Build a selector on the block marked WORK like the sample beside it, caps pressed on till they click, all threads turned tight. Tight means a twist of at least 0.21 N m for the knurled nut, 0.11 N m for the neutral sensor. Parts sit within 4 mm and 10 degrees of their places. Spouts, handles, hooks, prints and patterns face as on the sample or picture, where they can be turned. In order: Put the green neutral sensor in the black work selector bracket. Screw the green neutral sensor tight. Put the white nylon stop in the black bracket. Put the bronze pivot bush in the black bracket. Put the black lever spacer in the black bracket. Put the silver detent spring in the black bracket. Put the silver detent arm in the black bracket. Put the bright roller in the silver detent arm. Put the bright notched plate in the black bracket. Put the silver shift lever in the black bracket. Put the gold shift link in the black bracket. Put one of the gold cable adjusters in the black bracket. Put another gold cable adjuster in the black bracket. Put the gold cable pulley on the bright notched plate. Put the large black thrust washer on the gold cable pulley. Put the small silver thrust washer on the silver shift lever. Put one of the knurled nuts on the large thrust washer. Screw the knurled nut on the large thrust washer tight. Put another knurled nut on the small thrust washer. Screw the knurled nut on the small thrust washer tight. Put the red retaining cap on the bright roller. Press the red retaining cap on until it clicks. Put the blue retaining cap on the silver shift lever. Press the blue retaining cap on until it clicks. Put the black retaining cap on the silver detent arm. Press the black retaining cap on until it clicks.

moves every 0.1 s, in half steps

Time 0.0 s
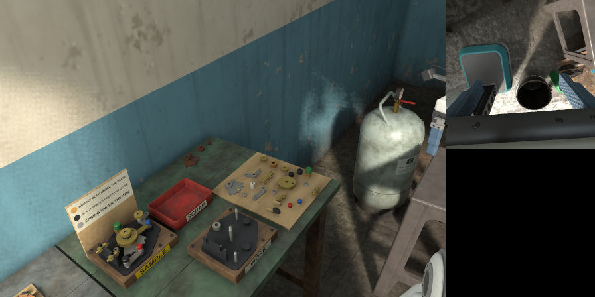C533 R622629432500600499585500552110e589528356

R500500500500500500460
R487498499500500500460
R464494495503498501460
R435490494503496503500
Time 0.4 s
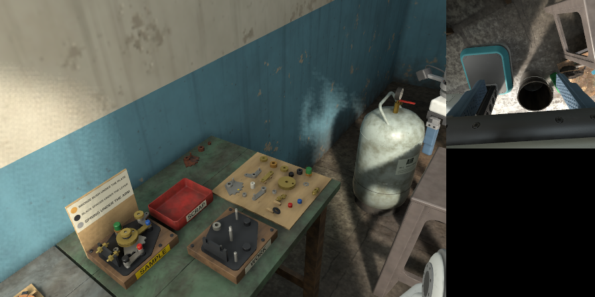C533 R617628432499600501585500553097e588528354

R414488490504494505460
R401488491504494505460
R397486490504494505460
R396486489507494506460
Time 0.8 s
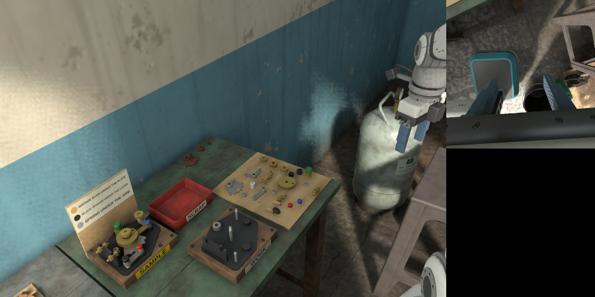C533 R596625430497600504582501557061e582526347

R396488489507494506468
R396488489505492507500
R397488490505492507500
R397488490505494507500
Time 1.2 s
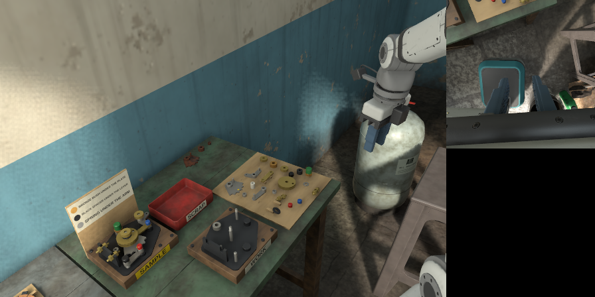C533 R574623428493599508579501561033e579525339

R397488490506494504500
R395490491506494504500
R395492491505494507500
R397494490505494507500
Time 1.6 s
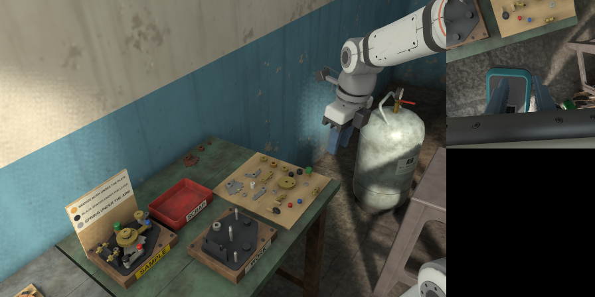C533 R552621426490599511576501564033e578525336

R399494492507494506500
R410496491506494504500
R424500494504494505500
R445506497
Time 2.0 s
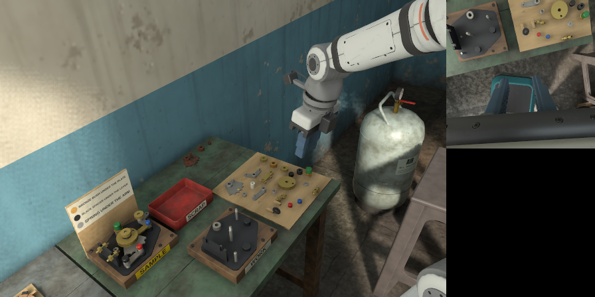C533 R534621425487598515574500568033e576525337

R464510497
R482508499501498502500
hold
hold
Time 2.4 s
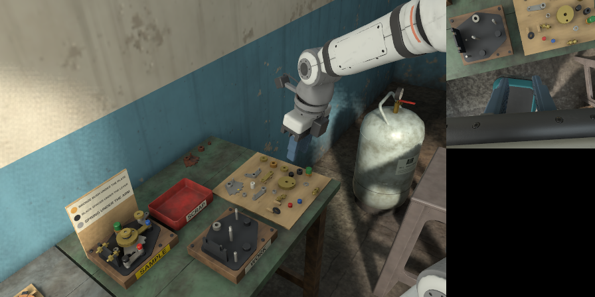C533 R530622424486598515573500568033e575525339

hold
B503500501
B512500505
B523500511
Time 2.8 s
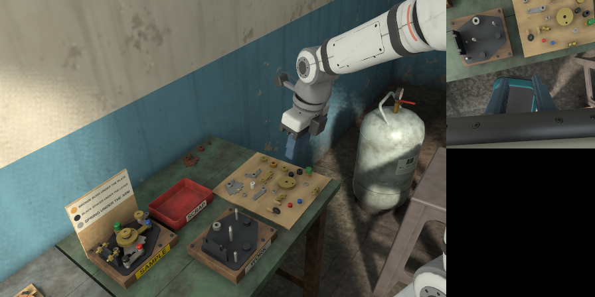C533 R529622427486598515573500568033e574525341

B533501518
B539501524
R497500499 B542501527
B541501527
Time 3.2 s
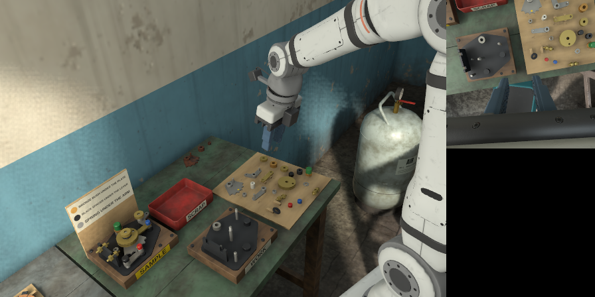C533 R515622438485598514570500571033e565525353

B535502525
B526502521
B515503512
R504498498
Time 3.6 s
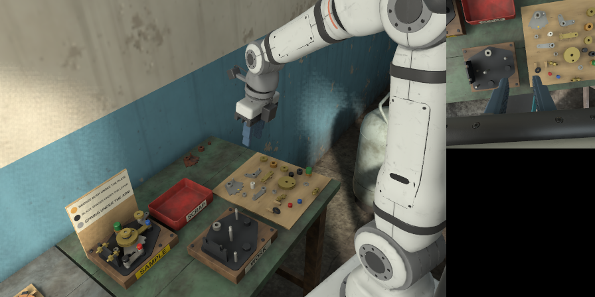C533 R505622444485598513567500575033e558525363

R504498498
hold
hold
hold
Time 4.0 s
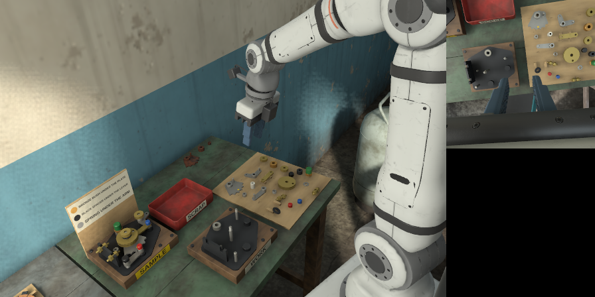C533 R505622444485598514567500575033e558525363

hold
R514516514499500498500 B500500500
R530534531498498496500
R548552548496498495500
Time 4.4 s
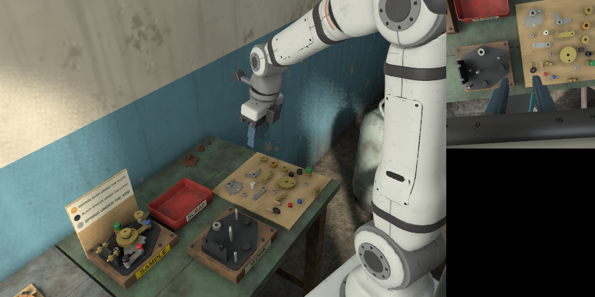C533 R510627448486598512566500575033e556526366

R557562555496498495500
R561568559496498495500
R563570563497498493500
R563570563497498493500
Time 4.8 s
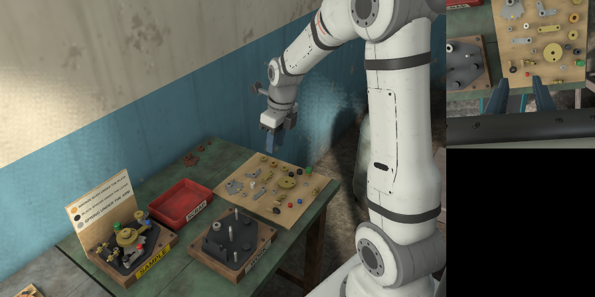C533 R523641461490599509565500576033e553529381

R562570561495498493500
R561570559495500493500
R562570561497500493500
R561570559498498494500
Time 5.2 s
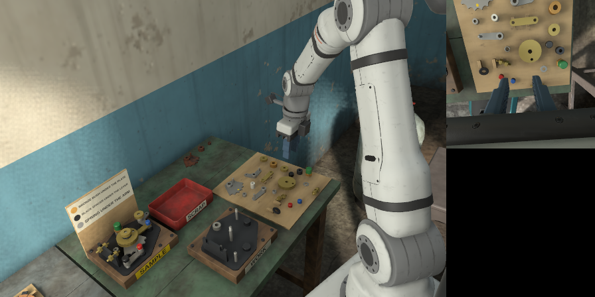C533 R536657473494600505564500577033e553535399

R561572559498498494500
R560572557497498493500
R557570555495498493500
R548564548496498495500
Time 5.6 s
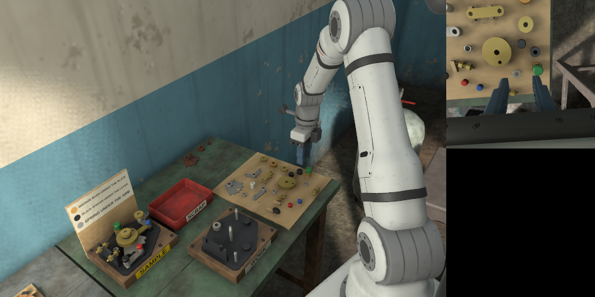C533 R549672485498600501563501578033e555546417

R539554538498498496500
R524540522
R513526512501500497500
R504512505
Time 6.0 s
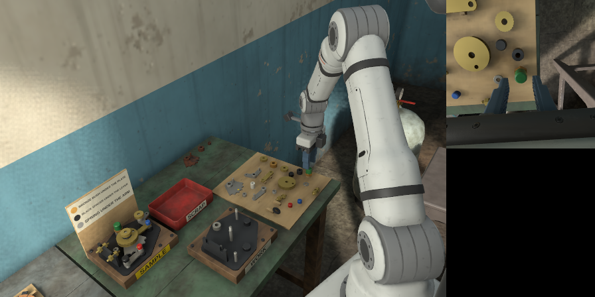C533 R554680490500600500562500578033e557553425

R501504502499500498500
R500500500
hold
R500500500
R499512498
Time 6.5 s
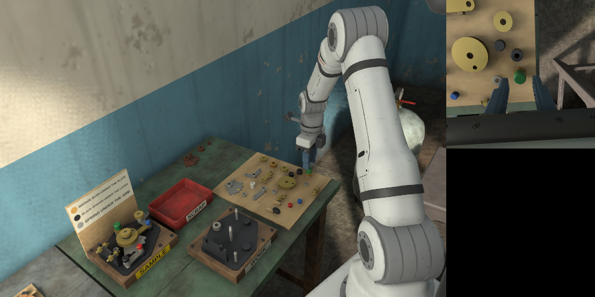C533 R554680490500600500562500578033e557554426

R499524498
R499526498
R500520500
R500516500
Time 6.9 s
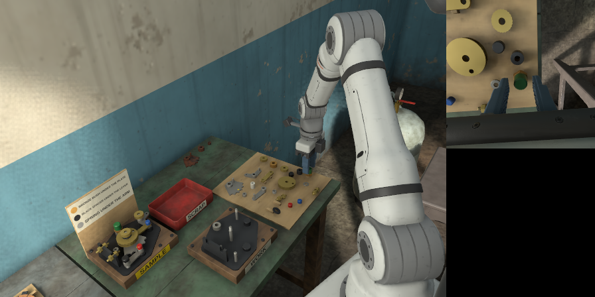C533 R554685489500600500562500578033e557556428

R500512500
hold
hold
R500498500500500500476
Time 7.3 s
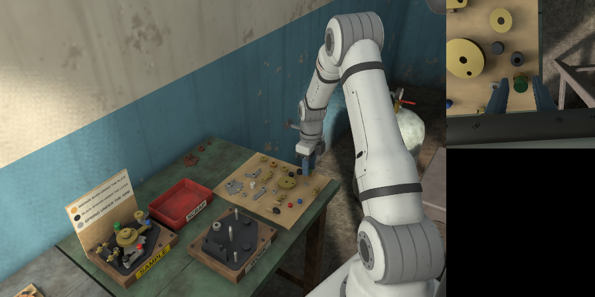C533 R554687489500600500562500578033e557557429

hold
hold
R500500500
hold
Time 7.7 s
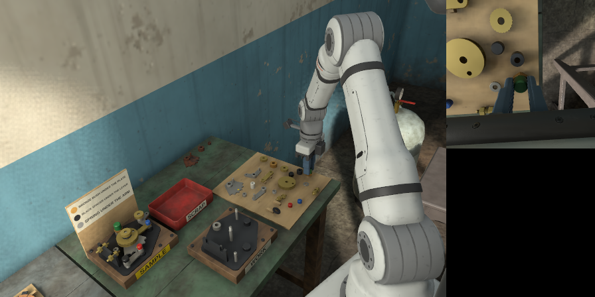C533 R554687489500600500562500578018e557557429

hold
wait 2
R499486498500498500500
R493472494500496500500
R474466478501488502500
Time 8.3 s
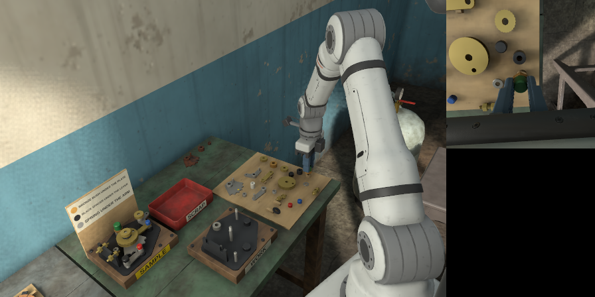C533 R553683489500600500561500580018e557555427

R452468461500480500500
R433470447500474500500
R423470439500470500500
R419472434500468500500
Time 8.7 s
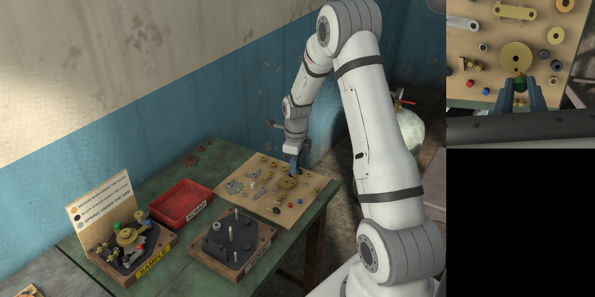C533 R538677477500600501543499590018e550548419

R417476435498466501500
R417478435498468501500
R416480433498468501500
R416480433500468500500
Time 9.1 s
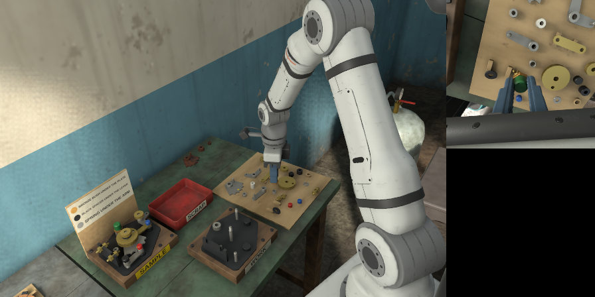C533 R520672463500600500520500598018e542542408

R417480435500468500500
R417482435498468501500
R416484433498466501500
R416486433499466503500
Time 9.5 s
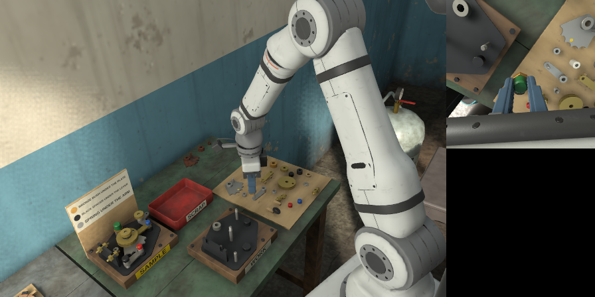C533 R502668449501600500496500600018e535539399

R414488433501468502500
R417492435500470500500
R420496437498470501500
R430502446498474501500
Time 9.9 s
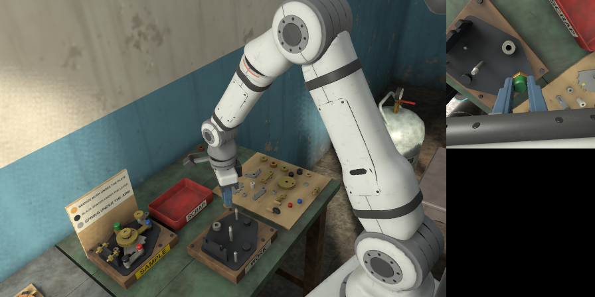C533 R484667436500600500473500596018e528538392

R446506457500478500500
R464512471500484500500
R481514484499490503500
R491510495
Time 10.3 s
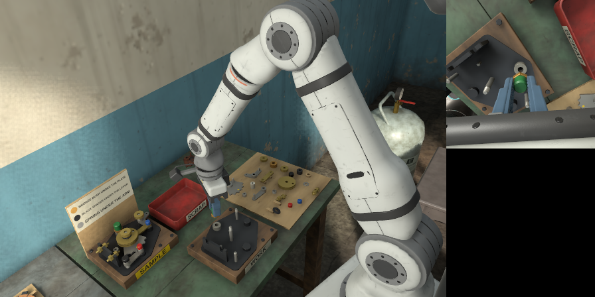C533 R477670430500600500463500593018e523539390

hold
hold
hold
R502514499
R502528499499500498500
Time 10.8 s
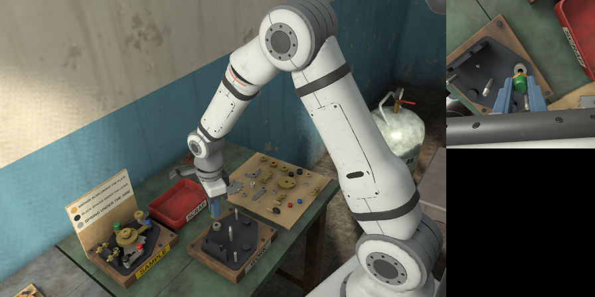C533 R477671430499600500463500593018e522540391

R501532502
R499528503
R500522500
R500514500
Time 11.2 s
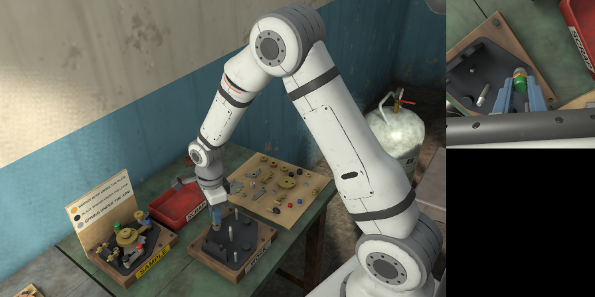C533 R477677431500600500463501593018e518543394

hold
hold
R500502500500544500500
R500502500500588500500
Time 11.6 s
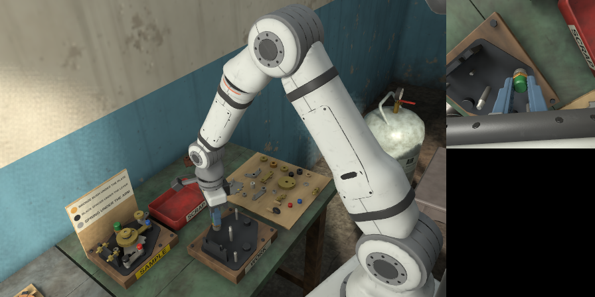C533 R477678430500600500475500597018e518543394

R500502500500604500500
R500502500500602500500
R500502500500578500500
R500502500500552500500
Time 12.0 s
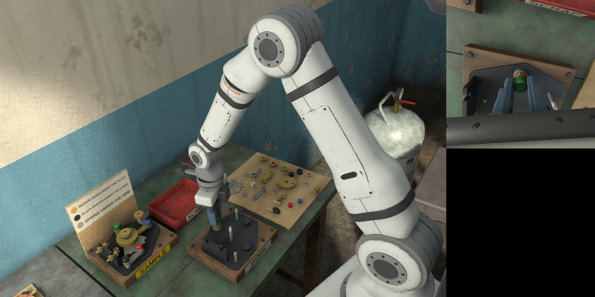C533 R477678431500600500542500591018e518543394

R500502500500540500500
R500502500500536500500
R500502500500536500500
R500502500500542500500
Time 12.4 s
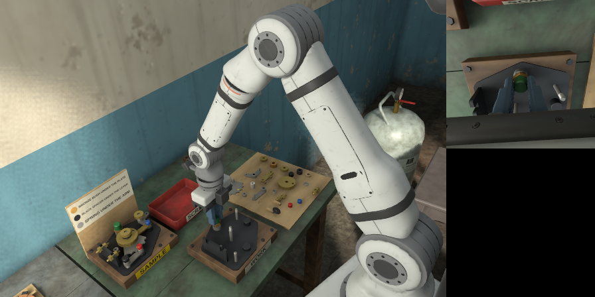C533 R477678431500600500565500576018e518543394

R500502500500566500500
R500502500500590500500
R500502500500604500500
R500502500500608500500
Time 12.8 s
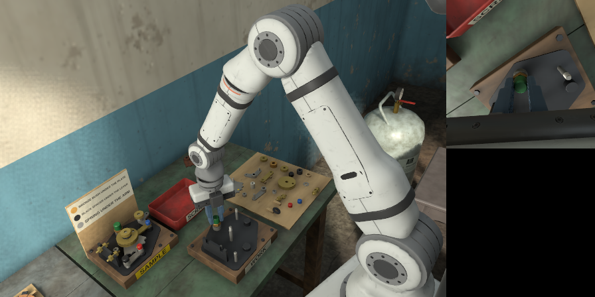C533 R477678431500600500596500526018e518544394

R500502500500608500500
R500502500500606500500
R500502500500606500500
R500502500500608500500
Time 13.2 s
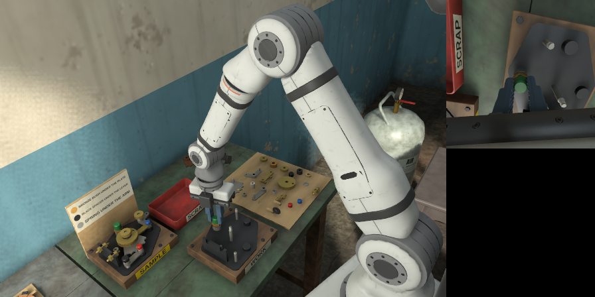C533 R477678431501600500587499451018e518544394

R500502500501608502500
R500502500501608502500
R500502500500608500500
R500502500500608500500
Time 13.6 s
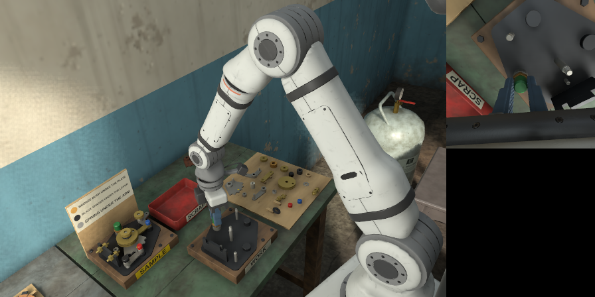C533 R477678431501600500526500404018e518544394

R500502500500608500500
R500502500500600500510
R500502500500564500500
hold
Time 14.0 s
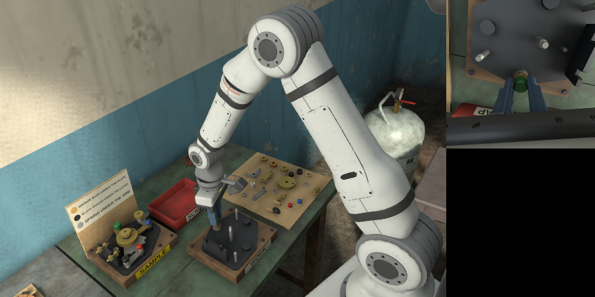C533 R477678430501600500462500408020e518544394

hold
R500500500500494500500
R500498500500456500500
R500498500500416500500
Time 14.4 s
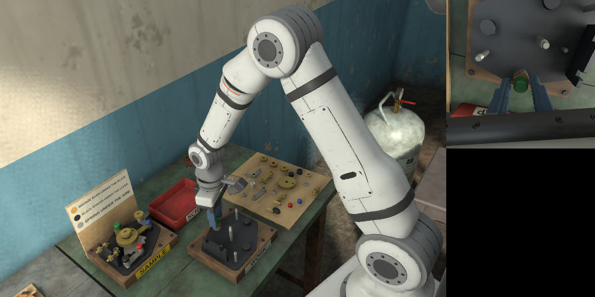C533 R477678431501600500473500404028e518544394

R500500500500396500500
R500500500500392500500
R500500500500390500500
R500498500500390500500
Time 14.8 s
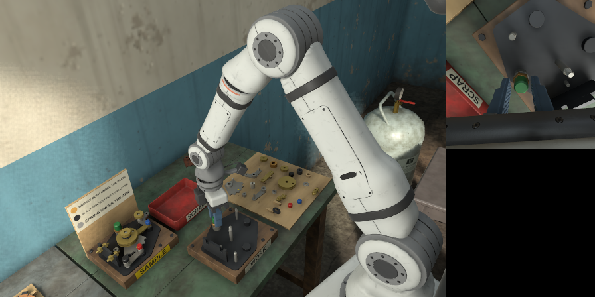C533 R477678431501600500549500413028e518544394

R502500499500392500500
R502500499500392500500
R500500500500392500500
R500498500500392500500
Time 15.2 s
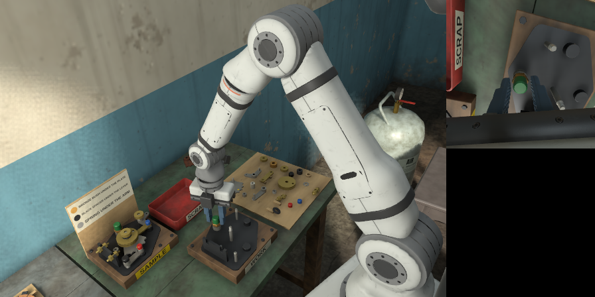C533 R477678431500600500597500474028e518544394

R500500500500392500500
R500500500500392500500
R500500500500390500500
R500500500500390500500
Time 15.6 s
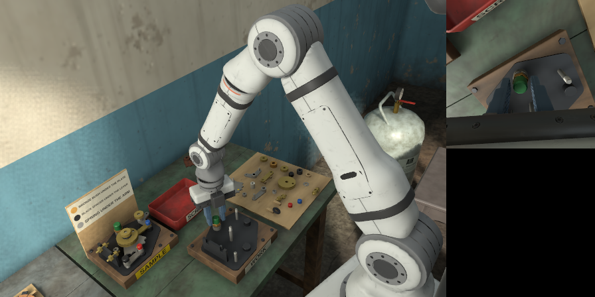C533 R477678431500600500586500552028e518544394

R500500500500392500500
R500500500500392500500
R500500500502392499500
R500498500502392499500
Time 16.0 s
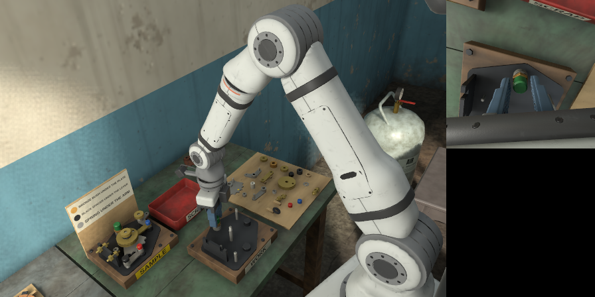C533 R477678431500600500522500597028e518544394

R499498498500392500500
R500500500500392500500
R500500500500390500500
R500500500500390500500
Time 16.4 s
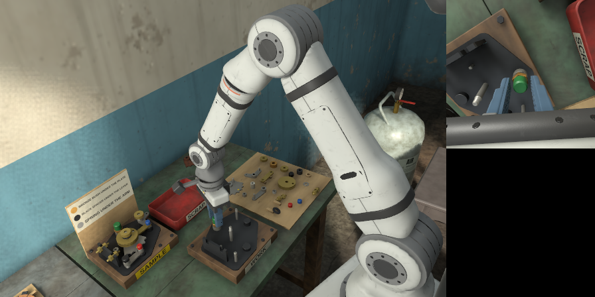C533 R477678431500600500445500584028e518544394

R502500499502392499500
R502500499502392499500
R500498500500392500500
R500500500500398500500
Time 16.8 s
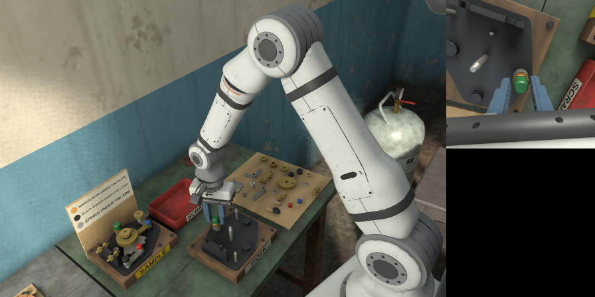C533 R477678430500600500402500519028e518544394

R500500500500436500500
R500500500500476500500
hold
R500500500500500500472
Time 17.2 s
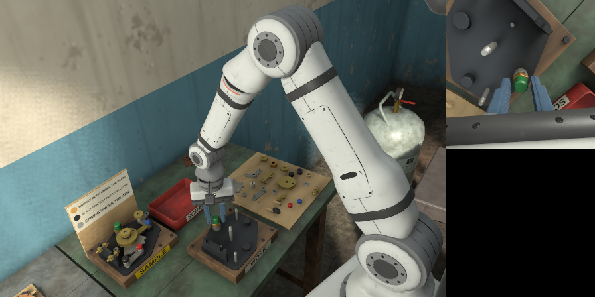C533 R477678431500600500401500490028e518544394

hold
hold
hold
R500500500500508500500
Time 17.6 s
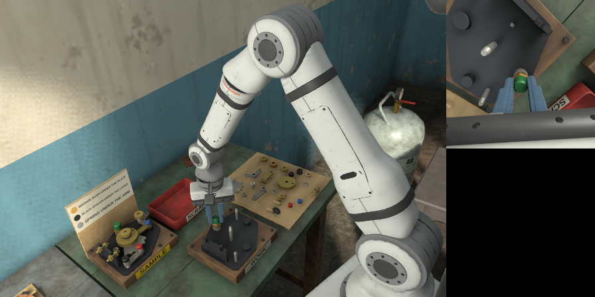C533 R477678431500600500401500490018e518544394

R500500500500546500500
R500500500500586500500
R500500500500604500500
R500500500500608500500
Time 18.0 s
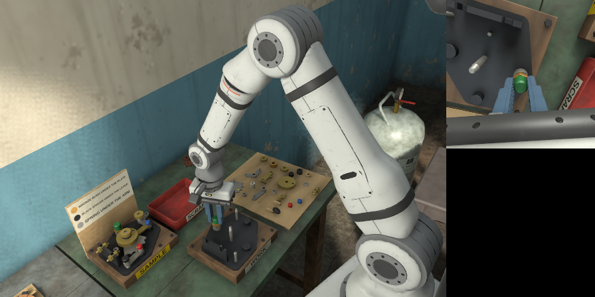C533 R477678431500600500409500541018e518544394

R500500500500608500500
R500500500500608500500
R500500500500608500500
R500500500500610500500
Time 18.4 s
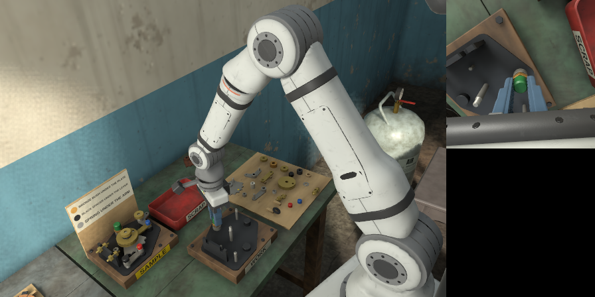C533 R477678431501600500465500594018e518544394

R500500500500610500500
R500500500500608500500
R500500500501608502500
R500500500501608502500
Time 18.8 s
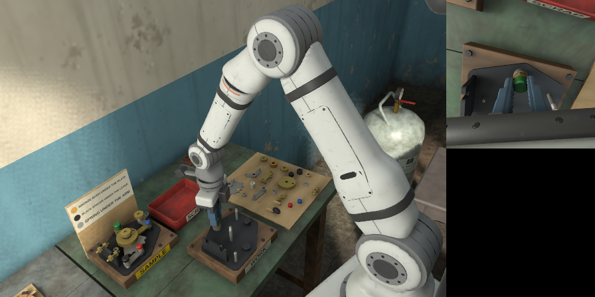C533 R477678430500600500544500590018e518544394

R500500500500608500500
R500500500500610500500
R500500500500610500500
R500500500500608500500
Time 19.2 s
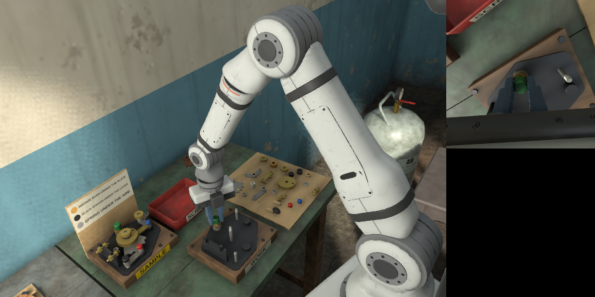C533 R477678430501600500595499531018e518544394

R500500500500608500500
R500500500500608500500
R500500500501608502500
R500500500501610502500
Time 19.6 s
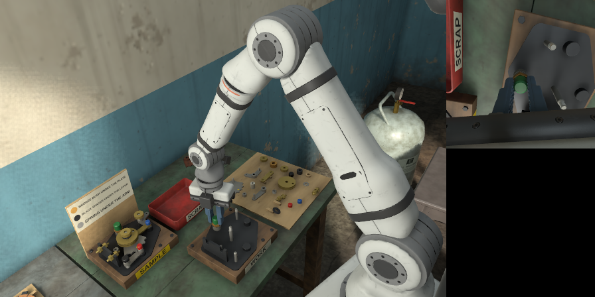C533 R477678430500600500588499453018e518544394

R500500500500610500500
R500500500500608500500
R500500500500608500500
R500500500500610500500
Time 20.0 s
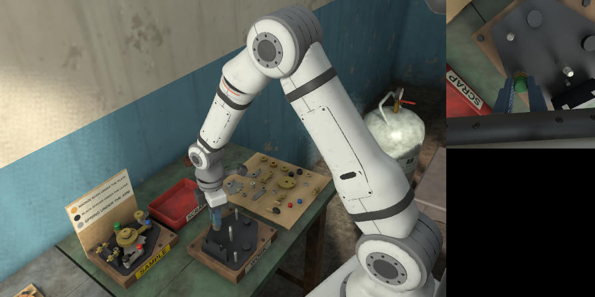C533 R477678430501600500527499404018e518544394

R500500500500610500500
R500500500500600500500
R500500500500564500500
hold
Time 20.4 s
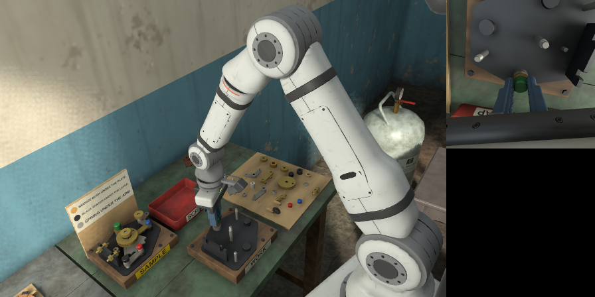C533 R477678431501600499462500408018e518544394

hold
hold
R500500500500500500510
hold
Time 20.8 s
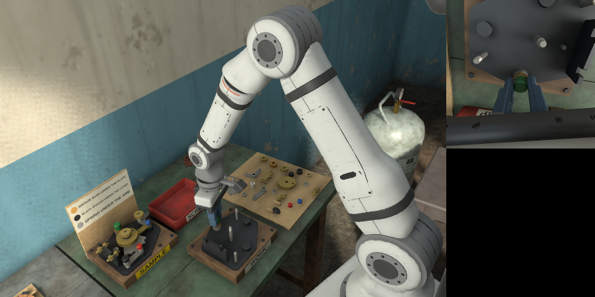C533 R477678431501600499460500408023e518544394

hold
hold
R502498499500476500500
R502498499500434500500
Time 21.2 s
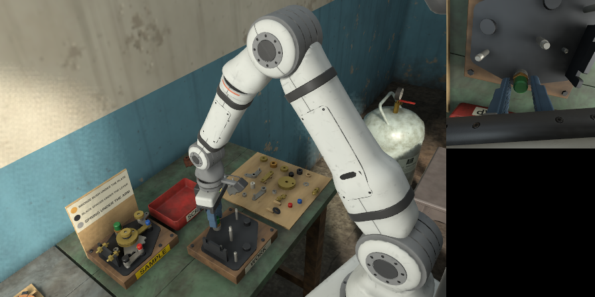C533 R477678430501600500472500404028e518544394

R500500500500402500500
R500500500500392500500
R500500500500392500500
R500500500500392500500
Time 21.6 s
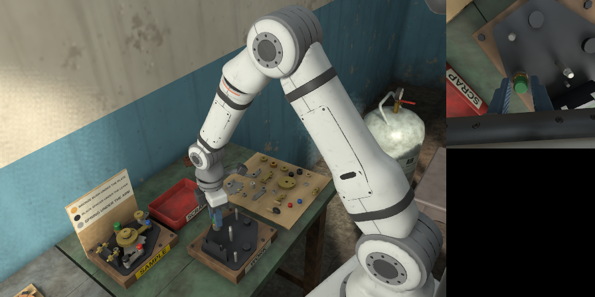C533 R477678431501600500548499413028e518544394

R500500500500392500500
R500500500500392500500
R500498500500390500500
R500498500500390500500
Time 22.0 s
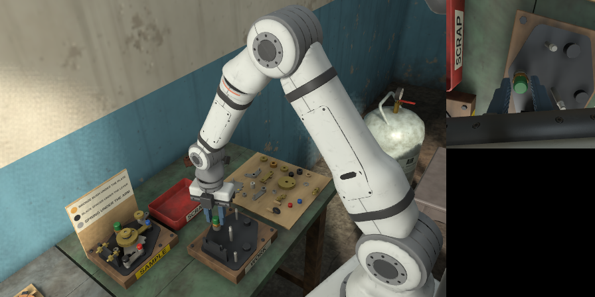C533 R477678431500600500597500475028e518544394

R500500500500392500500
R500500500500392500500
R500500500500392500500
R500500500500392500500
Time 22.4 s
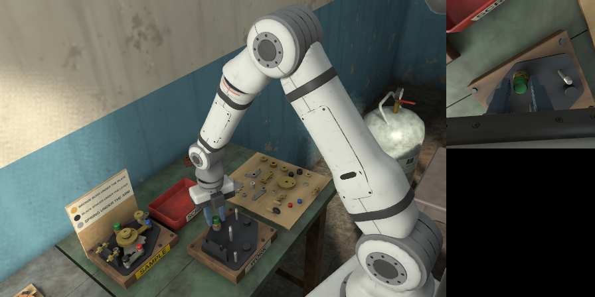C533 R477678431500600500586500552028e518544394

R500500500500392500500
R500500500500390500500
R500498500500390500500
R502498499500392500500
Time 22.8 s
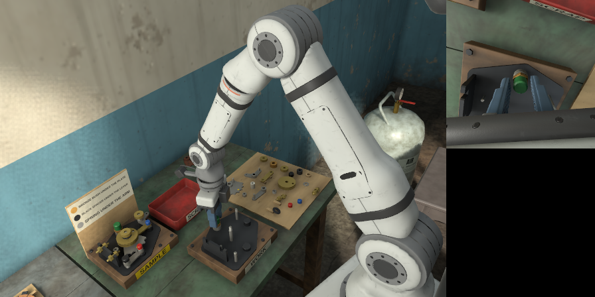C533 R477678431500600499522501598028e518544394

R502500499502392499500
R500500500502392499500
R500500500500392500500
R500500500500392500500
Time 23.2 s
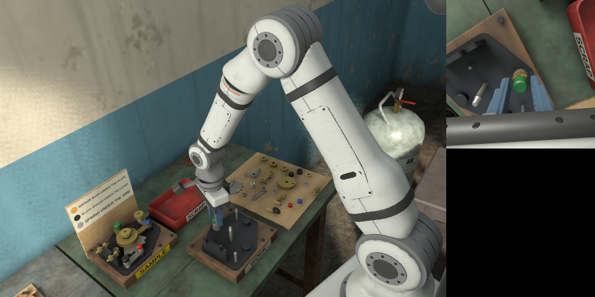C533 R477678431500600500445500584028e518544394

R500500500500390500500
R499500498500390500500
R500500500500392500500
R500500500500392500500
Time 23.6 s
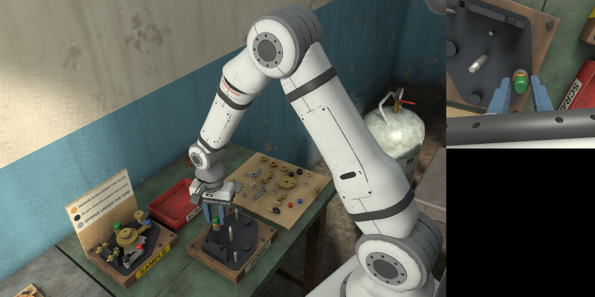C533 R477678431500600499402500519028e518544394

R500498500500416500500
R500498500500458500500
hold
hold
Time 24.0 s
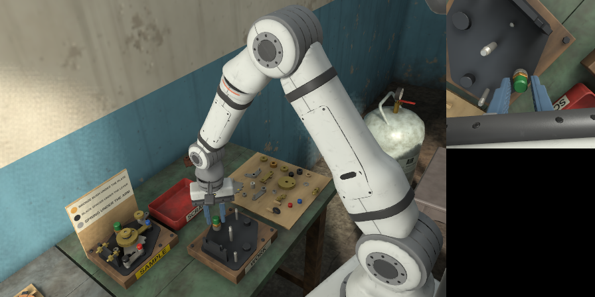C533 R477678431500600499401500490028e518544394

R500500500500500500472
hold
hold
hold
hold
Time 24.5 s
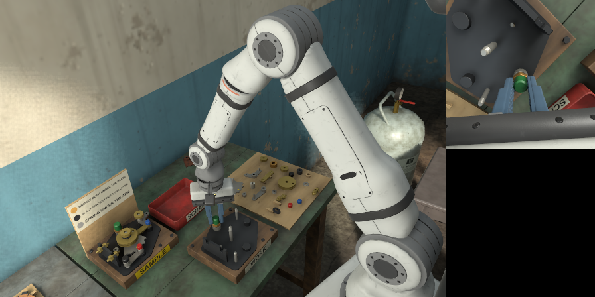C533 R477678431500600499401500490018e518544394

hold
R500500500500524500500
R500500500500568500500
R500500500500598500500
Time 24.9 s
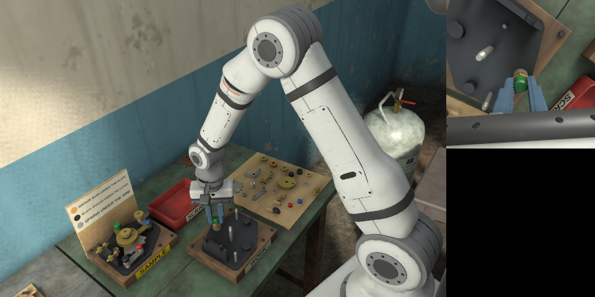C533 R477678431500600499401500512018e518544394

R500500500500606500500
R500500500500608500500
R500500500500610500500
R500500500500610500500
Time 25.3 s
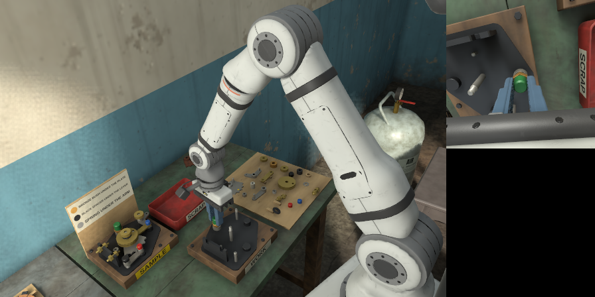C533 R477678431500600500439500580018e518544394

R500500500500608500500
R500500500500608500500
R500500500500608500500
R500500500500608500500
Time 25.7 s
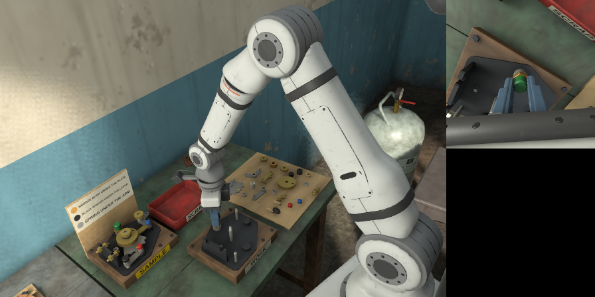C533 R477678430500600500515500599018e518544394

R500500500500608500500
R500500500500610500500
R500500500500610500500
R500500500500608500500
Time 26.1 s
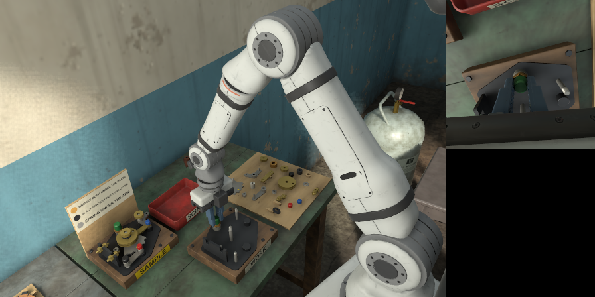C533 R477678430500600500582500558018e518544394

R500500500500608500500
R500500500500608500500
R500500500500608500500
R500500500500610500500
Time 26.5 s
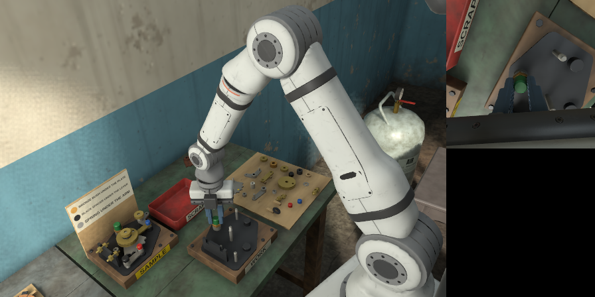C533 R477679430501600500598499482018e518544394

R500500500500610500500
R500500500500608500500
R500500500501608502500
R500500500501608502500
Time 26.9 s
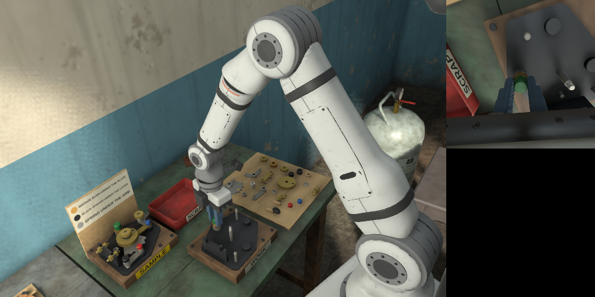C533 R477679430501600500555500416018e518544394

R500500500500610500500
R500500500500610500500
R502500499500608500500
R502500499500584500500
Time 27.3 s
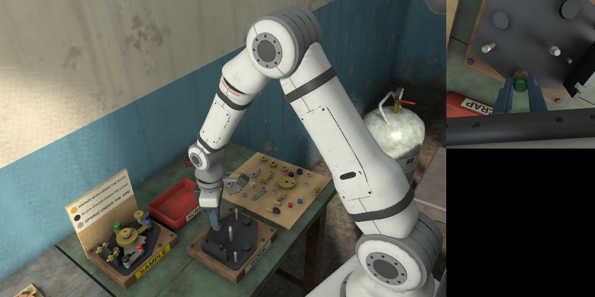C533 R477679431501600500478500402018e517544394

R502500499500542500500
hold
hold
R502500499500500500510
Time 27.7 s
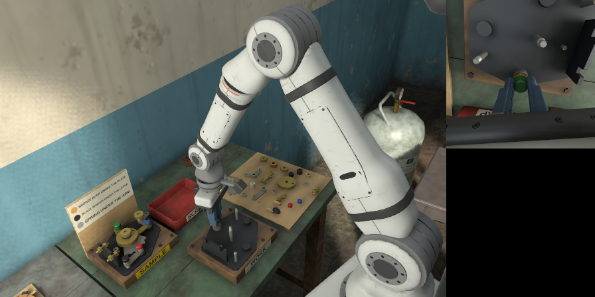C533 R477679431501600500460500408018e518544394

hold
hold
hold
R498500501500492500500
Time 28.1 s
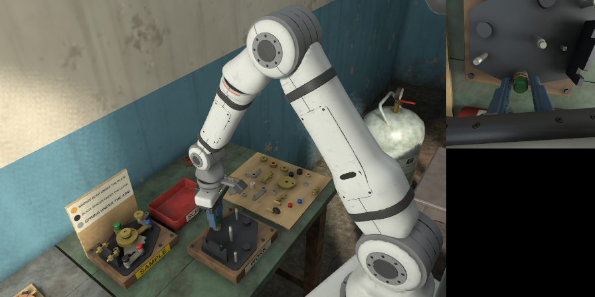C533 R477679430501600500460500408028e518544394

R498500501500454500500
R500500500500414500500
R500498500500396500500
R500498500500392500500
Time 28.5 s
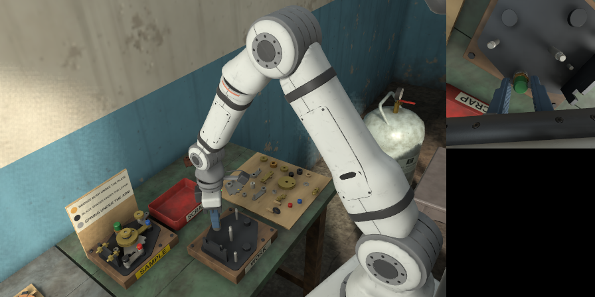C533 R477679431501600500511500401028e517544394

R500500500500390500500
R502500499500392500500
R502500499500392500500
R500500500500392500500
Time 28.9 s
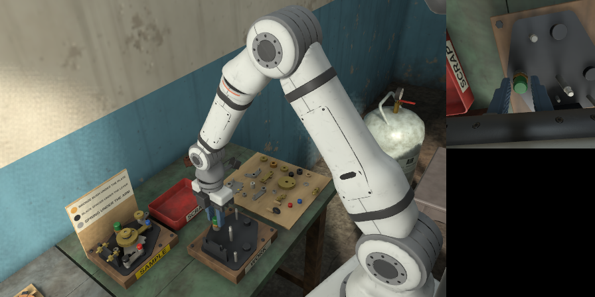C533 R477679430501600500579500439028e518544394

R500500500500390500500
R500500500500390500500
R500498500500392500500
R500498500500392500500
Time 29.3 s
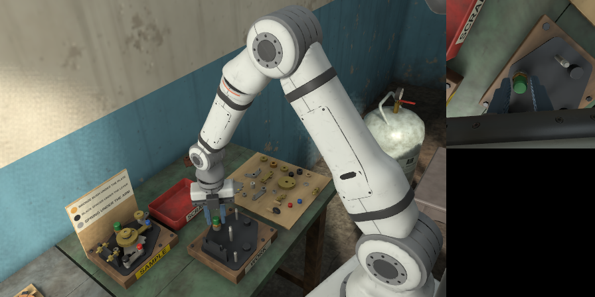C533 R477679430500600500599500515028e518544394

R500500500500392500500
R500500500500392500500
R500500500500390500500
R500500500500390500500
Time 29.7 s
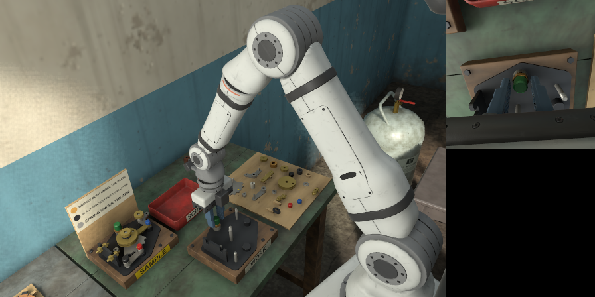C533 R477679431500600500558500581028e518544394

R500500500500392500500
R500500500502392499500
R500498500502392499500
R500498500500392500500
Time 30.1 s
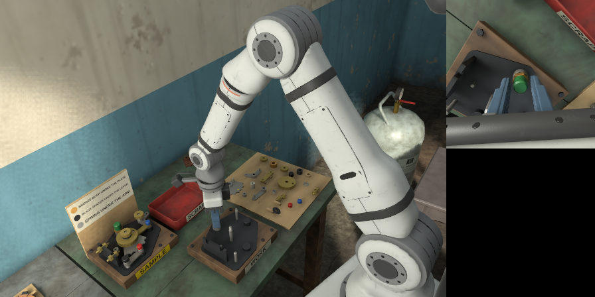C533 R477679430500600500482500598028e518544394

R500500500500390500500
R500500500500390500500
R500500500500392500500
R500500500500392500500
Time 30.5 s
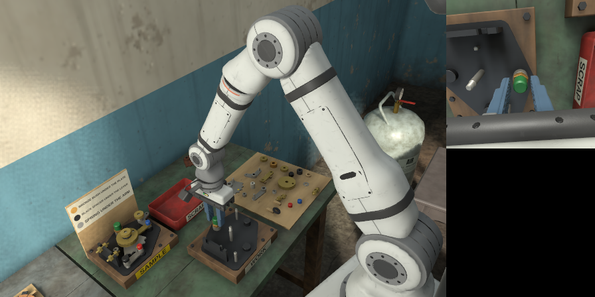C533 R477679431500600500416500555028e518544394

R502500499500392500500
R500500500500398500500
R500498500500436500500
R500500500500476500500
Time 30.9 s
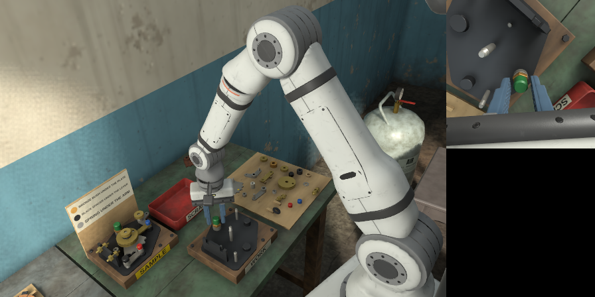C533 R477679431500600499400500491028e518544395

hold
R502500499500500500472
hold
hold
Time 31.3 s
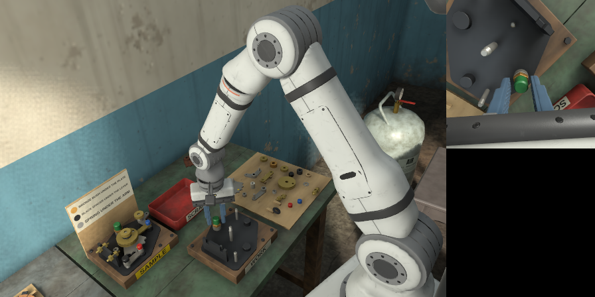C533 R477679431500600499401500489025e518544395

hold
hold
hold
R500500500500508500500
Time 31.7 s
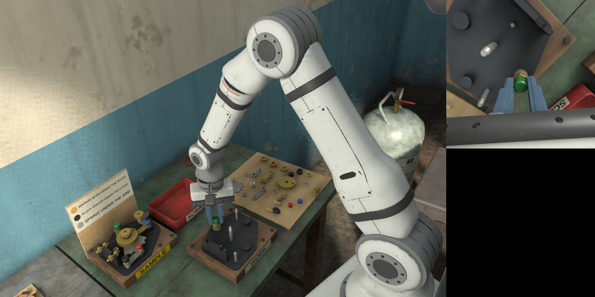C533 R477679431500600499401500489018e518544395

R500500500500546500500
R500500500500586500500
R500500500500604500500
R500500500500608500500
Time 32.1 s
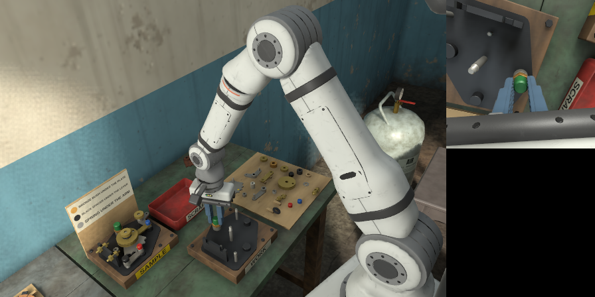C533 R477679431500600499408500540018e518544395

R500500500500610500500
R500500500500610500500
R500500500500610500500
R500500500500610500500
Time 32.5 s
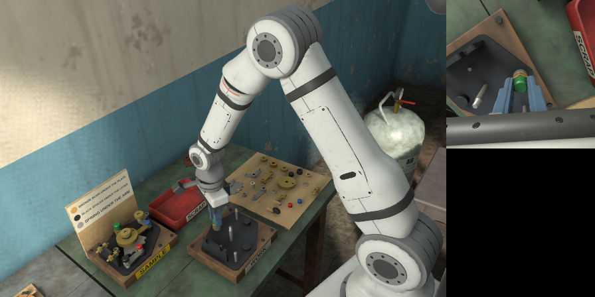C533 R477679431500600500466500594018e518544394

R500500500500610500500
R500500500500610500500
R500500500500610500500
R500500500500608500500
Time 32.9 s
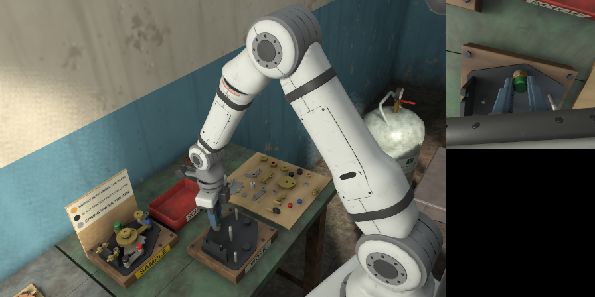C533 R477679430500600500545500589018e517544394

R500500500500608500500
R500500500500610500500
R500500500500610500500
R500500500500610500500
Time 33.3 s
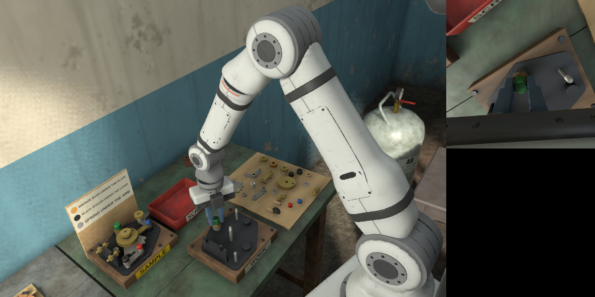C533 R477679430501600500596499529018e517544394

R500500500500610500500
R500500500500610500500
R500500500500610500500
R500500500501610502500
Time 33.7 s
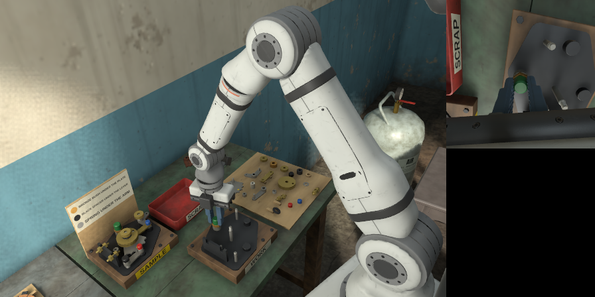C533 R477679430501600500587499451018e517544395

R500500500501608502500
R500500500500608500500
R500500500500610500500
R500500500500604500500
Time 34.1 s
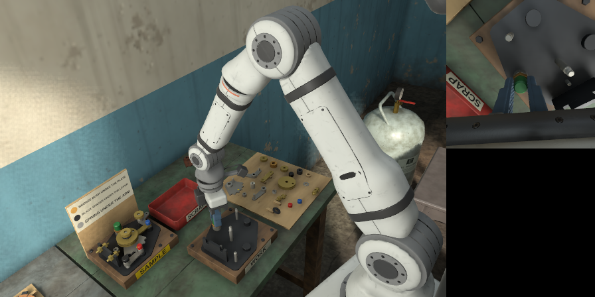C533 R477679430501600500526500403019e517544395

R500500500500566500500
R500500500500526500500
hold
hold
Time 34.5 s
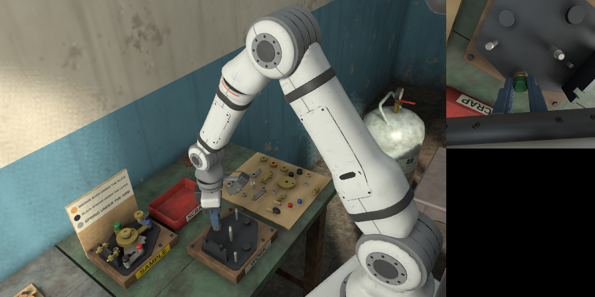C533 R477679431501600500497500400018e517544395

R500500500500502500510
R500500500500502500508
hold
hold
hold
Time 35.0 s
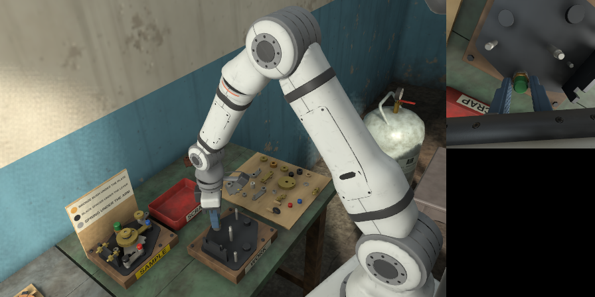C533 R477679431501600500496500400026e517544395

hold
R502482499
R503468503500498500500
R511466515501490502500
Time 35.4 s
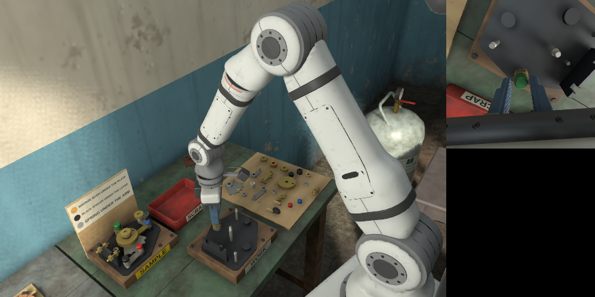C533 R478675431500600500497500400026e519543393

R521474535500480500500
R534484562500468500500
R546494581500458500500
R552502591500454500500
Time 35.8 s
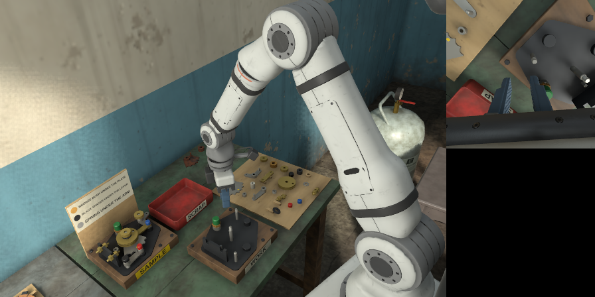C533 R486672445500600499523499403026e524542397

R553508593502452499500
R553512593502452499500
R552516591499452498500
R550520590500454500500
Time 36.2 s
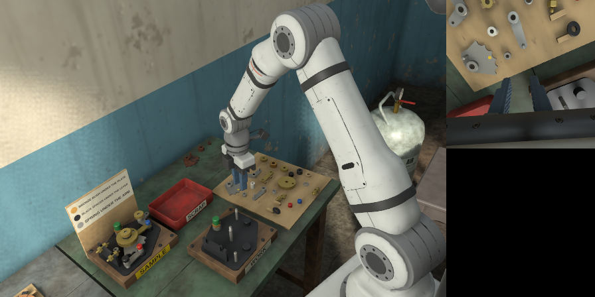C533 R497675465500600499555499417026e529547409

R547524584502456499500
R541528569502460499500
R531530554502468499500
R518528534502478499500
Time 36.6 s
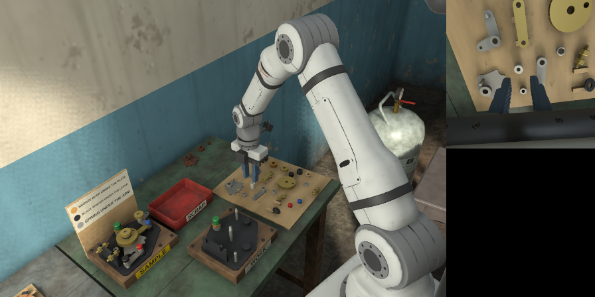C533 R505681478500600500575500434026e532554419

R509522516500486500500
R504512505500492500500
hold
hold
hold
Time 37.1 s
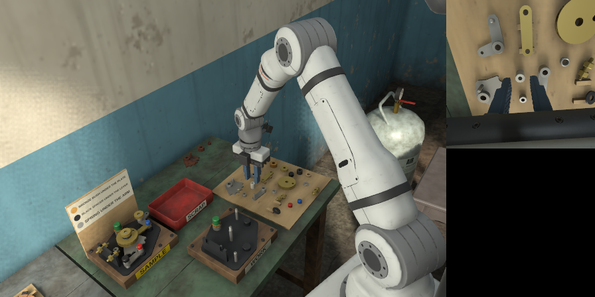C533 R506684479500600499578499438026e532556422

R500512500
R501522502
R501524502
R500518500
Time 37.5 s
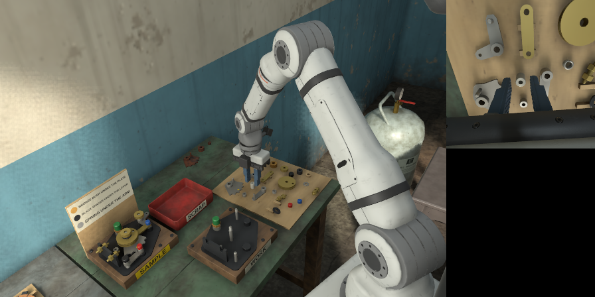C533 R506687480500600500578499438026e531558424

R500514500
R500510500
hold
hold
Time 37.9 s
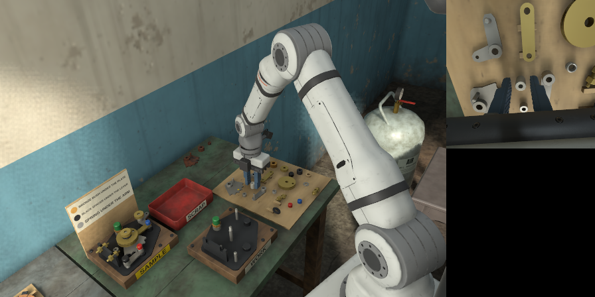C533 R506690480500600499578499438026e530559425

R500500500500502500480
R500500500
hold
hold
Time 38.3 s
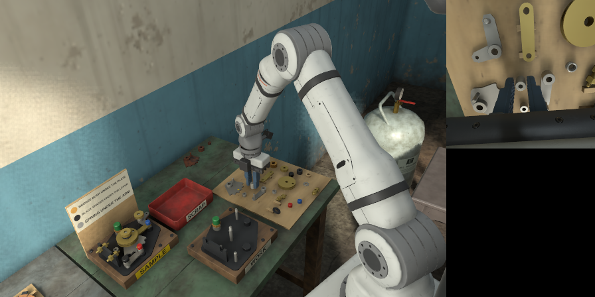C533 R506690480500600499578499437014e530559425

hold
hold
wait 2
R498480494
R494460485
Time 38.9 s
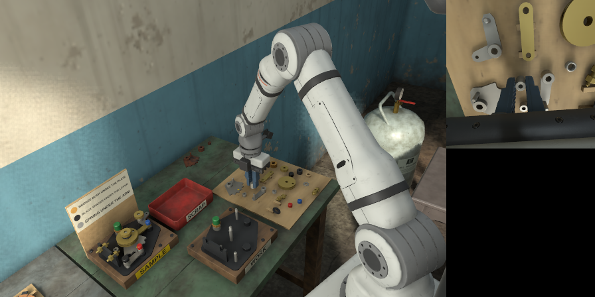C533 R506688479500600499578499437013e530559424

R485444459
R476442432
R470446415
R467452408
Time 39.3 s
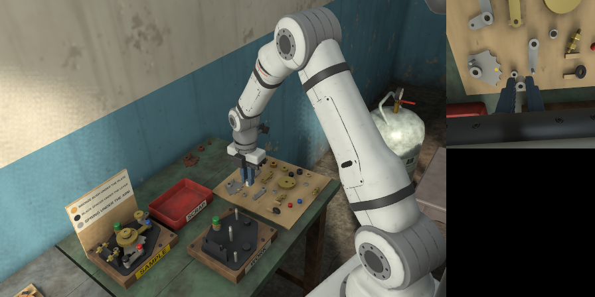C533 R501676467500600500578500437013e531548412

R464462402
R463468399
R463472399
R463478399
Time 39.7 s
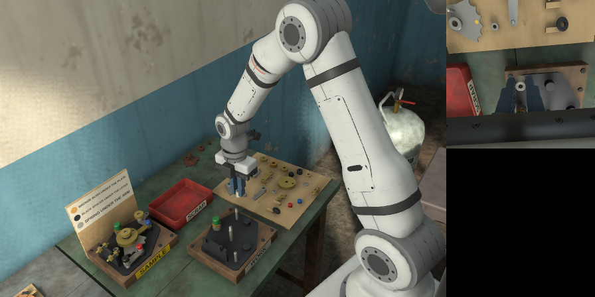C533 R493669446501600500578500437013e530540397

R462486397
R462492397
R463504399
R465516404
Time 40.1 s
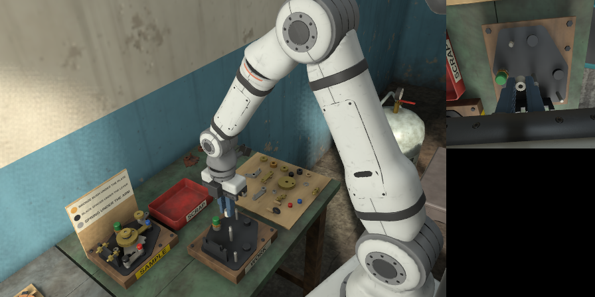C533 R485667424501600500578499437013e528536385

R472532425
R481542447
R489540472
R495528489
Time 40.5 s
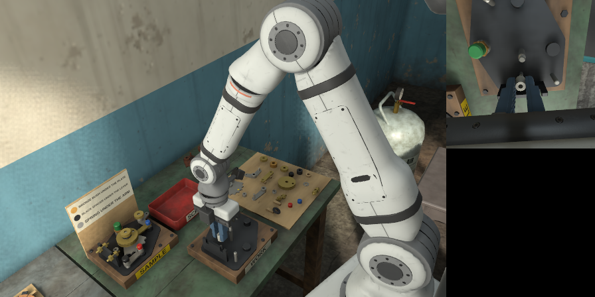C533 R480675412501600500578499437013e521538383

R498514496
hold
hold
hold
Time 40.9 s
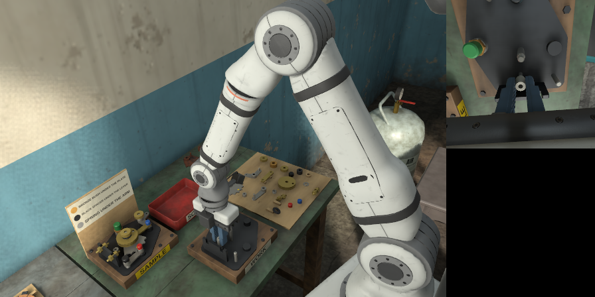C533 R480677411501600500578499437013e520539384

R501508502
R501514502500498500500
R500516500
R500514500
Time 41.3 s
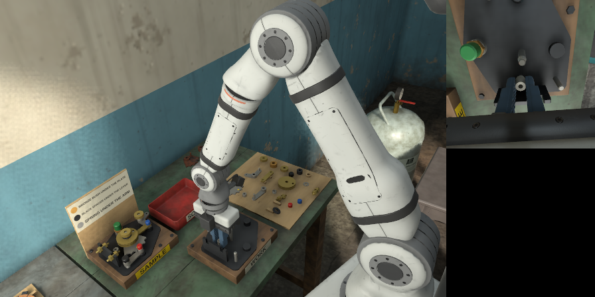C533 R480680411501600500578499438013e518540385

R500516500
R500520500
R500520500
R500516500
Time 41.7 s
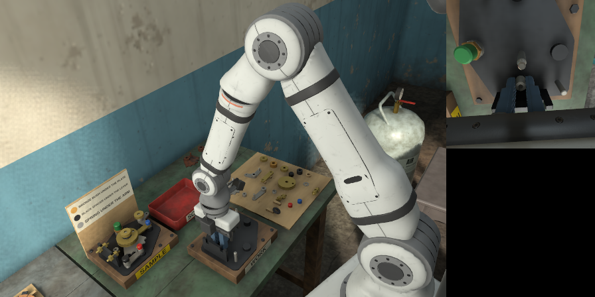C533 R480682411501600500578499438013e516541386

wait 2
R500506500
R500502500500500500510
R500502500500500500508
hold
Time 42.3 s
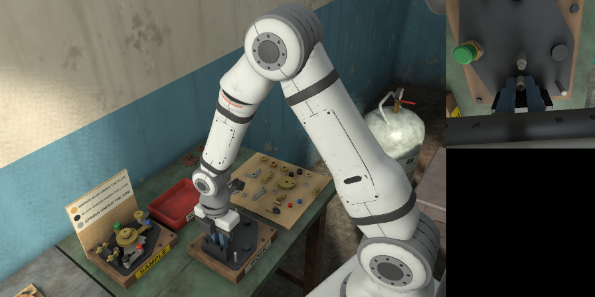C533 R480683411501600500578499438018e516541386

hold
hold
hold
R500480500
R502458504500496500517
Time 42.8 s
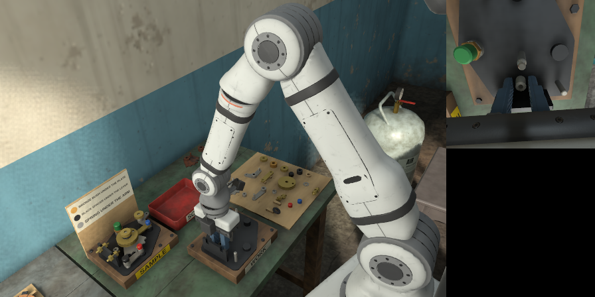C533 R480681411501600500578499438021e517541386

R512438523500490500500
R523430547500484500500
R534444573500480500500
R540464587500478500500
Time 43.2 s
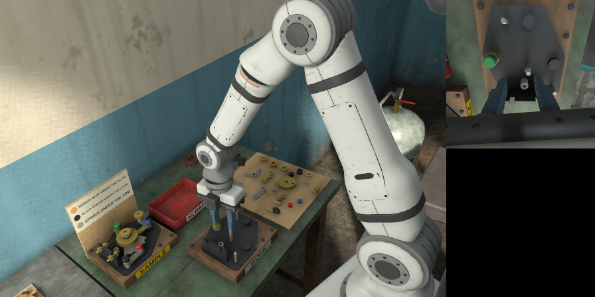C533 R485668420500600500585500447038e528535384

R544482597500480500500
R547492600502480499500
R549500599502478499500
R546504598502478499500
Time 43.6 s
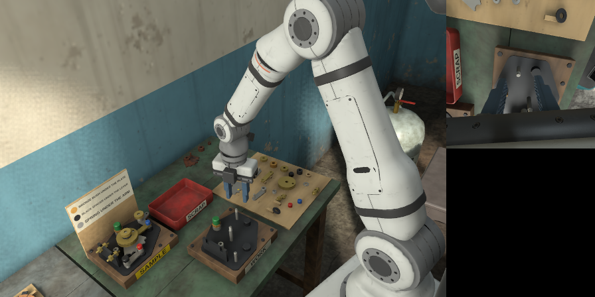C533 R494666441500600500592500461038e532537393

R546510598501480497500
R545514598501480497500
R545516598500478500500
R546518598500478500500
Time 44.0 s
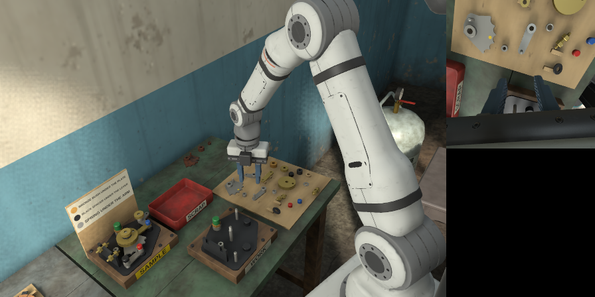C533 R504669462500600499597500476038e535542405

R546522598502478499500
R546524596502480499500
R546526596502480499500
R546526596502478499500
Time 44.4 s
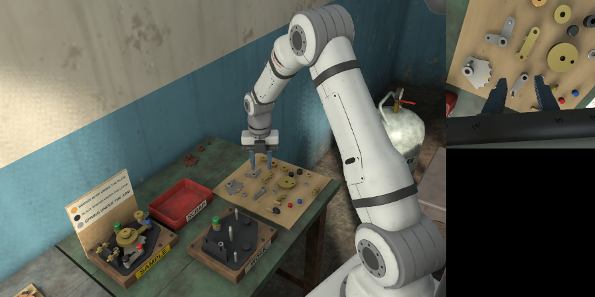C533 R515674483500600499600500491038e538551419

R542530593502478499500
R540532587500480500500
R536530576500484500500
R529526561502486499500
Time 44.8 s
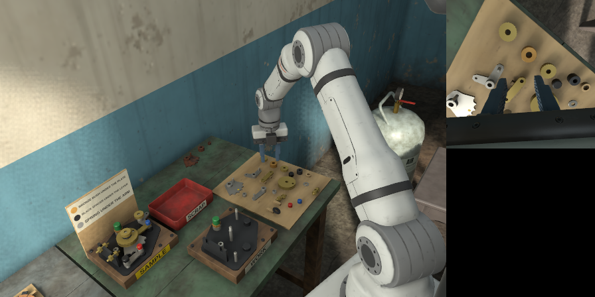C533 R524680501500600499600500506038e541563431

R519522540502490499500
R511518521502494499500
R506510508
hold
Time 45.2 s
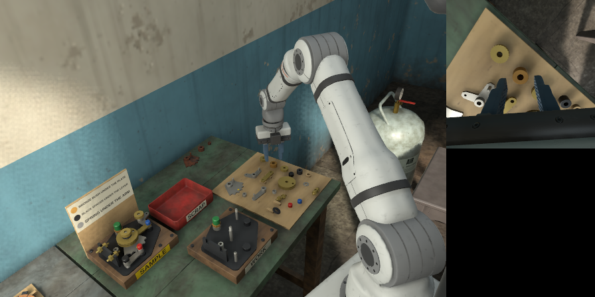C533 R527684507501600500599499511038e543568436

R500500500
hold
R500502500
R500512500
R500522500
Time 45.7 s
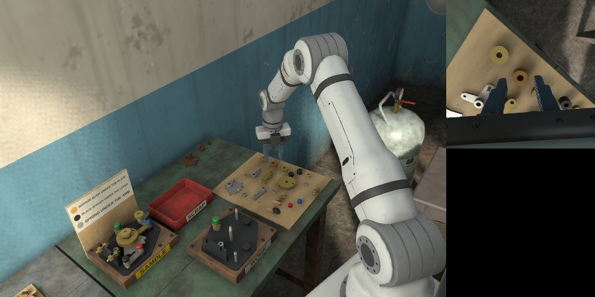C533 R527685507501600500599499511038e542568436

R498526501
R500522500
R500516500
R500510500
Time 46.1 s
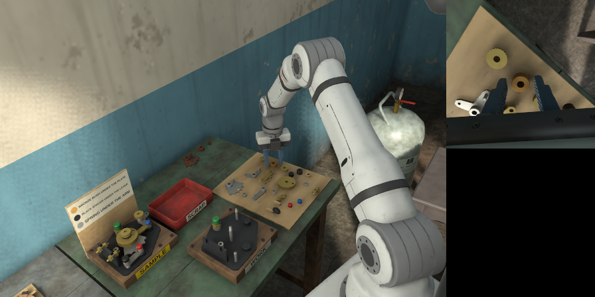C533 R526690507501600500599499511038e542571438

R500504500
hold
R500500500500500500476
hold
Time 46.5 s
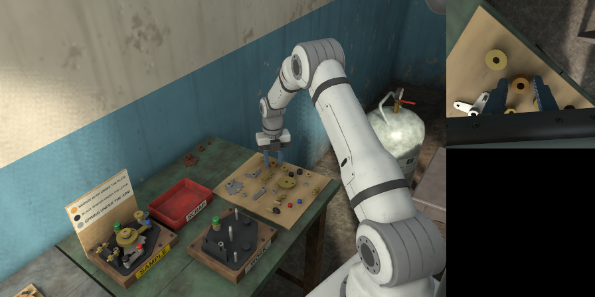C533 R526691507501600500599499511032e542571438

hold
hold
hold
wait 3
R498486494
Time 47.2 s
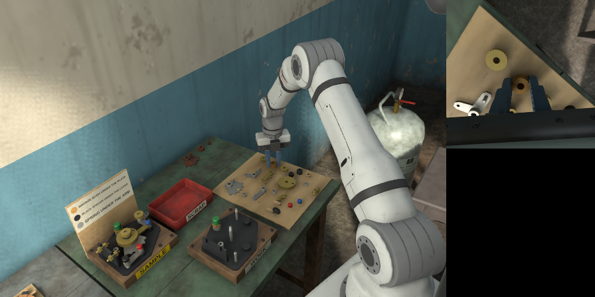C533 R526691507501600500599499511024e542571438

R493474483
R483466459
R473466435
R466466417498500501500
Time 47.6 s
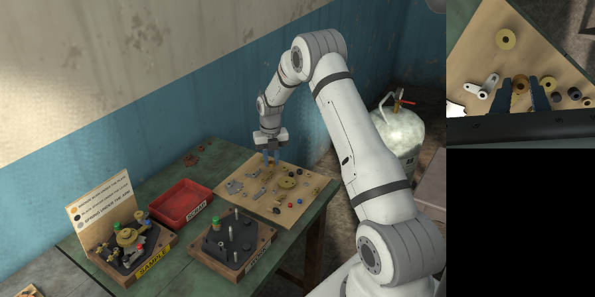C533 R523685500501600500599499511024e540564432

R463468409
R460470406
R459472405
R459474405
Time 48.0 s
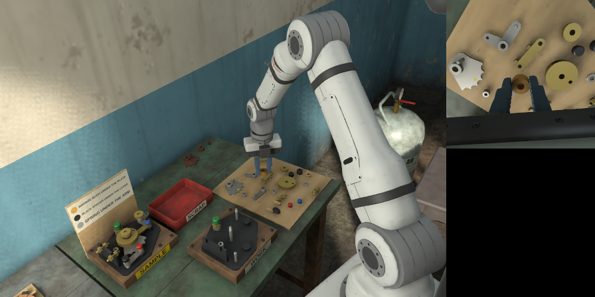C533 R514678480501600500599499511024e537552419

R460476406
R459476405
R459478405
R461478404
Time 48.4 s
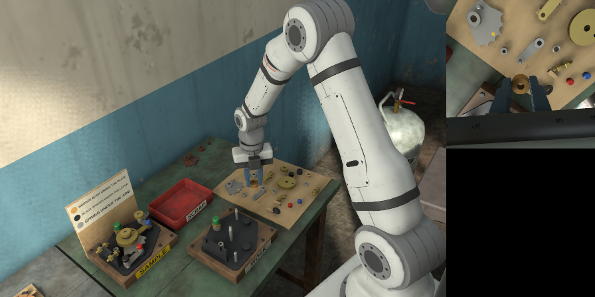C533 R505673459501600500599499511024e534543406

R461478404
R459480405
R459482405
R460484406
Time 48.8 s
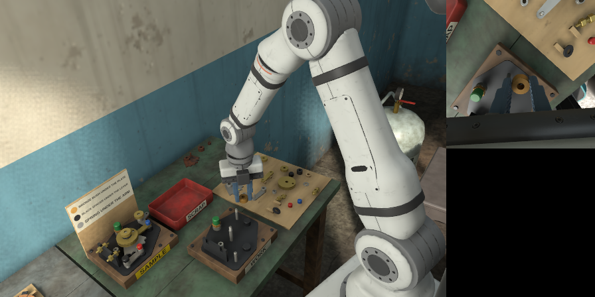C533 R496669439501600500599499511024e532537393

R461486410
R466492421
R472498436
R480504456499500503500
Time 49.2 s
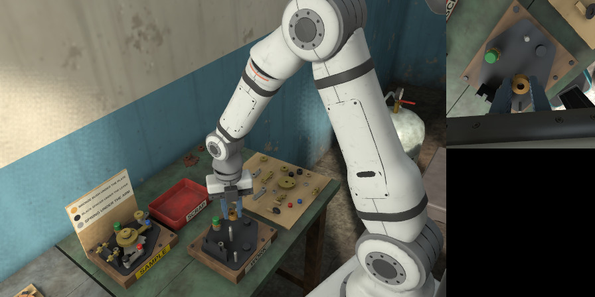C533 R489667422501600500599499511024e530534384

R489506474
R495504489
hold
hold
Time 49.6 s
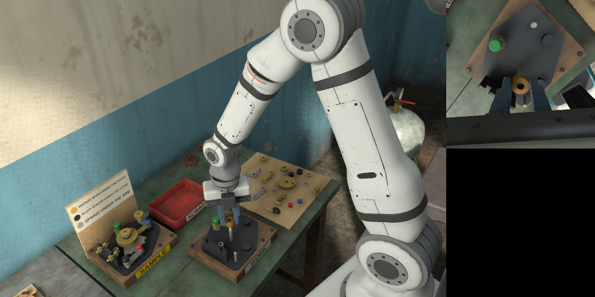C533 R487668419500600500599500511024e529534383

hold
R500508500
R500516500
R500518500
R500516500
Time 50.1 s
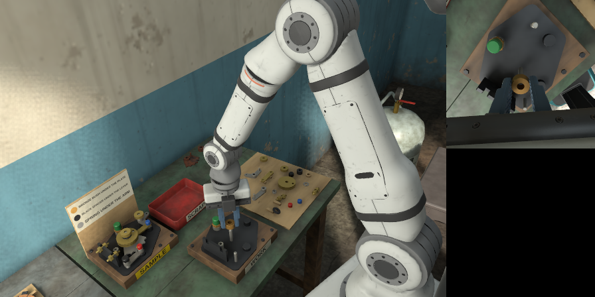C533 R487671419500600500599500511024e528535384

R502518499
R500520500
R500528500
R500536500
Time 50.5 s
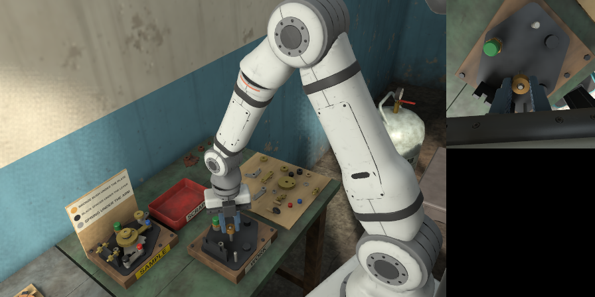C533 R487676418500600500599500511024e525538387

R500536500
R500532500
R500522500
R500514500
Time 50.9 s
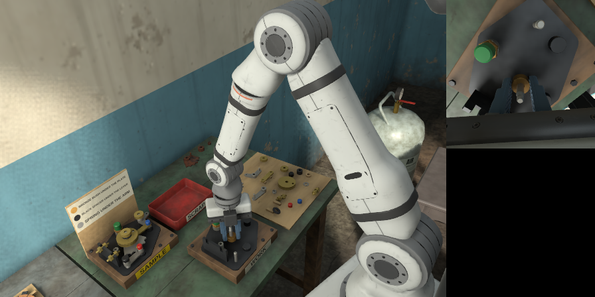C533 R487683419500600500599500511024e520541391

R500506500
hold
hold
R500500500500500500510
R500500500499500498508
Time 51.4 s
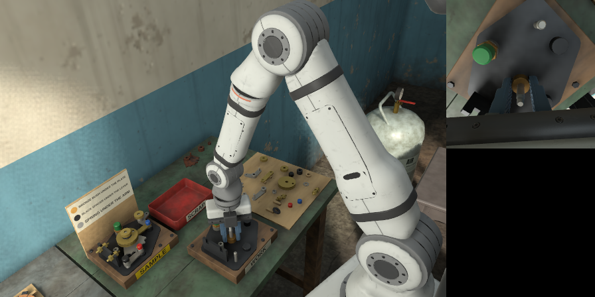C533 R487684419500600500599500511024e519542391

hold
hold
hold
hold
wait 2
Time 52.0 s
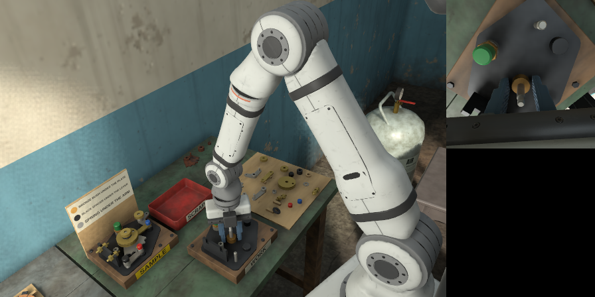C533 R487684419501600499599500511032e519542391

R500480500
R500460500
R502444499501498502500
R506442504500494500500
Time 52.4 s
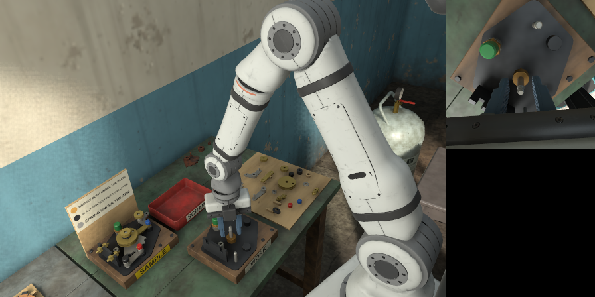C533 R487676419500600500599500512032e524538387

R520450527500486500500
R538464549500476500500
R554480569500468500500
R563492580502464499500
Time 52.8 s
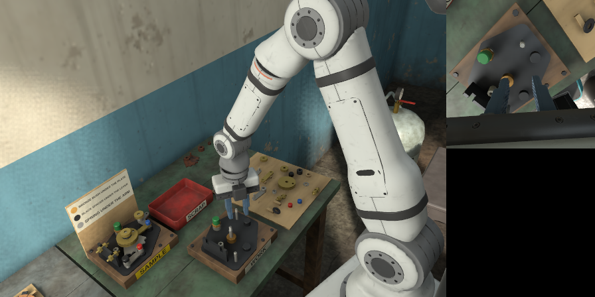C533 R495668428500600499596500528032e532535387

R565500586502464499500
R566506588501462497500
R566510588501462497500
R565512586500462500500
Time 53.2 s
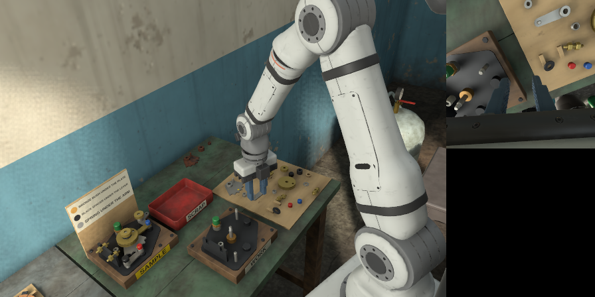C533 R509669446500600500585500553032e538537396

R567514585500462500500
R567516585502462499500
R565520586502462499500
R565522586501462497500
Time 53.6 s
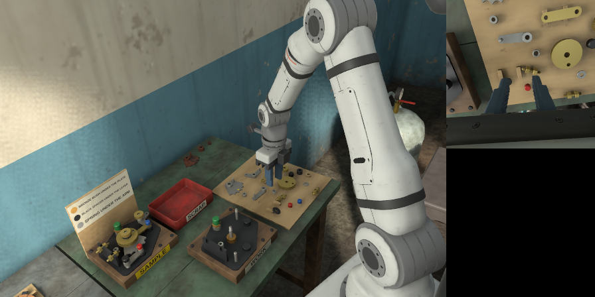C533 R523673464500600499567501574032e543542408

R565522586501462497500
R565522584502462499500
R564524582502464499500
R560526579502466499500
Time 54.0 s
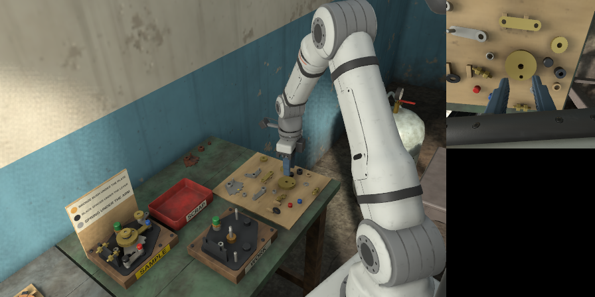C533 R537677482500600499544501590032e549550420

R551528568500468500500
R541526552500474500500
R527520534502482499500
R515516520502488499500
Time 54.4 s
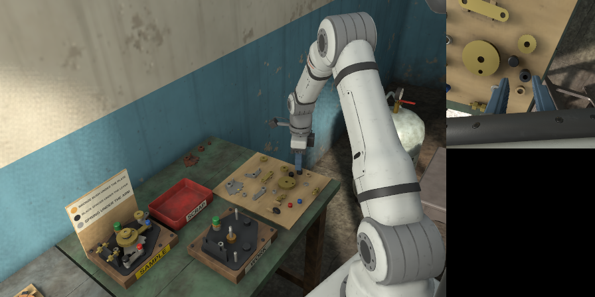C533 R546683493500600499526501597032e553557429

R506508510
R503504503
hold
hold
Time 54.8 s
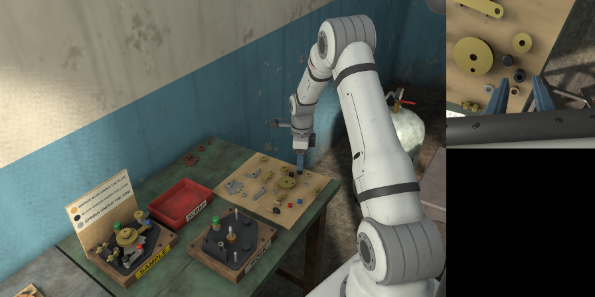C533 R547684494500600500523500597032e554558430

R499512498
R497524497
R497526499
R500520500
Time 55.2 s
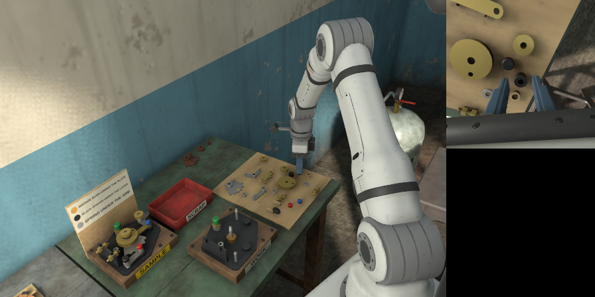C533 R547688494500600500523500597032e553560432

R502516499
R502512499
hold
hold
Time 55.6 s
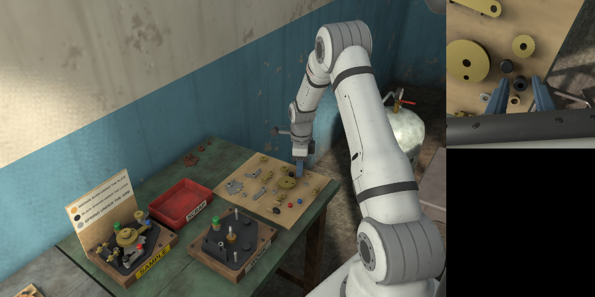C533 R547691494500600500523500597032e553562433

R500498500500500500477
hold
hold
hold
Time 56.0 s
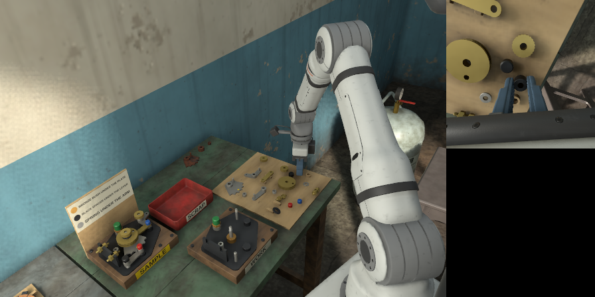C533 R547691494500600500523500597018e553562433

hold
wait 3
R495486493
R485472485
R466464464
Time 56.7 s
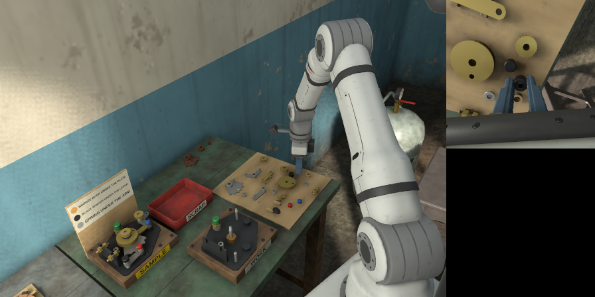C533 R546688493500600500523500597017e553559431

R448464446
R433464432
R428466426
R428470424
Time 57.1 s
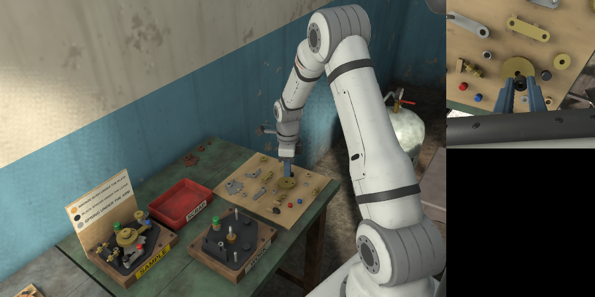C533 R533680480501600500523500597017e546550421

R425472423
R424474421
R424476421
R425476423
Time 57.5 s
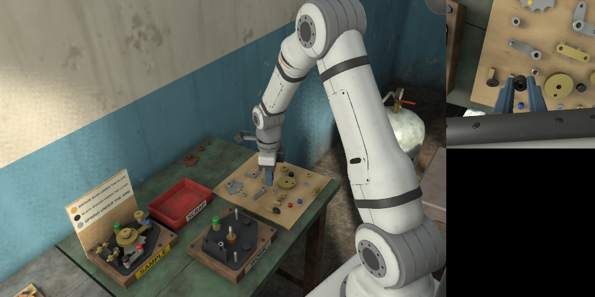C533 R516675463501600500523500597017e539543409

R425478423
R425482423
R428486426
R437490435
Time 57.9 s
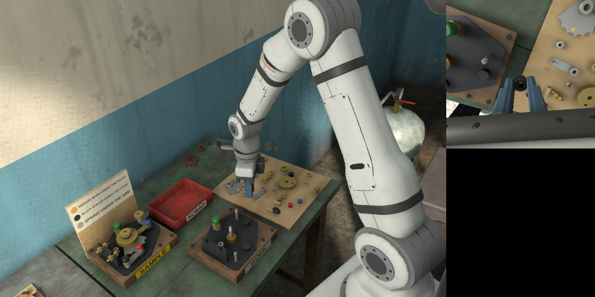C533 R500671447501600500523500597017e533539398

R448496446
R463502463
R478506479
R492506490
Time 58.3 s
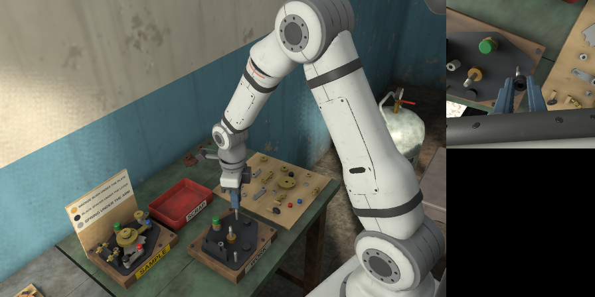C533 R492671438501600500523500597017e529539394

hold
hold
hold
R500508500
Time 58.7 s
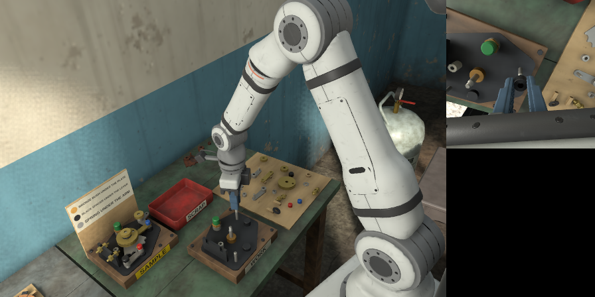C533 R492671438500600500523500597017e529539394

R500514500
R500516500
R500518500
R500526500
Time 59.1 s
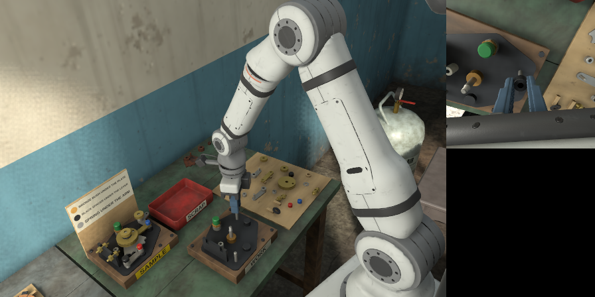C533 R492675438500600500523500597017e527540396

R500532500
R500534500
R500530500
R500522500
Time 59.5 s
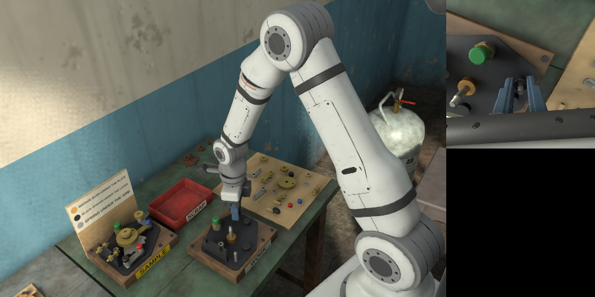C533 R492682438501600500523500597017e524544400

R500512500
R500506500
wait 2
R500500500500500500510
R500500500500500500509
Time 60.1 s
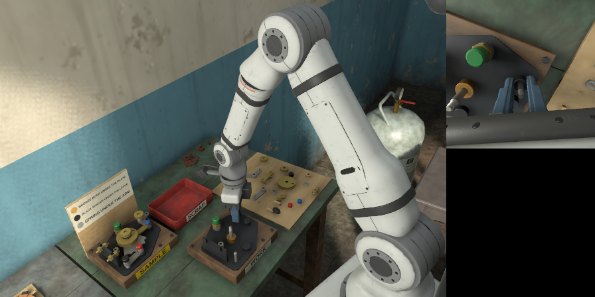C533 R492683438500600500523500597017e523545401

hold
hold
hold
hold
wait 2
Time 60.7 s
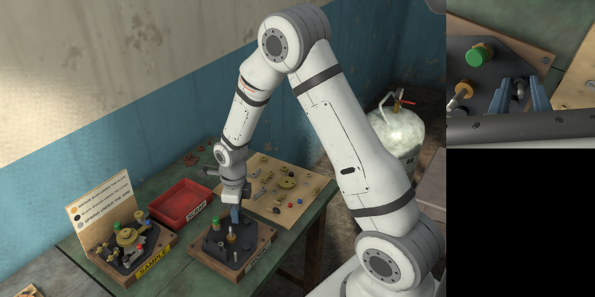C533 R492684438500600500523500597026e523545401

R502478499
R503458501
R511450511500496500500
R523454525500492500500
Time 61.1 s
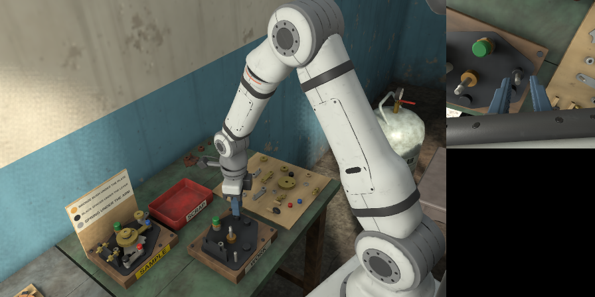C533 R493675439500600500521500598026e526541398

R544468549500490500500
R563484569500486500500
R572502581500484500500
R575514582500484500500
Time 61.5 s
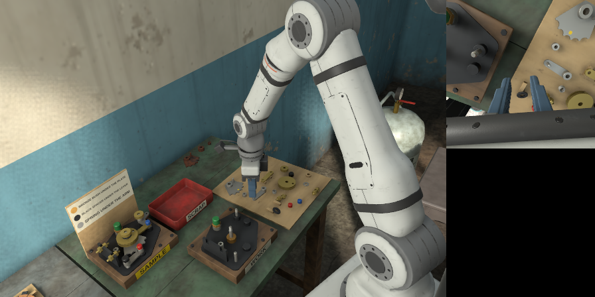C533 R507673454500600499511501599026e534541402

R571522579500484500500
R568530576501484497500
R556534563501486497500
R543536547502490499500
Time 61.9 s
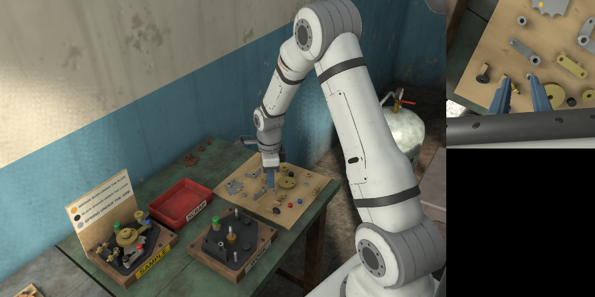C533 R520680469500600499500501600026e539546414

R527532528502494499500
R514526514502496499500
R504514505
R500504500500498500500
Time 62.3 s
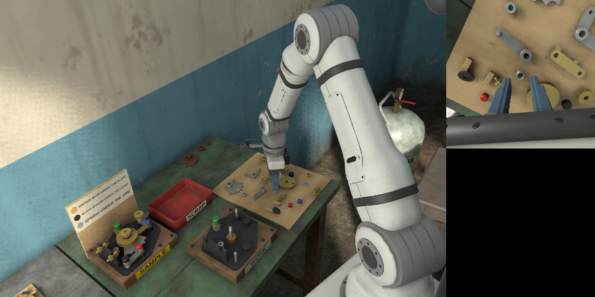C533 R523684471500600500498500600026e540550419

hold
R500500500
R500502500
R498512501
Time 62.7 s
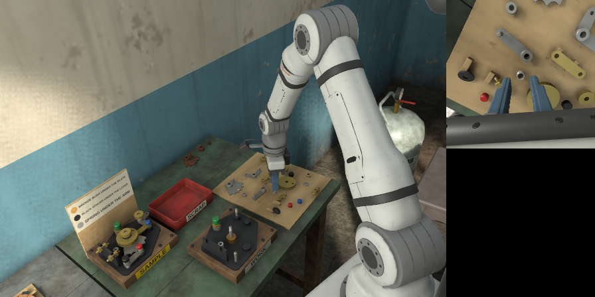C533 R523685471500600500497500600026e540550419

R498524501
R498528501
R500526500
R500518500
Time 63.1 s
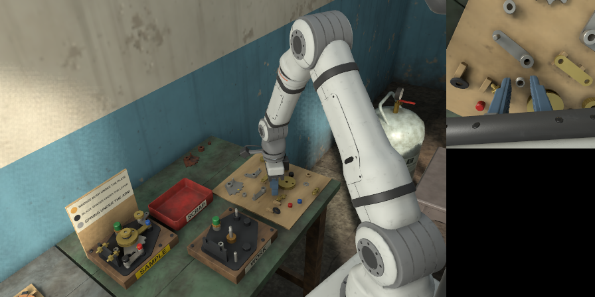C533 R522690471500600499497501600026e539553422

R502512499
hold
hold
R500500500500500500480
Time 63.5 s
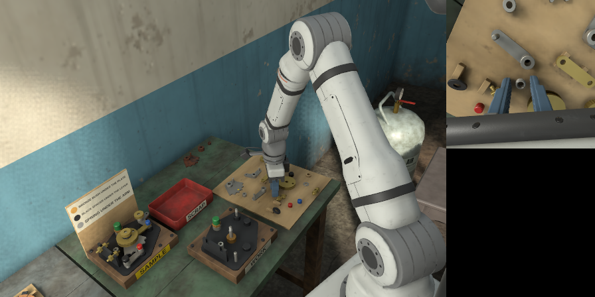C533 R523691471500600499497501600026e539554423

hold
hold
hold
hold
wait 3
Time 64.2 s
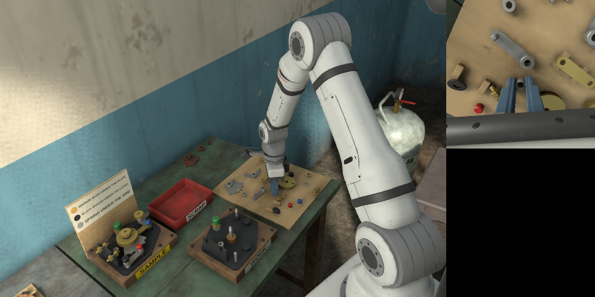C533 R523691471500600499497501600013e539555423

R497482493
R491466482
R479458454
R469460429
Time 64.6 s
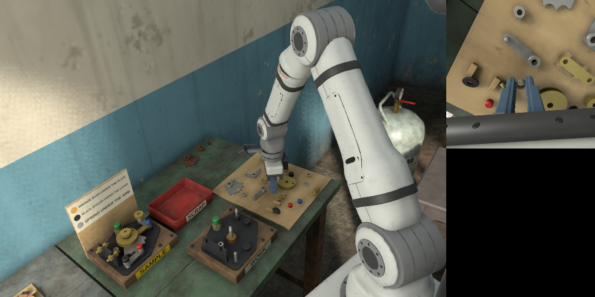C533 R520686467500600500497500600013e538550418

R460462413
R458466407
R457472405
R456476403
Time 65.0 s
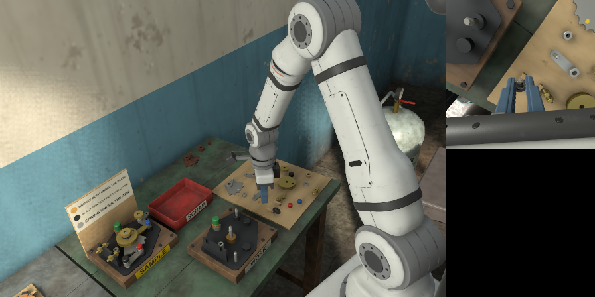C533 R511678448501600500497500600013e535541403

R455480402
R455482402
R455484402
R455486402
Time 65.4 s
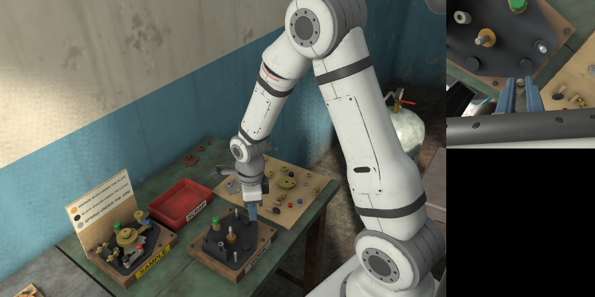C533 R503675430501600500497500600013e532536390

R456488403
R458492407
R462496418
R468502433
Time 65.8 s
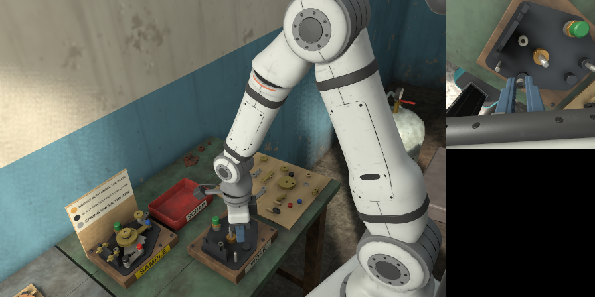C533 R493673407501600500497500600013e530533379

R479508454
R488510475
R494506490
hold
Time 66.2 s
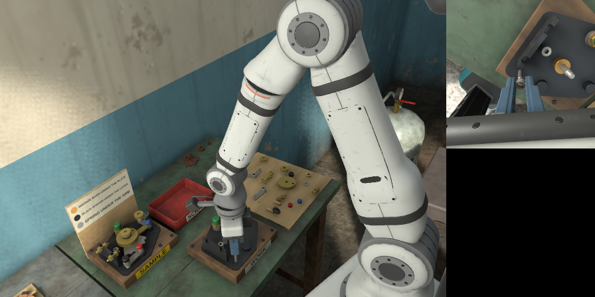C533 R489674401501600500497500600013e527534377

hold
hold
R501508502
R501518502501500502500
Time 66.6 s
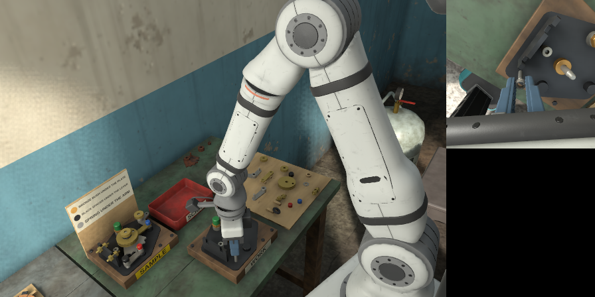C533 R490675401501600500497500600013e527534377

R500522500
R500524500
R500530500
R500534500
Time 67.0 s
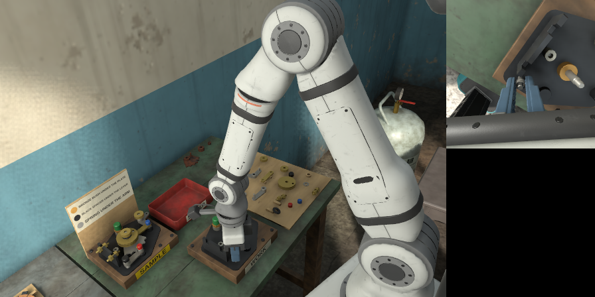C533 R490681401500600500497500600013e522536380

R500526500
R500516500
hold
hold
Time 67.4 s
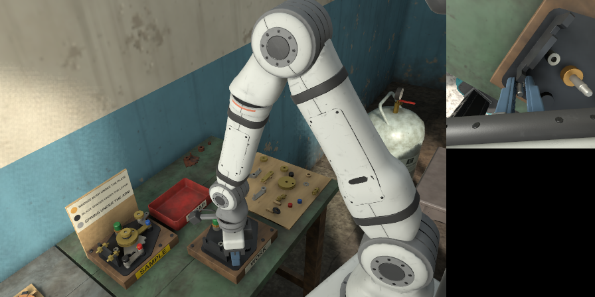C533 R489684401500600500497500600013e519539382

hold
R500500500500500500510
R500500500500500500508
hold
hold
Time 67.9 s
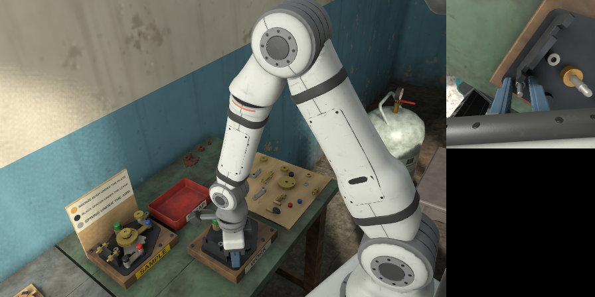C533 R489684401500600500497500600021e519539383

hold
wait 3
R502480499
R502460504500498500510
R508440520500496500500
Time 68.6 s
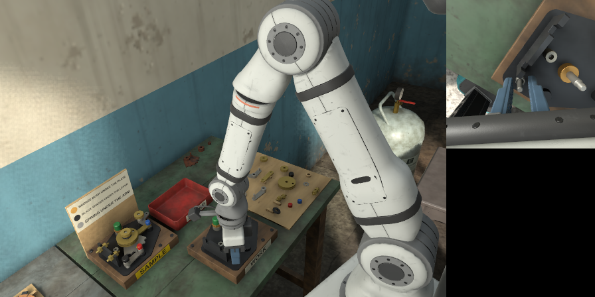C533 R490680401500600500497500600023e522536380

R515432541500494500500
R521442567500492500500
R529462586499490498500
R530482596499492498500
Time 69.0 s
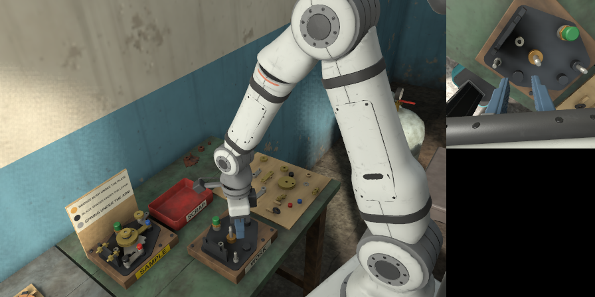C533 R494668414500600499491501600031e533532380

R532494599502492499500
R532504599502490499500
R532510599502490499500
R532518599502492499500
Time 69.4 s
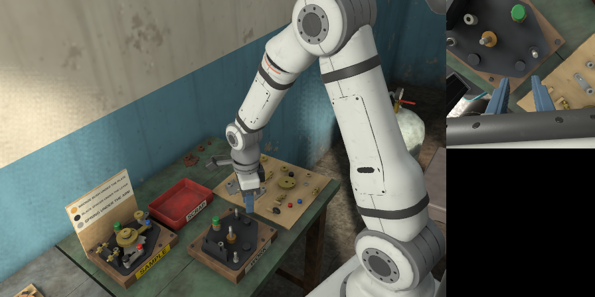C533 R501669435500600499484501599031e535535391

R531520597502492499500
R531524597502492499500
R530528596502490499500
R531532591500490500500
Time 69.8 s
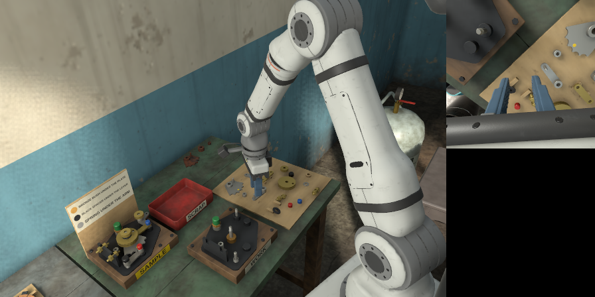C533 R508674456500600500478500598031e535542404

R529534586500492500500
R523534573502494499500
R516530556502494499500
R511524537
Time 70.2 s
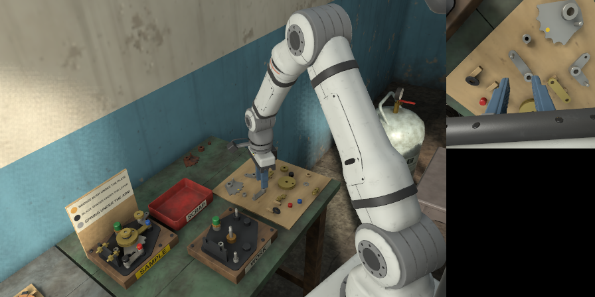C533 R513681471500600499473501596031e536550417

R508518520
R504510509
hold
R499500498
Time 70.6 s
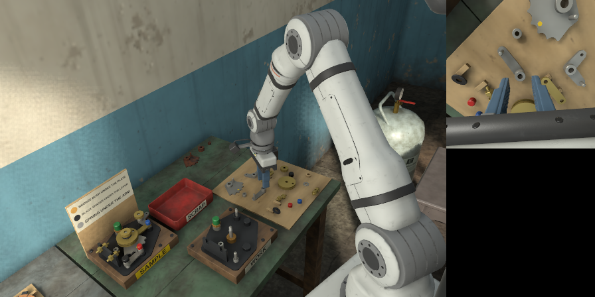C533 R514683474500600500472500596031e536552419

R499500498500498500500
hold
hold
R500512500
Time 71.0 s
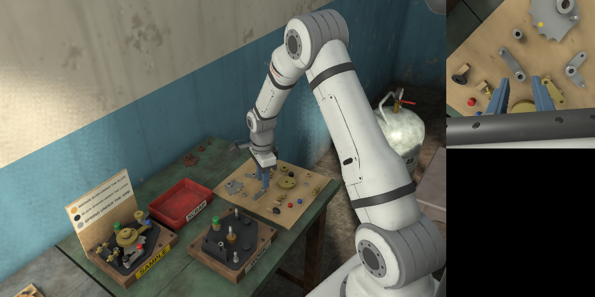C533 R514683474500600500472500596031e536552419

R500526500
R500530500
R500524500
R500516500
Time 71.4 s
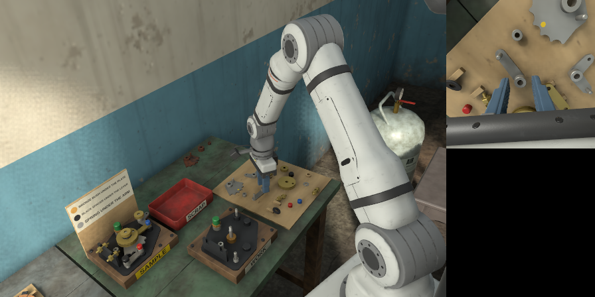C533 R514689474500600499472501596031e535555422

R500512500
hold
hold
R500500500500500500477
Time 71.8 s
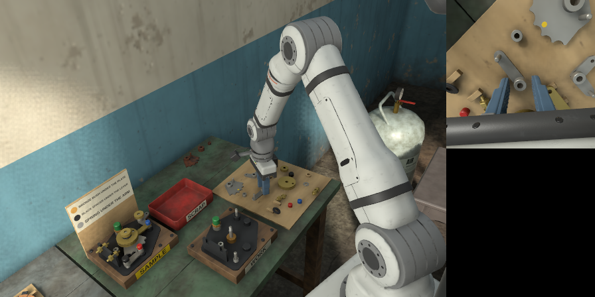C533 R514690474500600500472500596031e534556423

R500500500
hold
hold
hold
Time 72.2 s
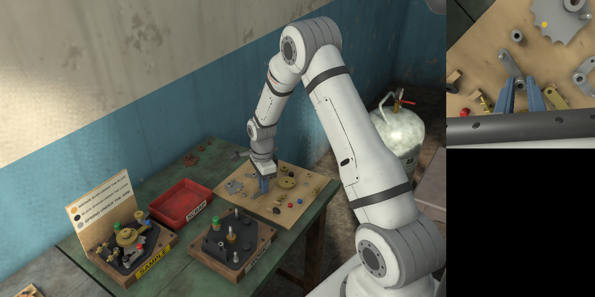C533 R514690474500600499472501596016e534556423

hold
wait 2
R500486494500510500500
R497474486500524500500
R490466470500542500500
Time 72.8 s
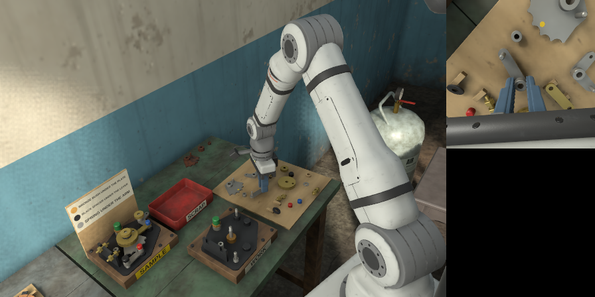C533 R514688473500600500480500598016e535554421

R484466455500560500500
R483468442500570500500
R481470438500574500500
R481472437498576501500
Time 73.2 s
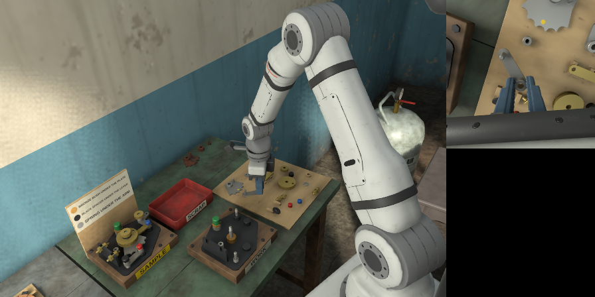C533 R510681462500600500528500596016e534547412

R480472435498576501500
R480474435498574501500
R479476437498574501500
R479478437498576501500
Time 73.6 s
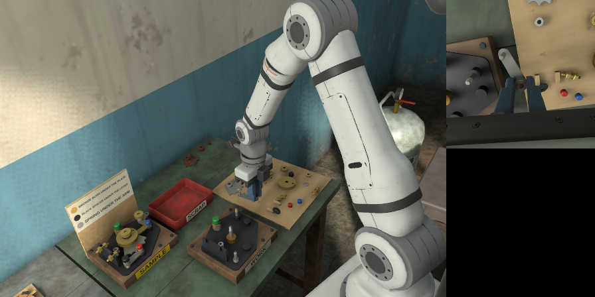C533 R505675448500600500574500567016e533541402

R480480435498576501500
R479480433500576500500
R478480436500574500500
R478482436498574501500
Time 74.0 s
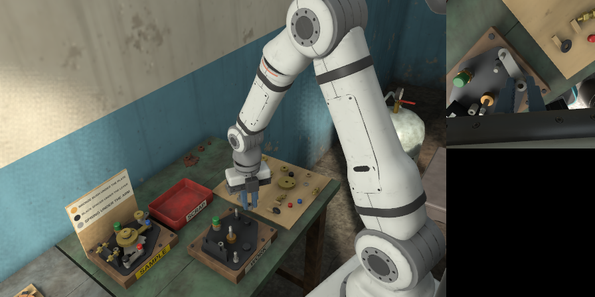C533 R501671434500600500598500517016e533536392

R479484433498576501500
R479486433500576500500
R479488433500576500500
R479492433498576501500
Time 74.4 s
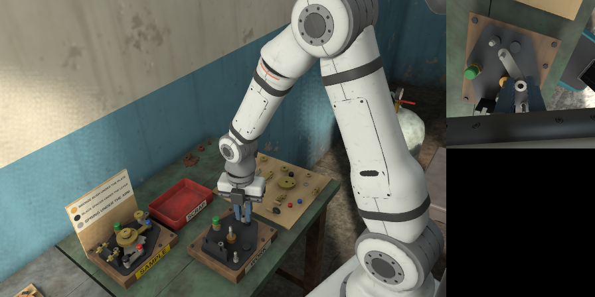C533 R496668420501600500593499463016e534533383

R479494433499574503500
R477500434500574500500
R481506437500572500500
R484516450498562501500
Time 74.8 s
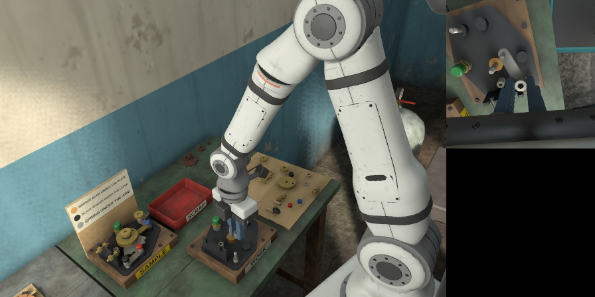C533 R491668406501600500560500420016e533531376

R490524465498550501500
R494524481500536500500
R495518493500522500500
R499508498500512500500
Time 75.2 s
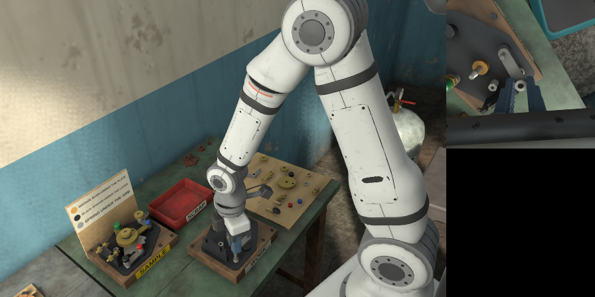C533 R490673401501600500535500406016e528533376

hold
hold
R500502500500504500500
R500508500500510500500
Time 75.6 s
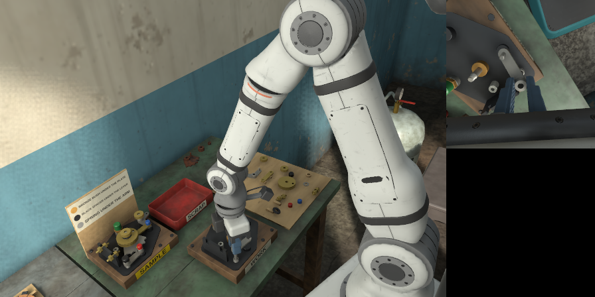C533 R490673401500600500532500405016e528533377

R500510500500512500500
R502508499500510500500
R502510499
R500514500
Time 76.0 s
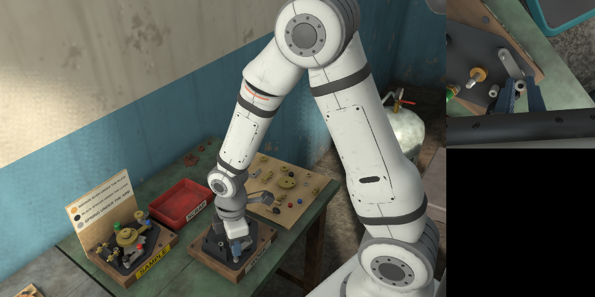C533 R490676401500600500526500403016e526534378

R500520500
R500524500
R500522500
R500514500
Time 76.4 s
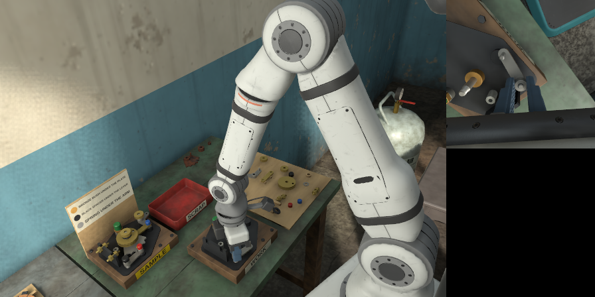C533 R490680401501600500526500403016e522536380

hold
hold
R500500500
hold
R500500500500500500510
R500500500500500500509
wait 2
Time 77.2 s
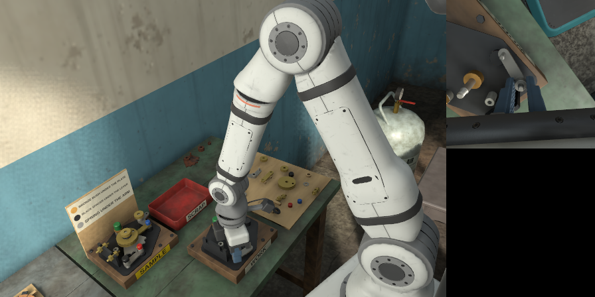C533 R490681401500600500526500403016e521537381

hold
hold
hold
hold
R500480500500496500500
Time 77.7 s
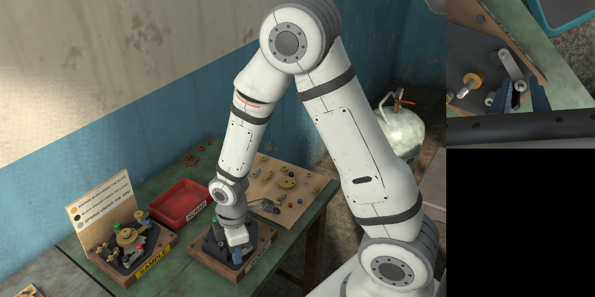C533 R490681401501600500526500403025e521537381

R500460506500490500503
R505446528500474500500
R507446555500460500500
R508460583500454500500
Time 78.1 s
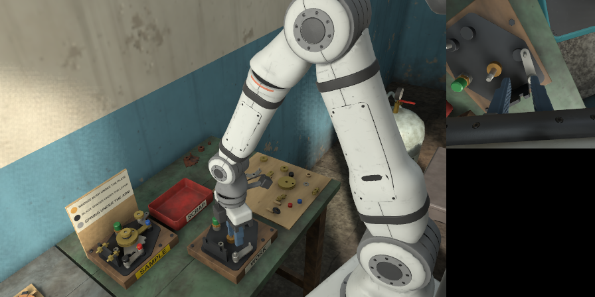C533 R491670409500600500546500411028e530533378

R510480598500450500500
R512498603500448500500
R513508605502448499500
R513514605502446499500
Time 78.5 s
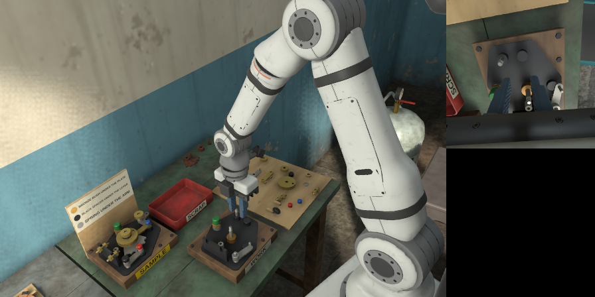C533 R493670431500600500576500435028e531535388

R512520603502446499500
R512524603502448499500
R511528601502448499500
R510532598502448499500
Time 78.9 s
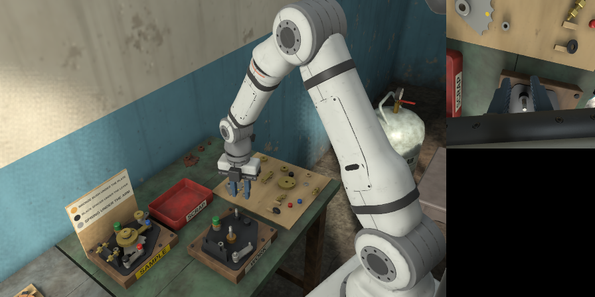C533 R496675453500600500595500469028e529543402

R509534591502452499500
R510532576500458500500
R507530560500466500500
R505526539502476499500
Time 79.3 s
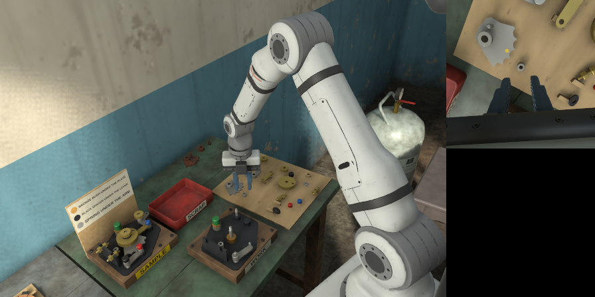C533 R498682468500600499600500497028e528552415

R503520523502484499500
R501510508
hold
hold
hold
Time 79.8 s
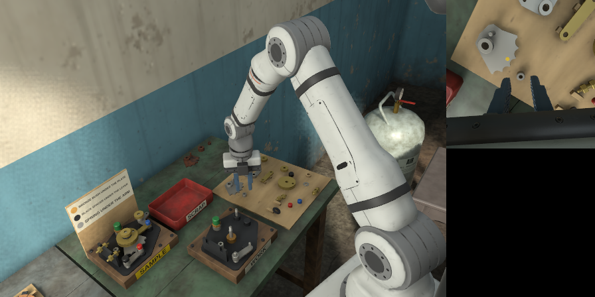C533 R498684470500600500600500502028e527554417

hold
R500512500
R500524500
R501528502
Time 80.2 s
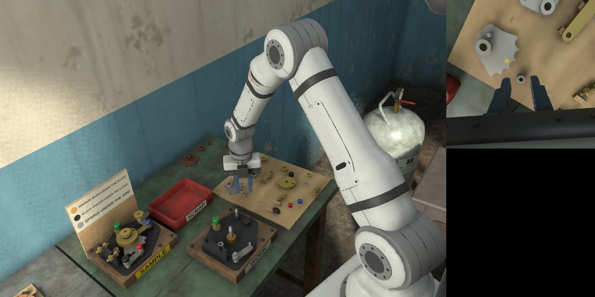C533 R498688470500600500600500502028e526555419

R500524500500498500500
R500518500
R500512500
hold
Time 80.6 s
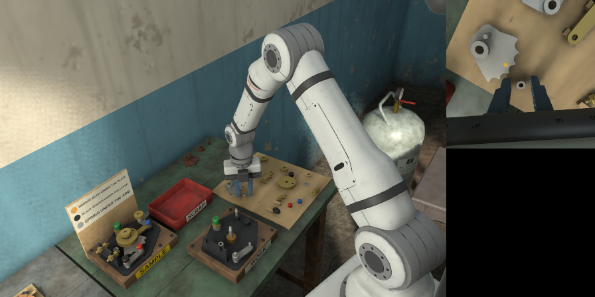C533 R498691470500600500600500503028e525558421

hold
R500500500500500500479
hold
hold
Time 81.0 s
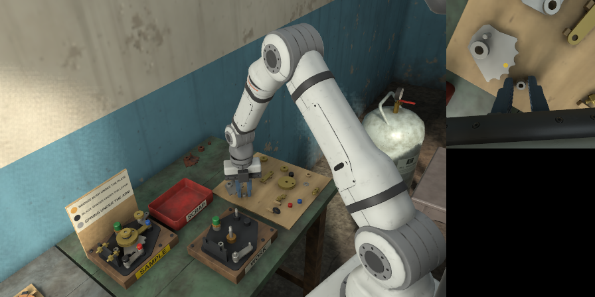C533 R498691470500600500600500503016e525558421

hold
hold
hold
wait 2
R500480496
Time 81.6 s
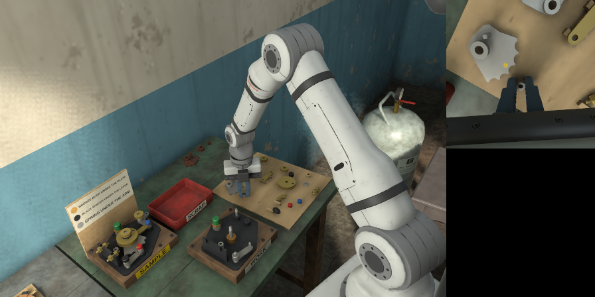C533 R498691470500600500600500503012e525558421

R500460489
R499444466
R498438442
R498442421
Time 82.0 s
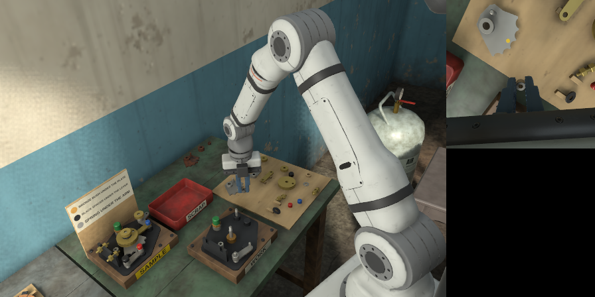C533 R498679462500600500600500503012e528550412

R499452408
R498464401
R498470399
R497478398
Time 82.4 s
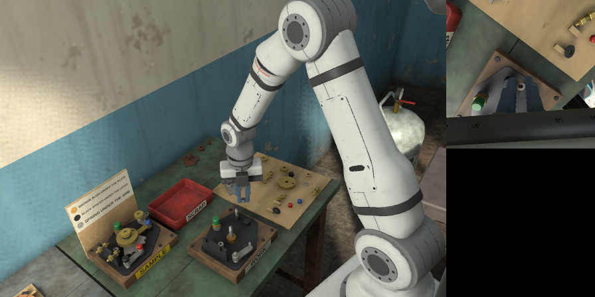C533 R497671440501600500600499503012e531539397

R499484397
R497492398
R497498402
R498506416
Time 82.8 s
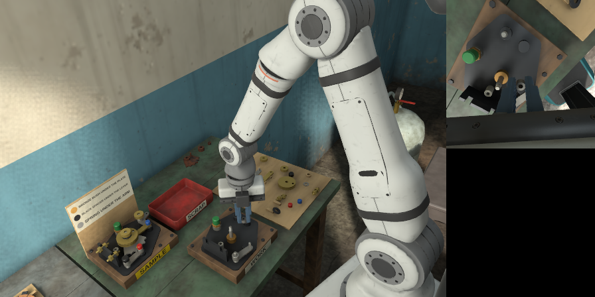C533 R496670419501600500600499503012e533534384

R499514435
R499518461
R499520481
R501512491
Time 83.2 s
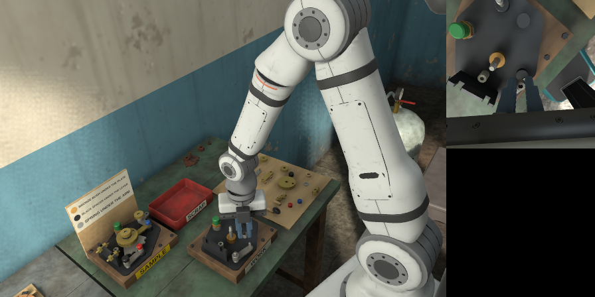C533 R496674411501600500600499503012e531533382

hold
hold
hold
R497508503
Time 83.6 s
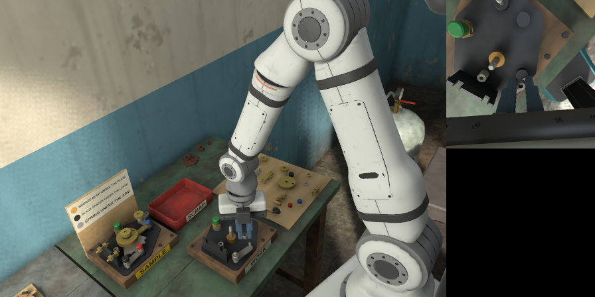C533 R496674411501600500600499503012e531534382

R495514504
R496516502500502500500
R500514500
R502516499
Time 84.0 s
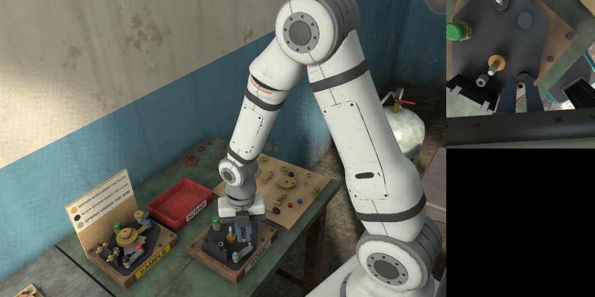C533 R496677412501600500600499502012e528535384

R500520500
R500518500
R500512500
hold
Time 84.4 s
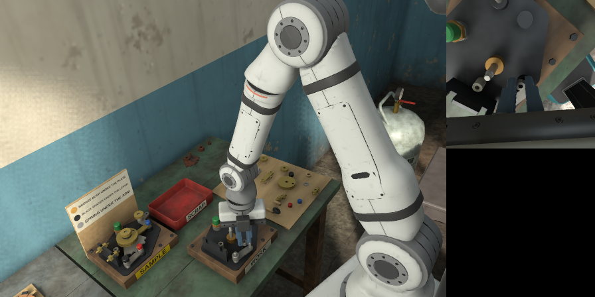C533 R496681412501600500600499502012e525537386

hold
hold
R500500500500500500510
R500500500500500500509
hold
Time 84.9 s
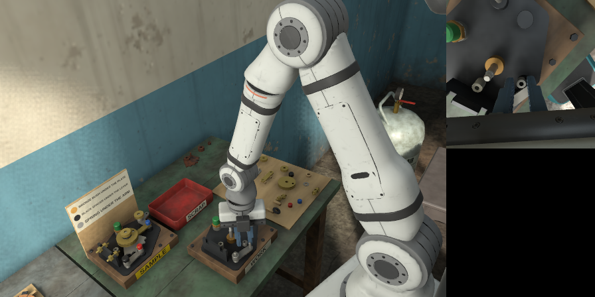C533 R496681412501600500600499502021e525537386

hold
hold
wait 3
R500480504
R498460512500504500500
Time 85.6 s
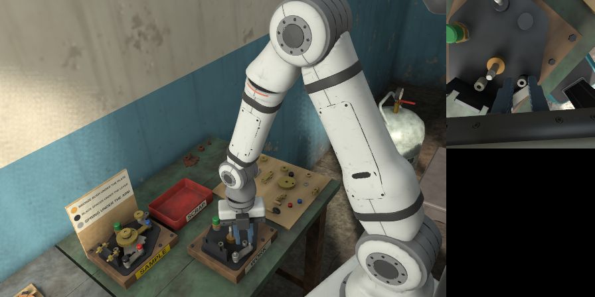C533 R496678412501600500600499502021e526536386

R495448536500508500500
R492450566500512500514
R487462590500512500500
R487478600500512500500
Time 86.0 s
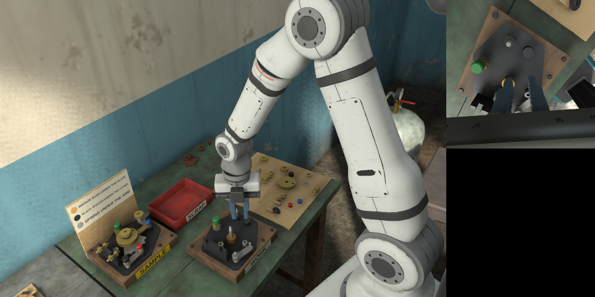C533 R494669427500600500600500494025e532534386

R485492606500514500500
R485502606500514500500
R485508606500512500500
R487514605502512499500
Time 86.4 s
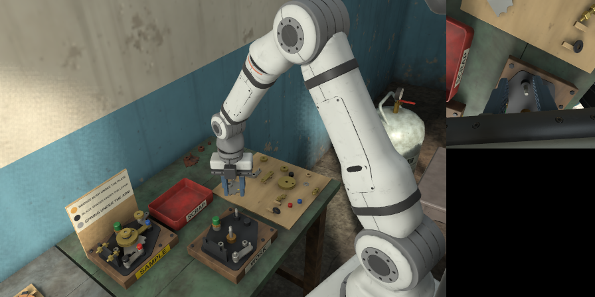C533 R491670450500600499599500484035e529541398

R486520603502514499500
R485524601502514499500
R487528600501512502500
R488532593501512502500
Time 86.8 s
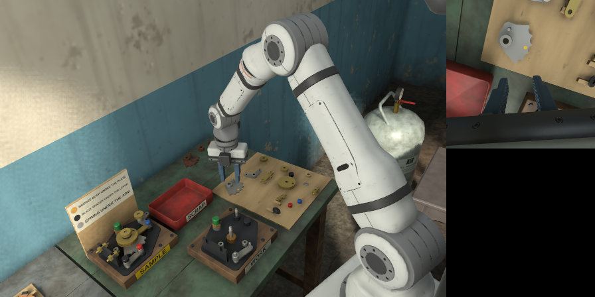C533 R488675472500600499597500474035e525551412

R491534577502510499500
R490532560502508499500
R494528537503506501500
R497522519501504502500
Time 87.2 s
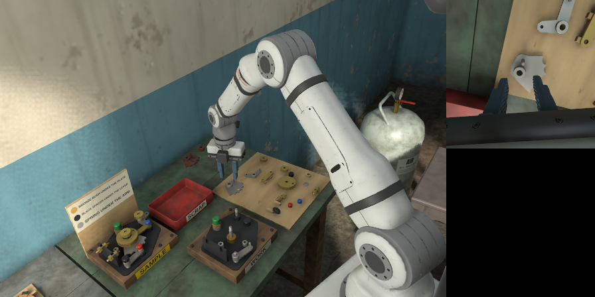C533 R487682483500600500595500469035e522561422

R500512504
hold
hold
R500500500
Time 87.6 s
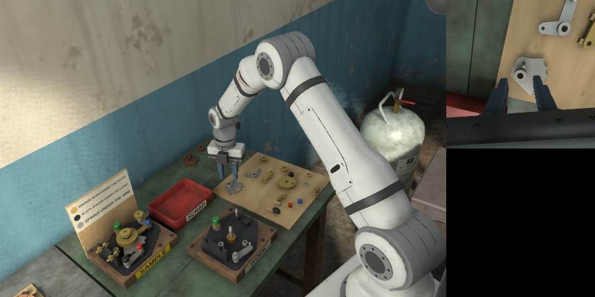C533 R487683483500600499595500468035e522562423

R500502500
R500514500
R500526500
R500530500
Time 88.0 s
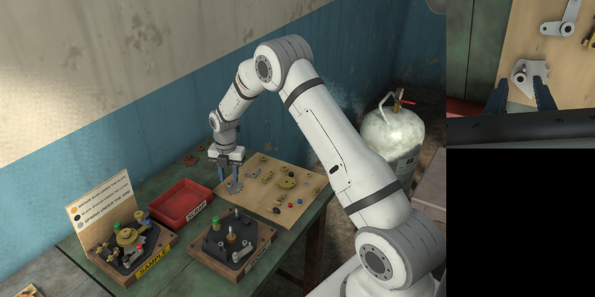C533 R487687483500600499595500468035e521564424

R500524500
R500518500
R500512500
R500506500
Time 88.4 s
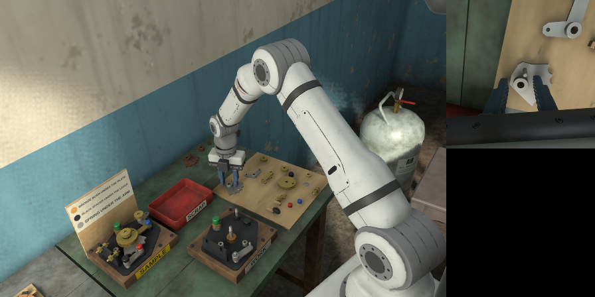C533 R487690484500600499595500468035e520566426

hold
hold
R500500500502502499476
hold
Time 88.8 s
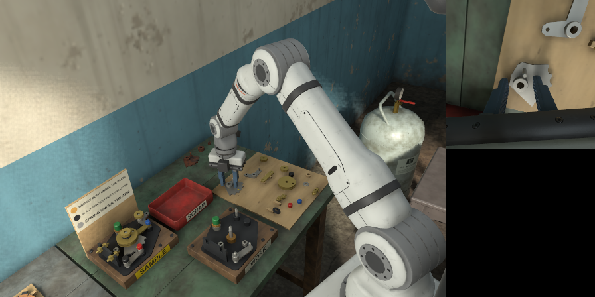C533 R487691483500600500595500468030e520567426

R500498500500500500500
R500498500
hold
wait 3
R500480496
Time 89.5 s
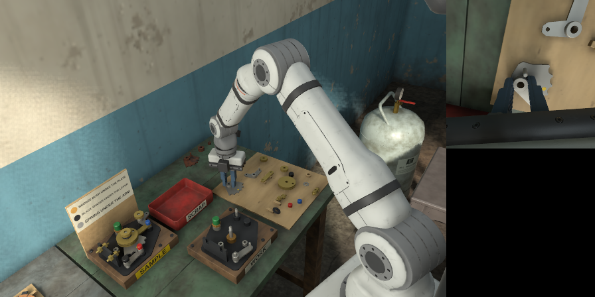C533 R487691483500600500595500468020e520567426

R500460485
R502444456
R501442428
R502446409499498498500
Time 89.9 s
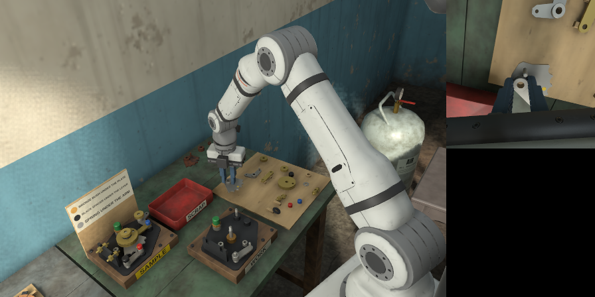C533 R487681475500600500595500468020e522557418

R502454400
R503462397
R503466395498498501500
R502470393
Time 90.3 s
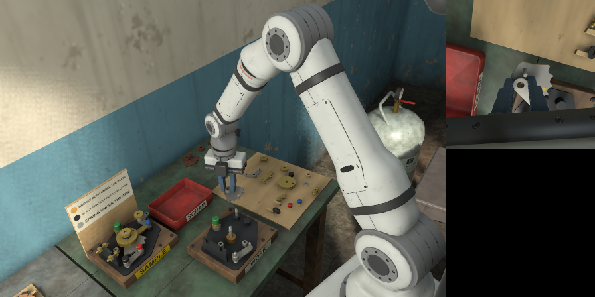C533 R487672453500600500595500469020e525545403

R502474393
R502480393
R503484395500498500500
R502490409
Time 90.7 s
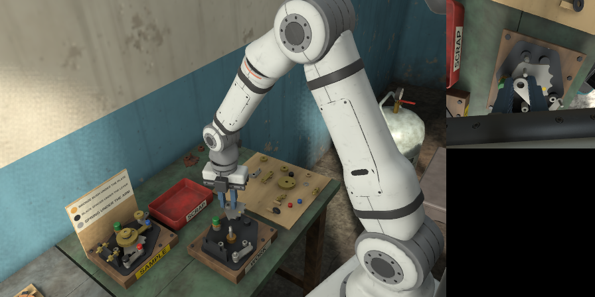C533 R487667431500600501595500470020e529536388

R502496426
R502504452
R501508471
R499506487
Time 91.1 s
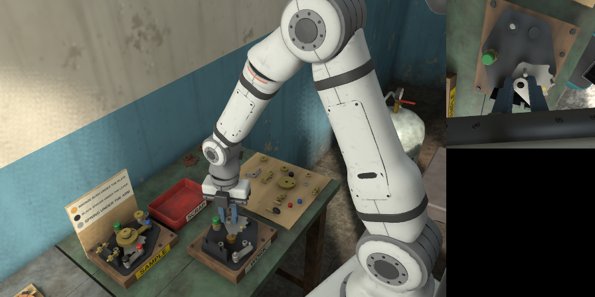C533 R487668419500600500596500471020e530534383

hold
hold
hold
R501508502
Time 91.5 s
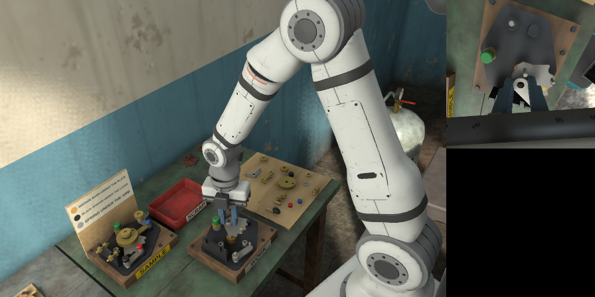C533 R487668418500600500596500470020e529534383

R503516501
R502520499
R500518500
R500518500
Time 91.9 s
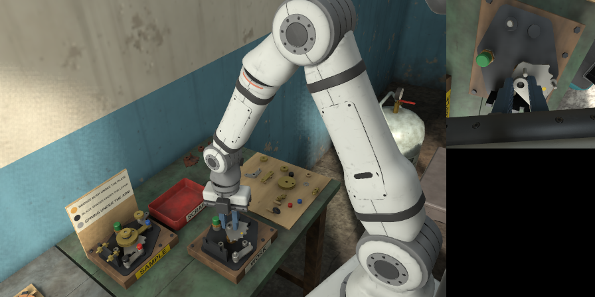C533 R487673418500600500596500470020e527536385

R500520500
R500526500
R500532500
R500526500
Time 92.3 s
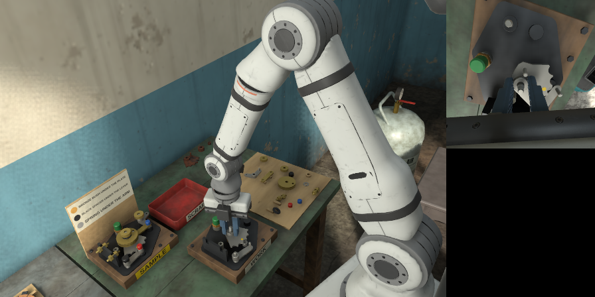C533 R487679418500600500596500470020e523538388

R500516500
R500506500500500500500
R500506500
hold
hold
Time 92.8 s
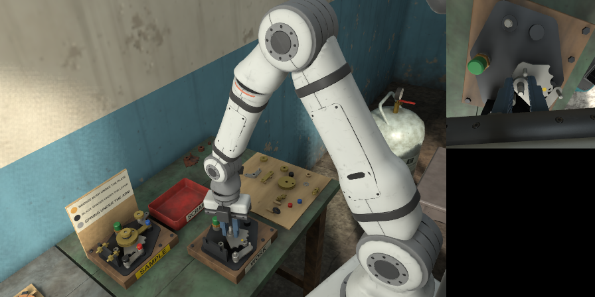C533 R487679418501600500596499471020e522539389

R500488500
R500470500
R500452500
R502450504
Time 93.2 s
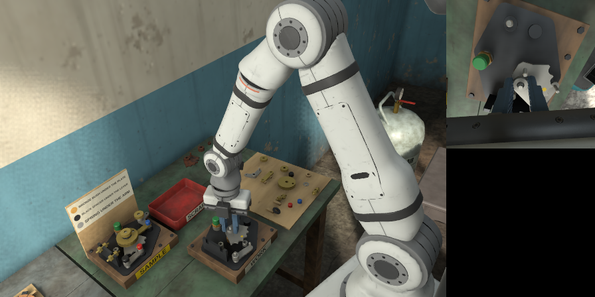C533 R487674418500600500596500470020e526537386

R500462522
R498476542
R498490570
R498500590
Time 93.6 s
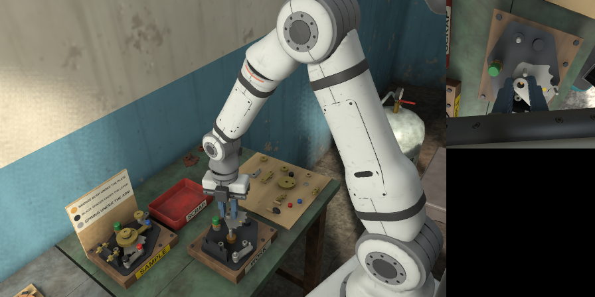C533 R487668427500600500596500471020e528536387

R498508600
R499512602
R499514602
R499516602
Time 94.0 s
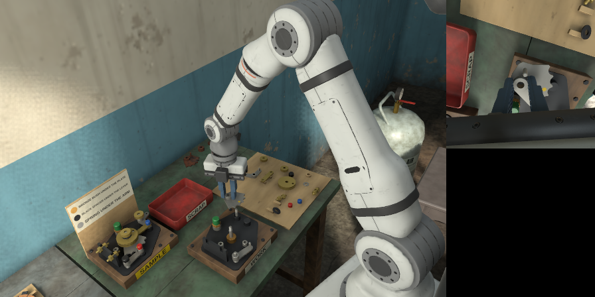C533 R487671449500600499596499470020e526543400

R498520600
R499524598
R498528596
R498530590
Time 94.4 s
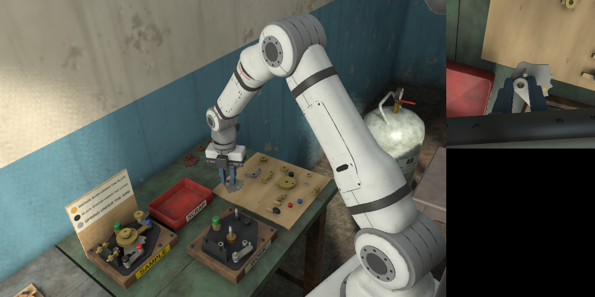C533 R487676470500600499596499471020e523553414

R498530574
R499530556
R501526534
R500520515
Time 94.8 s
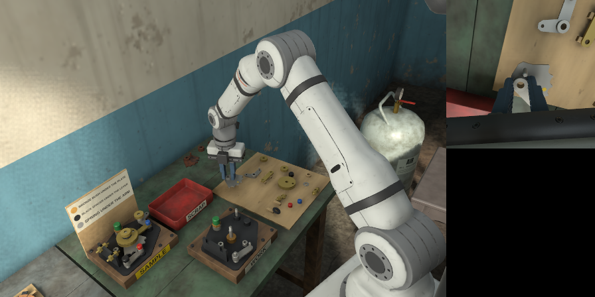C533 R487683483500600499596499471020e522562422

R500510504
hold
R500500500
hold
R499500498
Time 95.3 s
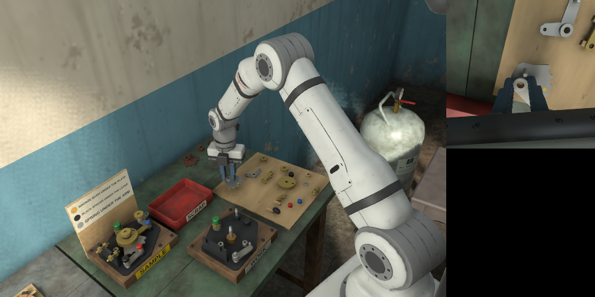C533 R487684483500600500596500470020e521563423

R499510498
R500522500
R500526500
R500520500
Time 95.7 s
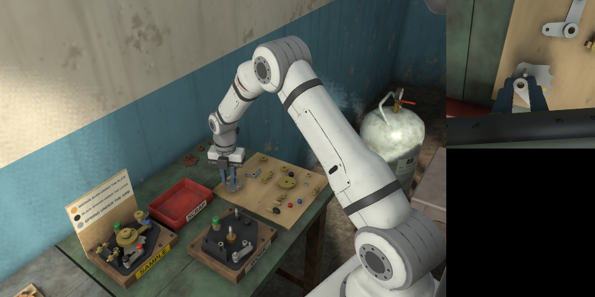C533 R487688483500600500596500470020e521565425

R501514497
R500510500
hold
hold
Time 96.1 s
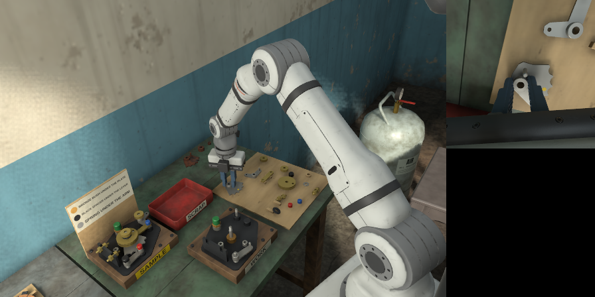C533 R487691483500600500596500470020e520567426

hold
R500500500500500500515
hold
hold
hold
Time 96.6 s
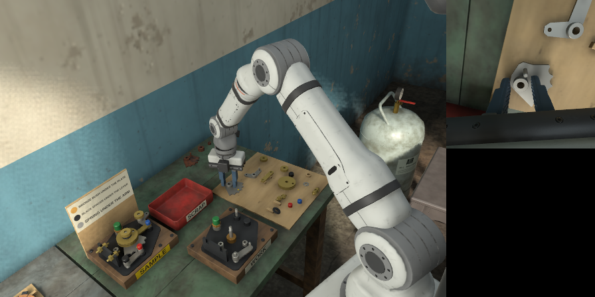C533 R487691483500600500596500471034e520567426

hold
hold
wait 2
R500482500
R501466497500498500500
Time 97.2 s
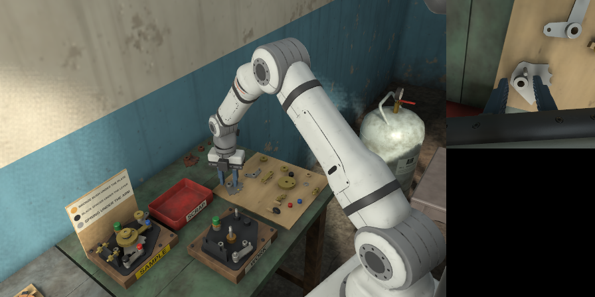C533 R487688484500600500596500471035e520566425

R502460484500492500500
R506464467500486500492
R507462443500478500500
R511460422499470498500
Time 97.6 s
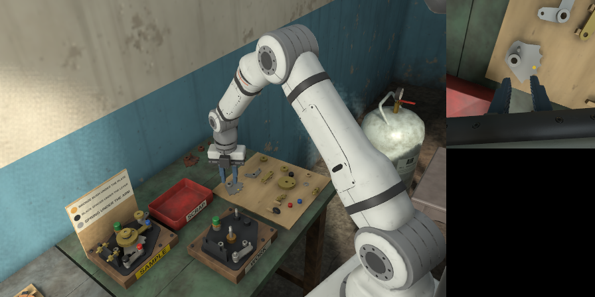C533 R488680474500600500599500483027e522558419

R514462408499466498500
R515466405498466501500
R514470403498466501500
R514474401500464500500
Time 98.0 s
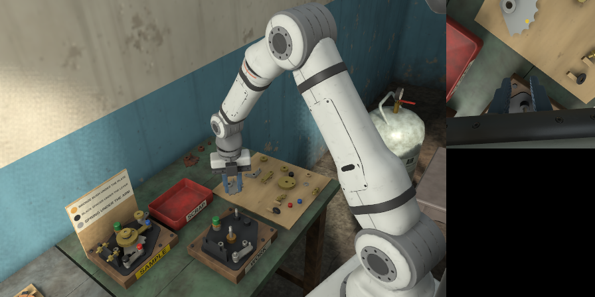C533 R490673454500600500600500509027e526546405

R514476401500464500500
R516478401497466499500
R516482401497466499500
R513488400500466500500
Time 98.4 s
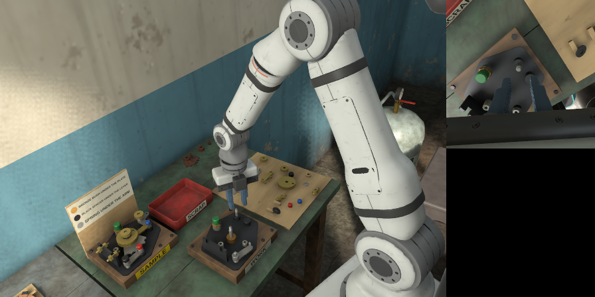C533 R493669433500600500594500535027e530537392

R514496401500466500500
R514504408497468499500
R511516426497474499500
R508526445498478501500
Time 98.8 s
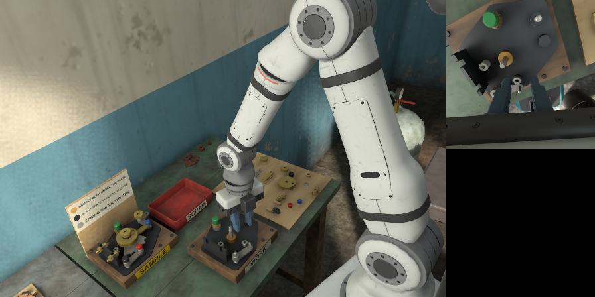C533 R496671415501600500584500554027e533533382

R504528468500484500500
R501524487500490500500
hold
R500504500
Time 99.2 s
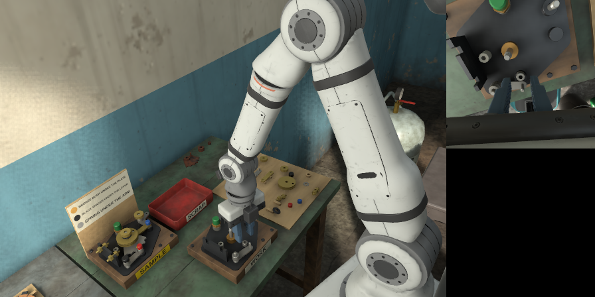C533 R496675412501600500580500560027e530534383

hold
hold
R500512500
R502522499
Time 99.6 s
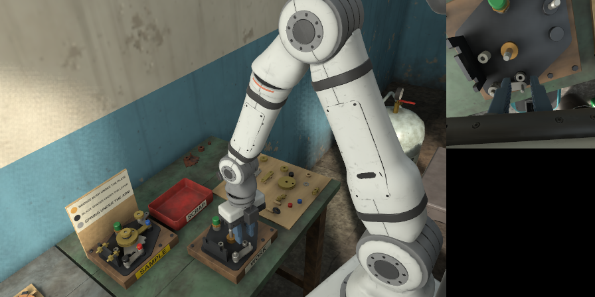C533 R496677412501600500580500559027e529535383

R500524500
R500520500
R500514500
R500510500
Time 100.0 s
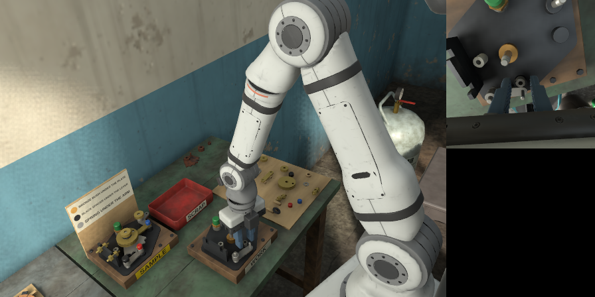C533 R496680412501600500581500559027e526537386

R500506500
hold
hold
R500498500500500500480
hold
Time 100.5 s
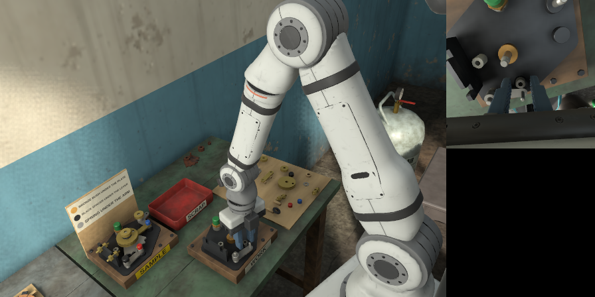C533 R496681412501600500581500559027e525537387

R500500500
hold
hold
hold
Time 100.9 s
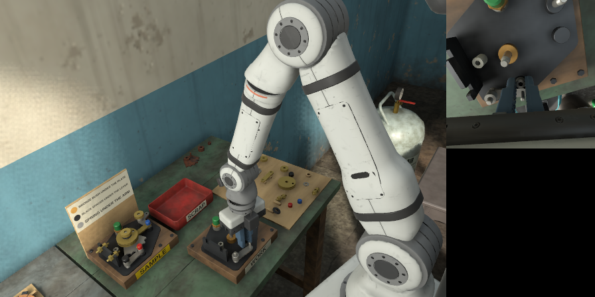C533 R496681412501600500580500559012e525537387

hold
hold
R500486500
R503472497
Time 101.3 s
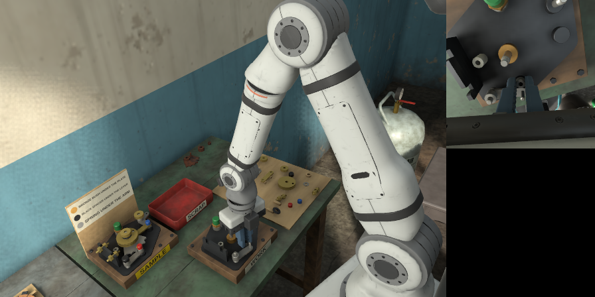C533 R496680412501600500581500559012e526537386

R509464490
R514466486
R514478486
R512490487
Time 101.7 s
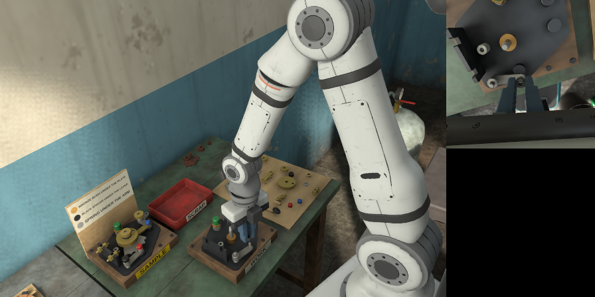C533 R498673409500600500581500559012e532533380

hold
hold
hold
R502506499
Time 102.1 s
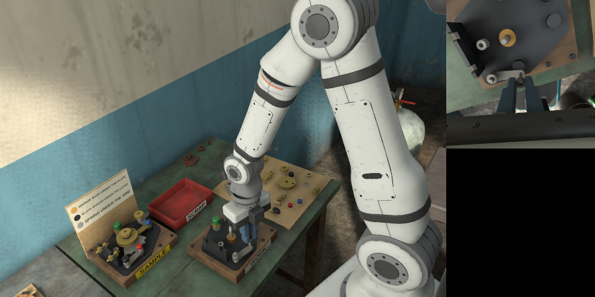C533 R499673408501600500581500559012e533532380

R501514497
R500516500
R500514500
R500516500
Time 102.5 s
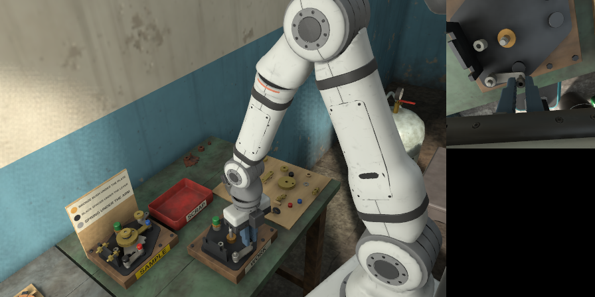C533 R499676408501600500581500559012e530534382

R500520500
R500518500
R500512500
hold
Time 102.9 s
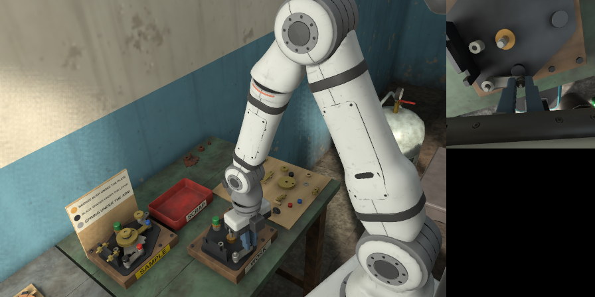C533 R499680408501600500581500559012e527535384

hold
hold
hold
R498500501
R497500503
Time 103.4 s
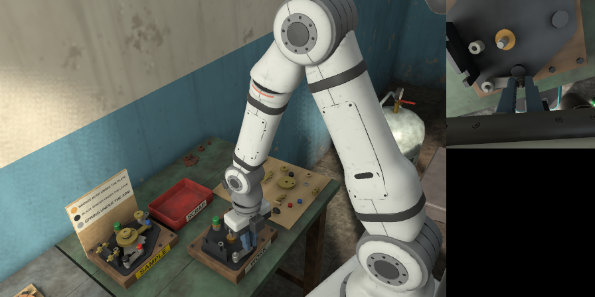C533 R499680408501600500581500559012e527536384

R496500506
R494500507
R492500507
R492500507
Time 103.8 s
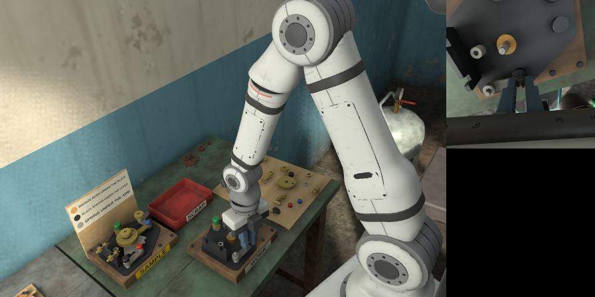C533 R498680409501600500580500559012e527536385

hold
R497500503
hold
hold
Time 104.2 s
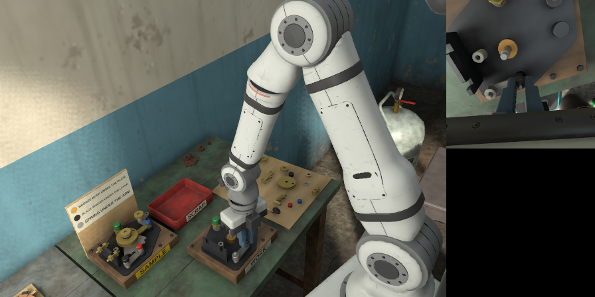C533 R497680410501600500580500559012e526536385

hold
R500500500500500500510
R500500500500500500509
hold
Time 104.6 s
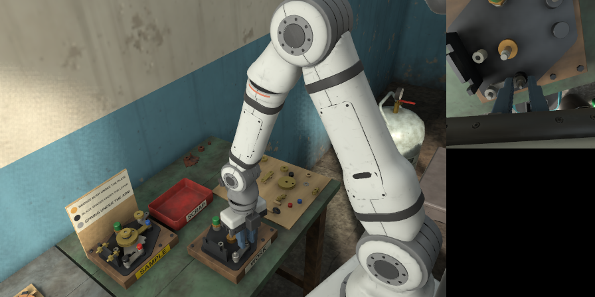C533 R497680410501600500581500559021e526536385

hold
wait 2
R501480502500504500500
R499460509500510500514
R495448536500520500500
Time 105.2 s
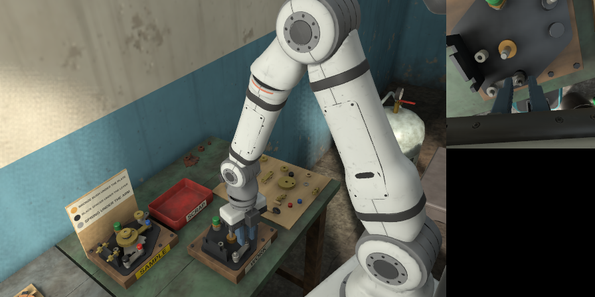C533 R497676411501600500582500557024e529534383

R490450567500530500500
R485466590500534500500
R483482602500536500500
R483498606500536500500
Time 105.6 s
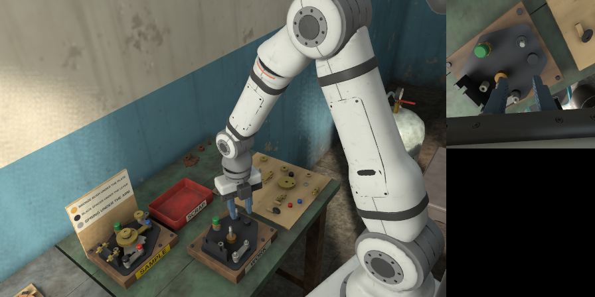C533 R494668429500600499594500535035e532535388

R484506608500536500500
R485514606500536500500
R485518606502536499500
R484522604502536499500
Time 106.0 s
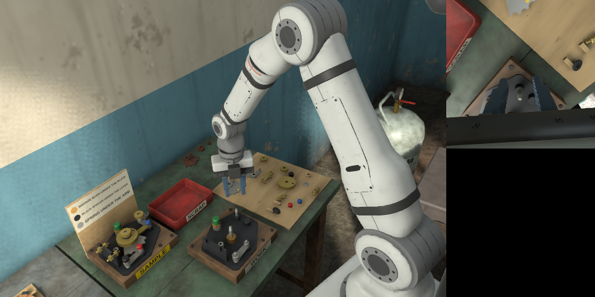C533 R491671452501600499600500509035e528543402

R484524604502536499500
R483530602503536501500
R485532595501534502500
R488532581500530500500
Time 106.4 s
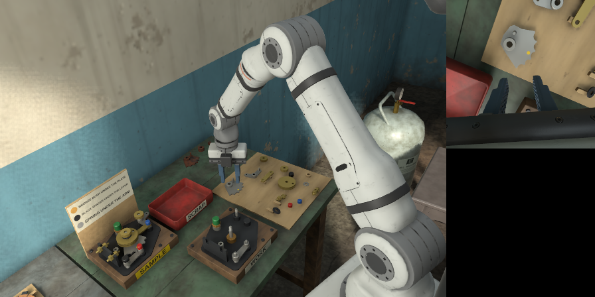C533 R488677473500600499598500482035e524554416

R490528565502524499500
R493524542503516501500
R496520523503510501500
hold
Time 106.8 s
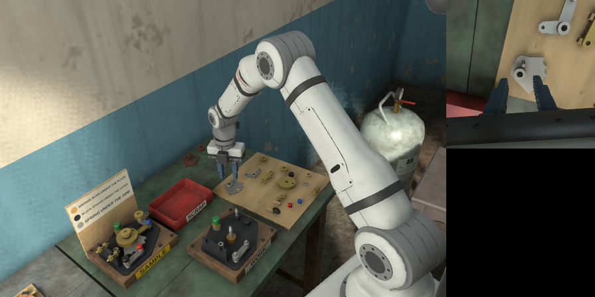C533 R487683483500600499595499469035e522562423

R499502503500502500500
hold
hold
R499514498
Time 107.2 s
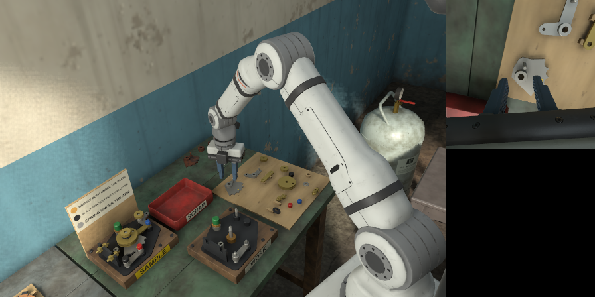C533 R487683484500600499595499468035e522563423

R498526496
R500532496
R501526497
R500520500
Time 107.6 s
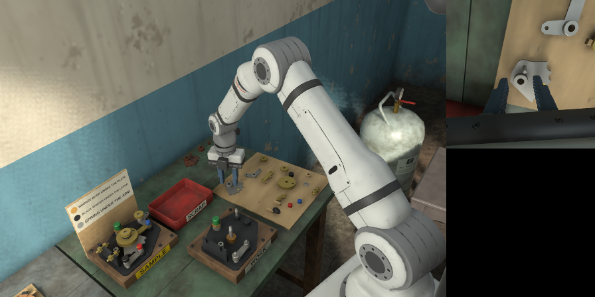C533 R487689483500600499595499468035e520566425

R500512500
R500506500
hold
hold
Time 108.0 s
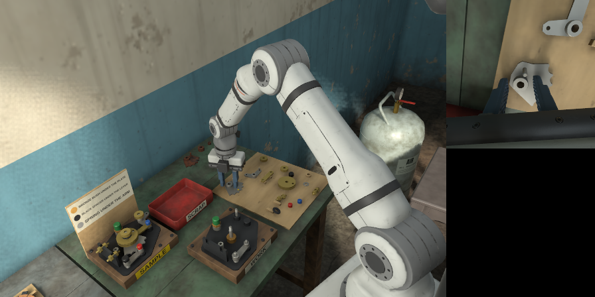C533 R487691483500600499595499468035e520567426

R500498500500500500476
hold
hold
hold
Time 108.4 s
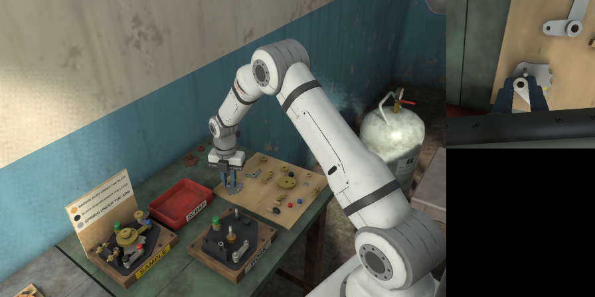C533 R487691483500600499595499468020e520567426

hold
hold
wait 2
R500480496
R500460485
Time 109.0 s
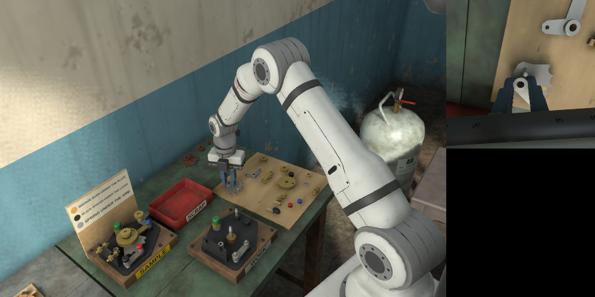C533 R486688483500600499595500468020e520566425

R500444457
R503442428500498500500
R504446410
R503454402500498500500
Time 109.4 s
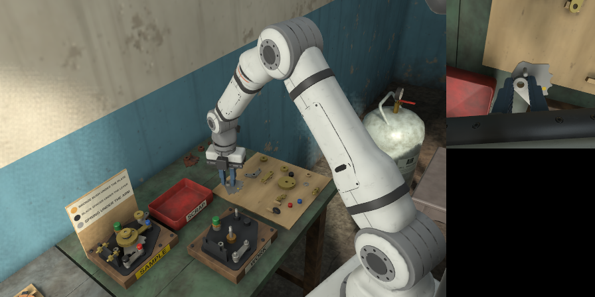C533 R487677467500600500595500469020e523553414

R501462398
R502466393
R504470393497498499500
R504474393
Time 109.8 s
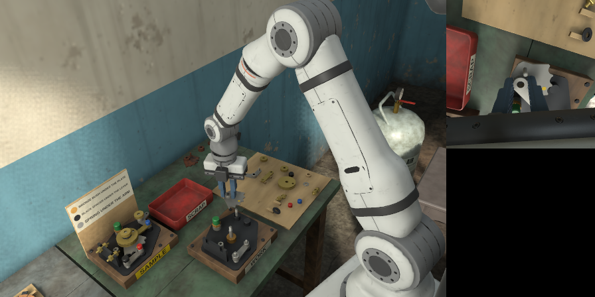C533 R487670444500600500595500470020e526542399

R502478393
R503484397500498500500
R502490410
R502498426
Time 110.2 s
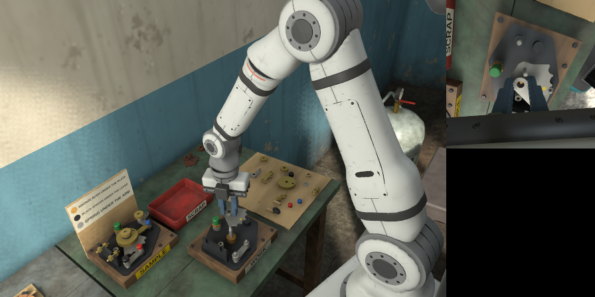C533 R487667424500600500596500471020e529535386

R499504451
R501508471
R500506489
R500502496
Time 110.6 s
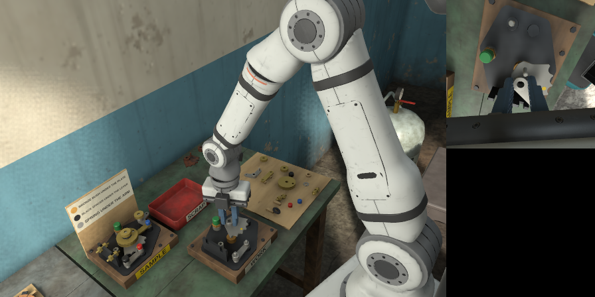C533 R487668418500600500596500471020e529534383

hold
hold
R500508500
R500516500
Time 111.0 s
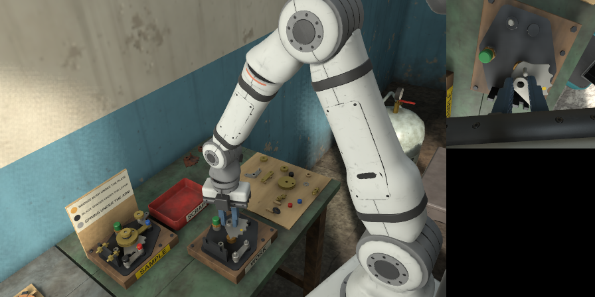C533 R487670418500600500596499471020e529535383

R500518500
R500518500
R500520500
R500520500
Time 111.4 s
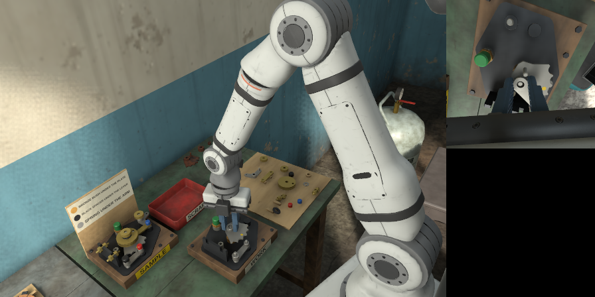C533 R487674418500600500596500471020e526536385

R500526500
R500530500
R500526500
R500516500
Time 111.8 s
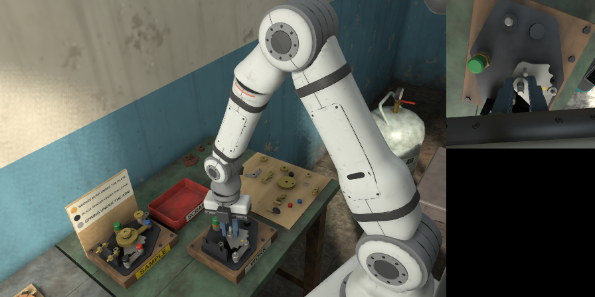C533 R487680418501600500596499471020e522539388

hold
hold
R500500500500500500510
R500500500500500500509
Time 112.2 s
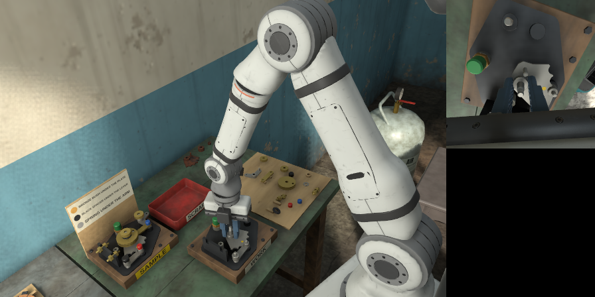C533 R487680418500600500596500471025e522540389

hold
hold
hold
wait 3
R502482504500496500500
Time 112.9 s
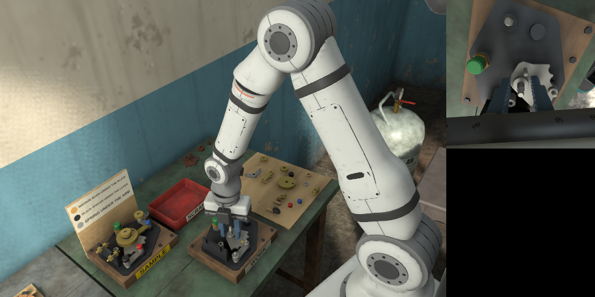C533 R487680418501600500596499472029e522540389

R505464513500490500503
R513460542500478500500
R519468572500466500500
R524482596500458500500
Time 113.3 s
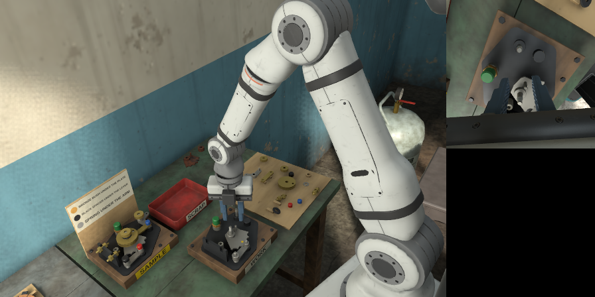C533 R490672429500600500600500490032e527537389

R527494603500454500500
R529502607500454500500
R529508609502454499500
R529512607501454497500
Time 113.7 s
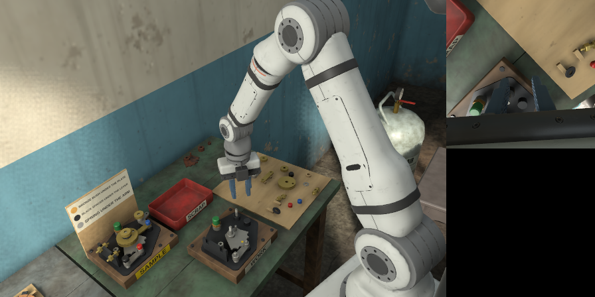C533 R497673452500600499597500524032e530542401

R528514605501454497500
R528516605500454500500
R528520605500454500500
R527522603502454499500
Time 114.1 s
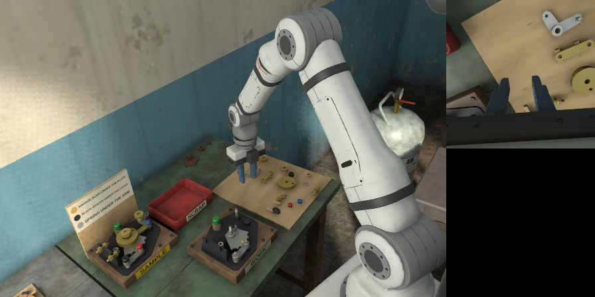C533 R503677475501600499583500555032e531550415

R526526600503456501500
R524526585503462501500
R519524568502468499500
R512520545502478499500
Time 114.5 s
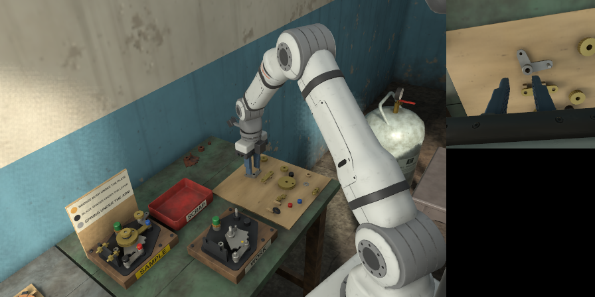C533 R507682492500600499566500575032e533560426

R506518526500486500500
R502510510
hold
hold
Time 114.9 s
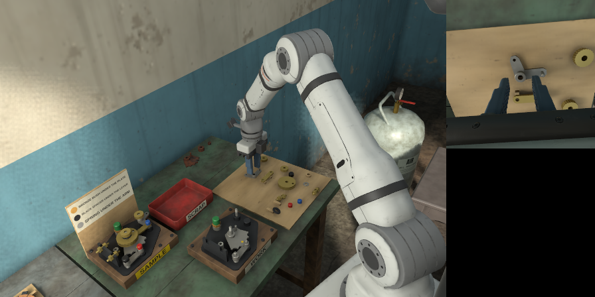C533 R508684494500600499562500578032e533563429

hold
R500512500
R500524500
R500526500
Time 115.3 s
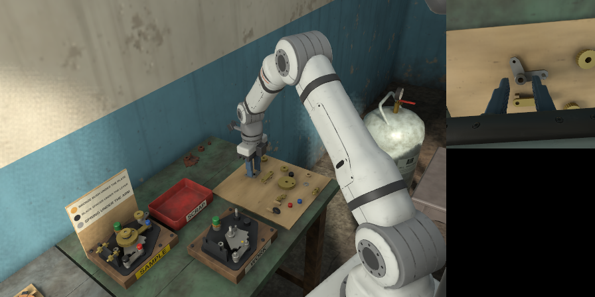C533 R508688494500600499562500578032e532565430

R500520500
R502514499
R500510500
R500506500
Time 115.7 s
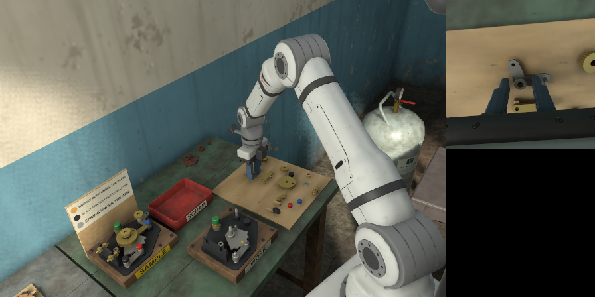C533 R508691494500600499563500578032e532567431

hold
hold
R500498500502498499477
hold
R500498500500500500500
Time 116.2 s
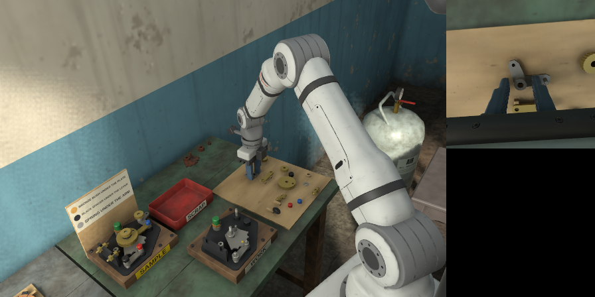C533 R508691494501600500562500579028e532567431

hold
hold
hold
hold
hold
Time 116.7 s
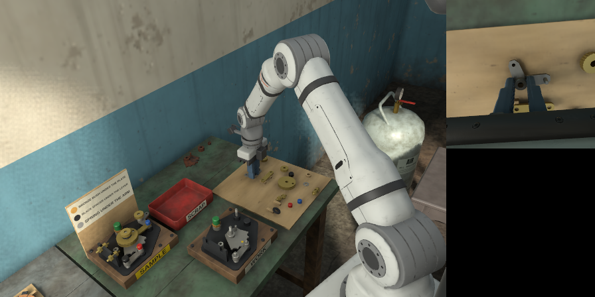C533 R508691494501600500562500578017e532567431

R499486492500508500500
R495472483500520500500
R488460460500538500500
R482460436500556500500
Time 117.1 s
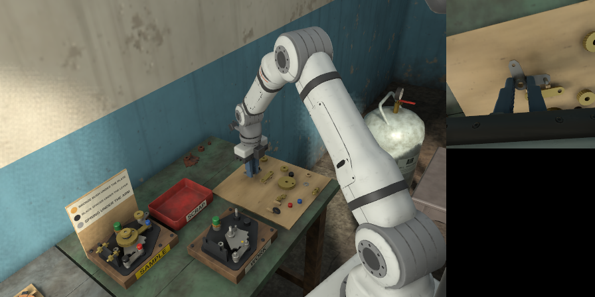C533 R506685488501600500577500564017e532562428

R478460420500568500500
R478462414498572501500
R477466412498574501500
R474468411500574500500
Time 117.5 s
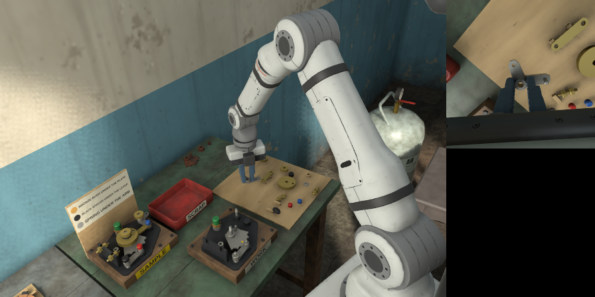C533 R501677470501600500599500516017e531551415

R476470408500574500500
R476472408498574501500
R476476410498574501500
R475482413498570501500
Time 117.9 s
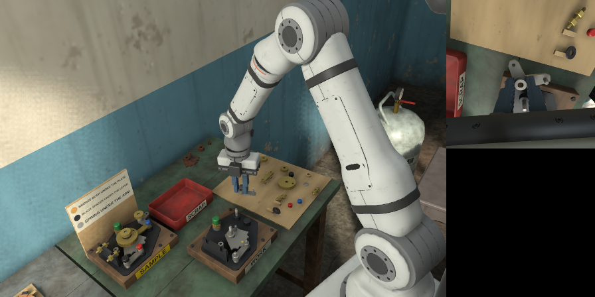C533 R496671450501600500593499462017e530542402

R478488425500560500500
R483494438500550500500
R490502459498536501500
R495508476498522501500
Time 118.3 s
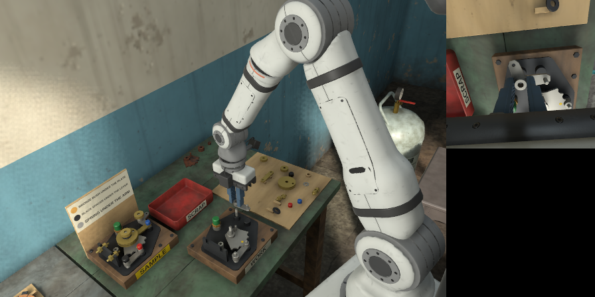C533 R492671439500600499576499435017e529539395

R496506491500512500500
hold
hold
hold
R500506500
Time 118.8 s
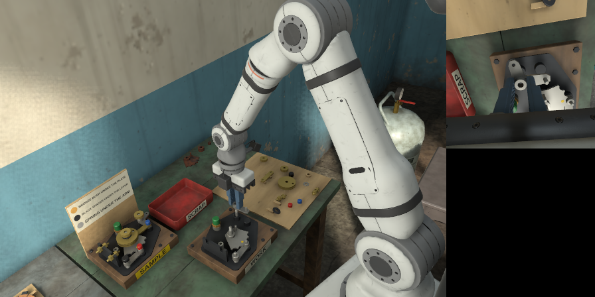C533 R492671438501600500573499432017e529539394

R499514498
R500518500
R500520500
R502524499
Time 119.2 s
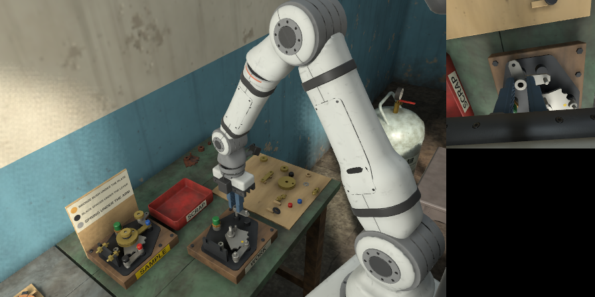C533 R492675438501600500573499432017e527541396

R502528499
R500522500
R500514500
R500506500
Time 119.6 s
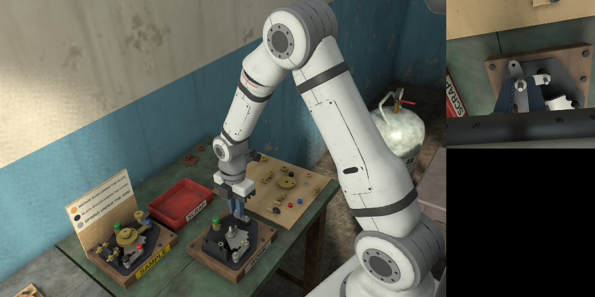C533 R492680438501600500573499432017e525543399

hold
hold
R500500500500500500510
R500500500500500500508
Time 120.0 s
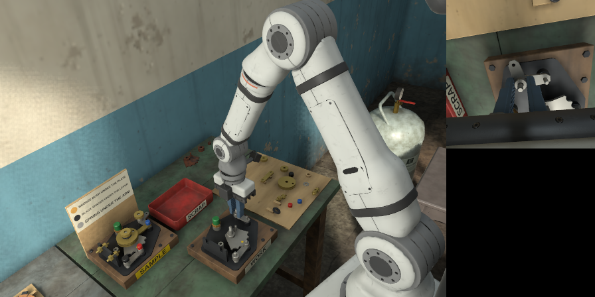C533 R492680438501600500573499432021e524543399

hold
hold
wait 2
R501488502
R506476508501500502504
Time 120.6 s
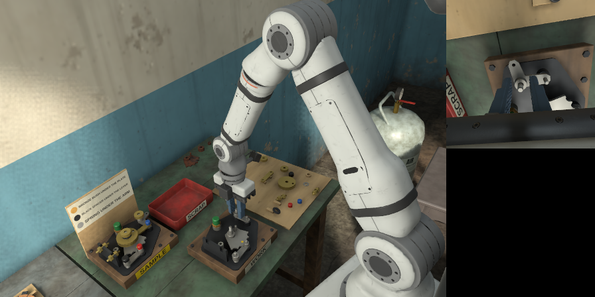C533 R492679438501600500573499432025e525543399

R517476530501498502500
R528484551
R537494574499498498500
R544498586499498498500
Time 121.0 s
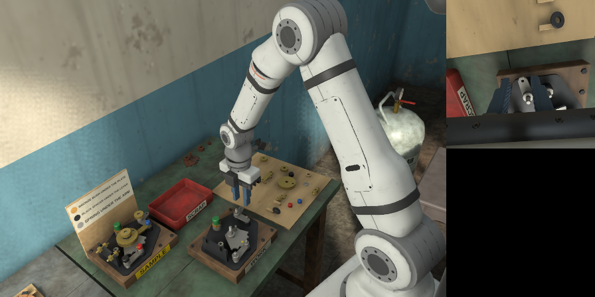C533 R497676448500600500574500433029e529542402

R546502591500496500500
R547508593
R546512591502496499500
R545514590
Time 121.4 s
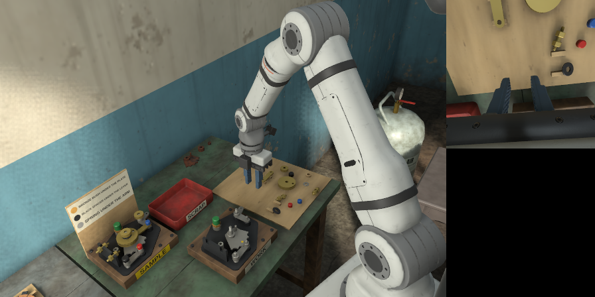C533 R507677468500600499576500435029e534548413

R545516588
R542518582500498500500
R535520570
R529520555502498499500
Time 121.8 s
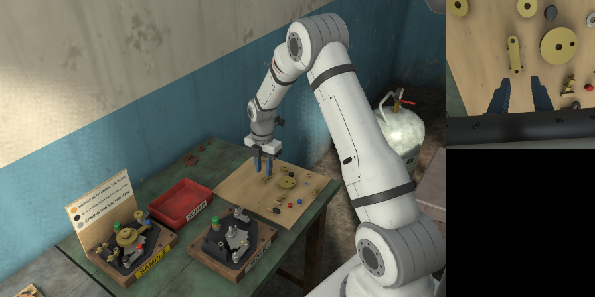C533 R516681485500600499577499436029e538555424

R519518536502498499500
R510516520
R503510507
hold
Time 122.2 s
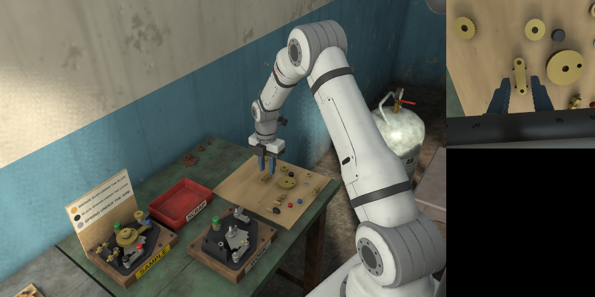C533 R519685490500600499577499437029e538559428

hold
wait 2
R499510498
R499520498
R500522500
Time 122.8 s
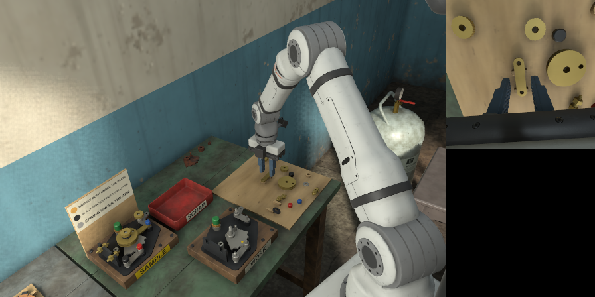C533 R519687490500600500577500436029e538560428

R500518500
R500512500
R500508500
R500504500
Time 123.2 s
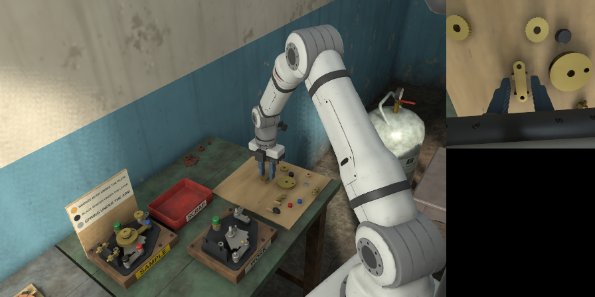C533 R519690490500600500577500437029e538562430

hold
R500500500500500500479
hold
hold
hold
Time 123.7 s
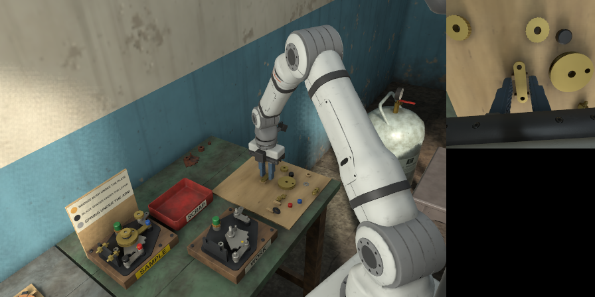C533 R519690490500600500577500437019e538562430

hold
hold
hold
hold
R499486492
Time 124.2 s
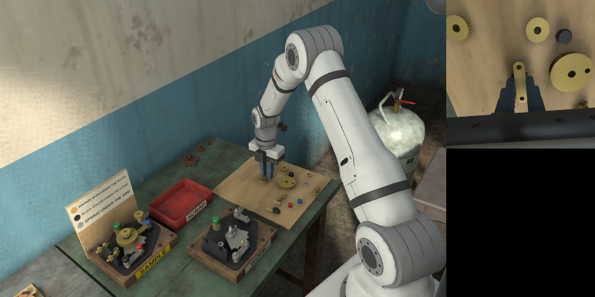C533 R519690490500600500577500436014e538562430

R494472481
R484462455
R473462429
R465464410
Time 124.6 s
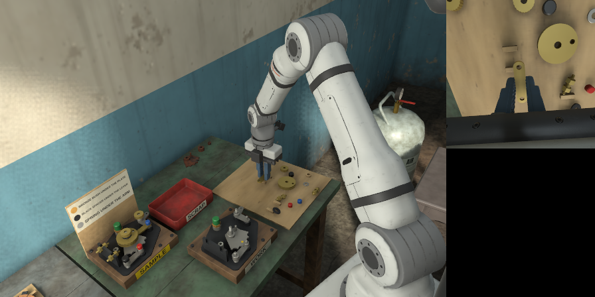C533 R515682479500600500577500437014e537555422

R464466402
R464470400498498501500
R463472399
R463476399
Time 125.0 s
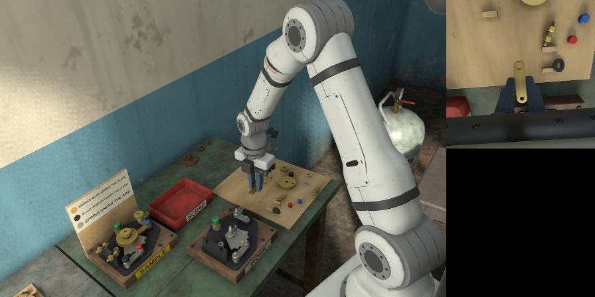C533 R506676457500600500578500437014e534545408

R463478399
R463482399
R464484402
R467490414
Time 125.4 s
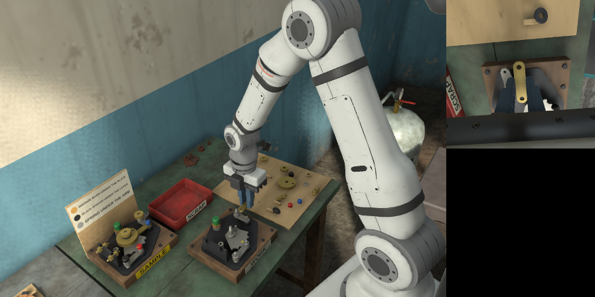C533 R498672436500600500578500437014e532538395

R474498431
R483504453
R490508471
R495506487
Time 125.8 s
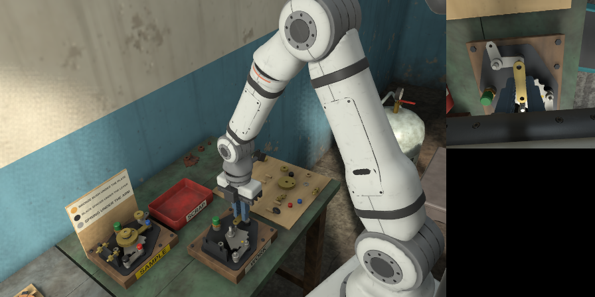C533 R495673427500600500578500437014e530536390

hold
hold
hold
R500508500
R500516500
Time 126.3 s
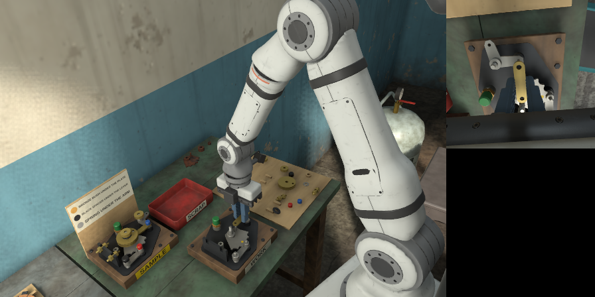C533 R495674427500600499578499437014e529537390

R500518500
R500516500
R500516500
R500518500
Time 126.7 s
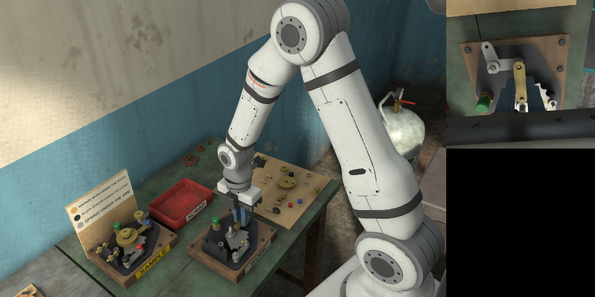C533 R495678427500600499578499437014e527539392

R500516500
R500510500
R500506500
hold
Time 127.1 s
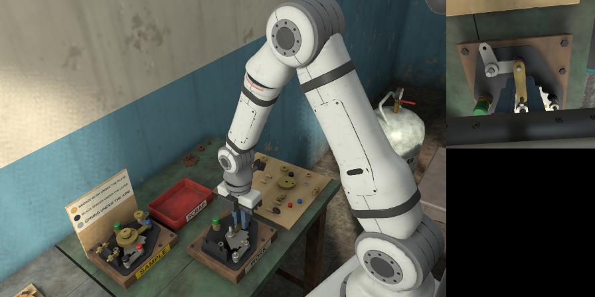C533 R495680427500600500578500437014e526540394

hold
R500500500500500500510
R500500500500500500508
hold
hold
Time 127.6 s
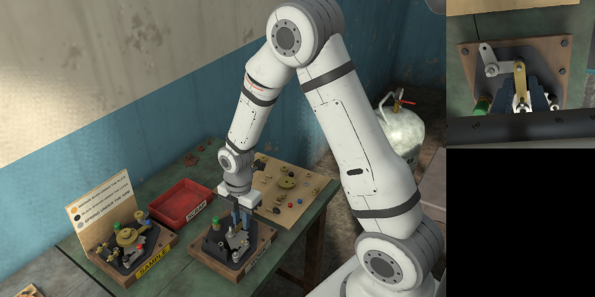C533 R495680427500600500578500437022e526540394

hold
hold
R503482503500492500500
R507464508500482500514
R524454527500466500500
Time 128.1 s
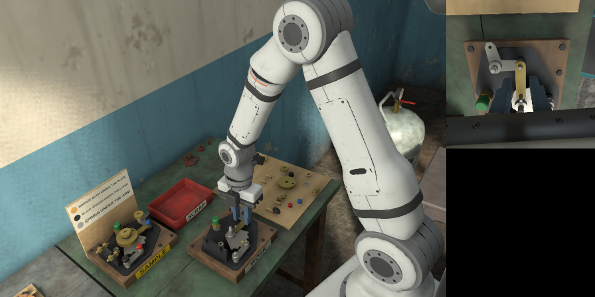C533 R496675428500600500583500445029e528538392

R544460549500452500500
R560478566500442500500
R567498574500438500500
R569514578501436497500
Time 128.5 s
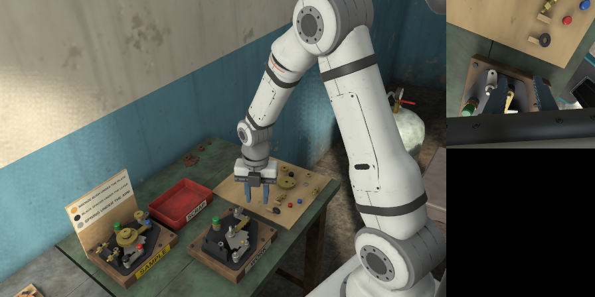C533 R509672443500600499599500484036e536537395

R569524578501436497500
R565530575502438499500
R561534570502442499500
R549536558502448499500
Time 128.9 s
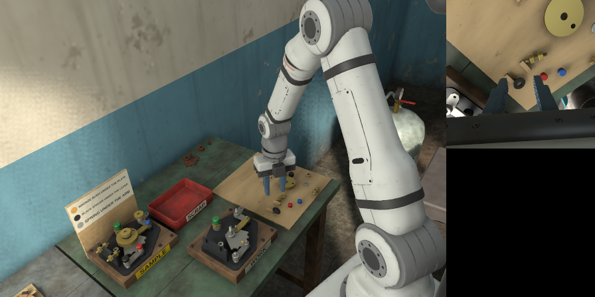C533 R522678458500600500596500528036e541542407

R538534545500458500500
R525528529499470498500
R515522515501482497500
R505512507502490499500
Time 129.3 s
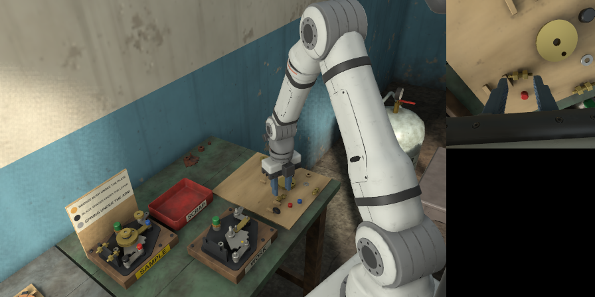C533 R527684463501600499589500546036e542547415

hold
hold
hold
R499512498
R499524498
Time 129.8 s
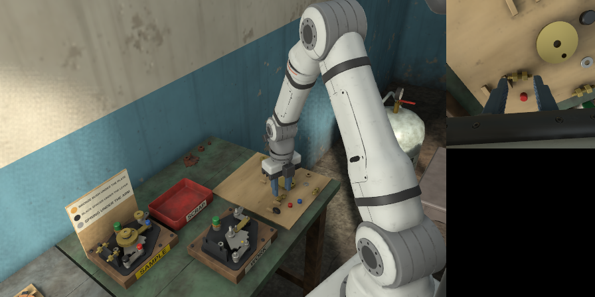C533 R527685463500600500588500547036e542547416

R499524498
R500516500
R500508500
hold
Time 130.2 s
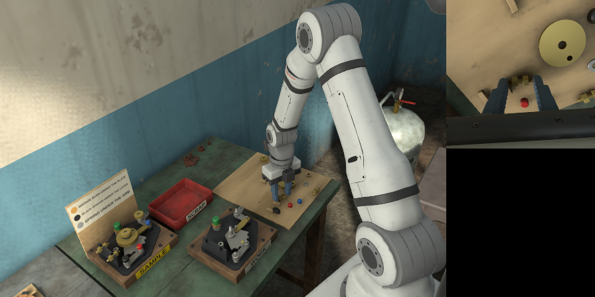C533 R527689463500600500588500547036e541550418

hold
R500498500500500500476
hold
hold
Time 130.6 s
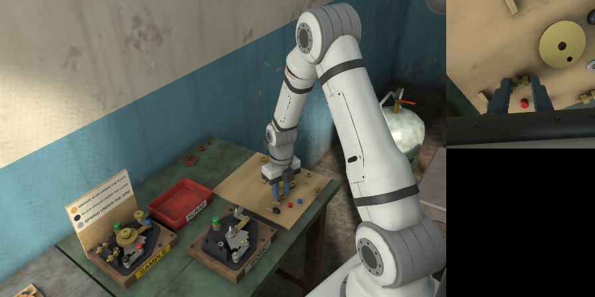C533 R527689463500600500588500547024e541550418

hold
hold
hold
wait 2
R498482496
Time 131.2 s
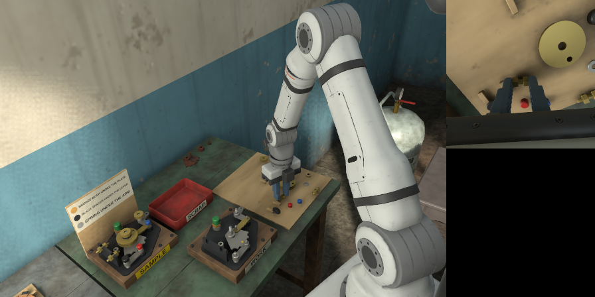C533 R527689463500600500588500547023e541550418

R494464490500496500500
R476452467500492500500
R458448444499488498500
R446450427497486499500
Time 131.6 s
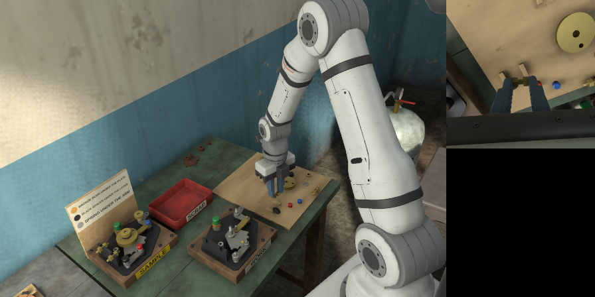C533 R521678455501600500585499553023e540543409

R441456420497486499500
R437464415497486499500
R437468414497484499500
R437470414498484501500
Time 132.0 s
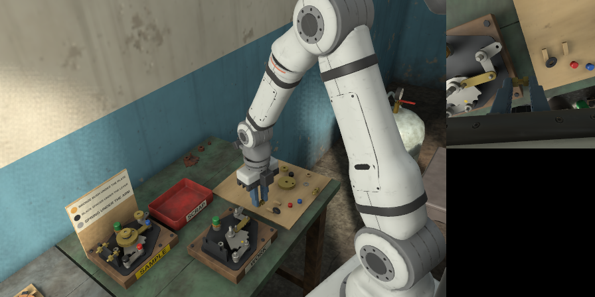C533 R507671437503600499578499562023e536536395

R437472414498484501500
R434476412497486499500
R433482411496486500500
R434488412496484502500
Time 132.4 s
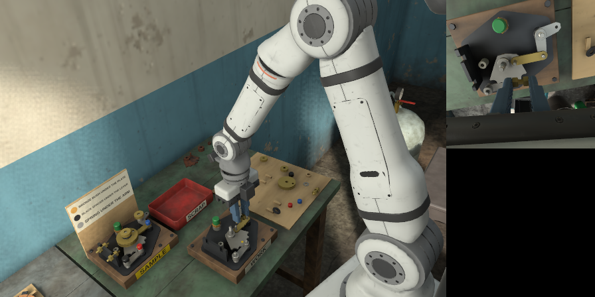C533 R493666418503600498571499570023e533533383

R435494416498486501500
R444506428497488499500
R457516442497490499500
R472520464498492501500
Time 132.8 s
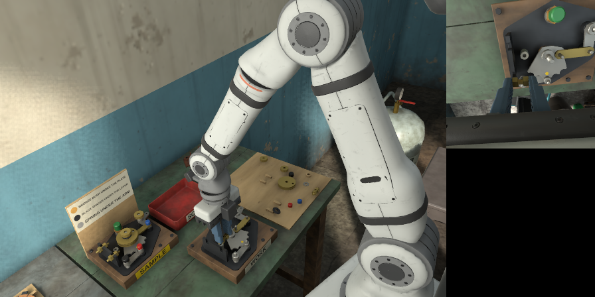C533 R482668404504600498564499576023e528533377

R486520482
R495514493498498501500
hold
hold
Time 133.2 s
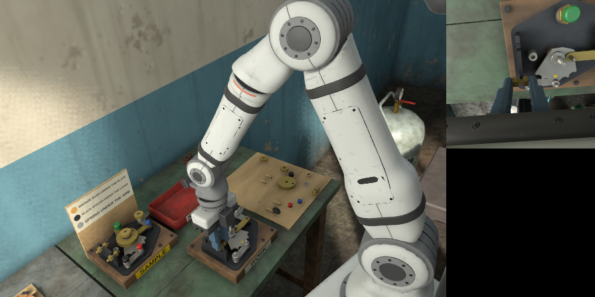C533 R481670403504600497563500577023e525535377

hold
R499508503
R499516503
R501520502
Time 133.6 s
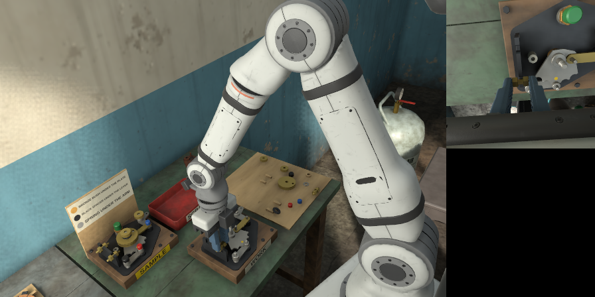C533 R481672403504600497563500577023e523535378

R502518499
R500516500
R498512501
R500508500
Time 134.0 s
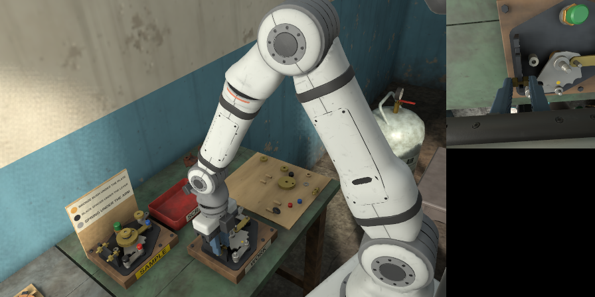C533 R481676403504600497563500577023e521537380

hold
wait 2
R500498500500500500510
R500498500500500500508
hold
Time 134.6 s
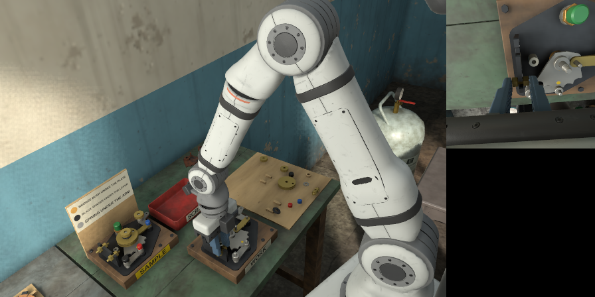C533 R481676403504600497563500577029e521537380

hold
hold
hold
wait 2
R507488506
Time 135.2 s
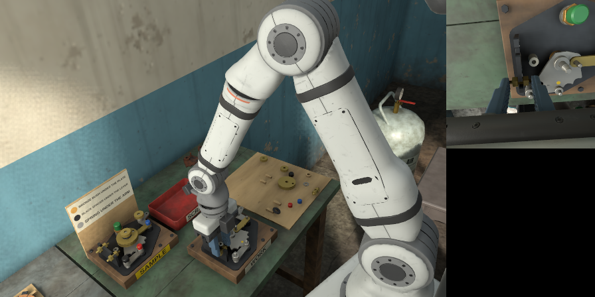C533 R481675403504600497563500577031e521537380

R514476514500500500506
R537476532501500502500
R557484550
R571492564
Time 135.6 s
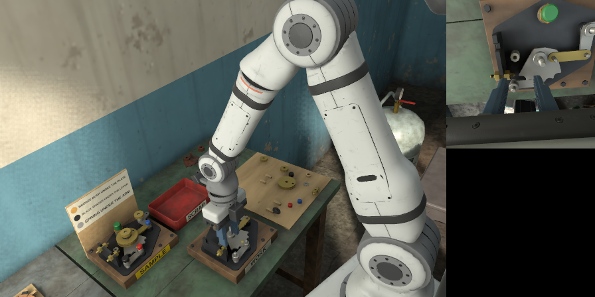C533 R489671410503600497563500577037e528534381

R576498570502500499500
R579502571
R579506571503500501500
R579508571
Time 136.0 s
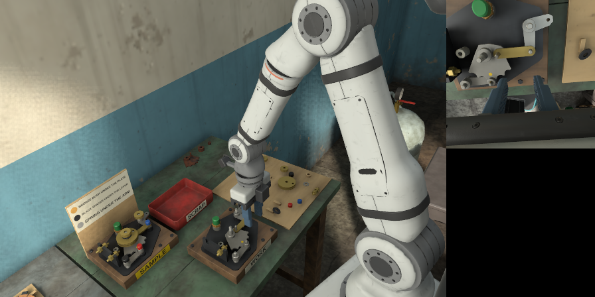C533 R505671424502600498563501577037e536534387

R581510571
R579512571502500499500
R579514571
R579514571502500499500
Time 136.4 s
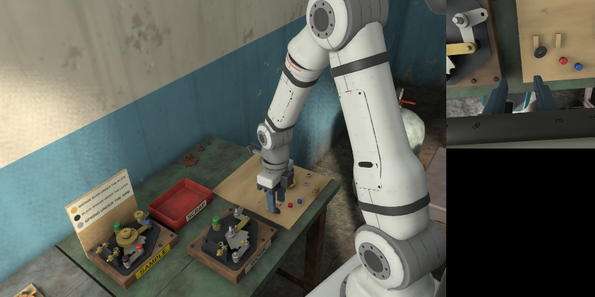C533 R522674439501600498563501577037e542536396

R579516571
R577518572503500501500
R576518570
R576520568
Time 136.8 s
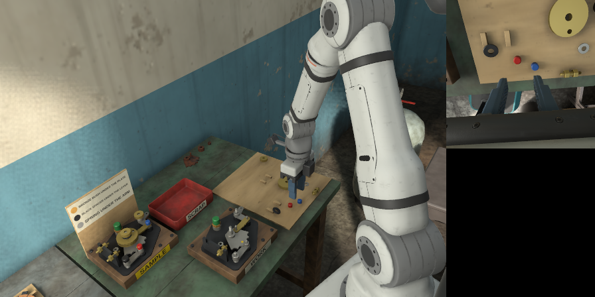C533 R539677454500600499563501577037e550539406

R572522566
R561522555502500499500
R548520543
R534518529
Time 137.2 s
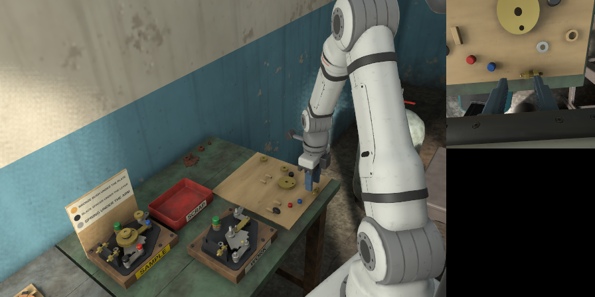C533 R552682465500600499563501577037e556545415

R518516518
R507510508
hold
hold
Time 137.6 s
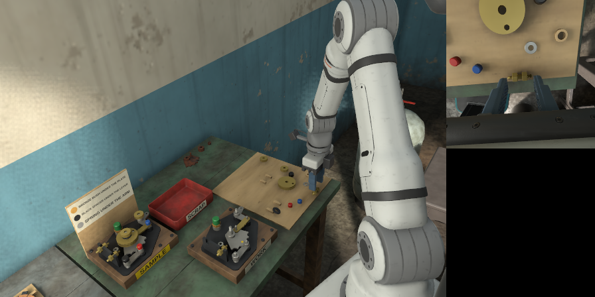C533 R555684468500600500563500577037e558547418

R501512497
R501524497
R499524498
R500516500
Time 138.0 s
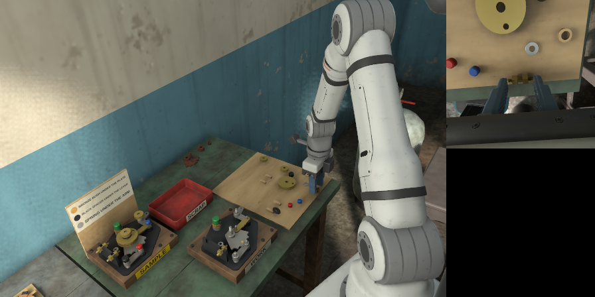C533 R555688468500600500563500577037e557549420

hold
R500502500
R500500500500500500476
hold
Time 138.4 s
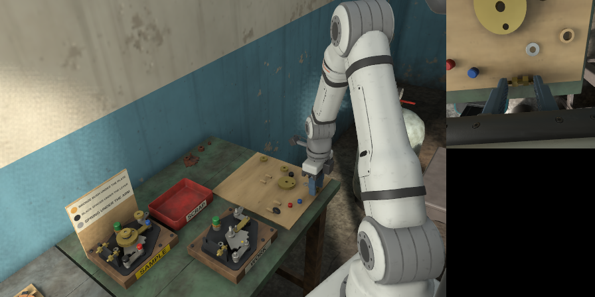C533 R555689468500600500563500577037e557549421

hold
hold
hold
hold
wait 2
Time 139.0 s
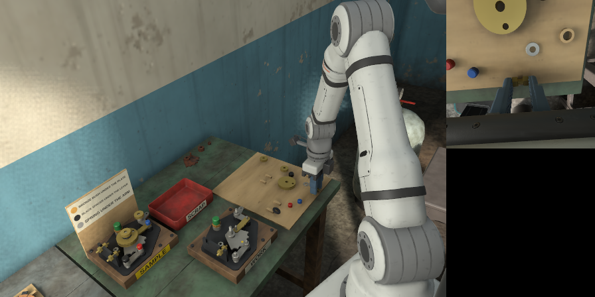C533 R555689468501600500563500577023e557549421

R494486496
R485474489
R461466473
R439464456
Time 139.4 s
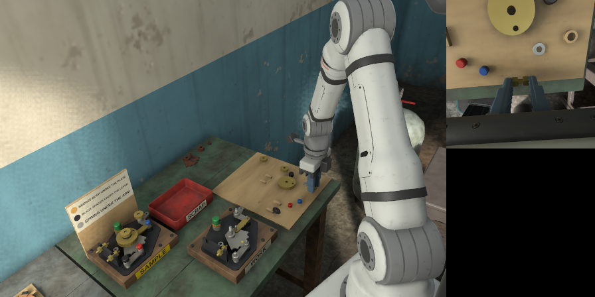C533 R551685465501600500563500577023e555546417

R423464445
R417466441
R415468440497500499500
R412470439
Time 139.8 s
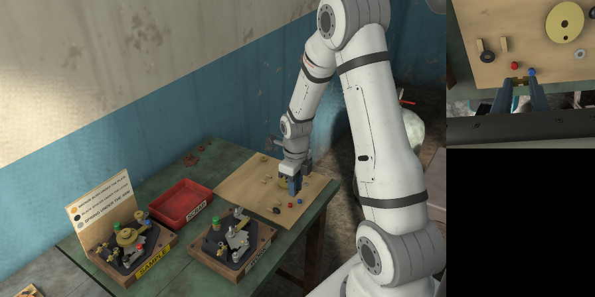C533 R534677453502600500563499577023e547539406

R411472437
R411474437498500501500
R411476437
R411478437
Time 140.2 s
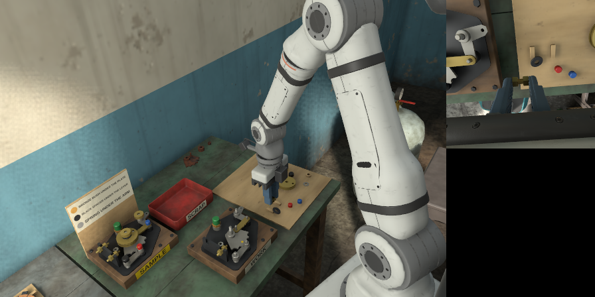C533 R515672440502600499563499578023e539536395

R410478438498500501500
R410480438
R410484438497500499500
R409486436
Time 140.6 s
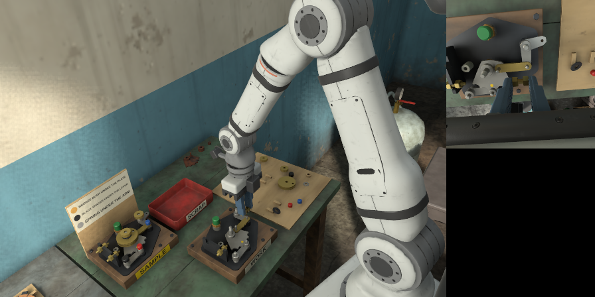C533 R496667427503600498563499578023e532534387

R410490438
R415496440498500501500
R425504449
R440512458
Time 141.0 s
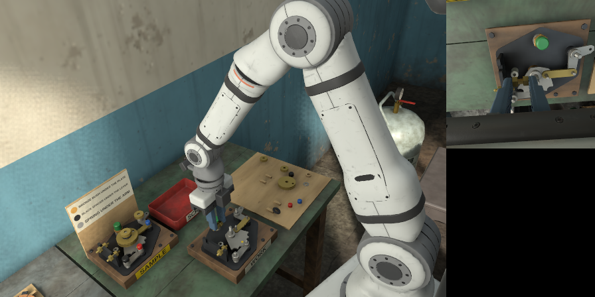C533 R478667414504600498563499578023e524536382

R461518473498500501500
R479520487
R492512497
hold
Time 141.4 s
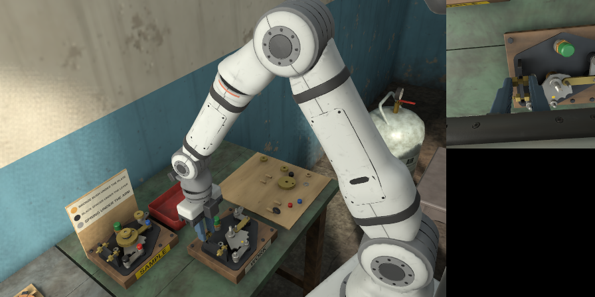C533 R472670411504600497563500578023e519538382

hold
R500508500
R500518500
R500520500
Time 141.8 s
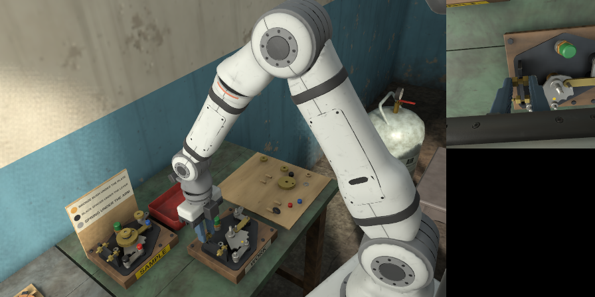C533 R472672411504600497563500578023e518539382

R500518500
R500516500
R500514500
hold
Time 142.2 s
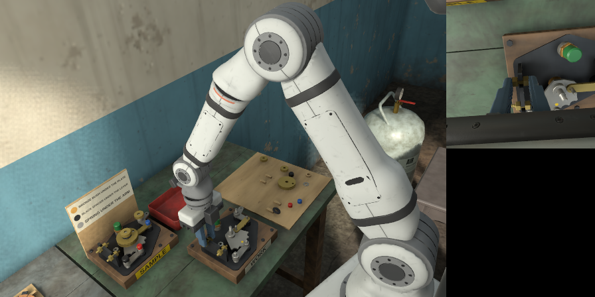C533 R472676411504600497563500578023e516541384

hold
hold
R500500500500500500510
R500500500500500500508
hold
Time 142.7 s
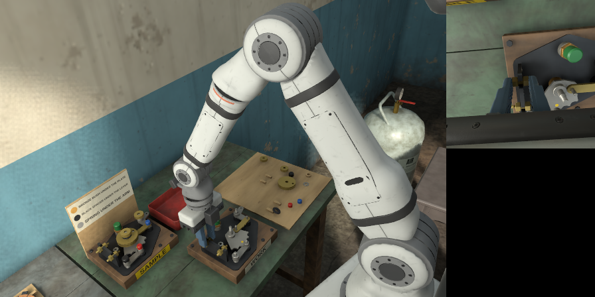C533 R472676411504600497563500578027e516541384

hold
hold
hold
hold
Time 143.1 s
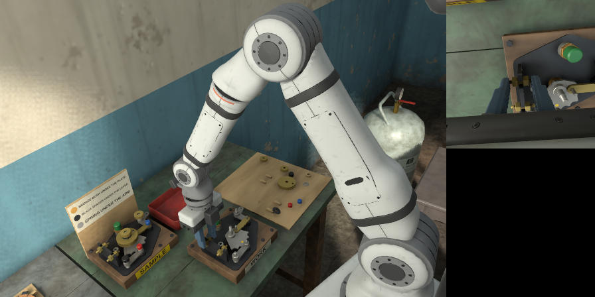C533 R472676411504600497563500578031e516541384

hold
R505486507500502500500
R514472518500504500500
R536472539500508500500
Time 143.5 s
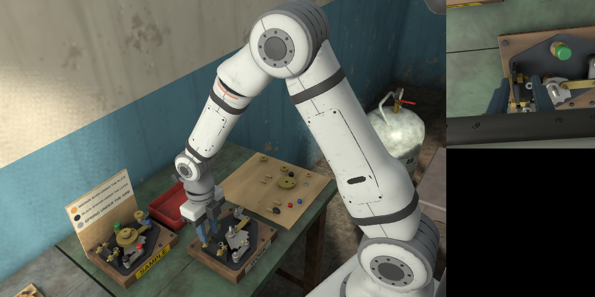C533 R474672413503600497564500576031e518539384

R555484562500514500500
R567494579500516500500
R573500584502516499500
R573504584503518501500
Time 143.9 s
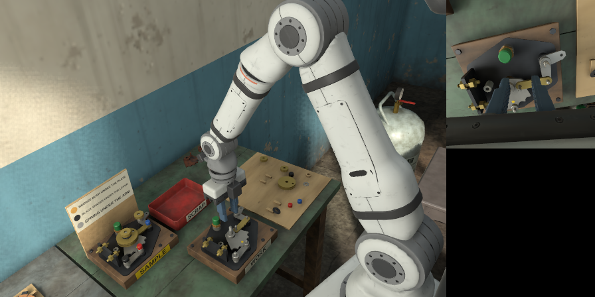C533 R489671430503600497573500568031e526538390

R573508584503518501500
R573512584502518499500
R573512584502516499500
R573514584503516501500
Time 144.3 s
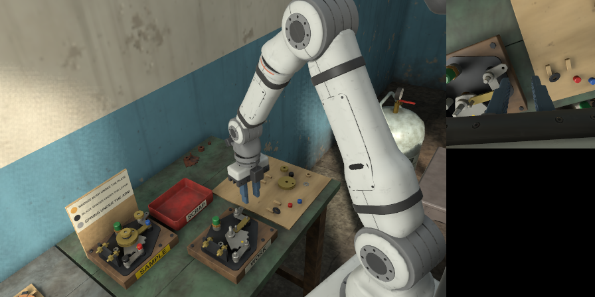C533 R505673448502600497581500558031e533540400

R573516584504518500540
R572518585504518498500
R571520583502516499500
R571522583502516499500
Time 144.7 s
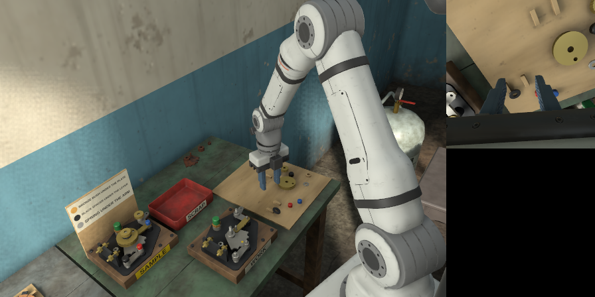C533 R520677465501600498588500547046e539544411

R569522580503516501500
R558522567503514501500
R548522554502512499500
R532520537502510499500
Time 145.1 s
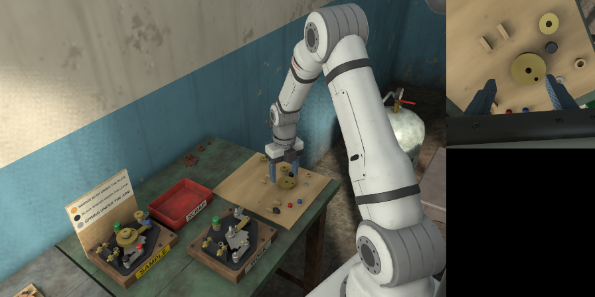C533 R532682479500600499592500538071e545551421

R517518521
R508510510
hold
hold
hold
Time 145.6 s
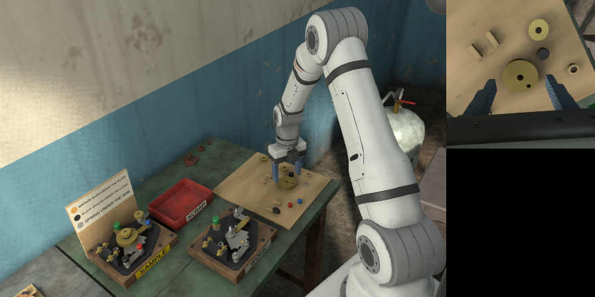C533 R534684481500600500593500537071e546553423

hold
R500512500500502500500
R500524500
R500530500
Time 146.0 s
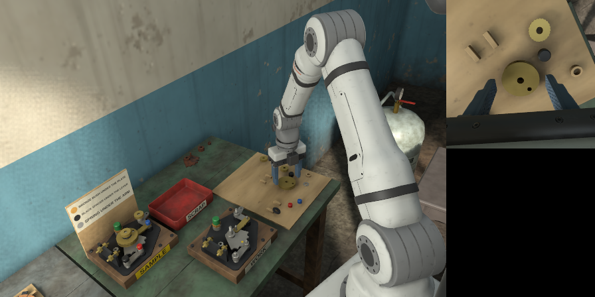C533 R534688481500600500593500536071e546554425

R500524500
R499516498
R500512500
hold
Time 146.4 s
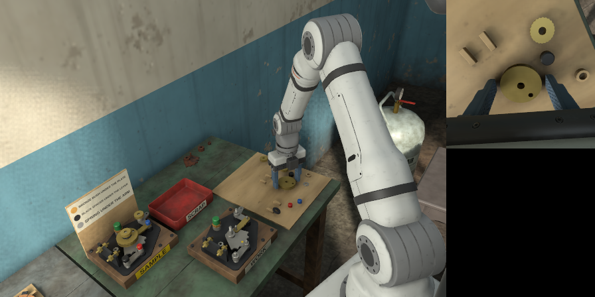C533 R534691481500600500593500536071e545557427

hold
R501498497500500500476
hold
R500500500
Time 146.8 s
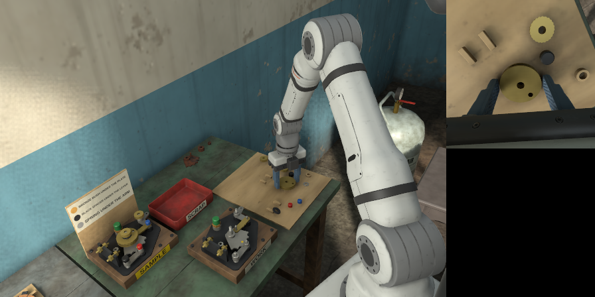C533 R534691480500600500593500536058e545557427

hold
hold
hold
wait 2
R495486493500494500500
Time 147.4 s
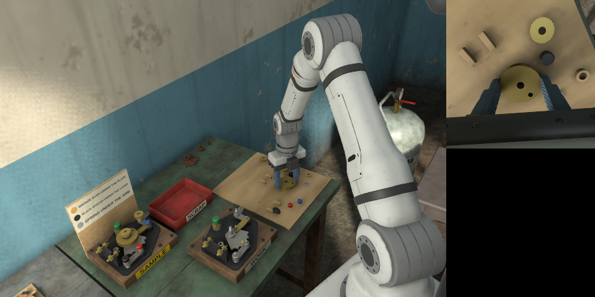C533 R534691480500600500593500537056e545557427

R489472485500486500500
R473462461500472500500
R456460440500460500500
R446460425500452500500
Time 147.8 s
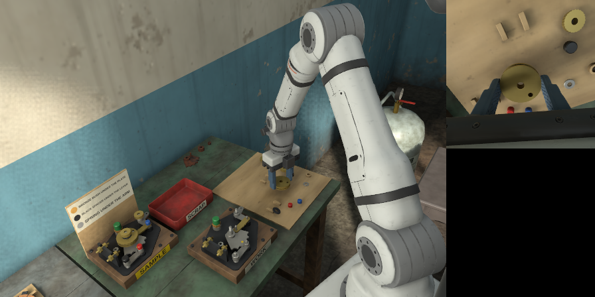C533 R527683471501600500582499557056e543550420

R441462418498448501500
R439466415498446501500
R437468415500446500500
R437468414500446500500
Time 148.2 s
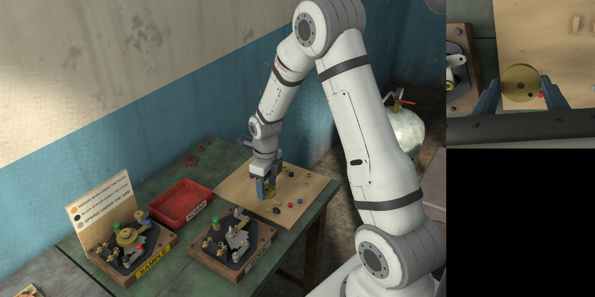C533 R513676453501600501553499585056e538542406

R437470414498446501500
R437472414498446501500
R437474414498446501500
R439478415498448501500
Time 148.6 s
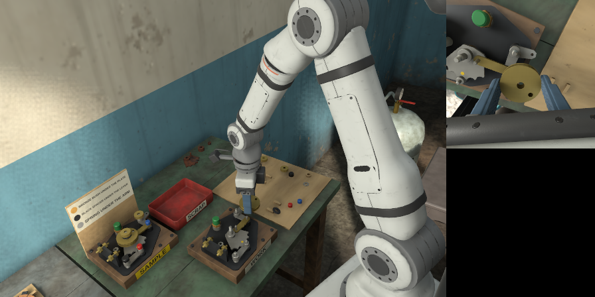C533 R500670435500600500516500599056e534536393

R440482417498450501500
R446486427498456501500
R454492441500464500500
R469500461500474500500
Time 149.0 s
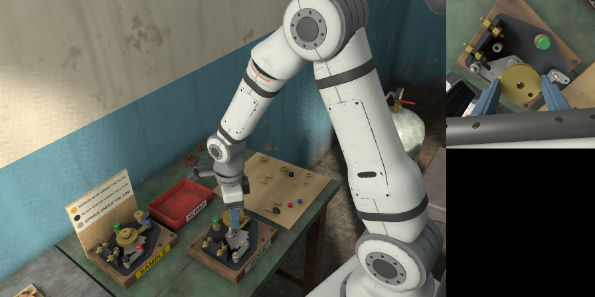C533 R489668421501600500485500599056e531534384

R481506475498484501500
R491506489498492501500
hold
hold
hold
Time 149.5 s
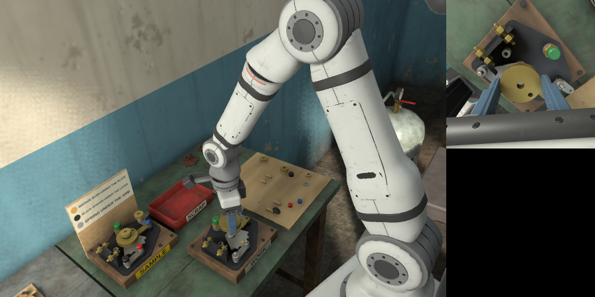C533 R487669418500600499480501598056e529534383

R500508500500502500500
R500514500
R500516500
R500516500
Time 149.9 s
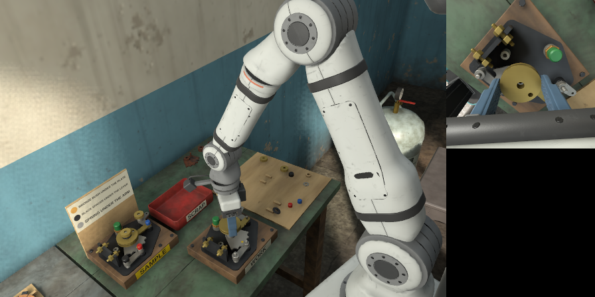C533 R487672418500600499480501598056e527535384

R502516499
R500518500
R500518500
R500516500
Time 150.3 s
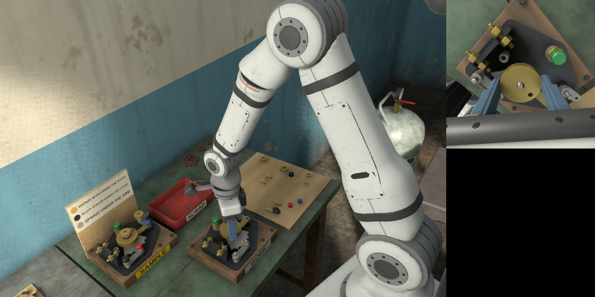C533 R487676418501600499481501598056e525537387

R500514500
R500510500
hold
hold
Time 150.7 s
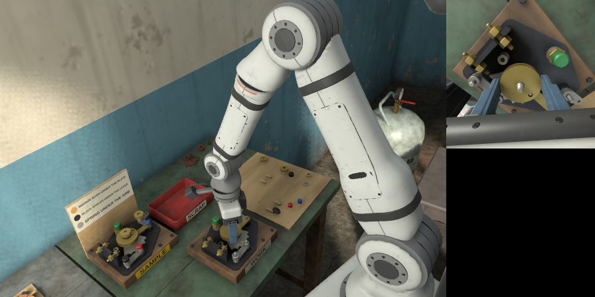C533 R487677418500600499481501598056e523538388

hold
R500500500500500500510
R500500500500500500508
hold
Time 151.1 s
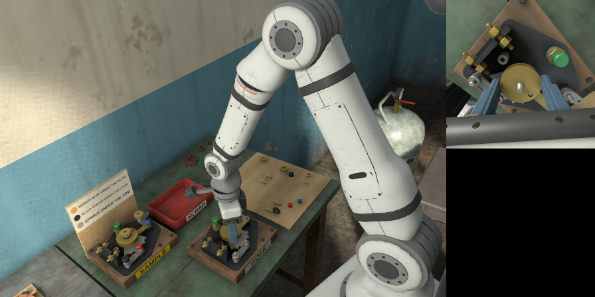C533 R487677418500600500481501598061e523538388

hold
hold
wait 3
R503480501501502502500
R506462504500502506467
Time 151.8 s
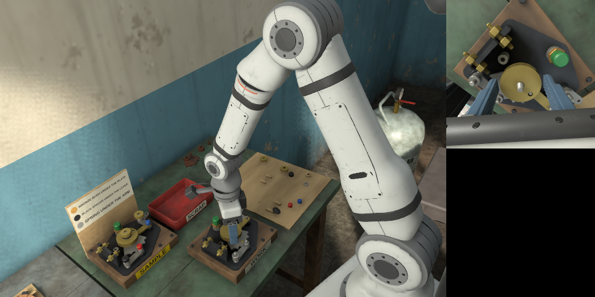C533 R487676419500600500481500598064e525538387

R525452518501504513500
R546458538502508516500
R566478555502510521500
R576502564502510525500
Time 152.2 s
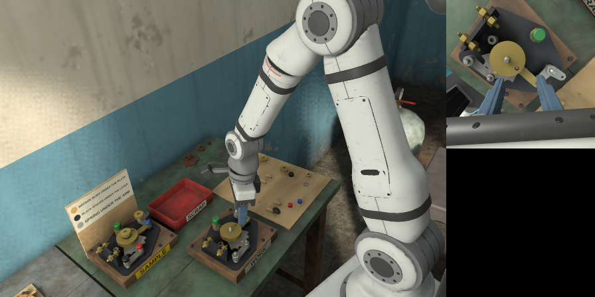C533 R496668425488599501486497599040e537532385

R582520568502510525500
R581530566502508525500
R576536564501508523500
R573540561501508523500
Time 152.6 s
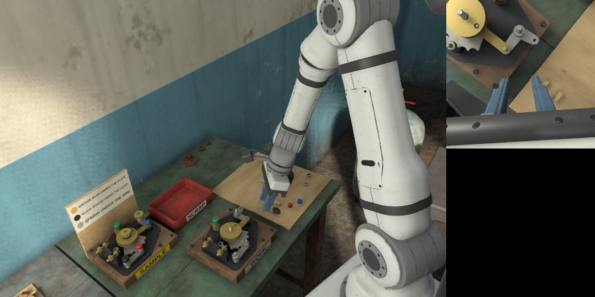C533 R513674439469595503494495600031e546535397

R560540551500508522500
R546538538501506517500
R529532523500504511500
R514524514500502506500
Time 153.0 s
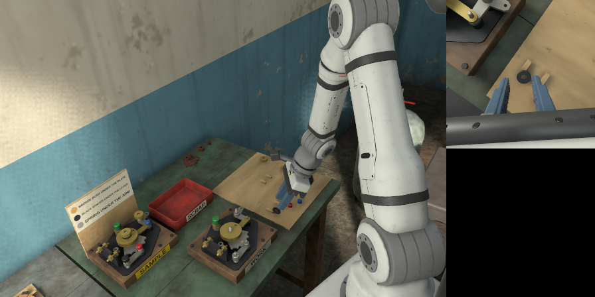C533 R524682448457590504500495600031e554542411

R507512506
hold
hold
hold
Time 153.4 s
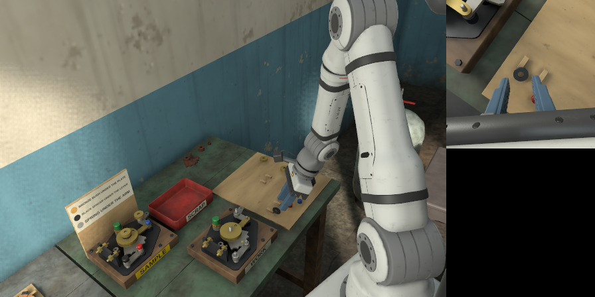C533 R525683448456590505500495600031e554543413

R491512499
R483522501
R482526503
R488524503
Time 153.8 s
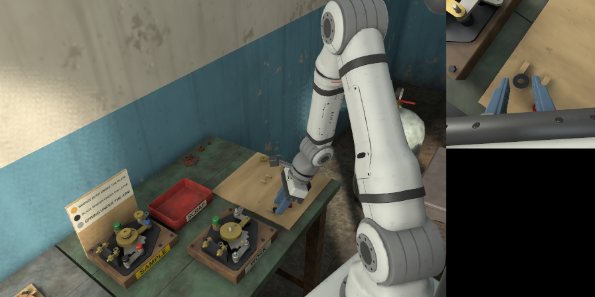C533 R522688449456590505500495600031e552546416

R492518501
R494510500
R496504500
R500502500501500502500
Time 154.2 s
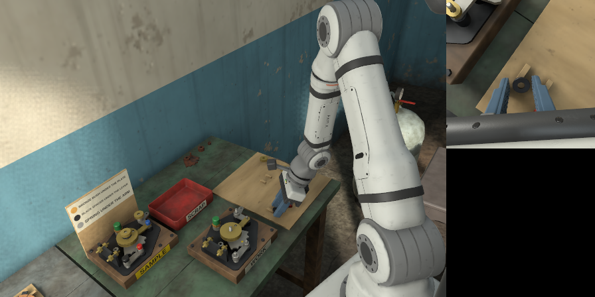C533 R520690449456590505500495600031e550548419

R500500500
hold
hold
R500500500500500500483
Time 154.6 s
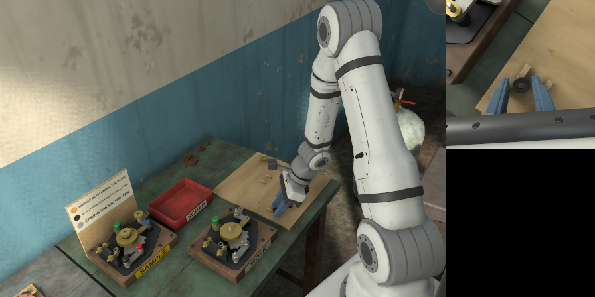C533 R520690449456590505500495600031e551548419

hold
hold
hold
hold
hold
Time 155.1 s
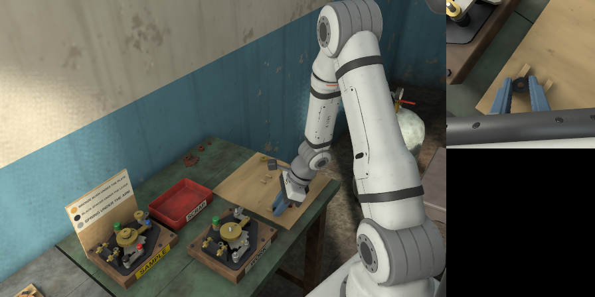C533 R520690449456590505500495600023e551548419

R497484497499504498500
R490468491498508494500
R474458474493514488500
R457456459489520485500
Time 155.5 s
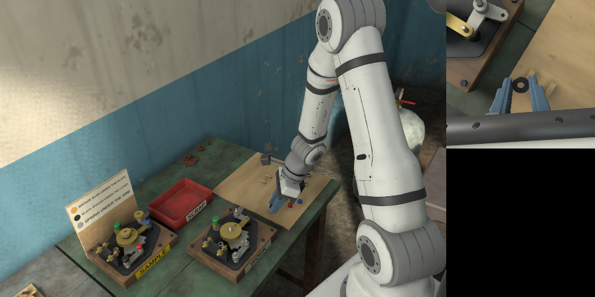C533 R517683445462592505508498600023e548543412

R449458454491522482500
R451464455491520482500
R454468456491520484500
R453472459491520484500
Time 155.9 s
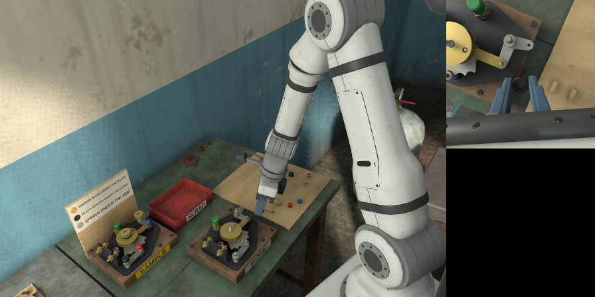C533 R506676436475597504523502597023e541536397

R452472457491520484500
R451474455493522483500
R451474453494522481500
R448476452494522479500
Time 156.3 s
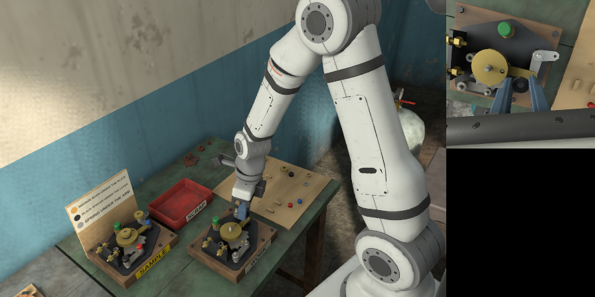C533 R495670426489599502537502593023e536534387

R451484455494520481500
R458492461496516484500
R472500473495512489500
R482506483497508493500
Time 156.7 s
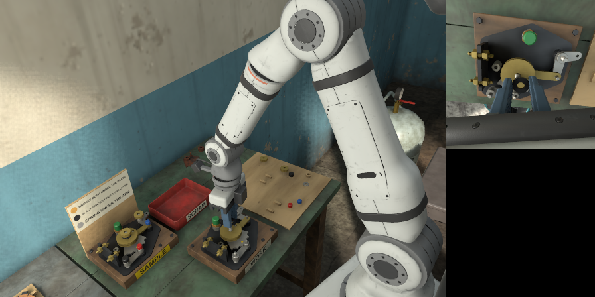C533 R487669419500600500547500588023e530534383

hold
R499502498500502500500
hold
R500500500
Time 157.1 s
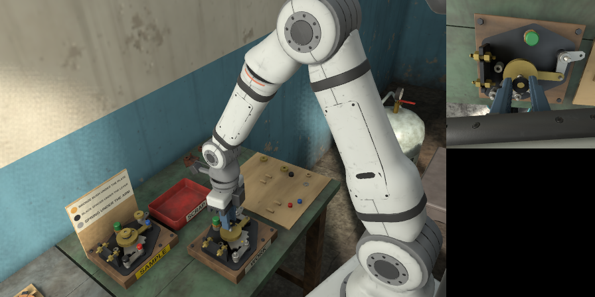C533 R487669419500600500548500588023e528535384

R500502500
R500508500
R500516500
R500520500
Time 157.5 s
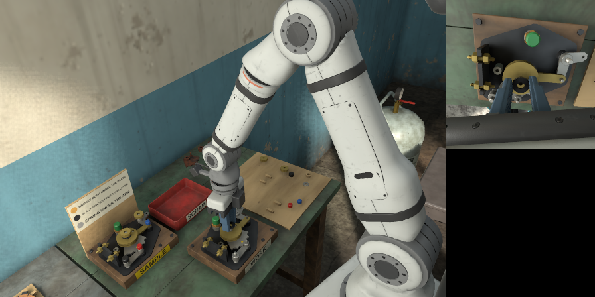C533 R487672419500600500548500588023e527536385

R500518500
R500516500
R500514500
hold
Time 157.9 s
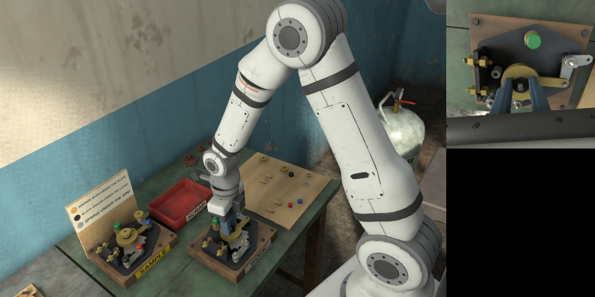C533 R487675419500600500548500588023e525537387

hold
R500500500500500500510
hold
hold
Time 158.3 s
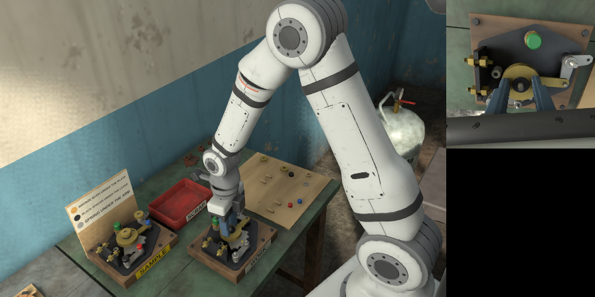C533 R487675419500600500548500588033e525537387

hold
hold
hold
R500484500
R503470501
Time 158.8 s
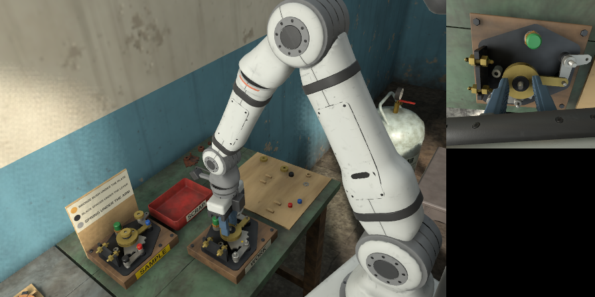C533 R487673419500600500548500588033e525537386

R512468508
R524478522
R542488543
R558498558
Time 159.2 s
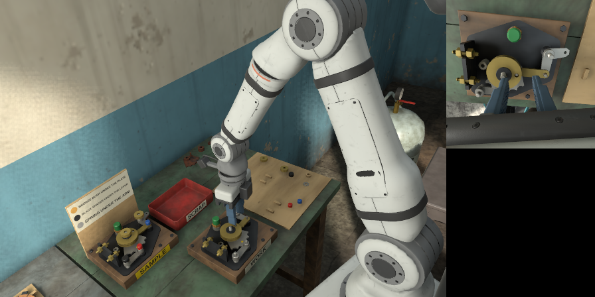C533 R493669425500600500548500588033e531535386

R571504568
R574508571
R574510571
R574512571
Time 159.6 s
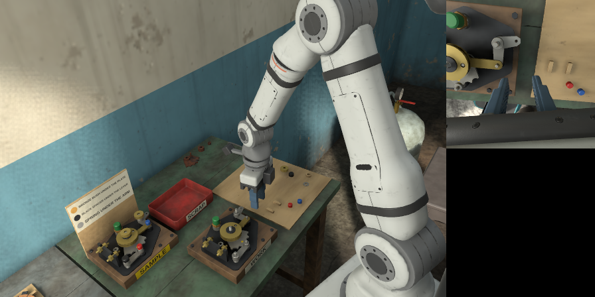C533 R509671440500600499548501588033e537536393

R575514573
R573516574
R573518572
R573518572
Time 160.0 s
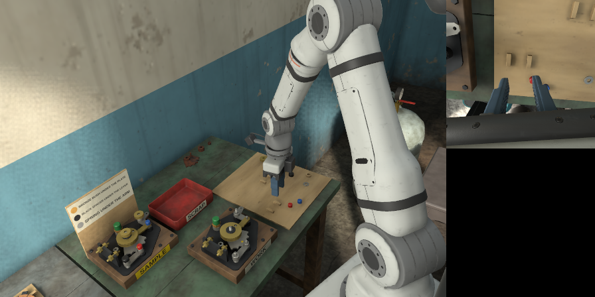C533 R525674455500600499548501588033e543539403

R575518573
R574520571
R571522568
R565524564
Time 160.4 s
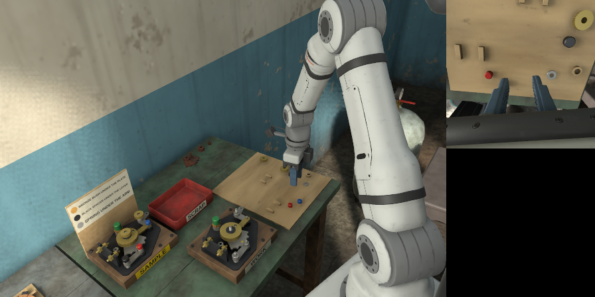C533 R541679470500600499548501588033e550544414

R557524555
R546522544
R529518529
R516516517
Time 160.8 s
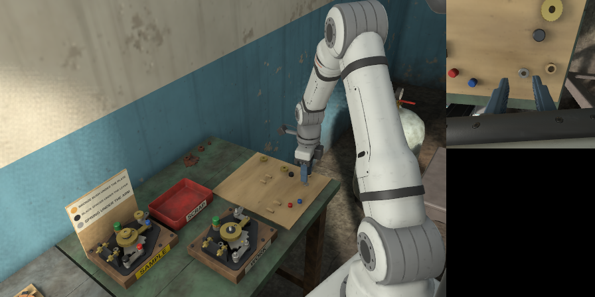C533 R549684478500600499548501588033e555550422

hold
R503502501
hold
hold
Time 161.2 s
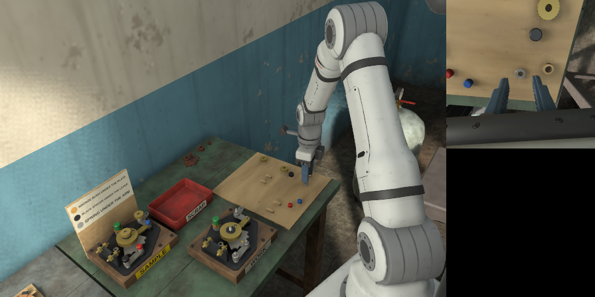C533 R550684478500600500548500588033e555551423

R498514501
R498526501
R498530501
R498526501
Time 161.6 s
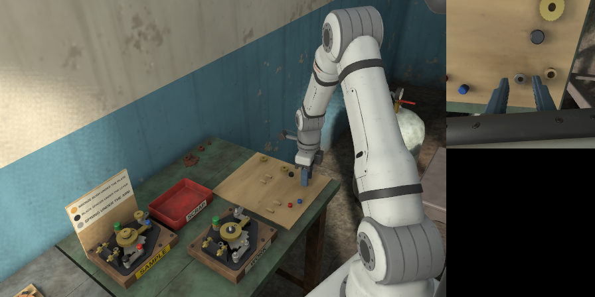C533 R550689479500600499548501588033e555553425

R500520500
R500512500
R500504500
hold
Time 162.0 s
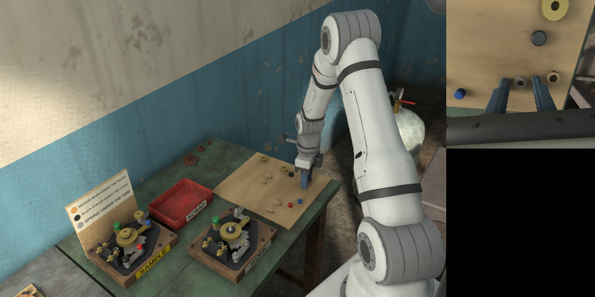C533 R550692479500600500548500588033e554555427

R500500500502500499476
hold
hold
hold
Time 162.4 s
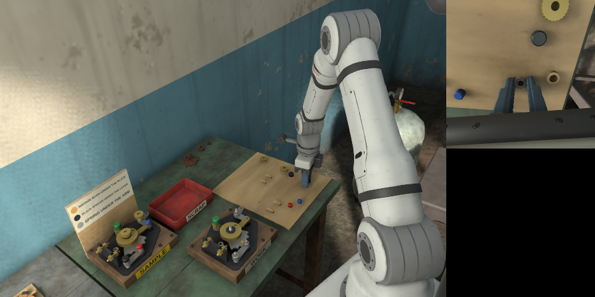C533 R550692479500600500548500588017e554555427

hold
hold
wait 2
R497488497
R487474490500498500500
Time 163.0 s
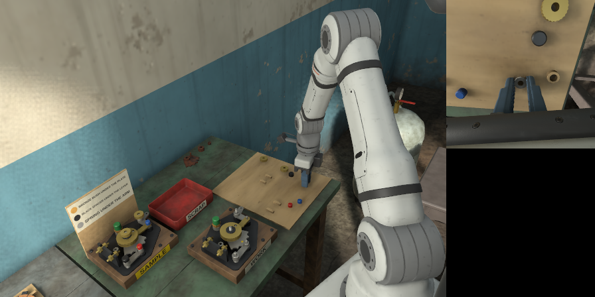C533 R549690478500600500548500588016e554554426

R466464475500496500500
R447464461497494499500
R432464450497494499500
R424466447500494500500
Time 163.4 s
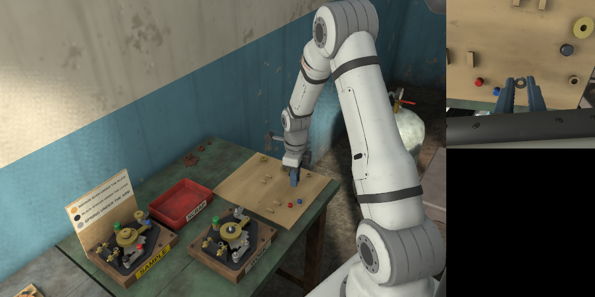C533 R537682470501600500544500590016e549548419

R420468442501494502500
R420472442499494503500
R420474442498492501500
R420476442498492501500
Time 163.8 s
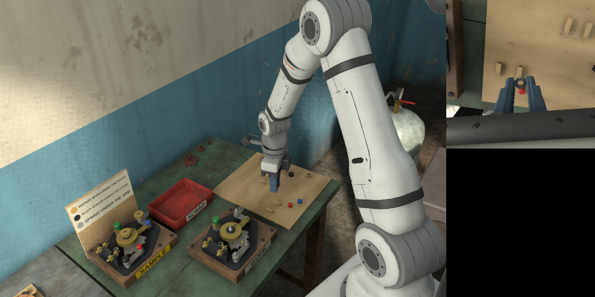C533 R520676458501600500539500592016e541542408

R419476440498494501500
R420478442500494500500
R421482444500492500500
R423486445
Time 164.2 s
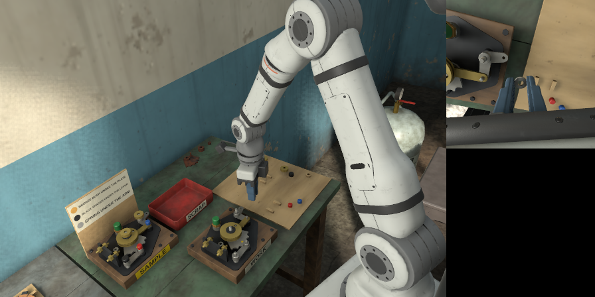C533 R502672446501600500535499594016e534539399

R435490451499494503500
R447496461
R466504475498496501500
R479508487
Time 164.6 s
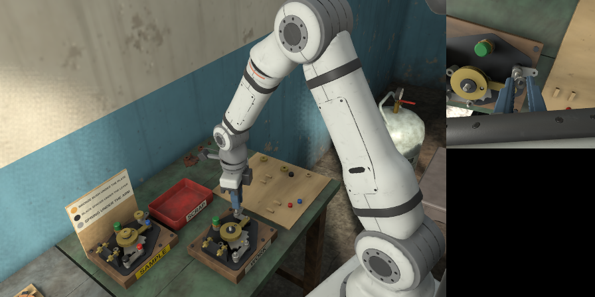C533 R492672438501600500532500595016e529539395

R491506493
hold
hold
hold
R501508502
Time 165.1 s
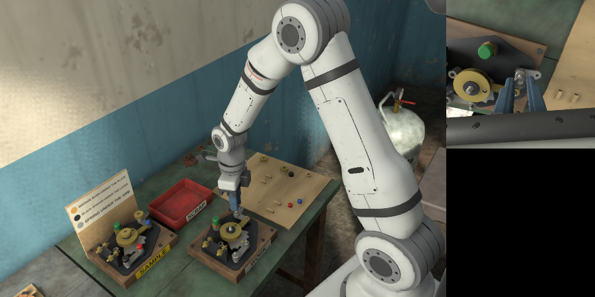C533 R492672438501600499532500595016e528539395

R501516502
R500520500
R500520500
R500516500
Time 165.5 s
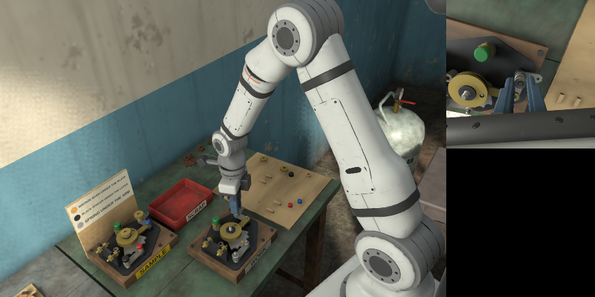C533 R492676438501600499532500595017e526541397

R500514500
hold
hold
hold
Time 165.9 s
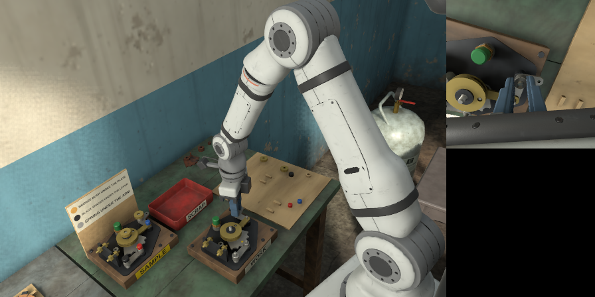C533 R492678438501600499532500595016e525542398

R500500500500500500510
R500500500500500500509
hold
hold
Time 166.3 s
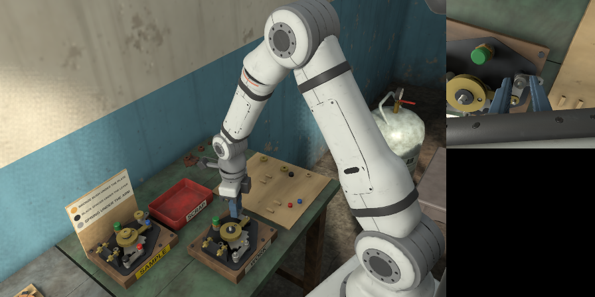C533 R492678438501600499532500595025e525542398

hold
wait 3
R504484505
R512468514500500500515
R529466540
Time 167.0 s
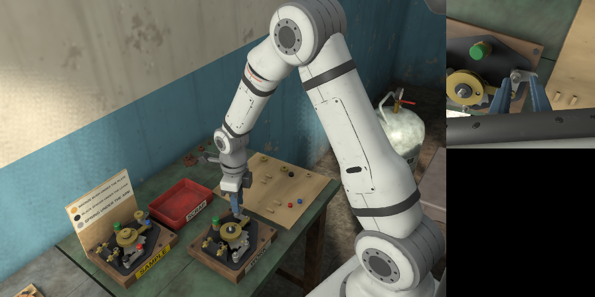C533 R494674440501600499532500595026e527541397

R544474564
R555486581
R559496586
R560504588502500499500
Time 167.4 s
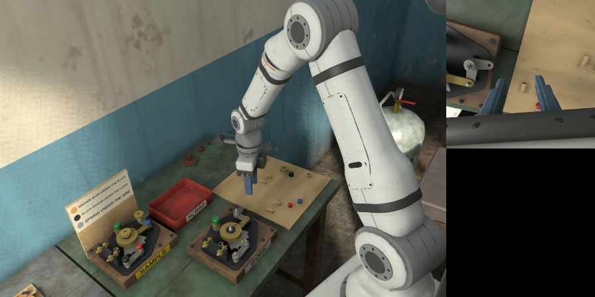C533 R505671457500600499532501595040e534541403

R560510588
R559512586
R559514586
R559518586
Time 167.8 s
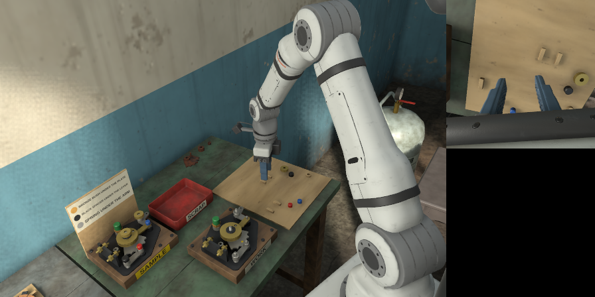C533 R518674476500600499532501595040e539547414

R558522584
R557524582
R553524578
R546524565
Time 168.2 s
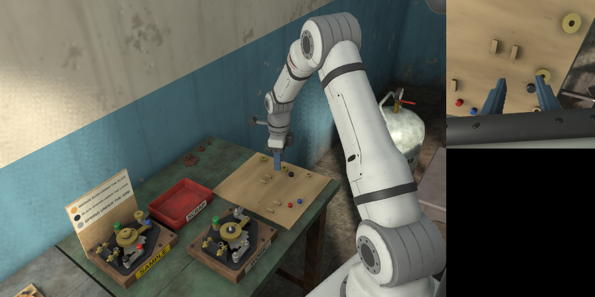C533 R530680493500600499532501595040e544556426

R536524552
R523522534
R512518519
R505510507
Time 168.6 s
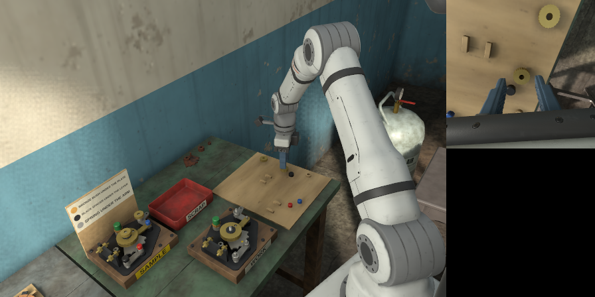C533 R535684499500600499532500595040e547562432

hold
hold
hold
R500512500
R500524500
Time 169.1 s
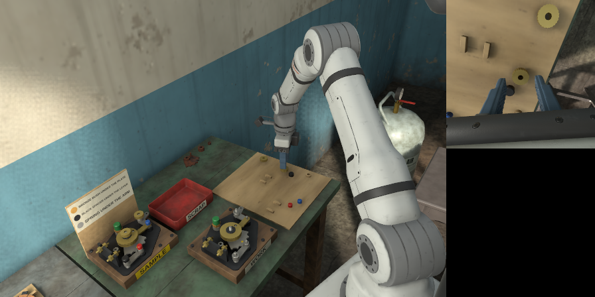C533 R535685499500600500532500595040e547562433

R500526500
R500520500
R500514500
R500510500
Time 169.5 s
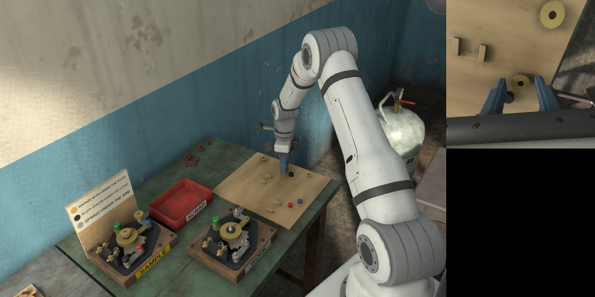C533 R535690499500600500532500595040e546565434

R500506500
hold
R500500500500500500476
hold
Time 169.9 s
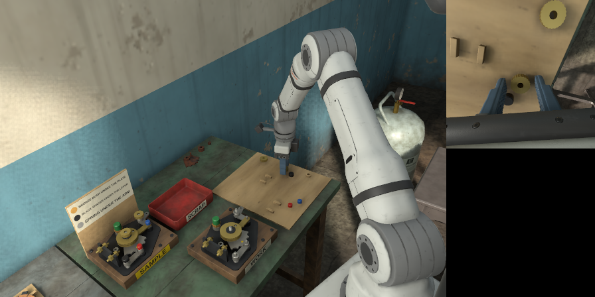C533 R535691499500600500532500595040e546565435

hold
hold
hold
hold
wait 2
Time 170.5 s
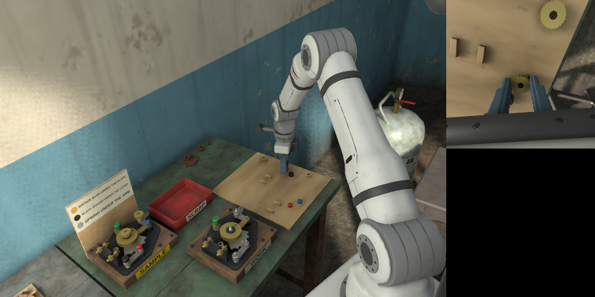C533 R535691499500600500532500595026e546565435

R498488494500496500500
R492474486500490500500
R480466463500478500500
R468466442500466500500
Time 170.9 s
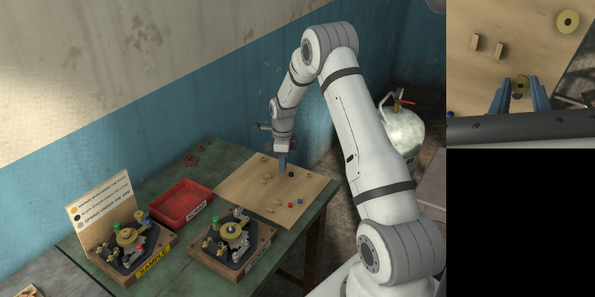C533 R532686494500600500521500598026e546561431

R457468427500458500500
R453468418498454501500
R451470412498452501500
R451472412500452500500
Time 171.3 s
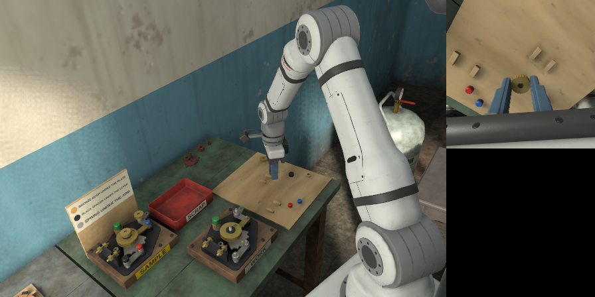C533 R522679477500600500486500599026e541551420

R449474413500452500500
R449476413498454501500
R451476412497454499500
R451476412500452500500
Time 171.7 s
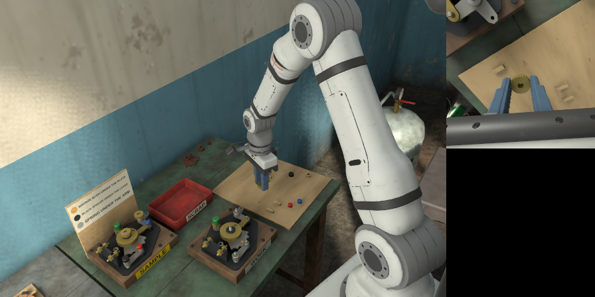C533 R511674458501600500453500588026e537543407

R449478413500452500500
R449480413498452501500
R450482410498452501500
R450482410498454501500
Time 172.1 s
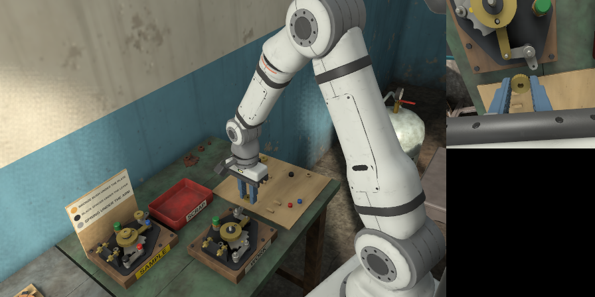C533 R500670439501600500425500566026e534537395

R451484412498454501500
R451488418498456501500
R459492431498462501500
R468496442498470501500
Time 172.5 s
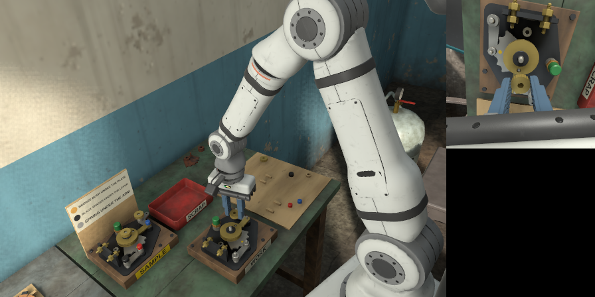C533 R490667423501600500408501540026e531534385

R478502462500478500500
R486506477500486500500
R494506490
hold
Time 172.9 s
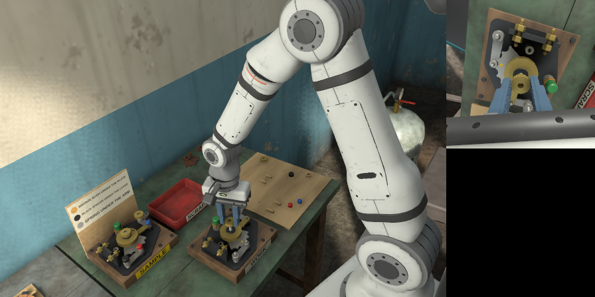C533 R487668418501600500405501532026e529534383

hold
hold
R500506500
R500512500
R500514500
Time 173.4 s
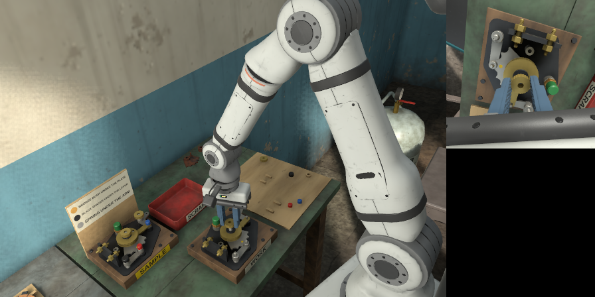C533 R487670418501600500405501532026e528535383

R500512500
R500510500
R500506500
R500504500
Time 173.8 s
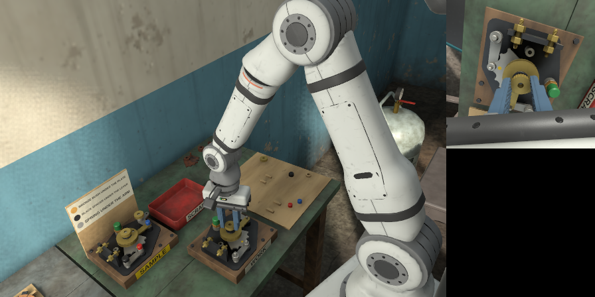C533 R487672418501600500405501532026e527536385

hold
hold
R500502500500544500500
R500502500500588500500
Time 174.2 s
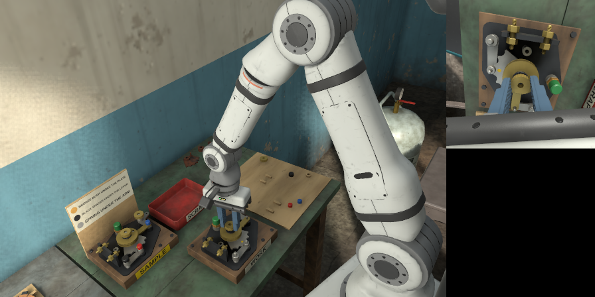C533 R487672418500600500414501551026e527536385

R500502500500606500500
R500502500500608500500
R500502500500608500500
R500502500500608500500
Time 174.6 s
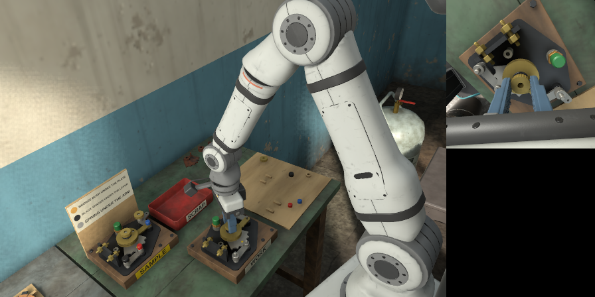C533 R487672418500600500475500597026e527536385

R500502500500610500500
R500502500500610500500
R500502500500608500500
R500502500500608500500
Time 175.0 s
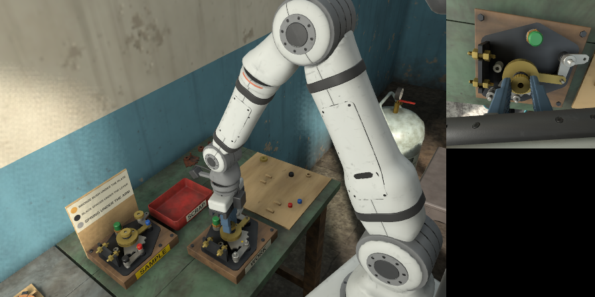C533 R487672418500600500543500590026e527536385

R500502500500610500500
R500502500500610500500
R500502500500608500500
R500502500500608500500
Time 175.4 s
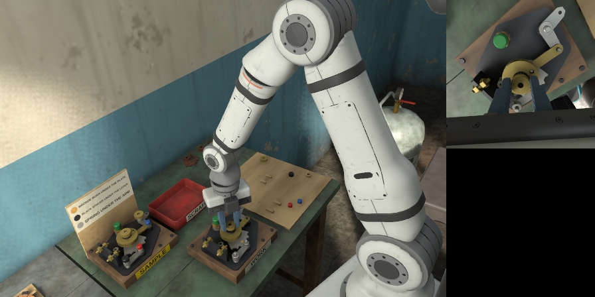C533 R487672418500600500597500523026e527536385

R500502500500608500500
R500502500500610500500
R500502500500610500500
R500502500500608500500
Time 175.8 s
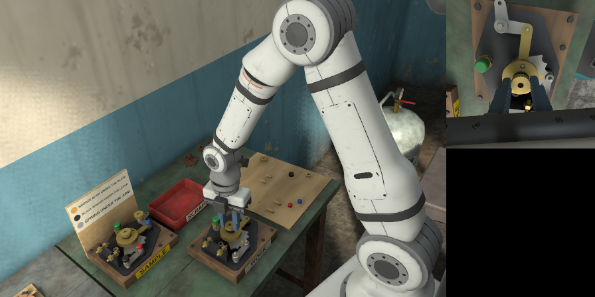C533 R487672418500600500584499446026e527536385

R500502500500608500500
R500502500500610500500
R500502500500610500500
R500502500500608500500
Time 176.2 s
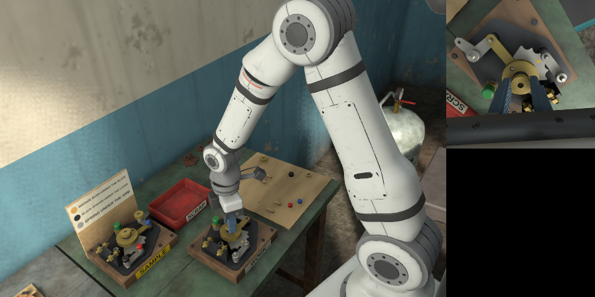C533 R487672418500600500521500402026e527536385

R500502500500608500500
R500502500500602500500
R500502500500566500500
hold
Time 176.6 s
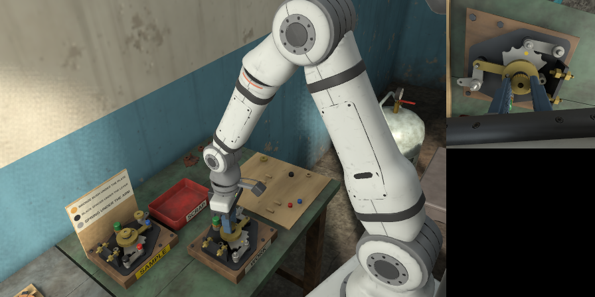C533 R487672418500600500464500407026e527536385

hold
hold
R500500500
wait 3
R500500500500500500510
hold
hold
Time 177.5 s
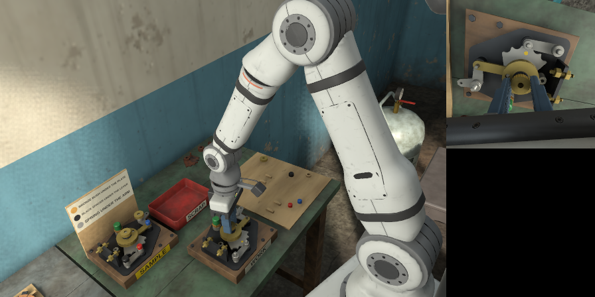C533 R487672418500600500464500407031e527536385

hold
R500500500500484500500
R500500500500442500500
R500502500500406500500
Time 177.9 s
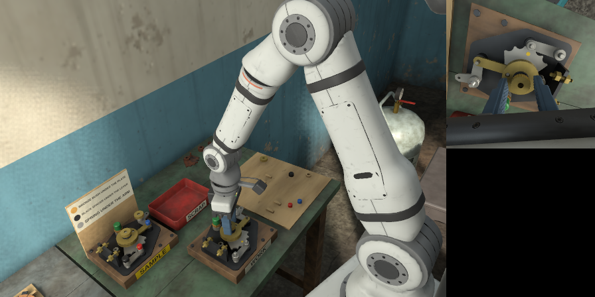C533 R487672418500600500481500402036e527536385

R500502500500392500500
R500500500500390500500
R500498500500388500500
R500500500500388500500
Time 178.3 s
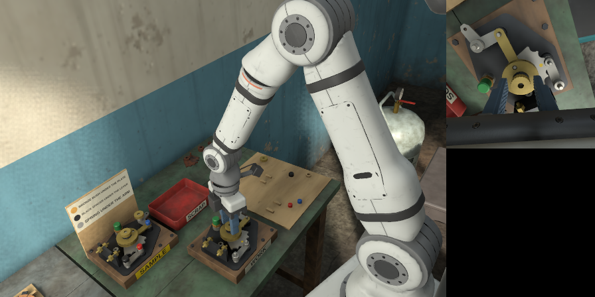C533 R487672418500600500558500419036e527536385

R500500500500390500500
R500500500500390500500
R502500499500390500500
R502500499500390500500
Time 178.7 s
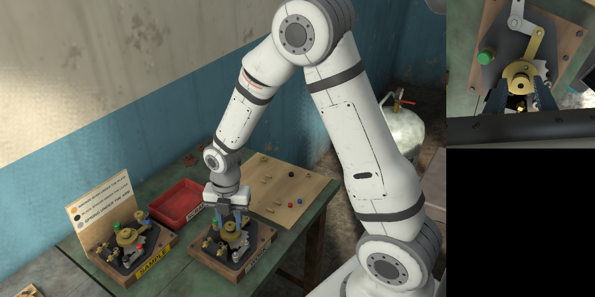C533 R487672418500600500599500487036e527536385

R500500500500388500500
R500498500500388500500
R500498500500390500500
R500500500500390500500
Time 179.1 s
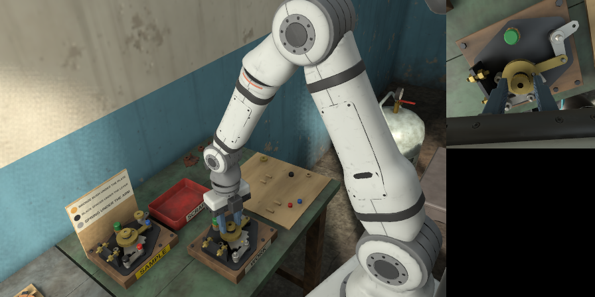C533 R487672418500600500577500564036e527536385

R500500500500390500500
R500500500500388500500
R500500500500388500500
R500500500500390500500
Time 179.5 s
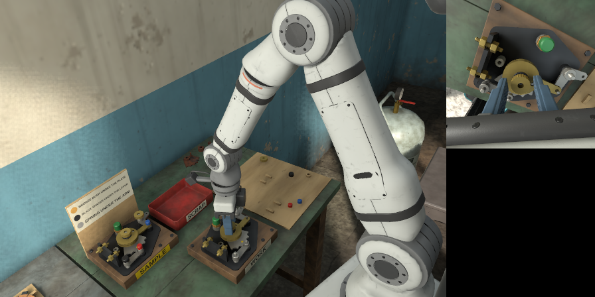C533 R487672418500600499506501600036e527536385

R500500500502390499500
R500500500502390499500
R500500500500388500500
R500500500500388500500
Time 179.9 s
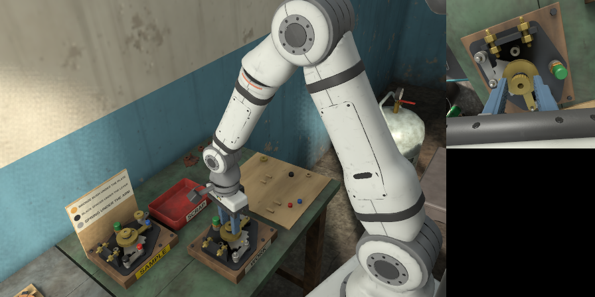C533 R487672418501600500431501572036e527536385

R500500500500390500500
R502498499500390500500
R500498500500390500500
R500500500500406500500
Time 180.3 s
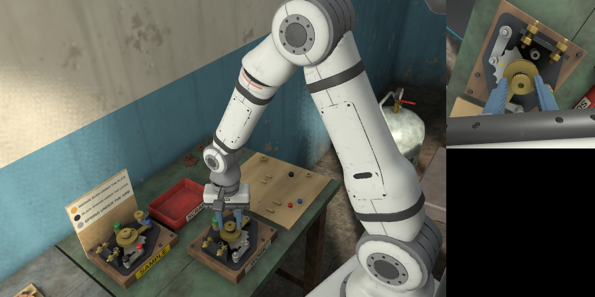C533 R487672418501600500400501499036e527536385

R500500500500448500500
R500500500500484500500
hold
R500500500500500500464
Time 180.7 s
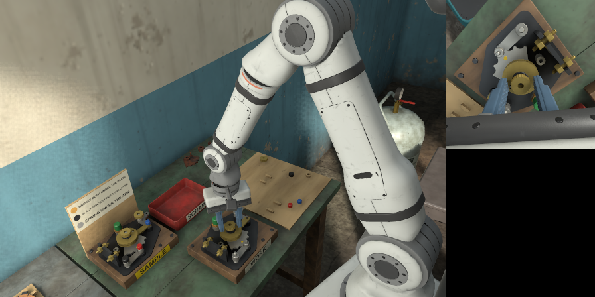C533 R487672418501600500403500476036e527536385

hold
hold
hold
hold
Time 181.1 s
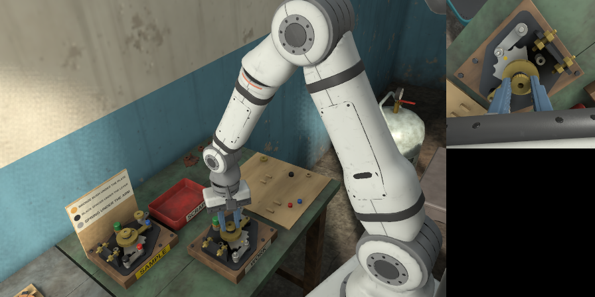C533 R487672418501600500403501476027e527536385

hold
R500500500500518500500
R500500500500560500500
R500500500500594500500
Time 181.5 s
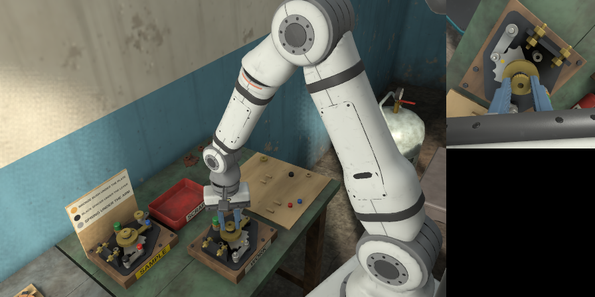C533 R487672418501600500400501505026e527536385

R500500500500608500500
R500500500500610500500
R500500500500612500500
R500500500500612500500
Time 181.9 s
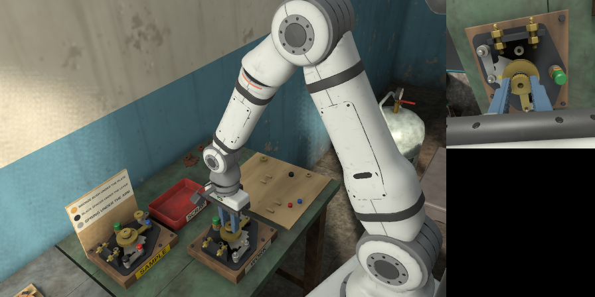C533 R487672418501600500435501576026e527536385

R500500500500612500500
R500500500500610500500
R500500500500610500500
R500500500500612500500
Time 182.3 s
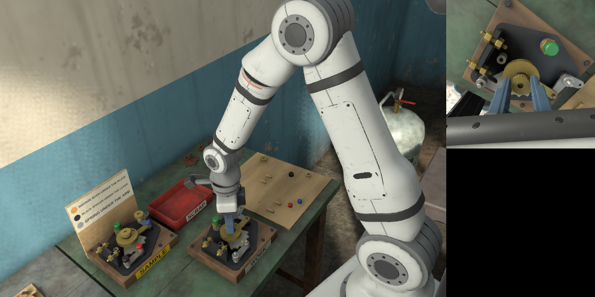C533 R487672418501600499511500599026e527536385

R500500500500612500500
R500500500500612500500
R500500500500610500500
R500500500500610500500
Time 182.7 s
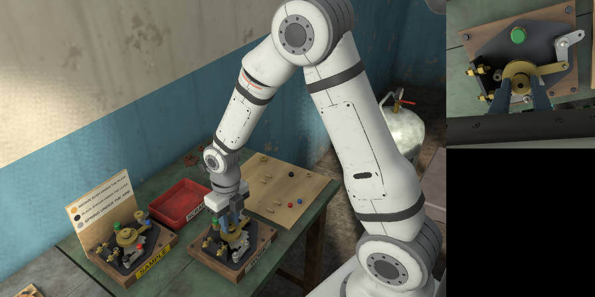C533 R487673418500600499580500560026e527536385

R500500500500612500500
R500500500500612500500
R500500500500610500500
R500500500500610500500
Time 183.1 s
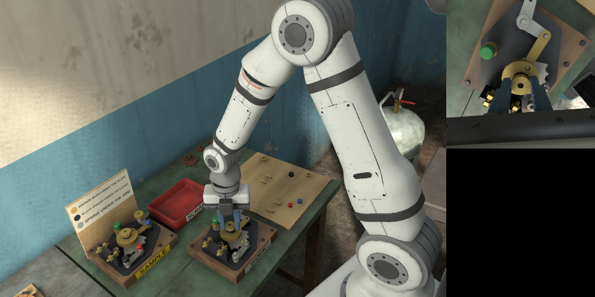C533 R487673418500600500598500482026e527536385

R500500500500612500500
R500500500500612500500
R500500500500612500500
R500500500500612500500
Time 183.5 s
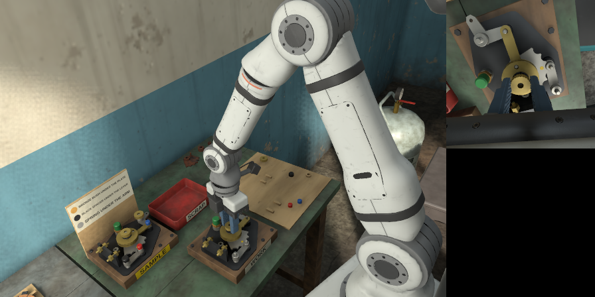C533 R487673418500600500553500415026e526536385

R500500500500610500500
R500500500500610500500
R500500500500612500500
R502500499500594500500
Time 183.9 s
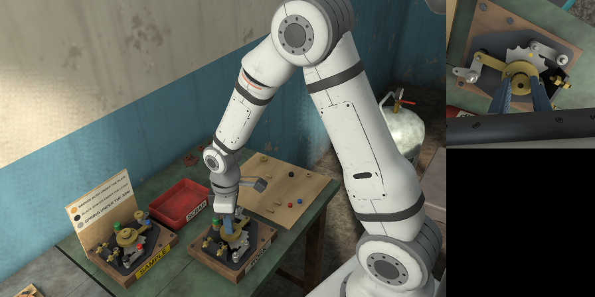C533 R487673418500600500476500403026e526536385

R502500499500552500500
hold
hold
R502500499500500500510
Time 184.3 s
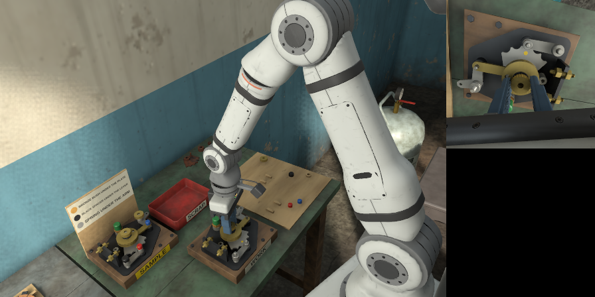C533 R487673418500600500462500407026e526536385

R502500499500500500509
hold
hold
R498500501500496500500
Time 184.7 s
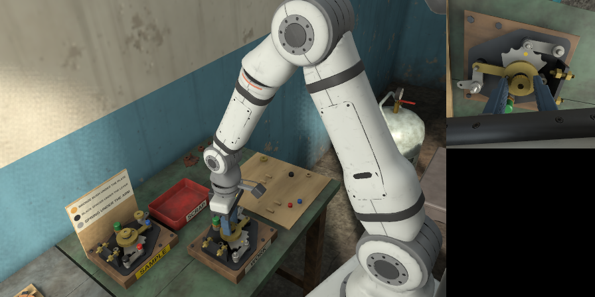C533 R487673418500600500462500407035e526536385

R498500501500462500500
R500498500500420500500
R500498500500396500500
R500500500500390500500
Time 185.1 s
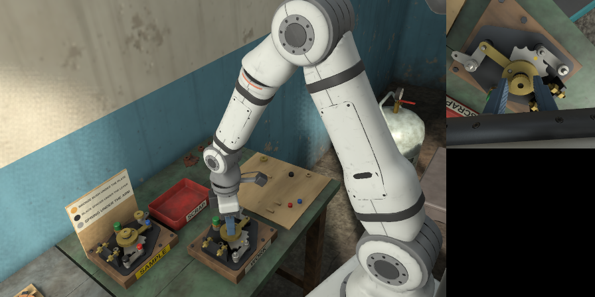C533 R487673418500600500520500402035e527536385

R500500500500390500500
R500500500500390500500
R502500499500388500500
R500500500500388500500
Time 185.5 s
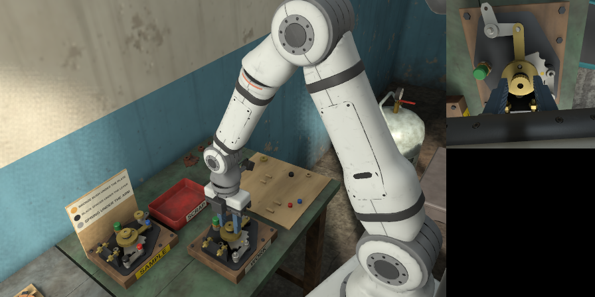C533 R487673418500600500585500448035e526536385

R500500500500390500500
R500498500500390500500
R500500500500388500500
R500500500500388500500
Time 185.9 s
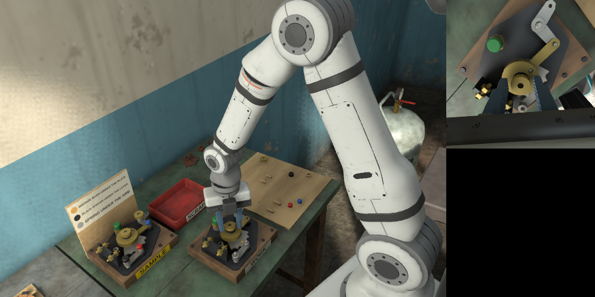C533 R487673418500600500596500527035e527536385

R500500500500390500500
R500498500500390500500
R500498500500390500500
R500500500502388499500
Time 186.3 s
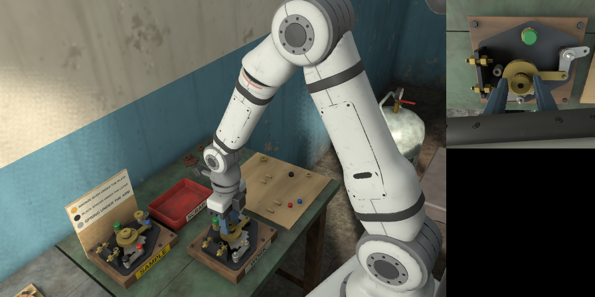C533 R487673418500600499546501589035e527536385

R500500500502388499500
R502500499500390500500
R500500500500390500500
R500500500500390500500
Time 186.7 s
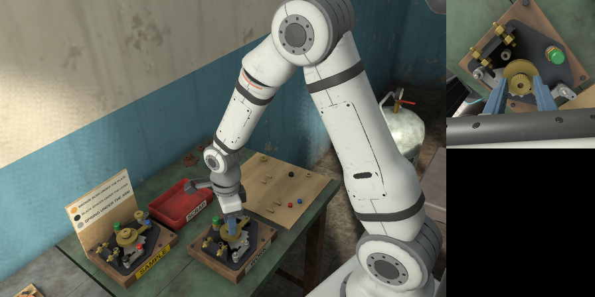C533 R487673418500600500467500594035e527536385

R500500500500388500500
R500500500500388500500
R500500500500390500500
R500500500500390500500
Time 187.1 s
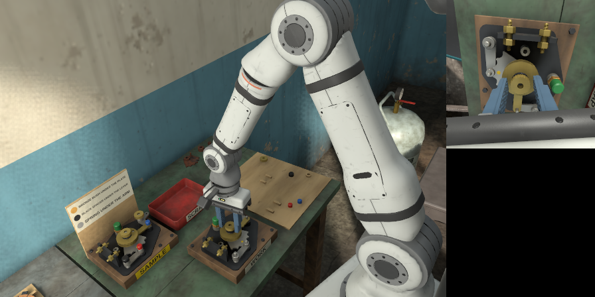C533 R487673418500600499408501540035e526536385

R502500499500390500500
R502500499500392500500
R500498500501426502500
R500498500501468502500
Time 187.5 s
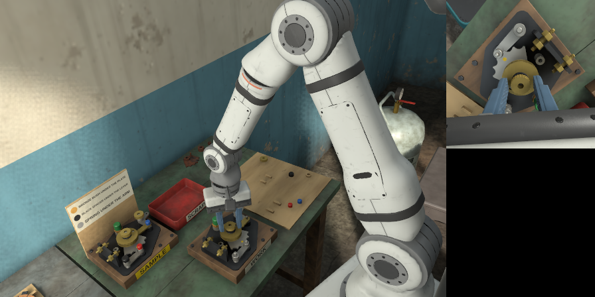C533 R487673418500600499403500478035e527536385

hold
R500500500500500500464
hold
hold
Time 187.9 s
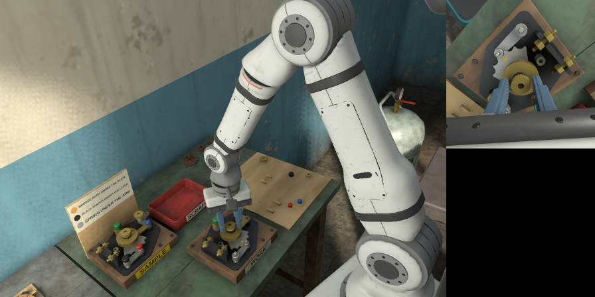C533 R487673418500600499403500477029e527536385

hold
hold
hold
R500500500500504500500
R500500500500538500500
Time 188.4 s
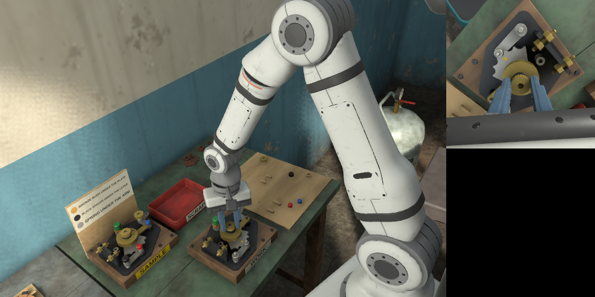C533 R487673418500600500402500478027e527536385

R500500500500580500500
R500500500500604500500
R500500500500610500500
R500500500500610500500
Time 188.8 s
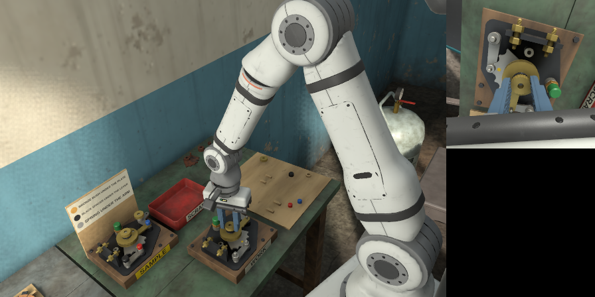C533 R487673418500600500410500544027e527536385

R500500500500610500500
R500500500498610501500
R500500500498612501500
R500500500500612500500
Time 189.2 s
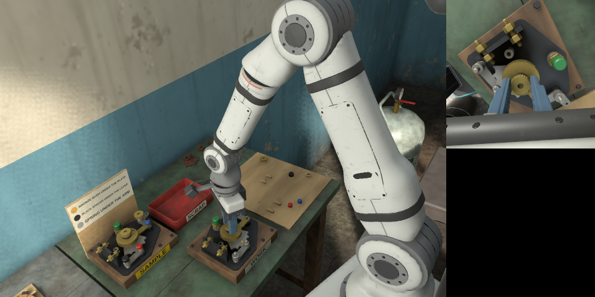C533 R487673418500600500471500596027e527536385

R500500500499610498500
R500500500498610501500
R500500500500610500500
R500500500500612500500
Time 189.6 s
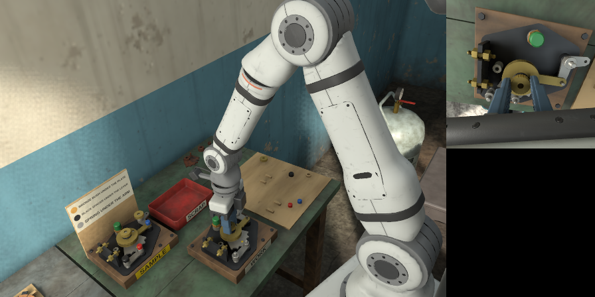C533 R487673418500600500550500587027e526536385

R500500500498612501500
R500500500498610501500
R500500500500610500500
R500500500500612500500
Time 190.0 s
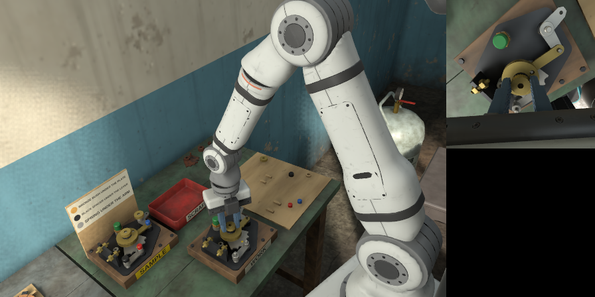C533 R487673418501600500597499523027e526536385

R500500500500612500500
R500500500500610500500
R500500500501610502500
R500500500500612500500
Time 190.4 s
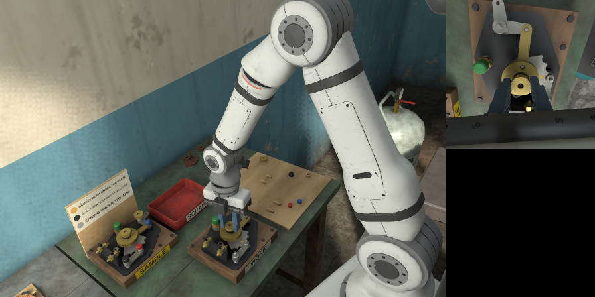C533 R487673418500600500583499444027e526536385

R500500500500612500500
R500500500501610502500
R500500500500610500500
R500500500500610500500
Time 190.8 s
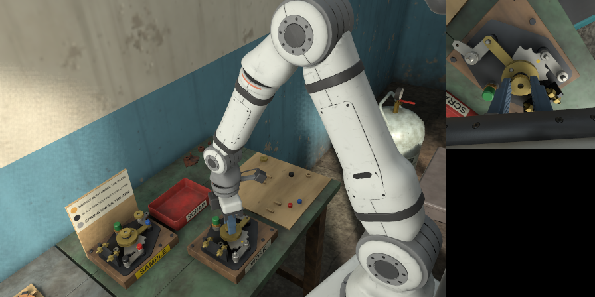C533 R487673418500600499516499401027e526536385

R500500500500608500500
R500500500500574500500
R500500500500532500500
hold
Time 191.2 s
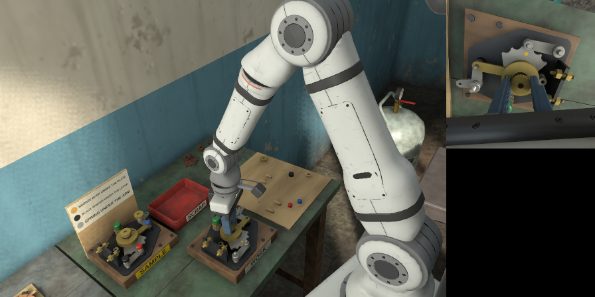C533 R487673418500600500463500407027e526536385

hold
R500500500500498500510
R500500500500498500509
hold
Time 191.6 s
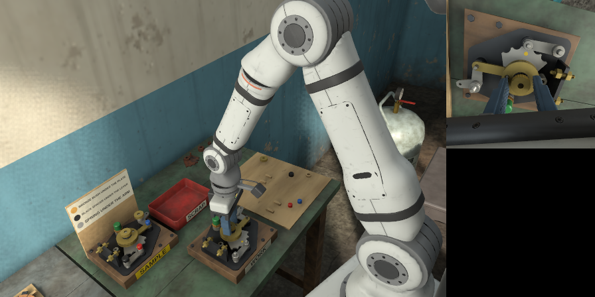C533 R487673418500600500463500407036e526536385

hold
R500500500500498500500
R500500500500464500500
R500500500500420500500
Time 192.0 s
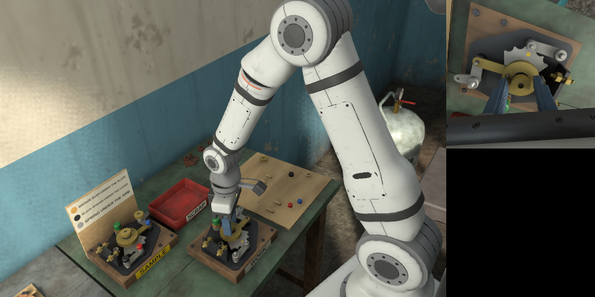C533 R487673418500600500481500402036e526536385

R500500500500396500500
R500500500500390500500
R500500500500388500500
R502500499500388500500
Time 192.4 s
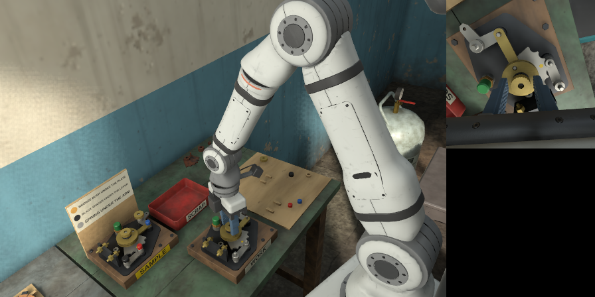C533 R487673418501600500559499419036e526536385

R502498499500390500500
R500498500500390500500
R500500500500390500500
R500500500500390500500
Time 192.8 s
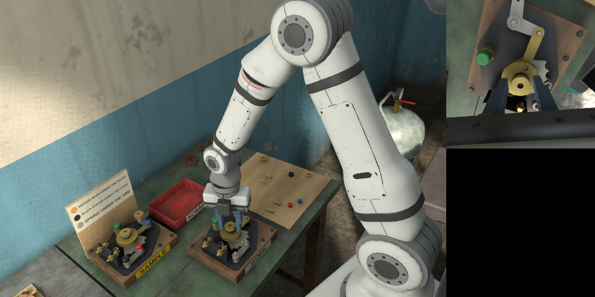C533 R487673418500600500599500487036e526536385

R500500500500388500500
R500500500500388500500
R500500500500390500500
R500500500500390500500
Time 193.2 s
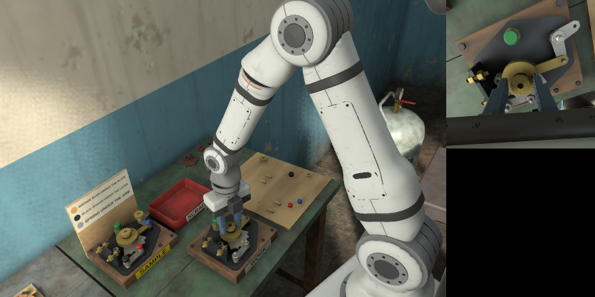C533 R487673418500600500577500564036e526536385

R500498500500390500500
R500498500500388500500
R500500500500388500500
R500500500500390500500
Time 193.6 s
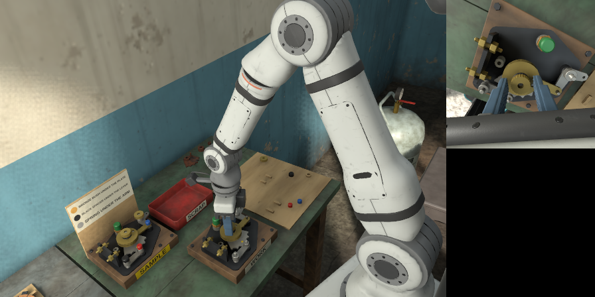C533 R487673418500600499506501600036e526536385

R500500500500390500500
R500500500502388499500
R500500500502388499500
R500500500500390500500
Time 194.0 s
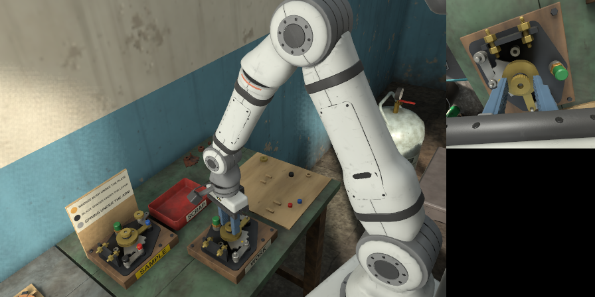C533 R487673418501600500431500572036e526536385

R500500500500390500500
R502500499500390500500
R502500499500390500500
R500498500500392500500
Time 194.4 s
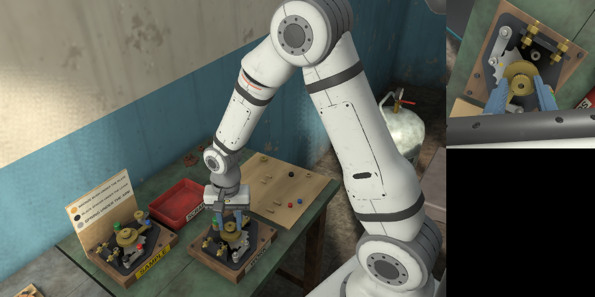C533 R487673418501600500400501499036e526536385

R500498500500426500500
R500500500500468500500
hold
R500500500500500500464
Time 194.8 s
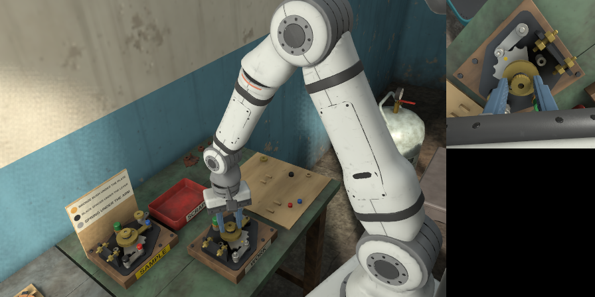C533 R487673418501600500403500476036e526536385

hold
hold
hold
R500500500500504500500
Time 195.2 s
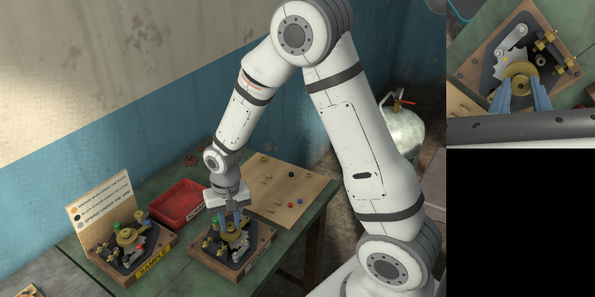C533 R487673418501600500403500476026e526536385

R500500500500538500500
R500500500500580500500
R500500500500604500500
R500500500500610500500
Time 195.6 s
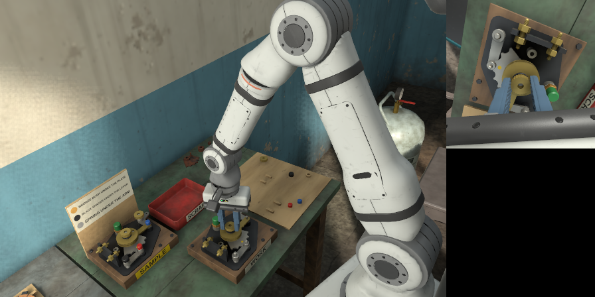C533 R487673418501600500406501534026e526536385

R500500500500610500500
R500500500500612500500
R500500500500612500500
R500500500500610500500
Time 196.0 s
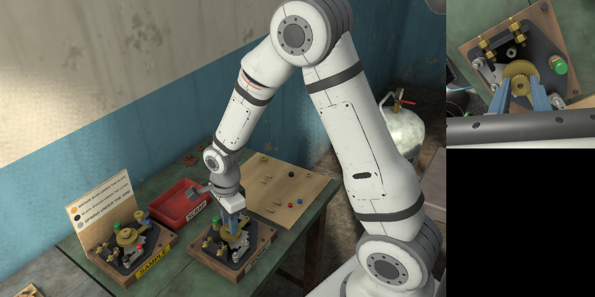C533 R487673418501600500461501592026e526536385

R500500500500610500500
R500500500500612500500
R500500500500612500500
R500500500500610500500
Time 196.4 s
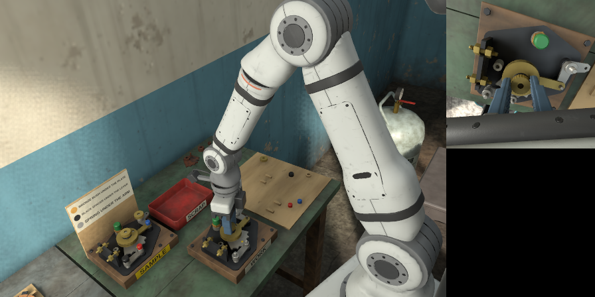C533 R487673418501600500541500591026e526536385

R500500500500610500500
R500500500500612500500
R500500500500612500500
R500500500500610500500
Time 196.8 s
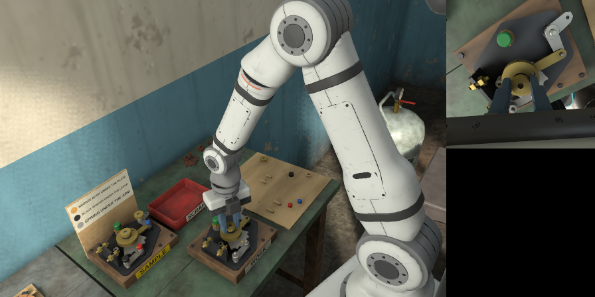C533 R487673418500600500595500533026e526536385

R500500500500610500500
R500500500500612500500
R500500500500612500500
R500500500500610500500
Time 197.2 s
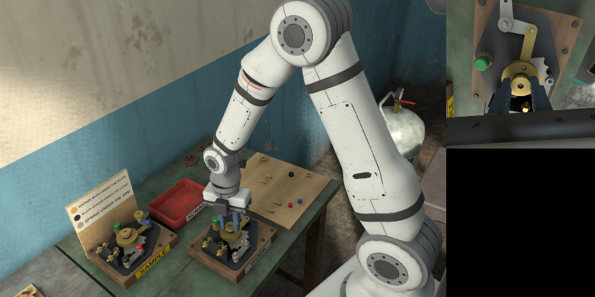C533 R487673418500600500588499453026e526536385

R500500500500610500500
R500500500500612500500
R500500500500612500500
R500500500500610500500
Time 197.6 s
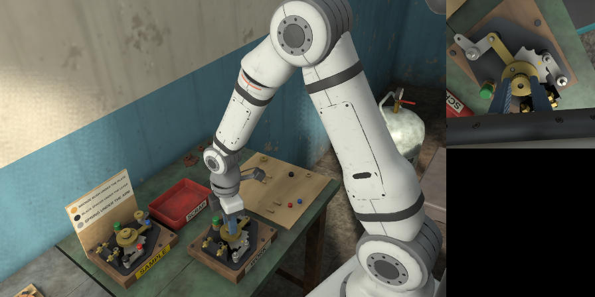C533 R487673418500600500526500403026e526536385

R500500500500610500500
R500500500500608500500
R500500500500574500500
R500500500500532500500
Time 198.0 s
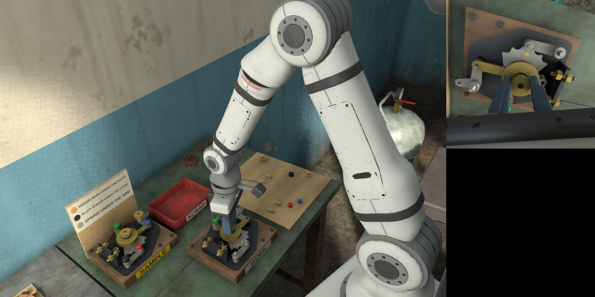C533 R487673418500600500464500407026e526536385

hold
hold
R500500500500500500510
hold
hold
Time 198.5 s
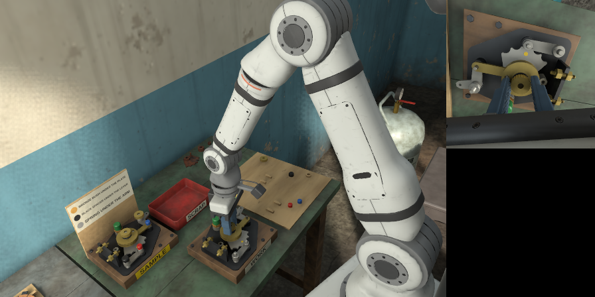C533 R487673418500600500463500407033e526536385

hold
R500500500500496500500
R500500500500462500500
R500500500500420500500
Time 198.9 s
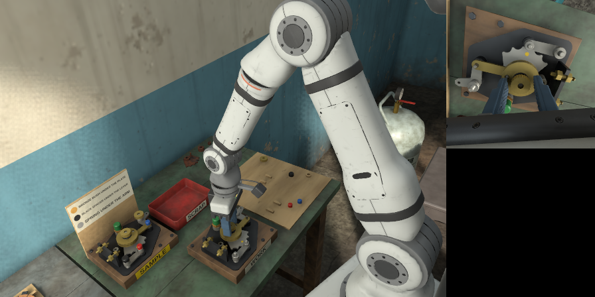C533 R487673418500600500473500404036e526536386

R500500500500396500500
R502500499500390500500
R500498500500390500500
R500498500500390500500
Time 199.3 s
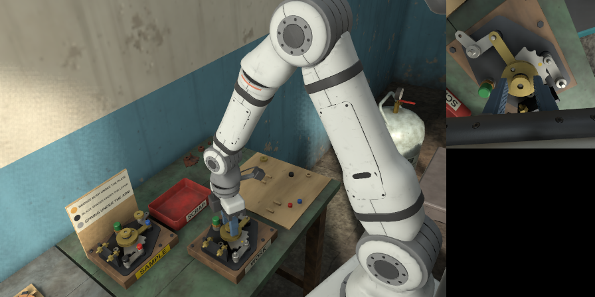C533 R487673418500600500549500413036e526536385

R500500500500388500500
R500500500500388500500
R500500500500390500500
R500500500500390500500
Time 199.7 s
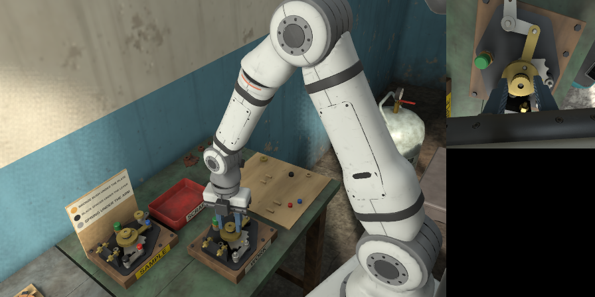C533 R487673418500600500597500477036e526536385

R500500500500388500500
R500500500500388500500
R500500500500390500500
R502500499500390500500
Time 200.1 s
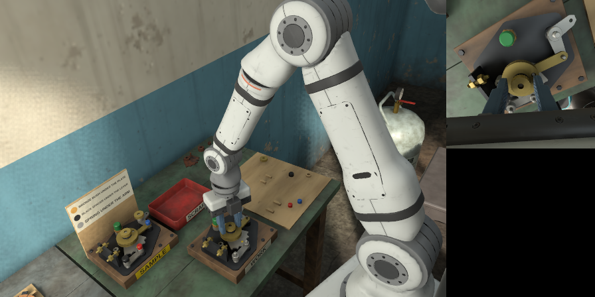C533 R487673418500600500583500556036e526536386

R502498499500390500500
R500498500500388500500
R500500500502388499500
R500500500502390499500
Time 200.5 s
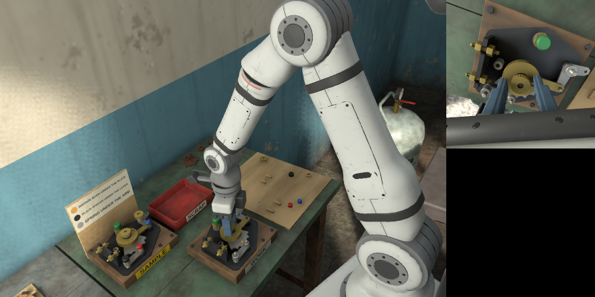C533 R487673418500600500516500599036e526536385

R500500500500390500500
R500500500500388500500
R500500500500388500500
R500498500500390500500
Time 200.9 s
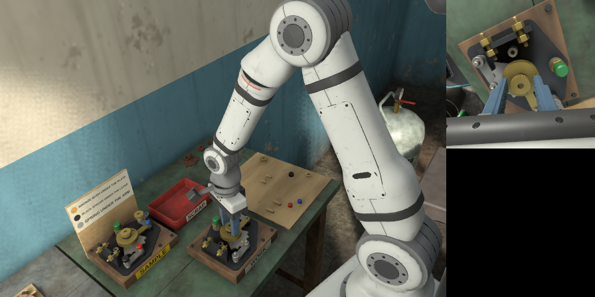C533 R487673418500600500438501579036e526536386

R500498500500390500500
R500500500500390500500
R500500500500390500500
R500500500500392500500
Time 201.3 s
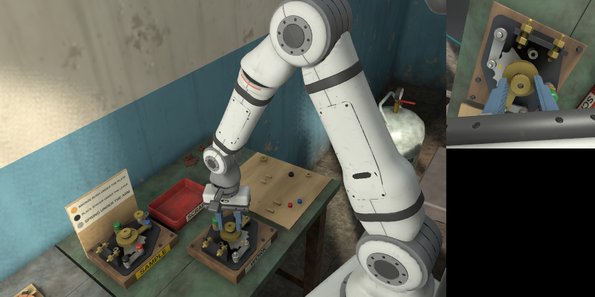C533 R487673418501600499400501509036e526536386

R500500500501426502500
R500500500501468502500
R502500499500494500500
R500500500500500500464
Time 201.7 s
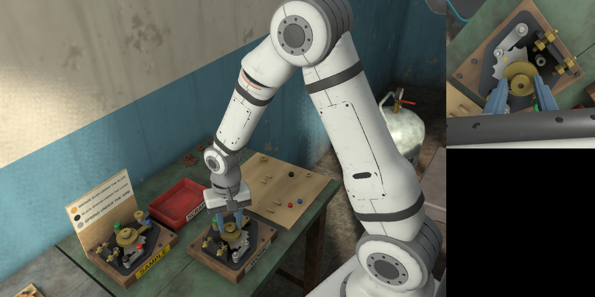C533 R487673418500600500403500476036e526536385

R500500500
hold
hold
hold
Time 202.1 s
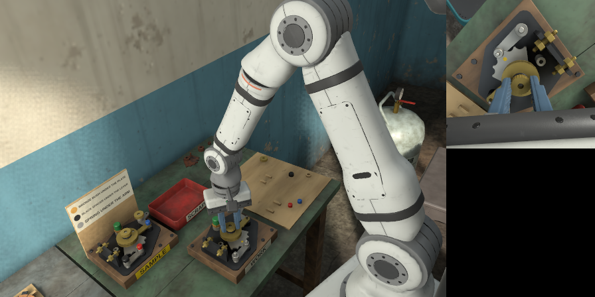C533 R487673418500600500403500476026e526536385

hold
R500498500500504500500
R500498500500538500500
R500500500500580500500
R500500500500604500500
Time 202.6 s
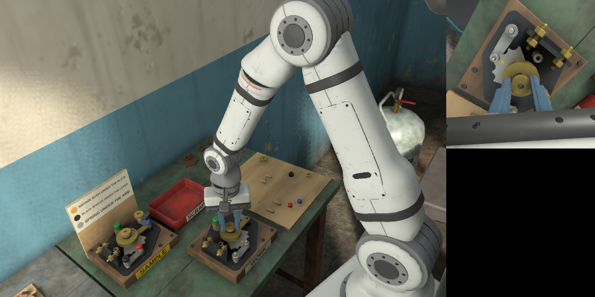C533 R487673418500600500400500505026e526536385

R500500500500612500500
R500500500500612500500
R500500500498612501500
R500500500498612501500
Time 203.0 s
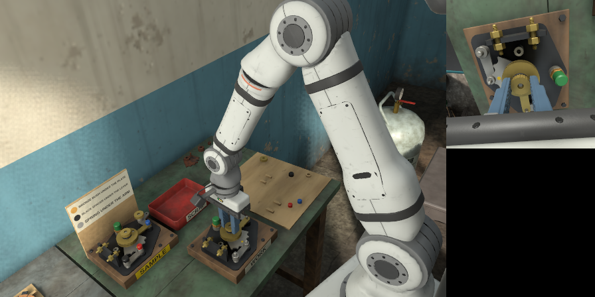C533 R487673418500600500435500576026e526536385

R500500500500612500500
R500500500500612500500
R500500500498612501500
R500500500498612501500
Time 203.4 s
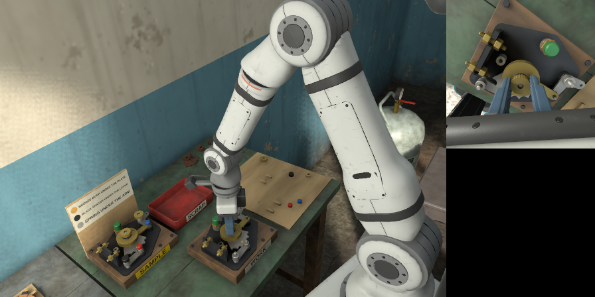C533 R487674418500600500512500599026e526536386

R500500500500612500500
R500500500498612501500
R500500500498612501500
R500500500500612500500
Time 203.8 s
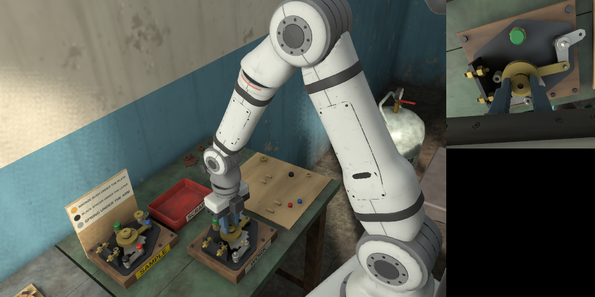C533 R487674418500600500581500558026e526536386

R500500500500612500500
R500500500498612501500
R500500500498612501500
R500500500500612500500
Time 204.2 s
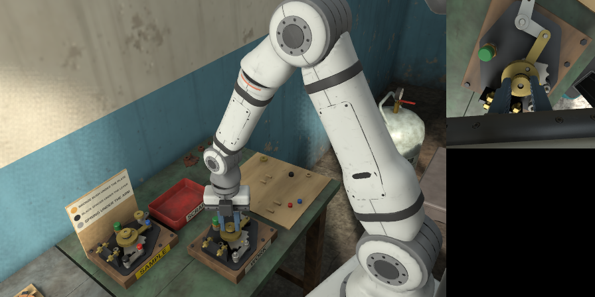C533 R487674418500600499598500479026e526537386

R500500500500612500500
R500500500500612500500
R500500500500612500500
R500500500500614500500
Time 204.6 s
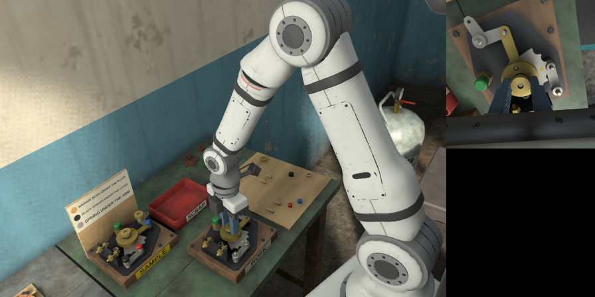C533 R487674418500600500552499414026e526537386

R500500500500612500500
R500500500500578500500
hold
R500500500500508500500
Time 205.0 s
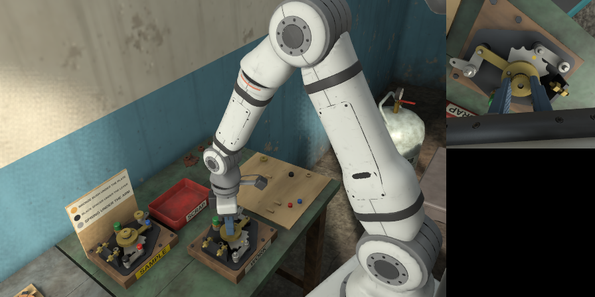C533 R487674418500600499500499400026e526537386

hold
hold
R500500500500502500510
R500500500500502500509
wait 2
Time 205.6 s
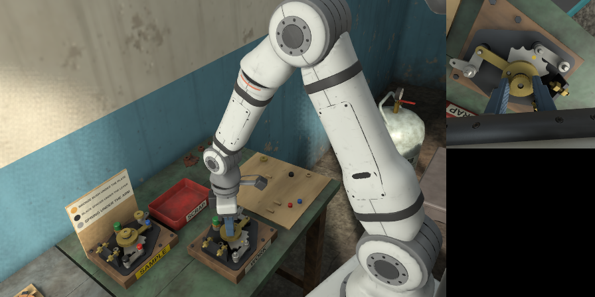C533 R487674418500600499499499400035e526537386

hold
hold
R504484509500494500500
R509470522500486500506
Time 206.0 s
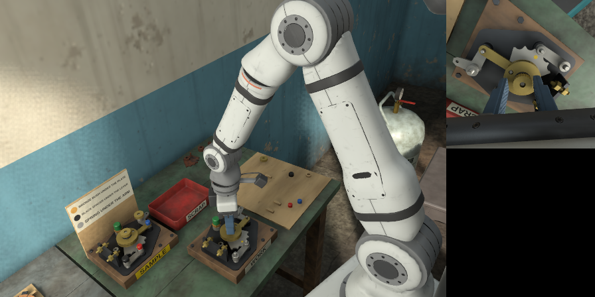C533 R488672420501600499502499400036e527536385

R518468553500474500500
R523476588503464501500
R531492602500458500500
R532498604500456500500
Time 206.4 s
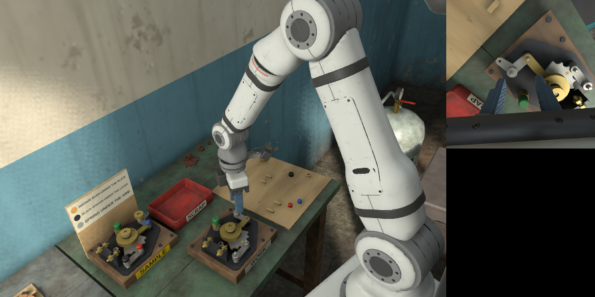C533 R493668437500600499529499404041e531536391

R532504606502454499500
R533508603502454499500
R532512604502454499500
R532512604500456500500
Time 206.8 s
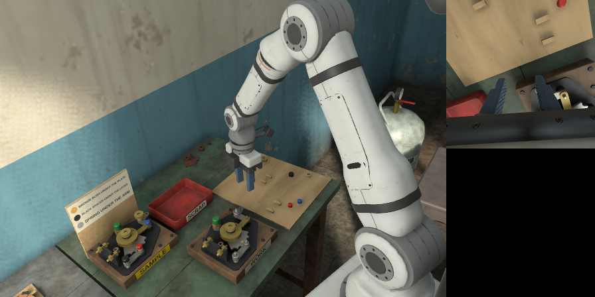C533 R500670459500600499559499419041e532542403

R532514604500456500500
R531516602502456499500
R531518602502454499500
R531520602502454499500
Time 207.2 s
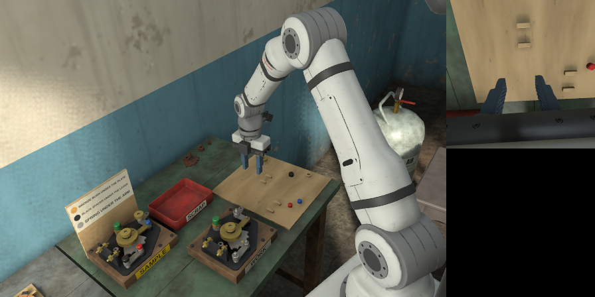C533 R507674481500600499582499443041e534551417

R533522601502456499500
R533522601500456500500
R530524600500456500500
R529526596502458499500
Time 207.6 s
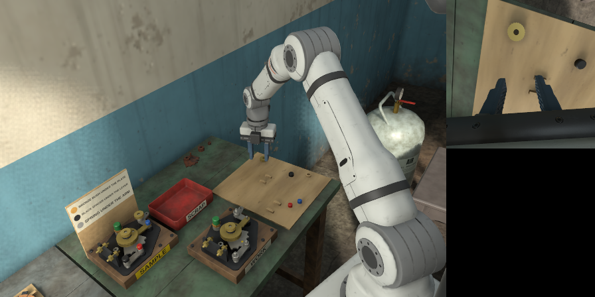C533 R514679503500600499596499472041e536563430

R524524581503462501500
R519522563503470501500
R514520544502478499500
R508518525500486500500
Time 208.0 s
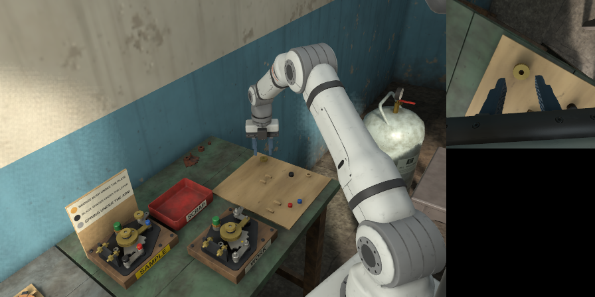C533 R518684515500600499600500493041e538574439

R504510509500494500500
R502502504
hold
hold
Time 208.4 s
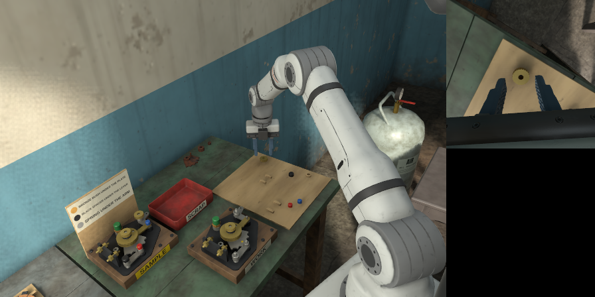C533 R518685516500600499600500494041e539576440

R500512500
R500522500
R500526500
R500520500
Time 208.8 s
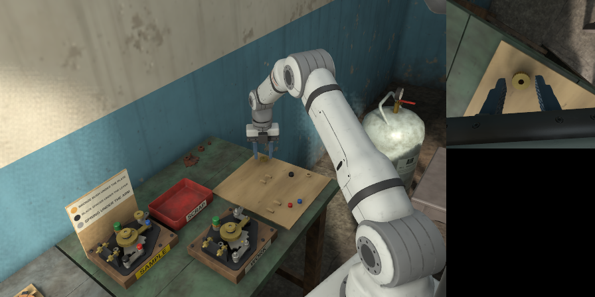C533 R518689516500600499600500494041e538578441

R500516500
R500510500
R500504500
R502500499
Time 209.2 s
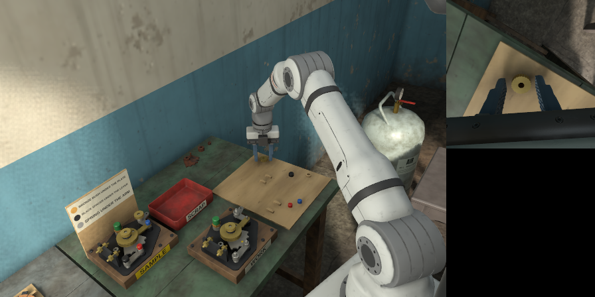C533 R518691516500600500600500494041e538579442

R502500499500500500476
hold
hold
hold
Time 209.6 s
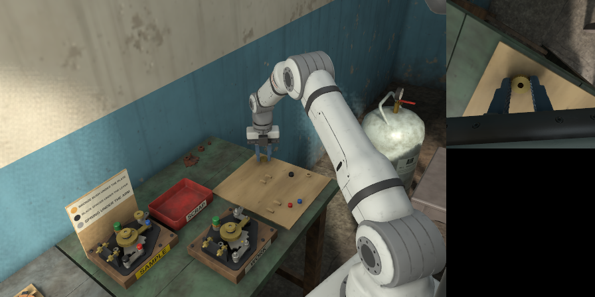C533 R519691516500600499600500494027e538579442

hold
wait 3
R498486494500496500500
R494474485500488500500
R486466460500474500500
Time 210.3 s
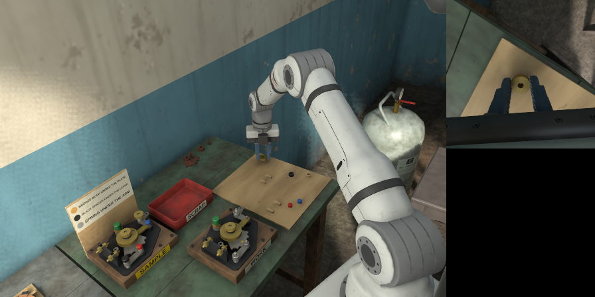C533 R518688515500600500600500498026e538577440

R481466437500462500500
R473468418500454500500
R469470409500448500500
R470472404499446498500
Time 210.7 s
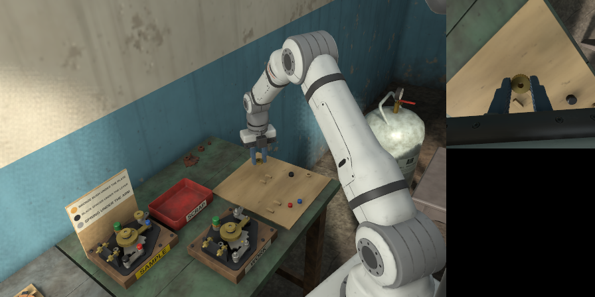C533 R512682499500600500595500530026e536564430

R470472404499446498500
R468474405498446501500
R468476405498446501500
R470478404498446501500
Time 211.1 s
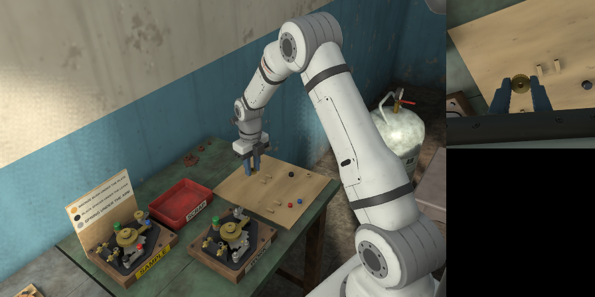C533 R505676479500600500576500565026e533552418

R469480403500448500500
R469482403500448500500
R469482403497446499500
R468484407497448499500
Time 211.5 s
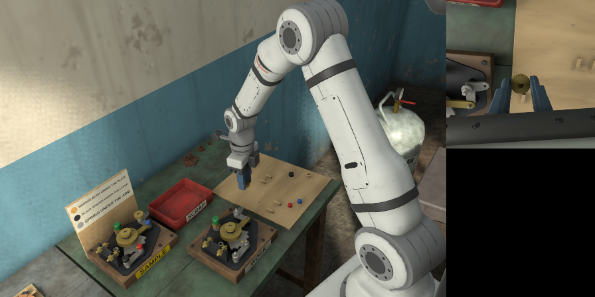C533 R498672458501600500544500590026e531544405

R470488411498450501500
R475494422500458500500
R481498437500466500500
R487504458498476501500
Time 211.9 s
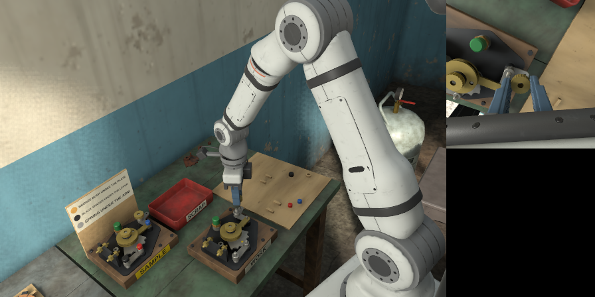C533 R493671441501600500513500599026e529539395

R493508477498484501500
R496506491
R498502496
hold
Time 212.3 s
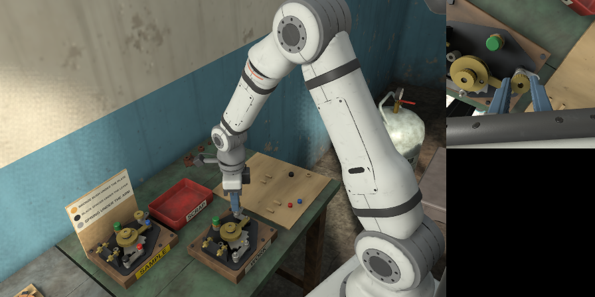C533 R492672438500600500506500600026e528539395

hold
R500506500
R500512500
R500514500
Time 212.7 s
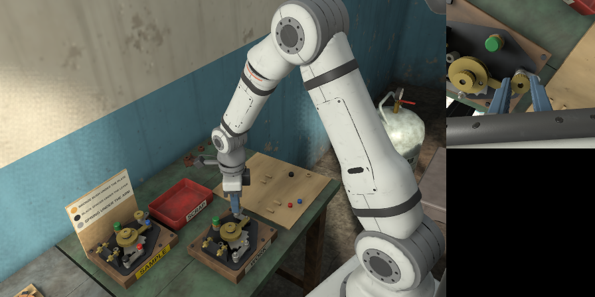C533 R492673438500600499507500600026e528540395

R500512500
R502508499
R500508500
R500504500
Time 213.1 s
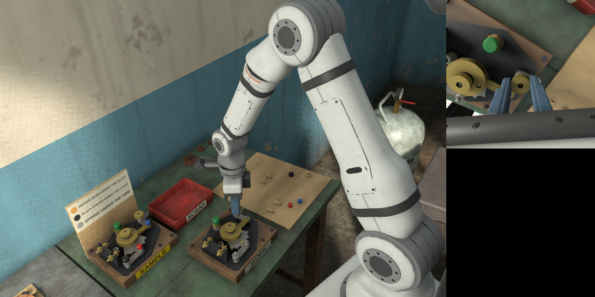C533 R492675438500600500507500600026e527541396

hold
hold
R500502500500544500500
R500502500500588500500
R500502500500608500500
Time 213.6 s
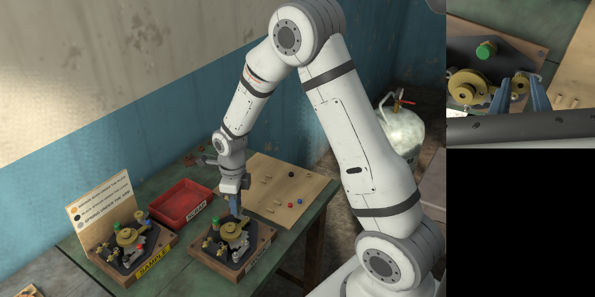C533 R492675438500600500537500593026e527541396

R500502500500610500500
R500502500500610500500
R499502498500610500500
R499502498500610500500
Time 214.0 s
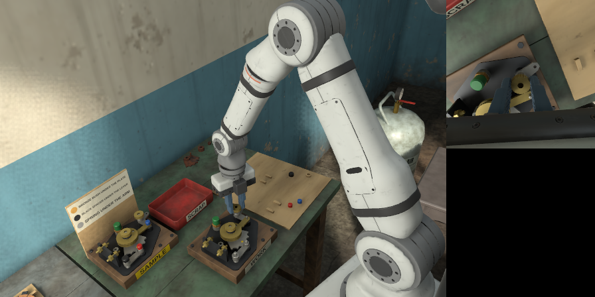C533 R492675438501600500592500538026e527541396

R499504498500610500500
R499504498500610500500
R499504498500610500500
R499504498500610500500
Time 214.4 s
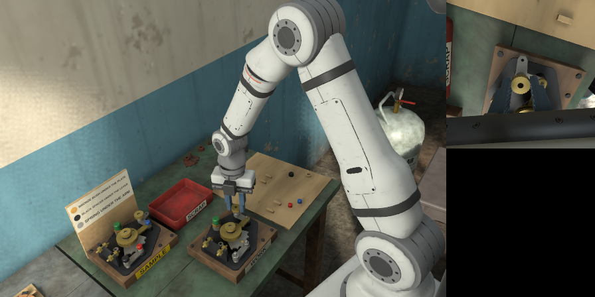C533 R492675438501600500592499460026e527541396

R499504498501610502500
R499504498501610502500
R499504498498612501500
R499504498498612501500
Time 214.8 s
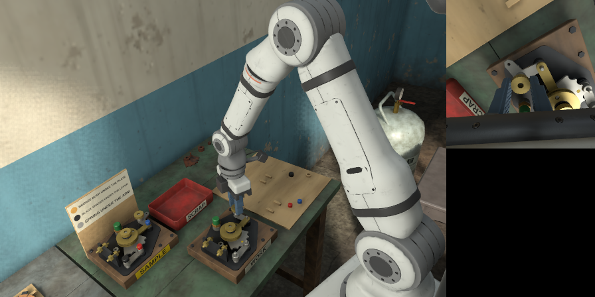C533 R492675438500600500534500406026e527541397

R499502498500610500500
R499502498500610500500
R500504500500602500510
R500504500500566500500
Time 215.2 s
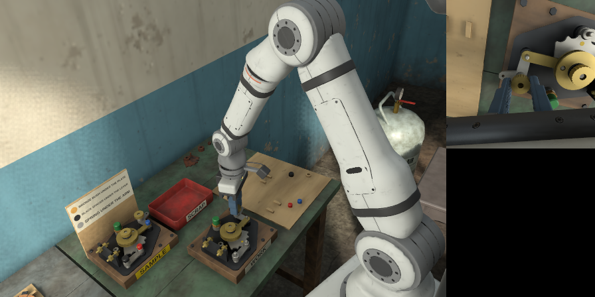C533 R492675438500600500458500409026e527541397

hold
R500502500
R499498498500494500500
R499498498500456500500
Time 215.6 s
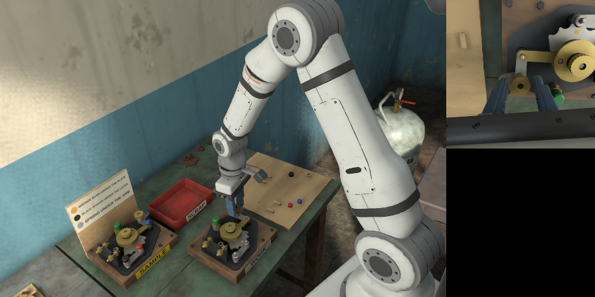C533 R492676438501600499450500413036e526541397

R500500500500416500500
R501500502500396500500
R500500500500392500500
R500500500500392500500
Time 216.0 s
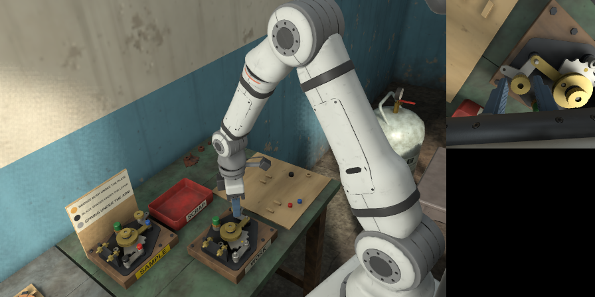C533 R492676438501600500517500401036e526541397

R500500500500392500500
R500500500500392500500
R500498500500392500500
R500498500500392500500
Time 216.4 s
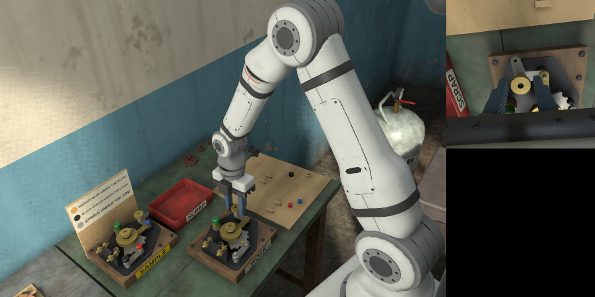C533 R492676438501600500583499444036e526541397

R500500500500392500500
R500500500500392500500
R500500500500392500500
R502500499500392500500
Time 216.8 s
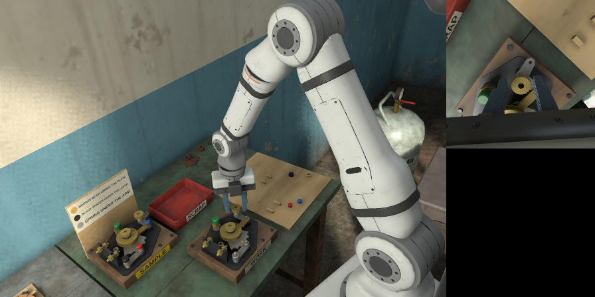C533 R491676438500600500598500520036e526541397

R502500499500392500500
R500500500500392500500
R500500500500392500500
R500500500500392500500
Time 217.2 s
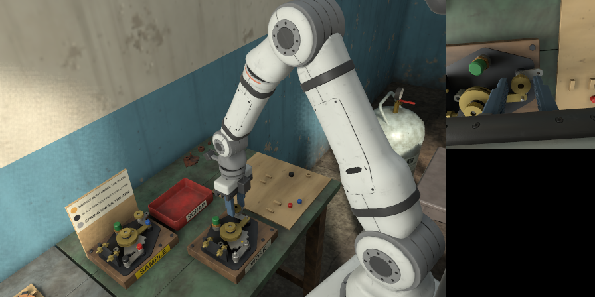C533 R492676438500600500554500584036e526541397

R500498500502392499500
R500498500502392499500
R500500500500392500500
R500500500500392500500
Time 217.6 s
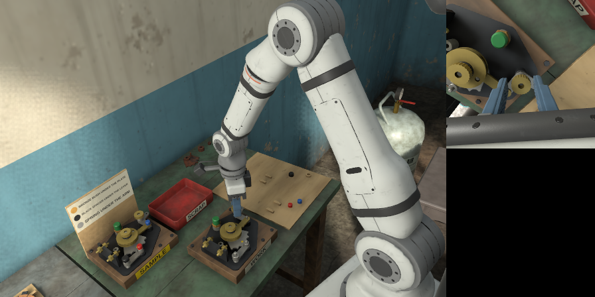C533 R492676438500600500477500597036e527541397

R500500500500392500500
R500500500500392500500
R500500500500392500500
R500500500502392499500
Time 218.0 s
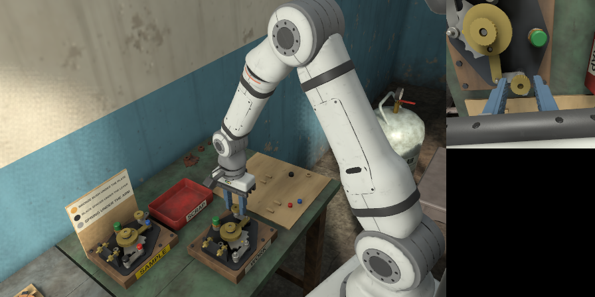C533 R492676438500600499414500552036e526541397

R500498500502392499500
R500498500500392500500
R500500500500398500500
R500500500500436500500
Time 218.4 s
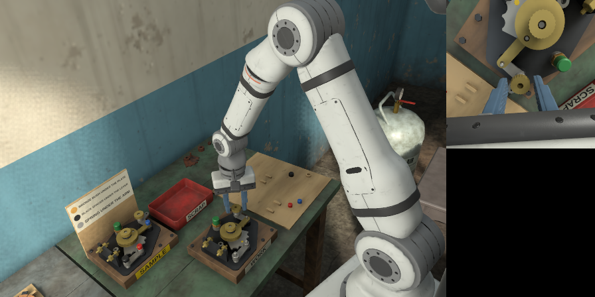C533 R492676438500600500403500476036e526541397

R500500500500476500500
hold
R502500499500502500464
hold
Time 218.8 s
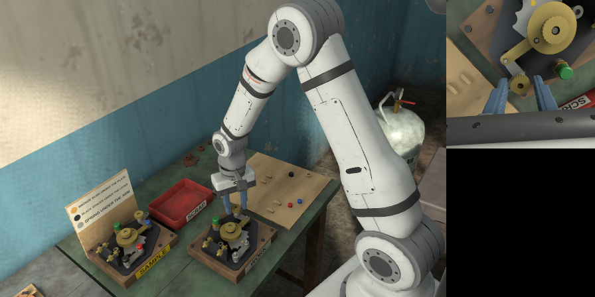C533 R492676438500600500406500466036e526541397

R500500500500500500500
hold
hold
hold
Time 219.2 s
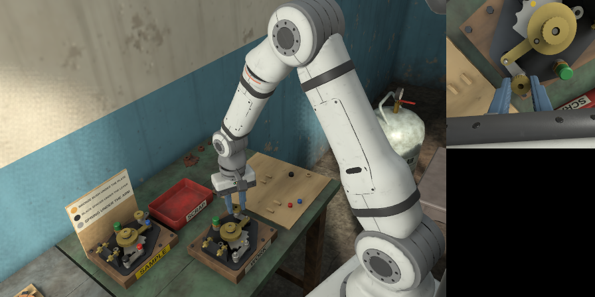C533 R492676438500600500406500466027e526541397

R500500500500508500500
R500500500500544500500
R500500500500584500500
R500500500500604500500
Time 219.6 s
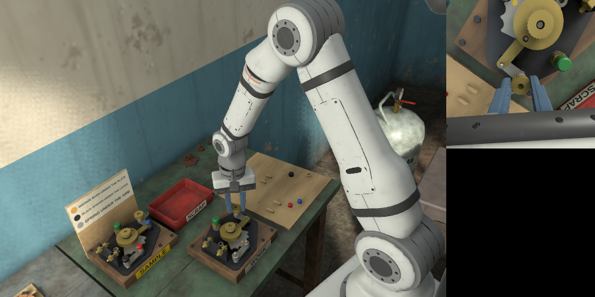C533 R492676438500600500400500497027e526541397

R500500500500608500500
R500500500500608500500
R500500500500608500500
R500500500500608500500
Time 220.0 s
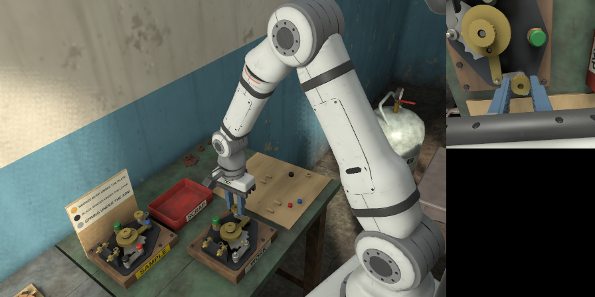C533 R492676438501600500428501570027e526541397

R500500500500608500500
R500500500500608500500
R500500500500608500500
R500500500501608502500
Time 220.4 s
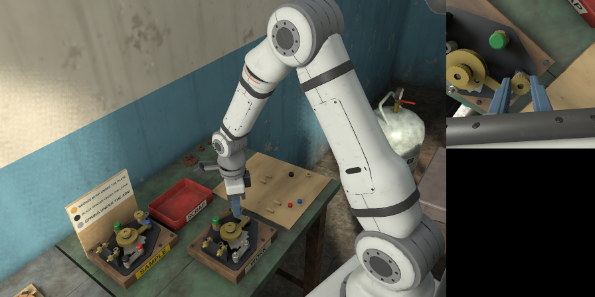C533 R492676438501600500500500600027e526541397

R500500500501610502500
R500500500500610500500
R500500500500608500500
R500500500500608500500
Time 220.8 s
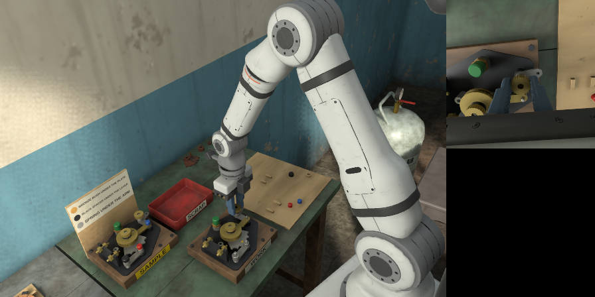C533 R492676438500600500572500570027e526541397

R499500498500608500500
R499500498500608500500
R499500498500608500500
R499500498500608500500
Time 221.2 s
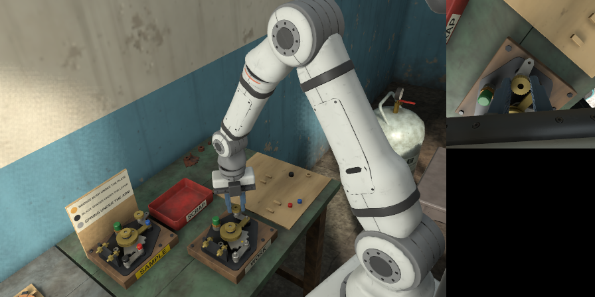C533 R492676438501600500600499497027e526541397

R499500498500608500500
R499500498500608500500
R499500498500608500500
R499500498500608500500
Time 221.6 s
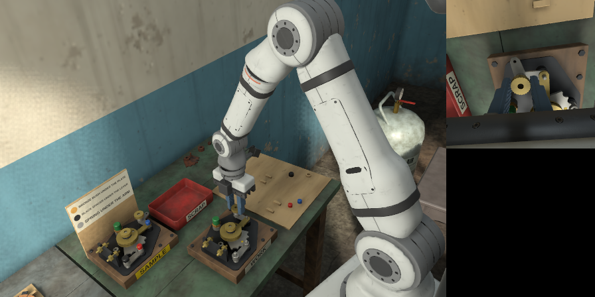C533 R492676438501600500568499426027e526541397

R499500498500608500500
R499500498501608502500
R499500498501608502500
R499500498500608500500
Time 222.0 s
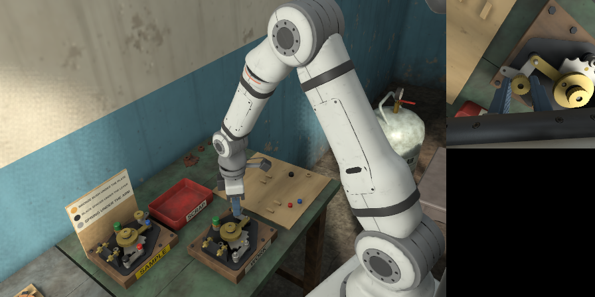C533 R492676438500600500494500400027e526541397

R499500498500602500500
R500500500500564500500
R500500500500524500500
hold
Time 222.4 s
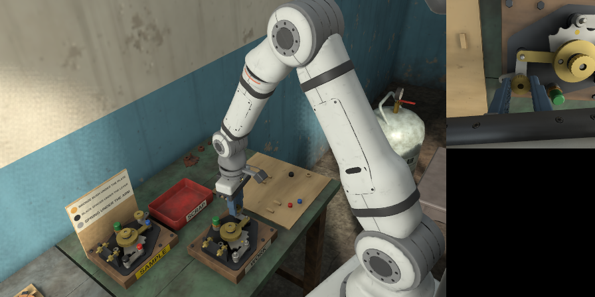C533 R492676438501600500448500414027e526541397

hold
R500500500500500500510
R500500500500500500509
hold
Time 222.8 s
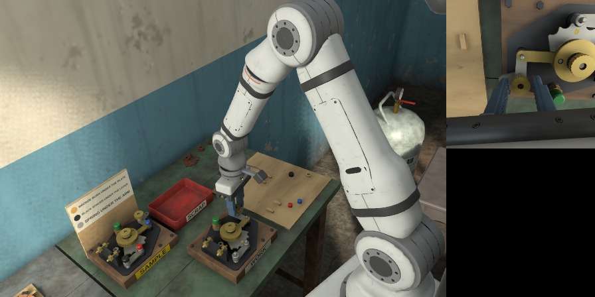C533 R492676438501600500448500415037e526541397

hold
R500500500500492500500
R500500500500456500500
R500500500500416500500
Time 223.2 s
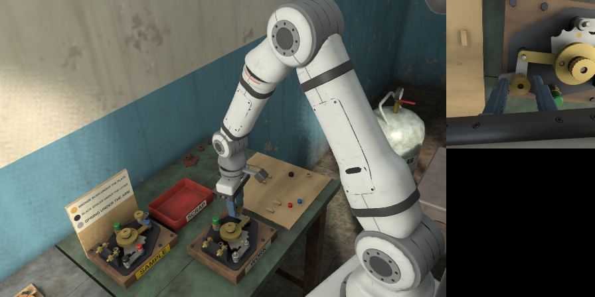C533 R492676438501600500460500408036e526541397

R500500500500396500500
R500500500500392500500
R500500500500392500500
R500498500500392500500
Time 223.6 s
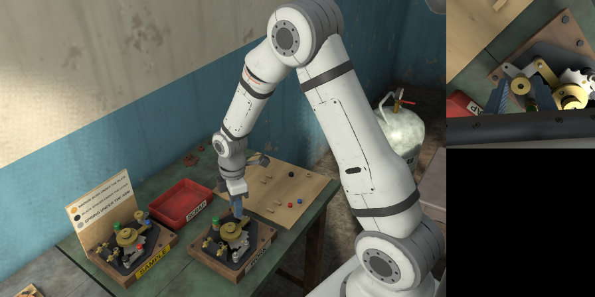C533 R492676438500600500527500404036e526541397

R500498500500392500500
R500500500500392500500
R500500500500392500500
R500500500500392500500
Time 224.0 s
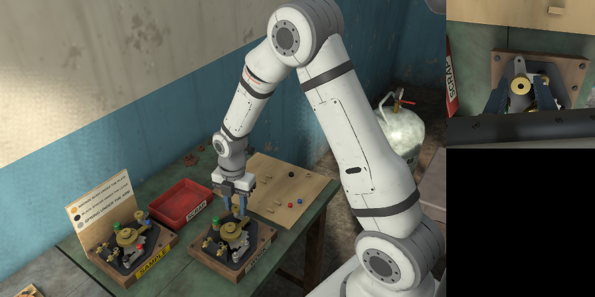C533 R492676438500600500592500461036e526541397

R500500500500392500500
R500500500500392500500
R500500500500392500500
R502498499500392500500
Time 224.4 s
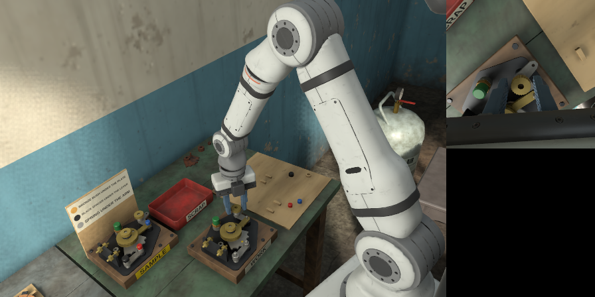C533 R492676438500600500592500539036e526541397

R502498499500392500500
R500500500502392499500
R500500500502392499500
R499500498500392500500
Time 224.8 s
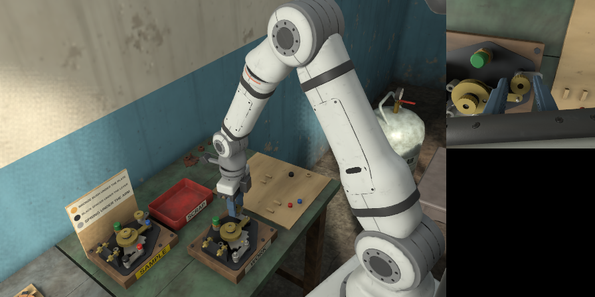C533 R492676438500600500536500593036e526541397

R500500500500392500500
R500500500500392500500
R500500500502392499500
R500498500502392499500
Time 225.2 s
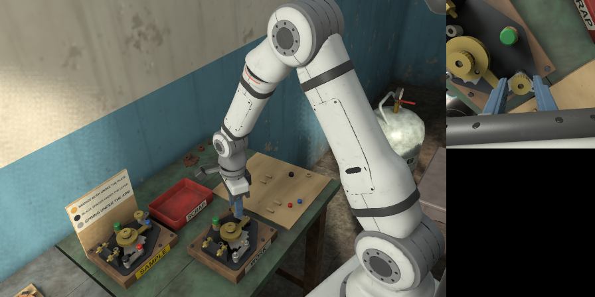C533 R492676438500600500459500591036e526541397

R500498500500392500500
R500500500500392500500
R500500500500392500500
R500500500500392500500
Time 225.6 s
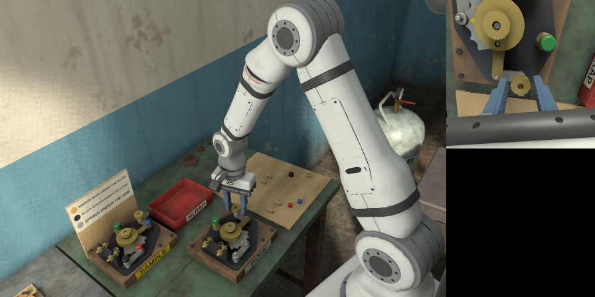C533 R492676438500600500406500534036e526541397

R500500500500392500500
R500500500502398499500
R500500500502436499500
R502500499500476500500
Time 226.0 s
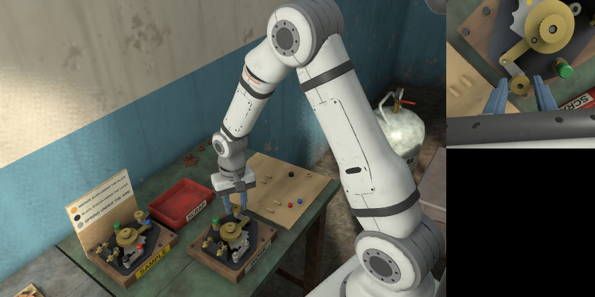C533 R492676438500600500405500468036e526541397

hold
R500498500500500500464
hold
hold
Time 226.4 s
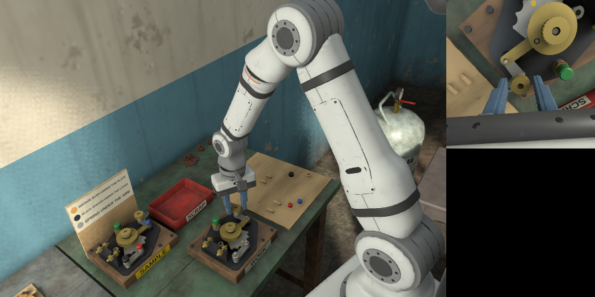C533 R492676438500600500406500466036e526541397

R500500500
hold
hold
R500500500500508500500
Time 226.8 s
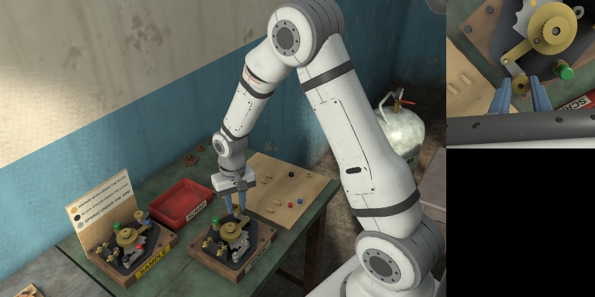C533 R492676438500600500406500466026e526541397

R500500500500546500500
R500500500500584500500
R500500500500604500500
R500500500500608500500
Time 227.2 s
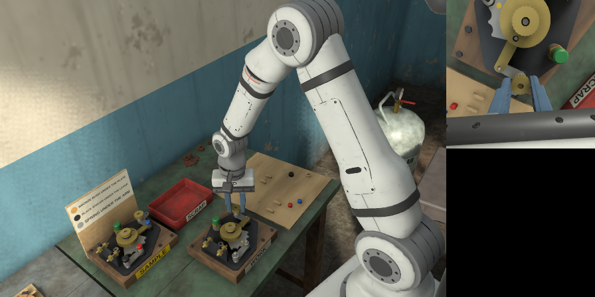C533 R492676438501600500401501517026e526541397

R500500500500608500500
R500500500500608500500
R500500500500608500500
R500500500501608502500
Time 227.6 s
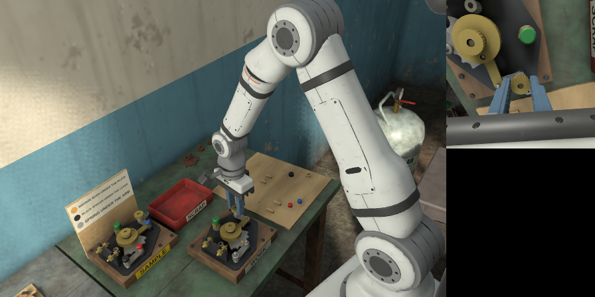C533 R492676438501600500444501583026e526541397

R500500500501608502500
R500500500500608500500
R500500500500608500500
R500500500500608500500
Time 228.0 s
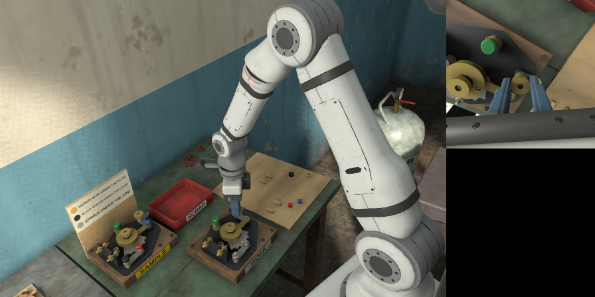C533 R492676438501600500520500598026e526541397

R500500500500608500500
R500500500500608500500
R500500500501608502500
R500500500501608502500
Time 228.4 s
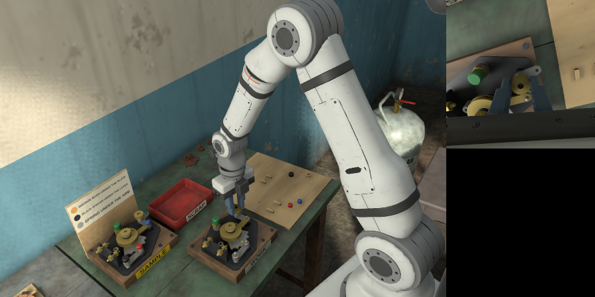C533 R492676438500600500584500554026e526541397

R500500500500608500500
R499502498500610500500
R499502498500610500500
R499502498498608501500
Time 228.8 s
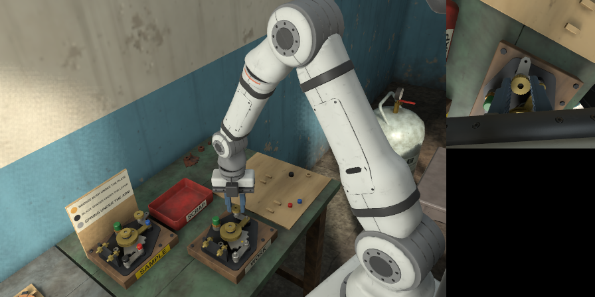C533 R492676438501600500597499477026e526541397

R499502498499608503500
R499502498501608502500
R500502500500608500500
R500500500500608500500
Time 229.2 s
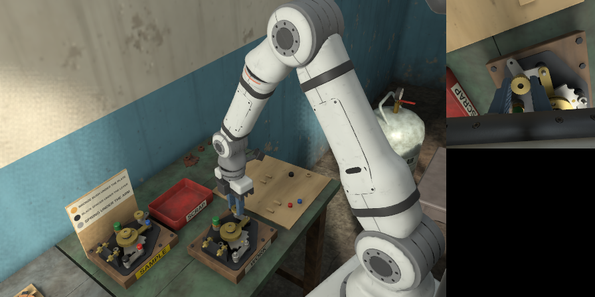C533 R492676438500600500552500414026e526541397

R500500500500608500500
R500502500500608500500
R500502500500608500500
R500502500500600500500
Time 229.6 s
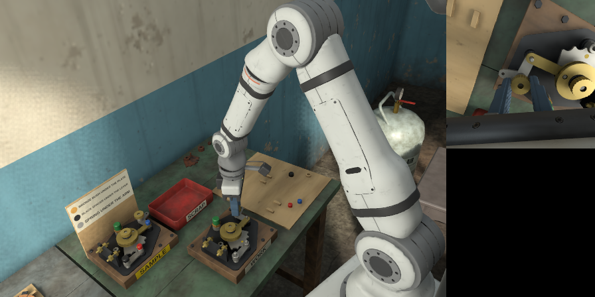C533 R492676438501600500475500403026e526541397

R500500500500564500500
R500500500500524500500
hold
hold
R500500500500500500510
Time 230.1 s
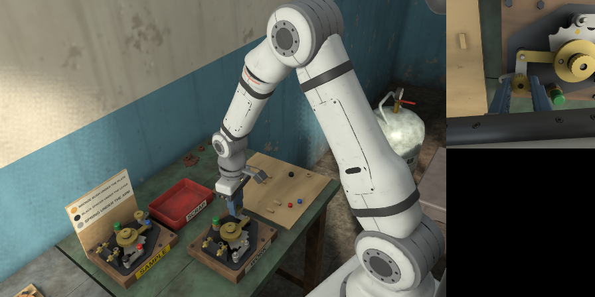C533 R492676438501600500448500414026e526541397

hold
hold
hold
hold
hold
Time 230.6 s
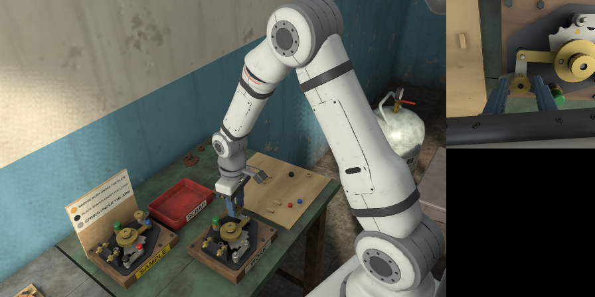C533 R492676438501600500448500414036e526541397

R500500500500476500500
R500500500500434500500
R500500500500404500500
R499500498500394500500
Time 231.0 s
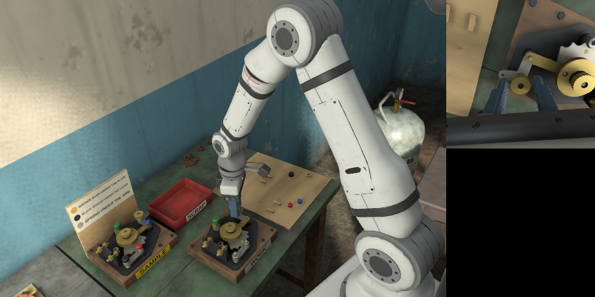C533 R492676438501600500487500401036e526541397

R499500498500392500500
R500500500500392500500
R501500502500392500500
R500500500500392500500
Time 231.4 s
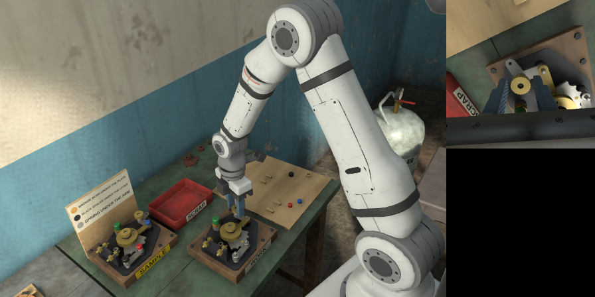C533 R492676438500600500562500422036e526541397

R500500500500392500500
R502498499500392500500
R502498499500392500500
R500500500500392500500
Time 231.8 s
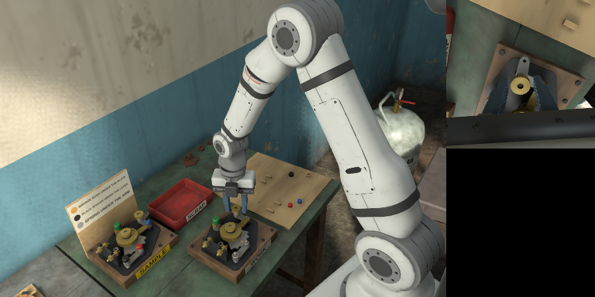C533 R492676438500600500599500490036e526541397

R500500500499392498500
R500500500499392498500
R500500500500392500500
R500500500500392500500
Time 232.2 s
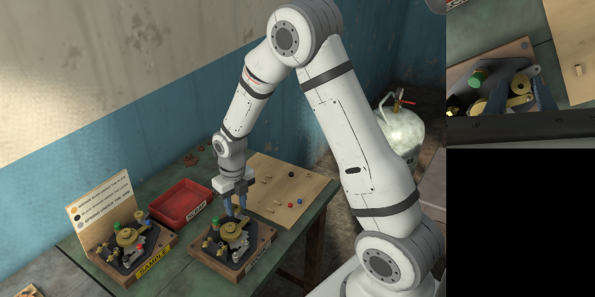C533 R492676438500600500577500564036e526541397

R500500500500392500500
R500500500500392500500
R500500500500392500500
R500500500500392500500
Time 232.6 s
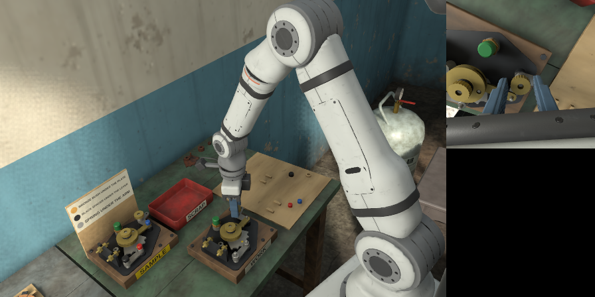C533 R492677438500600499507501600036e526541397

R500498500500392500500
R500498500500392500500
R500500500500392500500
R500500500500392500500
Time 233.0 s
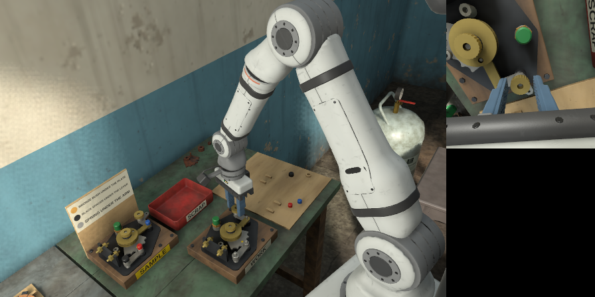C533 R492676438500600499433501575036e526541397

R500500500500390500500
R502500499500392500500
R502500499500392500500
R500500500501392502500
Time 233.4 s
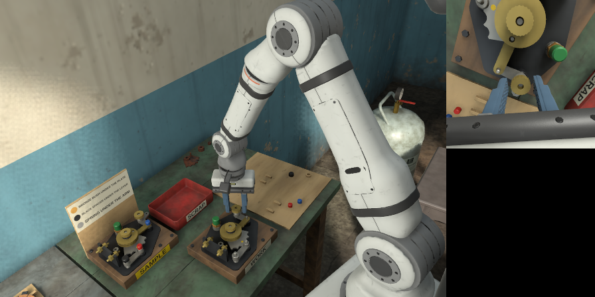C533 R492677438501600499400501504036e526541397

R500498500501416502500
R500498500500458500500
hold
hold
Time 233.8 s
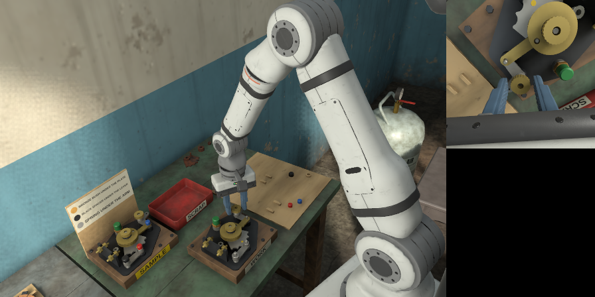C533 R492676438500600500406500466036e526541397

R500500500500500500464
hold
hold
hold
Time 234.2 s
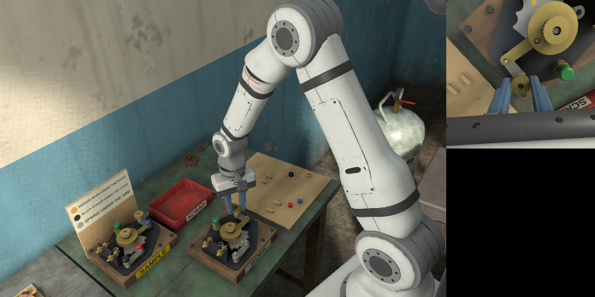C533 R492676438500600500406500466027e526541397

hold
hold
R499500498500524500500
R499500498500568500500
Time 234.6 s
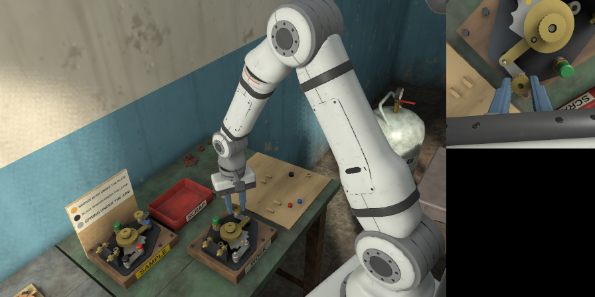C533 R492676438500600500402500478026e526541397

R499500498500598500500
R499500498500608500500
R499500498500608500500
R499500498500610500500
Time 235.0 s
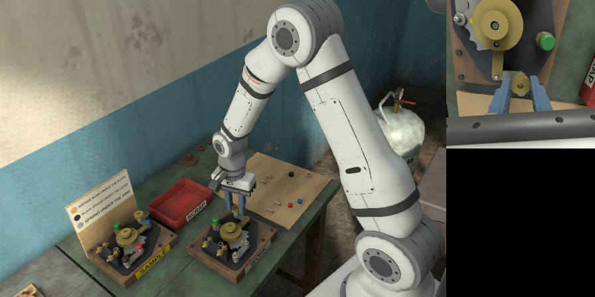C533 R492676438500600500415501553026e526541397

R499500498500610500500
R499500498500610500500
R499500498500608500500
R499500498500608500500
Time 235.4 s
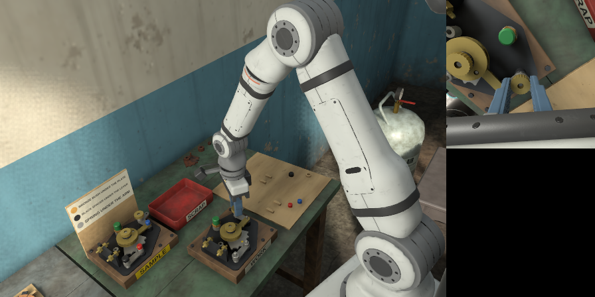C533 R492676438500600500479500598026e526541397

R499500498500610500500
R499500498500610500500
R500500500500610500500
R500500500500610500500
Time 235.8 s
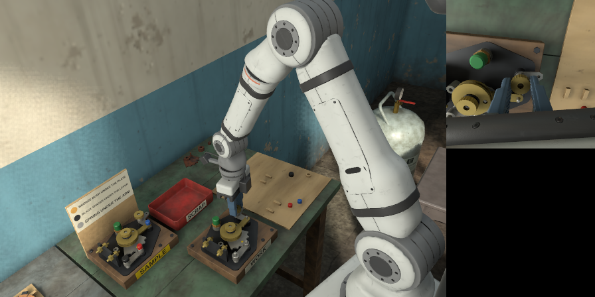C533 R492676438500600499556500583026e526541397

R500500500500608500500
R500500500500608500500
R500500500500608500500
R500500500500608500500
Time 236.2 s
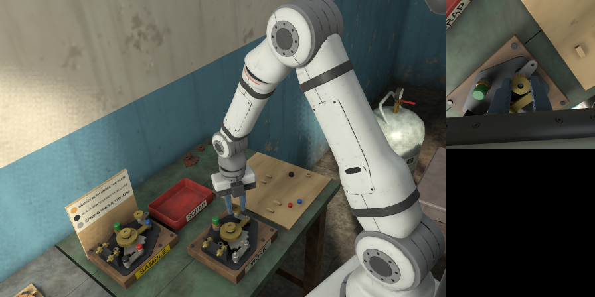C533 R492677438500600499598500517026e526541397

R500500500500608500500
R500500500500608500500
R500500500500608500500
R500500500500608500500
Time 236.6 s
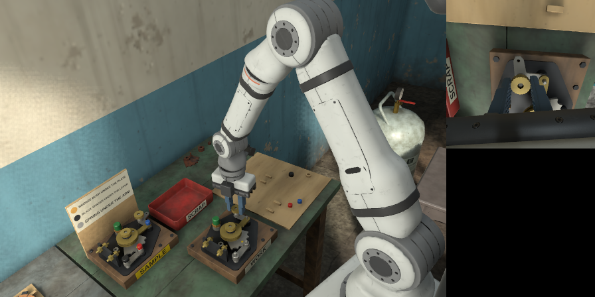C533 R492677438500600499581499442026e526541397

R500500500500608500500
R500500500500608500500
R500500500500608500500
R500500500500610500500
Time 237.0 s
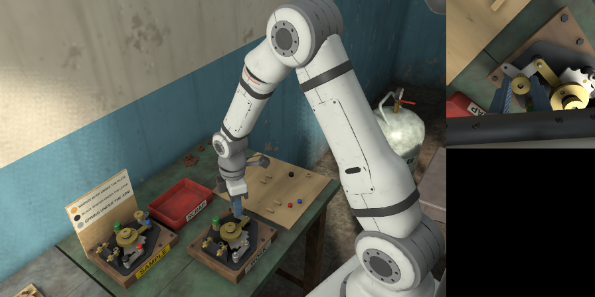C533 R492677438500600500515500401026e526541397

R500500500500610500500
R500500500500608500500
R500500500500584500500
R500500500500542500500
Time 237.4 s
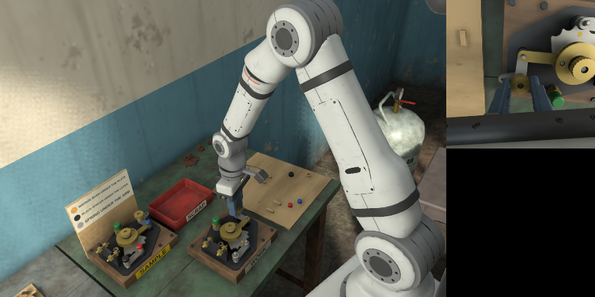C533 R492677438500600500453500412026e526541397

hold
hold
R500500500500500500510
hold
hold
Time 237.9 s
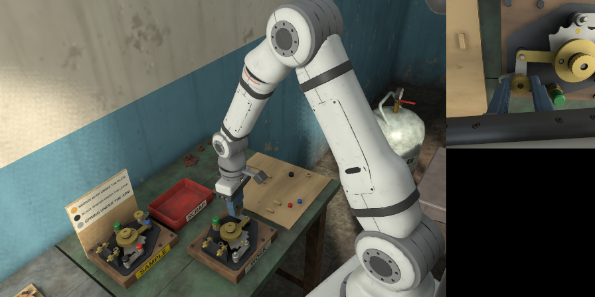C533 R492677438500600500448500414033e526541397

hold
R500500500500492500500
R502500499500456500500
R502500499500416500500
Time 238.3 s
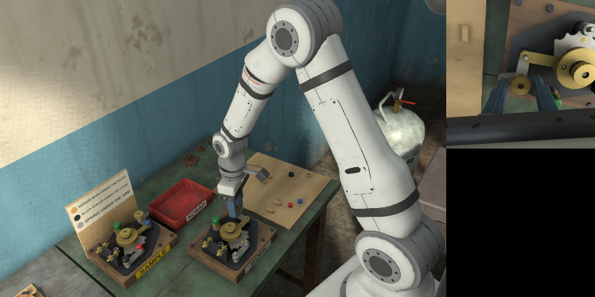C533 R492677438500600500468500405036e526541397

R500500500500396500500
R500500500500392500500
R499500498500392500500
R499500498500392500500
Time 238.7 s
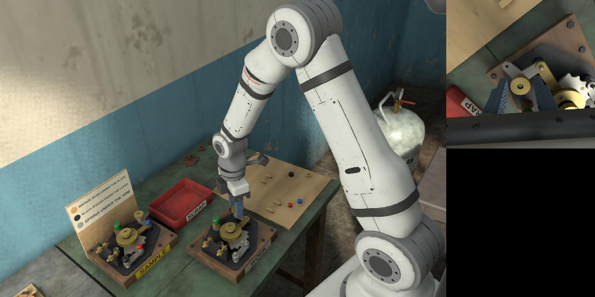C533 R492677438500600500545500411036e526541397

R500498500500392500500
R500500500500392500500
R500500500500392500500
R500500500500392500500
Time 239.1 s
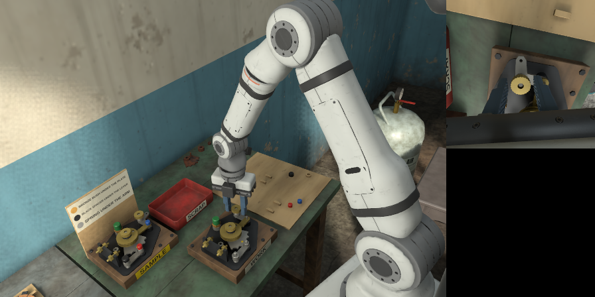C533 R492677438500600500596500471036e526541397

R500498500500392500500
R500498500500392500500
R500500500500392500500
R500500500500392500500
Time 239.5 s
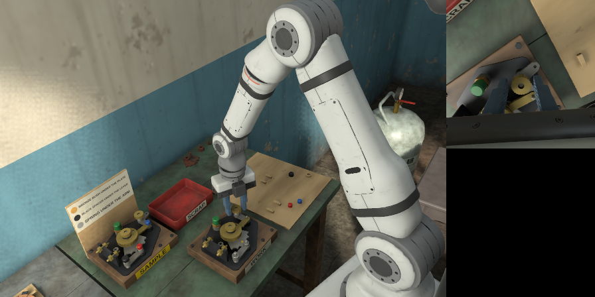C533 R491677438500600499588500548036e526541397

R502500499500392500500
R502500499502392499500
R500500500502392499500
R500500500500392500500
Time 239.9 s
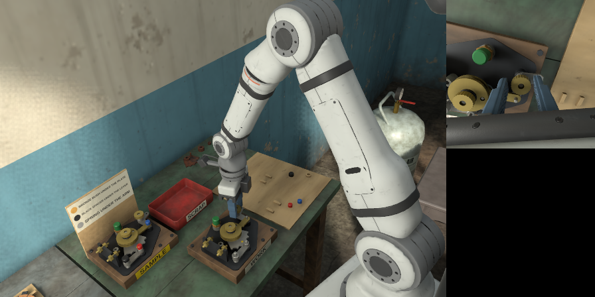C533 R492677438500600500527500596036e526541397

R500500500500392500500
R500500500500392500500
R500498500500392500500
R500498500500392500500
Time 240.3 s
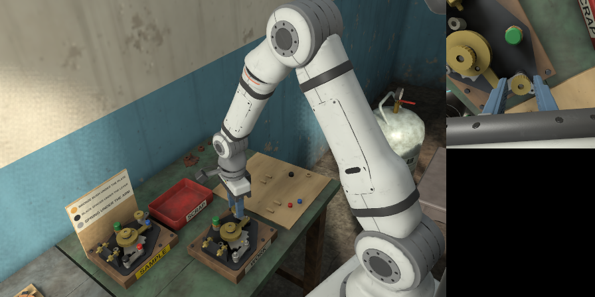C533 R492677438500600499450500586036e526541397

R500500500502392499500
R500500500502392499500
R500500500500392500500
R500500500500392500500
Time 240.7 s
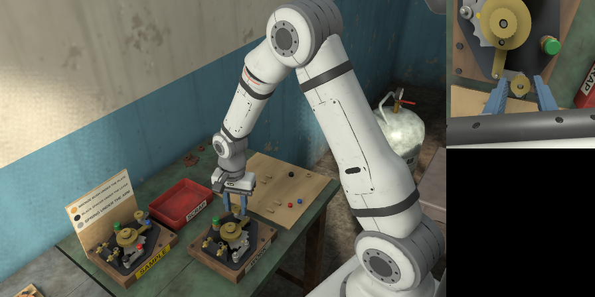C533 R492677438500600500403500524036e526541397

R500500500500392500500
R500500500500400500500
R500500500500436500500
hold
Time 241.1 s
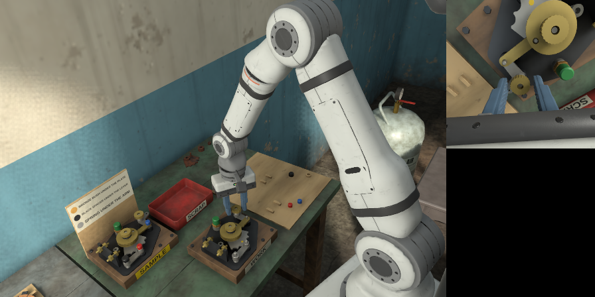C533 R491677438500600500406500467036e526541397

hold
R502498499500500500464
hold
hold
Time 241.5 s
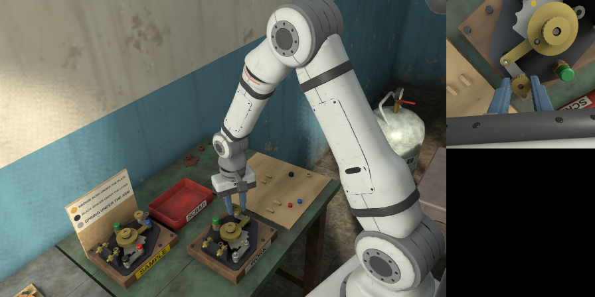C533 R492677438500600500406500466027e526541397

hold
R500500500500508500500
R500500500500546500500
R500500500500586500500
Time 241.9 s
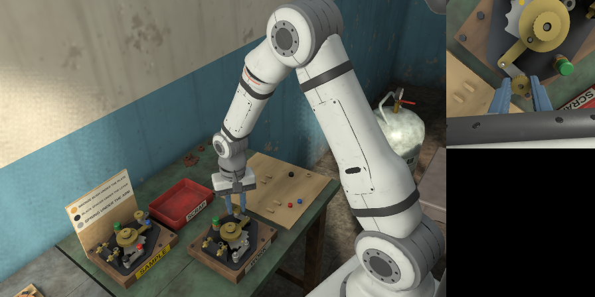C533 R492677438500600500401500488027e526541397

R500500500500604500500
R500500500500608500500
R500500500500608500500
R500500500500608500500
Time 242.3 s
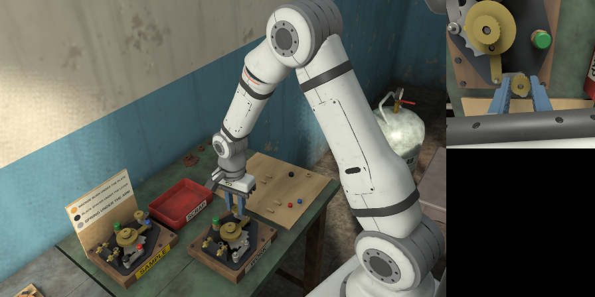C533 R492677438500600500422500563027e526541397

R500500500500610500500
R500500500500610500500
R500500500500608500500
R500500500500608500500
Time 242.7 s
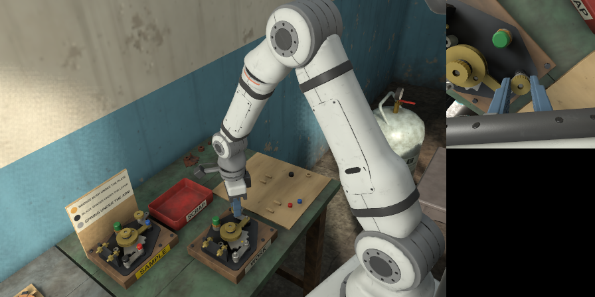C533 R492677438501600500491500600027e526541397

R500500500500610500500
R502500499500610500500
R502500499500608500500
R502500499500608500500
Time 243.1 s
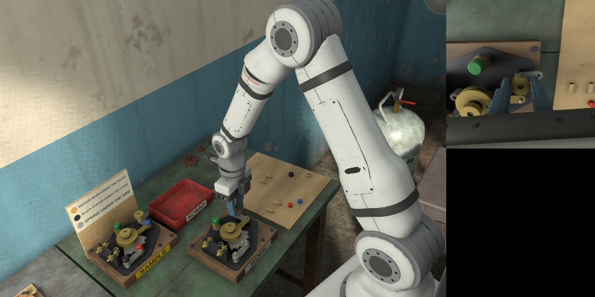C533 R492677438501600500566500575027e526541397

R502500499500610500500
R499500498500610500500
R499500498500608500500
R499500498500608500500
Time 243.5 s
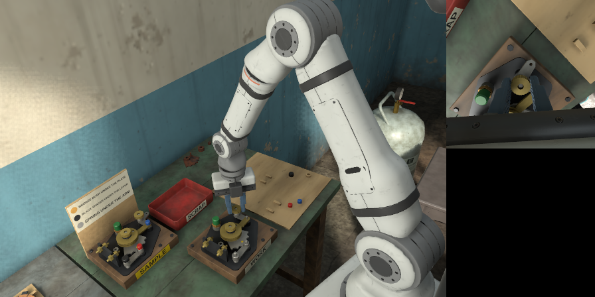C533 R492677438501600499600499505027e526541397

R499500498500610500500
R499500498500610500500
R499500498500608500500
R499500498500608500500
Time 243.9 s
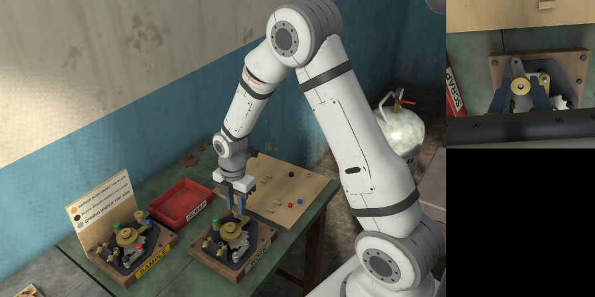C533 R492677438500600499573499431027e526541397

R499500498500610500500
R499500498500610500500
R500500500500610500500
R500500500500602500500
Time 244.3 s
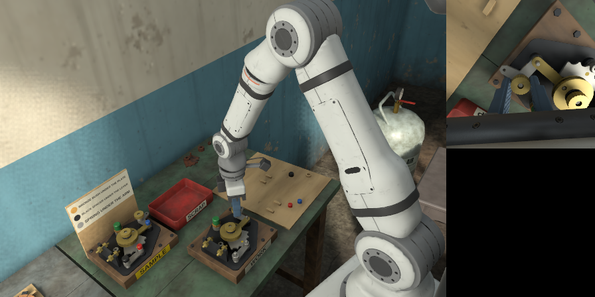C533 R492677438500600499502499400027e526541397

R500500500500566500500
R500500500500526500500
hold
hold
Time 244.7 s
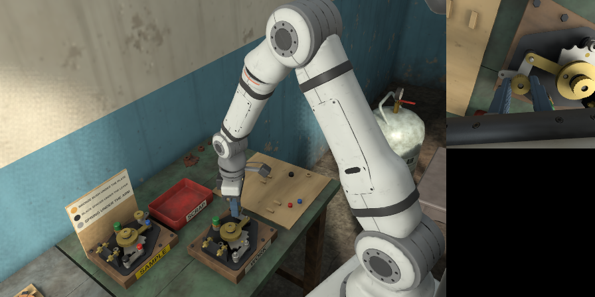C533 R492677438500600499482500402026e526541397

R500500500500522500500
R500500500500540500500
R500500500500530500500
hold
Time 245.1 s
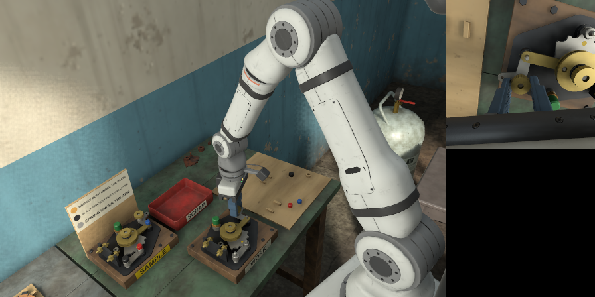C533 R492677438500600499465500406026e526541398

R500500500500504500500
hold
R500500500500502500510
R500500500500502500509
hold
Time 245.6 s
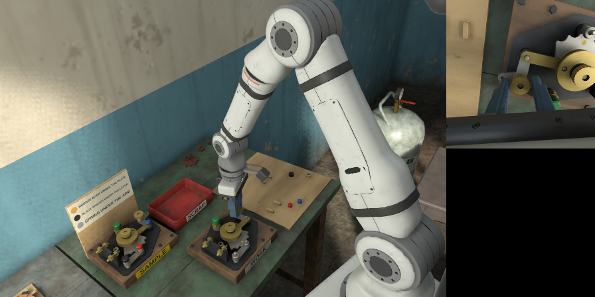C533 R492677438500600499464500407035e526541398

hold
hold
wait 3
R502486499500498500500
R507472501500490500492
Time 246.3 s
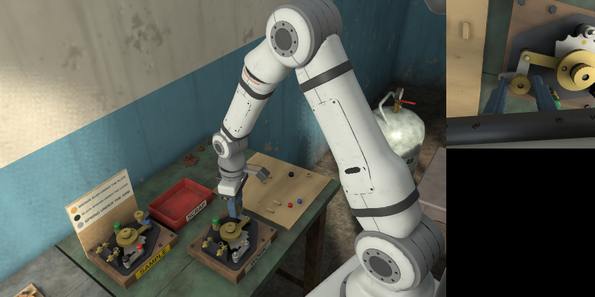C533 R492676438500600499464500407035e526541397

R525474509500472500500
R546486518500454500500
R560498525500440500500
R568504528500430500500
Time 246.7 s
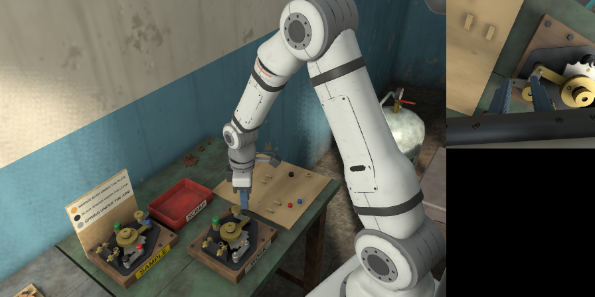C533 R500673441500600499494499400027e532539397

R572510529502426499500
R572516529502426499500
R570518530499428498500
R570520530499428498500
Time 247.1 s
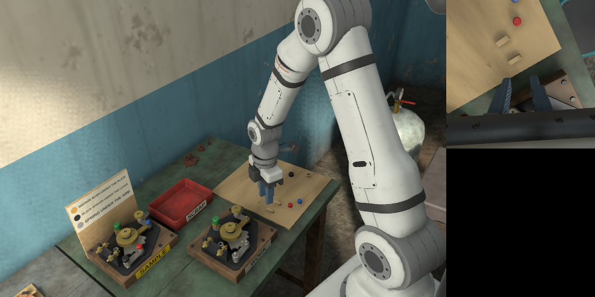C533 R516676447500600499546499411027e538539401

R568524528500428500500
R564526525500432500500
R552526522502440499500
R540524518502452499500
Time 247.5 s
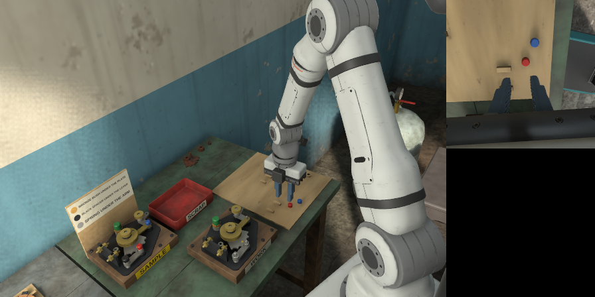C533 R529681453500600500583500444027e544542408

R525520509499466498500
R513516505500478500500
hold
R502502499
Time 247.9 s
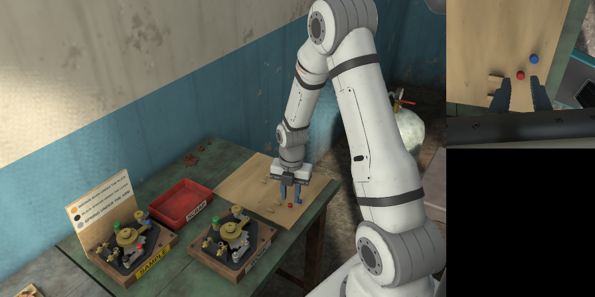C533 R533685454500600499591500460027e545544412

hold
R500500500
R500502500499498498500
R500512500
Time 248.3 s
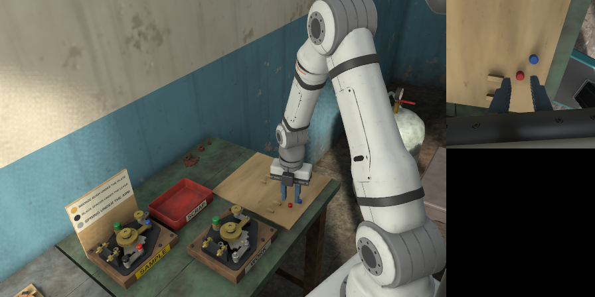C533 R533685454500600499592499460027e545544412

R499524503
R499526503
R500522500
R502516499502500499500
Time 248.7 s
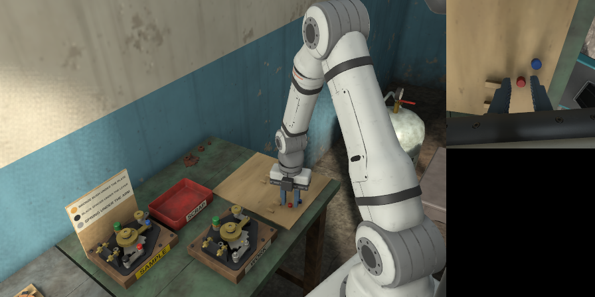C533 R533690454501600499592499460027e544547416

R502512499
hold
hold
R500498500500500500479
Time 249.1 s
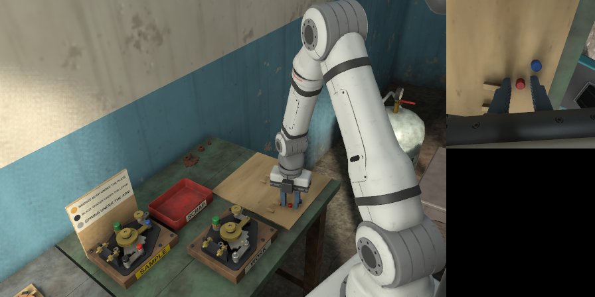C533 R533691454501600500592499460027e543548417

hold
hold
R500500500
hold
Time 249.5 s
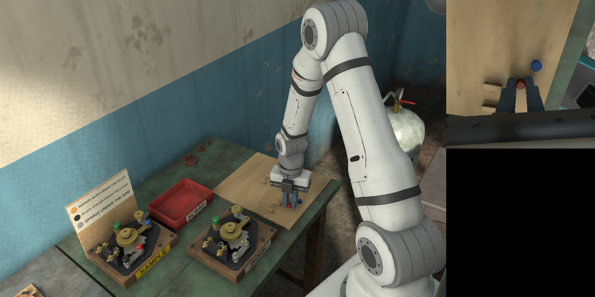C533 R533691454501600500592499460013e543548417

hold
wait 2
R495484493500494500500
R487470484500486500500
R469460461500474500500
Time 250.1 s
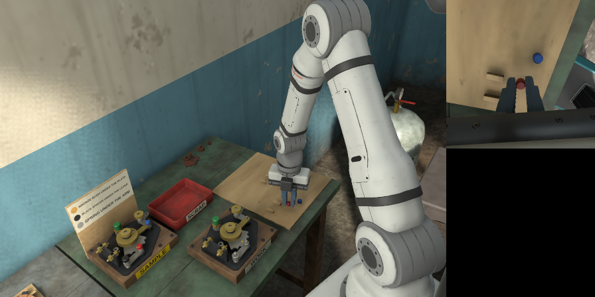C533 R531687452501600500594499467013e543545414

R452458440498462501500
R440460423498452501500
R435462416498450501500
R435466414500450500500
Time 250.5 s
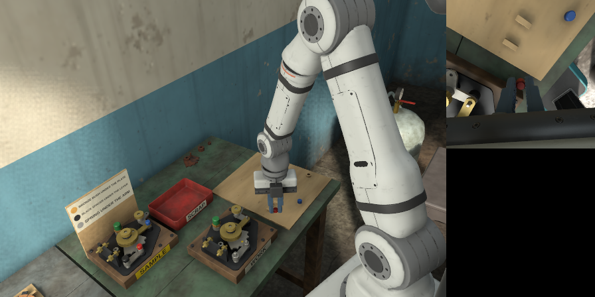C533 R518679436501600500600499501013e539538400

R432470413498448501500
R432474413498448501500
R434478417498452501500
R442486427498458501500
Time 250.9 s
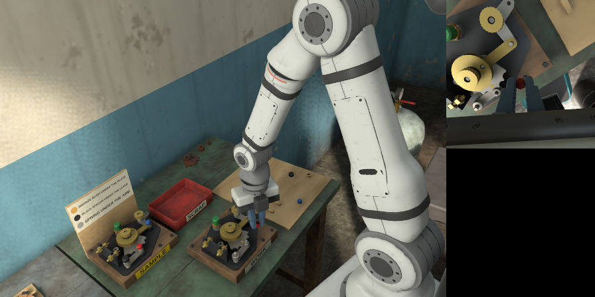C533 R503673418501600500593499537013e535533386

R452494440499464503500
R468504459499474503500
R481508475498484501500
R491508489
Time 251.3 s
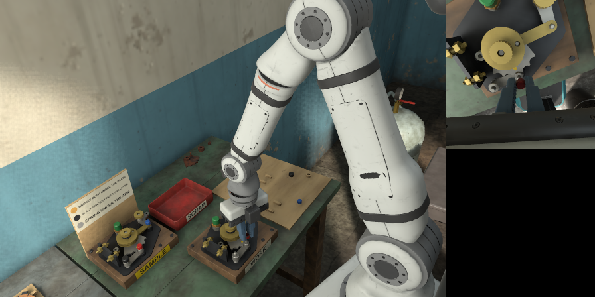C533 R497674410501600500585500552013e531533381

hold
R500500500500500500500
hold
R500500500
R500506500
R500512500
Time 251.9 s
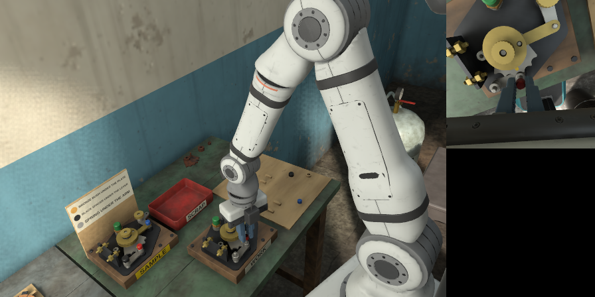C533 R497675410501600500585500552013e530534382

R500514500
R500512500
R500510500
R500508500
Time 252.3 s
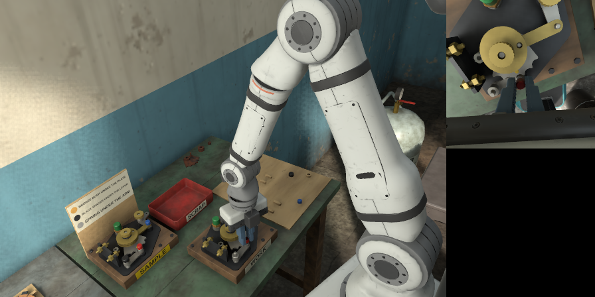C533 R497677410501600500585500552013e528535384

hold
hold
hold
R500500500500500500510
R500500500500500500507
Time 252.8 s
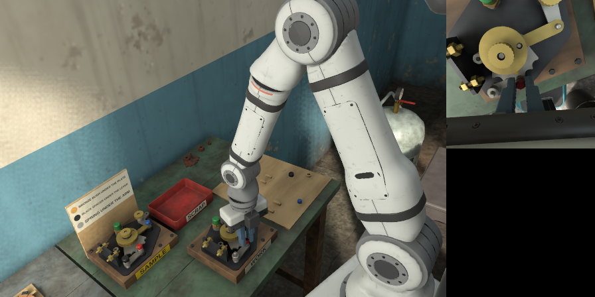C533 R497678410501600500585500552013e528535384

hold
hold
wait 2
R500498500
R500492500
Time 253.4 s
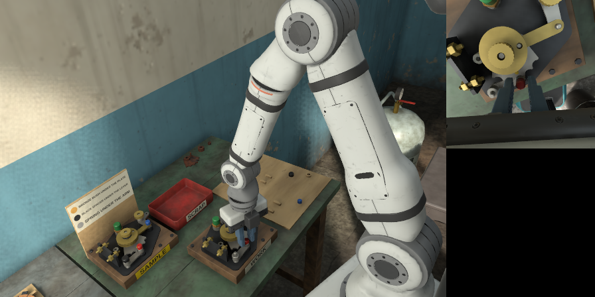C533 R497678410501600499585500552020e528535384

R500486500
R502486499
R500490500
R500494500
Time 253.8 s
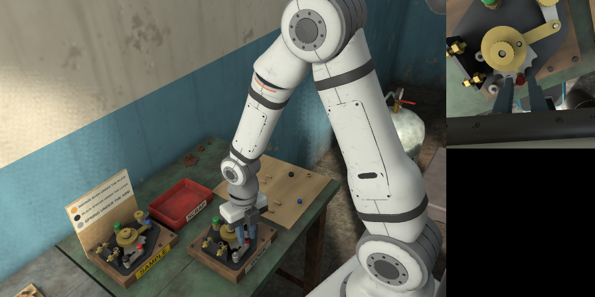C533 R497675410501600500585500552020e530534382

hold
hold
R500500500500500500480
hold
hold
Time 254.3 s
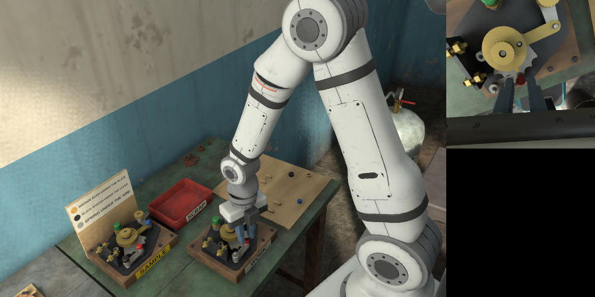C533 R497675410501600500585500552014e530534382

hold
hold
hold
R500502500
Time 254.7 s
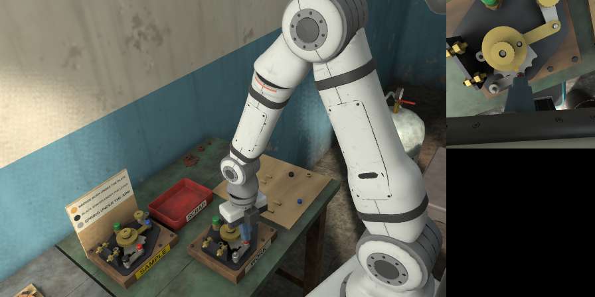C533 R497675410501600500585500552000e530534382

R500506500
R500510500
R500512500
R500514500
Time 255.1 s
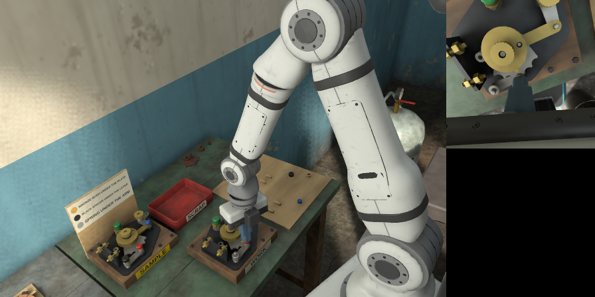C533 R497676410500600500585500552000e529534383

R500520500
hold
R500520500
hold
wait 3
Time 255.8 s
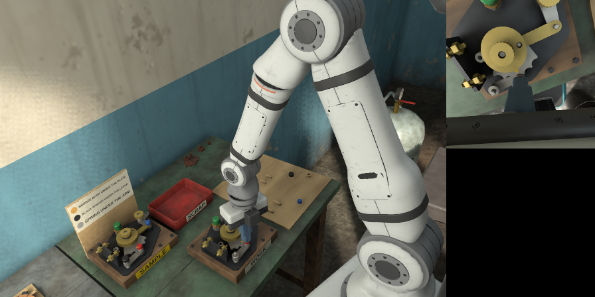C533 R497676410500600500585500552000e529534383

R502504499
R506492504
R522484523
R540482546
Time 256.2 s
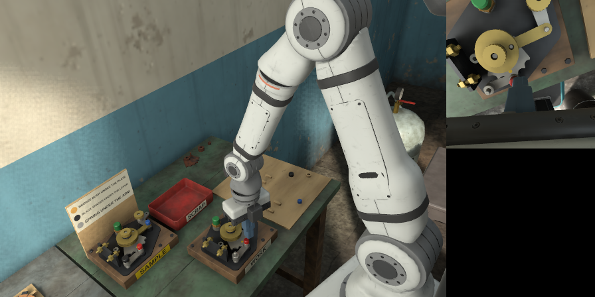C533 R500674413501600500585500552000e532534383

R558492567
R569502578500500500527
R575508582
R575510584502500499500
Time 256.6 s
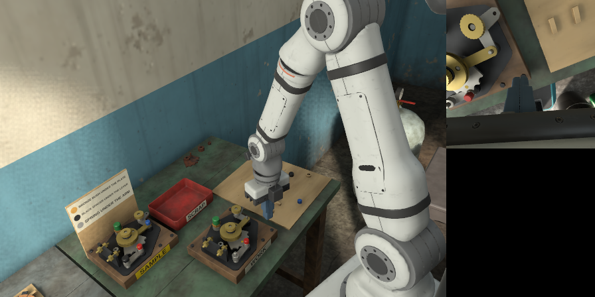C533 R515675430500600499585501552004e538534390

R576514586
R573516584
R573520583
R569522580
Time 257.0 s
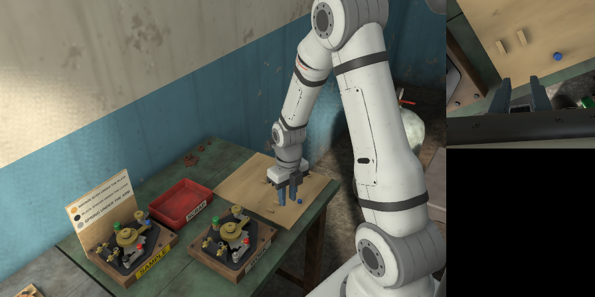C533 R531678447500600499585501552027e545538402

R561524570
R549524556
R532522537
R519518520
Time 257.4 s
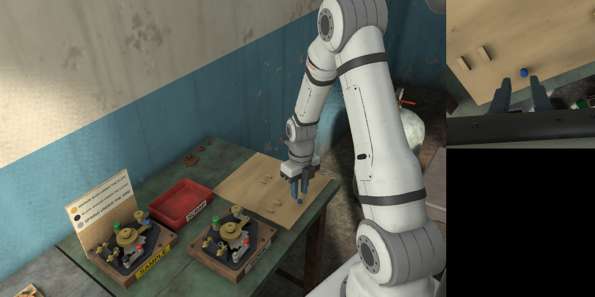C533 R540683457500600499585500552027e549543412

R508510510
hold
hold
hold
R500512500
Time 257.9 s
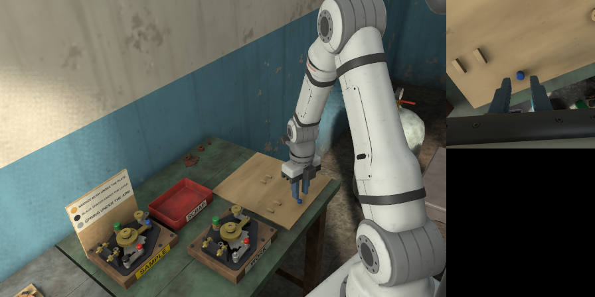C533 R541684458500600500585500552027e550544413

R498526501
R498528501
R500524500
R502516499
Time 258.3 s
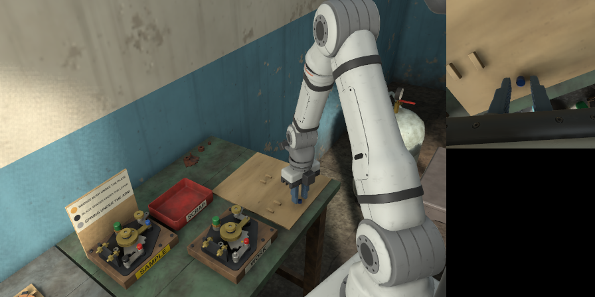C533 R540689458500600500585500552027e549547417

R500512500
hold
hold
R500500500502500499479
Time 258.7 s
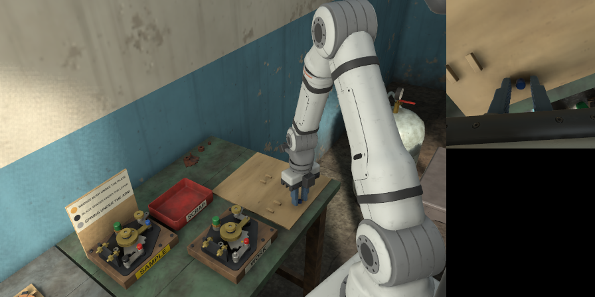C533 R540691458500600500585500552027e548548418

hold
hold
hold
hold
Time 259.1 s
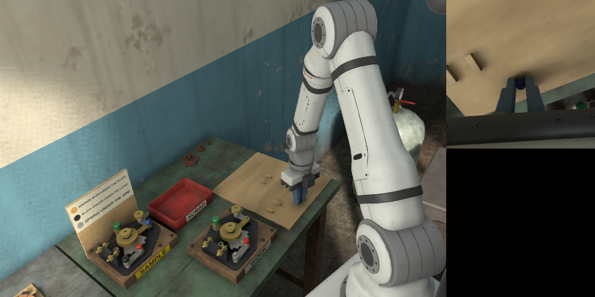C533 R540691458501600500585499552013e548548418

hold
hold
hold
R496484495
R487470490
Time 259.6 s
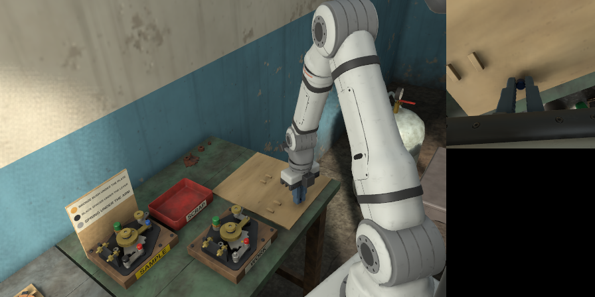C533 R540689457501600500585499552012e548547417

R467460477
R444458464498500501500
R428460456
R421462450
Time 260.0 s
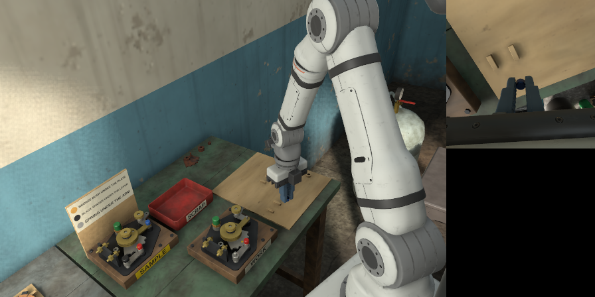C533 R527680450501600500585499552012e544541408

R418466447
R416468448
R419474449
R421480450
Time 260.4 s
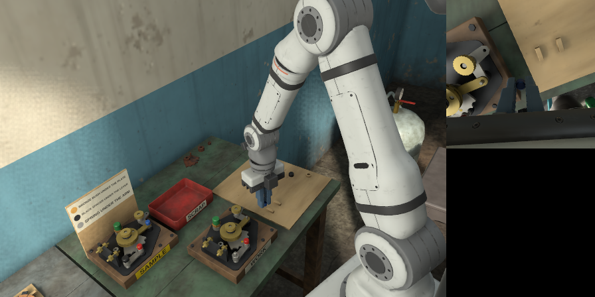C533 R510674439501600500585499552012e537537397

R432486456
R445494466
R465504478
R479510487
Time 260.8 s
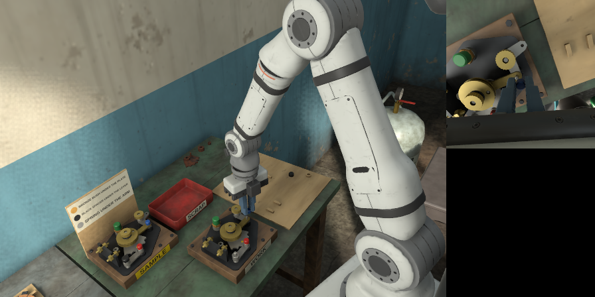C533 R499674433501600500585499552012e532537392

R491508495
R497502499
hold
hold
R500506500
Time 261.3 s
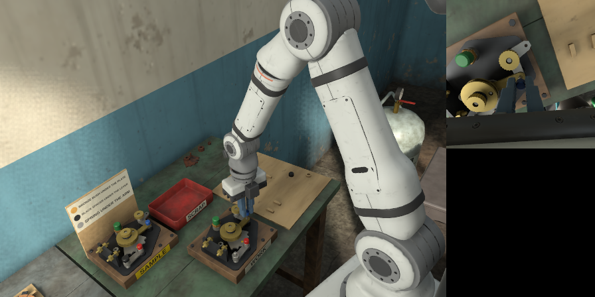C533 R499674432501600500585500552012e531537393

R500512500
R500514500
R500512500
R500510500
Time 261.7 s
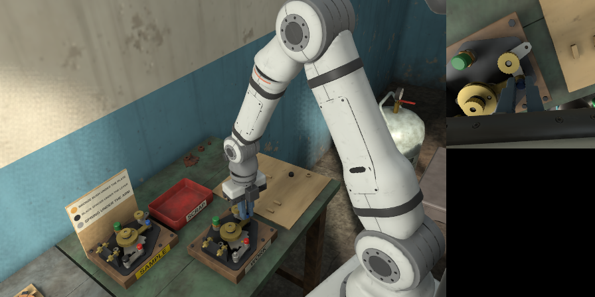C533 R499677432500600500585500552012e529539394

R500510500
hold
hold
hold
R500500500500500500510
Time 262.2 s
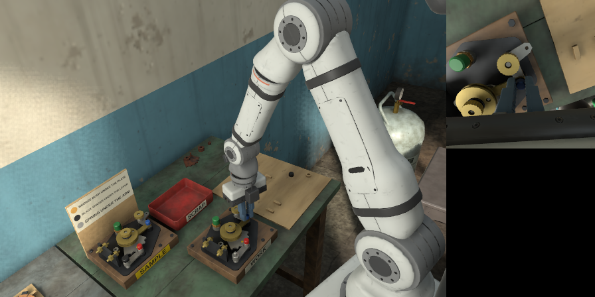C533 R499678432501600500585500552012e529539395

R500500500500500500507
hold
hold
R500496500
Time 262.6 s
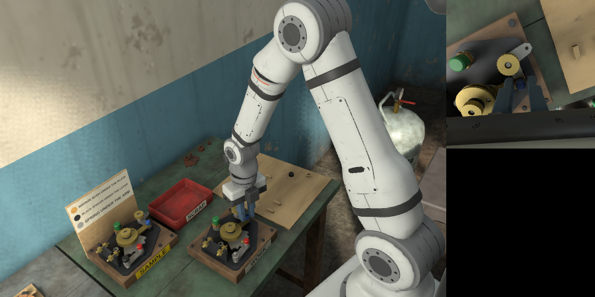C533 R499678432501600500585500552019e529539395

R500492500
R502488499
R502486499
R499488498
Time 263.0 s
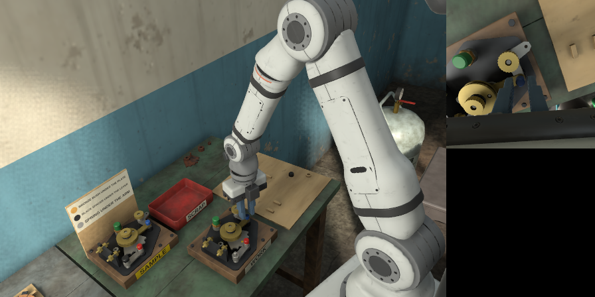C533 R499676432500600500585500552019e530538394

hold
R500500500
R502500499500500500480
hold
R500500500
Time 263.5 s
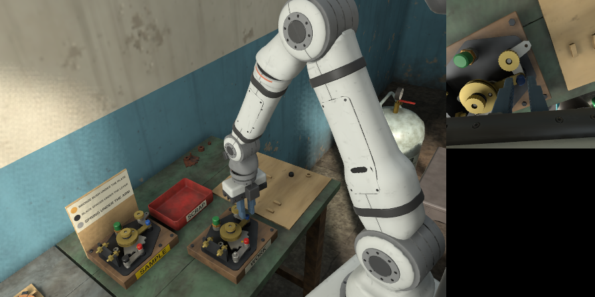C533 R499675432500600500585500552019e530538393

hold
hold
hold
hold
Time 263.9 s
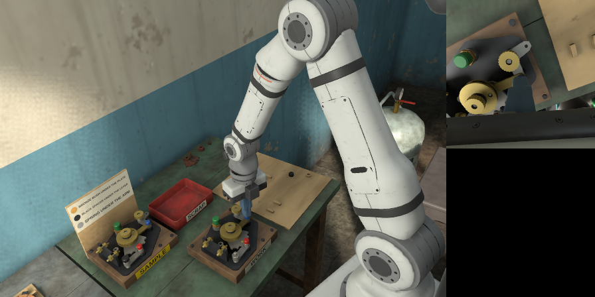C533 R499675432500600500585500552000e530538393

R500504500
R500508500
R500510500
R500512500
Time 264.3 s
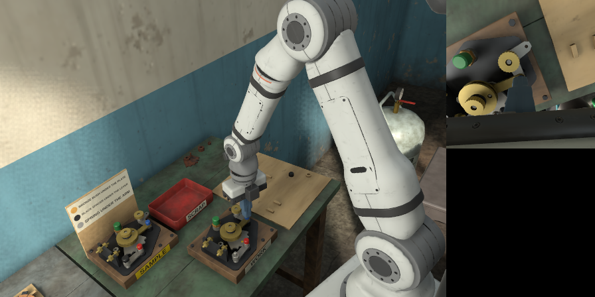C533 R499676432500600500585500552000e530538394

R500516500
R500520500
hold
hold
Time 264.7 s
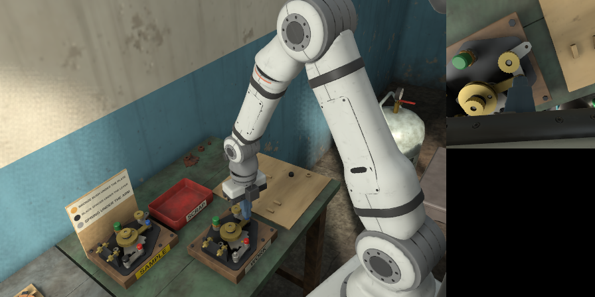C533 R499676432500600500585500552000e530538394

R503502501
R505488507
R520476527
R536470552500500500531
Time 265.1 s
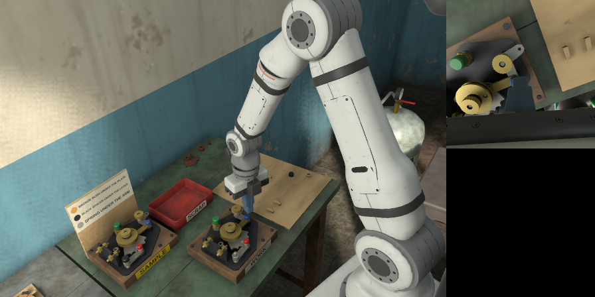C533 R501673436500600500585500552000e532538394

R550480575
R556492585
R560500588
R559504591
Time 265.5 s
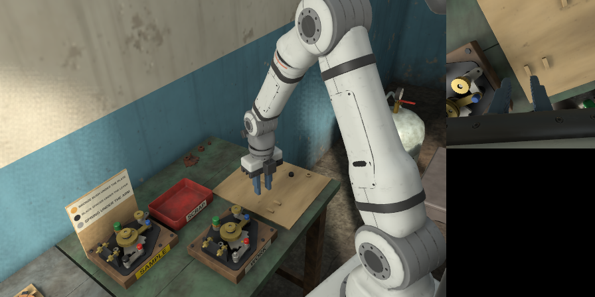C533 R514672454500600499585500552031e538539401

R561508590
R560512588
R560516588
R558518589
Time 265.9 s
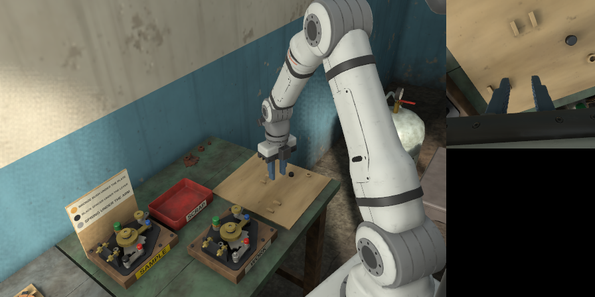C533 R527675473500600499585500552031e543545413

R556522585
R552526580
R545528568
R535530553
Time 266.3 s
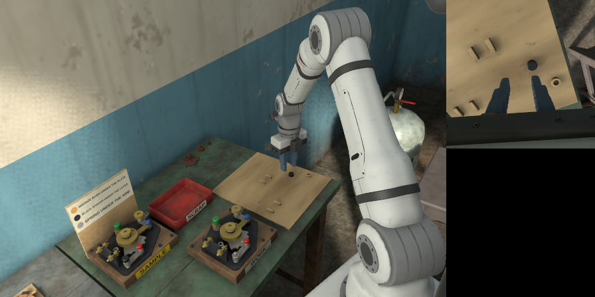C533 R537680489500600499585501552031e548553424

R522526532
R511522517
R505512507
hold
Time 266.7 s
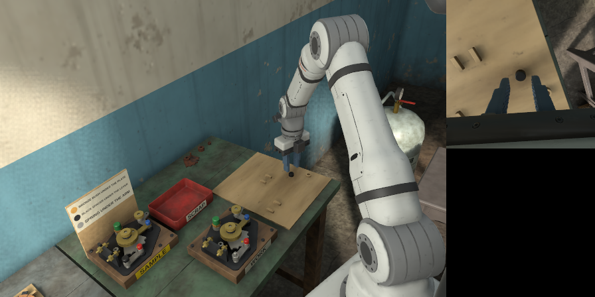C533 R540684492500600499585500552031e549558429

hold
hold
hold
R500512500
R500526500
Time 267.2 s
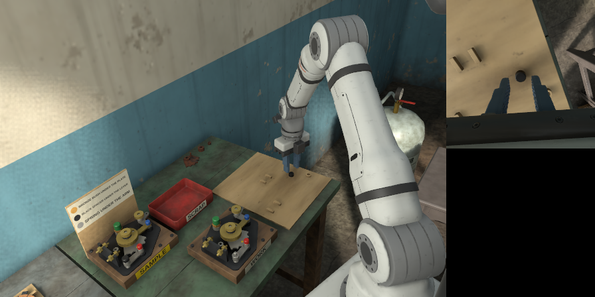C533 R540686492500600500585500552031e549558429

R500530500
R500524500
R500516500
R500512500
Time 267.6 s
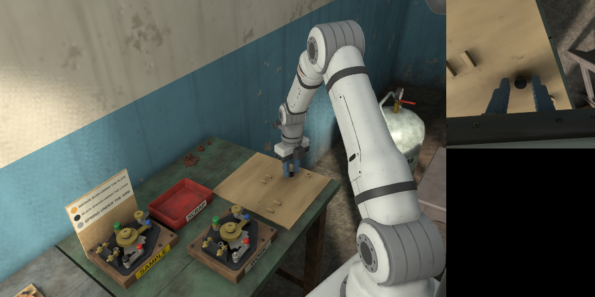C533 R540691492500600499585500552031e549561432

hold
hold
R500498500500500500478
hold
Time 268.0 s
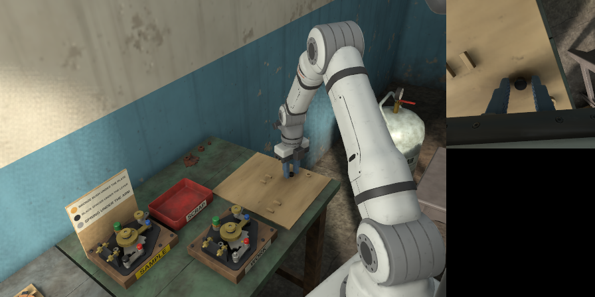C533 R540691492500600499585500552027e549561432

R500500500
hold
hold
hold
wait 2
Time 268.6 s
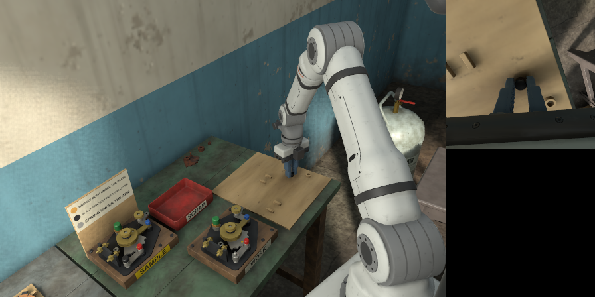C533 R540691492500600499585500552016e549561432

R497488493500498500500
R491474482
R476466458502494499500
R463468431500490500500
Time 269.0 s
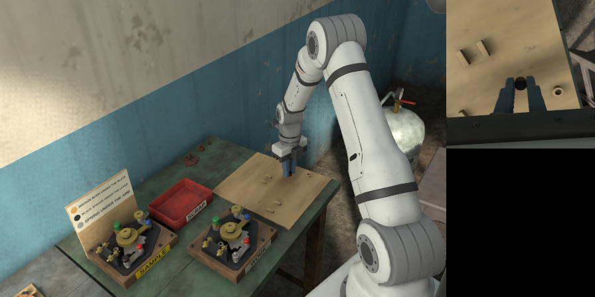C533 R536686486501600500583499555016e548557428

R454470413500488500500
R451472406498488501500
R450474404498486501500
R450476404498486501500
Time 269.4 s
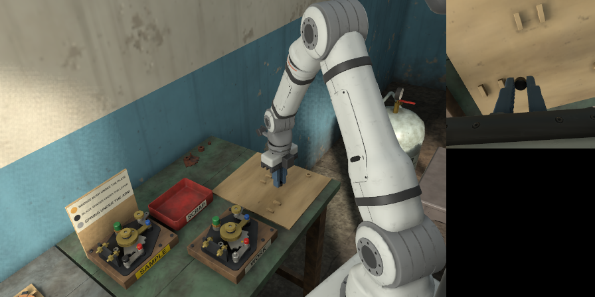C533 R525680466500600500578500563016e543547415

R449478402500488500500
R449478402500488500500
R447480403498486501500
R447482403498486501500
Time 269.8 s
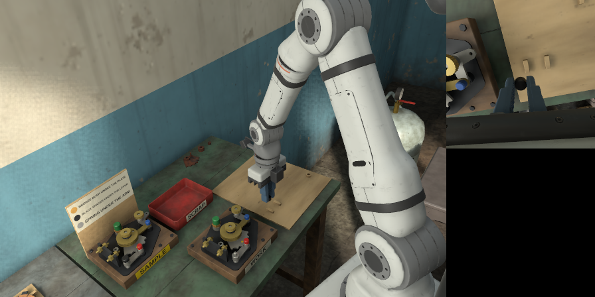C533 R514676445501600500571499570016e538539402

R447482403498488501500
R448484400498488501500
R448486400498486501500
R447488403498486501500
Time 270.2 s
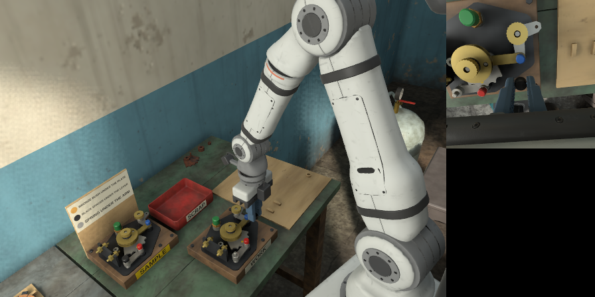C533 R503672424501600500564499577016e535534388

R445490403498488501500
R449494406498488501500
R455500417498488501500
R464508433498490501500
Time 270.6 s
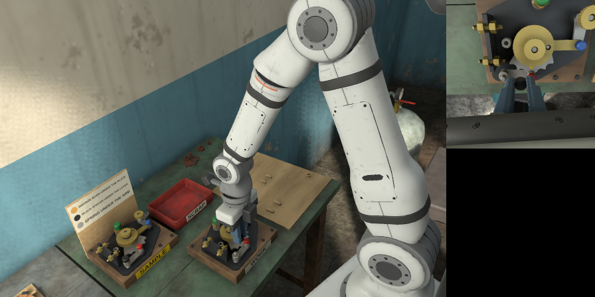C533 R492672405501600500557499582016e531532378

R474512457
R486514476498496501500
R494510490
hold
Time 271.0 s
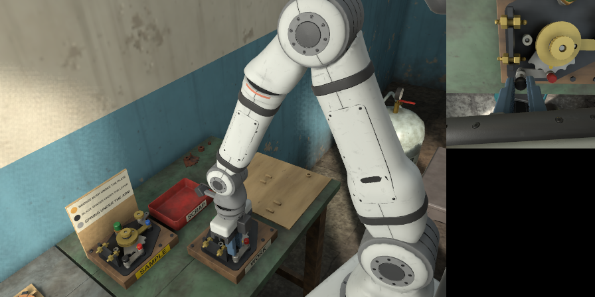C533 R490674401501600499555500584016e528533377

hold
hold
R501506502
R501512502
R500514500502500499500
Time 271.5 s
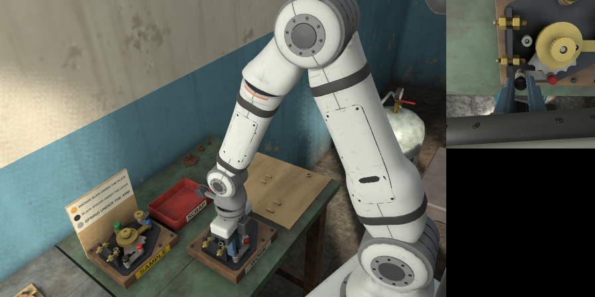C533 R490676401501600499555500584016e526534378

R500512500
R500510500
R500510500
R500506500
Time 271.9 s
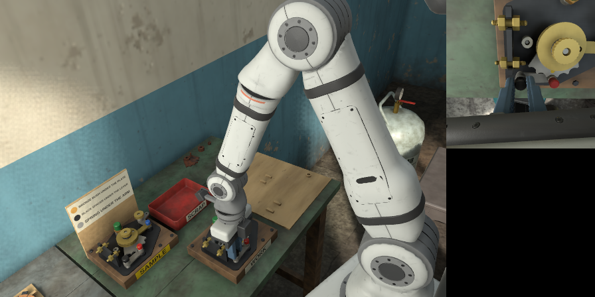C533 R490678401501600500555500584016e524535379

hold
hold
R500502500500500500510
R500502500500500500507
hold
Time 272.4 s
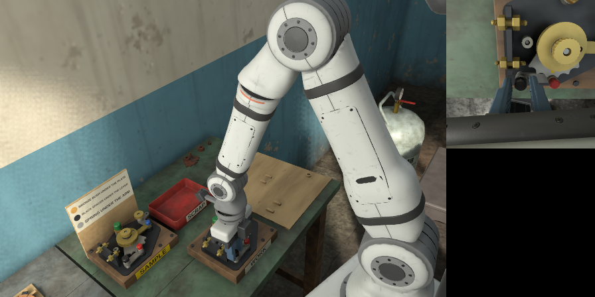C533 R490678401501600500555500584026e524535379

R500500500
R500496500
R500490500
R502488499
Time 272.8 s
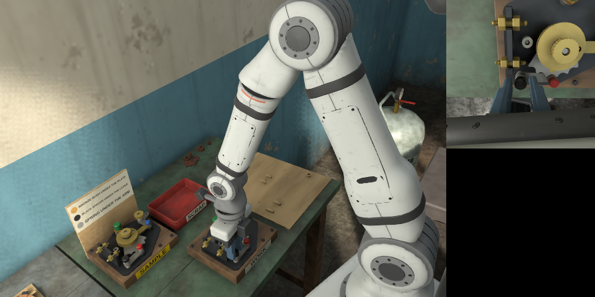C533 R489677401501600500555500584023e525535379

R502486499
R502490499
R500494500
hold
hold
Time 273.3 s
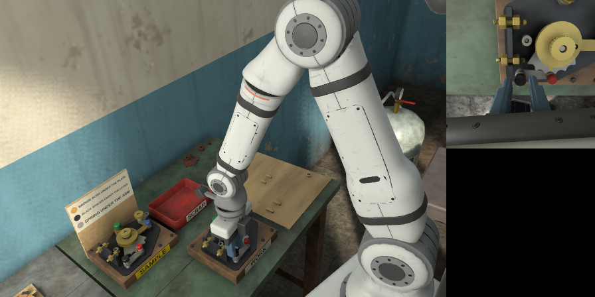C533 R490675401501600500555500584023e527534377

R500500500500500500476
hold
hold
hold
hold
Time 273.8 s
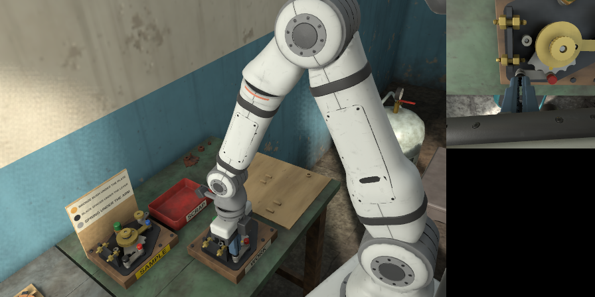C533 R490675401501600500555500584000e527534377

hold
R500502500
R500508500
R500510500
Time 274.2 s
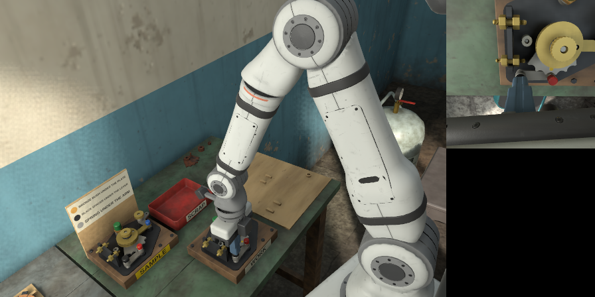C533 R490676401501600500555500584000e526534378

R500510500
R500516500
R500520500
R500522500
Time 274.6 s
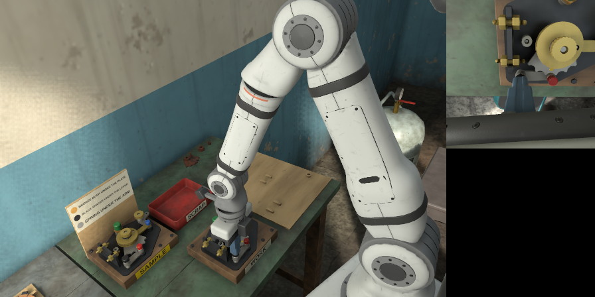C533 R490676401500600500555500584000e525534378

hold
hold
R500504500
R501486502500500500540
R499456513500500500540
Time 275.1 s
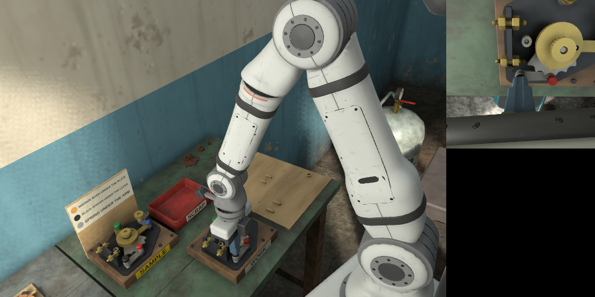C533 R490675401501600500555499584000e527534377

R499430524500500500540
R497422534500500500540
R496428538500500500540
R495440536500500500540
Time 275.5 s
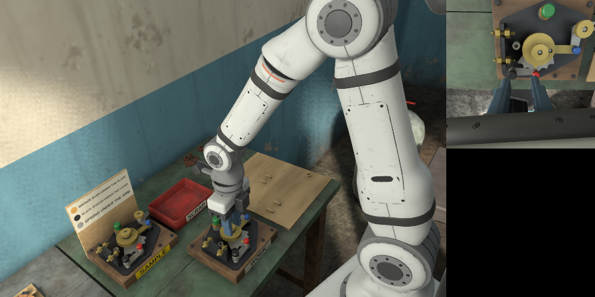C533 R489660408501600500555500584032e538529373

R498452531500500500540
R498468520500500500540
R499480513500500500540
R499490507500500500540
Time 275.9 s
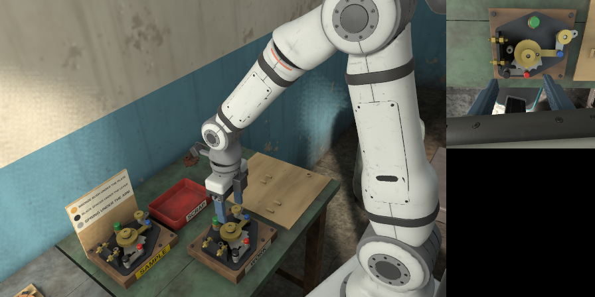C533 R489652413500600500555500584068e541528372

R499496503500500500540
R500500500500500500532
hold
hold
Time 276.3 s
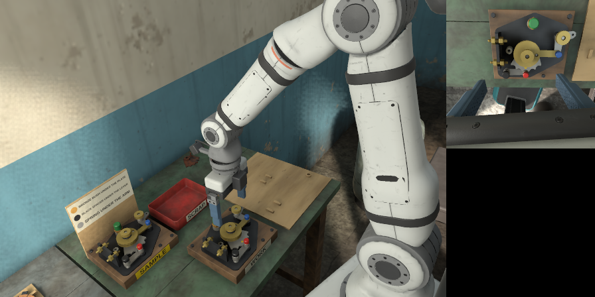C533 R489652413500600500555500584104e541528372

hold
hold
hold
hold
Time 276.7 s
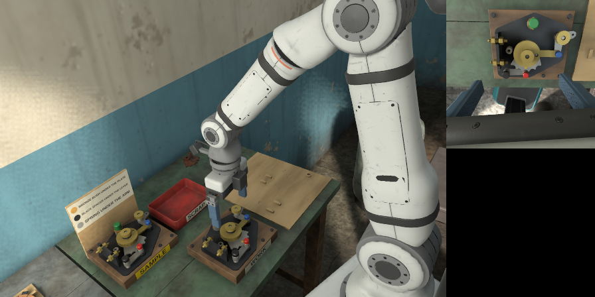C533 R489652413500600500555500584109e541528372

hold
hold
hold
hold
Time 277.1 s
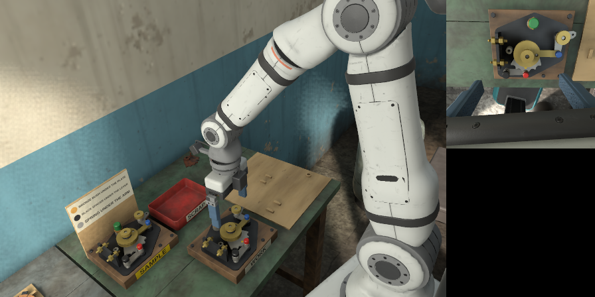C533 R489652413500600500555500584109e541528372

done
